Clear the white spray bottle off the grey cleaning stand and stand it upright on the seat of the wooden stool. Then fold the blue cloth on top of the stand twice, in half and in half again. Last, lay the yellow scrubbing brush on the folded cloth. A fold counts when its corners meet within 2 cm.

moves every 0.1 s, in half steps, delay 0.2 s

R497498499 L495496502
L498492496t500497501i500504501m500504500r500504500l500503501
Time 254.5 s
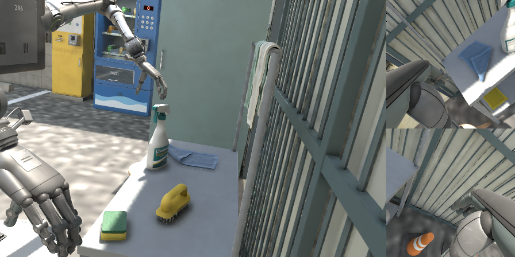C518 R444596370500600500596500473114t518487647i525624648m505625649r485625645l467623622e340573385 L456586640500600500404500527114t518513647i525376648m505376649r485375645l467377622e378482694

L501486487500502500500t500493501i500507501m500507500r500507500l500505503
L507480471498504501500t500490501i500510501m500510500r500510500l500507504
L511474456496506502500t500489500i500510500m500511500r500511500l500506503
L515470445495506502500t500489500i500510500m500511500r500511500l501506503
L519466435495508502500t500490500i500510500m500511500r500511500l500506502
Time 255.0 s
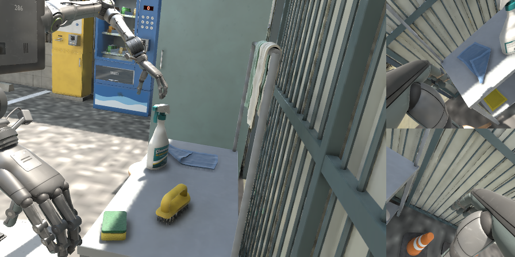C518 R444596370500600500596500473114t518487647i525624648m505625649r485625645l467623622e340573385 L457584637500600500404500528102t518504648i525385650m505384649r485383645l466383625e376489696

L523462427495510502500t500490500i500510500m500511500r500511500l500506502
L525458422492510501500t500489500i500510500m500511500r500511500l500508502
L526456414492510501500t500490500i500510500m500511500r500511500l500509501
L530452408493510503500t500491500i500504500m500505500r500505500
L533452400493512503500t500498500i500504500m500504500r500504500l500505500
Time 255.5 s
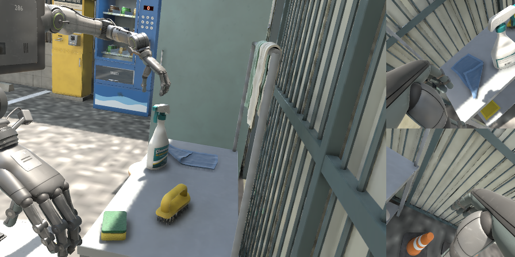C518 R444596370500600500596500473114t518487647i525624648m505625649r485625645l467623622e340573385 L462577622497600495406499534069t518488648i525401650m505401649r485401645l467395630e379517697

L535450395491512504500t500498500l500505500
L535452391491514504500t500499500i500503500
L535454384491514504500t500487498i500508499m500504499
L534458378491514504500t500499500i500501500m500501500
L532462374491514504500i500499500
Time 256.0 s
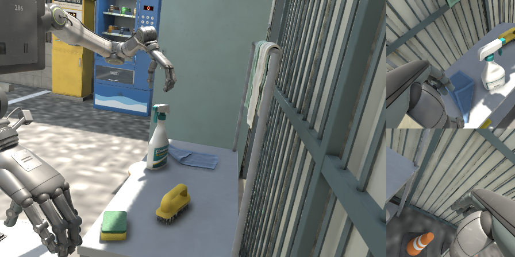C518 R444596370500600500596500473114t518487647i525624648m505625649r485625645l467623622e340573385 L470567599494599489410499543057t518482648i525407650m505407649r485406645l467404630e399545682

L532466373491514504500
L530470373491514504500m500499500
L527476377492512501500
L523482387492512501500
L518488407494510501500
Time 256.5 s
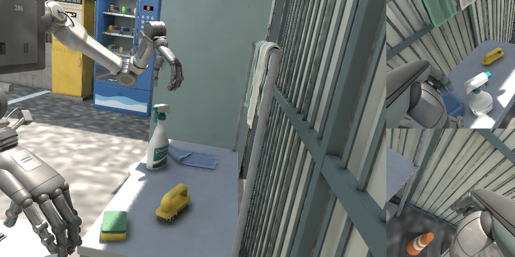C518 R444596370500600500596500473114t518487647i525624648m505625649r485625645l467623622e340573385 L477559572489598483415499552055t518481648i525408650m505408649r485406645l467404630e424564649

L512490433495506502500
L507494460496504502500
hold
hold
hold
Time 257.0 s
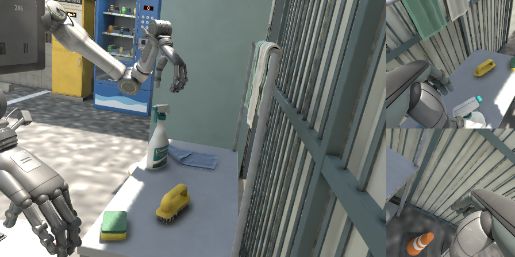C518 R444596369500600500596500473114t518487647i525624648m505625649r485625645l467623622e340573385 L480557554486597480418499557056t518481648i525408650m505407649r485406645l467404630e433569625

hold
hold
hold
L497498503
hold
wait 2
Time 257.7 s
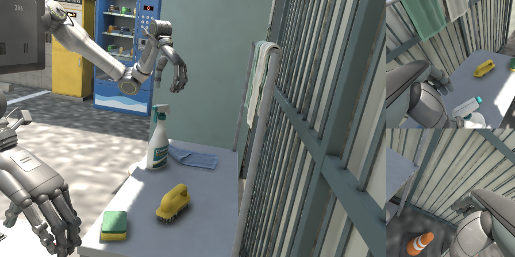C518 R444596369500600500596500473114t518487647i525624648m505625649r485625645l467623622e340573385 L480557554486597480418500557056t518481648i525408650m505407649r485406645l467404630e433569624

L499508503500496500500t500498500i500502500m500501500r500501500l500502500
L498522501500494500500t500495500i500506500m500505500r500505500l500505500
L499548498500488500500l500505500
L498566496499486498500t500496500m500505500r500505500l500504500
L498574495500486500500t500490499i500505499
L495568493t500499500i500500499m500501500r500501500
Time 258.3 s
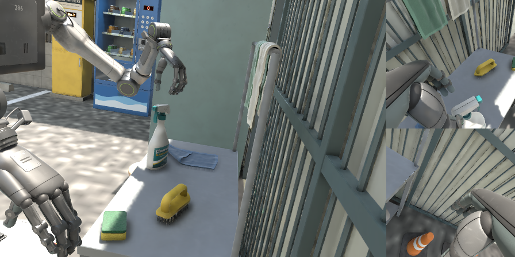C518 R444596369500600500596500473114t518487647i525624648m505625649r485625645l467623622e340573385 L481561554487597480416500554048t518478648i525412650m505411649r485410645l467409630e431572623

L494554492i500499500
L493542494
L494524496
hold
hold
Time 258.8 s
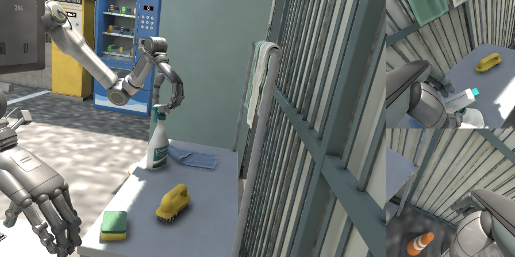C518 R444596369500600500596500473114t518487647i525624648m505625649r485625645l467623622e340573385 L480575552488597479413500549044t518475648i525413649m505413649r485412645l467410630e422584619

hold
Lt500498500i500502500m500501500r500502500l500502500
Lt500494500i500506500m500505500r500505500l500505500
Ll500505500
Lt500495500i500506500m500505500r500505500l500505500
Lt500495500i500506500m500505500r500505500l500505500
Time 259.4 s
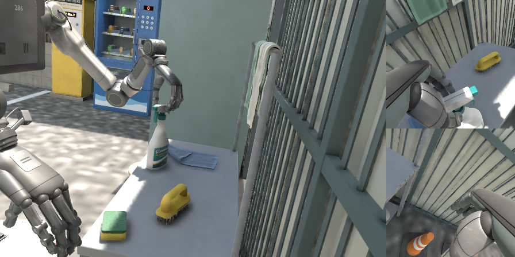C518 R444596369500600500596500473114t518487647i525624648m505625649r485625645l467623622e340573385 L480576552488597479413500549038t518472648i525417649m505416649r485415645l467413630e421585618

L499498503t500496500i500506500m500505500r500505500l500505500
Lt500495500i500501500m500505500r500505500l500505500
Lt500495500m500505500r500505500l501505500
Lt500495500m500505500r500505500l501505500
Lt499500500i500501500m500501500r500505500l500505500
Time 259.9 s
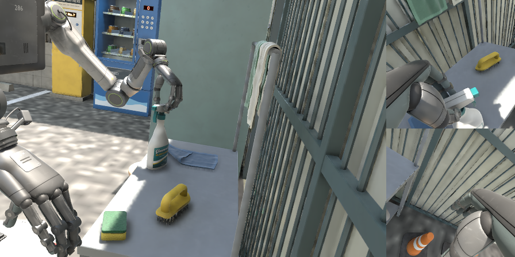C518 R444596369500600500596500473114t518487647i525624648m505625649r485625645l467623622e340573385 L480576552488597479413500549024t518465648i525423649m505423649r485423645l467421630e421585618

Lt500488496i500508498m500503498r500502499
Lt502476491i500514496m500505497r500503499
Lt503467486i499517494m500508496r500504498
Lt503470488m500509497
Lt502470488i499518494
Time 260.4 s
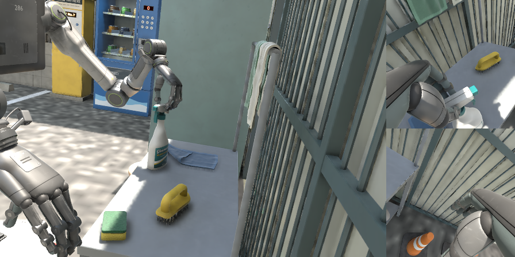C518 R444596369500600500596500473114t518487647i525624648m505625649r485625645l467623622e340573385 L480576552488597479413500549019t519461647i525424649m505425649r485426645l467427630e421585618

hold
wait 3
L498486501
L497472503
L499446512
L499426527499498498500
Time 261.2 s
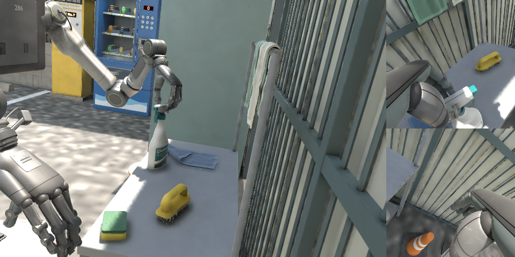C518 R444596369500600500596500473114t518487647i525624648m505625649r485625645l467623622e340573385 L480576552488597479413500549018t519461647i525424649m504425649r485426644l467427630e421585618

L501426563499494498500
L504448599500490500500
L505472627500488500500
L505488637500486500500
L505492637500486500500
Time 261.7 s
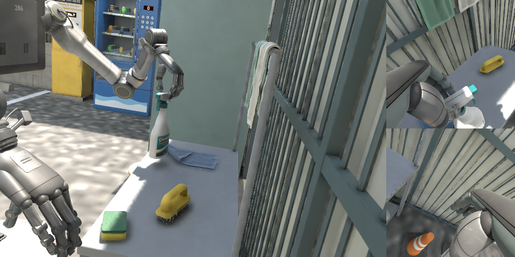C518 R444596369500600500596500473114t518487647i525624648m505625649r485625645l467623622e340573385 L480565560489597479412500547018t519461647i525424649m504425649r485426644l467427630e426574631

L507494635500486500500
L506494633500486500500
L506494633500486500500t501471488m501509496
L504494634500486500500
L504494634500488500500
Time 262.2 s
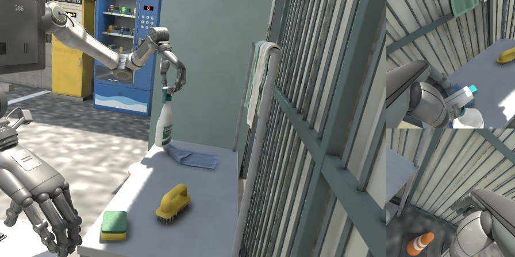C518 R444596370500600500596500473114t518487647i525624648m505625649r485625645l467623622e340573385 L483564590491597478407500537018t519461647i525424649m504425649r485427644l467427630e413557665

L506492633500488500500
L506492633500486500500
L505492631500486500500
L503494632501486497500
L500500631501486497500
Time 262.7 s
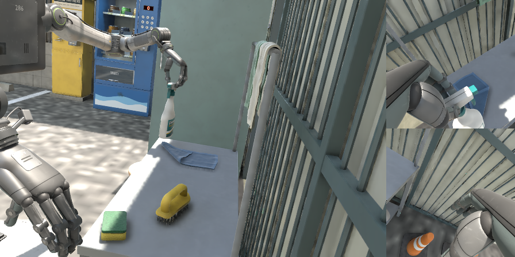C518 R444596370500600500596500473114t518487647i525624648m505625649r485625645l467623622e340573385 L485565619493597477404500528018t519461647i525424649m505425649r485427644l467427630e395533688

L498508630502486499500
L492522626500486500500
R497500499 L486534624500486500500
L480548618502486499500
L474558610502488499500
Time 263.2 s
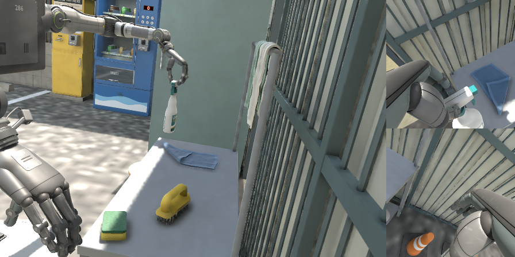C518 R444596370500600500596500473114t518487647i525624648m505625649r485625645l467623622e340573385 L486567647495597476402500519018t519461647i525424649m505425649r485427644l467427630e382511696

L469570599502488499500t500471489r501503499
L465580590500488500500
L462588582500488500500
L460590579500490500500
L459592575502492499500
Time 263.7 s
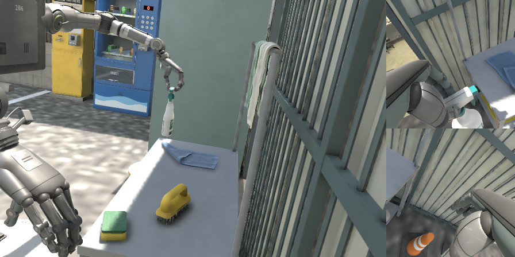C518 R444596370500600500596500473114t518487647i525624648m505625649r485625645l467623622e340573385 L481582671498597476400500509018t519461648i525424649m505425649r485426644l467427630e374509699

L460596572502492499500
L461600565502492499500
L462604558502492499500
L463608549
L465610539500496500500
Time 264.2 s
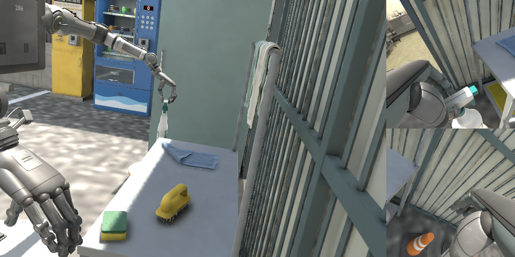C518 R444596370500600500596500473114t518487647i525624648m505625649r485625645l467623622e340573385 L473605688500597475400500502018t518461648i525425649m505425649r485426644l467427630e367526699

L466614532
L467614525
L471606519
L475592513
L482566508
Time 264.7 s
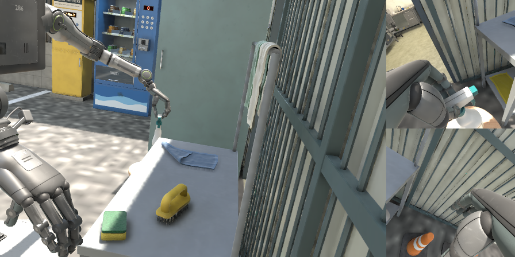C518 R444596370500600500596500473114t518487647i525624648m505625649r485625645l467623622e340573385 L466631697500597475400500499018t518461648i525425649m505425649r485426644l467427630e364548694

L486540504
L492516501
hold
hold
hold
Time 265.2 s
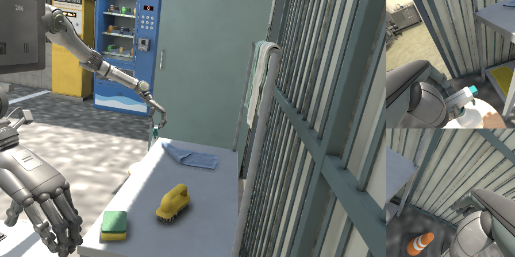C518 R444596370500600500596500473114t518487647i525624648m505625649r485625645l467623622e340573385 L463647699500597475400500499018t518461648i525425649m505425649r485426644l467427630e365560688

hold
hold
L497488499
L497486497
hold
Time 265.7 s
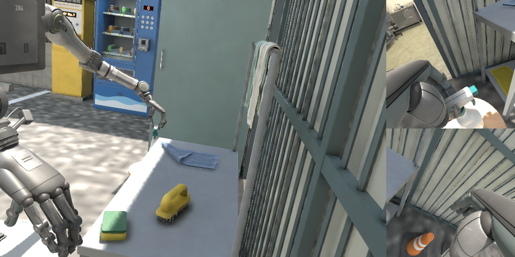C518 R444596370500600500596500473114t518487647i525624648m505625649r485625645l467623622e340573385 L463647699500597476400500499018t518461648i525425649m505425649r485426644l467427630e365560688

hold
hold
L497500499
L497510499
L497522499
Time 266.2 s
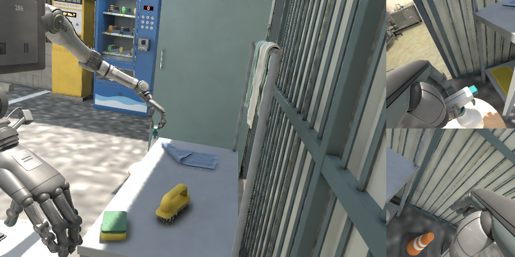C518 R444596370500600500596500473114t518487647i525624648m505625649r485625645l467623622e340573385 L463646699500597476400500499018t518461648i525425649m505425649r485426644l467427630e364560688

L499528498
L499526498
L497520499
L497510499
hold
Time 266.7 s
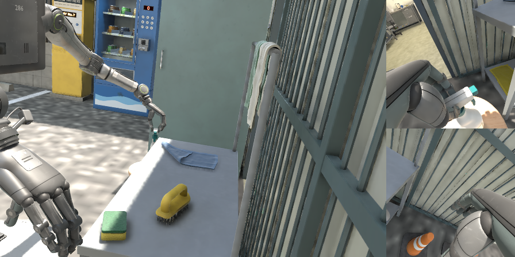C518 R444596370500600500596500473114t518487647i525624648m505625649r485625645l467623622e340574385 L463652699500597475400500499018t518461648i525425649m505425649r485426644l467427630e367564685

hold
hold
Lt499471488m500510495r500502500
L497500499t499478492i500514496m500508497
Lt500492498i500505499m500503499r500501500
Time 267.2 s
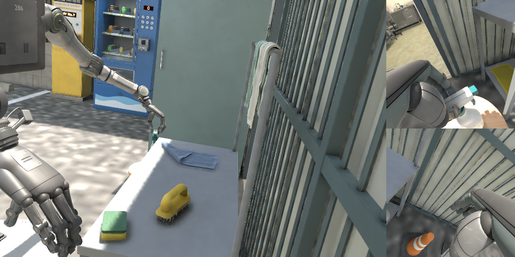C518 R444596370500600500596500473114t518487647i525624648m505625649r485625645l467623622e340574385 L463654699501597476400500499018t518461648i525425649m505425649r485426644l467427630e368566684

Lt501500500i500499500m501500500r500500499
Lt500501500m500499500l500499500
Li500499500m500499500r500499500l500498500
Lt500501500i500499500m500499500r500498500
Lt500502500i500497500m500497500r500496500l500496500
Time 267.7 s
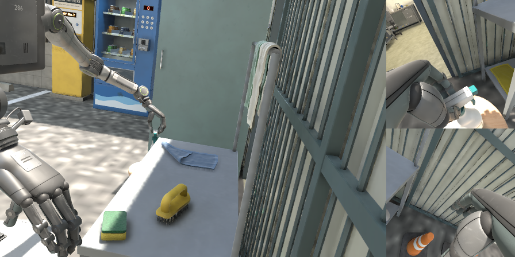C518 R444596370500600500596500473114t518487647i525624648m505625649r485625645l467623622e340574385 L463654699501597476400500499022t519463648i525423649m505424649r485426644l467426630e368566684

Lt500508500i500493500m500493500r500493500l500491500
Lt500511500i500489499m500490500r500490501l500488500
Lt500512500i500486499m500490500r500489501l500487500
Li500493500m500494500
Li500499500
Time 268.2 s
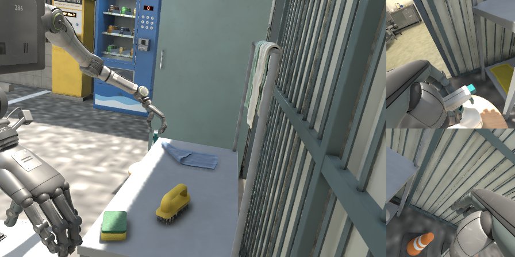C518 R444596370500600500596500473114t518487647i525624648m505625649r485625645l467623622e340574385 L463655699500597475400500499039t518472648i525414649m505415649r485416645l467415630e368566684

Li500504501
Li500503500
hold
hold
hold
hold
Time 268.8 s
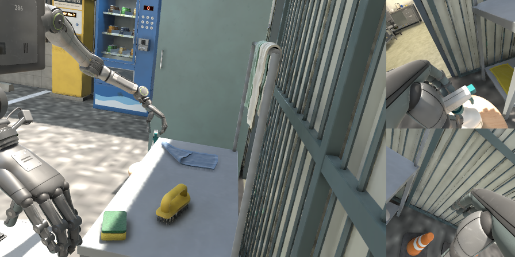C518 R444596370500600500596500473114t518487647i525624648m505625649r485625645l467623622e340574385 L463655699500597476400500499048t518477648i525411649m505411649r485411645l467409630e368566684

hold
L498498501
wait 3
L497486499
L498472501
L498444505
L497420508
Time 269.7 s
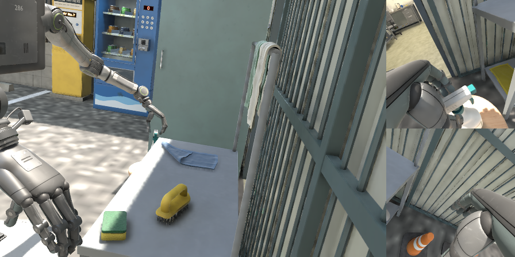C518 R444596370500600500596500473114t518487647i525624648m505625649r485625645l467623622e340574385 L463654699500597475400500499048t518477648i525411649m505411649r485411645l467409630e368566684

L499394507
L502380504501498502500
L515378480502496504500
L527390451501494508500
L541422419502492510500
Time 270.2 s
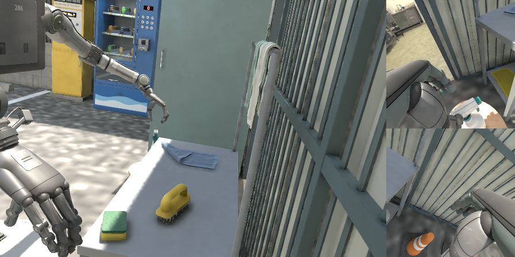C518 R444596370500600500596500473114t518487647i525624648m505625649r485625645l467623622e340574385 L463635701500597476400500498048t518477648i525411649m505411649r485411645l467409630e363552692

L550450400503490512500
L555472386503488512500
L558478383503486512500
L558482383503486512500
L560482382505486511500
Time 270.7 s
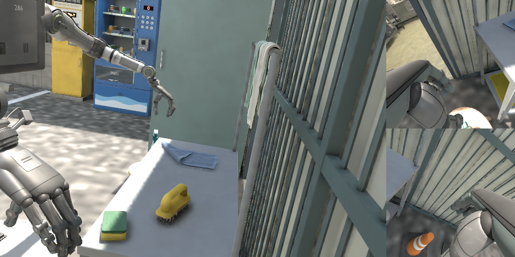C518 R444596370500600500596500473114t518487647i525624648m505625649r485625645l467623622e340574385 L472621682494597478401492492048t518477648i525411649m505411649r485411645l467409630e367543695

L559482380505488511500
L558482379506488513500
L558482379504488514500
L558484379504488514500
L558488379504488514500
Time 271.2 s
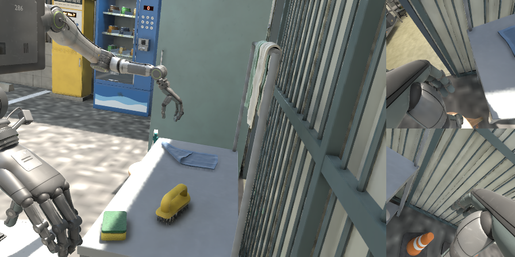C518 R444596370500600500596500473114t518487647i525624648m505625649r485625645l467623622e340574385 L485618656487597481403483481048t518477648i525411649m505411649r485411645l467409630e381558684

L559492380506488513500
L559498380506488513500
L559502380506488513500
L558510379504488514500
L559514380504488514500
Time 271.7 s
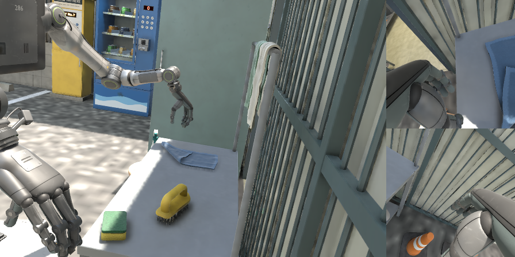C518 R444596370500600500596500473114t518487647i525624648m505625649r485625645l467623622e340574385 L498617630479596482408474471048t518477648i525411649m505411649r485411645l467409630e402574661

L557520381506488513500
L557524386505488511500
L552528394505488511500
L545526408504490509500
L533520431503492507500
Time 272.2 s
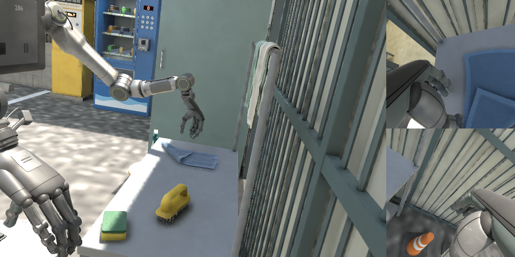C518 R444596370500600500596500473114t518487647i525624648m505625649r485625645l467623622e340573385 L511621604470594482414466462048t518477648i525411649m505411649r485411645l467409630e421580631

L521514454
L510508478
L503502492
hold
hold
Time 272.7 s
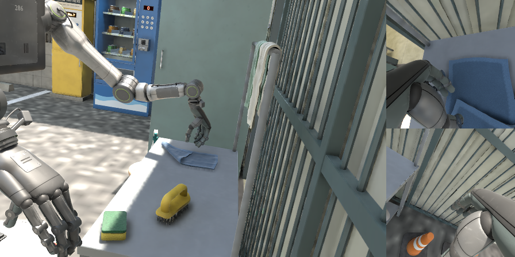C518 R444596369500600500596500473114t518487647i525624648m505625649r485625645l467623622e340573385 L517625592467593483418462457048t518477648i525411649m505411649r485411645l467409630e430577613

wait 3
L500500504
hold
hold
L498498501
hold
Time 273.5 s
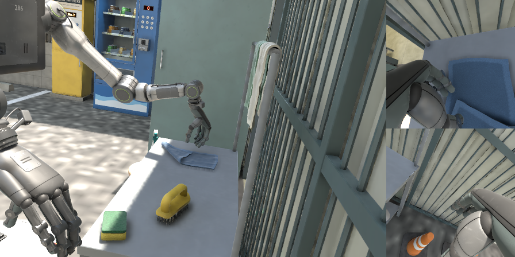C518 R444596370500600500596500473114t518487647i525624648m505625649r485625645l467623622e340573385 L517625592467593483418463457048t518477648i525411649m505411649r485411645l467409630e430577613

hold
L496508502
L496520502
L496532502
L496538502
L496538502
L494532501
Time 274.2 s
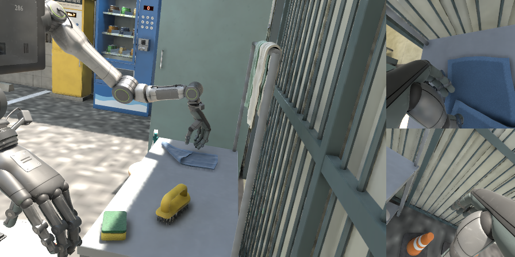C518 R444596370500600500596500473114t518487647i525624648m505625649r485625645l467623622e340573385 L517628592467593483418463457048t518477648i525411649m505411649r485411645l467409630e430578613

L496518500
hold
L498500501
hold
hold
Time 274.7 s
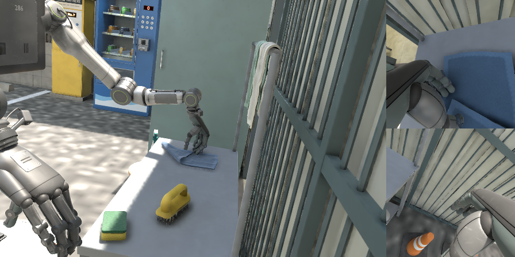C518 R444596370500600500596500473114t518487647i525624648m505625649r485625645l467623622e340573385 L517634592467593483418463457048t518477648i525411649m505411649r485411645l467409630e428580612

L493496499
L487494495
L475492489
L468494486
L462496482
L459498481
L456498480
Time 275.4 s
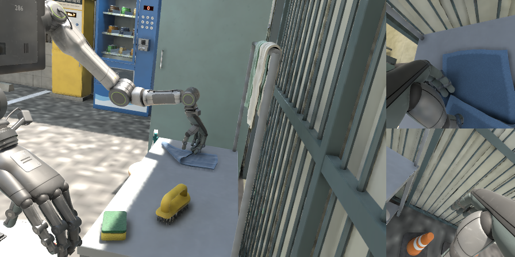C518 R444596370500600500596500473114t518487647i525624648m505625649r485625645l467623622e340573385 L514634590467593483417463457048t518477648i525411649m505411649r485411645l467409630e426582612

L456498480501500502500
L455498478
L457500477
L458498479
L456498480
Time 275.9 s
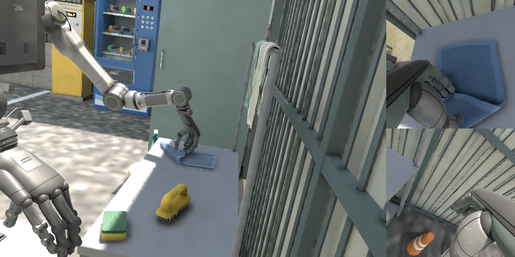C518 R444596370500600500596500473114t518487647i525624648m505625649r485625645l467623622e340573385 L505633586467593483418463457048t518477648i525411649m505411649r485411645l467409630e419589611

L456498480
L457500482
L464498483
L469498485
hold
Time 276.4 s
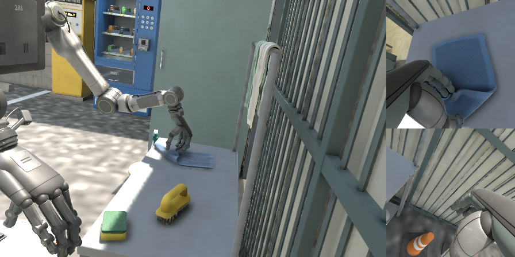C518 R444596370500600500596500473114t518487647i525624648m505625649r485625645l467623622e340573385 L495633581467593483418463457048t518477648i525411649m505411649r485411645l467409630e413594610

L490500498
hold
hold
hold
L492496497
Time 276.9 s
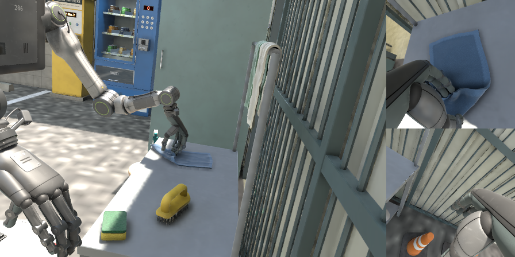C518 R444596369500600500596500473114t518487647i525624648m505625649r485625645l467623622e340573385 L492633579467593483418463457048t518477648i525411649m505411649r485411645l467409630e410596608

L484494489
L474494481
L467494475
L462496473
L462496473
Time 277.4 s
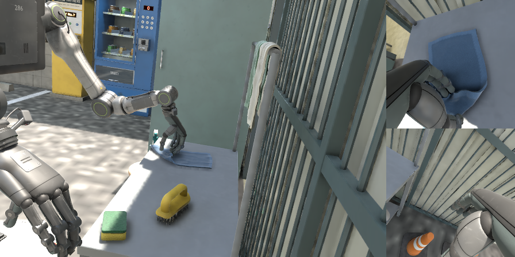C518 R444596370500600500596500473114t518487647i525624648m505625649r485625645l467623622e340573385 L489633577467593483418463457048t518477648i525411649m505411649r485411645l467409630e409597607

L465498476
L472498482
L483498490
hold
hold
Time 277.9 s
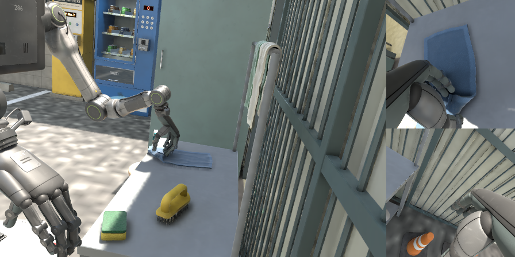C518 R444596369500600500596500473114t518487647i525624648m505625649r485625645l467623622e340573385 L482632571467593483418463457048t518477648i525411649m505411649r485411645l467409630e404601603

hold
hold
hold
L505490502499502498500
L516480502500506496500
L538464503502512490500
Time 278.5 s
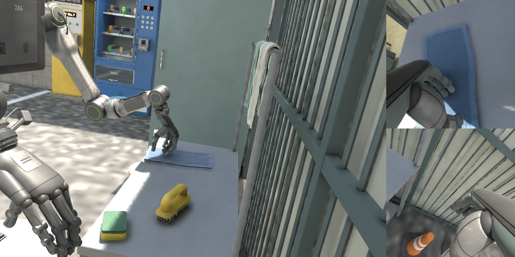C518 R444596369500600500596500473114t518487647i525624648m505625649r485625645l467623622e340573385 L481632571467593483418463457048t518477648i525411649m505411649r485411645l467409630e403601602

L561458506504520485500
L588464512504526479500
L608478518505530476500
L620492524504530474500
L625498526506532473500
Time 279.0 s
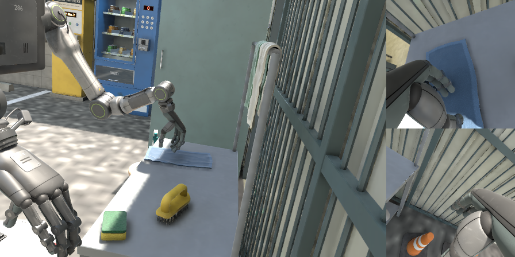C518 R444596369500600500596500473114t518487647i525624648m505625649r485625645l467623622e340573385 L491626572473595488411470466048t518477648i525411649m505411649r485411645l467409630e409597603

L625502526506532473500
L624506524506530473500
L614510520504528474500
L600514513503524477500
L573514507503518481500
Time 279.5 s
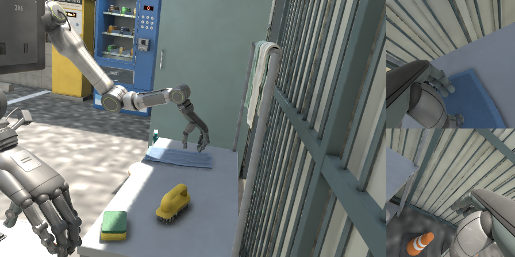C518 R444596370500600500596500473114t518487647i525624648m505625649r485625645l467623622e340573385 L519626577488599497402487488048t518477648i525411649m505411649r485411645l467409630e421588606

L547510503503512486500
L522506501
hold
hold
hold
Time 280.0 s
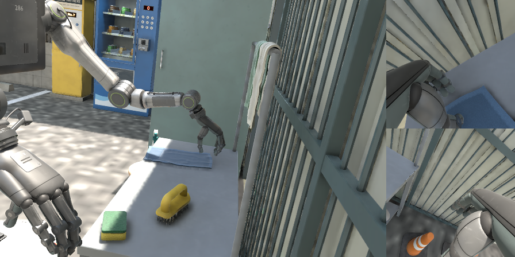C518 R444596370500600500596500473114t518487647i525624648m505625649r485625645l467623622e340573385 L535629578499600500400499501048t518477648i525411649m505411649r485411645l467409630e428582605

hold
hold
L499506503
L499512503
L499522503
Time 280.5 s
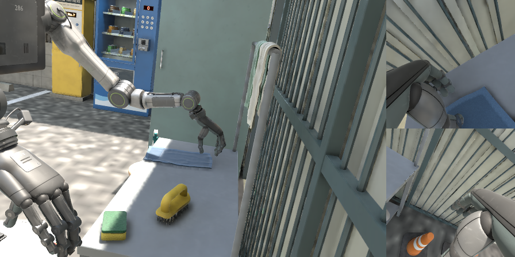C518 R444596370500600500596500473114t518487647i525624648m505625649r485625645l467623622e340573385 L536629578500600500400500501048t518477648i525411649m505411649r485411645l467409630e428582604

L499526503
L499528503
L499528503
L499524503
L498520501
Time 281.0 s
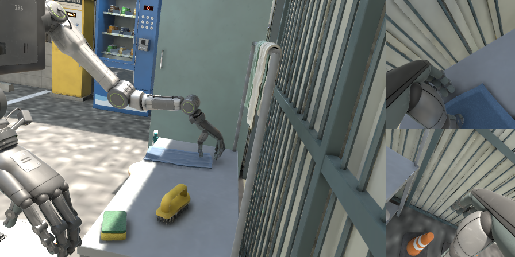C518 R444596370500600500596500473114t518487647i525624648m505625649r485625645l467623622e340573385 L536634578500600500400500501048t518477648i525411649m505411649r485411645l467409630e427582604

hold
L496504502
hold
hold
hold
L499504503
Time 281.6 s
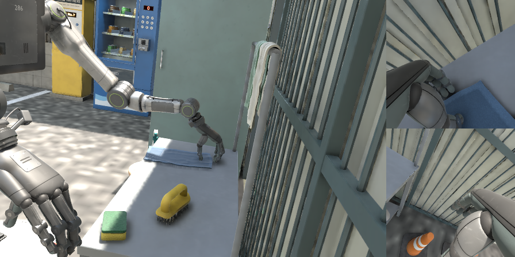C518 R444596369500600500596500473114t518487647i525624648m505625649r485625645l467623622e340573385 L536637578500600500400500501048t518477648i525411649m505411649r485411645l467409630e427583603

Lt499501500
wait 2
L493504503t500497500i500503500m500504500r500504500l501504500
L488504503t500495500i500504500m500505500r500505500l501505500
L486504502i500504500m500505500r500505500l500505500
L487504501t500496500i500504500m500505500r500505500l500505500
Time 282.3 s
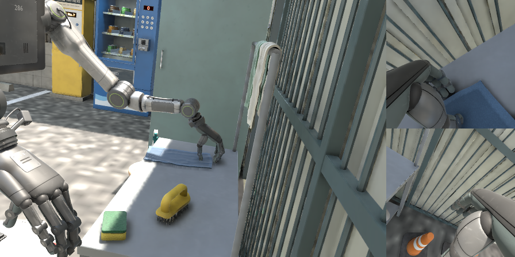C518 R444596369500600500596500473114t518487647i525624648m505625649r485625645l467623622e340573385 L536638578500600500400500501045t518476648i525413649m505413649r485413645l467411630e427583603

L488504503t500497500i500504500m500505500r500505500l500505500
L488504503t500497500i500504500m500505500r500506500l500505500
L488504503i500504500m500505500r500506500l500505500
L488504503t500498501i500504500m500505500r500506500l500505500
L488504503t500498501i500504500m500505500r500506500l500505500
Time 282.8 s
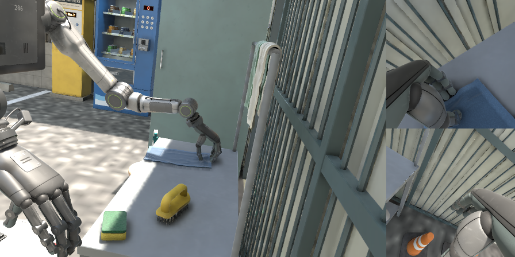C518 R444596369500600500596500473114t518487647i525624648m505625649r485625645l467623622e340573385 L534638578500600500400500501031t518469647i525419649m505421649r485421645l467419630e425584604

L487504501t500498501i500504500m500505500r500506500l500505500
L487504501t500497500i500504500m500505500r500506500l500505500
L487504501t500497500i500505500m500505500r500506500l500505500
L488504503t500498501i500505500m500506500r500506500l500505500
L488504503t500498501i500505500m500506500r500506500l500505500
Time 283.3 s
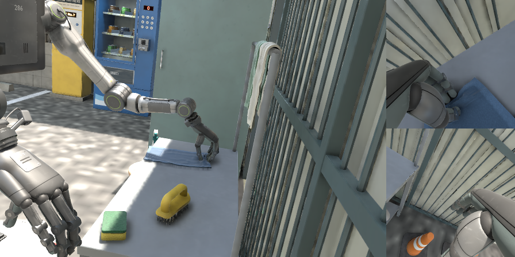C518 R444596369500600500596500473114t518487647i525624648m505625649r485625645l467623622e340573385 L532638578500600500400500501017t518462647i525425649m505428649r485430645l467426630e424586604

L488504503t500498501i500505500m500506500r500506500l500505500
Lt500497500i500505500m500506499r500506500l500506500
L492506501t500496500i500505500m500507499r500506500l501506500
Lt500495500i500506500m500507499l501506500
Li500506500m500502499l501505500
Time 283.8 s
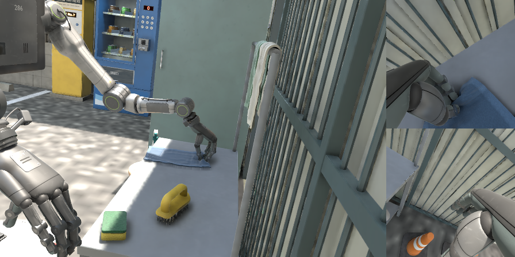C518 R444596369500600500596500473114t518487647i525624648m505625649r485625645l467623622e340573385 L530637579500600500400500501007t518458648i525432650m504435650r485439645l467435630e422587605

Lt500499499i500507499l500503500
Lt500499499i500508498
Lt501487496i499508497m501507497
Lt503470490i498514494m501511496
L495504502t505456480i498521490m501514494
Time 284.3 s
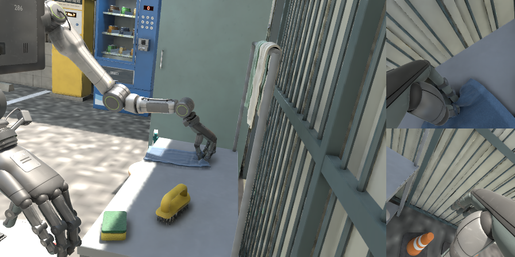C518 R444596369500600500596500473114t518487647i525624648m505625649r485625645l467623622e340573385 L530637578500600500400500501004t518459648i525438650m504435650r485443645l467440630e422587605

L493498503t506455477i498524488m501513493
L488488503t506456477
L477466503m502513493
L469446503
L461428502
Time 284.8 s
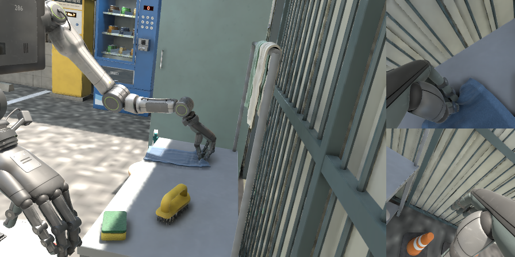C518 R444596369500600500596500473114t518487647i525624648m505625649r485625645l467623622e340573385 L529637578500600500400500501000t519454648i526437650m504439649r485443645l467440630e421588605

L457424501t505457477i497526488
L451426502499500498500
L440436502499502494500m502513493
L427450503500502489500
L418466503500500485500
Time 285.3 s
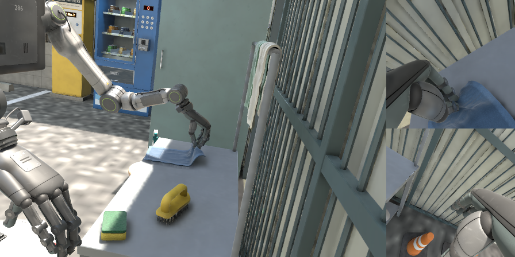C518 R444596369500600500596500473114t518487647i525624648m505625649r485625645l467623622e340573385 L520622579501600500400501501000t518453648i525437650m504439649r485443645l467440630e417591610

L414484503499500483500m499514493
L418496501499500483500
L433502501500500485500
L452504501500500489500i498527488
L474502500t505457477i498528487
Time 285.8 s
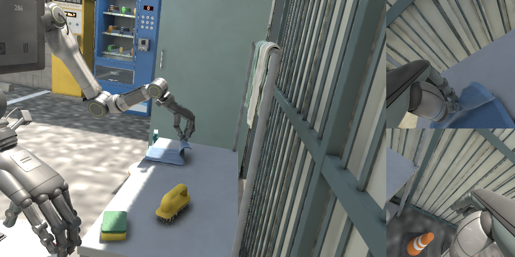C518 R444596370500600500596500473114t518487647i525624648m505625649r485625645l467623622e340573385 L504616579514599500401514501000t518453648i525436650m502441649r485443645l467440630e402600615

hold
L496500502500500500500
hold
hold
hold
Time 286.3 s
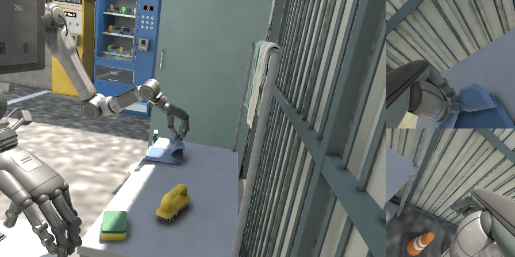C518 R444596369500600500596500473114t518487647i525624648m505625649r485625645l467623622e340573385 L500617579517598500402517501000t519453648i525436650m502442648r485443645l467440630e394604615

L499498503
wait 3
L490504502499500498500
L479512503500500496500
L460524502499500494500
L445532504500500491500
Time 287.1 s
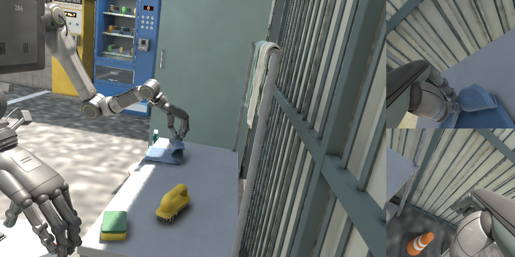C518 R444596370500600500596500473114t518487647i525624648m505625649r485625645l467623622e340573385 L499617579518598500402518501000t519453648i525436650m502442648r485443645l467440630e394604615

L434540505500500489500
L434544505500500489500
L443542503
L450538505500500496500
L455534502
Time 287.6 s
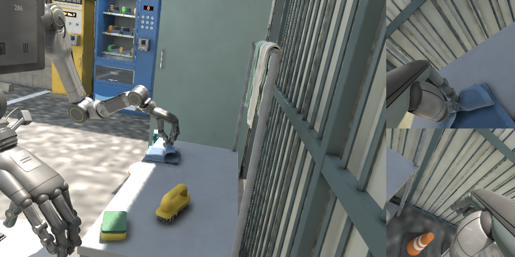C518 R444596370500600500596500473114t518487647i525624648m505625649r485625645l467623622e340573385 L489624579524597500403524501000t519452648i525436650m502442648r485443645l467440630e378611614

L458534503
L466530502
L473522503
L483514501
hold
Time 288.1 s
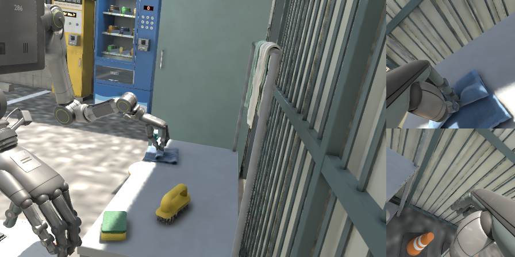C518 R444596369500600500596500473114t518487647i525624648m505625649r485625645l467623622e340573385 L479632580526597500403526501000t519452648i525436650m502442648r485443645l467440630e364614611

hold
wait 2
Li497527487
Lt503469485i498519492m503506496r500495500l499495500
Lt500493496i499498499m502491501r500490500l499491500
Lt499511500i499489499m502482502r500483500l500482500
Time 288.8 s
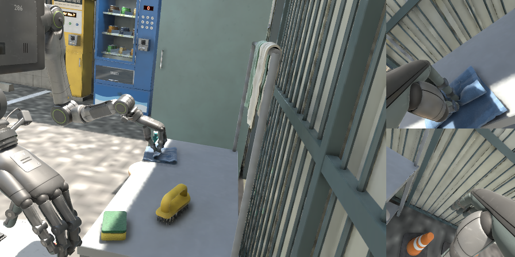C518 R444596369500600500596500473114t518487647i525624648m505625649r485625645l467623622e340574385 L477634580526597500403526501000t519452648i526436650m502442648r485443645l467440630e362615610

Lt499515500i501487498m501485500r500488500
Lt498517501i500488498m502486499r500490500
Lt499508501i500494500m501495500r500495500l501496500
Lt500501500i500500501m500498500
Lt500498500m499502500
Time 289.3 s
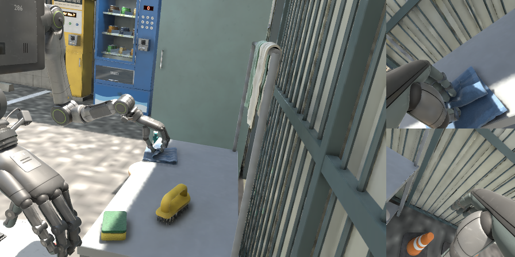C518 R444596369500600500596500473114t518487647i525624648m505625649r485625645l467623622e340574385 L477634580526597500403526501026t518466647i525422649m505423648r485425645l467422630e362615610

Li500502500l500499500
Lm500501500
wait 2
L488498503t500504500i500496500m500496500r500495500l500496500
L475498502t500508500i500492500m500492500r500492500l500492500
L458496503t500511500i500490500m500490500r500489500l500490500
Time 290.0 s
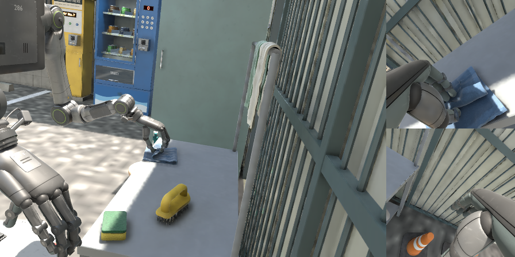C518 R444596369500600500596500473114t518487647i525624648m505625649r485625645l467623622e340574385 L477634580526597500403526501024t518465648i525423649m505423649r485423645l467420630e362615610

L449492503
L449478503499500503500
L452466501500502504500
L468452501501510508500
L481450502502520510500
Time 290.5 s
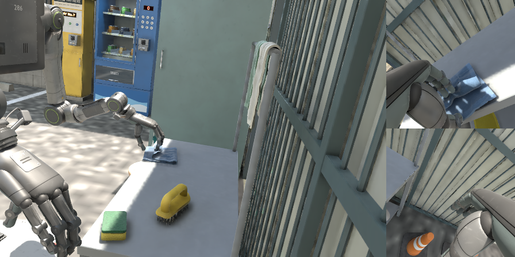C518 R444596369500600500596500473114t518487647i525624648m505625649r485625645l467623622e340573385 L468632580525597500403525501045t517476648i525413649m505413649r485411645l467410630e354615609

L499460503502532510500
L510476502504540509500
L516488502503546507500
L518494501502548505500
L518496501502548505500
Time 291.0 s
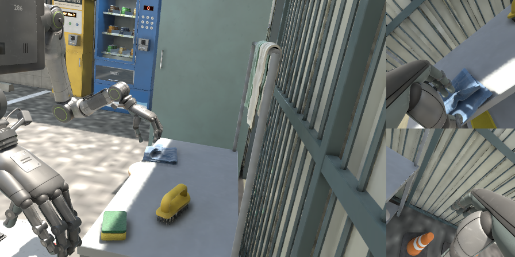C518 R444596370500600500596500473114t518487647i525624648m505625649r485625645l467623622e340574385 L466624580519598498404519520046t517477648i525413649m505413649r485411645l467410630e360613619

L518496501502548505500
L520496500504548505500
L520494500503548503500
L520494502502546504500
L520494502502546505500
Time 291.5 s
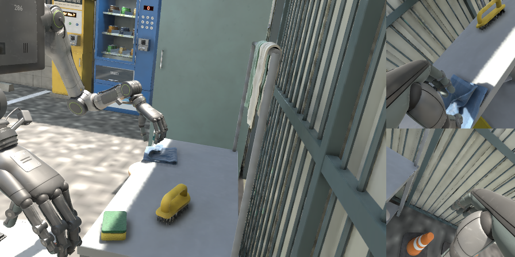C518 R444596370500600500596500473114t518487647i525624648m505625649r485625645l467623622e340574385 L469624579514599496417514554046t517477648i525413649m505413649r485411645l467410630e371606634

L520496500502546505500
L520496500504548505500
L519496498504548505500
L519494498504546505500
L519494498502546505500
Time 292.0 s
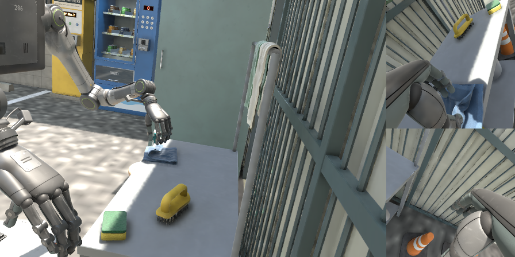C518 R444596370500600500596500473114t518487647i525624648m505625649r485625645l467623622e340574385 L474623579509599495441509580046t517477648i525413649m505413649r485411645l467410630e384599641

L517494499502546505500
L517494499502546505500
L517496499503546503500
L517496499503542503500
L514496498503538503500
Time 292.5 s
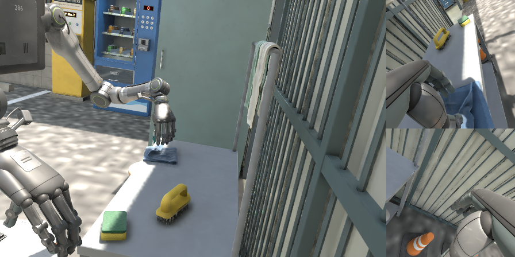C518 R444596370500600500596500473114t518487647i525624648m505625649r485625645l467623622e340573385 L477622578503600495472505596046t517477648i525413649m505413649r485411645l467410630e397594639

L510496498502528504500
L506496499502518504500
L501498502501510502500
hold
hold
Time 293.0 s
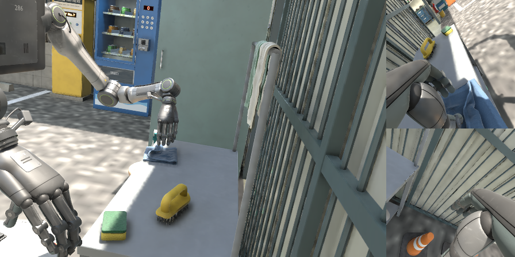C518 R444596370500600500596500473114t518487647i525624648m505625649r485625645l467623622e340573385 L480622578500600497495503600046t517477648i525413649m505413649r485411645l467410630e407590634

L498498501
hold
L501500502
L505504507
L511514515
L522526530
L530538539
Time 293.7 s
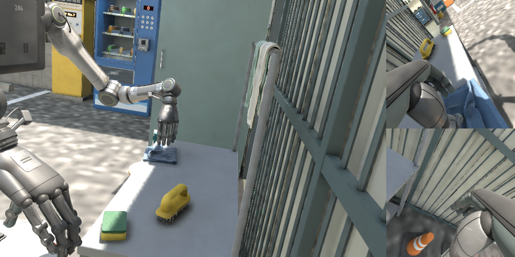C518 R444596370500600500596500473114t518487647i525624648m505625649r485625645l467623622e340573385 L481622578500600497496503600046t517477648i525413649m505413649r485411645l467410630e408590634

L534542542
L527542536
L511538526
L493532514
L476520504
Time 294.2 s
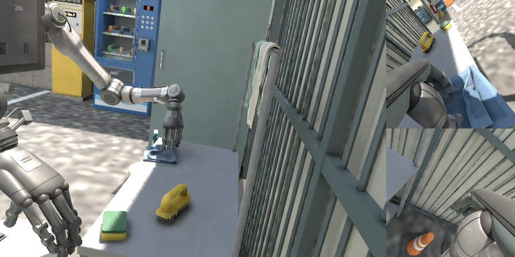C518 R444596370500600500596500473114t518487647i525624648m505625649r485625645l467623622e340573385 L487630585499600497496503600046t517477648i525413649m505413649r485411645l467410630e410587634

L463508501
L456500500
L452496501
L454494500
L454494500
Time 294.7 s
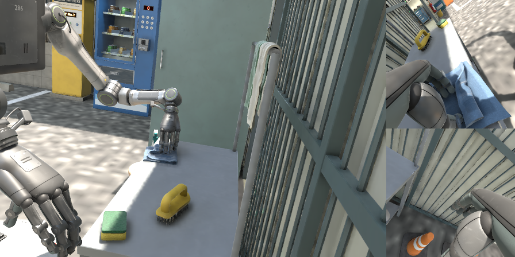C518 R444596370500600500596500473114t518487647i525624648m505625649r485625645l467623622e340573385 L482635587500600497496503600046t517477648i525413649m505413649r485411645l467410630e406590636

L459494501
L467494499
L478496501
hold
hold
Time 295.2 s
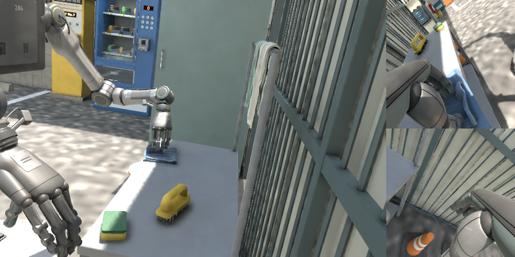C518 R444596370500600500596500473114t518487647i525624648m505625649r485625645l467623622e340573385 L473634587500600497496503600046t517477648i525413649m505413649r485411645l467410630e398593640

hold
L498498501
hold
L503494497
L510490489
L523486477
L532484469
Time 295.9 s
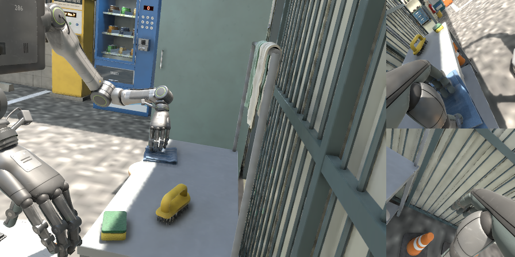C518 R444596370500600500596500473114t518487647i525624648m505625649r485625645l467623622e340573385 L472633586500600497496503600046t517477648i525413649m505413649r485411645l467410630e397593640

L539492463
L537502464
L527516473
L515522485
L504526494
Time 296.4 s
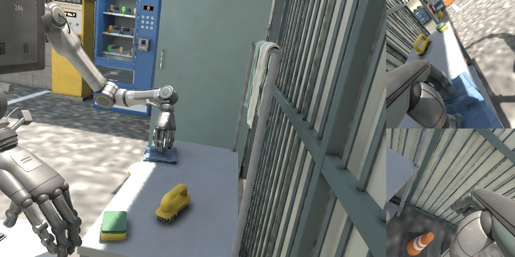C518 R444596370500600500596500473114t518487647i525624648m505625649r485625645l467623622e340573385 L479632580500600497496503600046t517477648i525413649m505413649r485411645l467410630e404592633

L502522499
hold
hold
L498500501
hold
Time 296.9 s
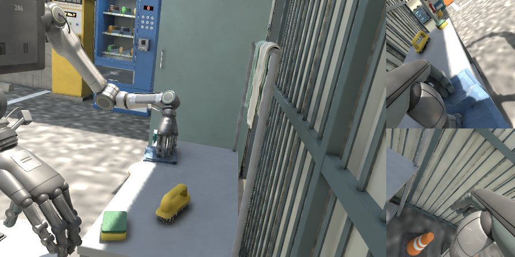C518 R444596370500600500596500473114t518487647i525624648m505625649r485625645l467623622e340573385 L481637578500600497496503600046t518477648i525413649m505413649r485411645l467410630e405593629

Lt500499501
Li500502500m500501501r500502500l500501500
Lt500495500i500505500m500504500r500506500l500504500
Lt500494500i500505500m500505500
Lt500494500i500505500m500505500r500506500l500504500
Lt500495500i500505500m500505500r500506500l500504500
Lt500495500i500505500m500505500r500506500l500505500
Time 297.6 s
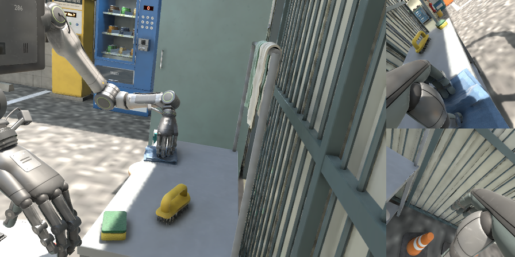C518 R444596370500600500596500473114t518487647i525624648m505625649r485625645l467623622e340573385 L481637578500600497496503600039t518474648i525416649m505416649r485416645l467413630e405593629

Lt500495500i500506500m500505500r500506500l500505500
Lt500495500i500506500m500505500r500506500l500505500
Lt500495500i500506500m500505500r500506500l500506500
Lt500494500i500506500m500505500r500506500l500506500
Lt500494500i500506500m500505500r500506500l500506500
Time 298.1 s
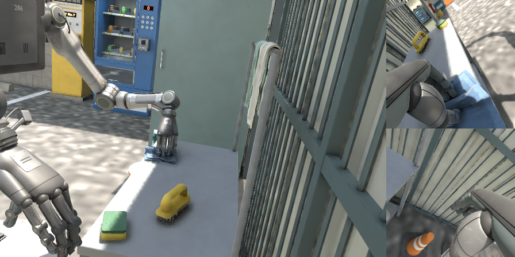C518 R444596370500600500596500473114t518487647i525624648m505625649r485625645l467623622e340573385 L481637578500600497496503600025t518467648i525424649m505423649r485425645l467420630e405593629

Lt500494500i500506500m500505500r500506500l500506500
Lt500494500i500507500m500505500r500506500l500506500
Lt500493499i500507499m500505500r500506499l500506500
Lt500493499i500507499m500505500r500506499l500506500
Lt500492499i500508499m500505500r500506500l500506500
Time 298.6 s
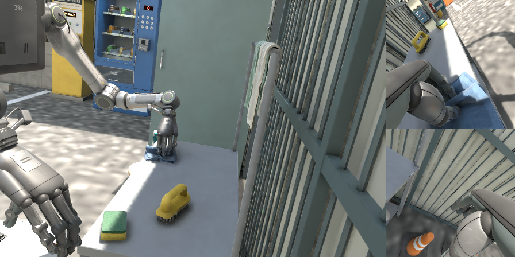C518 R444596370500600500596500473114t518487647i525624648m505625649r485625645l467623622e340573385 L481637578500600497496503600011t517460649i525432650m505431649r485434645l467429630e405593629

Lt500497499m500506500r500505500l500506500
Li500502499m500506499l501506500
Li500501499m500507499
Lt501493498i500503499m500502499
Lt502476493i499511496m500505497
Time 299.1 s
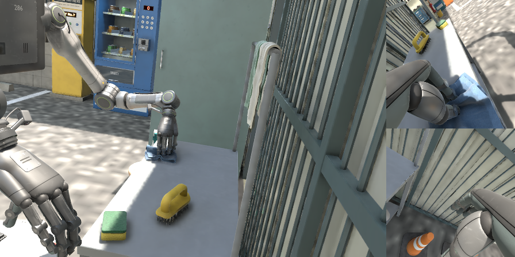C518 R444596369500600500596500473114t518487647i525624648m505625649r485625645l467623622e340573385 L481636577500600497496503600005t517460649i525438650m505437650r485442645l467438631e405593629

Lt504461485i498519492m501509495
Lt506451476i497525488m501512493
Lt506452476m501512493
hold
hold
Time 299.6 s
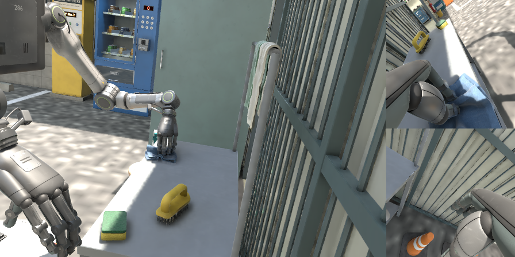C518 R444596370500600500596500473114t518487647i525624648m505625649r485625645l467623622e340573385 L481636578500600497496503600001t517458649i525440649m505439649r485443645l468441630e405593629

Lm502512494
L498498501
L497488499
L501470497
L502448495
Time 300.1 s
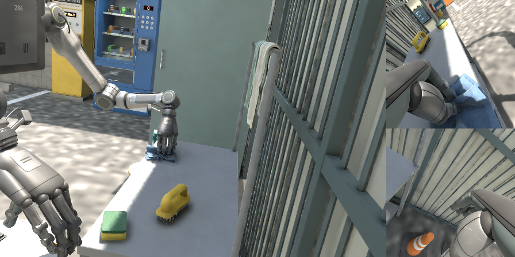C518 R444596370500600500596500473114t518487647i525624648m505625649r485625645l467623622e340573385 L481636578500600497496503600000t518457649i526439650m505439649r485443645l468441630e405593629

L506432493
L505422491
L506422489498500501500
L509424485494500501500
L516436476485500500500
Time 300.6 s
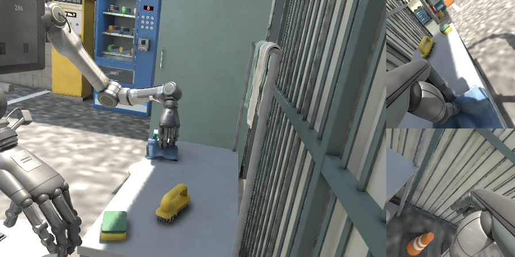C518 R444596370500600500596500473114t518487647i525624648m505625649r485625645l467623622e340573385 L482624576500600497496503600000t518457649i526439650m506439649r485443645l468441630e409591631

L521456469473500499500
L527476462464500498500
L530490459460500498500
L532498458457500497500
L531502456455498498500i496527487
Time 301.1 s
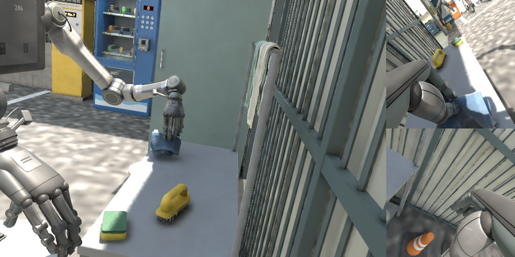C518 R444596370500600500596500473114t518487647i525624648m505625649r485625645l467623622e340573385 L487614569501598481496519598000t518456648i526439650m506439649r485443645l468441630e413587632

L530502459458498499500
L526502465462498499500
L520502471471500498500
L513502479480500498500
L508500488488500499500
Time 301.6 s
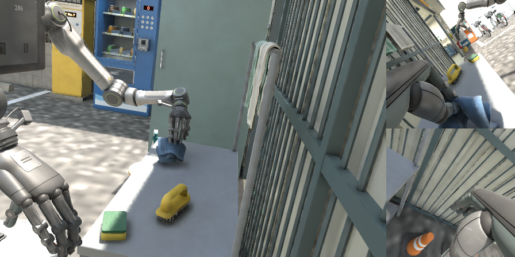C518 R444596370500600500596500473114t518487647i525624648m505625649r485625645l467623622e340573385 L494614558501588452496548588000t518455648i527438650m506438650r485443645l468441630e415587627

hold
L498498501497500499500
hold
hold
L498498501
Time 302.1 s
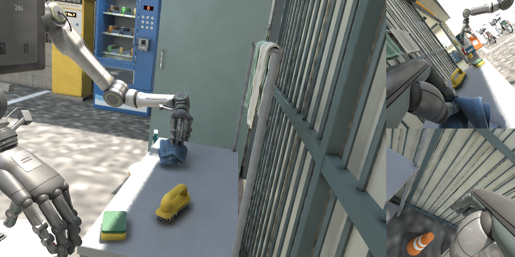C518 R444596370500600500596500473114t518487647i525624648m505625649r485625645l467623622e340573385 L495614556502584446497555584000t518455648i527438650m506438650r485443645l468441630e416587625

hold
hold
L497498499
hold
hold
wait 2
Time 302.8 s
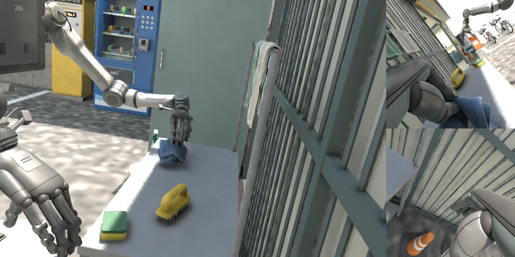C518 R444596370500600500596500473114t518487647i525624648m505625649r485625645l467623622e340573385 L495614555502584445497555584000t518455648i527438650m506438650r485443645l468441630e416587625

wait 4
L494500507
L489502516
L482506530
L479510542
L480514550
L485516555
L490518557
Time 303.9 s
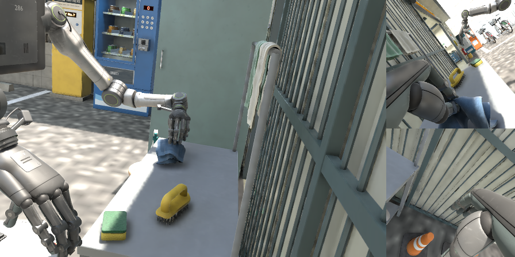C518 R444596370500600500596500473114t518487647i525624648m505625649r485625645l467623622e340573385 L493615561502584446497554584000t518455648i527438650m506438650r485443645l468441630e414588628

L494518555
L495514544
L496510530
L496504517
hold
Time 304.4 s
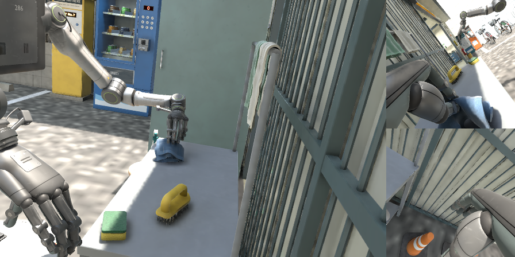C518 R444596370500600500596500473114t518487647i525624648m505625649r485625645l467623622e340573385 L491619572502584445497555584000t518455648i527438650m506438650r485443645l468441630e411587635

hold
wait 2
L498496501500498496500
L498494501500494491500
L496492502500490485500
L496490502501484478500
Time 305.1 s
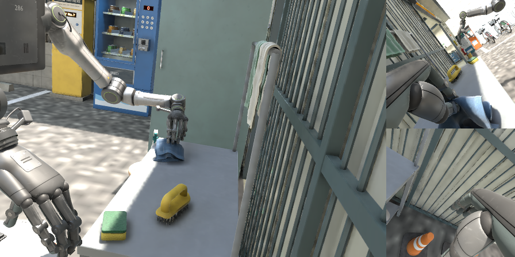C518 R444596370500600500596500473114t518487647i525624648m505625649r485625645l467623622e340573385 L491620573502584445497555584000t518455648i527438650m506438650r485443645l468441630e411586636

L495488502500480470500
L495486502500478465500
L496486502500478465500
L496488502502480469500
L498492501500484476500
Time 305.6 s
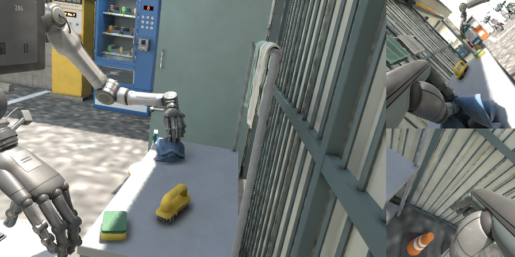C518 R444596370500600500596500473114t518487647i525624648m505625649r485625645l467623622e340573385 L491618573523582448496554584000t518455648i527438650m506438650r485443645l468441630e401590642

L498496501499490483500
L498498501
L498498501
hold
hold
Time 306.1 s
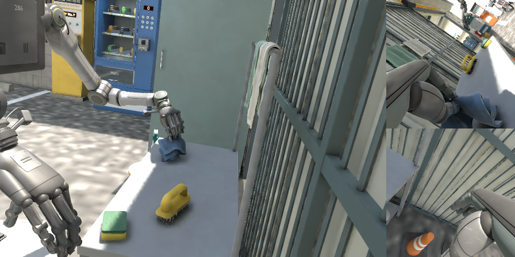C518 R444596370500600500596500473114t518487647i525624648m505625649r485625645l467623622e340573385 L492616574542577452497555584000t518455648i527438650m506438650r485443645l468441630e392593645

hold
hold
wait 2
L497498499503500501500
L497496499507500501500
L494494496515500504500
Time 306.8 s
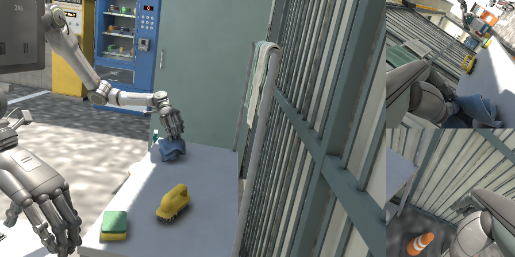C518 R444596370500600500596500473114t518487647i525624648m505625649r485625645l467623622e340573385 L492616573542577451497555584000t518455648i527438650m506438650r485443645l468441630e392593645

L491494495521502508500
L490492491529504511500
L490492491534504513500
L487492490537504514500
L487492490540504515500m500513493
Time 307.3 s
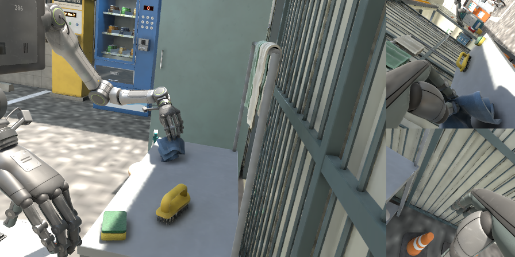C518 R444596370500600500596500473114t518487647i525624648m505625649r485625645l467623622e340573385 L491616573538583460496544589000t518455648i527438650m506438650r485443645l468441630e394593644

L487492490540504515500
L488492492540504515500
L489494494534504513500t505455477
L490492493529502511500
L493494494521502508500
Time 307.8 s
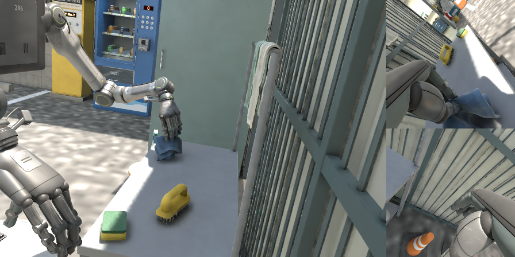C518 R444596370500600500596500473114t518487647i525624648m505625649r485625645l467623622e340573385 L488616572527595486495516599000t518455648i526439650m504440649r485443645l468441630e402592637

L494496496514502507500
Lm502512494
hold
hold
hold
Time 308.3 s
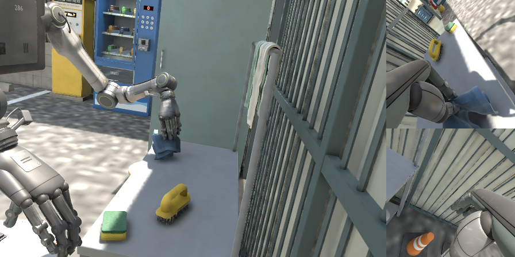C518 R444596370500600500596500473114t518487647i525624648m505625649r485625645l467623622e340573385 L487615571521598500496501600000t518455648i526439650m503440649r485443645l468441630e408591630

L499498503502500499500
hold
hold
hold
hold
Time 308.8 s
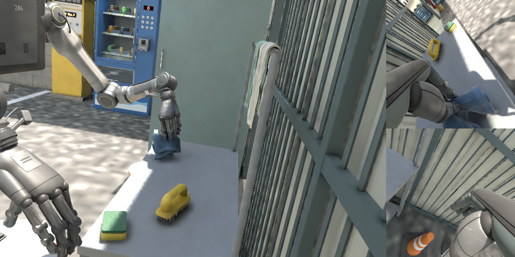C518 R444596370500600500596500473114t518487647i525624648m505625649r485625645l467623622e340573385 L487615571521598501496500600000t518455648i526439650m503441649r485443645l468441630e408591630

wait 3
L505494496496500502500
L513490490490500502500
L528482479482500504500
L543478468474502505500
L560480452466502506500
L573490442459502507500
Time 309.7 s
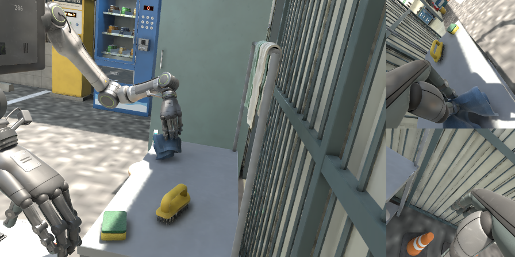C518 R444596370500600500596500473114t518487647i525624648m505625649r485625645l467623622e340573385 L489614569520598496496505600000t518455648i526439650m503441649r485443645l468441630e410590630

L579498437458502508500
L581502436455502507500t505455477
L576504439457502506500
L569504444460502504500
L554510463469502505500
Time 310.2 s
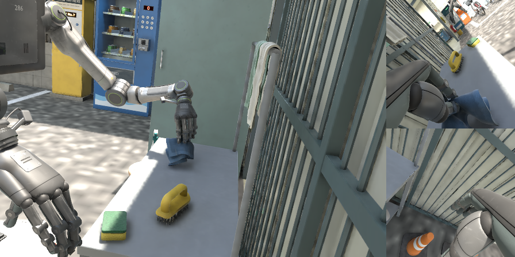C518 R444596370500600500596500473114t518487647i525624648m505625649r485625645l467623622e340573385 L504612556513594468497533594000t518455648i527438650m503440649r485443645l468441630e421584621

L534518487476500504500
L507526516484500503500i495529486
L487528541
L476528554
L472528560500500500500
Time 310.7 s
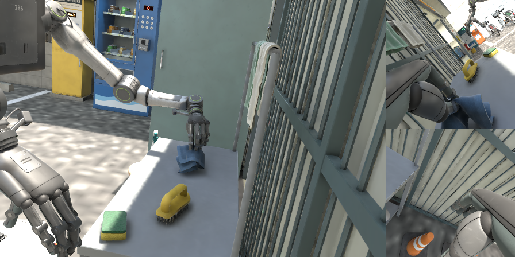C518 R444596369500600500596500473114t518487647i525624648m505625649r485625645l467623622e340573385 L515615548509584447496554584000t519454648i527437650m503440649r485443645l468441630e431576612

L470530561501502502500
L472528560
L471530559499502503500
L470530557500502504500
L469530559500502504500
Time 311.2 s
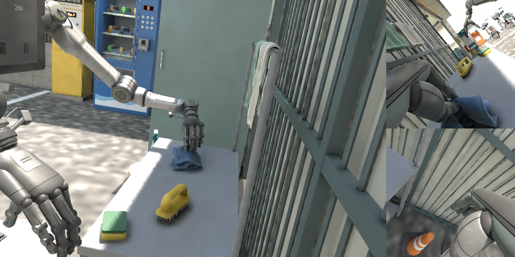C518 R444596370500600500596500473114t518487647i525624648m505625649r485625645l467623622e340573385 L509622560508584446497554584000t518454648i527437650m503440649r485443645l468441630e427579619

L471528559500502504500
L473522553
L478516545499502503500
L486508528
L492502512501502502500
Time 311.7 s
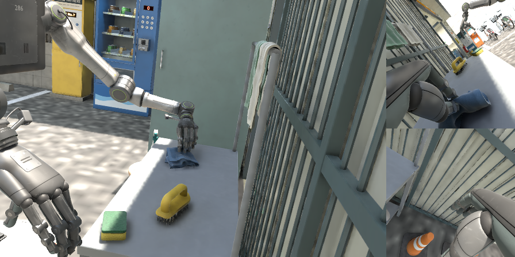C518 R444596370500600500596500473114t518487647i525624648m505625649r485625645l467623622e340573385 L503628573505584446496555584000t518454648i527437650m503440649r485443645l468441630e423580626

hold
hold
hold
L496498502
L489498505499498498500
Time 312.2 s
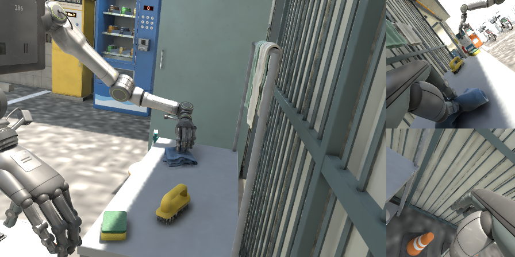C518 R444596370500600500596500473114t518487647i525624648m505625649r485625645l467623622e340573385 L502630576504584446497554584000t518454648i527437650m503440649r485443645l468441630e423580628

L479498507500498496500
L462500512499496492500
L447500519500494489500
L438502523500492489500
L437500521500492489500
L448500516499494492500
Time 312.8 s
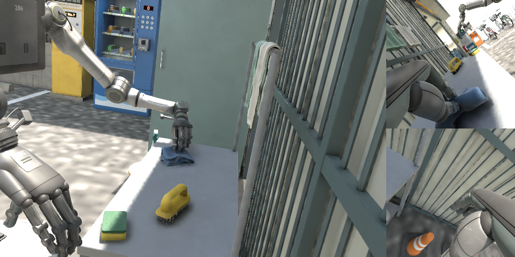C518 R444596370500600500596500473114t518487647i525624648m505625649r485625645l467623622e340573385 L497630578508584446497554584000t518454648i527437650m503440649r485443645l468441630e414585633

L461500511499496494500
L478500505498498496500
hold
hold
hold
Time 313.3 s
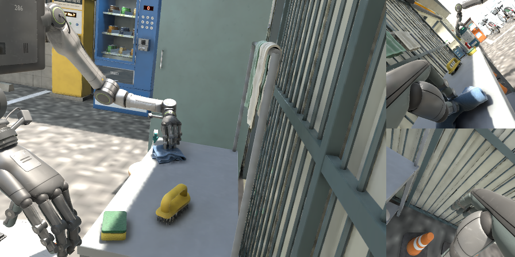C518 R444596370500600500596500473114t518487647i525624648m505625649r485625645l467623622e340573385 L487630581516583447496554584000t518454648i527437650m503440649r485443645l468441630e400590642

L501500508499502503500
L507502516500504504500
L513506529499506507500
L518510536500506509500
L520512541500506511500
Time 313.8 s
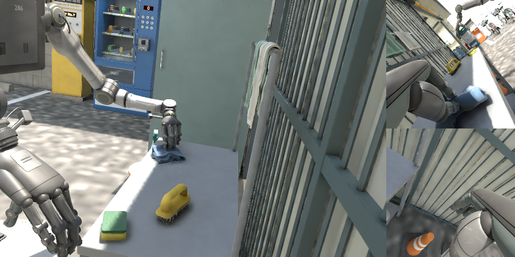C518 R444596370500600500596500473114t518487647i525624648m505625649r485625645l467623622e340573385 L487630582514583446497555584000t518454648i527437650m503440649r485443645l468441630e401590642

L519512540501508513500
L517510534500508511500
L514506527500506509500
hold
hold
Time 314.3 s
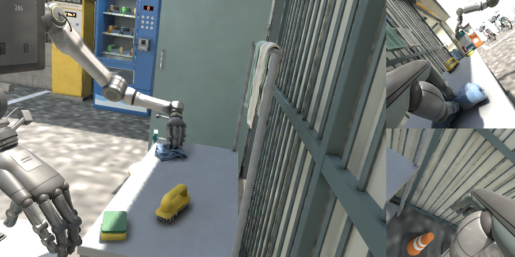C518 R444596370500600500596500473114t518487647i525624648m505625649r485625645l467623622e340573385 L491633590505584445497555584000t518454648i527437650m503440649r485443645l468441630e412583639

hold
hold
hold
Lt505457477i496528486
Lt503469485i497518492m502505496r500494501l499494500
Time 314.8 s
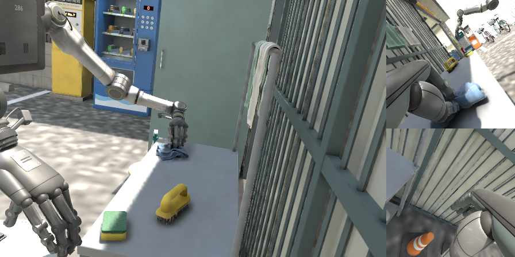C518 R444596370500600500596500473114t518487647i525624648m505625649r485625645l467623622e340573385 L492634592502584445497555584000t518454648i527437650m503440649r485443645l468441630e415581638

Lt501494496i498499498m501491499r500484501l498485500
Lt500513500i499486499m502482501r500481500l499480501
Lt500517501i499482500m501482500r501487499l500487500
L498498501t500519502i499484499m502485500r500490499l501492499
Lt500508500i500493499m501494499r500495500l501495499
Lt500501500i500500499m500499500
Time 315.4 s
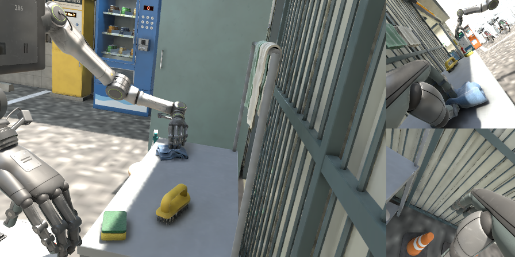C518 R444596370500600500596500473114t518487647i525624648m505625649r485625645l467623622e340573385 L492634592502584445497555584019t518461647i525425650m504424650r485425645l466422631e415581638

Lm500502500
Lt500496500i500499500m500499500r500501500l500501500
Lt500489498i500503500m500501500r500503500l500503500
Lt501483496i500506499m500503499
hold
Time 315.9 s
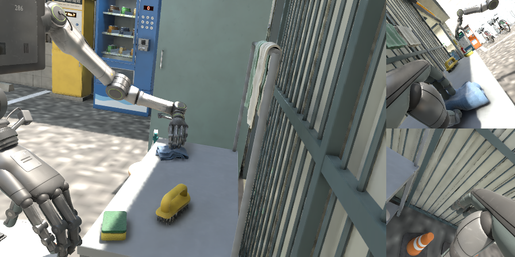C518 R444596370500600500596500473114t518487647i525624648m505625649r485625645l467623622e340573385 L492634592502584445497555584031t518467648i525419649m505419649r485420645l467418630e415581638

Lt501494498r500502500l500502500
Lt500502501m500501500r500502500l500502500
Lt499505502i500499501r500502500l500502500
Lt499506502i500498501m500500501
Lr500502500l500502500
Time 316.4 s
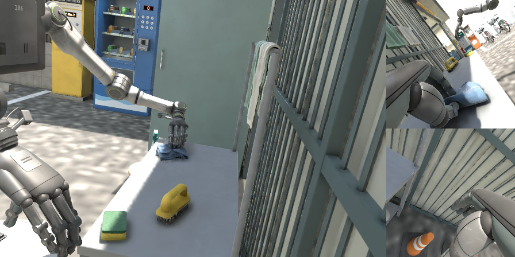C518 R444596370500600500596500473114t518487647i525624648m505625649r485625645l467623622e340573385 L493634592502584445497555584014t519455645i525425648m505422648r485424645l467422630e415581638

Lt500503501
L498492505t500504501i500498500m500499500r500499500l500499500
L498484510t500511501i500493500m500494500r500491500l500491500
L496474517503500501500t500516501i500490500m500490500r500488500l500487500
L496466521506500499500t500514500i500491500m500491500r500488500l500487500
L496462517513500501500r500492500
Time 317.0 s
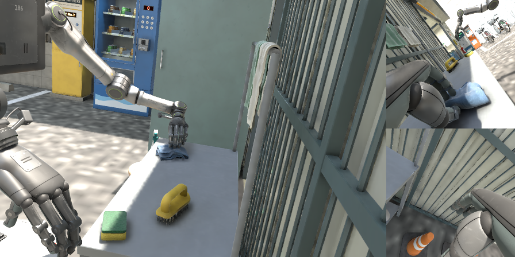C518 R444596370500600500596500473114t518487647i525624648m505625649r485625645l467623622e340573385 L493633593502584445497555584025t518463648i525421649m505420649r485424645l467421630e415581639

L496462506522500501500
L498464495531500502500t500501500
L499464487536500502500
L499466483539500500500
L499466483540500502500
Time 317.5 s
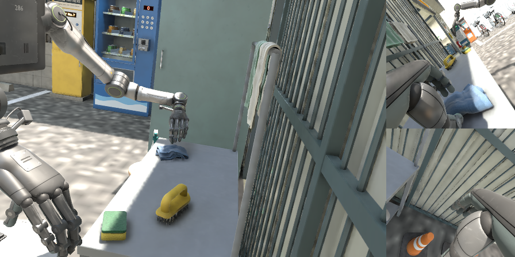C518 R444596370500600500596500473114t518487647i525624648m505625649r485625645l467623622e340573385 L492626596502590456496544590047t518477648i525412649m505411649r485411645l467409630e413580644

L498468486538500501500
L499472487533500501500
L498478490524500500500
L499484492515500500500
hold
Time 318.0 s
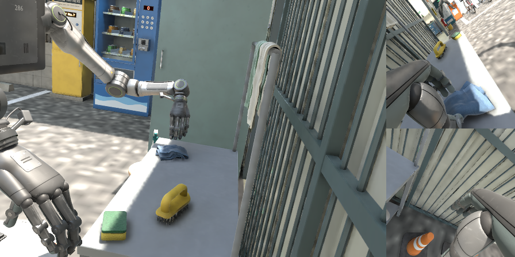C518 R444596370500600500596500473114t518487647i525624648m505625649r485625645l467623622e340573385 L492620594501599484496516599048t518477648i525412649m505411649r485411645l467409630e414579643

L498496501503500501500
L498498501
hold
hold
L496498502499496498500t500497500i500502500m500502500r500503500l500502500
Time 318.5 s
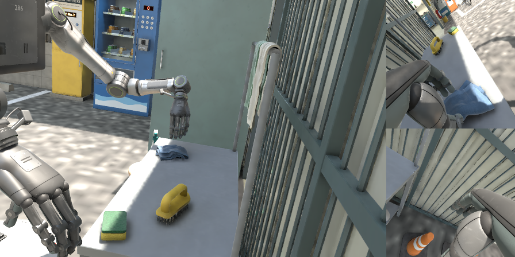C518 R444596370500600500596500473114t518487647i525624648m505625649r485625645l467623622e340573385 L492618593500600491496509600048t518477648i525412649m505411649r485411645l467409630e415579642

L492498501498492496500t500494500i500506500m500506500r500506500l500506500
L486500502495482493500t500491500i500509500m500509500r500510500l500509500
L481500502492474492500t500497500i500501500m500501500r500505500l500505500
L475502502489466490500t501484497i500507499m500503499r500505500l500505500
L473502503488460488500t500501500i500502500m500502500r500501500l500502500
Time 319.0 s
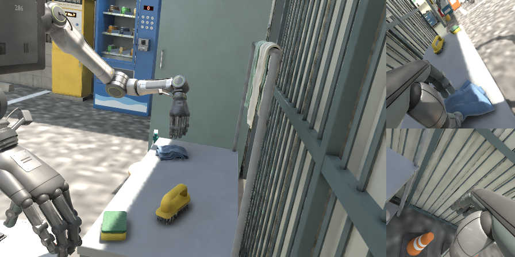C518 R444596370500600500596500473114t518487647i525624648m505625649r485625645l467623622e340573385 L492618593502599490491510599037t518472648i525417649m505417649r485416645l467414630e412580644

L470502502488456488500t500499500i500504500m500504500r500502500l500503500
L470502502488456488500t499503502m500504501
L470502500488456488500t501486497i500507498m500502499r500501500
L470504500487456486500t500501500i500500501m500501500
L470504500487456486500t500498499i500501500m500501499
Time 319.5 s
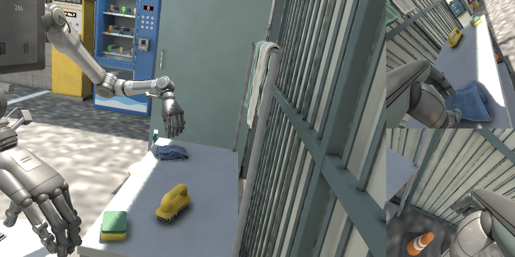C518 R444596370500600500596500473114t518487647i525624648m505625649r485625645l467623622e340573385 L487619593514598485464519591028t518467648i525422649m505421649r485421645l467419630e396585654

L470506500487456486500t499507502i500497501m500500501
L471508499488456488500
L473512499488458488500
L476514500487458486500
L478516499487456486500
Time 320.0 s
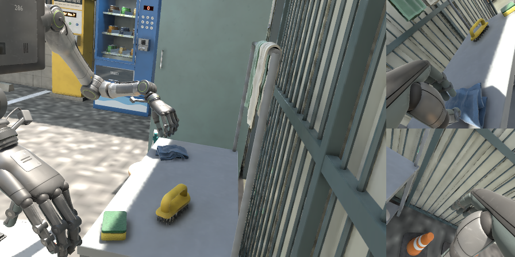C518 R444596370500600500596500473114t518487647i525624648m505625649r485625645l467623622e340573385 L481620593529594483438532572025t518466648i525423649m505422649r485421645l467419630e377591658

L478518499487456486500
L478518499488456488500
L478518499490456487500
L480520498490456487500
L480520498490456487500
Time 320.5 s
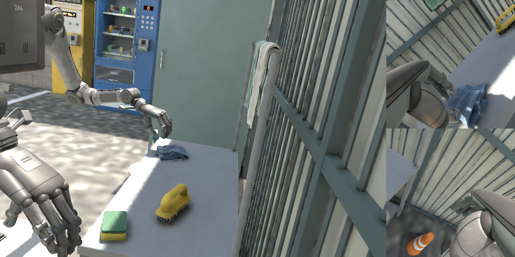C518 R444596370500600500596500473114t518487647i525624648m505625649r485625645l467623622e340574385 L477624593543589486423544545026t518466648i525422649m505422649r485421645l467419630e360601650

L480520498490456487500
L480518498491458489500
L481514497492464491500
L487512499492472492500
L491510500496482495500
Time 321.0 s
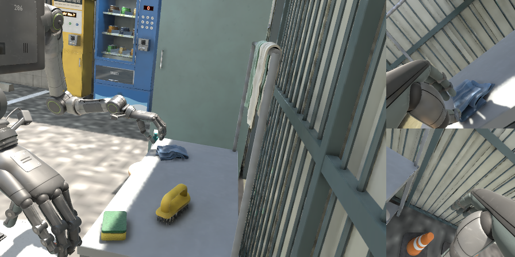C518 R444596370500600500596500473114t518487647i525624648m505625649r485625645l467623622e340574385 L474627593554584494417554514026t518466648i525422649m505422649r485421645l467419630e345610632

L496506502498490496500
hold
hold
hold
hold
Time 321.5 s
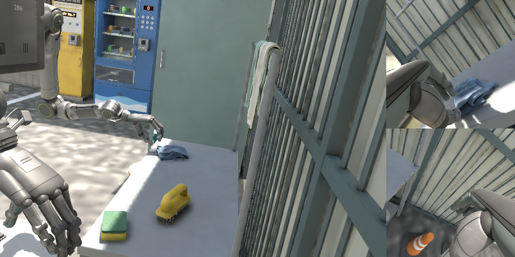C518 R444596369500600500596500473114t518487647i525624648m505625649r485625645l467623622e340574385 L472629593558582499418558501026t518466648i525422649m505422649r485421645l467419630e339613622

hold
hold
L499500503
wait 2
L503504501499498498500
L505508498500496496500
L513516494500496489500
L518520492501494487500
L525518493499496487500
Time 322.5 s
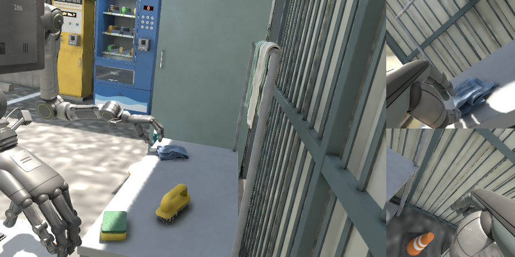C518 R444596370500600500596500473114t518487647i525624648m505625649r485625645l467623622e340574385 L473630593559581500419559500026t518466648i525422649m505422649r485421645l467419630e339613621

L530512493
L532506499
L533502501
L529498502502500499500
L524498500
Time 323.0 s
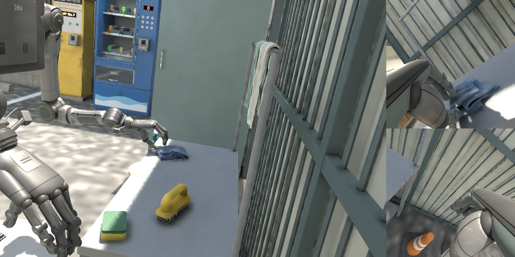C518 R444596369500600500596500473114t518487647i525624648m505625649r485625645l467623622e340574385 L479633591564577501423564498026t518466648i525422649m505422649r485421645l467419630e342614617

L513498501
L507498501
hold
hold
hold
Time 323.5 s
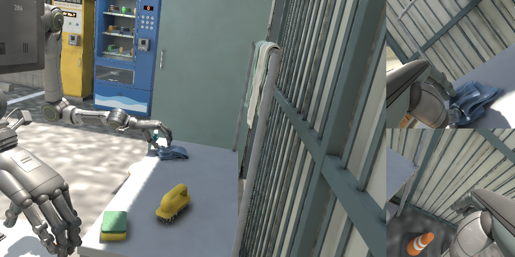C518 R444596369500600500596500473114t518487647i525624648m505625649r485625645l467623622e340574385 L484633591564577502423564499026t518466648i525422649m505422649r485421645l467419630e347614617

Lt500496500i500503500m500504500r500504500l501504500
L499502503t500494500i500504500m500505500r500505500l501506500
Li500504500m500506500r500505500
L499502503t500495500i500505500m500506500r500505500l500506500
L499502503t500495500i500505500m500506500r500505500l500505500
L499502503t500495500i500505500m500506500r500505500l500505500
L500502504t500495500i500505500m500506500r500505500l500506500
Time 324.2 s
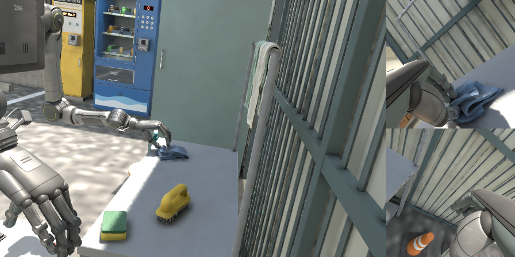C518 R444596369500600500596500473114t518487647i525624648m505625649r485625645l467623622e340574385 L484634591564577502423564499013t518460648i525428649m505429649r485428645l467427630e348614617

Lt500495500i500505500m500506500r500505500l500506500
Lt500495500i500505500m500506500r500505500l500506500
Lt500494500i500506500m500506500r500505500l500506500
L498500501t500492499i500506500m500507499r500505500l500506500
Lt500496499i500508499r500506500
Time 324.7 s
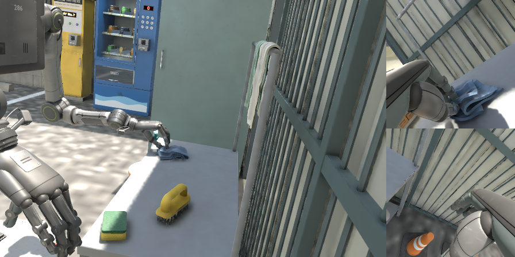C518 R444596370500600500596500473114t518487647i525624648m505625649r485625645l467623622e340574385 L484634592564577502423564499002t518455649i525434650m505437650r485436645l467436630e348614617

Lt501487496i500507497m500505497
Lt503469489i499516494m501510495
Lt505454478i498522489m501513492
Lt506451475i497526488m501515492
hold
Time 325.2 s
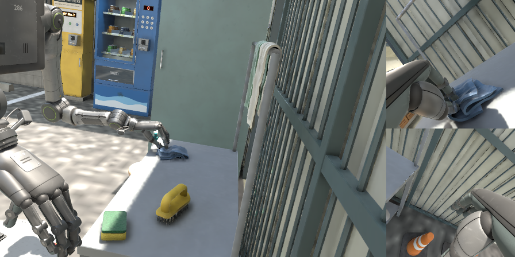C518 R444596369500600500596500473114t518487647i525624648m505625649r485625645l467623622e340574385 L484634592564577502423564499000t518454649i526437650m505439650r485442645l467441630e348614617

Lt507453475
hold
L501496502
L503486503499502503500
L506470504500504504500
L511448506500508509500
L518428505500512511500
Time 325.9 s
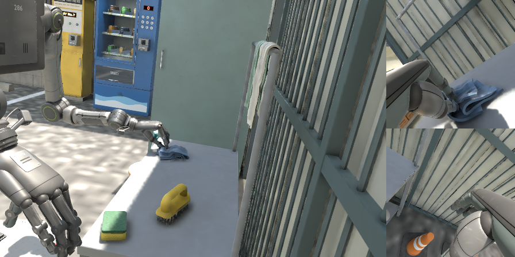C518 R444596369500600500596500473114t518487647i525624648m505625649r485625645l467623622e340574385 L484634591564577501423564499000t518452649i525436650m502441650r485443645l467441630e348614617

L522412506500518515500
L523406507502524514500
L523402512502530514500i498527487
L523402514504536514500
L525404517504542514500
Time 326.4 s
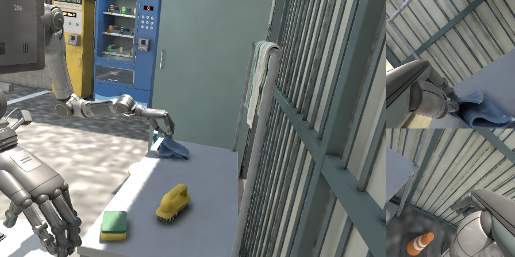C518 R444596369500600500596500473114t518487647i525624648m505625649r485625645l467623622e340574385 L488619592557582496418557507000t518452649i525436650m502441650r485443645l467441630e359610630

L524408520503544512500
L523412523502546510500
L523414523502546510500
L522418525504546509500
L520420526503544507500
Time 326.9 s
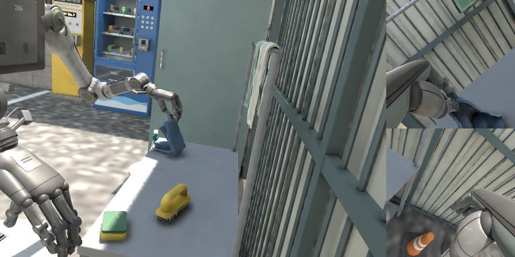C518 R444596370500600500596500473114t518487647i525624648m505625649r485625645l467623622e340573385 L493599595546587483419549534000t518452649i526436650m502441650r485443645l467441630e378591657

L518424531503544507500
L517428534503544507500
L515432539502544505500
L513434540504544505500
L510436544504546505500
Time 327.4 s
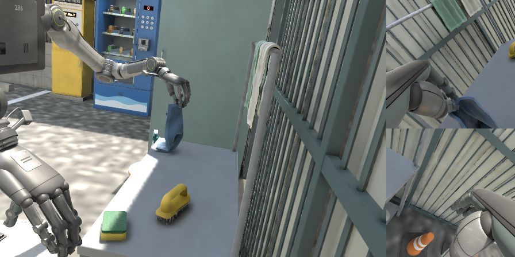C518 R444596370500600500596500473114t518487647i525624648m505625649r485625645l467623622e340573385 L496583600532591473433542561000t519452649i526436650m502441650r485443645l467441630e392567674

L508438544504548505500
L507440547504548505500
L506442548503546503500
L504448544503542503500
L504454540503538503500
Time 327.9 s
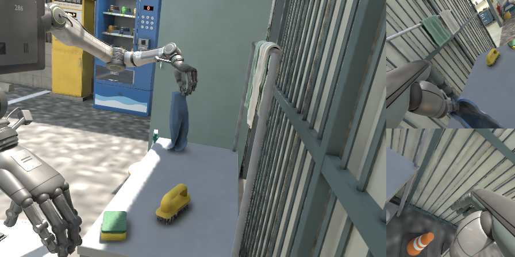C518 R444596370500600500596500473114t518487647i525624648m505625649r485625645l467623622e340574385 L499570609519593467456538582000t519451649i526436650m502442649r485443645l467441630e404551676

L502464530503530503500
L500476520503520503500
L498488510503510501500
L497494503503504501500
hold
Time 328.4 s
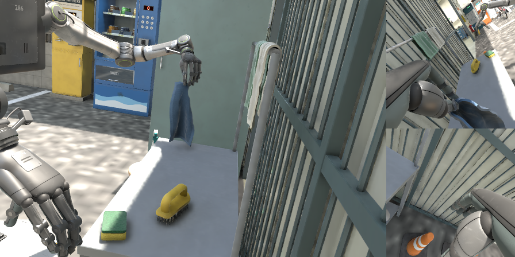C518 R444596370500600500596500473114t518487647i525624648m505625649r485625645l467623622e340573385 L500561617508593465478535591000t519451649i526436651m502442649r485443645l467441630e414544672

hold
hold
hold
L497498499
L497498497
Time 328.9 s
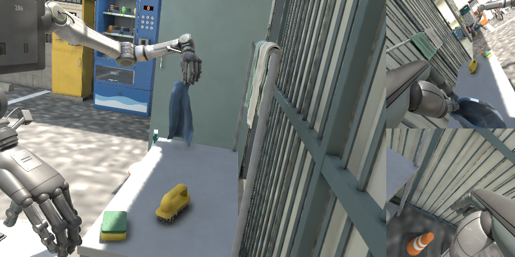C518 R444596370500600500596500473114t518487647i525624648m505625649r485625645l467623622e340573385 L500560618507594466480534592000t519451649i526436651m502442649r485443645l467441630e416544671

hold
hold
hold
hold
hold
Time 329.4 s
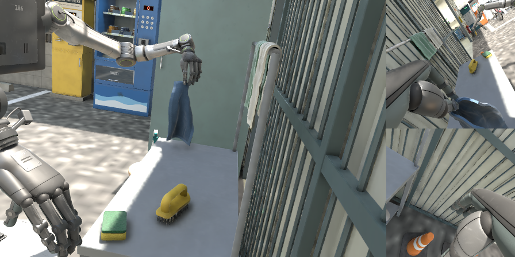C518 R444596370500600500596500473114t518487647i525624648m505625649r485625645l467623622e340573385 L500561618507594466480534592000t519451649i526436651m502442649r485443645l467441630e416544671

hold
hold
hold
hold
hold
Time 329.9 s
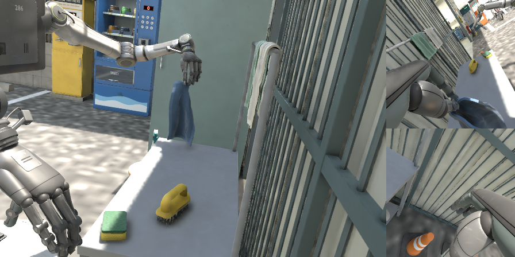C518 R444596370500600500596500473114t518487647i525624648m505625649r485625645l467623622e340573385 L500561618507594466480534592000t519451649i526436651m502442649r485443645l467441630e416544671

hold
hold
hold
hold
hold
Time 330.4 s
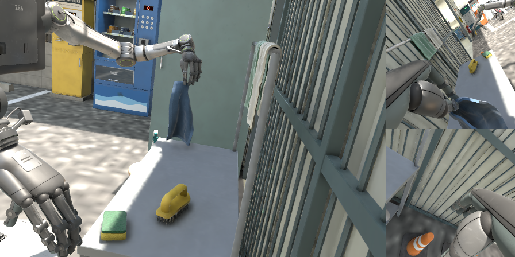C518 R444596370500600500596500473114t518487647i525624648m505625649r485625645l467623622e340573385 L500561618507594466480534592000t519451649i526436651m502442649r485443645l467441630e416544671

hold
hold
hold
hold
hold
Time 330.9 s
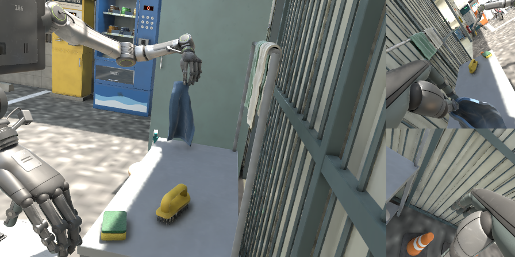C518 R444596370500600500596500473114t518487647i525624648m505625649r485625645l467623622e340573385 L500561618507594466480534592000t519451649i526436651m502442649r485443645l467441630e416544671

hold
hold
hold
hold
hold
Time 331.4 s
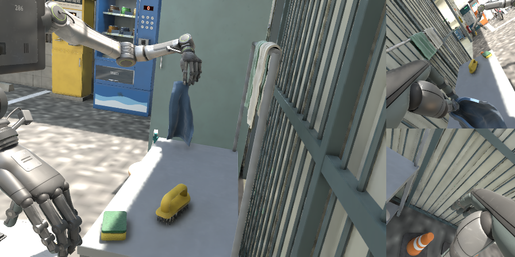C518 R444596370500600500596500473114t518487647i525624648m505625649r485625645l467623622e340573385 L500561618507594466480534592000t519451649i526436651m502442649r485443645l467441630e416544671

hold
hold
hold
hold
hold
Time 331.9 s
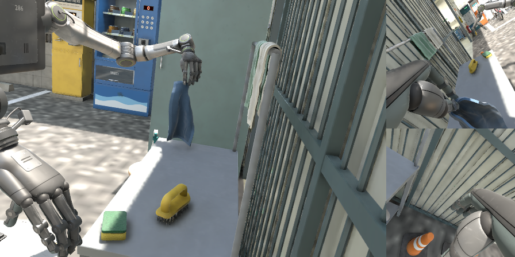C518 R444596370500600500596500473114t518487647i525624648m505625649r485625645l467623622e340573385 L500561618507594466480534592000t519451649i526436651m502442649r485443645l467441630e416544671

hold
hold
hold
hold
hold
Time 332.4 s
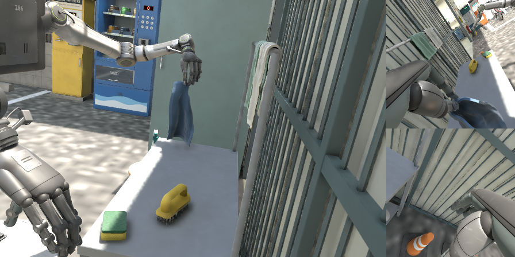C518 R444596370500600500596500473114t518487647i525624648m505625649r485625645l467623622e340573385 L500561618507594466480534592000t519451649i526436651m502442649r485443645l467441630e416544671

hold
hold
hold
hold
hold
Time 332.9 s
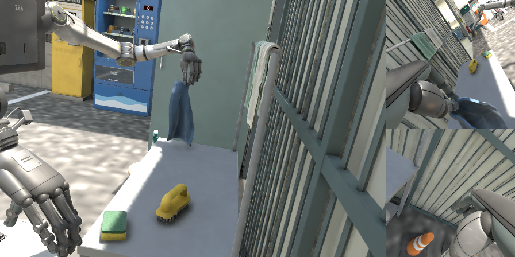C518 R444596370500600500596500473114t518487647i525624648m505625649r485625645l467623622e340573385 L500561618507594466480534592000t519451649i526436651m502442649r485443645l467441630e416544671

hold
hold
hold
hold
hold
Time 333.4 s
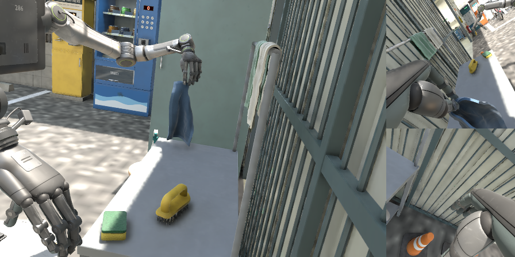C518 R444596370500600500596500473114t518487647i525624648m505625649r485625645l467623622e340573385 L500561618507594466480534592000t519451649i526436651m502442649r485443645l467441630e416544671

hold
hold
hold
hold
hold
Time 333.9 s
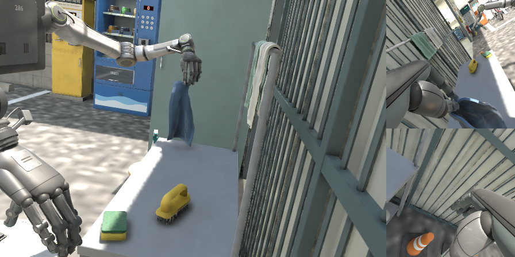C518 R444596370500600500596500473114t518487647i525624648m505625649r485625645l467623622e340573385 L500561618507594466480534592000t519451649i526436651m502442649r485443645l467441630e416544671

hold
hold
hold
L498504495
L500516485502502499500
L502534471504504500500
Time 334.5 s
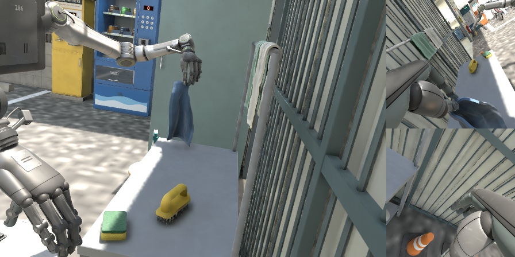C518 R444596370500600500596500473114t518487647i525624648m505625649r485625645l467623622e340573385 L500561618507594466480534592000t519451649i526436651m502442649r485443645l467441630e416544671

L506550458504504500500
L509560450507504501500
L509566446507504501500
L508568444507504501500
L506568445507504501500
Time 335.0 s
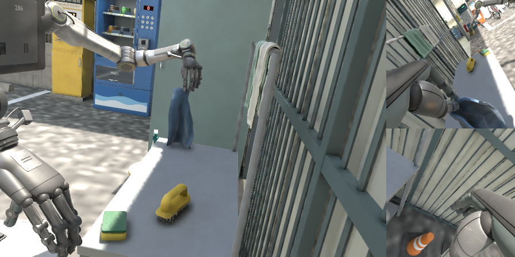C518 R444596370500600500596500473114t518487647i525624648m505625649r485625645l467623622e340573385 L501569612506595469481532593000t519451649i526436651m502442649r485443645l467441630e418550666

L508568444506504499500
L509568446506506499500
L509568446506506499500
L508568444509504500500
L509566441509504500500
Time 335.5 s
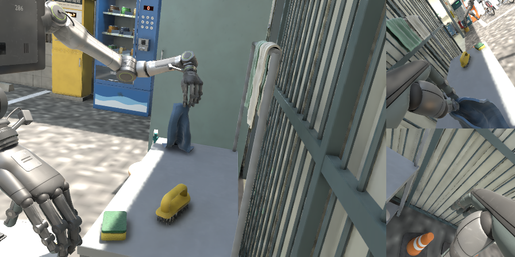C518 R444596370500600500596500473114t518487647i525624648m505625649r485625645l467623622e340573385 L503584600504596473484527595000t519451649i526436651m502442649r485443645l467441630e422561654

L510562439509504500500
L511558434509506500500
L511552430509504500500
L513548425511504500500
L514542422511504500500
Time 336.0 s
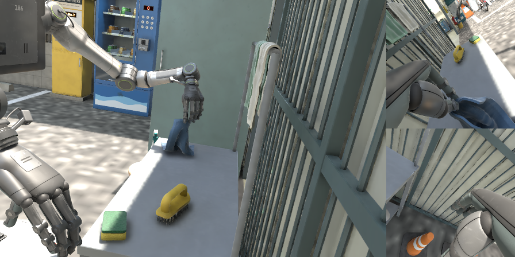C518 R444596370500600500596500473114t518487647i525624648m505625649r485625645l467623622e340573385 L506599587502598479487521597000t519451649i526436651m502442649r485443645l467441630e425570640

L513538420511506500500
L513536420511506500500
L512536418511506500500
L514536417511504500500
L514536417513504499500
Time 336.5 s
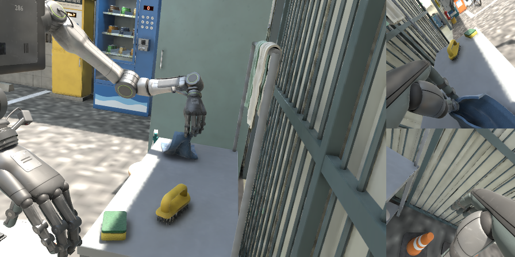C518 R444596370500600500596500473114t518487647i525624648m505625649r485625645l467623622e340573385 L509610570501599487491513599000t519451649i526436651m502442649r485443645l467441630e430574622

L515534419513504499500
L512534423512504501500
L512532427511504500500
L509526441508504499500
L507516460
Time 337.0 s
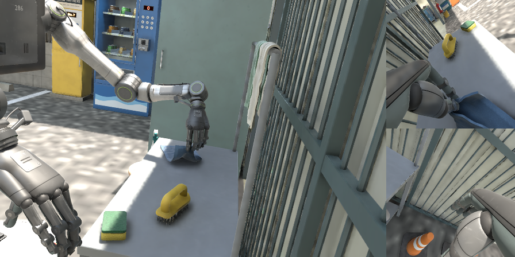C518 R444596370500600500596500473114t518487647i525624648m505625649r485625645l467623622e340573385 L513618553500600496494504600000t519451649i526436651m502442649r485443645l467441630e435573603

L503506481502502499500
L498502495
hold
L496498502500500500500
hold
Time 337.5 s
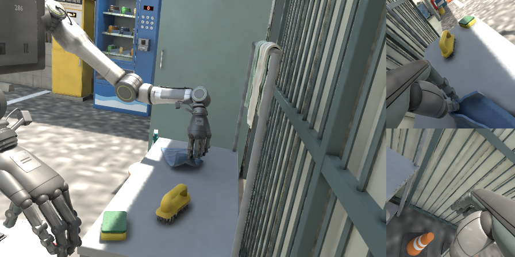C518 R444596369500600500596500473114t518487647i525624648m505625649r485625645l467623622e340573385 L514622544500600500496500600000t519451649i526436651m502442649r485443645l467441630e437571594

L498498501
L500502496500498500500
L501506488500496500500
L503516472500492500500
L507522460500488500500
L508528453500486500500
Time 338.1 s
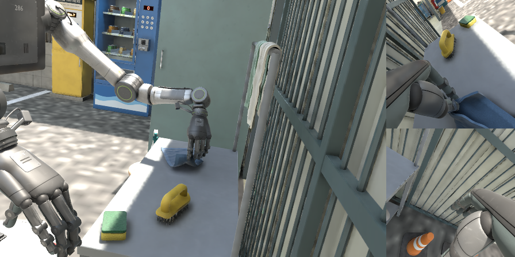C518 R444596369500600500596500473114t518487647i525624648m505625649r485625645l467623622e340573385 L514623543500600500495500600000t519451649i526436651m502442649r485443645l467441630e437571593

L506528449500486500500
L507530451499486498500
L508528448499486498500
L509528450499486498500
L507526451501486497500
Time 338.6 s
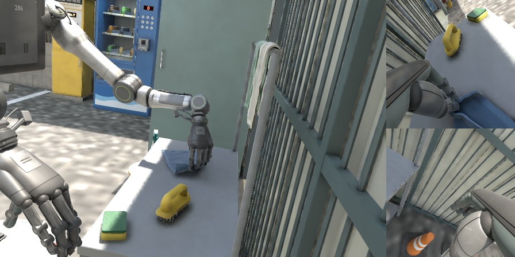C518 R444596369500600500596500473114t518487647i525624648m505625649r485625645l467623622e340573385 L516629533499600500486500599000t519451649i526436651m502442649r485443645l467441630e437571586

L503522462501488497500
L501514473499492498500
L501508487
L498502496500498500500
hold
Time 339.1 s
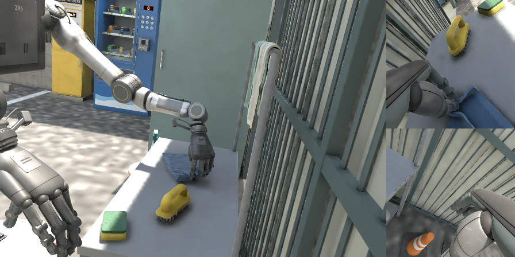C518 R444596369500600500596500473114t518487647i525624648m505625649r485625645l467623622e340573385 L518635523500600500476500597000t519451649i526436651m502442650r485443645l467441630e438569578

hold
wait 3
L497496503
L496496506
hold
hold
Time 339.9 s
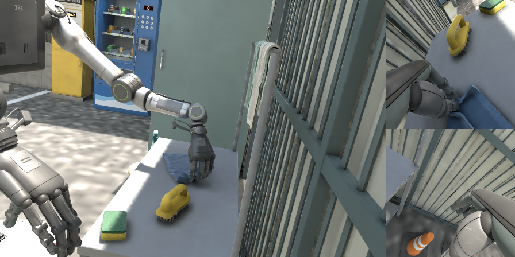C518 R444596369500600500596500473114t518487647i525624648m505625649r485625645l467623622e340573385 L518636522500600500476500597000t519451649i526436651m502442650r485443645l467441630e438568577

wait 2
Lt504460479i497523489m504509494r500497500l499497500
Lt501484492i499506496m502496498r499492500l497488501
Lt499513498i499485499m500479500r500480501l499477501
Lt498525500i499479499m500475500r500477500l501475500
Lt499529500i498478498m501477499l502483499
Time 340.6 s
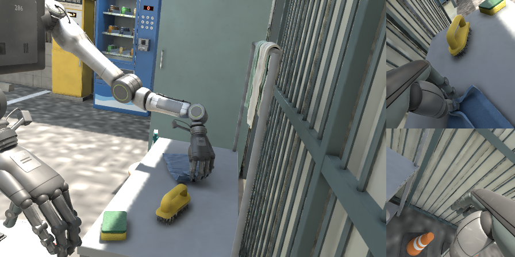C518 R444596369500600500596500473114t518487647i525624648m505625649r485625645l467623622e340573385 L518635522500600500476500597000t520450648i528435650m505439650r485440645l466437630e438569577

Lt499519501i499487500m502488500r501489499l502491499
Lt500506500i499497500m501497500r500493500l501496499
Lt500499500r500496500
Lt500498500
hold
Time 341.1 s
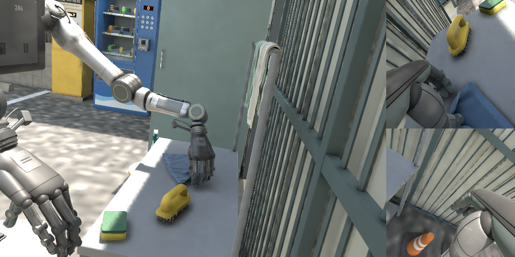C518 R444596369500600500596500473114t518487647i525624648m505625649r485625645l467623622e340573385 L518635523500600500476500597048t518477648i525411649m505412649r485415645l467412630e438569577

hold
L500498504497498497500
L502500505494496496500
L510502509492490491500
L519502509490486487500
L527500508489484485500
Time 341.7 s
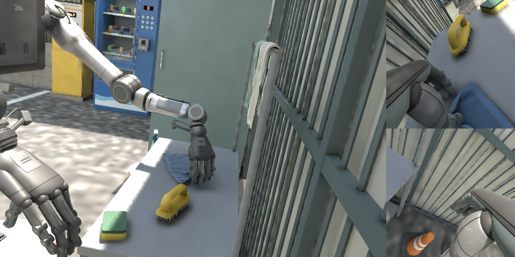C518 R444596369500600500596500473114t518487647i525624648m505625649r485625645l467623622e340573385 L519636523501600498474502597044t518475648i525413649m505413649r485413645l467411630e437570578

L533500505489484485500
L538496501491484484500
L539494498493482484500
L540492496493482484500
L540492496495480483500
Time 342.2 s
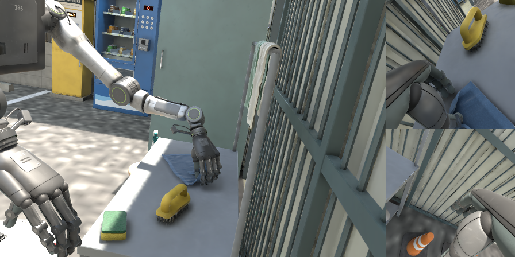C518 R444596369500600500596500473114t518487647i525624648m505625649r485625645l467623622e340573385 L527636523512599492464512592044t518475648i525413649m505413649r485413645l467411630e435573580

L541490495495478483500
L542488492494476481500
L544486492494476481500
L544486492496476482500
L544484492497476484500
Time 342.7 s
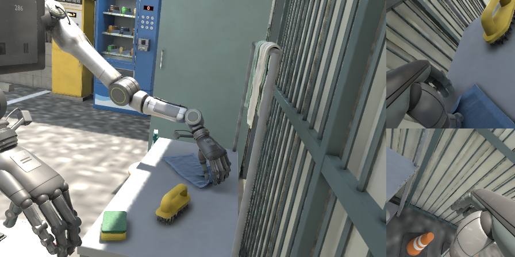C518 R444596369500600500596500473114t518487647i525624648m505625649r485625645l467623622e340573385 L537635521526596491451521585044t518476648i525413649m505413649r485413645l467411630e435572579

L542482492498476486500
L538468497498480490500
L528450503497486497500
L513434510499494507500
L502426514499500513500
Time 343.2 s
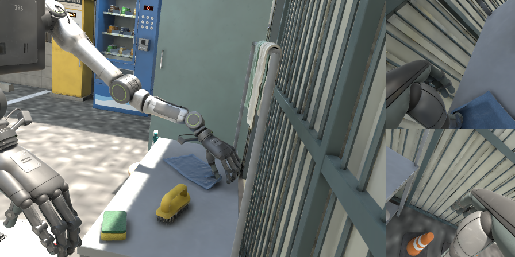C518 R444596369500600500596500473114t518487647i525624648m505625649r485625645l467623622e340573385 L548631520537593494440529575044t518476648i525413649m505413649r485413645l467411630e437569574

L496436515499502513500
L494454511498502510500
L494476507
L496488506499500503500
hold
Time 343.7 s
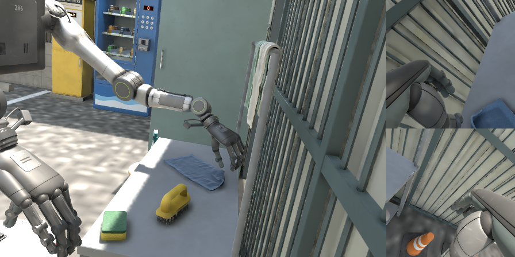C518 R444596370500600500596500473114t518487647i525624648m505625649r485625645l467623622e340573385 L549618522530595493438525574044t518476648i525413649m505413649r485413645l467411630e439566576

hold
L496496502
L495496502
L491500508501498502500
L481504517500496504500
L464510533500492511500
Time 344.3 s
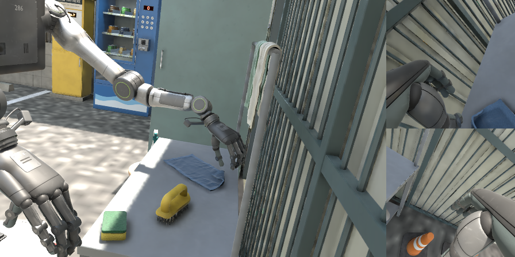C518 R444596369500600500596500473114t518487647i525624648m505625649r485625645l467623622e340573385 L548618522529595493437524574044t518476648i525413649m505413649r485413645l467411630e440566577

L450516550500488515500
L433522566500484520500
L422528576501482523500
L417530580500480526500
L421530578502482525500
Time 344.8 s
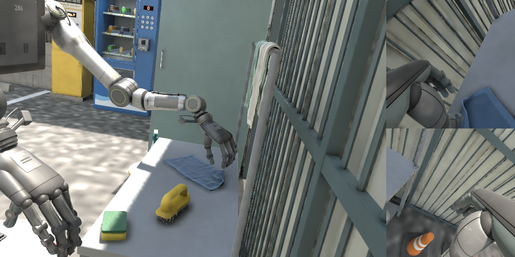C518 R444596369500600500596500473114t518487647i525624648m505625649r485625645l467623622e340573385 L539621531520598495429518569044t518476648i525413649m505413649r485413645l467411630e434575583

L435532566501484522500
L451534548501488517500
L470534531
L482534519501496506500
L490534511
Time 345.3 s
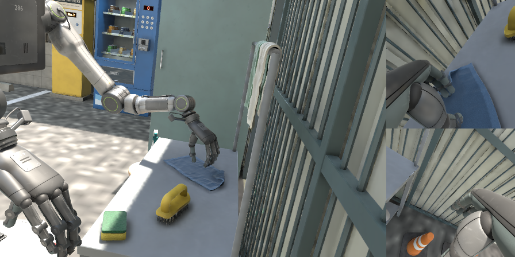C518 R444596369500600500596500473114t518487647i525624648m505625649r485625645l467623622e340573385 L524629545505600498420506559044t518476648i525413649m505413649r485413645l467411630e424586594

L494534507
L495530504
L497526503
L496516502
L498506501500500500500
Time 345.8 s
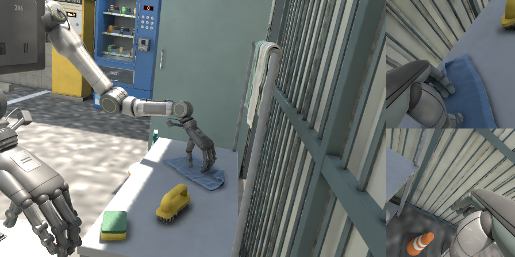C518 R444596369500600500596500473114t518487647i525624648m505625649r485625645l467623622e340573385 L522636547503600498419504558044t518476648i525413649m505413649r485413645l467411630e422588595

hold
hold
L495502502500502500500
L487502506500506500500
L475502509500514500500
L466502513498520501500
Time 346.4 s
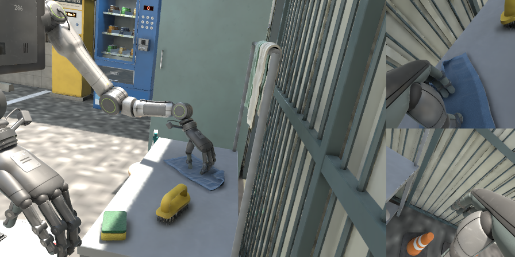C518 R444596369500600500596500473114t518487647i525624648m505625649r485625645l467623622e340573385 L522637547503600498419503559044t517475648i525413649m505413649r485413645l467411630e421589594

L459502516498526501500t501501501
L453502518498528501500
L452502519500530500500t501502501
L452502519500530500500
L453502518498528501500t501503500
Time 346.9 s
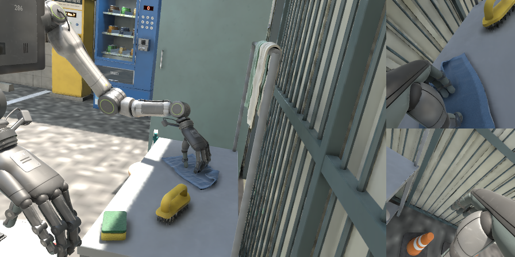C518 R444596369500600500596500473114t518487647i525624648m505625649r485625645l467623622e340573385 L516637549503600498429504570043t518474648i525413649m505413649r485413645l467411630e418591599

L457502517498526501500
L467502514498520501500t501503500
L476500510499514503500
L485494506
L495486502498502501500
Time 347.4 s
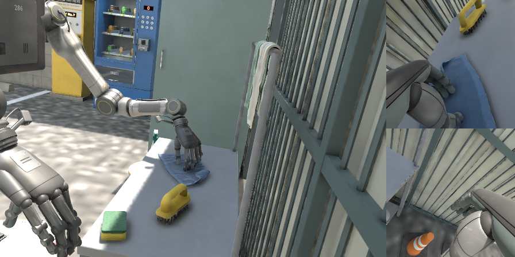C518 R444596369500600500596500473114t518487647i525624648m505625649r485625645l467623622e340573385 L507637552503600497444504583044t518475648i525413649m505413649r485413645l467411630e414594605

L506480493494498496500t500502500
L516476486490494491500t499500500
L523480479486490489500t499499500
L530486474484488488500
L531490471484486488500
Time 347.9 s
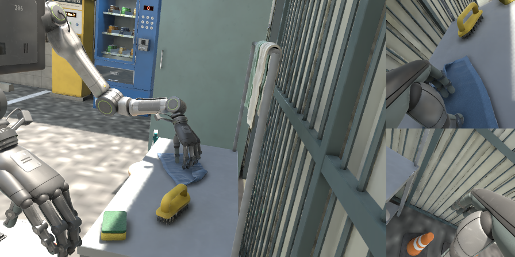C518 R444596370500600500596500473114t518487647i525624648m505625649r485625645l467623622e340573385 L506635551504600494445507583046t518477648i525413649m505413649r485413645l467411630e414594606

L532490469483486486500t500499500
L530490469483486486500
L529490472483486486500
L523492479486488489500
L518494486490492491500
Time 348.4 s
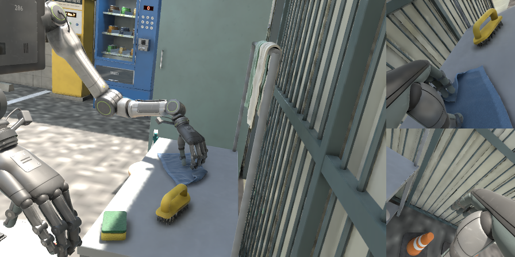C518 R444596369500600500596500473114t518487647i525624648m505625649r485625645l467623622e340573385 L514632544514598483439522576044t518475648i525413649m505413649r485413645l467411630e414594603

L508496492
L504498498497498497500
hold
hold
hold
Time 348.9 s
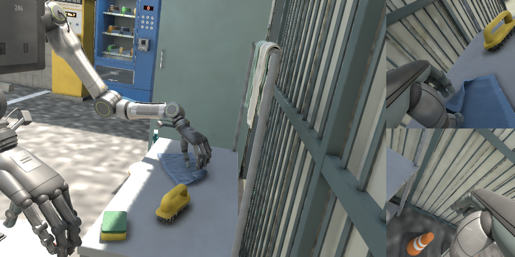C518 R444596369500600500596500473114t518487647i525624648m505625649r485625645l467623622e340573385 L518631540521595477436531571044t518475648i525413649m505413649r485413645l467411630e413595601

hold
hold
hold
L500498500
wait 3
L499504503497498499500
L502512504497496497500
L509516500496492495500
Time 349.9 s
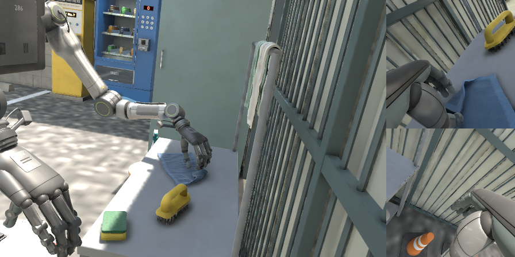C518 R444596369500600500596500473114t518487647i525624648m505625649r485625645l467623622e340573385 L518631540521595477436531570044t518475648i525413649m505413649r485413645l467411630e413595601

L517512495496492495500
L526504491496492495500
L529500487496492495500
L531498486
L531496486498494496500
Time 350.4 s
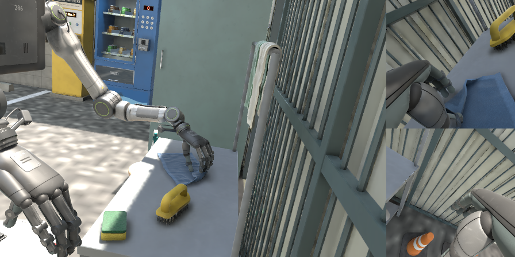C518 R444596369500600500596500473114t518487647i525624648m505625649r485625645l467623622e340573385 L522634539525594475433535566044t518475648i525413649m505413649r485413645l467411630e413595599

L533496486498494496500
L533498486498492496500
L536496482501492497500
L538496481503492497500
L539492479503494497500
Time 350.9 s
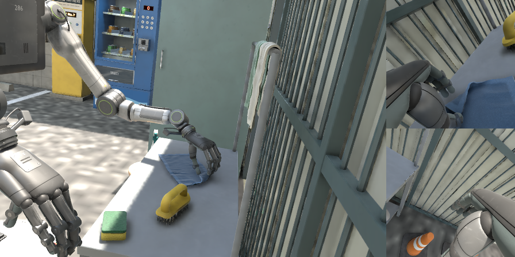C518 R444596369500600500596500473114t518487647i525624648m505625649r485625645l467623622e340573385 L530634535528593475431537562044t518475648i525413649m505413649r485413645l467411630e418591595

L541494478505494496500
L542494475505494496500
L544494472506494493500
L546494471506496493500
L544492472507498495500
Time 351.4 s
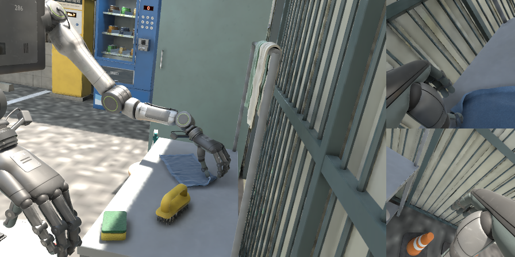C518 R444596369500600500596500473114t518487647i525624648m505625649r485625645l467623622e340573385 L539633530531593479429537560044t518475648i525413649m505413649r485413645l467411630e425585588

L532478473509502500500
L512464473510510507500
L493450475512516512500
L482446479511520515500
L481454486508518514500
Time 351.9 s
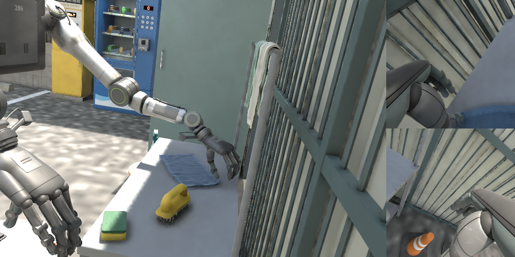C518 R444596369500600500596500473114t518487647i525624648m505625649r485625645l467623622e340573385 L547630524531594484430533563044t518475648i525413649m505413649r485413645l467411630e435573579

L483466492505512511500
L488482499502506505500
hold
hold
L497496503
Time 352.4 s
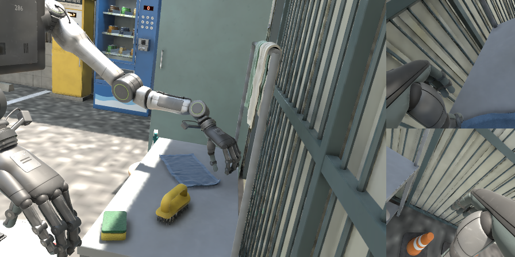C518 R444596369500600500596500473114t518487647i525624648m505625649r485625645l467623622e340573385 L544623521522597487435524572044t518475648i525413649m505413649r485413645l467411630e438568578

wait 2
L496496502
L494498501501502502500t500502500i500498500m500498500r500498500l500498500
L487500501503506503500
L478504501505512507500
L465508500508518508500
L452512499512524512500
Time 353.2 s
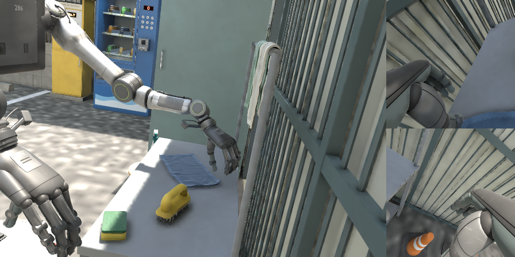C518 R444596369500600500596500473114t518487647i525624648m505625649r485625645l467623622e340573385 L543623521520597488436523573047t518477648i525412649m505412649r485411645l467409630e438568578

L439516500517530514500
L436520499518534516500
L439524500516532517500
L450526500513526514500
L463528501509518511500
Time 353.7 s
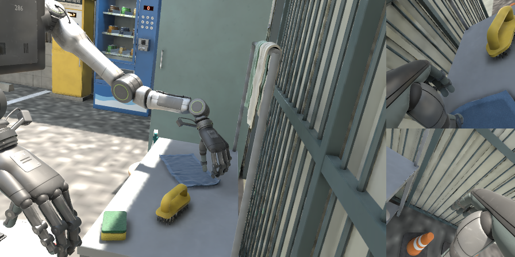C518 R444596369500600500596500473114t518487647i525624648m505625649r485625645l467623622e340573385 L532627521510599495451509586048t518477648i525411649m505411649r485411645l467409630e438568578

L474530500508512508500
L483530501504508505500
L487532501
L493528503
L495520502
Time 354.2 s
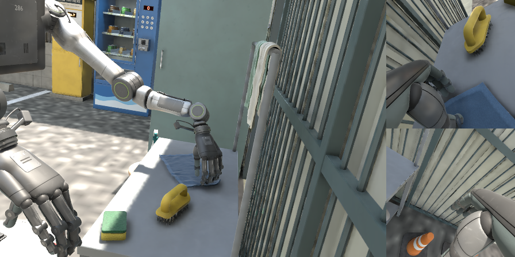C518 R444596369500600500596500473114t518487647i525624648m505625649r485625645l467623622e340573385 L525634521503600501461500592048t518477648i525411649m505411649r485411645l467409630e439566575

L496508502
hold
hold
hold
L492500508t500497500i500502500m500502500r500502500l500502500
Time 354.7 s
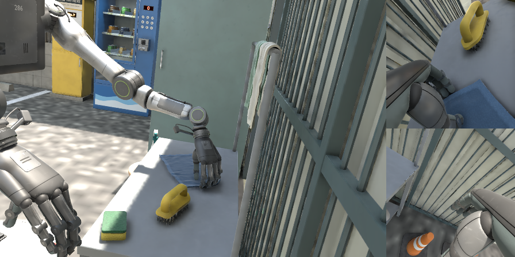C518 R444596369500600500596500473114t518487647i525624648m505625649r485625645l467623622e340573385 L525638520502600501461500592048t518478648i525411649m505411649r485411645l467409630e440564573

L492500512t500494500i500505500m500505500r500505500l500505500
L491502515l500505500
L490500513t500495500i500505500m500505500r500505500l500505500
L491500510t500496500i500505500m500505500r500505500l500505500
L491502510t500496500i500505500m500505500r500505500l500505500
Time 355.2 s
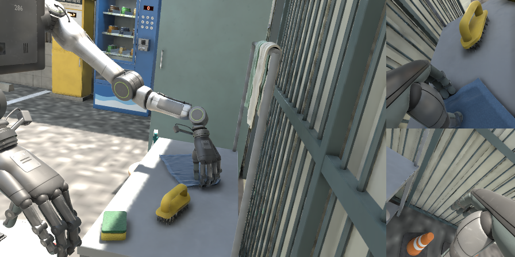C518 R444596369500600500596500473114t518487647i525624648m505625649r485625645l467623622e340573385 L525638522502600501461500592039t518473648i525416649m505416649r485416645l467413630e439565574

L492502512t500496500i500505500m500505500r500505500l500505500
L490502513t500496500i500505500m500505500r500505500l500505500
L490500513t500496500i500505500m500505500r500505500l500505500
L492500512t500496500i500505500m500505500r500505500l500505500
L492500512t500497500i500505500m500505500r500505500l500505500
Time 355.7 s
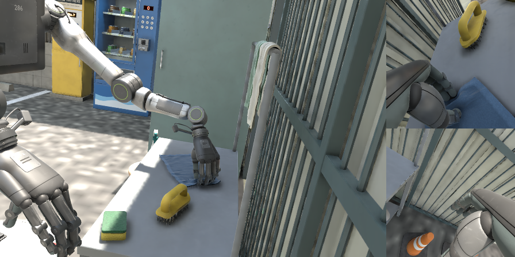C518 R444596369500600500596500473114t518487647i525624648m505625649r485625645l467623622e340573385 L524638523503600501461500592025t518466648i525423649m505423649r485423645l467421630e438568576

L492500512t500497500i500505500m500505500r500505500l500505500
L492500512t500497500i500505500m500505500r500505500l500505500
L492500512t500497501i500505500m500505500r500505500l500505500
L494500511t500497501i500506500m500505500r500505500l500505500
Lt500497501i500506500m500506500r500505500l500505500
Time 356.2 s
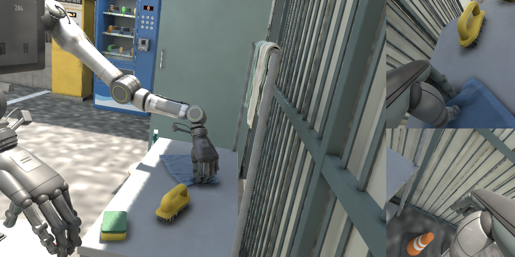C518 R444596369500600500596500473114t518487647i525624648m505625649r485625645l467623622e340573385 L523638525503600501461500592011t518460647i525431649m505431649r485431645l467429630e437570578

L495502509t500495500i500507500m500506500r500506500l500505500
Lt500494499i500508499m500506499r500506500l500505500
Lt500492499i500509498m500507499r500506500l500505500
Lt501489497i499509497m500504498l501505500
Lt503472490i498517494m500508496
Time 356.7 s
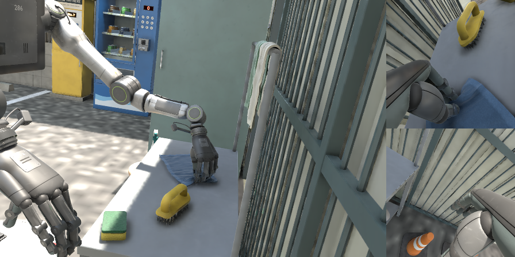C518 R444596369500600500596500473114t518487647i525624648m505625649r485625645l467623622e340573385 L523637526503600501461500592003t517457649i526436651m505437650r485439645l467437630e436571579

Lt506457480i497525489m501513493
Lt507453476i497528487m501514492
L496500506
L495492509m501514492
L493482514
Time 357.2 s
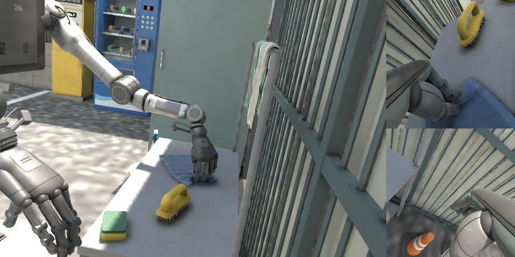C518 R444596369500600500596500473114t518487647i525624648m505625649r485625645l467623622e340573385 L523637526503600501461500592000t517456649i525438650m505438650r485442645l468441630e436571579

L490460522
L485438531499500503500
L484422538
L479420542497500503500
L479426551495500502500
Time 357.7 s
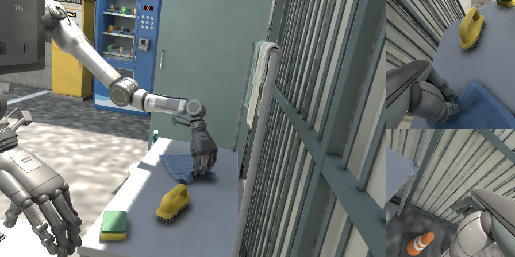C518 R444596369500600500596500473114t518487647i525624648m505625649r485625645l467623622e340573385 L521630530502600501461500592000t517455649i525438650m506438650r485442645l468441630e434574583

L474436561491500500500
L469456575486500497500
L463478584482500495500
L462500587480500494500
L462514587480500494500
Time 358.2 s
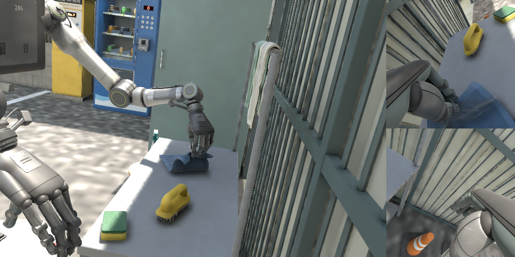C518 R444596369500600500596500473114t518487647i525624648m505625649r485625645l467623622e340573385 L516617541503600495461506592000t517455649i525438650m506438650r485442645l468441630e431579596

L465526581480500494500
L467534574482500495500
L468542566485500496500
L470544561489500496500
L474544555492500497500
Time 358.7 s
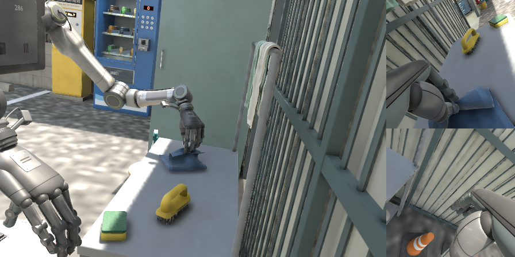C518 R444596370500600500596500473114t518487647i525624648m505625649r485625645l467623622e340573385 L509621558508598481462521590000t517455649i525438650m506438650r485442645l468441630e420587616

L479540546
L481536541
L484534538
L485530531
L487524525
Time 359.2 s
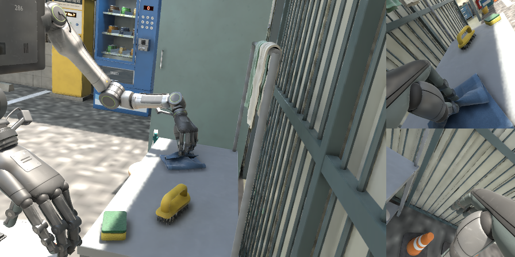C518 R444596370500600500596500473114t518487647i525624648m505625649r485625645l467623622e340573385 L504630569510597477462526589000t517455649i525438650m506438650r485442645l468441630e412590626

hold
L495504509
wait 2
L497500503
L498502505505500502500
L497504508
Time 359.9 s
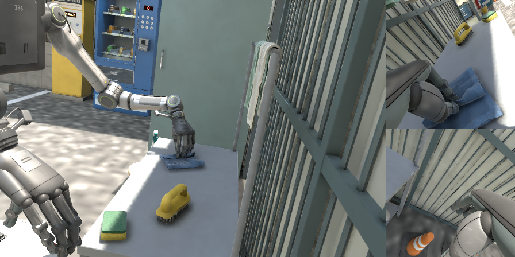C518 R444596370500600500596500473114t518487647i525624648m505625649r485625645l467623622e340573385 L502634573510597477462525589000t517455649i525438650m506438650r485442645l468441630e409591629

L497502508508500503500
hold
hold
hold
hold
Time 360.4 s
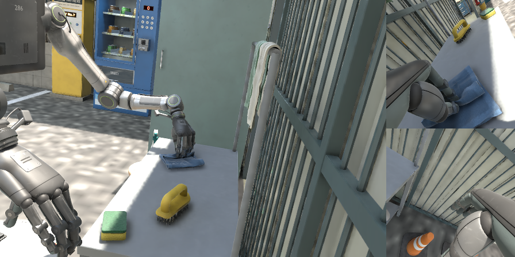C518 R444596370500600500596500473114t518487647i525624648m505625649r485625645l467623622e340573385 L502635574508598480462521590000t517455649i525438650m506438650r485442645l468441630e409591629

Lt506459479i497524489m499512493r500499500l499498500
Lt503478490i499506497m499502496r500491500l498491501
Lt501502498i499492499m499490499r500489500l498485501
Lt501511500i499487499m500486500r500484500l500484500
Lt501514501i499486499m500486501r500490499l501490499
Lt500512501i500489499m500492500r500491500l501493499
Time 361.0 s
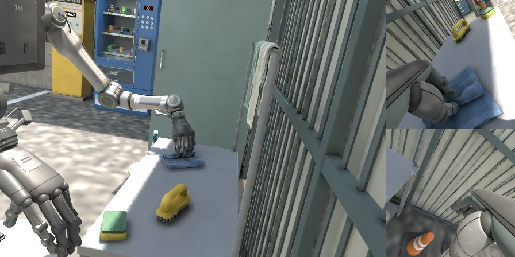C518 R444596370500600500596500473114t518487647i525624648m505625649r485625645l467623622e340573385 L502635574508598481462521590003t517454647i525433650m505432648r485434645l466430631e409591629

Lt500504501i500497500m500498500
Li500501500m500501500
Lt500498500
hold
Li500501500
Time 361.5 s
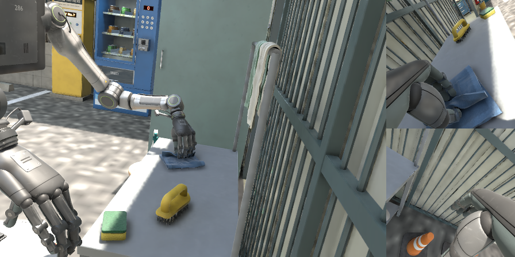C518 R444596370500600500596500473114t518487647i525624648m505625649r485625645l467623622e340573385 L502635574508598481462521590026t518466649i525422649m505423649r485423645l467420630e409591629

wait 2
L497498508503500501500t500503500i500497500m500497500r500497500l501497500
L496500517506500504500
L494498527511500504500t500503500
L493498534513500505500l500499500
L492498541513500505500
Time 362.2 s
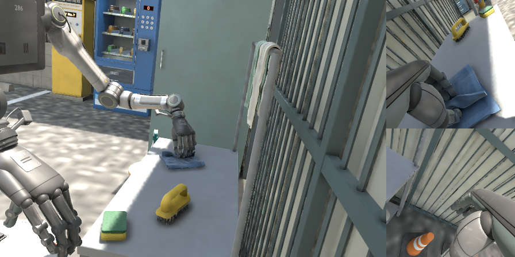C518 R444596370500600500596500473114t518487647i525624648m505625649r485625645l467623622e340573385 L501635576507598483462519590029t518467648i525421649m505420649r485420645l468418630e410591629

L492498543513500505500
L492498547511500504500
L493496549508500503500
L494496551508500503500
L494490546508500503500
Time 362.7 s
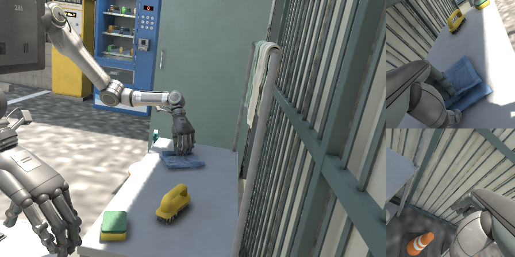C518 R444596370500600500596500473114t518487647i525624648m505625649r485625645l467623622e340573385 L500635585504600492461509592030t518468648i525420649m505420649r485420645l467417630e410589632

L495474539
L496456526503500503500
L503442501
L509440476
L522452445
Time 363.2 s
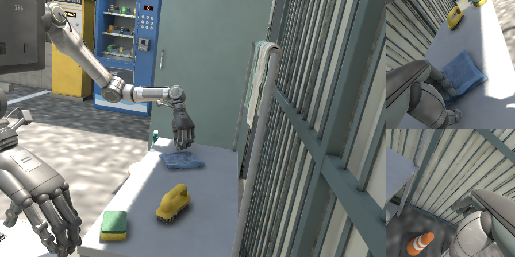C518 R444596370500600500596500473114t518487647i525624648m505625649r485625645l467623622e340573385 L499631594502600496461504592030t518468648i525420649m505420649r485420645l467417630e410585639

L531470425
L533482416
L531488421
L524490439
L515492459
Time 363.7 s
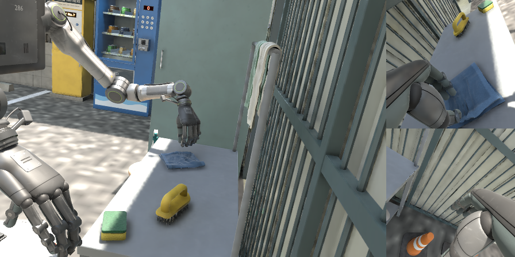C518 R444596370500600500596500473114t518487647i525624648m505625649r485625645l467623622e340573385 L505623580501600496461504592030t518468648i525420649m505420649r485420645l467417630e417584631

L507496482
hold
hold
hold
L502500499504502500500
L507502497507504501500
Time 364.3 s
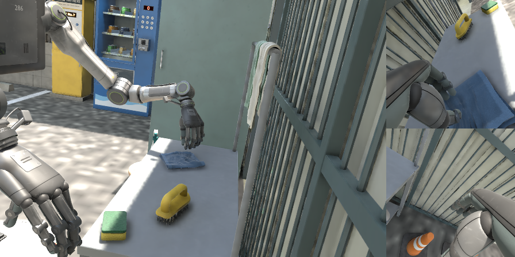C518 R444596370500600500596500473114t518487647i525624648m505625649r485625645l467623622e340573385 L508622573501600496461504592030t518468648i525420649m505420649r485420645l467417630e421583623

L518508490512508503500
L527512486520512506500
L536516482526516508500
L540518481530520509500
L536520482528518510500
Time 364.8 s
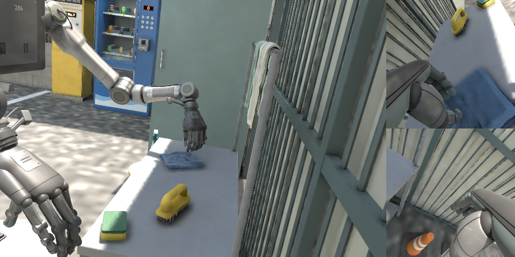C518 R444596370500600500596500473114t518487647i525624648m505625649r485625645l467623622e340573385 L511624572498600505466495594030t518468648i525420649m505420649r485420645l467417630e425581618

L529522485525516507500
L518526492517510504500
L511528500512506501500
L502530505
L498528510
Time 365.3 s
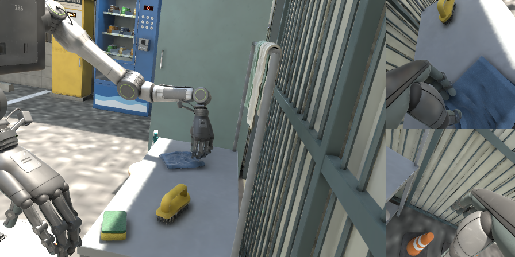C518 R444596369500600500596500473114t518487647i525624648m505625649r485625645l467623622e340573385 L518629569494597523478476594030t518468648i525420649m505420649r485420645l467417630e438570602

L495520519
L494510527
L495502533
L493498534
L492498532
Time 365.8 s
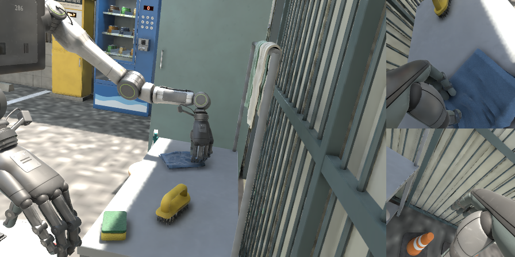C518 R444596369500600500596500473114t518487647i525624648m505625649r485625645l467623622e340573385 L518634573494597525478474594030t518468648i525420649m505420649r485420645l467417630e438570601

L492498532
L493498534
L493498534
L493498534
L494498531
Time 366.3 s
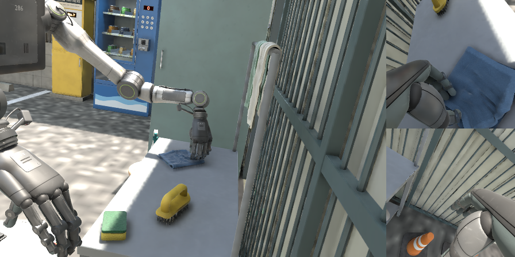C518 R444596370500600500596500473114t518487647i525624648m505625649r485625645l467623622e340573385 L517634580494597525478474594030t518468648i525420649m505420649r485420645l467417630e437571606

L496498530
L496498526
hold
L495498509
hold
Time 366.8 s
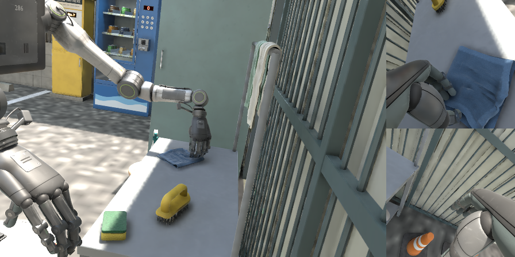C518 R444596370500600500596500473114t518487647i525624648m505625649r485625645l467623622e340573385 L517634586494597525478474594030t518468648i525420649m505420649r485420645l467417630e436571610

hold
L498498501
hold
L498490501
L498480501
L498474501
L496474502
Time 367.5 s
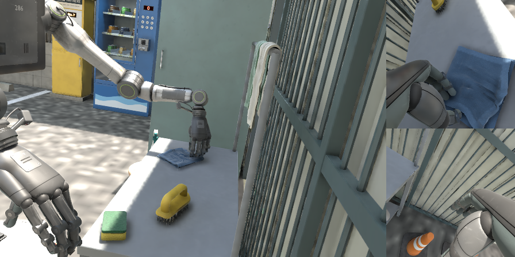C518 R444596370500600500596500473114t518487647i525624648m505625649r485625645l467623622e340573385 L516634586494597525478474594030t518468648i525420649m505420649r485420645l467417630e435571611

L496482502
hold
hold
hold
L496498502497500499500t500503500i500497500m500497500r500497500l500497500
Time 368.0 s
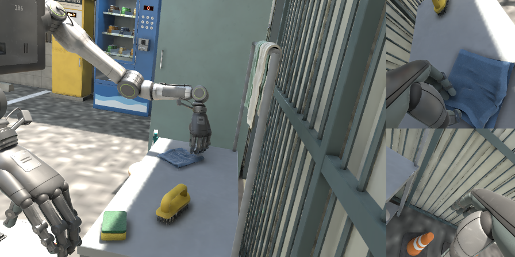C518 R444596370500600500596500473114t518487647i525624648m505625649r485625645l467623622e340573385 L516630586494597525478474594030t518468648i525420649m505420649r485420645l467417630e435571612

L493498503492498497500t500507500i500493500m500494500r500493500l500493500
L486498504485496496500t500510500i500490500m500491500r500490500l500490500
L481500506480492494500t500511500i500490500m500490500r500490500l500490500
L476502506474490492500t500507500
L475506509471488493500
L477508508473490492500
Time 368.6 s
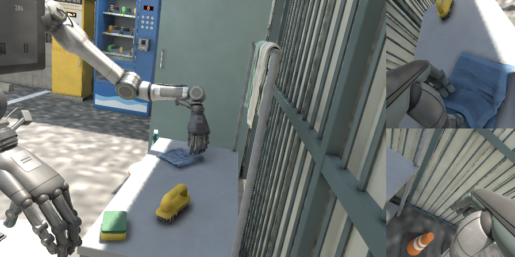C518 R444596370500600500596500473114t518487647i525624648m505625649r485625645l467623622e340573385 L514630586496599516475483595052t518479648i525409649m504410649r485409645l467406630e432574616

L483512505478492494500
L488520503485494496500
L492524501
L494526501
L496522500
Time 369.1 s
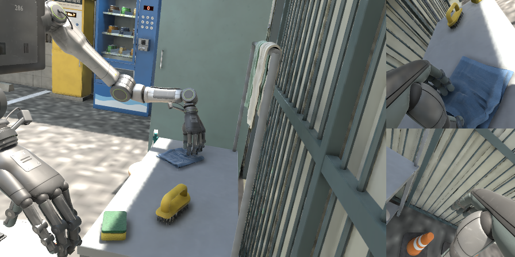C518 R444596370500600500596500473114t518487647i525624648m505625649r485625645l467623622e340573385 L511633587500600500468500595055t518481648i525408649m504407649r485407645l467405630e424579625

L498512501
hold
hold
hold
Lt500503500i500497500m500498500r500498500l500498500
Lt500507500i500493500m501493500r500494500l500495500
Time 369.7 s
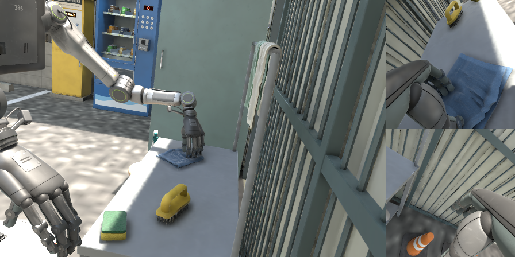C518 R444596370500600500596500473114t518487647i525624648m505625649r485625645l467623622e340573385 L511637586501600499468501595055t518481648i525408649m504408649r485407645l467405630e423580625

Lt500510500i500491500m501491500r500493500
Lt501510500i500491500m501491500l500496500
Lm500494500l500497500
Lt501506500i500496500m500496500
Lm499497500
Lt500495500i500502500m499500500r500502500l500503500
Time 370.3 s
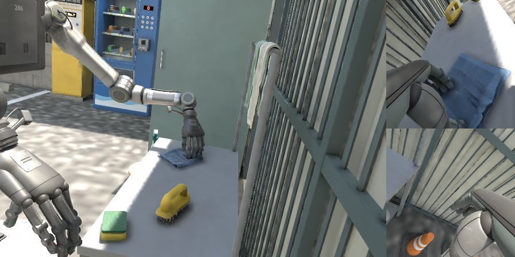C518 R444596370500600500596500473114t518487647i525624648m505625649r485625645l467623622e340573385 L511637586501600499468501595073t518490648i525398649m505398649r485400645l467398630e423580625

Lt500484499i500508500m500504500r500504500l500504500
Lt501472496i500514499m500508499
Lt502469495i500517499m500510499r500503500l500502500
Lt501481496m500509499r500505500l500505500
Lt500496500m500508500r500508500l500508500
Lt499504502i500503500m500506501r500510500l500510500
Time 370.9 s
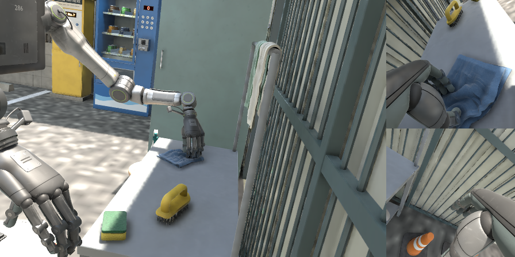C518 R444596370500600500596500473114t518487647i525624648m505625649r485625645l467623622e340573385 L511637586500600499468501595035t520462645i525412649m505406648r485404645l467402630e423580625

Lt499507503m500504501r500510500l500509500
Lt499506502r500507500l500507500
Lm500502500r500505500l500505500
Lt499504501m500502500r500503500
Li500499501
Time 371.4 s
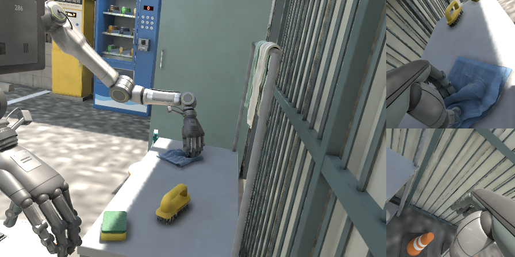C518 R444596370500600500596500473114t518487647i525624648m505625649r485625645l467623622e340573385 L511637586500600499468501595032t519465647i525417648m505414649r485417645l467415630e423580625

Lt500503501l500501500
Lr500501500
Lm500501500l500501500
L498498501t500504501i500498500m500499501r500498500l500498501
L498496501t500512501i500490500m500491501r500488501l500491502
L498494501t500521500i500482500m500483500r500481500l500480501
Lt500521500i500482500m500483500l500479499
L498496501t500517499i500486499m500486499r500486499
L498496501t500512499i500495500m500495500
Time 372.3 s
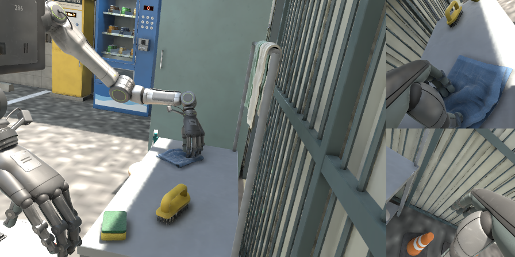C518 R444596370500600500596500473114t518487647i525624648m505625649r485625645l467623622e340573385 L511636586500600499468501595053t518478648i525408649m505407649r485409646l467407632e423580625

Li500499500m500498500
L498496501
L498496501t500498500m500501500
Lt500491501i500503500r500503500l500501500
Lt500484501i500506500m500503500r500505500l500504500
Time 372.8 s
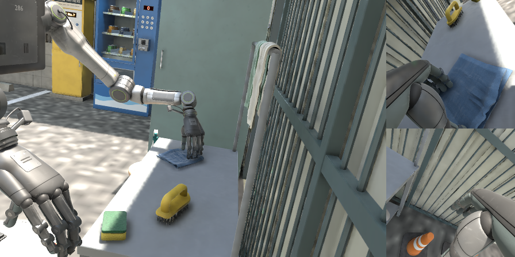C518 R444596370500600500596500473114t518487647i525624648m505625649r485625645l467623622e340573385 L511636586500600499468501595084t518497647i525396649m505395649r485396645l467395630e423580625

Lt501480500i500510500m500505500r500506500l500504499
Lt500488500i500507500m500505500r500505500l500502499
Li500505500m500506500r500507500l500504498
Lt500499500i500504500m500507500r500509500l500507499
Lt500501500r500508500l500507500
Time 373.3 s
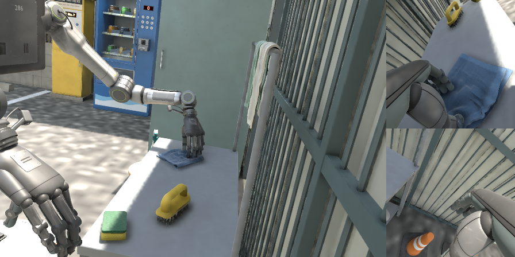C518 R444596370500600500596500473114t518487647i525624648m505625649r485625645l467623622e340573385 L511636586500600499468501595057t518478648i525405649m505401649r485402645l468401631e423580625

L498492501m500504500r500506500l500505500
L498486501i500502500m500503500r500504500l500504500
L498478501
L498474501t500504500i500498500m500499500r500494500l500494500
L498472501t500507500i500494500m500495500r500489500l500489500
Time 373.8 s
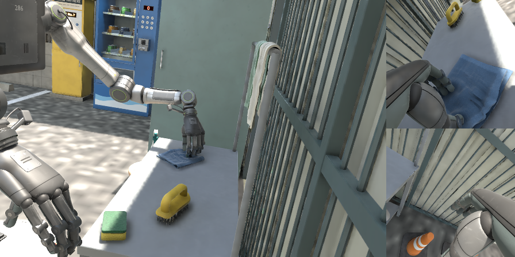C518 R444596370500600500596500473114t518487647i525624648m505625649r485625645l467623622e340573385 L511634586500600499468501595052t518479648i525409649m505408649r485413645l468410630e423580625

L498474501t500510500i500490500m500491500r500487500l500488500
L498482501t500511500i500489500m500490500r500488500l500489500
L498490501
Lm500496500
L498498501i500499500
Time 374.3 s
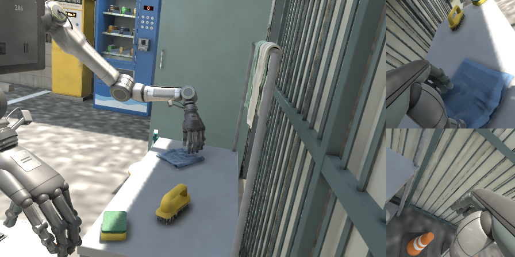C518 R444596370500600500596500473114t518487647i525624648m505625649r485625645l467623622e340573385 L511630587500600499468501595073t518490648i525398649m505399649r485398645l467395630e424579627

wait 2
R498496501e509504500 Le505504498
Re510508498
Re511510495 L498496501e506514499
Re511512495 Le507514501
Re511512495 Le507516501
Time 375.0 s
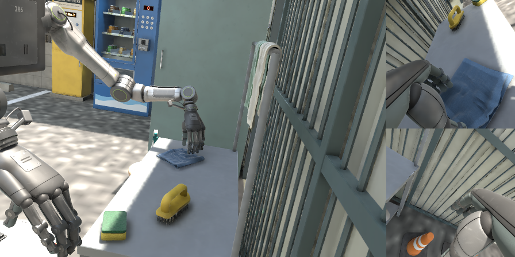C518 R444596370500600500596500473114t518487647i525624648m505625649r485625645l467623622e340574385 L511630587500600499468501595078t518493648i525396649m505397649r485396645l467394630e424580627

Re512514493 Le508520503
Re514516492 Le508522503
Re515518489 Le511526504
Re515520489 Le511528504
Re515520489 Le511530504
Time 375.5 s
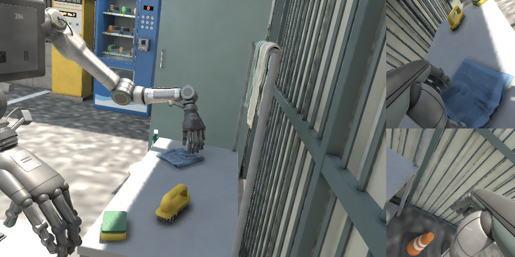C518 R444596370500600500596500473114t518487647i525624648m505625649r485625645l467623622e341577383 L511629587501600499468501595078t518493648i525396649m505397649r485396645l467394630e424584629

Re517522488 Le513530505
Re519522488 Le513530505
Re519522488 Le513532505
Re519522489 Le515532504
Re519522489 Le515530504
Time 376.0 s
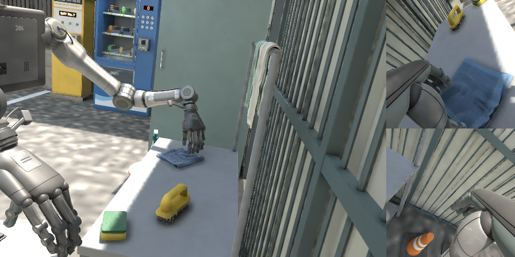C518 R444596370500600500596500473114t518487647i525624648m505625649r485625645l467623622e343581379 L511630587500600499468501595078t518493648i525396649m505397649r485396645l467394630e426591631

R498496501e519522489 Le515530504
Re520522491 Le515530504
Re520522491 Le517530504
Re520522491 Le516530502
Re520522491 Le516528502
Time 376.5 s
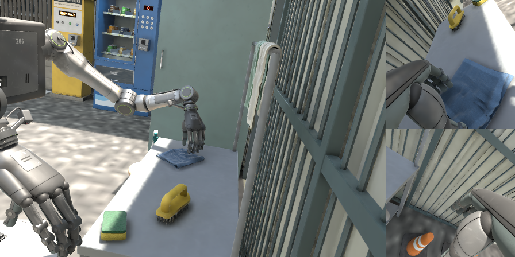C518 R444596370500600500596500473114t518487647i525624648m505625649r485625645l467623622e346585376 L511629587501600499468501595078t518493648i525396649m505397649r485396645l467394630e428598633

Re521522493 Le516528502
Re521522493 Le516528502
Re522522495 Le518528501
Re522522495 Le518526501
Re522522495 Le517526499
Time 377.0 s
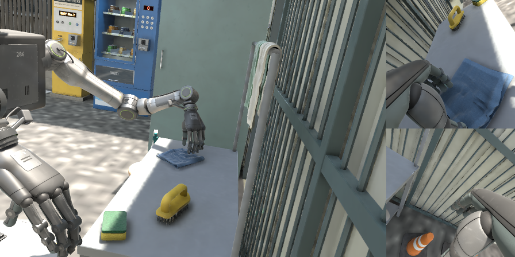C518 R444596370500600500596500473114t518487647i525624648m505625649r485625645l467623622e349590374 L511629586501600499468501595078t518493648i525396649m505397649r485396645l467394630e431605635

R498498501e521522497 Le517526499
Re521522497 Le517526499
Re522522499 Le517524499
Re522520499 Le516522497
Re518518501 L498498501e514518496
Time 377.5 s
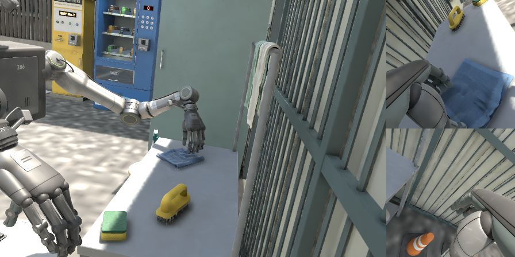C518 R444596370500600500596500473114t518487647i525624648m505625649r485625645l467623622e352594372 L511629586501600499468501595078t518493648i525396649m505397649r485396645l467394630e434611636

R498498501e516514502 L498500501e511514495
Re514512503 Le509512496
R496500502e512512503 Le508510494
Re510512502
hold
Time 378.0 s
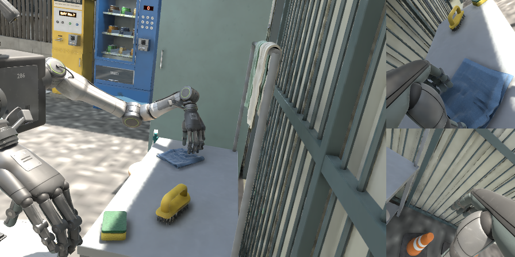C518 R444596370500600500596500473114t518487647i525624648m505625649r485625645l467623622e355597371 L511630587500600499468501595078t518493648i525396649m505397649r485396645l467394630e436615637

hold
hold
hold
L496500500500498500500
L494500496500492500500
L489502490500484500500
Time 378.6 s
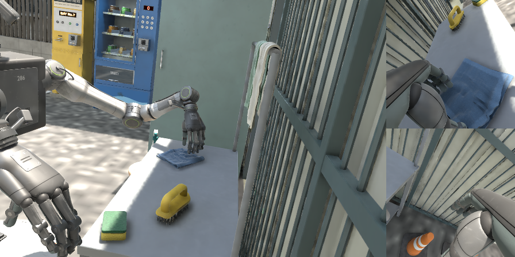C518 R444596370500600500596500473114t518487647i525624648m505625649r485625645l467623622e355598371 L511629586500600499468501595078t518493648i525396649m505397649r485396645l467394630e437616637

L486502484499478498500
L481502478499470498500
L478504475497464499500
L475504474497462499500
L477506473497462499500
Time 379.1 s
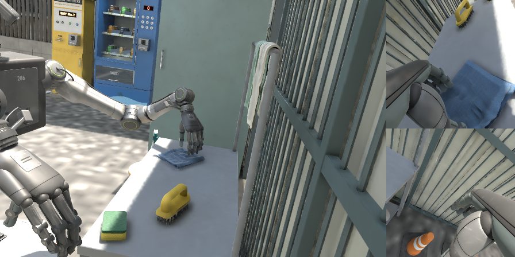C518 R444596370500600500596500473114t518487647i525624648m505625649r485625645l467623622e355598371 L508630583501600499454501589078t518493648i525396649m505397649r485396645l467394630e434619638

L481508478500468500500
L484512483500476500500
L489518490500484500500
R498498501 L493524494
L497526497500496500500
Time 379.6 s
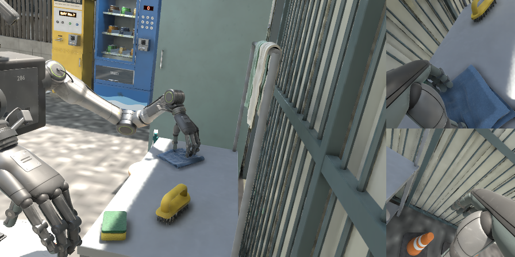C518 R444596370500600500596500473114t518487647i525624648m505625649r485625645l467623622e355598371 L504632578502600499434502575078t518493648i525396649m505397649r485396645l467394630e430626637

L498524501
L498514501
hold
hold
hold
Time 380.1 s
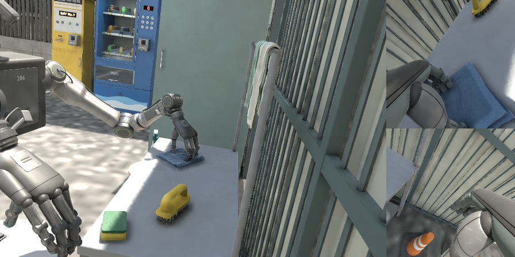C518 R444596370500600500596500473114t518487647i525624648m505625649r485625645l467623622e355598371 L504637578502600499432502573078t518493648i525396649m505396649r485396645l467394630e428630636

L500502491500502500500t500499500
L503502477500506500500
L508502457500512500500
L509500441500516500500t500499500
L510502432498520501500
L511500430498520501500
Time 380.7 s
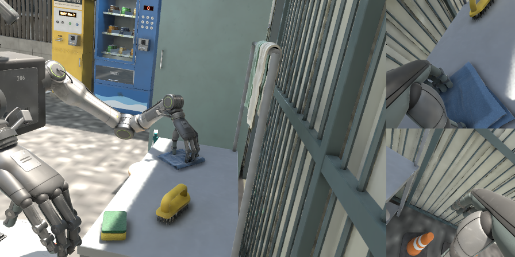C518 R444596370500600500596500473114t518487647i525624648m505625649r485625645l467623622e355598371 L505637573502600499435502576078t518493648i525396649m505397649r485396645l467394630e429630632

L513502429499520498500
L512500427499520498500
L512502427500520500500
L510500428500520500500
L513502429500520500500t501498501
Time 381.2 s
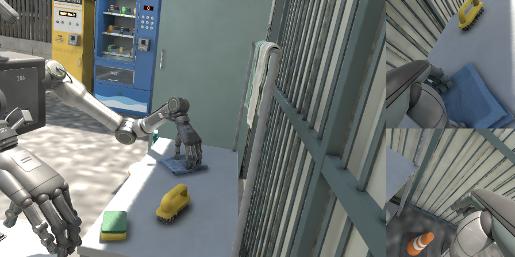C518 R444596370500600500596500473114t518487647i525624648m505625649r485625645l467623622e355598371 L508637558501600498446502584078t517493648i525396649m505397649r485396645l467394630e435631617

L511502430499520498500m500499501
L513500429497520499500
L511502430497520499500
L513502429498520501500t501498500
L511502430500520500500
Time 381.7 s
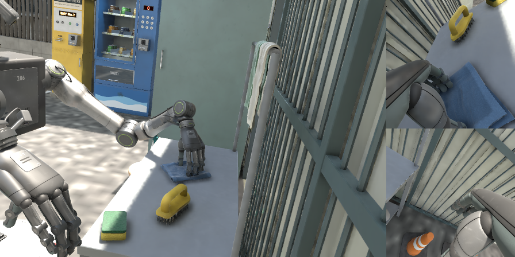C518 R444596370500600500596500473114t518487647i525624648m505625649r485625645l467623622e355598371 L510637542501600498460502591078t518493649i525396649m505396650r485396645l467394630e440628602

L511502430500518500500m499499500
L512502432499518498500t500498499
L510502443497516499500m499499499
L506500458497512499500m500499499
L503490477i501500500
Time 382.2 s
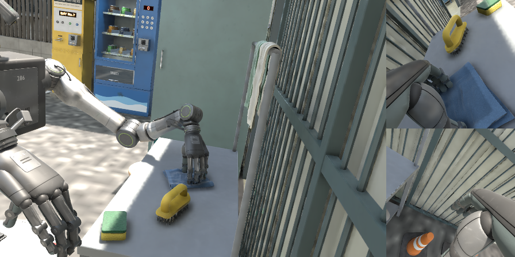C518 R444596369500600500596500473114t518487647i525624648m505625649r485625645l467623622e355598371 L513637527500600499473502596077t518492648i525396649m504396650r485396645l467394630e443622588

L500478491
L500460500t500500501
L499448503m500500501
L499448503t500501500i499500500m500501500
L499458503t500501500
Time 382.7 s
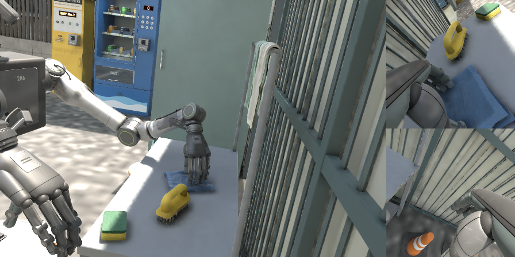C518 R444596369500600500596500473114t518487647i525624648m505625649r485625645l467623622e355598371 L514633522500600498477502597077t518491648i526397649m504395649r485396645l467394630e445619583

L498474501
hold
L496496502500502500500
hold
L499498503
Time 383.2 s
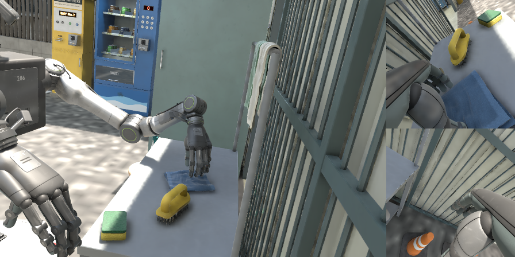C518 R444596369500600500596500473114t518487647i525624648m505625649r485625645l467623622e355598371 L514626522501600498477502597078t518492648i525396649m504397649r485396645l467394630e447614583

hold
hold
R505498511500498500500t500502501i500498501m500498500r500498500l500499501 L497498503500496500500t500499500i500502500m500502501r500502500l500501500
R510500524502496499500t500505501i500495501m500495500r500495500l500496502 L498498505500492500500t500495500i500505500m500505501r500505500l500505500
R525502548503494497500t500508501i500492501m500492500r500492500l500494503 L497498508498484501500t500492500i500508500m500508500r500509500l500508500
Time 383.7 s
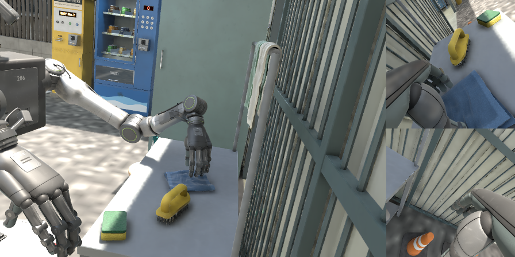C518 R444596370500600500596500473114t518487647i525624648m505625649r485625645l467623622e355598371 L514626522501600498478502597078t518492648i525396649m504397649r485396645l467394630e448614583

R539504570503490497500t500510500i500491500m500490500r500490500l500493504 L499498512496478502500t500489500i500510500m500510500r500510500l500510500
R553506592504488494500t500510500i500490500m500489500r500489500 L497498514496472502500t500489500i500511500m500511500r500511500l500510500
R562506606504486494500t500511500i500490500m500489500r500489500l501495502 L498498516495466502500t500491500i500505500m500505500r500505500l500504500
R567508613506484493500t500511500i500490500m500489500r500489500l501494502 L496498517495462502500t500498500i500505500m500505500r500505500l500504500
R568508615506484493500t500511500i500490500m500489500r500489500l500494502 L495498518495460502500t500498500
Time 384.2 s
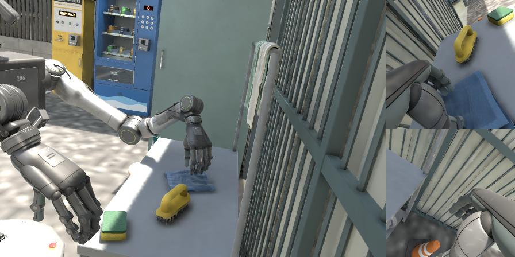C518 R452598382502600502598498479092t518501648i525611650m505611649r485611645l467614627e363602376 L514626524500600496464504593052t518480648i525409649m504409649r485409645l467407630e446617585

R568510615506484493500t500511500i500490500m500489500r500489500l499493501 L495498518494460501500t500494499i500506499m500504499
R568508615506484493500t500511500i500490500m500489500r500489500l499493500 L495498518495460502500t500499500i500501500m500501500
R568510615506482493500t500510500i500489500m500489500r500489500l499493499 L496498517495460502500t499500500
R568508615508482492500t500508500i500495500m500495500r500495500 L496498517495460502500t500502500
R568510615508484492500t500502500i500495500m500495500r500496500l500495499 L496498517495460502500
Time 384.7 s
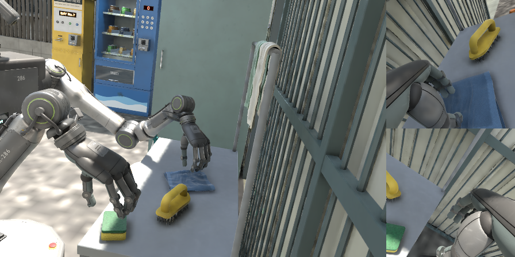C518 R467600407506600507599494491059t518517648i525595650m505594649r485594645l468599632e381610393 L513626527500600492437507578043t518475648i525414649m504413649r485412645l467409630e443624588

R568508615506484493500t500502500 L496498517495460502500
R566508615506484493500t500502499i500496499l500496500 L496496517496462502500
R566510615506484493500t501514497i500491498m500496499 L496496517496462502500
R566510615506484493500t500501500i500499500m499500500 L494496516496460502500
R564510616505484496500i500502501m500501500 L494498516495460502500
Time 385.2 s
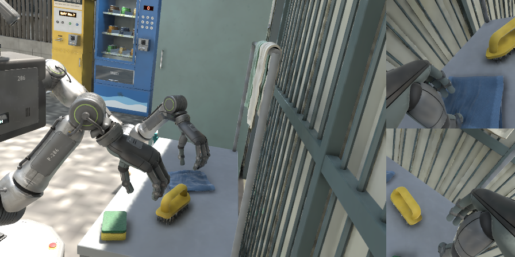C518 R483602432509599513599490503046t518524648i525587649m505588649r485589645l467592630e396615413 L513626530502599488417508555045t518476648i525413649m504413649r485412645l467409630e439629589

R562510617503484497500 L494498516495460502500
R560510618502484499500i500502500 L496498515495460502500
R558510619500484500500 L496498515495460502500
R557510619500484500500 L496498515496460502500
R555510620500484500500 L496496515496462502500
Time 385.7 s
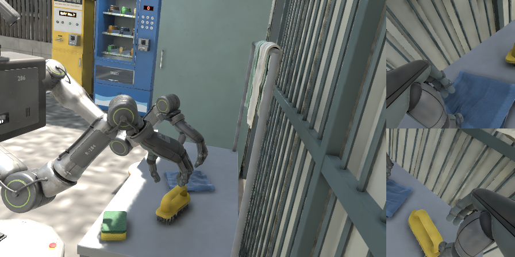C518 R497605458509598517598489515046t518524648i525587649m505588649r485589645l467591630e406614434 L512626534504599484404508527045t518476648i525413649m504413649r485412645l467409630e436633587

R556510622499484503500 L496496515497462503500
R556510622499486503500 L495496513497466503500
R554512618499486503500 L496496511496470502500
R547520608500486500500 L494498507498480501500
R539528594500486500500 L497498503498486501500
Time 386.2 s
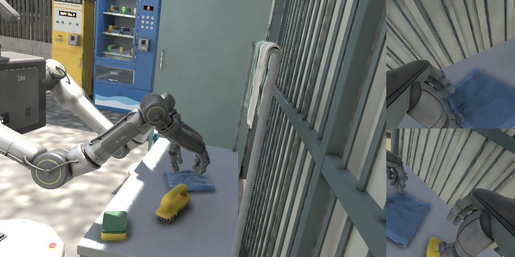C518 R510608484504598517596491527046t518524648i525588649m505588649r485589645l467591630e415607454 L512625537507598482400506498045t518476648i525413649m504413649r485412645l467409630e434635583

R531540576500488500500
R522548560500490500500
R515554548501492502500
R510558537501492502500
R506550528500494500500
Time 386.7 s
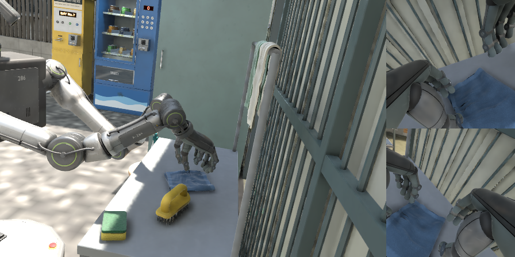C518 R518616503500599517593493537046t518524648i525588649m505588649r485589645l467591630e418599468 L512625538508598482401506490045t518476648i525413649m504413649r485412645l467409630e434635581

R504536518500494500500
R500518509
R497506503
hold
hold
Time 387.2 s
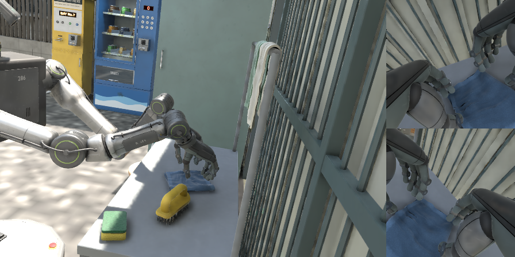C518 R520625509498599517591495541046t518524648i525588649m505588649r485589645l467591630e418599472 L512625538508598482401506490045t518476648i525413649m504413649r485412645l467409630e434635581

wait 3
R495496498 L497496497
hold
R495496498
hold
L497498499
hold
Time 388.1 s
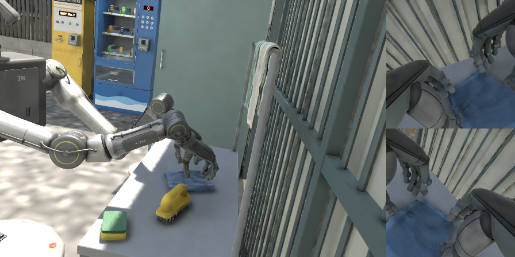C518 R519625509499599517591494541046t518524648i525588649m505588649r485589645l467591630e418599472 L512625538508598482401506490045t518476648i525413649m504413649r485412645l467409630e434635581

hold
R496500500502498499500 L503500497
R496506500504496500500 L510502493503498501500
R498516501507492501500 L524508490504498505500
R499524503510490502500 L533514486505496507500
R499530503508490503500 L531522486505496507500
R497530503507492501500 L522524490
R496528502 L510528493
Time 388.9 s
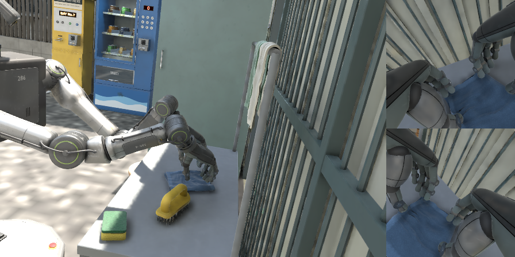C518 R519628510497598521589493545046t518524648i525588649m505588649r485589645l467591630e418599471 L516628536505599484401503488045t518476648i525413649m504413649r485412645l467409630e435633579

R496528500 L503528497500500500500
R496526500 L499526498
R495522498 L497522499
L497512499
L497504499
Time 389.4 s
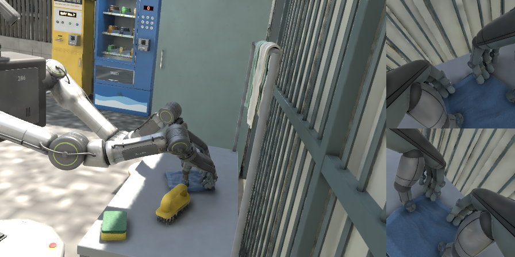C518 R520635510496597523588493547046t518524648i525588649m505588649r485589645l467591630e418600470 L519634535503599485401501488045t518476648i525413649m504413649r485412645l467409630e434634577

R497500499
hold
hold
Rm500499500 L490498498
L482498495
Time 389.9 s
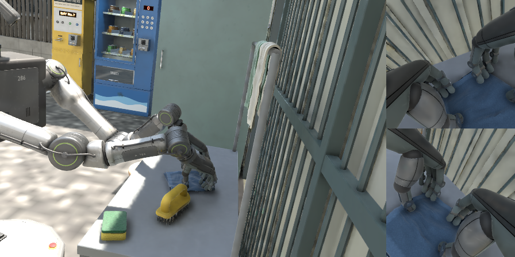C518 R520636510496597523588493547046t518524648i525588649m505588649r485589645l467591630e418600471 L519635535504599485401502488045t518476648i525413649m504413649r485412645l467409630e434635577

L472498490500502500500
Rt499500500 L467498490
L464498487503502501500
L464498487503502501500
L464498487
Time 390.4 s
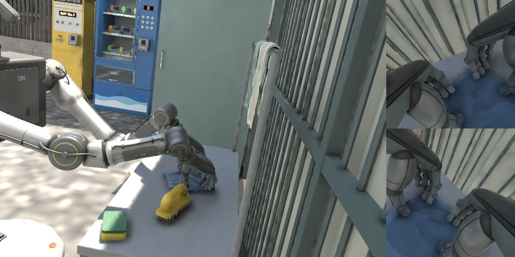C518 R520636510496597523588493547046t518524648i525588649m505587649r485589645l467591630e418600471 L514635534504599485401502488045t518476648i525413649m504413649r485412645l467409630e432637576

Rm500501500 L465498489500502500500
Rm500501501 L463498490500504500500
L465498489
L467498490503502501500
L472498490
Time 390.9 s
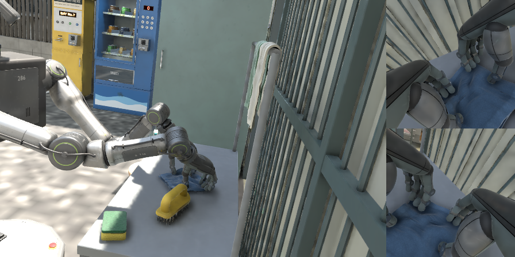C518 R520636510496597523588493547046t518524648i525588649m505588649r485589645l467591630e418600471 L507635532504599486401502490045t518476648i525413649m504413649r485412645l467409630e428640573

L482498493
Rm499501500
hold
hold
L505498502
Rm500501500 L515498504
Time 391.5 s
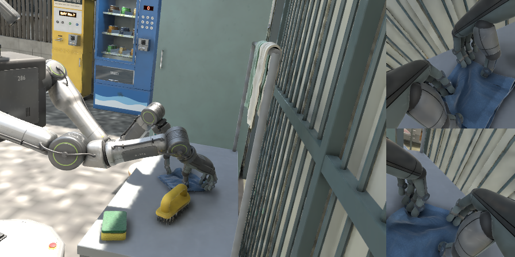C518 R520636510496597523588493547046t518524648i525588649m504588649r485589645l467591630e418600471 L503635530503599487400502491045t518476648i525413649m504413649r485412645l467409630e425642570

Rt499499501 L526498508
L531498511
L533498512497498499500
Rt499499500m501500500 L533496510
L533498512497496499500
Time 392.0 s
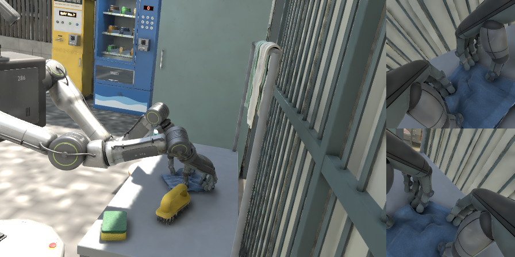C518 R520636510496597523588493547046t518524649i525588649m504588649r485589645l467591630e418600471 L507636532503599487400501491045t518476648i525413649m504413649r485412645l467409630e427641572

L533496510
L533498510
L533496510499498498500
Rt499499499 L530498509
L523498507
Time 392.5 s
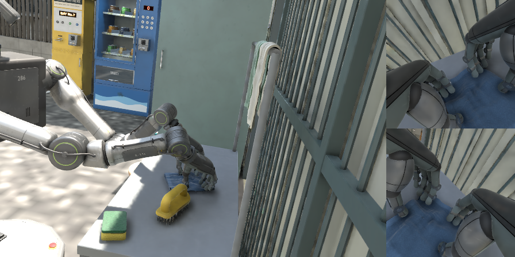C518 R520636510496597523588493547046t518524648i525588649m505588649r485589645l467591630e418600471 L515635534503599485401501489045t518476648i525413649m504413649r485412645l467409630e431637576

L515498504500498500500
Rm499500499
Lm500499500
hold
Rt499500500i500499500r500499500l500499500 Lm501499500
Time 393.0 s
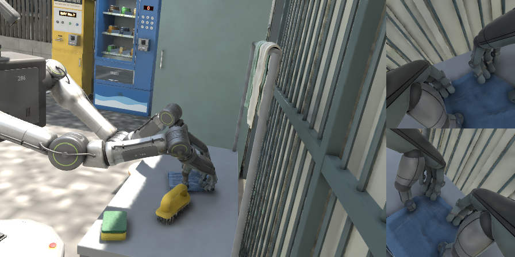C518 R520636510496597523588493547046t518523647i525588649m504588648r485589645l467591630e418600471 L519636535503599485401501488045t518476648i525413649m504413649r485412645l467409630e434634578

R496498500t500506500i500496500m500499501r500495500l500495500 L497496499
R496492500t501511499i500494499m501498500r500494500l500494500 L497488499
R496484500t501514498i500493499m501496500 L497476499
R495474498500500500500t500508499r500496500l500496500 L496458500499500498500
R495466498498502501500t500502500m500497500r500496500l500496500 L491446500m499500500
R494466496495506498500t499490502i500505501m500501501r500504500l500504500 L477440501498502495500
R494472496492510497500t499488502i500508501m500504501r500507500l500507500 L465444504497504493500
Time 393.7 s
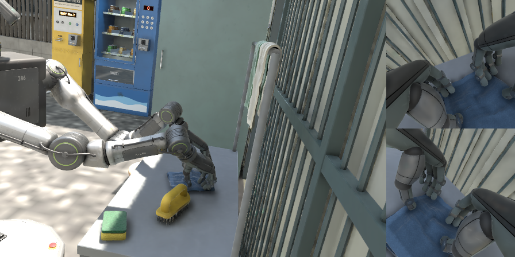C518 R520635510496597523588493547029t519536646i525580648m505585648r485582645l467585630e418600470 L519632536503599485401501488046t518476648i525413649m505412649r485412645l467409630e435633578

R496482495492510497500 L465458504
R497490497495506498500
R497496499
L497498499
hold
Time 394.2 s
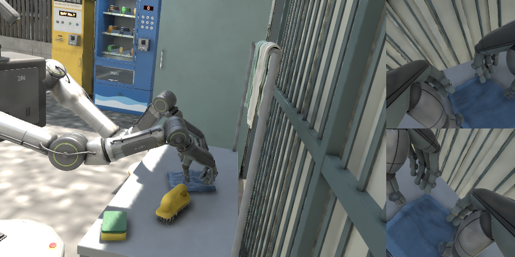C518 R519630509498598518590494543045t517525648i525587649m505588649r485588645l467590630e418601471 L514622536507598483401505489046t518476648i525413649m504412649r485412645l467409630e436632579

hold
R496500502500502500500t500498500i500501500m500501500r500502500l500502500 L499508498500502500500t500502500i500498500m500498500r500498500l500498500
R499502503499504498500i500502500m500502500l500503500 L501522497499504498500
R501508506497508499500r500502500 L504542498499506498500
R501512506497510499500 L504554498497508497500i500499500
R499518507497510499500 L504552498
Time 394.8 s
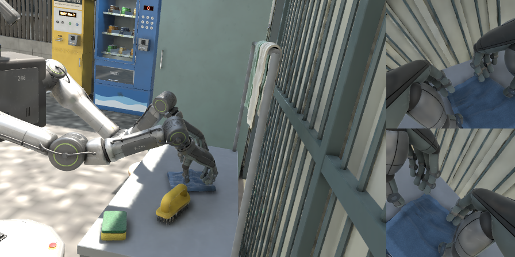C518 R520630510498598518591494542048t517523648i525588649m505589649r485589645l467592630e418601472 L514624536507598483401505490048t518477648i525411649m504411649r485411645l467408630e436632579

R497522503 L501544497
R496522502 L501532497
R497522499 L497526499
R497514499 L497514499
hold
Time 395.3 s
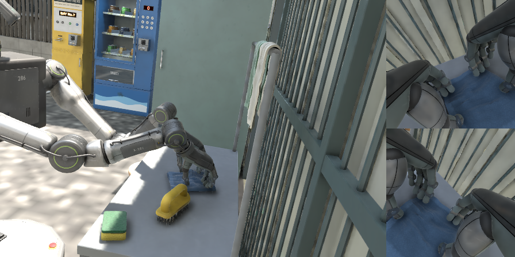C518 R520634511500599517593494536049t517522648i525589649m505590649r485590645l467593630e416604474 L515634536507598481400506494050t518478648i525411649m504410649r485410645l467408630e431639581

Rt500499500
hold
Rt501499500m499500500 Lm501500500
Rt501502500i500498500m499498500r500498500l500499500 Lt500499500i500502500m501502500r500502500l500501500
Rt500505500i500495500m500495500r500495500l500495500 Lt500496500i500505500m500505500r500505500l500504500
Rm500495500r500495500 Li500505500
Rt500505500i500495500m500495500r500495500l500495500 Lt500496500i500505500m500505500r500505500l500504500
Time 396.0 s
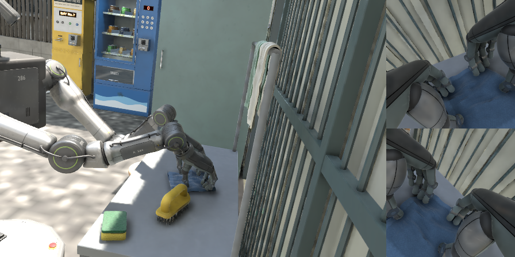C518 R520636511500599517593494536049t518522648i525589649m504589649r485590645l467593630e416604475 L515636536507598481400506494049t518478648i525411649m505410649r485410645l467408630e430640581

Rt500505500i500495500m500495500r500495500l501495500 Lt500497500i500505500m500505500r500505500l500504500
Ri500495500m500495500r500495500l501495500 Lt499497500i500505500m500505500r500505500l500505500
Rt500505500i500495500m500495500r500495500l500495500 Lt499497500i500506500m500505500r500505500l500505500
Rt500505500i500495500m500495500r500495500l500495500 Lt499496500i500506500m500505500r500505500l500505500
Rt500505500i500495500m500495500r500495500l500495500 Lt500496500i500506500m500505500r500505500l500505500
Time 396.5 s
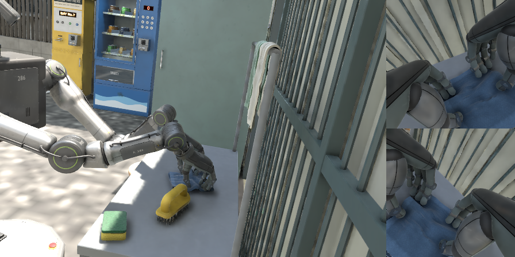C518 R520636511500599517593494536035t518529648i525581649m505582649r485582645l467585630e416604475 L515636536507598481400506494037t518473648i525419649m505418649r485418645l467414630e430640581

Rt500505500i500495500m500494500r500495500l500495500 Lt500496500i500506500m500505500r500505500l500505500
Rt499505500i500495500m500494500r500495500l500495500 Lt500496500i500506500m500505500r500505500l500505500
Rt499505500i500494500m500494500r500495500l500495500 Lt500496500i500506500m500504500r500505500l500506500
Rt499505500i500494500m500494500r500495500l500494500 Lt500495500i500506500m500504500r500505500l500506500
Rt500506500i500494500m500494500r500495500l500494500 Lt500495500i500506499m500504500r500505500l500506500
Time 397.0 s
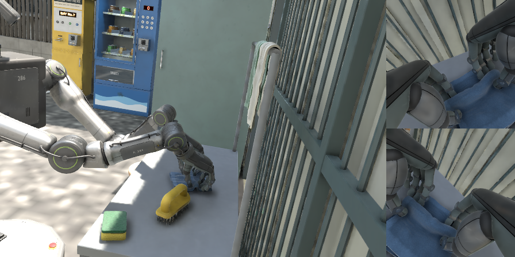C518 R520636511500599517593494537020t518535648i525574649m505574649r485574645l467577630e416604475 L515636536507598481400506494024t518468648i525428650m505426649r485426645l467422630e430640581

Rt500507500i500494500m500494500r500495500l500494500 Lt499495500i500507499m500504500r500505500l500506500
Rt500508499i500493499m500494499r500495500l500494500 Lt499495500i500506499m500504500r500505500l500506500
Ri500492499m500493499r500495500l500494500 Lt499494500i500505500m500504500r500505500l500506500
Rt500504499i500492499m500493499r500494500l500494500 Lt500493500i500506500m500504500r500505500l500506500
Ri500497499m500493499r500494500l501494500 Lt500492499i500506499m500505500r500506500l501506500
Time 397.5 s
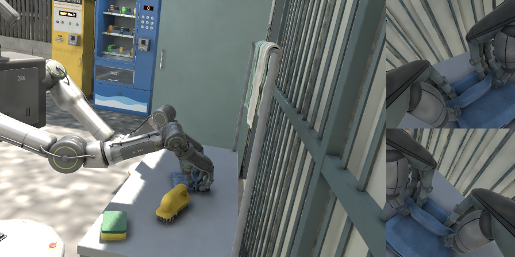C518 R520636511500599517593494537010t518539649i525567650m505567650r485566645l467568630e416604475 L515636536507598481400506494012t518463648i525435649m505431649r485434645l467431630e430640581

R497502497t501515496i499492497m500496498r500494500 Lt499496499i500507498m500505500r500506500l501505500
Rt503533488i498484493m501493495 Li500503499m500505500
Rt505546479i498476489m501489493 Lm500506499
Rt506547476i498474488m501487493 Lm500506499
Lt499494499i499503499m500501499
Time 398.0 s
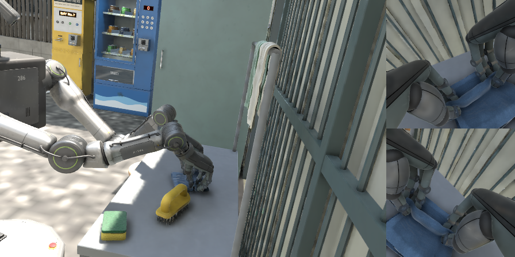C518 R520636511500599517593494537005t517541649i525564650m504564650r485558645l468560630e416604475 L515636536507598481400506494008t519463649i526438650m505436650r485442645l467440630e430640581

Lt501478493i499511496m500505497
Lt503462485i498520492m500509495
L498502501t505452477i497526488m501513493
hold
Lt504454477i493525488m501513493
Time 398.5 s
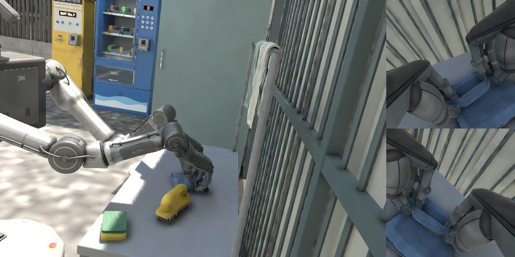C518 R520636511500599517593494537002t517544648i524565650m504564649r485557645l468560630e416605475 L515636536507598481400506494003t520459649i529439650m505438649r485443645l468440630e430640581

hold
Li496527487
Lm500514493
R498498496 Lt505455477
R499490498 L499494503
R501480497 L502482504502500499500i497528487m504513494
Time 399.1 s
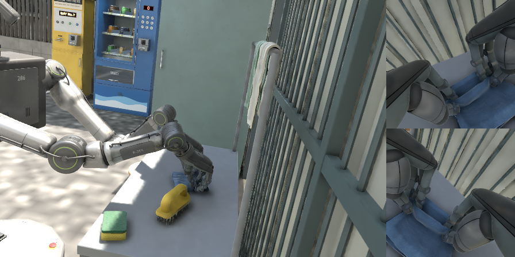C518 R520636511500599517593494537002t517544648i524565650m504564649r485557645l468560630e416605475 L515636535507598481400506494002t518458648i525438650m503438649r485443645l468440630e430640581

R505462498501500497500 L506464504501500497500
R508446499502500495500 L508446503502500495500t506454477
R513434499503500492500 L510436502501500493500m501514493
R516432502504500489500 L515434504501500488500
R525440502506498484500 L524440505502498484500
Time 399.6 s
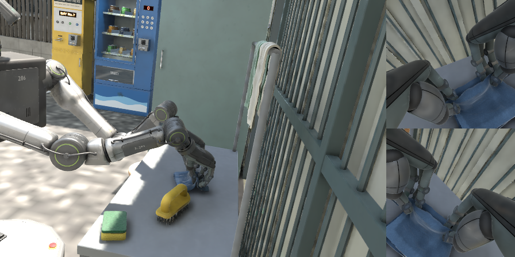C518 R522630511502598518593492537002t517544648i524565650m504564649r485557645l468560630e417602474 L517630536509598481401508494001t519458649i526438650m506439650r485443645l468440630e432637581

R533450505510498478500 L532450508503498477500
R544462505513496470500 L540464507503496468500
R549474507515494465500i498473487 L543474509505496461500
R552482508516494462500m502486493 L548484510504494459500
R552486508518494462500 L548486510504494459500
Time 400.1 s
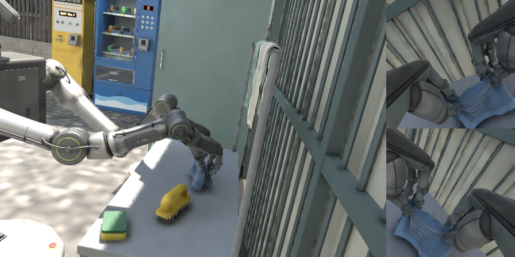C518 R530619513516596524590476537002t517545648i524565650m504565650r485557645l468560630e419597473 L524619538525595483403524492001t520457648i526438650m508438650r485443645l468440630e436633581

R547490508517496464500 L543490509503494462500
R539492505514496468500 L536492506503496466500
R528492503509498476500 L524494505502496475500
R516494502506500484500 L514496503501498482500
Ri496472487
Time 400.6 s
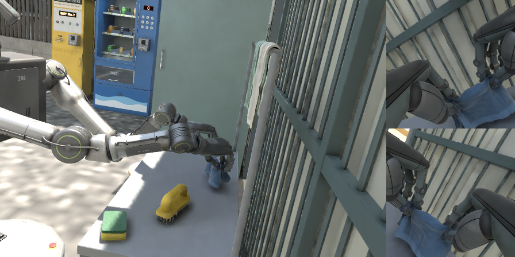C518 R542617515538586535578450537002t519546648i527566651m506565650r485557645l468560630e420595472 L536617540550585487414549490001t520456648i526437650m508438651r485443645l468440630e431638581

R497496499502500495500
hold
Rt505542478
hold
hold
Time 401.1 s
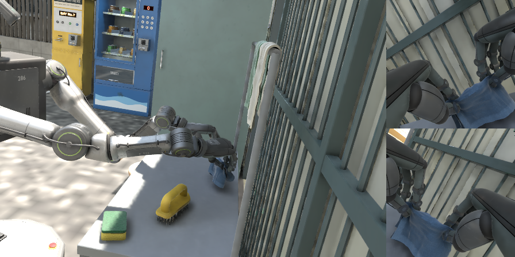C518 R545616516542583537576445536001t519546648i525566651m506565650r485557645l468560630e420593472 L537616540555582488417554489001t520456648i526437650m508438651r485443645l468440630e429640581

hold
R490496498
R488496499
hold
hold
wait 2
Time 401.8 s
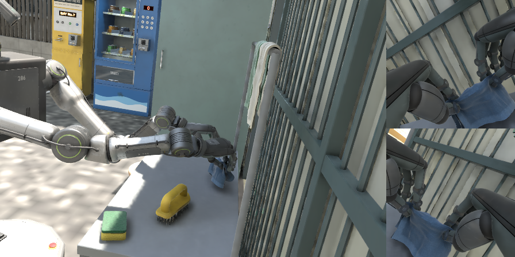C518 R544616515542583537576445536001t519546648i525566651m506565650r485557645l468560630e420594472 L537616540555583488417554489001t520456648i526437650m508438651r485443645l468440630e429640581

R491498508 L497496508
R488496518 L495496518
R487496530 L493496529
R487496534 L491496534
R486498537 L490498537
R483500531 L488500533
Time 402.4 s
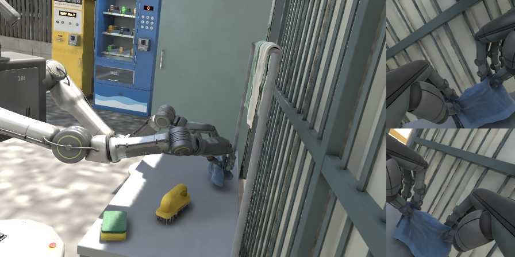C518 R543616519542583537576445536001t519546648i525566651m506565650r485557645l468560630e419595473 L537616544555582488417554489001t520456648i526437650m508438651r485443645l468440630e429641583

R476508515 L479508516
R467518495 L470518496501500497500
R460526478502500499500 L463526479
R459528470 L460528474
R459528470 L460530474
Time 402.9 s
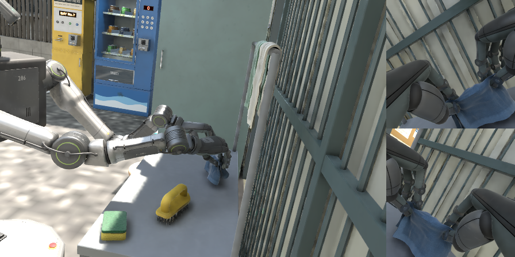C518 R539618523542583537576445536001t519546648i525566651m506565650r485557645l468560630e417601476 L533618548556582488417555489001t520456648i526437650m508438651r485443645l468440630e427644588

R459528470501500497500 L460528474
R459530470 L460530474501500497500
R460528469 L459526472
R460526467 L459526472
R458524468 L459524470
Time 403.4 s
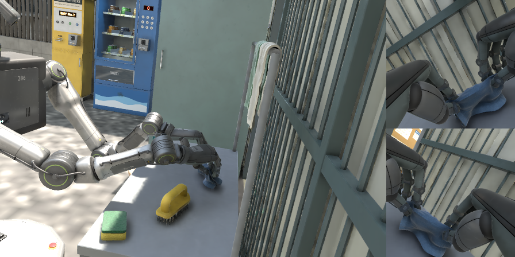C518 R531625517544582538575444535001t519547648i525567651m506565650r485557645l468560630e410618473 L525625542557581488418556489001t520456648i526437651m508438651r485443645l468440630e418651581

R457524466502498499500 L457524471
R457522466 L456522469501500497500
R457522466501500497500 L456520469
R458520468 L459522470
R464518472 L463518475
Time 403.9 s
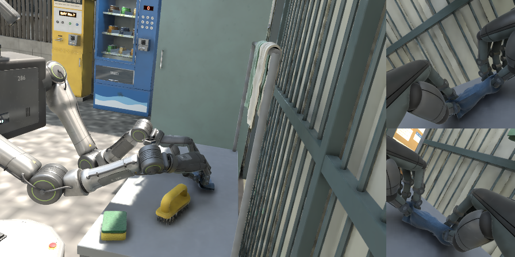C518 R522631510544581539574443535001t519547648i525567651m506565650r485557645l468560630e403630470 L516631536558581488418557489001t520456648i526437651m508438651r485443645l468440630e407657572

R471514478 L470514481
L482508488
R490504493
hold
L498498501
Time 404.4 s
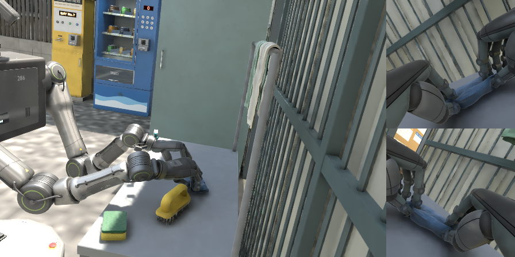C518 R516634506545581538574443535001t519547648i525567651m506565650r485557645l468560630e396638469 L509634531558581488419557490001t520456648i526437651m508437651r485443645l468440630e397661564

hold
Lt504457478
Rt503530486i498480491m500491494r500505500l499505500 Lt502468486i497519492m498509494r500495500l499495500
Rt500506496i499498496m499503497r500508499l499512500 Lt499491496i498501498m498495498r500487501l498487501
Rt499489500i500512500m499511499r500523502l500515500 Lt498508499i498488498m498486499r500483501l498482501
Rt499486501i501511499m500511499r500517501l500512500 Lt498512500i498487498m498486499r501488500l500487500
Rt499485502i501509499m500510500r500510500l500509500 Lt499513501i499487498m498488499r500490499
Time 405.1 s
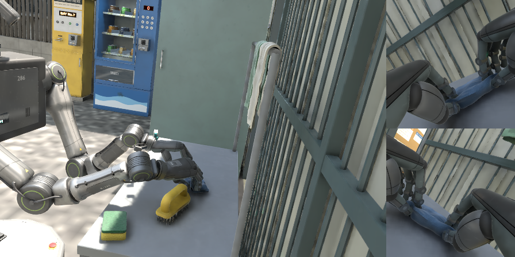C518 R516635506544581538574443535004t518547647i524570650m505569649r485563644l467568630e396638469 L509635531558581488418557490004t519455648i526433651m506433650r485435645l466432631e397661564

Rt500492501i500503499m500504500r500502498l500506500 Li500492500m499495500l502496499
Rt500498500i500500499r500501499 Lt500501500i500499500m500499500
Rt500501500i500498500m500499500 Lm500502500
Rt500502500 Lm500502500l500499500
Rt500506499r500498500l500498500 Lt500497500i500499500m500501500r500501500
Rt501511497i500497499m500498499r500496500l500496500 Lt501492499i500502500m500501500r500504500l500503500
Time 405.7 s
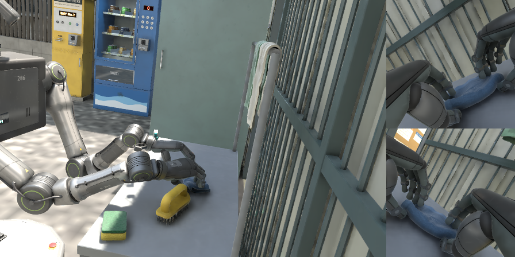C518 R516635505545581538574443535028t518533648i525578649m505579649r485578645l467580630e396638468 L509635531558581488418557490028t518467648i525421649m505421649r485422645l468420630e397661564

Rt501514496i499495498m500497499 Lt501487497i500505499m500502499
Rt501508498i500497499 Lt501487497i500507499m500503499l500504500
Rt500502500m500499500 Lt500494498i500504499r500502500l500503500
Rt500499501i500500501 Lt500501500i501500500r500502500
R500498500t500498501i500501500r500499500l500499500 Lt499503501i500499500r500502500l500502500
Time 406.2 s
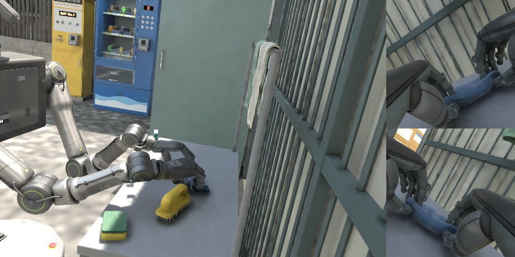C518 R516635505545581538574443535013t519545645i525575648m505576648r485574645l467576630e396638469 L509635531558581488418557490011t519455645i525426648m505424648r485426645l467423630e397661564

R503498501t500497501i500501500 Lt499504502i500498501r500502500
R504498500i500501500m500500501r500498500l500498500 Lt500504502m500500501
Rt500497501 Lt500503501
Lr500501500l500501500
Rt500498501 Lm500501500l500502500
Lr500501500
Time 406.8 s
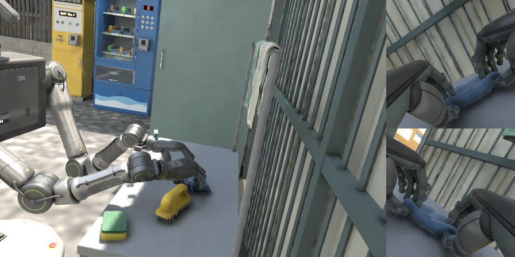C518 R517635506544581538574443535017t518541647i525576648m505576649r485572645l467574630e397638468 L509635531558581488418557490018t518460647i525424649m504425649r485428645l467426630e397661564

R496496500 L497496499
R491490500t500499500i500500501 L493492499
R486484497r500499500 L488484497
R483476496 L482478495
R481474495l500499500 L480472494
R482468495499500503500 L482468495499500503500
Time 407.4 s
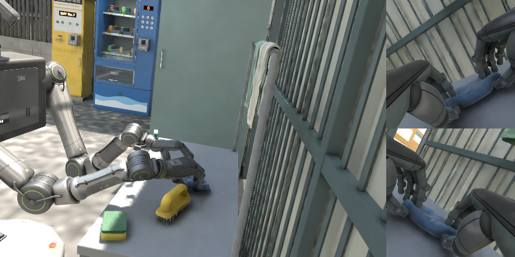C518 R515633505545581538574443535020t518538648i525576649m505576649r485572645l467574630e396638468 L508633531558581488419557490018t518461647i525424649m505425649r485429645l467428630e397661563

R488464497497500508500t500496500i500501500m500502500r500507500l500507500 L488464497499500507500t500501500
R498454501494498516500 L498454501498500516500
R506444504490498522500 L507446501498500525500t500506500i500498500m500497500r500492500l500492500
R511436504486500528500 L512436503496500530500
R512436503486500528500 L512436503497500532500l500493500
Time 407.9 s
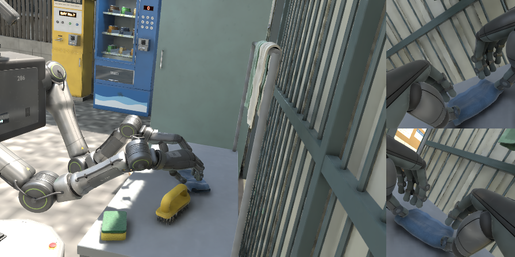C518 R513626505540584537577448536025t518535648i525577649m505578649r485577645l467580630e398636468 L506626530553584487415552489019t518461647i525424649m505425649r485429645l467428630e401658561

R508448503488500523500 L508446503498500525500
R503464503491500515500 L503462503499500518500
R500480500 L500480500
hold
hold
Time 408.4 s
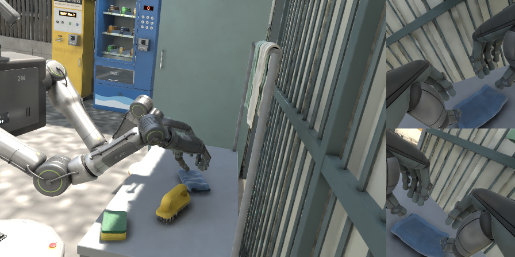C518 R515616505525593529585465540026t518534648i525577649m505578649r485578645l467581630e409620466 L508616531537592486407535488026t518466647i525422649m504423649r485421645l467420630e421644566

R497498499500500500500 L497498499500500500500
hold
R497498497 L498498501
R495492489500502500500 L502496504502504499500
R492482477499504503500 L507496510503508497500
R485468456500506504500 L514494518506514493500
R477458433498510505500 L523492527507522490500
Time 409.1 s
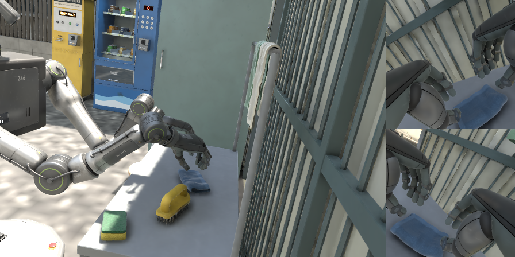C518 R515615505524593528585466540026t518534648i525577649m505578649r485578645l467581630e410618466 L508615531536592486407534488026t518466647i525422649m504423649r485421645l467420630e423643566

R470456411498512505500 L531488537510530489500
R461462395498514505500 L539486544513534485500
R455472387500516504500 L541486548515536485500
R449478383500516504500 L542488547514538483500
R448482381500516504500 L544490546512538484500
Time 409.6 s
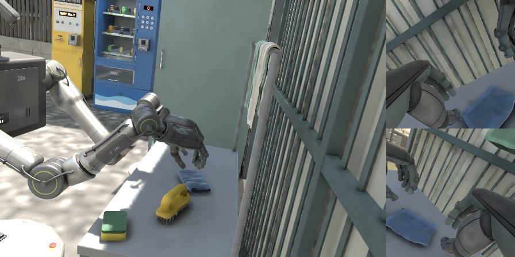C518 R510608490523594526589469534026t518534648i525577649m505578649r485578645l467581630e410617456 L514614537539591485409541507026t518466647i525422649m505423649r485421645l467420630e428642581

R447482379501516506500 L546494545512538482500
R445482380501516506500 L549500542511538480500
R443484379500516504500 L553506536508538479500
R442484381500516504500 L559514529506538478500
R440486382500518504500 L561520524503538477500
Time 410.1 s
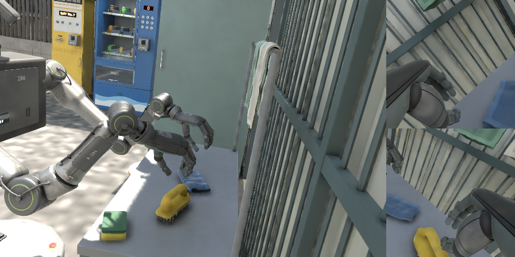C518 R499604464523595523593472522026t518534648i525577649m505578649r485578645l467581630e404620437 L524612547546587483421549536026t518466647i525422649m505422649r485421645l467420630e432638604

R438488383501518502500 L565530519502536475500
R436490384501518502500 L566534515500532474500
R434490389501518502500 L566536511498530475500
R436490393499518503500 L563536510497530477500
R436492399498516501500 L560534508497528479500
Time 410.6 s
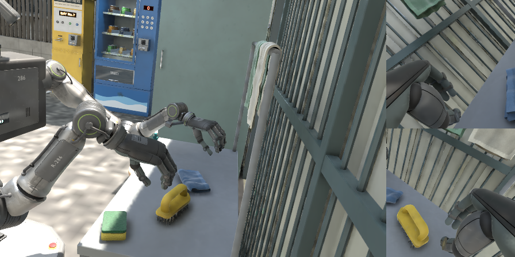C518 R486601438525595520596473510026t518534648i525577649m505578649r485578645l467581630e393620415 L538617551554580472443559558026t518466647i525422649m505422649r485421645l467420630e433634616

R440492404500516500500 L557534510497526479500
R441492406500516500500 L553530507497524479500
R436492399501518502500 L552530508498522481500
R434490394500518500500 L546522506499520483500
R430490391500518500500 L532516503501514487500
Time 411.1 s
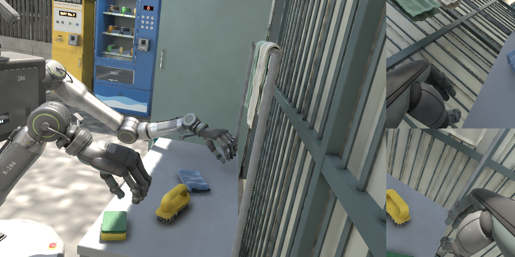C518 R473599416527595517596474497026t518534648i525577649m505578649r485578645l467581630e378618395 L552625552558570459467567567026t518466647i525422649m505422649r485421645l467420630e437628616

R430490389500518500500 L518508501500510491500
R430490391500520500500
R432490394500518500500
R438492403500518500500
R450492419500514500500
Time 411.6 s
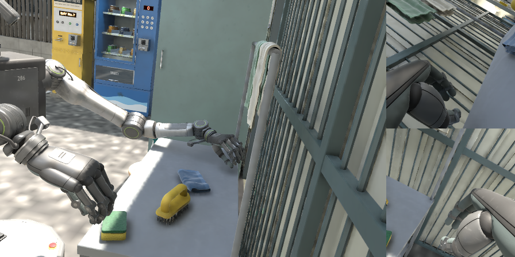C518 R459598392529595513595474483026t518534648i525577649m505578649r485578645l467581630e356610376 L559629553559565452480569569026t518466647i525422649m505422649r485421645l467420630e443620612

R464494444500510500500
R479494468
R489498485498504501500
R494498496
hold
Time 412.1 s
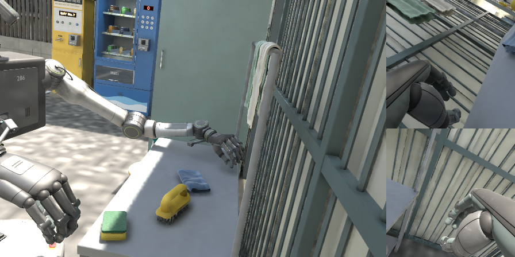C518 R449597375530595510593473474026t518534648i525577649m505578649r485578645l467581630e339602367 L559629553559565452480569569026t518466647i525422649m505422649r485421645l467420630e443620611

R499496503500500500500
hold
hold
L497498503
L498498505
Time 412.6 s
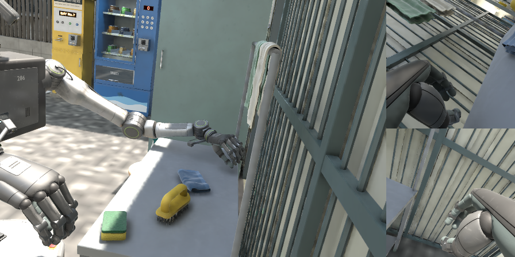C518 R448597375530595510593474474026t518534648i525577649m505578649r485578645l467581630e338601367 L559629552559565452480569569026t518466647i525422649m505422649r485421645l467420630e443620611

R497498503
hold
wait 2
L491496500499502498500
L484496498500506496500
L473494494500512491500
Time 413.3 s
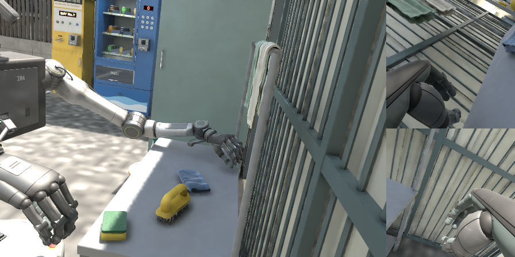C518 R448597375530595510593474474026t518534648i525577649m505578649r485578645l467581630e338601367 L559629553559565452480569569026t518466647i525422649m505422649r485421645l467420630e443620612

L464494492501518487500
L452492486499522483500
L445490485497526479500
L443492484497528479500
L445490485497528479500
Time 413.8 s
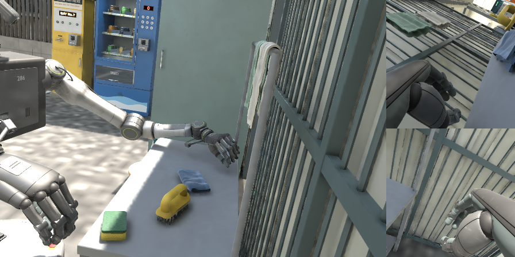C518 R448597375530595510593474474026t518534648i525577649m505578649r485578645l467581630e338601367 L553628550559560446494570571026t518466647i525422649m505422649r485421645l467420630e441622613

L448492486498528481500
L452492486499524483500
L463494490501520487500
L475494493500512491500
L486496497500508496500
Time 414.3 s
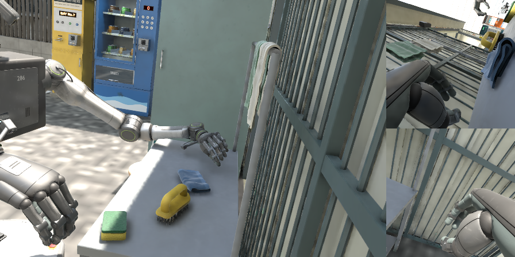C518 R448597375530595510593474474026t518534648i525577649m505578649r485578645l467581630e338601367 L541626546556550434518570569026t518466647i525422649m505422649r485421645l467420630e439626615

hold
hold
hold
R499496503 L498496501
R499488503e511496504 L498486501e504486494
R499472503e511480504 L498470501e504470494
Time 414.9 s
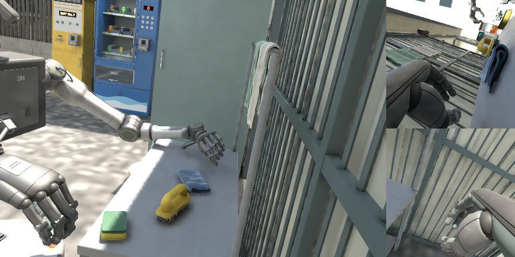C518 R448597375530595510593474474026t518534648i525577649m505578649r485578645l467581630e338601367 L539625546554549432524569568026t518466647i525422649m505422649r485421645l467420630e439626616

R498452501e510460502 L498452501e505454496
R496436502e512448501 L497438503e505446496
R496438502e512450501 L497440503e505446496
R498444501e511454504 L499446503e505448496
R498454501e509460505 L498454501e504450494
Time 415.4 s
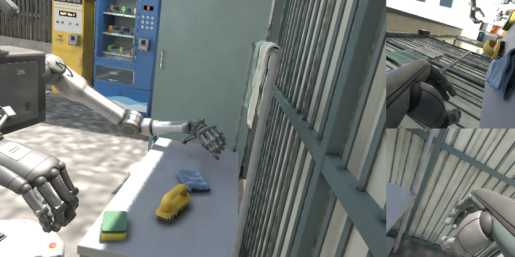C518 R448588375530595510593474474026t518534648i525577649m505578649r485578645l467581630e339595367 L539617546554549432524569568026t518466647i525422649m505422649r485421645l467420630e439620616

R498456501e507462506 L498456501e503450492
R499468503e505470507 L498466501e500456491
hold
R499494503
L498500501
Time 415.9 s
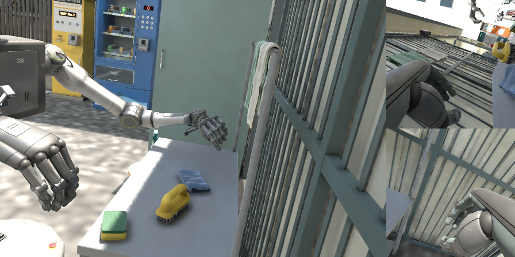C518 R448579375530595510593474474026t518534648i525577649m505578649r485578645l467581630e339585367 L539608546554549432524569568026t518466647i525422649m505422649r485421645l467420630e439610616

hold
hold
hold
L496498502499496503500
L496498500500492504500
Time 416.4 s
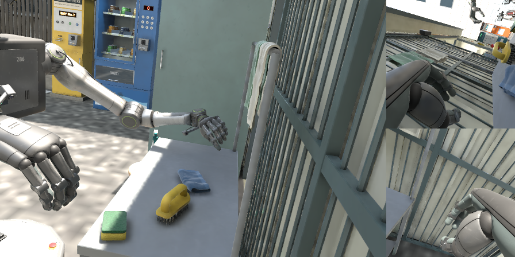C518 R449579375530595510593474474026t518534648i525577649m505578649r485578645l467581630e339584367 L539608545554549432524569568026t518466647i525422649m505422649r485421645l467420630e439609615

L491500495500486511500
L487500490503478516500
L482502488503470521500
L481500486501466523500
L481500486502464525500
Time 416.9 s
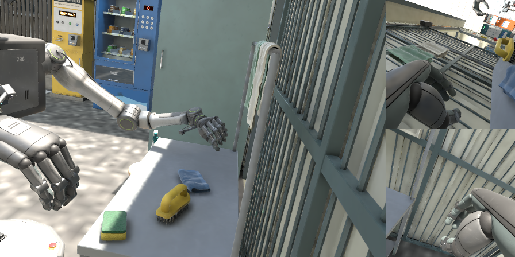C518 R449579375530595510593474474026t518534648i525577649m505578649r485578645l467581630e339584367 L538609544556554438511570571026t518466647i525422649m505422649r485421645l467420630e436612617

L483500486500462526500
L483500486500462526500
L482502484500462526500
L483500486503462527500
L483502486503462527500
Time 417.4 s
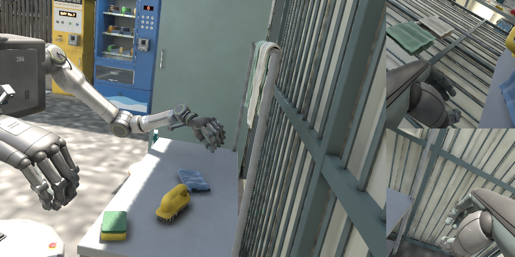C518 R449579375530595510593474474026t518534648i525577649m505578649r485578645l467581630e339584367 L535610542559566455478568570026t518466647i525422649m504422649r485421645l467420630e428622616

L485500487503462527500
L485502485503462527500
L485502487503460527500
L485502487503460527500
L485502487503462527500
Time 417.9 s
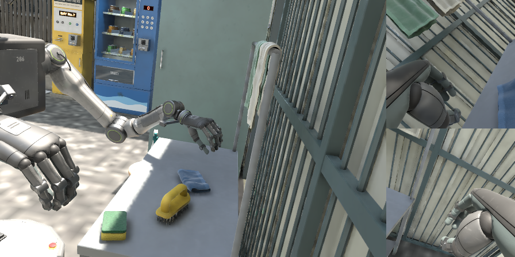C518 R449579375530595510593474474026t518534648i525577649m505578649r485578645l467581630e339584367 L531611539554579473446558561026t518466647i525422649m504422649r485421645l467420630e426626607

L487502486503462527500
L487502486505462526500
L487504486505462526500
L485502487505462526500
L485504487503462527500
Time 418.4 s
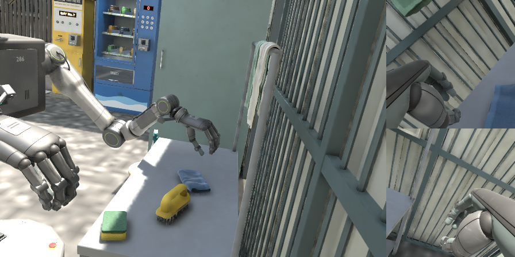C518 R449579375530595510593474474026t518534648i525577649m505578649r485578645l467581630e339584367 L528613536543590489420543542026t518466647i525422649m504422649r485421645l467420630e427627593

L487502486503462527500
L488506488503464527500
L487510486503464527500
L485516487500462526500
L484524483497460523500
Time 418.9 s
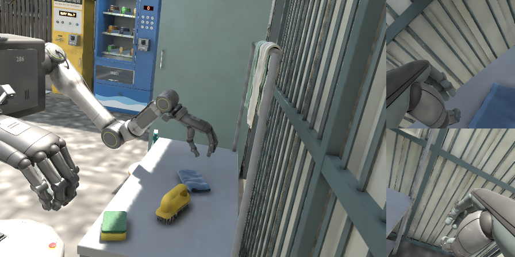C518 R448579375530595510593474474026t518534648i525577649m505578649r485578645l467581630e339584367 L525615534525597500405525518026t518466647i525422649m504422649r485421645l467420630e430622578

L481532482494460520500
L479540483490462517500
L479542483489464514500
L482540488490470511500
L484536489491476508500
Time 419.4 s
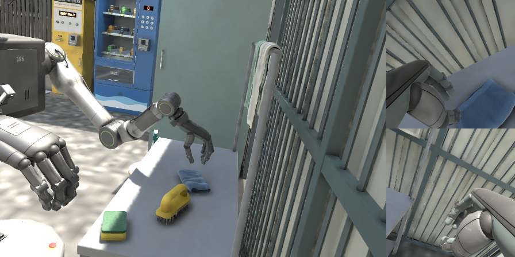C518 R448579375530595510593474474026t518534648i525577649m505578649r485578645l467581630e339584367 L520621530509600500401509488026t518466647i525422649m505422649r485421645l467420630e431618567

L489530496493484505500
L495528498
L498526501
L498526501
L498524501
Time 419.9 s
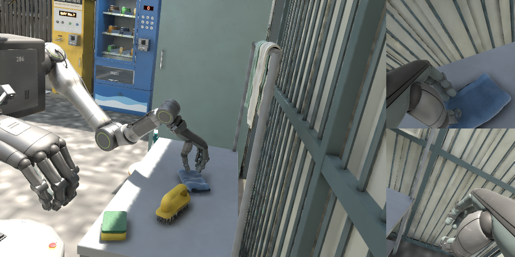C518 R448579375530595510593474474026t518534648i525577649m505578649r485578645l467581630e339584367 L518629528504600496404503473026t518466647i525422649m504422649r485421645l467420630e428620563

L498520501
L499512503
hold
Lt500500501
hold
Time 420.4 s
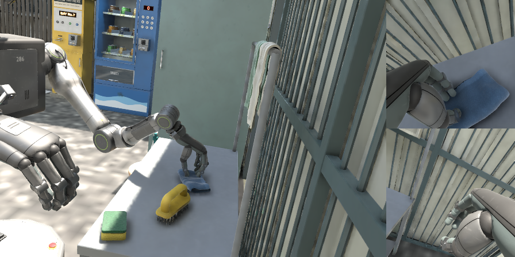C518 R448579375530595510593474474026t518534648i525577649m505578649r485578645l467581630e339584367 L518634527504600496404503473026t518466647i525422649m505422649r485421645l467420630e426622563

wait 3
L499500503
hold
hold
L499498507m501499500
L497498512
L495498524
L492498532
L492498541t499500499
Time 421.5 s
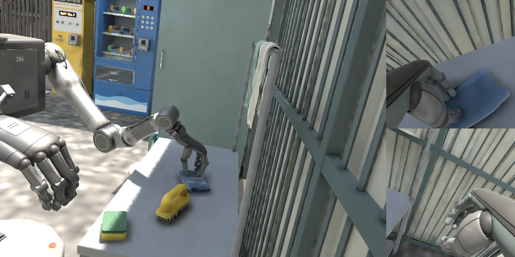C518 R448579375530595510593474474026t518534648i525577649m505578649r485578645l467581630e339584367 L518634528504600496404503473026t518466648i525422649m505422649r485421645l467420630e426622564

L491498545
L490500548m499500500
L490498548
L490498548
L491498550
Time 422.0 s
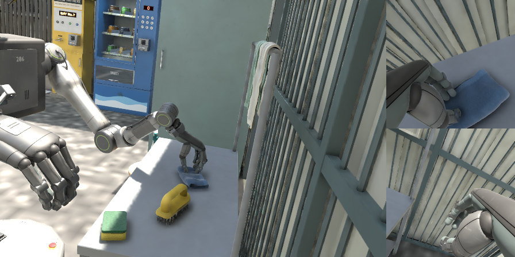C518 R449579375530595510593474474026t518534648i525577649m505578649r485578645l467581630e339584367 L516634536504600496404503473026t517466647i525422649m505422649r485421645l467420630e425625570

L490498548
L490500548t500500501
L490500548
L490500548
L491498550
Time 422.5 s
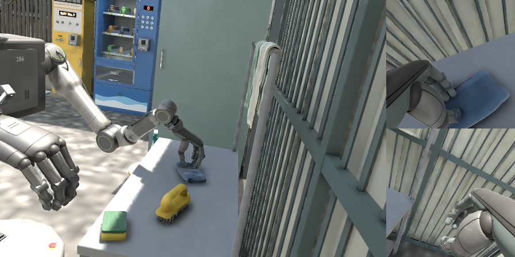C518 R448579375530595510593474474026t518534648i525577649m505578649r485578645l467581630e339584367 L515634546504600496404503473026t517466648i525422649m505422649r485421645l467420630e425628578

L489500549
L491498550t501501500
L490498548
L490496548
L490496548
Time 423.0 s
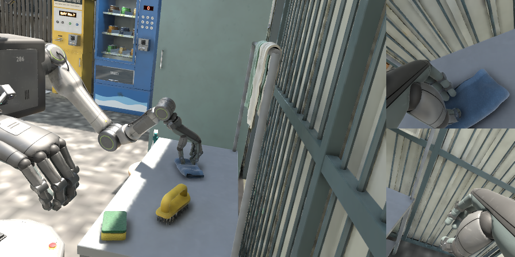C518 R448579375530595510593474474026t518534648i525577649m505578649r485578645l467581630e339584367 L513634556504600496404503473026t518466648i525422649m505422649r485421645l467420630e424629588

L491490545
L491486543
L492478536
L493472529t499500500
L497470519
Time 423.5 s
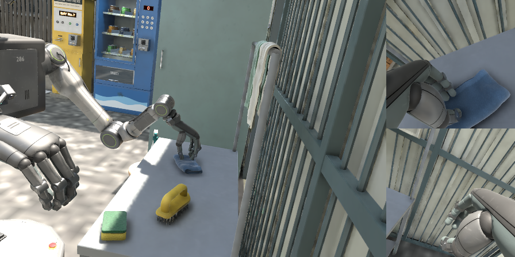C518 R449579375530595510593474474026t518534648i525577649m505578649r485578645l467581630e339584367 L511632566504600496404503473026t518467648i525422649m505422649r485421645l467420630e424630598

L498472510
L500480504
hold
hold
hold
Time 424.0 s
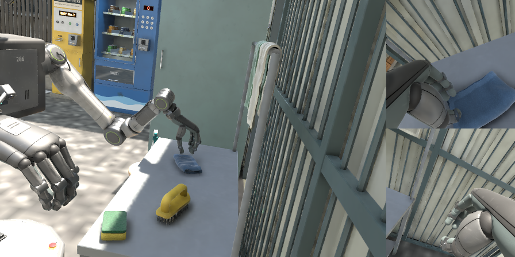C518 R448579375530595510593474474026t518534648i525577649m505578649r485578645l467581630e339584367 L510627570504600496404503473027t518467648i525422649m505422649r485421645l467420630e426627602

L495502504t500502500i500498500m500498500r500498500l500498500
L492504506501500502500t500505500i500495500m500495500r500495500l500494500
L490506507t500508500i500491500m500492500r500492500l500491500
L489506505503500503500t500510500i500490500m500490500r500490500l500489500
Lt500511500i500489500m500489500r500489500l500489500
Lt500512500i500489500m500489500r500489500l500491500
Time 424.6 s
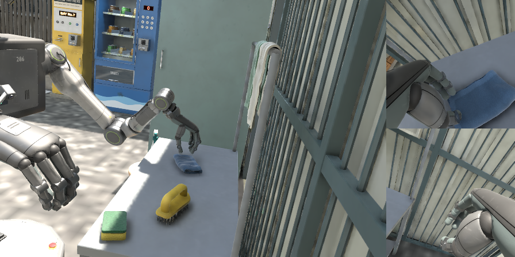C518 R448579375530595510593474474026t518534648i525577649m505578649r485578645l467581630e339584367 L509627570503600496404502473035t517471648i525418649m505417649r485417645l467414630e426627602

Lt500512500i500489500m500489500r500489500l500490500
Lt500512500i500489500m500489500r500489500l500489499
Lt500511500i500489500m500488500r500489500l501492499
Lt501511500i500489500m500488500r500488500l501493498
Lt501511500i500489500m500489500r500488500l500492497
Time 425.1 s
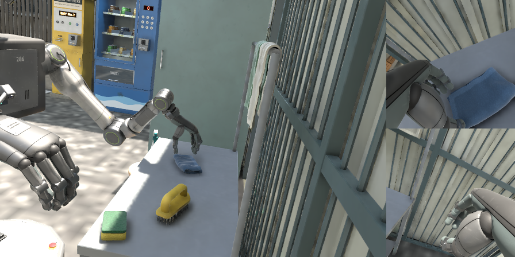C518 R448579375530595510593474474026t518534648i525577649m505578649r485578645l467581630e339584367 L509628571502600498404502473070t517488648i525400649m504400649r485400645l467397630e425628602

Lt500512500i500489500m500489500r500489500l499490496
Lt500512499i500489500m500489500r500489500l499490496
Lt500509499i500491499m500490500r500491500l500492496
Ll500494497
hold
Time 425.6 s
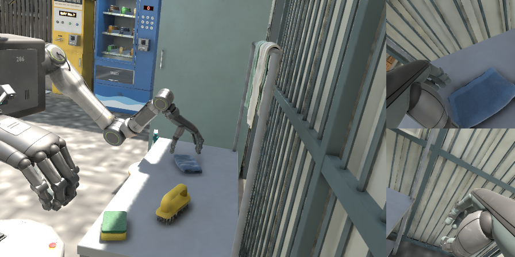C518 R448579375530595510593474474026t518534648i525577649m505578649r485578645l467581630e339584367 L509628571502600498404502473107t518507648i525382649m504382649r485382645l467383626e425628602

Li500499500
hold
hold
L499506503
L499516503
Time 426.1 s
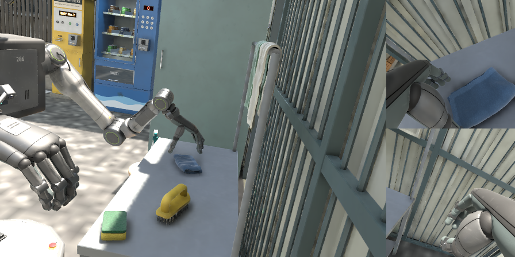C518 R448579375530595510593474474026t518534648i525577649m505578649r485578645l467581630e339584367 L509628571502600498404502473114t518512647i525376648m504376649r485376645l467377623e425628602

L497524503
L497528503
L497530503
L498530501
L498528501
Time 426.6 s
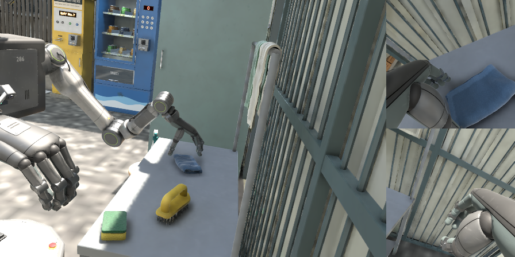C518 R448579375530595510593474474026t518534648i525577649m505578649r485578645l467581630e339584367 L509632571502600498404502473114t518511647i525377649m504376649r485376645l467377623e424630602

L498524501
hold
hold
hold
L498500501501500502500
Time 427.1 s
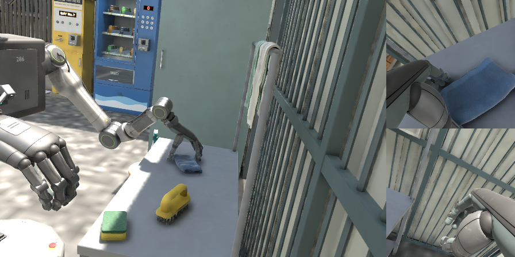C518 R449579375530595510593474474026t518534648i525577649m505578649r485578645l467581630e339584367 L508638571502600498404502473114t518511647i525377649m504376649r485376645l467377623e421632601

L498500501502500504500
L500500500504500505500
L501500502504500505500
hold
hold
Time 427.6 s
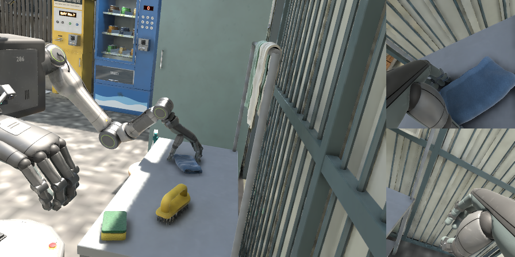C518 R448579375530595510593474474026t518534648i525577649m505578649r485578645l467581630e339584367 L508638570500600499404500473114t518511647i525377649m504376649r485376645l467377623e421632600

Lm501500500
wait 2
Lt500495501i500505501m500504501r500503500l500502501
Lt500492500i500509500m500507500r500506500l500505503
Lt500489500i500511500m500511500r500509500l500507504
Lt500489500i500510500m500512500r500510500l500506503
Lt500489500i500510500m500512500r500511500l501507503
Lt500489500i500511500m500512500r500511500l500507503
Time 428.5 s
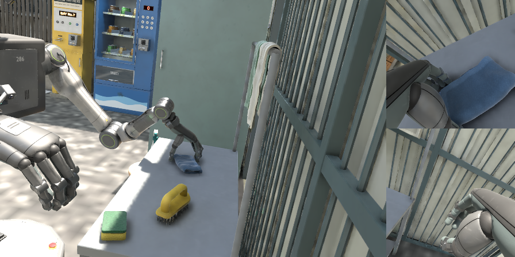C518 R449579375530595510593474474026t518534648i525577649m505578649r485578645l467581630e339584367 L509638571500600500404500473101t518503648i525386649m505382649r485382645l467382625e422632600

Lt500489500i500511500m500512500r500511500l500508503
Lt500489500i500511500m500512500r500511500l500508501
Lt500496500i500505500m500511500r500511500l500510501
Lt500497500i500505500m500505500r500505500l500509500
Lt500498500i500505500m500504500r500504500l500503500
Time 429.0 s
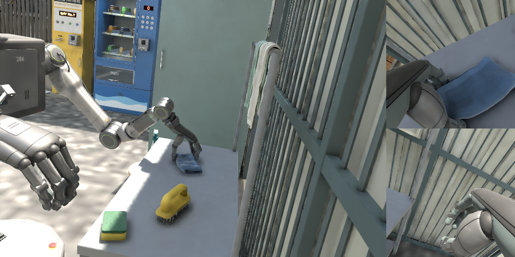C518 R448579375530595510593474474026t518534648i525577649m505578649r485578645l467581630e339584367 L509638571500600500404500473069t518487648i525401649m505399649r485399645l467395630e422632600

Lt500497500l500502500
Lt499500500i500501500m499500500r500503500l500502500
Lt501484498i500508499m500505499r500505500l500506500
Lt502469494i500517498m500509499r500505500
Lt503465491i500520497m500511498r500504500l500504500
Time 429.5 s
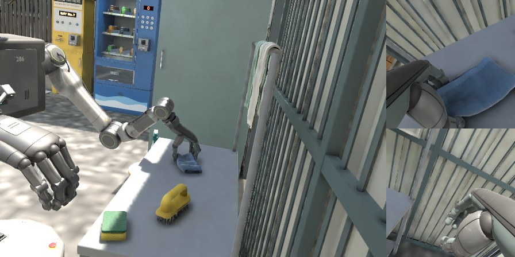C518 R448579375530595510593474474026t518534648i525577649m505578649r485578645l467581630e339584367 L509638571500600500404500473059t518483648i525405649m505406649r485407645l467404630e422632600

Lt501479495m500509499r500506500l500506500
Lt500497500i500506499m500507500r500508500l500508500
Lt499506503i500502500r500510500l500510500
Lt498507503i500501501m500503501r500508500
Lt498507503l500505500
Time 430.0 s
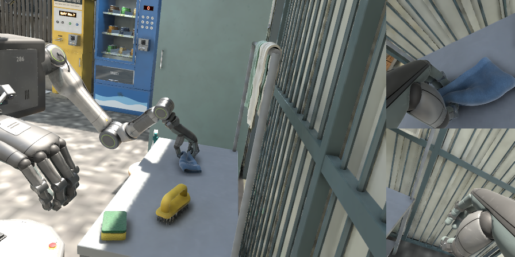C518 R448579375530595510593474474026t518534648i525577649m505578649r485578645l467581630e339584367 L508638571499600500404499473017t520455644i525421647m505419648r485417645l467415630e422632600

Lt499506502r500503500l500503500
Lm500502500r500503500l500503500
Ll500503500
Lt499503501
L499498503t499507502i500496502m500497501r500496501l500497500
L499496503t499523504i500483504m500480503r500478503l498479501
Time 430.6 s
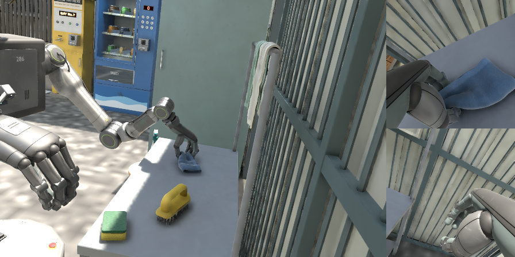C518 R448579375530595510593474474026t518534648i525577649m505578649r485578645l467581630e339584367 L509638571499600500404499473024t519464647i525422648m505422649r485425645l467423630e422631600

L499496503t500539502i500467503m500463502r500467502l499463497
Lt500541499i500466499r501463500l498467495
Lt501534495i500475497m500477498r501475498l501480494
Lt501523494i500487497m500488498r500483497l502490495
Lt501514495l501491496
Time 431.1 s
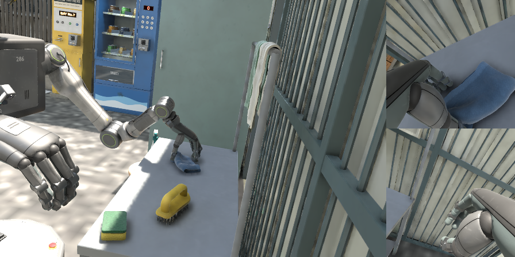C518 R448579375530595510593474474026t518534648i525577649m505578649r485578645l467581630e339584367 L509637571499600500404499473099t518504649i525387652m505387651r485389647l465388628e422631600

Lt500501500m500496499
Lt499493502
Lr500499500
L498498501
Lt500498501
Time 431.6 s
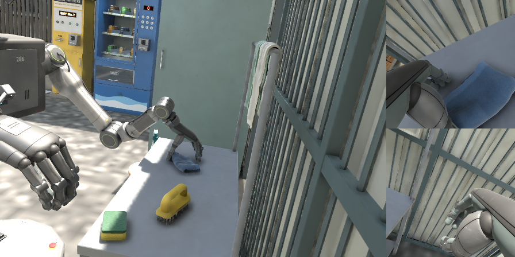C518 R448579375530595510593474474026t518534648i525577649m505578649r485578645l467581630e339584367 L509637571499600500404499473114t518515646i525377649m505377649r485377645l466379623e422631600

hold
hold
hold
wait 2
L499492503
L499486503
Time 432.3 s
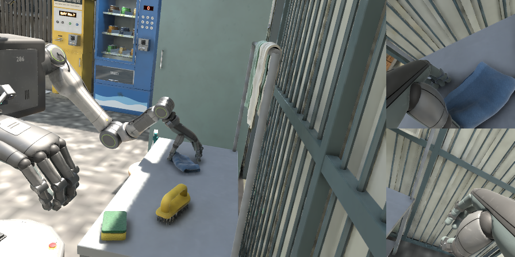C518 R448579375530595510593474474026t518534648i525577649m505578649r485578645l467581630e339584367 L509637570499600500404499473114t518511647i525377649m505377649r485376645l466379623e422631600

L499478503
L499476503
L497472503
L496472506501502497500
L495464513502508495500
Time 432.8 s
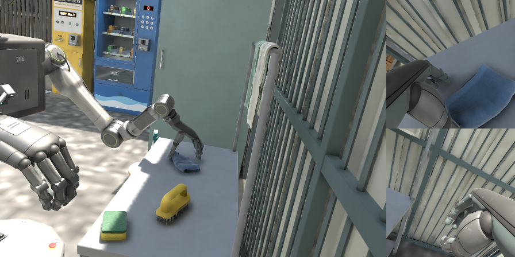C518 R449579375530595510593474474026t518534648i525577649m505578649r485578645l467581630e339584367 L509634571499600500404499473114t518511647i525377649m505377649r485376645l466379623e423630600

L492458521502512490500
L490450526501516488500
L488450527501518487500
L491458524501514488500
L493470518500510491500
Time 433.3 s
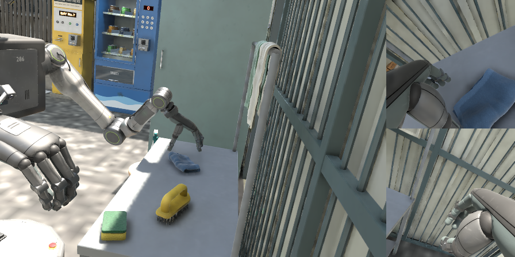C518 R449579375530595510593474474026t518534648i525577649m505578649r485578645l467581630e339584367 L507626574505600501402505481114t518511647i525377649m505377649r485376645l466379623e425628605

L496484511
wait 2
L499498503500500500500
hold
Lt500498500i500503500m500502500r500501500
L500498504501504497500t500495500i500506500m500505500r500505500l500502501
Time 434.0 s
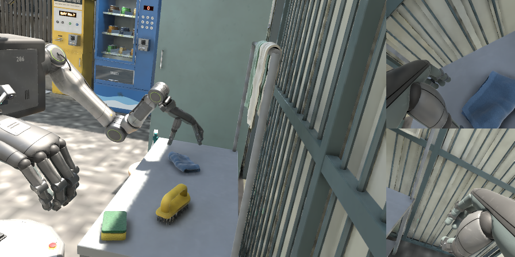C518 R449579375530595510593474474026t518534648i525577649m505578649r485578645l467581630e339584367 L507621576510599501401510487114t518511647i525377649m505377649r485376645l466379623e425627611

L501498506502508495500t500492500i500509500m500509500r500508500l501505502
L505496511504514489500t500491500i500510500m500510500r500510500l501507504
L508494514505520487500t500490500i500510500m500511500r500511500
L510492518507528482500t500489500i500510500m500511500r500511500l500505502
L512492519507534477500t500489500i500511500m500511500r500511500l500505502
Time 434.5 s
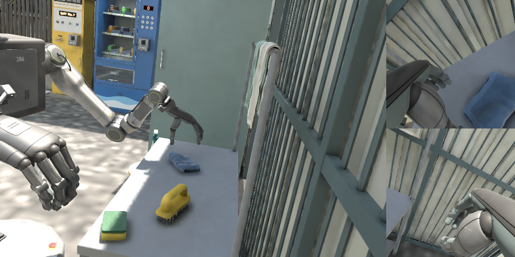C518 R449579375530595510593474474026t518534648i525577649m505578649r485578645l467581630e339584367 L508620578514599503401514492096t518502648i525389649m505387649r485386645l467384626e424627613

L513492520508536474500t500488500i500511500m500511500r500511500l500506503
L514492522508538474500t500494500i500506500m500505500r500510500l500508503
L514492522508538474500t500496500i500505500m500505500r500505500l500510502
L514492522508538474500t500496500m500504500r500503500l500506501
L514494522507536475500t500491500i500505500m500503500l499502499
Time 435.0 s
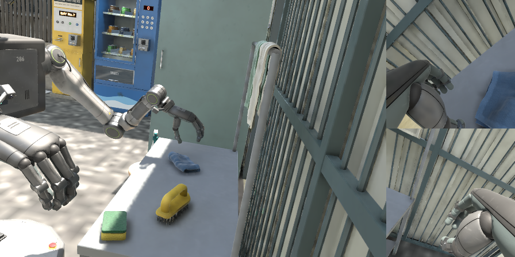C518 R448579375530595510593474474026t518534648i525577649m505578649r485578645l467581630e339584367 L512618581531595504407530519067t518487648i525403649m505402649r485403645l468395630e419628625

L515496524506536473500t500500501i500501500m500501500l499494498
L514500522503536472500t500498500i500501500m500501500l499496498
L514504522501538473500t500502500i500498500l499499499
L513508520497538473500i500499500
L515510520492536473500l500503500
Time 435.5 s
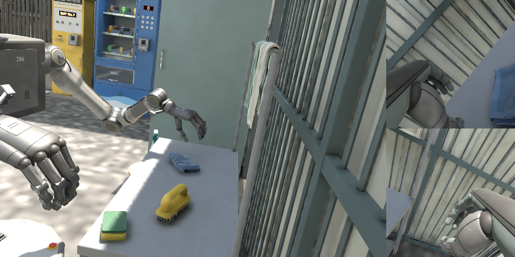C518 R449579375530595510593474474026t518534648i525577649m505578649r485578645l467581630e339584367 L516617585549587497423545545059t518483648i525407649m505405649r485404645l467397630e412626641

L512516519491534474500l501503500
L512518519489532474500
L511518515488530477500
L510516513489526481500
L509514511490522482500
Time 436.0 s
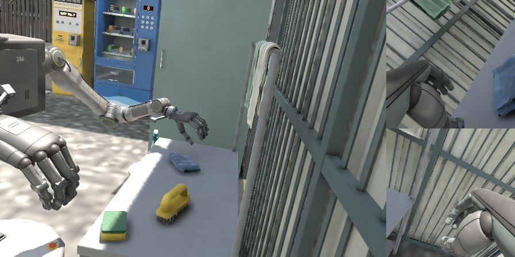C518 R449579375530595510593474474026t518534648i525577649m505578649r485578645l467581630e339584367 L520620588562575478448560561059t518483648i525406649m505406649r485404645l467402630e404624653

L509512511490520482500
L507512512491520484500
L509514511491522484500
L508512509491522484500
L510514509490524482500
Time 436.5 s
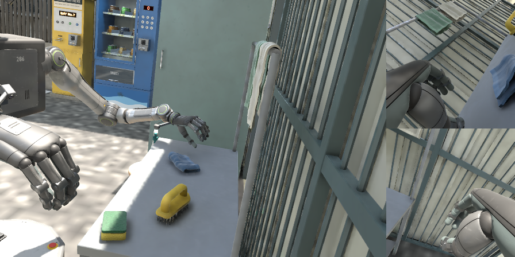C518 R449579375530595510593474474026t518534648i525577649m505578649r485578645l467581630e339584367 L522623590566565462467570563059t518483648i525406649m505406649r485404645l468402630e402623655

L508510509490522482500
L508508508492518486500
L504504505495510489500
hold
L498498501499502498500
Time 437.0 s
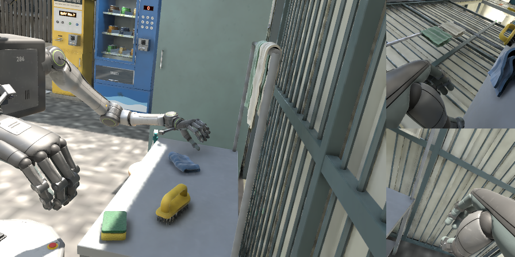C518 R449579375530595510593474474026t518534648i525577649m505578649r485578645l467581630e339584367 L524626591566554448485577562059t518483648i525406649m505406649r485404645l468402630e406623652

hold
L498498501
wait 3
L497498499
hold
hold
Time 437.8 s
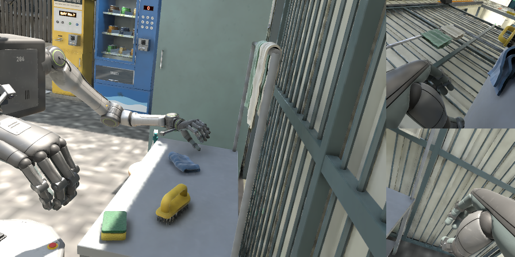C518 R449579375530595510593474474026t518534648i525577649m505578649r485578645l467581630e339584367 L525626591566553447487578561059t518483648i525406649m505406649r485404645l468402630e407623651

hold
R498494501 L498494501
R498482501e506488504 L498482501e504484494
R496466502e506470504 L498464501e504466494
R496448500e505454502 L498446501e505450496
R496440500e508448503 L498440501e505448496
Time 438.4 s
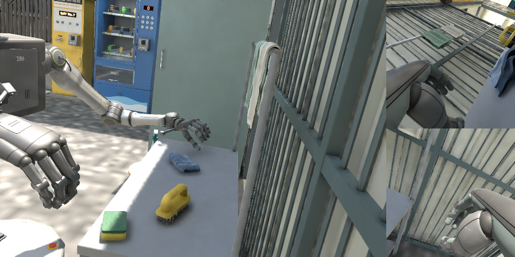C518 R449578375530595510593474474026t518534648i525577649m505578649r485578645l467581630e339584367 L525624591566553447487578561059t518483648i525406649m505406649r485404645l468402630e407622651

R498440501e510448502 L498442501e505448498
R498450501e508456503 L498450501e504452494
R498470501e504472505 L498468501e503466492
hold
hold
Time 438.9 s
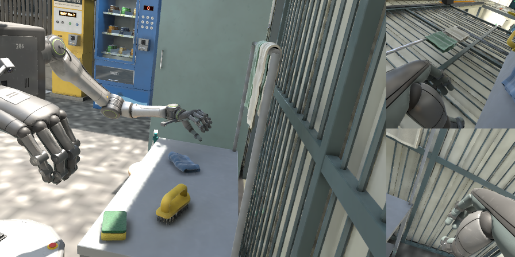C518 R448566375530595510593474474026t518534648i525577649m505578649r485578645l467581630e339572367 L525613591566553447487578562059t518483648i525406649m505406649r485404645l468402630e407611652

hold
R498496501
hold
Lt500501500i500499500m500499500
L497498499501498502500t500504500i500496500m500496500r500496500l500496500
L495498498502494504500t500508500i500492500m500492500r500493500
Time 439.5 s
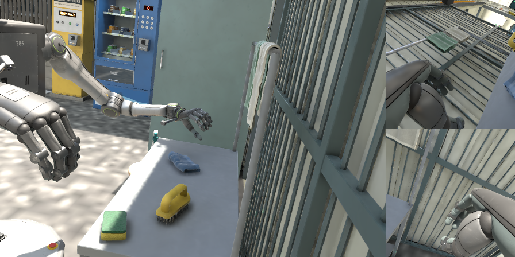C518 R449565375530595510593474474026t518534648i525577649m505578649r485578645l467581630e339570367 L525612591566553447487578561059t518483648i525406649m505406649r485404645l468402630e407609651

L490498493504488509500t500510500i500490500m500490500r500490500l500490499
L484496489506482515500t500511500i500489500m500489500r500489500l500490498
L484496488509478516500t500511500i500489500m500489500r500489500l500489497
L482496488509478516500t500512500i500489500m500489500r500489500l500491496
L484494489507478516500t500512500i500490500m500489500r500489500l500491496
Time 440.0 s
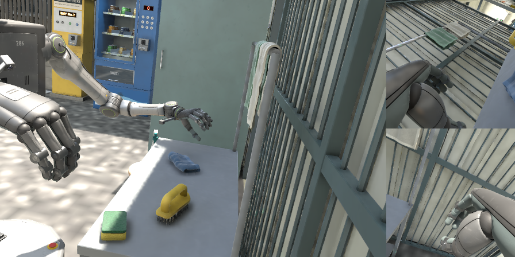C518 R449565375530595510593474474026t518534648i525577649m505578649r485578645l467581630e339570367 L524612590566557452480576562080t518493648i525395649m505395649r485394645l467392629e404610652

L484496489507480516500t500511499i500489499m500489500r500490500l499492496
L486496489507478516500t500507499m500492500r500492500l499492496
L486496489507478516500
L486494489507478516500i500499500
L484496489508476518500
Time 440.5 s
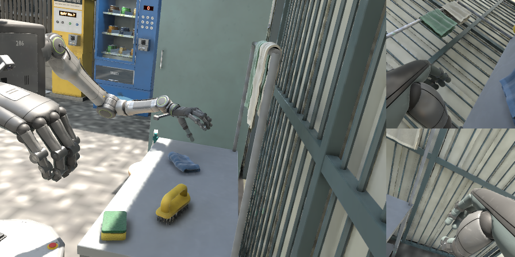C518 R448565375530595510593474474026t518534648i525577649m505578649r485578645l467581630e339570367 L520613588565568467461568562114t518510647i525378648m505378649r485378645l467381625e401612653

L484496488511472521500
L482496484510468524500
L482496484511464526500
L481498482509462526500
L481500482507460525500
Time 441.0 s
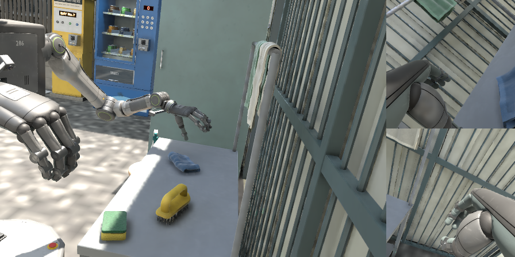C518 R448565375530595510593474474026t518534648i525577649m505578649r485578645l467581630e339570367 L517613586559579484440556557114t518512647i525376648m505377649r485376645l467377623e402615648

L480504480502460525500
L480506478499460522500
L480510478496460521500
L481512478494460520500
L482514479494460520500
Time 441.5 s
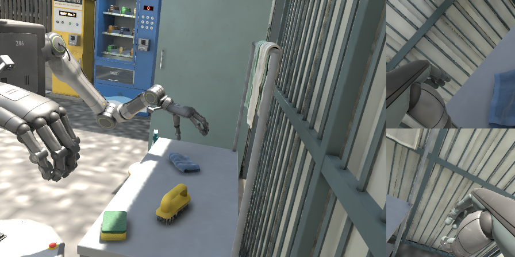C518 R448565375530595510593474474026t518534648i525577649m505578649r485578645l467581630e339570367 L512614582544590502416541537114t518512647i525377648m505377649r485376645l467377623e407620633

L482512479492460521500
L482514479494458520500
L482514479492458521500
L481516478494458520500
L482514479492460521500
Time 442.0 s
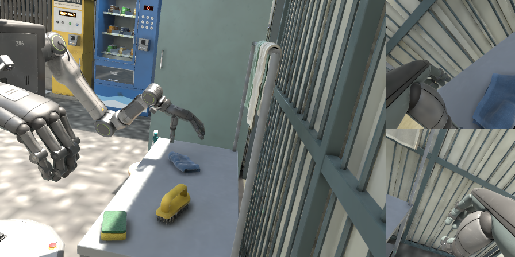C518 R448565375530595510593474474026t518534648i525577649m505578649r485578645l467581630e339570367 L508617578529596507404528506114t518512647i525377648m505377649r485376645l467377623e411624615

L482516479492460521500
L485516480492460521500
L488524481494462520500
L494532485495466518500
L498534490496474515500
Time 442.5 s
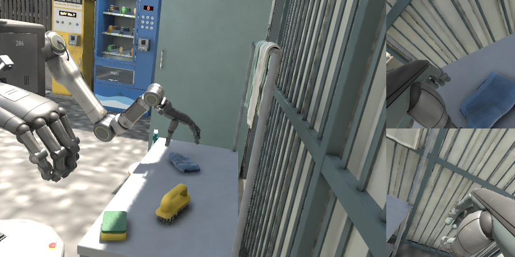C518 R448565375530595510593474474026t518534648i525577649m505578649r485578645l467581630e339570367 L504621573511599507404512474114t518512647i525377648m505377649r485376645l467377623e415623599

L501530493496484511500
L501518497496492506500
L500510500499496503500
hold
hold
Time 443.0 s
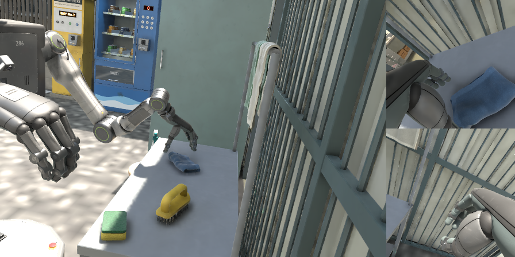C518 R448565375530595510593474474026t518534648i525577649m505578649r485578645l467581630e339570367 L503627570499600504410501456114t518512647i525377648m505377649r485376645l467377623e417622592

hold
hold
L499498503
hold
L500498504
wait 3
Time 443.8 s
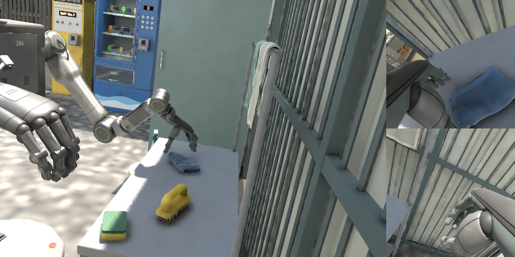C518 R448565375530595510593474474026t518534648i525577649m505578649r485578645l467581630e339570367 L503628570499600504410501456114t518512647i525377648m505377649r485376645l467377623e417622591

L499504503
L498512501
L498520501
L498524501
L499526503498500501500
L499526503
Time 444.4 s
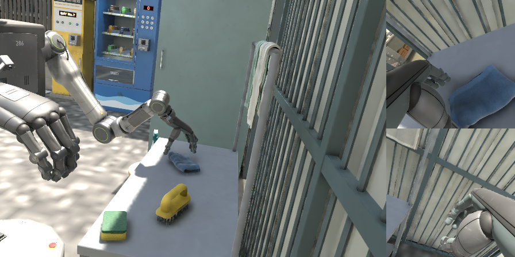C518 R448565375530595510593474474026t518534648i525577649m505578649r485578645l467581630e339570367 L503630570499600504410501456114t518512647i525377648m505377649r485376645l467377623e416622591

L499526503
L499524503
L499522503
L497520503
hold
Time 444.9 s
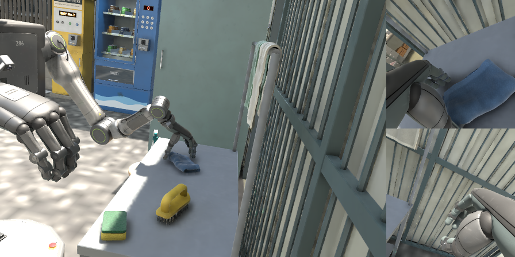C518 R448565375530595510593474474026t518534648i525577649m505578649r485578645l467581630e339570367 L503636571499600504410500456114t518512647i525377648m505377649r485376645l467377623e414624592

L498506501
hold
hold
hold
Lt502490501i500501500m500499500r500506500l500506503
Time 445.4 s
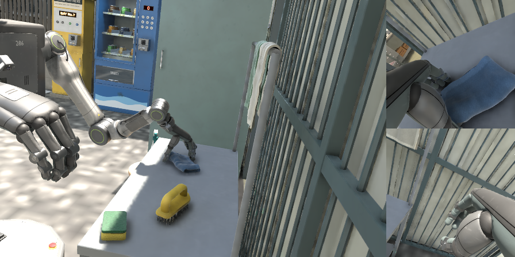C518 R448565375530595510593474474026t518534648i525577649m505578649r485578645l467581630e339570367 L503638570499600504410501456114t518512647i525377648m504377649r485376645l467377623e412625592

Lt503485501i501510502m500512500r500517503l498512506
Lt503486501i501513503m500518501r499518503l497512506
Li500514503r500518501l498509504
Lt502493499i500511501l499503501
Lt501497499r500508499
Lt500500499i500507500m500504500r500506498
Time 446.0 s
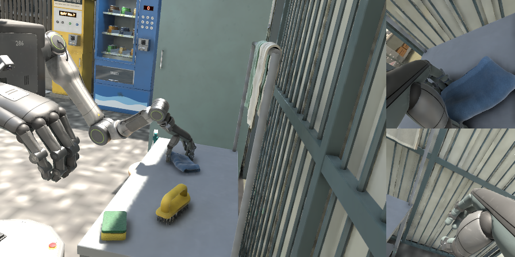C518 R448565375530595510593474474026t518534648i525577649m505578649r485578645l467581630e339570367 L503638570499600504410501456089t521497648i526389651m504391650r485395648l464390629e412625591

Lt499502500i499509500r500506498l501503500
Li499512500l501504501
Li499513500l502505501
Li500513499l502506501
Li500511499
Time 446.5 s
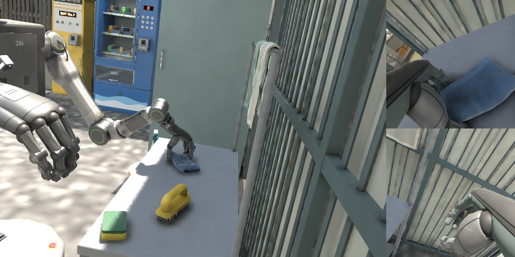C518 R448565375530595510593474474026t518534648i525577649m505578649r485578645l467581630e339570367 L503638570500600504410501456080t521495648i525397651m505397650r485406645l465394629e412625591

Ll501504500
Ll501504500
Ll501504500
L497500503
hold
hold
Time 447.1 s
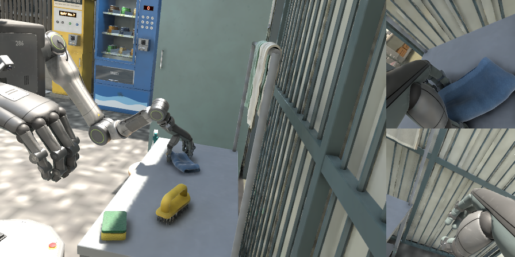C518 R448565375530595510593474474026t518534648i525577649m505578649r485578645l467581630e339570367 L503638570500600504410501456075t521495648i525408650m505397650r485406645l467403630e412625591

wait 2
L498500501
Lt501496500i500512497m500514499r500507500l500507500
Li500514497
Li500514497m500514499r500506500l500506500
Li500499500m500507499
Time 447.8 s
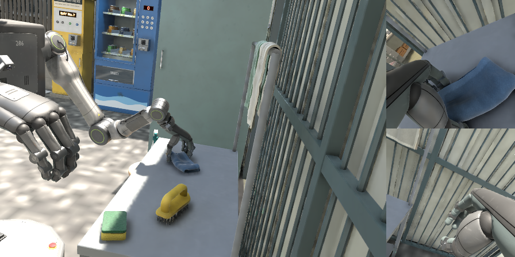C518 R448565375530595510593474474026t518534648i525577649m505578649r485578645l467581630e339570367 L503638570499600504410501456065t521493648i525416649m504404650r485410645l467407630e412625592

L499496503i500493502m500504500
Li500491502
hold
hold
Li500499500
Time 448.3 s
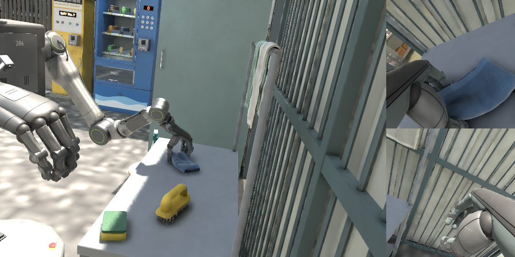C518 R448565375530595510593474474026t518534648i525577649m505578649r485578645l467581630e339570367 L503638570499600504410500456058t522491648i525416649m505414649r485413645l467411630e412625592

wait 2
L494500501t496493500i500490500m500490500r500491500l500491500
L488500497t496496500i500487500m500487500r500487500l501491500
L485500496t497501500i500485500m500485500r500485500l500487500
L484498494t499507500i500487500m500488500r500488500l500491500
L487498495t500510500i500488500m500489500r500489500l500491499
L487498495t500511500i500489500m500489500r500489500l500491497
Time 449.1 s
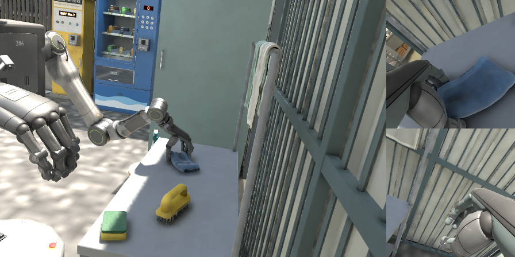C518 R448565375530595510593474474026t518534648i525577649m505578649r485578645l467581630e339570367 L501638570499600504410500456070t518489648i525400649m504400649r485399645l467398630e411626591

L488498497t500512500i500489500m500489500r500489500l500489496
L488500497t500512500i500490500m500489500r500489500l499488495
L488500497t500511500i500491500m500489500r500489500l499489495
L488500497i500494500
L488498499
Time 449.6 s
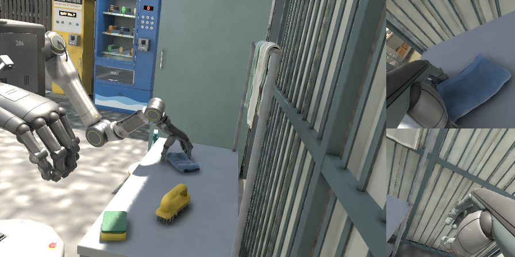C518 R448565375530595510593474474026t518534648i525577649m505578649r485578645l467581630e339570367 L499638568499600504410501456106t518507648i525382649m504383649r485382645l467383625e410627589

L490498498
L493498499
hold
hold
hold
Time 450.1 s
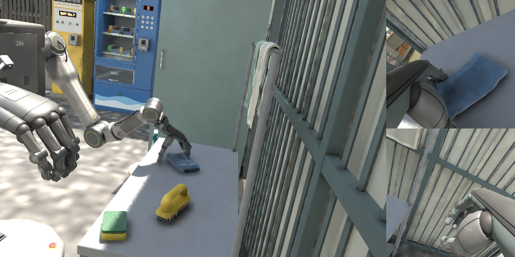C518 R448565375530595510593474474026t518534648i525577649m505578649r485578645l467581630e339570367 L497638567499600504410501456114t518511647i525378649m504377649r485376645l466378623e408628588

hold
L504498505
L510498509
L516496511
L518496512
L518492512
L516486512
L513472510
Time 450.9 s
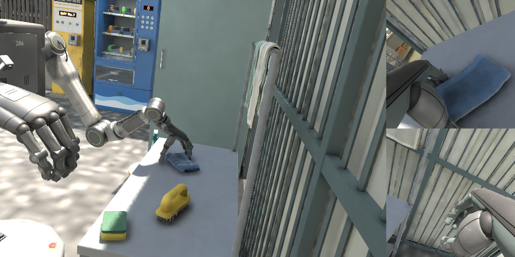C518 R448565375530595510593474474026t518534648i525577649m505578649r485578645l467581630e339570367 L499637569499600504410500456114t518511647i525378649m504377649r485376645l466378623e410627589

L508460508
L501452506501504497500
L495454509502510495500
L489456516505518491500
L485458520506524489500
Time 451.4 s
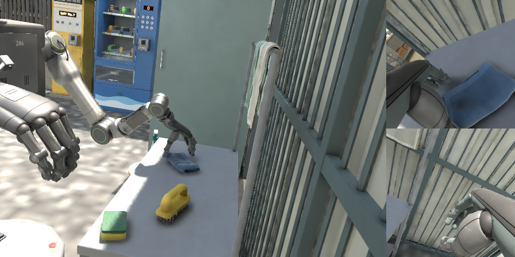C518 R448565375530595510593474474026t518534648i525577649m505578649r485578645l467581630e339570367 L502632570499600504410501456114t518511647i525378649m504377649r485376645l466378623e415624591

L482460523507528486500
L481464521507528486500
L486472517506522489500
L490480513503514492500
hold
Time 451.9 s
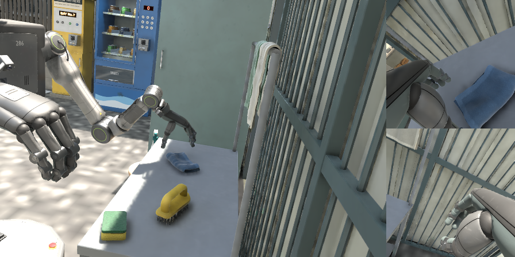C518 R448565375530595510593474474026t518534648i525577649m505578649r485578645l467581630e339570367 L499623574509599508404510473114t518511647i525378649m504377649r485376645l466378623e413625598

hold
L499498503500502500500
hold
hold
L502498504499502498500t500495501i500502500m500501500l500501501
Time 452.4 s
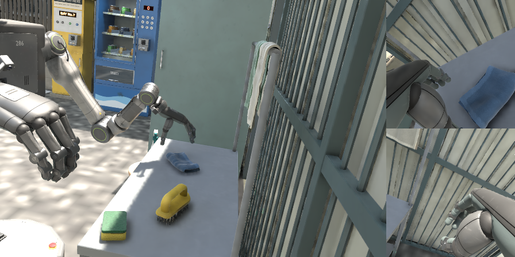C518 R448565375530595510593474474026t518534648i525577649m505578649r485578645l467581630e339570367 L499620575513599509403514479114t518511647i525378649m504377649r485376645l466378623e411626601

L503498507500506496500t500491501i500506500m500504500r500504499l500504502
L509496511503514492500t500489501i500509500m500508500r500507499l500506503
L514494518505522487500t499489500i500510500m500510500r500510500l501507503
L520494522506532484500t499489500i500510500m500511500r500510500l501506503
L524492525506536480500t499489500i500510500m500511500r500511500l500506503
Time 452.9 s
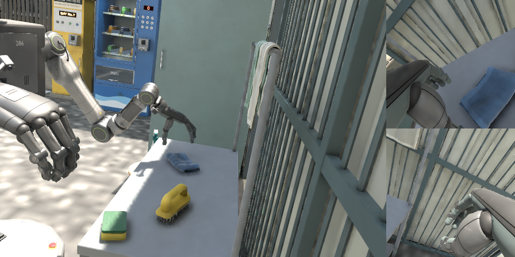C518 R448565375530595510593474474026t518534648i525577649m505578649r485578645l467581630e339570367 L499620576515598509403516483102t518503648i525384649m504381649r485380645l466382625e411626603

L526492526506540480500t500495500i500505500m500511500r500511500l500507503
L526492526507540477500t500496500i500505500m500505500r500505500l500509502
L526492526507540477500t500498500i500504500m500505500r500505500l500504501
L526492526507540477500t500497500i500503500m500501500r500504500l500504500
L526492526506540478500t501483499i500509500m500505499
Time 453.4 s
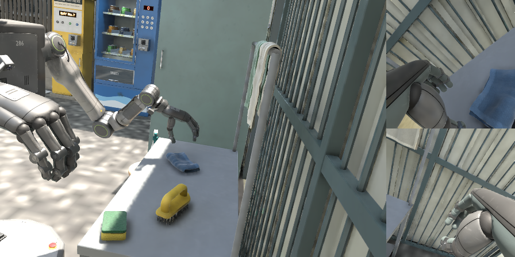C518 R448565375530595510593474474026t518534648i525577649m505578649r485578645l467581630e339570367 L506618580530595509405530510076t518490648i525396649m504397649r485396645l467394630e408625618

L526494526506540478500t500499500i500501500m500502500
L525498526503540477500t500503500
L522502525500538476500
L519506524498538475500
L519510522495538474500
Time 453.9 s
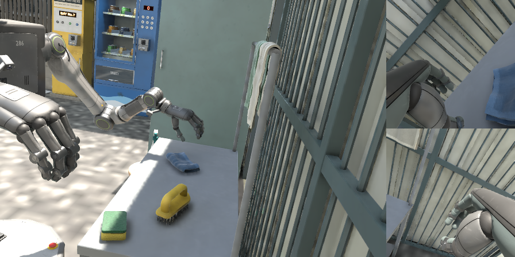C518 R448565375530595510593474474026t518534648i525577649m505578649r485578645l467581630e339570367 L513617585547588502419543539065t518484648i525402649m505401649r485400645l467398630e404621636

L516514521492536473500
L512516519491532474500
L511516515490528476500
L508514514489524481500
L507514512491522484500
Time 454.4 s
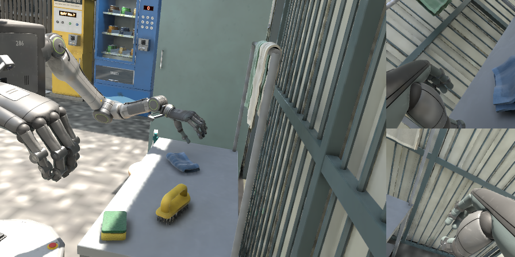C518 R448565375530595510593474474026t518534648i525577649m505578649r485578645l467581630e339570367 L517619588561577485442558558070t518488648i525400649m505401649r485400645l467398630e398617649

L507512510493520484500
L507512510494520485500
L507512510494518485500
L507512510494518485500
L507512510493520484500
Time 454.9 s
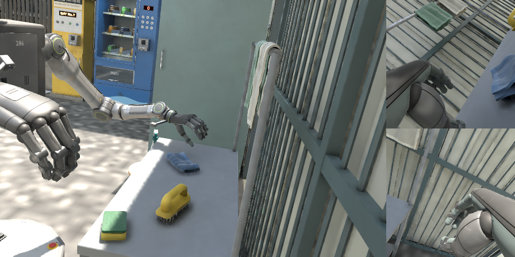C518 R448565375530595510593474474026t518534648i525577649m505578649r485578645l467581630e339570367 L519622590567567469461568562070t518488648i525400649m505401649r485400645l467398630e396616651

L508512509492522482500
L508510509490520482500
L508508508492516486500
L504502505496510491500
hold
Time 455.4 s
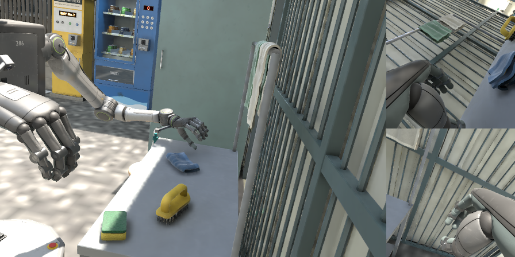C518 R448565375530595510593474474026t518534648i525577649m505578649r485578645l467581630e339570367 L522625592569557455479575563070t518488648i525400649m505401649r485400645l467398630e400615650

hold
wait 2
L498500501
L496500500500502500500t500504500i500496500m500496500r500496500l500496500
L494498501503504497500t500507500i500493500m500493500r500493500l501497500
L488496499506510493500t500510500i500490500m500490500r500490500l501495499
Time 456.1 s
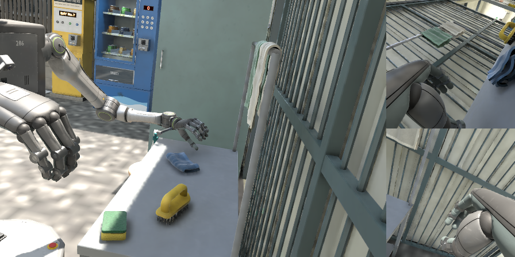C518 R448565375530595510593474474026t518534648i525577649m505578649r485578645l467581630e339570367 L522625592569554451484577562070t518488648i525400649m505401649r485400645l467398630e402615649

L483496496510516489500t500511500i500489500m500489500r500489500l500491497
L478496494514522487500t500511500i500489500m500489500r500489500l499489496
L473496492519528483500t500509500i500491500m500491500r500491500l499490496
L468496492520532480500i500495500
L468494492521534478500
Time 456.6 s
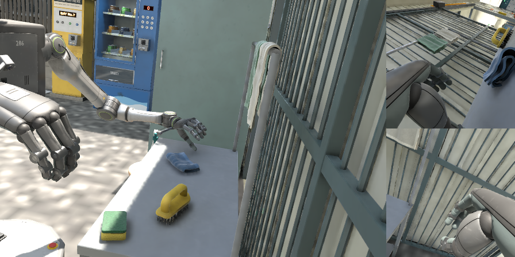C518 R448565375530595510593474474026t518534648i525577649m505578649r485578645l467581630e339570367 L520625591568553448494574567097t517502648i525386649m504387649r485386645l467387627e402614650

L468496492522534480500
L468494492522534480500
L467494490522534480500
L467494490522534480500
L467496490523534479500
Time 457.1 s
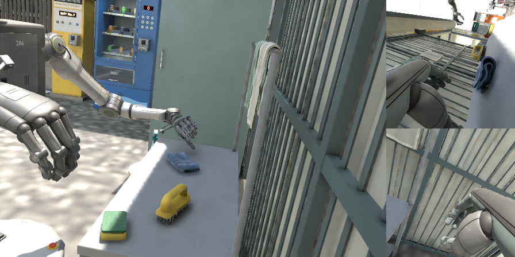C518 R448565375530595510593474474026t518534648i525577649m505578649r485578645l467581630e339570367 L513625589562551441523561576108t517507648i525381649m504382649r485381645l467381625e406610650

L467494490523534479500
L467494490522534480500
L467494490522534480500
L467494490522534480500
L469492489522534480500
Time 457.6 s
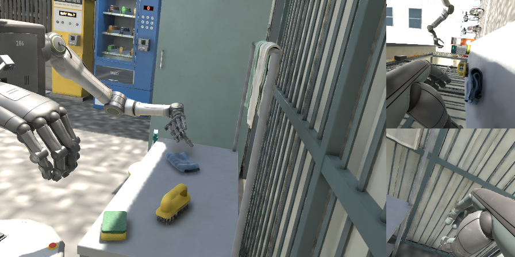C518 R448565375530595510593474474026t518534648i525577649m505578649r485578645l467581630e339570367 L506624586555552435551541576108t517507648i525381649m504382649r485381645l467381625e411606650

L467494490522534480500
L467494490522534480500
L469494489522532480500
L471496489520530480500
L477504486517526484500
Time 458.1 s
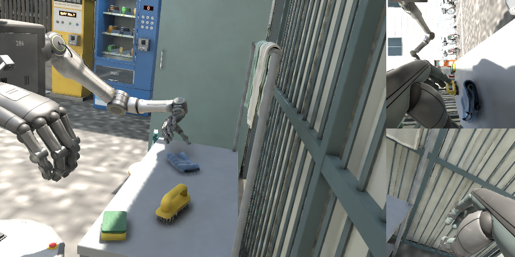C518 R448565375530595510593474474026t518534648i525577649m505578649r485578645l467581630e339570367 L499623584546555430574519565108t517507648i525381649m504382649r485381645l467381625e415604649

L486514484512520488500
L496524480508514494500
L504530479
L508534479502502499500
L509534481
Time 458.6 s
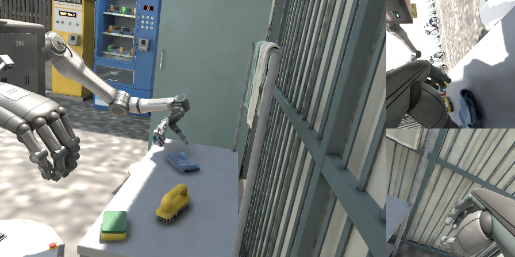C518 R448565375530595510593474474026t518534648i525577649m505578649r485578645l467581630e339570367 L494625580540558429586503551108t517507648i525381649m504382649r485381645l467381625e418604645

L509532481
L509530481
L509526481
L508522483
L506518484
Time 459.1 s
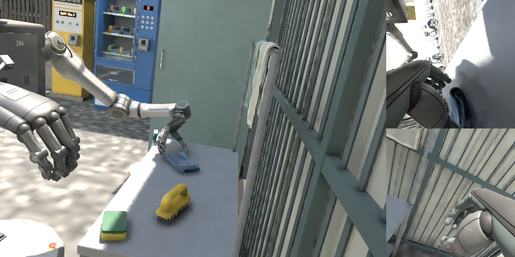C518 R448565375530595510593474474026t518534648i525577649m505578649r485578645l467581630e339570367 L496633576540558429586502550108t517507648i525381649m504382649r485381645l467381625e419607638

L506516489
L505510491
hold
L499500498
hold
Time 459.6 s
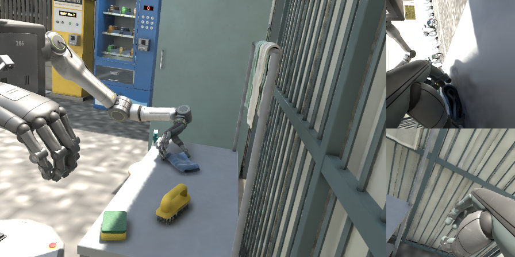C518 R448565375530595510593474474026t518534648i525577649m505578649r485578645l467581630e339570367 L498637572540558429586502550108t517507648i525381649m504382649r485381645l467381625e421608634

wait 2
Lt502491500i500503500
Lt503484500i500510501
Lt503484500
Lt502488500i500510501
Lt501494500i500508500
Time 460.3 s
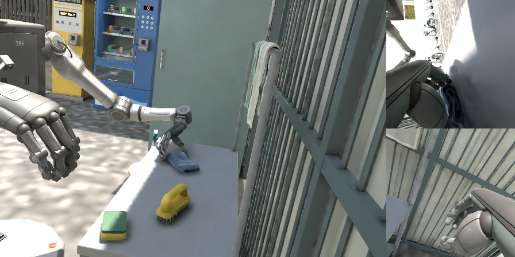C518 R448565375530595510593474474026t518534648i525577649m505578649r485578645l467581630e339570367 L499638572540558429586502550093t520495649i525388650m504382649r485381645l467381625e421608634

Li500507500
Li500506499
Li500505499
Li500504499
hold
hold
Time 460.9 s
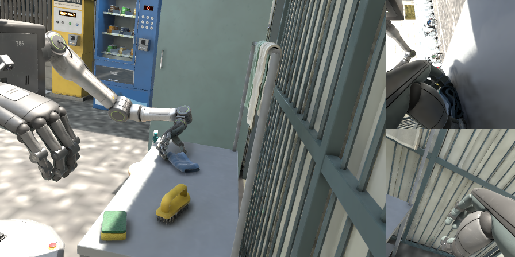C518 R448565375530595510593474474026t518534648i525577649m505578649r485578645l467581630e339570367 L499638572540558429586502550078t521487649i525400650m504382649r485381645l467381625e421608634

Lt499505500i500490500
Li500488500
Li500489500
Li500493500
hold
hold
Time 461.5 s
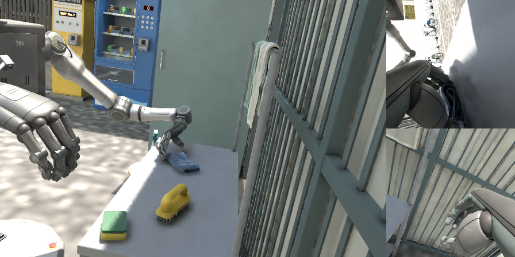C518 R448565375530595510593474474026t518534648i525577649m505578649r485578645l467581630e339570367 L499638572540558429586502550088t520492649i525390649m504382649r485381645l467381625e421608634

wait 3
L498496501499500503500
L500494500496500506500
L501490502493500514500
L501488502487500521500
L501486502485500526500
L501484502483500527500
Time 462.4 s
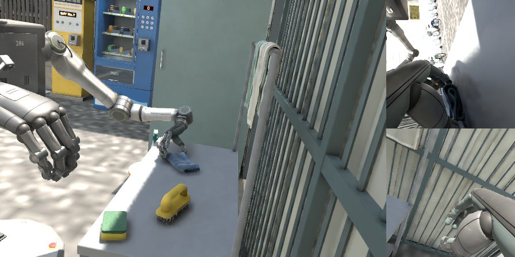C518 R448565375530595510593474474026t518534648i525577649m505578649r485578645l467581630e339570367 L499637572537558428586508550089t520492649i525387649m504382649r485381645l467381625e422607633

L503486503484500524500
L504490505488500518500
L507492506492500512500
L510494507497498508500
hold
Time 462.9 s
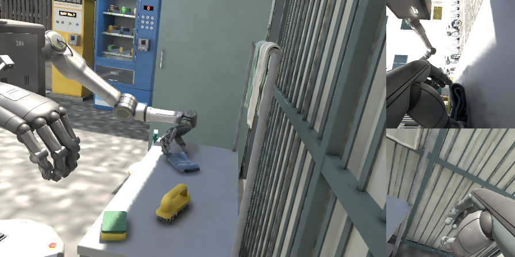C518 R448565375530595510593474474026t518534648i525577649m505578649r485578645l467581630e339570367 L499634572526556421583529548089t520492649i525387649m504382649r485381645l467381625e427603629

hold
hold
Lt501496500i500504500
hold
Li500504500
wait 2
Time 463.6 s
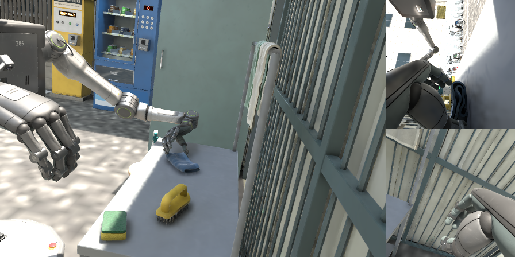C518 R448565375530595510593474474026t518534648i525577649m505578649r485578645l467581630e339570367 L500634573525556421582531549085t521489649i525391649m504382649r485381645l467381625e429601628

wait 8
L498500501501500497500
L497500499502502495500
L497502499506502489500
L496504500508502483500
L496506500511500480500
L496506500511500480500
L496504500511500484500
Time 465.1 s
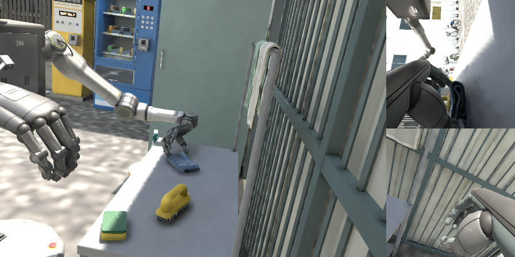C518 R448565375530595510593474474026t518534648i525577649m505578649r485578645l467581630e339570367 L500635573528557422584525549083t521488649i525392649m504382649r485381645l467381625e428602629

L496504502506500489500
L498500501
hold
hold
hold
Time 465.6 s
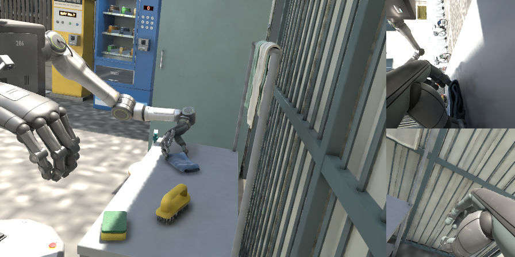C518 R448565375530595510593474474026t518534648i525577649m505578649r485578645l467581630e339570367 L500636573534558426586513550083t521488649i525392649m504382649r485381645l467381625e425605631

L496498500501500497500
L493500499503500497500
L490502498504500494500
L490502498504500494500
hold
L497498499501500497500
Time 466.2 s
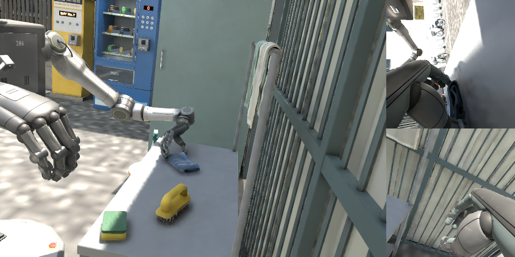C518 R448565375530595510593474474026t518534648i525577649m505578649r485578645l467581630e339570367 L500636572536558427586510550083t521488649i525392649m504382649r485381645l467381625e424606632

L498498501
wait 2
Lt500498500i500507500
hold
Li500506500
hold
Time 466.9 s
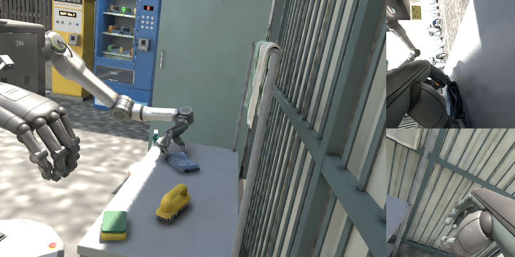C518 R448565375530595510593474474026t518534648i525577649m505578649r485578645l467581630e339570367 L499636572537558427586508550081t521488649i525395649m504382649r485381645l467381625e423607632

hold
hold
hold
hold
hold
Lt502488500
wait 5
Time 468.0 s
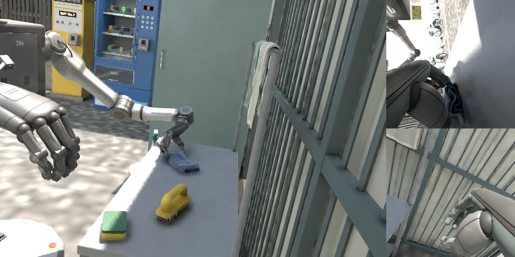C518 R448565375530595510593474474026t518534648i525577649m505578649r485578645l467581630e339570367 L499636572537558427586508550068t522476649i525399649m504382649r485381645l467381625e423607632

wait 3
L498498501501500497500
L497496499502502495500
L497494499505502491500
L497492499506502489500
L497494499506502489500
L497494499505500491500
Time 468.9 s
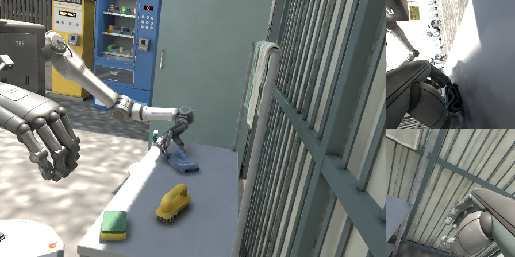C518 R448565375530595510593474474026t518534648i525577649m505578649r485578645l467581630e339570367 L499636572538558428587505550067t523475649i525399649m504382649r485381645l467381625e423607633

hold
hold
L498498501
hold
hold
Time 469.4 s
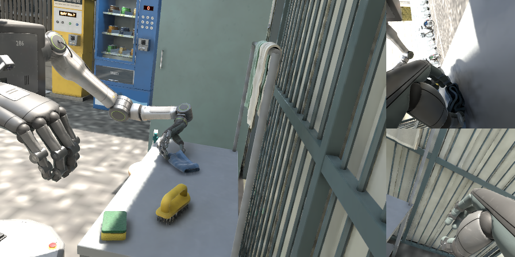C518 R448565375530595510593474474026t518534648i525577649m505578649r485578645l467581630e339570367 L499635572541559430587499549067t523475649i525399649m504382649r485381645l467381625e421607634

Lt500496500
Lt501482500
hold
hold
hold
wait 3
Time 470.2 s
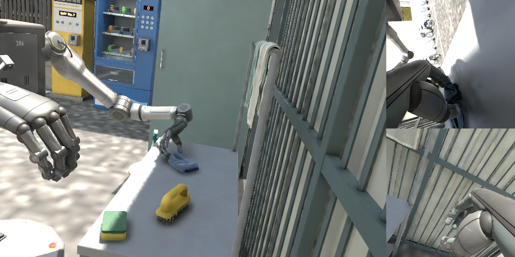C518 R448565375530595510593474474026t518534648i525577649m505578649r485578645l467581630e339570367 L499635572541559430587499549049t524458649i525399649m504382649r485381645l467381625e421607634

hold
L498498501501500497500
L498496501502500495500
L496494500506500489500
L495492498509500485500
L495490498510500483500
L493490499510500483500
L494492501509500485500
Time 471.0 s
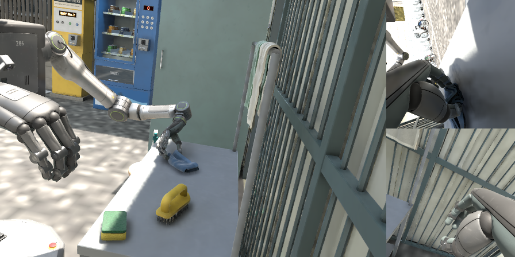C518 R448565375530595510593474474026t518534648i525577649m505578649r485578645l467581630e339570367 L499635571545558432587491549049t524458649i525399649m504382649r485381645l467381625e420608635

L496494500506500489500
hold
hold
hold
hold
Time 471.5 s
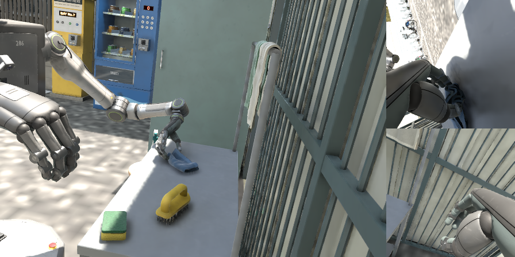C518 R448565375530595510593474474026t518534648i525577649m505578649r485578645l467581630e339570367 L499634571550558435585481548049t524458649i525399649m504382649r485381645l467381625e418610636

hold
L498498501501500497500
L496496502502500495500
L496496500507500490500
L493494499509500485500
L495492498510500483500
L493492499510500483500
L495492498507500486500
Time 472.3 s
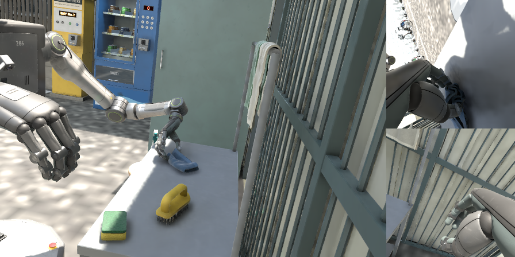C518 R448565375530595510593474474026t518534648i525577649m505578649r485578645l467581630e339570367 L498633571552557437584475548049t524458649i525399649m504382649r485381645l467381625e416610637

L496496500506500489500
hold
hold
hold
hold
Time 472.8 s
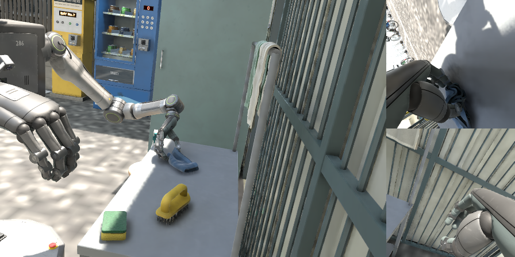C518 R448565375530595510593474474026t518534648i525577649m505578649r485578645l467581630e339570367 L498632571558555440581464546049t524457649i525399649m504382649r485381645l467381625e414612638

Lt500509500
hold
hold
hold
hold
hold
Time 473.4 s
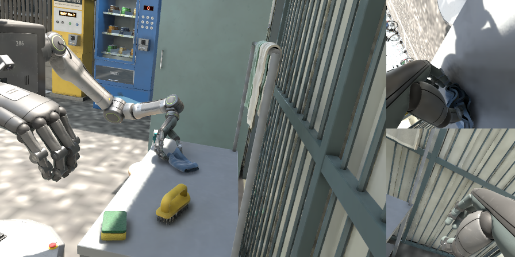C518 R448565375530595510593474474026t518534648i525577649m505578649r485578645l467581630e339570367 L498632571558555440581464546058t524466649i525399649m504382649r485381645l467381625e414612638

hold
hold
hold
Lt499506500
Lt500495500
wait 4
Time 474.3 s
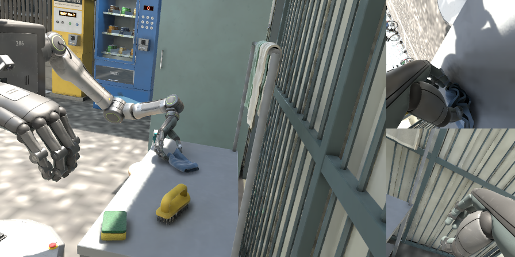C518 R448565375530595510593474474026t518534648i525577649m505578649r485578645l467581630e339570367 L498632571558555440581464546055t524463649i525399649m504382649r485381645l467381625e414612638

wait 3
L498498501499500503500
L499500503496500506500
L501502502492500512500
L502504504490500517500
L502506504489502520500
L502506504489502520500
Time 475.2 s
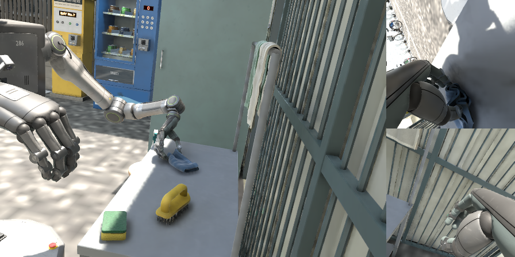C518 R448565375530595510593474474026t518534648i525577649m505578649r485578645l467581630e339570367 L498632571556556438583469547053t524462649i525399649m504382649r485381645l467381625e415612638

L501504502489502516500
L500502500494500511500
L498502501496500506500
hold
hold
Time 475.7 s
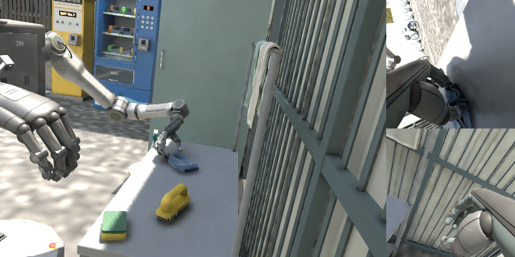C518 R449565375530595510593474474026t518534648i525577649m505578649r485578645l467581630e339570367 L498634571548558434586483548053t524462649i525399649m504382649r485381645l467381625e418610636

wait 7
L501498502499502503500
L503500501498504505500
L507502501494506511500
L507504501491508515500
L507506501490508517500
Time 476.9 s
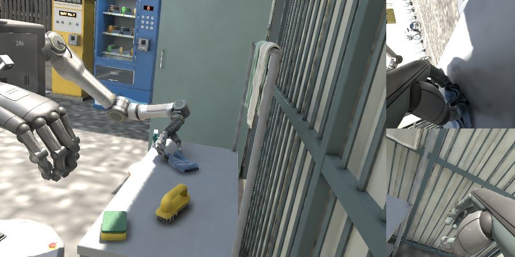C518 R448565375530595510593474474026t518534648i525577649m505578649r485578645l467581630e339570367 L498634571546558433587485547053t524462649i525399649m504382649r485381645l467381625e419609635

L507506501492506517500
L503504503493502514500
L503502501496500511500
L499502503
hold
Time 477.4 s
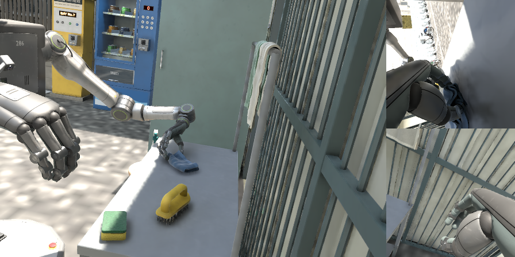C518 R449565375530595510593474474026t518534648i525577649m505578649r485578645l467581630e339570367 L500635571536558427590499543053t523461649i525399649m504382649r485381645l467381625e425606631

hold
hold
L498500501
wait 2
L498500501
Li500490500m500489500r500491499l499494496
Li500493501m500488499r500490499l499493496
Li500494501m500489499r500491499
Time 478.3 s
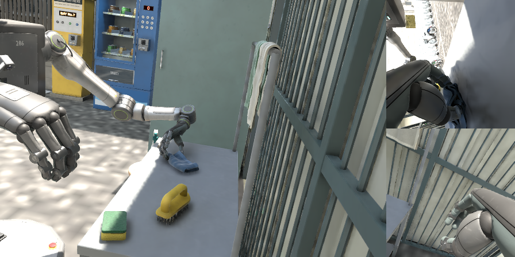C518 R448565375530595510593474474026t518534648i525577649m505578649r485578645l467581630e339570367 L500636571535559427590501543053t523461649i525399649m504382649r485381645l467381625e426605630

Li500495500r500496499
Li500494500
Li500493500
Li500494500
Li500493499
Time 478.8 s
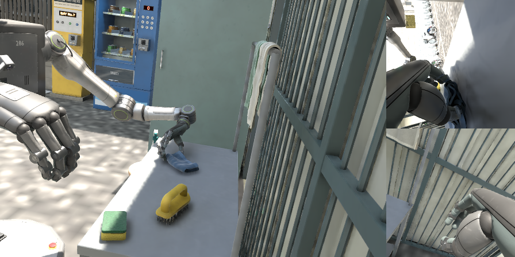C518 R448565375530595510593474474026t518534648i525577649m505578649r485578645l467581630e339570367 L500636571535559427590501543066t522461649i525386650m504369649r485370643l466376622e425605630

Li500491497
Li500491497
hold
hold
L498496501
L501492502
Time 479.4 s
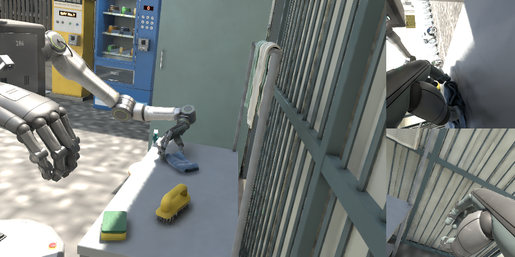C518 R448565375530595510593474474026t518534648i525577649m505578649r485578645l467581630e339570367 L500636571535559427590501543072t522461649i525374648m504369649r485370643l466376622e425605630

L502490504
L505490507
L506490508
L508492508
hold
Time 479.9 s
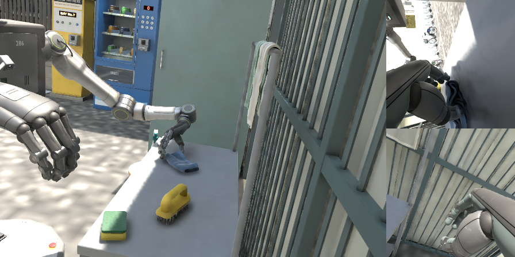C518 R448565375530595510593474474026t518534648i525577649m505578649r485578645l467581630e339570367 L500635571534559427590501543072t523461649i525373647m504369649r485370643l466376622e426605630

hold
hold
Lt500508500
Lt498523500
Lt497526500
Lt497524499
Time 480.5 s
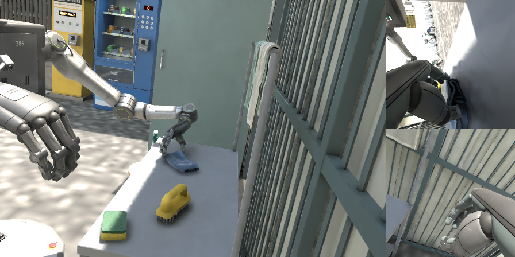C518 R448565375530595510593474474026t518534648i525577649m505578649r485578645l467581630e339570367 L501634572535559427590501543074t523462649i525373647m504369649r485370643l466376622e427603630

hold
hold
Lt500502500
hold
hold
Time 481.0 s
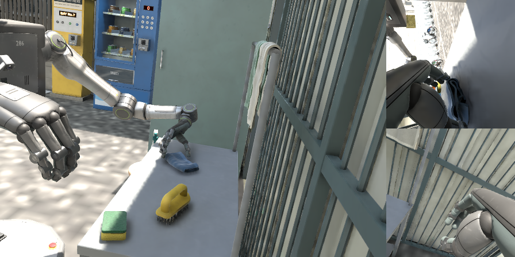C518 R448565375530595510593474474026t518534648i525577649m505578649r485578645l467581630e339570367 L501634572535559427590501543104t520493648i525373647m504369649r485370643l466376622e427603630

hold
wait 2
L497496503498496501500
L493494505498492501500
L491492510497482503500
L489490514496472506500
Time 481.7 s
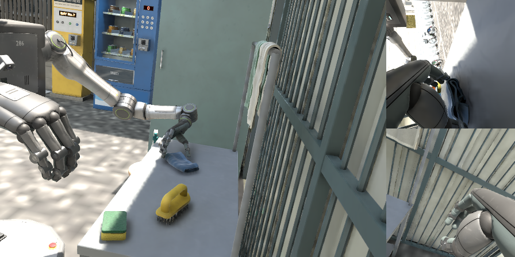C518 R448565375530595510593474474026t518534648i525577649m505578649r485578645l467581630e339570367 L501634572535559427590502544104t520493648i525373647m504369649r485370643l466376622e427604630

L486486517494464507500
L484484518492458508500
L481484517492456508500
L478486514493454505500
L477486512495458502500
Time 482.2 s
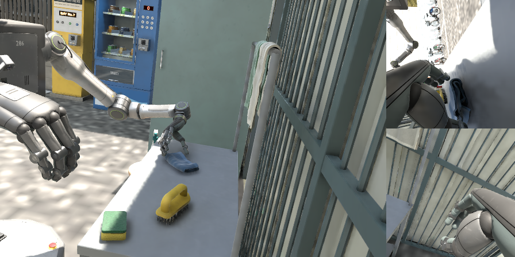C518 R448565375530595510593474474026t518534648i525577649m505578649r485578645l467581630e339570367 L500632575547559434579506562104t520493648i525373647m504369649r485370643l466376622e417608640

L477488508496462500500
L483490505497472499500
L488494503499482498500
hold
hold
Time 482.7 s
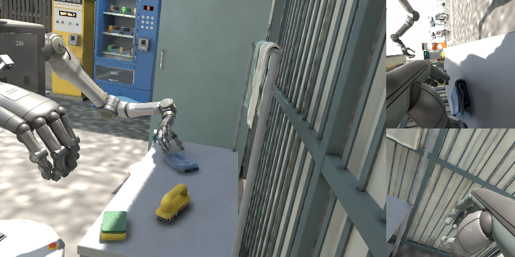C518 R448565375530595510593474474026t518534648i525577649m505578649r485578645l467581630e339570367 L496630578563559450556510582104t520493648i525372647m504369649r485370643l466376622e402613650

L498498501498500501500
hold
hold
L497488499501496502500t498504500i500513503m500522501r500517502l501514507
L498476496500492504500t498505500i500517502m500521501l501510505
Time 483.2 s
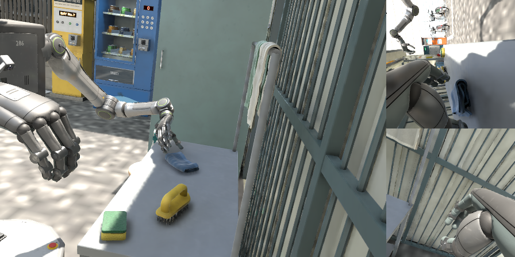C518 R449565375530595510593474474026t518534648i525577649m505578649r485578645l467581630e339570367 L496630578565558452553511584104t520493648i525372647m504369649r485370643l466376622e401613651

L496452491499486512500t498505500m500517500l501510505
L496432486496480517500r500507500
L496416476494472522500i500501499
L497412464494468527500
L499420448495466528500
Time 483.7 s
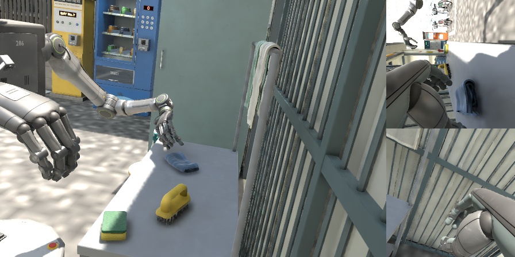C518 R448565375530595510593474474026t518534648i525577649m505578649r485578645l467581630e339570367 L496623577565562456546514588090t518498648i525390649m504390649r485387645l467389628e401612653

L502432434493464529500
L503452418493464529500
L505466406493464529500
L508478394493464529500
L508484389493464529500
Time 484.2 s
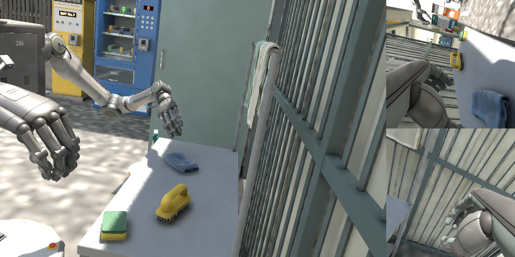C518 R448565375530595510593474474026t518534648i525577649m505578649r485578645l467581630e339570367 L496608566560574470518524595090t518499648i525391649m504390649r485390645l467388628e409611646

L509488385493464529500
L509488387495466528500
L509490387495466528500
L509490387495464528500
L509490387493464529500
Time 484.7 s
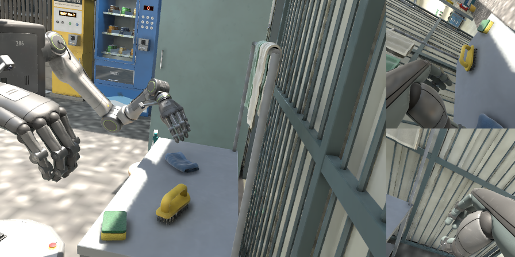C518 R448565375529595510593474474026t518534648i525577649m505578649r485578645l467581630e339570367 L498605542549585481485529595090t518498648i525391649m504390649r485390645l467388628e418618615

L509490387493464529500
L512490388495466528500
L512492388495466528500
L510494389495464528500
L508496389495464528500
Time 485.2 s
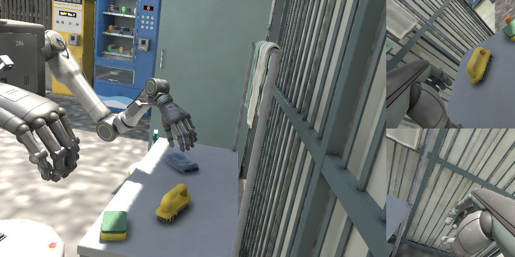C518 R448565375530595510593474474026t518534648i525577649m505578649r485578645l467581630e339570367 L500604517532594488454526585090t518498648i525391649m504390649r485390645l467388628e422616581

L507498390495464528500
L507500390495466528500
L505504391495466528500
L506506393494466527500
L502508401495468524500
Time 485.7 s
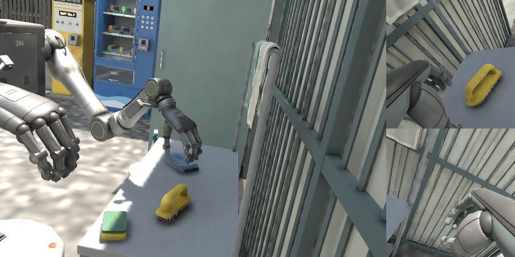C518 R448565375530595510593474474026t518534648i525577649m505578649r485578645l467581630e339570367 L501604492512599491428515568090t518498648i525391649m504390649r485390645l467388628e424606555

L502508414495472519500
L499508437496478515500
L500506461496486511500
L499504483498492505500
L500500496
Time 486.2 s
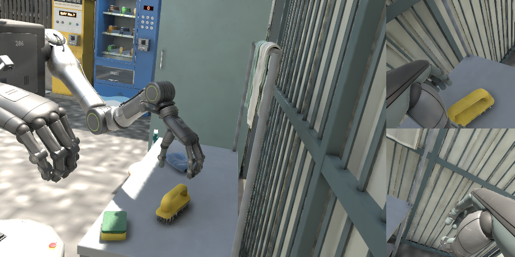C518 R448565375530595510593474474026t518534648i525577649m505578649r485578645l467581630e339570367 L501605471496599489413502550090t518498648i525391649m504390649r485390645l467388628e425594540

hold
hold
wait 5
L499504503t500498500i500502500m500503500r500503500l500503501
L501516502t500496500i500504500m500504500r500504500
L501536497500498500500
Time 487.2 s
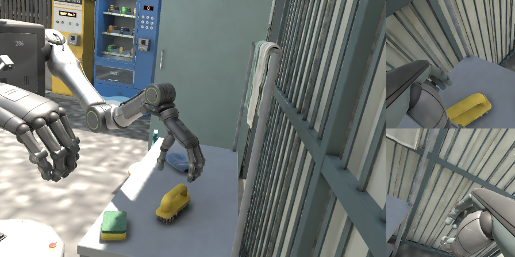C518 R448565375530595510593474474026t518534648i525577649m505578649r485578645l467581630e339570367 L501606468494599488412500547090t518498648i525391649m504390649r485390645l467388628e425592538

L502554495498496501500t500495500m500501500
L501566493500494500500t500483500i500508500m500505500
L503568492t500501500i500499500m500501500
L499564494499496498500t500503500i500499500
L499558498
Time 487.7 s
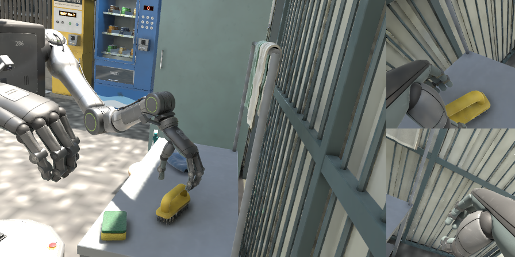C518 R448565375530595510593474474026t518534648i525577649m505578649r485578645l467581630e339570367 L502615467494599488411500545078t518491648i525396649m504394649r485394645l467391629e423595538

L498552501
L499548503
L499540503
L499528503
L497516503
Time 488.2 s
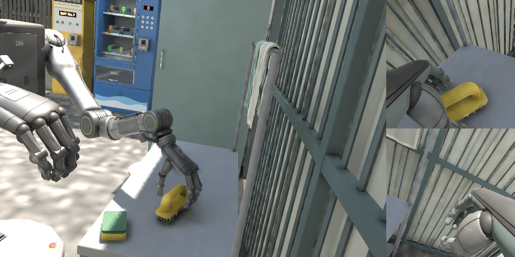C518 R448565375530595510593474474026t518534648i525577649m505578649r485578645l467581630e339570367 L502628466494599488410500543081t518493648i525395649m504395649r485394645l467391629e419599538

L497506503
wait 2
Li500501500m500502500r500501500l500504501
Lt500497500i500504500m500505500r500504500l500508501
hold
Li500504500m500505500r500504500l500505500
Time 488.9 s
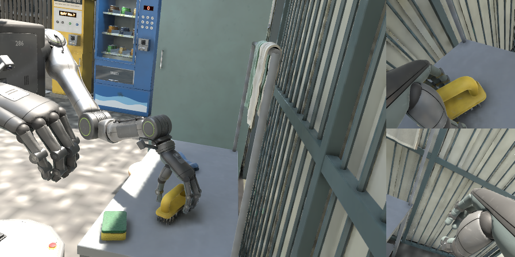C518 R448565375530595510593474474026t518534648i525577649m505578649r485578645l467581630e339570367 L502632466495599488410500543080t518493648i525395649m504395649r485394645l467392629e418601539

Lt500497500i500504500m500505500r500505500l500504500
Lt500497500i500504500m500505500r500505500l500505500
Lt500497500i500504500m500505500r500505500l500505500
Lt500497500i500504500m500505500r500505500l500504500
Lt500496500i500505500m500505500r500505500l500505500
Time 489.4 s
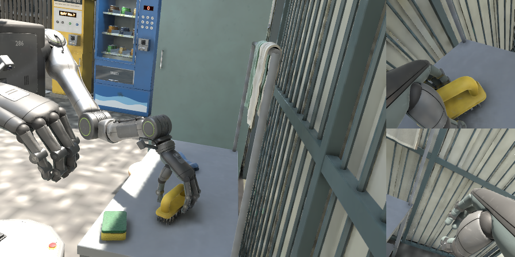C518 R448565375530595510593474474026t518534648i525577649m505578649r485578645l467581630e339570367 L502632466495599488410500543069t518489648i525401649m505403649r485401645l467403630e418601539

Lt500496500i500505500m500505500r500505500l500505500
Lt500496500i500505500m500506500r500505500l500505500
Lt500496500i500506500m500506500r500506500l500505500
Lt500500499i500506500m500501500r500506500l500505500
Li500506500r500506500l500505500
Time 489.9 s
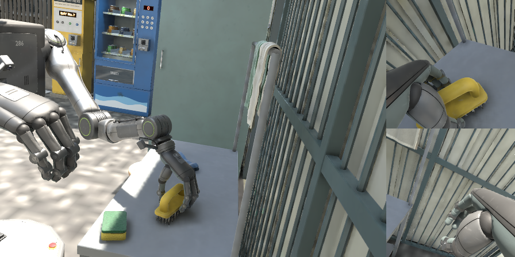C518 R448565375530595510593474474026t518534648i525577649m505578649r485578645l467581630e339570367 L502632466495599488410500543058t518484648i525408649m505410649r485408645l467410630e418601539

Lt500499500i500502500r500500499l500505500
Lt500489499i500503499m500504499r500502499l500501500
Lt501481498i500506498m500506498
Lt501476497i500510498m500507498
hold
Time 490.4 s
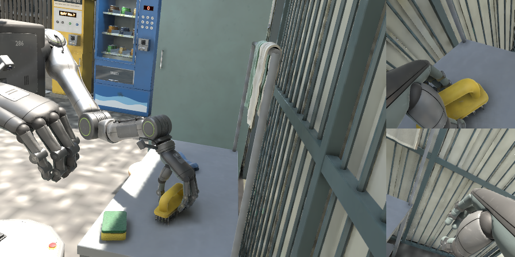C518 R448565375530595510593474474026t518534648i525577649m505578649r485578645l467581630e339570367 L502632466495599488410500543055t518486648i525413650m505411649r485412645l467417630e418601539

Lt500477497i500512498m501507499l500501500
Lt500478497
hold
hold
L500488504
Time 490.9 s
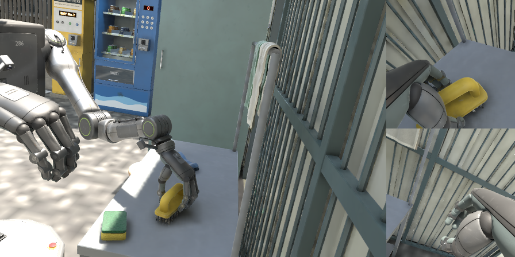C518 R448565375530595510593474474026t518534648i525577649m505578649r485578645l467581630e339570367 L502632466495599488410500543052t519483648i525413649m505412649r485412645l467417630e418601539

L501476506
L502452510
L501434513
L501420517
L501418517
L501432513
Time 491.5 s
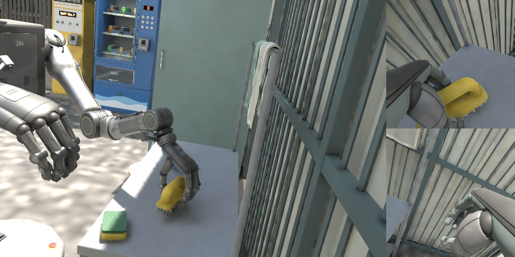C518 R448565375530595510593474474026t518534648i525577649m505578649r485578645l467581630e339570367 L502625468495599488410501543052t519483648i525413649m505412649r485412645l467417630e420599539

L500454509
L501474506
hold
hold
hold
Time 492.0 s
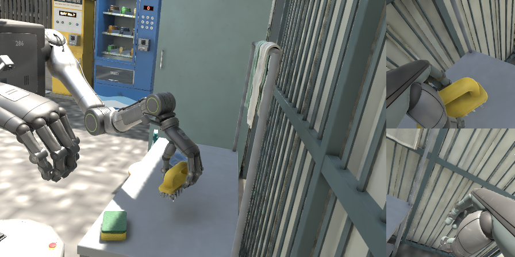C518 R448565375530595510593474474026t518534648i525577649m505578649r485578645l467581630e339570367 L503614470495599488410501543052t519483648i525413649m505412649r485412645l467417630e423595539

L498498510500504500500
L498496520500508500500
L500494539500518500500
L499494557500524500500
L500492574500534500500
L501492587498540501500
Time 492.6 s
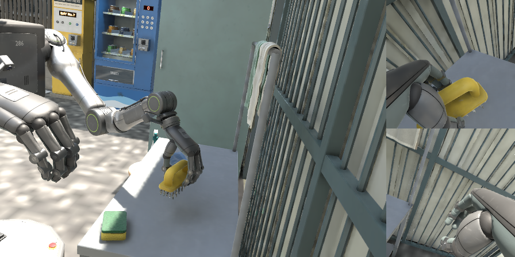C518 R448565375530595510593474474026t518534648i525577649m505578649r485578645l467581630e339570367 L503613472494599488412500547052t519483648i525413649m505412649r485412645l467417630e424596542

L502492595499542503500
L502492600499544503500
L502494600501544502500
L499496598500544500500t499478497m500508498r501503500
L501496598500544500500
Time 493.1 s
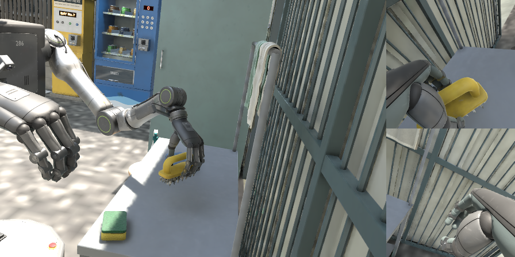C518 R448565375530595510593474474026t518534648i525577649m505578649r485578645l467581630e339570367 L503612490491599490429500570052t519483648i525413649m505412649r485412645l467417630e431600558

L501496598498544501500
L501498598499546503500
L501500598501544502500
L501502598501544502500
L501502598500544500500
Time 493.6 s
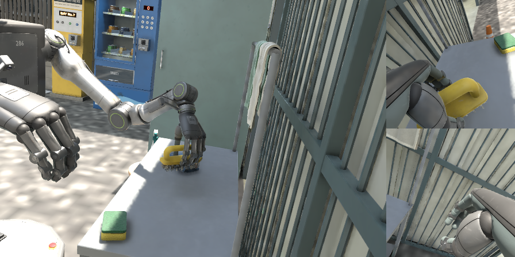C518 R448565375530595510593474474026t518534648i525577649m505578649r485578645l467581630e339570367 L504612511488599494456501590052t518483648i525414649m505413649r485412645l467417630e438598577

L501504598500544500500
L501506598501544502500
L500506596501544502500
L500506594501542502500
L498506586500538500500
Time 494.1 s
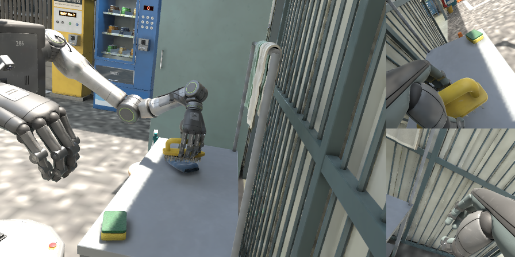C518 R448565375530595510593474474026t518534648i525577649m505578649r485578645l467581630e338570367 L504613532487599498489500599052t518483648i525414649m505413649r485412645l467417630e442593591

L500506574500534500500
L500504555500526500500
L499500538501518502500
L498500520
L498498510
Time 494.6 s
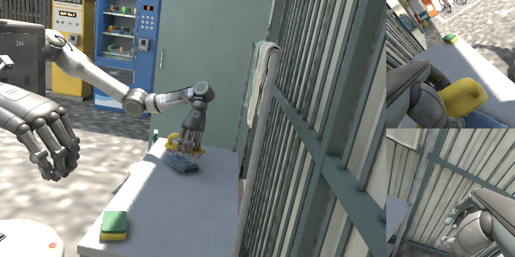C518 R448565375530595510593474474026t518534648i525577649m505578649r485578645l467581630e338570367 L505615550487599502517500599052t518484648i525414649m505413649r485412645l467417630e445588599

hold
hold
L499504503
L498514505499502498500
L499524507499504498500
L499530507500506500500
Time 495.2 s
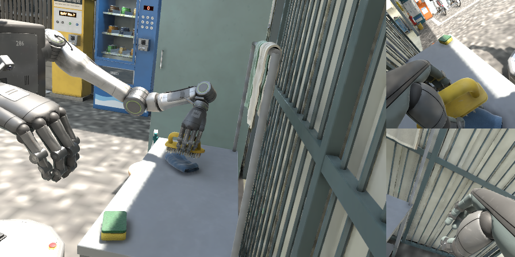C518 R448565375530595510593474474026t518534648i525577649m505578649r485578645l467581630e338570367 L505616552486599503521500598052t518484648i525414649m505413649r485412645l467417630e446587600

L500528504t501477497i499511498r500504499
L499526503500504500500
L497524503
L497522503
L497520503
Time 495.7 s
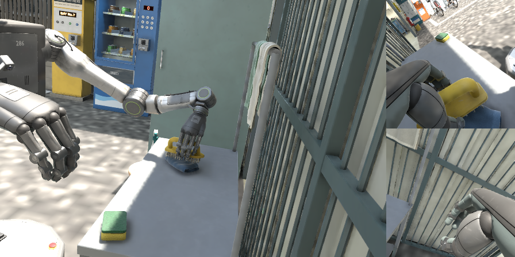C518 R448565375530595510593474474026t518534648i525577649m505578649r485578645l467581630e338570367 L505622553486599503524500597052t519483648i525414649m505413649r485412645l467417630e445588599

L499516503
L499510503
hold
hold
hold
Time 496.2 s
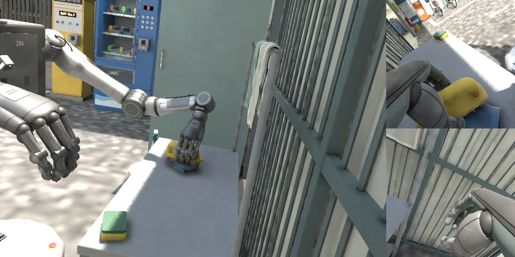C518 R448565375530595510593474474026t518534648i525577649m505578649r485578645l467581630e338570367 L505627553486599503524500597052t519483648i525413649m505413649r485412645l467417630e445589598

L496502502
L496506502
hold
L499502503
hold
Lt499478497
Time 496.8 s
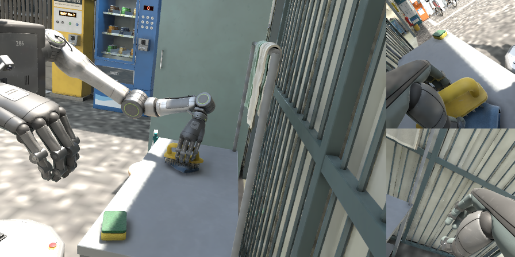C518 R448565375530595510593474474026t518534648i525577649m505578649r485578645l467581630e338570367 L505628553487599503524500597052t519483648i525413649m505413649r485412645l467417630e444590598

hold
Lt499483497i500509498m500506498r500502500
Lt500494500i500503500m500502500r500501500
Lt500501500i500499500m500499500r500499500
Ll500499500
Li500499500m500499500r500499500l500498500
Lt500501500i500499500m500499500r500499500
Lt500503500i500497500m500497500r500497500l500496500
Lt499505500i500491500m500491500r500492500l500491500
Lt499507500i500489500m500489500r500489500l501489500
Lt499507500i500488500m500488500r500488500l501485500
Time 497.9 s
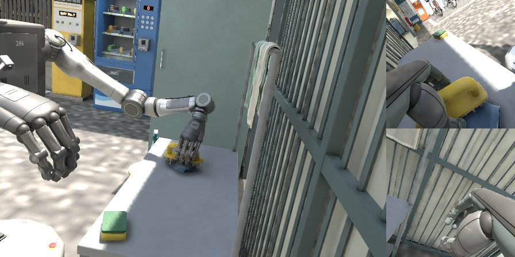C518 R448565375530595510593474474026t518534648i525577649m505578649r485578645l467581630e338570367 L505628553487599503524500597058t519486648i525411650m505410650r485410645l467415630e444590598

Lt499504500l500486500
Lt500501500
Lt500499500
hold
hold
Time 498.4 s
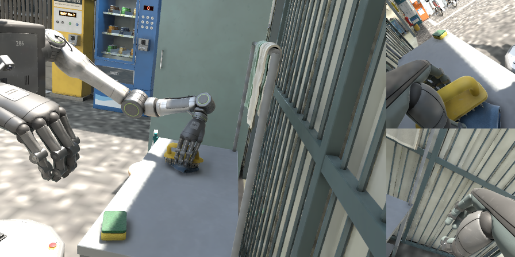C518 R448565375530595510593474474026t518534648i525577649m505578649r485578645l467581630e338570367 L505628553486599503524500597079t518494648i525397650m505396650r485396645l467394630e444590598

L496488502
L495472502499500498500
L493446503498500496500
L492424506495502493500
L487412515493504488500
L483416527488508481500
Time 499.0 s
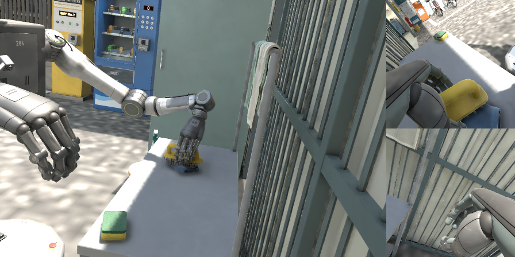C518 R448565375530595510593474474026t518534648i525577649m505578649r485578645l467581630e338570367 L505624553487599503524500597079t518493648i525397650m505396650r485396645l467394630e444589599

L479440546484512474500
L475468559480516469500
L475492568478516466500
L474506570476516465500
L476514570475518463500
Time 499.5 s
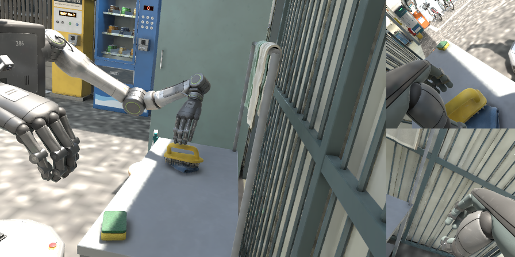C518 R448565375530595510593474474026t518534648i525577649m505578649r485578645l467581630e338570367 L502609559503600494531504595079t518493648i525397650m505396650r485396645l467394630e442591611

L477520567475518463500
L477528562477518462500
L478534555477516462500
L478540549477516462500
L480546544477518462500
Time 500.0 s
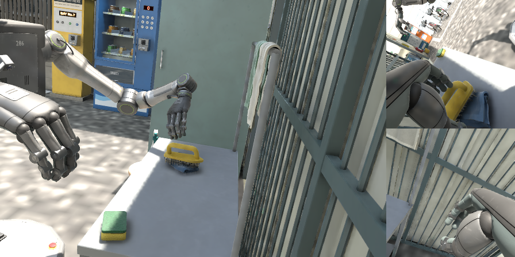C518 R448565375530595510593474474026t518534648i525577649m505578649r485578645l467581630e338570367 L498611572528593475545510589079t518493648i525397650m505396650r485396645l467394630e429598635

L479552537477518462500
L481558532478518464500
L483558527478516466500
L485552522482514469500
L489540516486510478500
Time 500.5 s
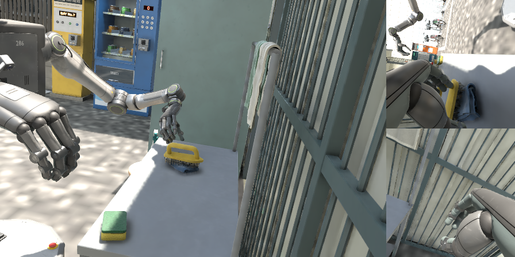C518 R448565375530595510593474474026t518534648i525577649m505578649r485578645l467581630e339570367 L495621580548575455559510580079t518493648i525397650m505396650r485396645l467394630e413604650

L491526510491506484500
hold
hold
hold
hold
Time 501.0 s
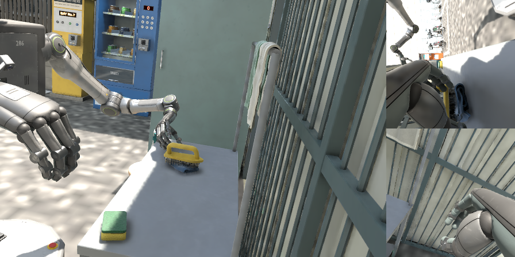C518 R448565375530595510593474474026t518534648i525577649m505578649r485578645l467581630e339570367 L494629583556561444566507574079t518493648i525397650m505396650r485396645l467394630e405608653

hold
hold
L497500499
hold
hold
L497498499
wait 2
L497488503t500503500i500497500m500497500r500497500l500497499
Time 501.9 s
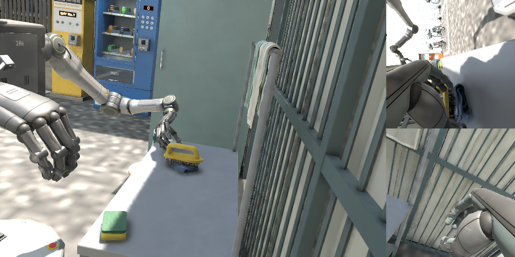C518 R448565375530595510593474474026t518534648i525577649m505578649r485578645l467581630e339570367 L493629583556561444566507574079t518493648i525397650m505396650r485396645l467394630e405609653

L497476508501498502500t500505500i500494500m500494500r500494500l500494498
L495452518504494505500l500495498
L492428526508492509500
L488404533509490511500
L488390538510488513500
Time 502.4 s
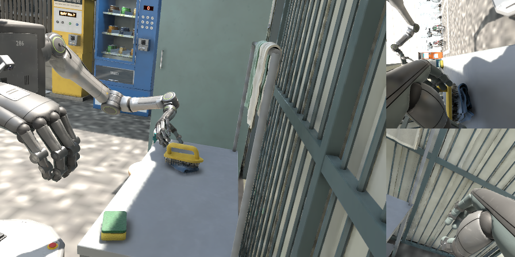C518 R449565375530595510593474474026t518534648i525577649m505578649r485578645l467581630e339570367 L493624585556563446565507576088t518497648i525391650m505391650r485391645l467390628e405607655

L487392536510488513500
L488404532509488511500
R498498501 L491430524507492510500
L495452518
L497474508502498504500
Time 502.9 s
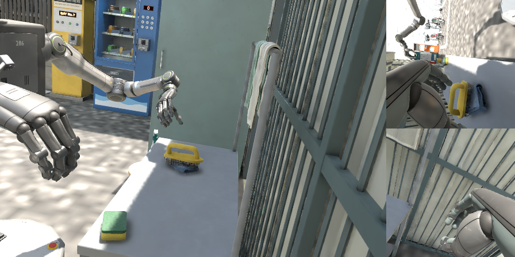C518 R448565375530595510593474474026t518534648i525577649m505578649r485578645l467581630e339570367 L490603593554572457557507582089t518498648i525391650m505390650r485390645l467391629e408592666

hold
hold
hold
hold
hold
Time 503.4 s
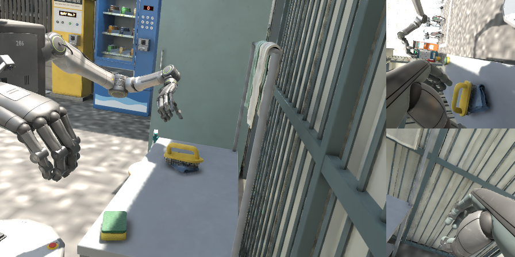C518 R449565375530595510593474474026t518534648i525577649m505578649r485578645l467581630e339570367 L490599594552574458556507583089t518498648i525391650m505390650r485390645l467391629e409587669

hold
hold
hold
hold
hold
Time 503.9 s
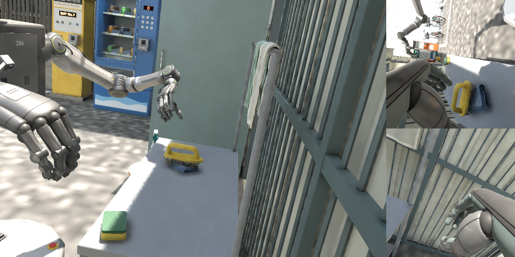C518 R449565375530595510593474474026t518534648i525577649m505578649r485578645l467581630e339570367 L490599594552574458556507583089t518498648i525391650m505390650r485390645l467391629e409587669

done
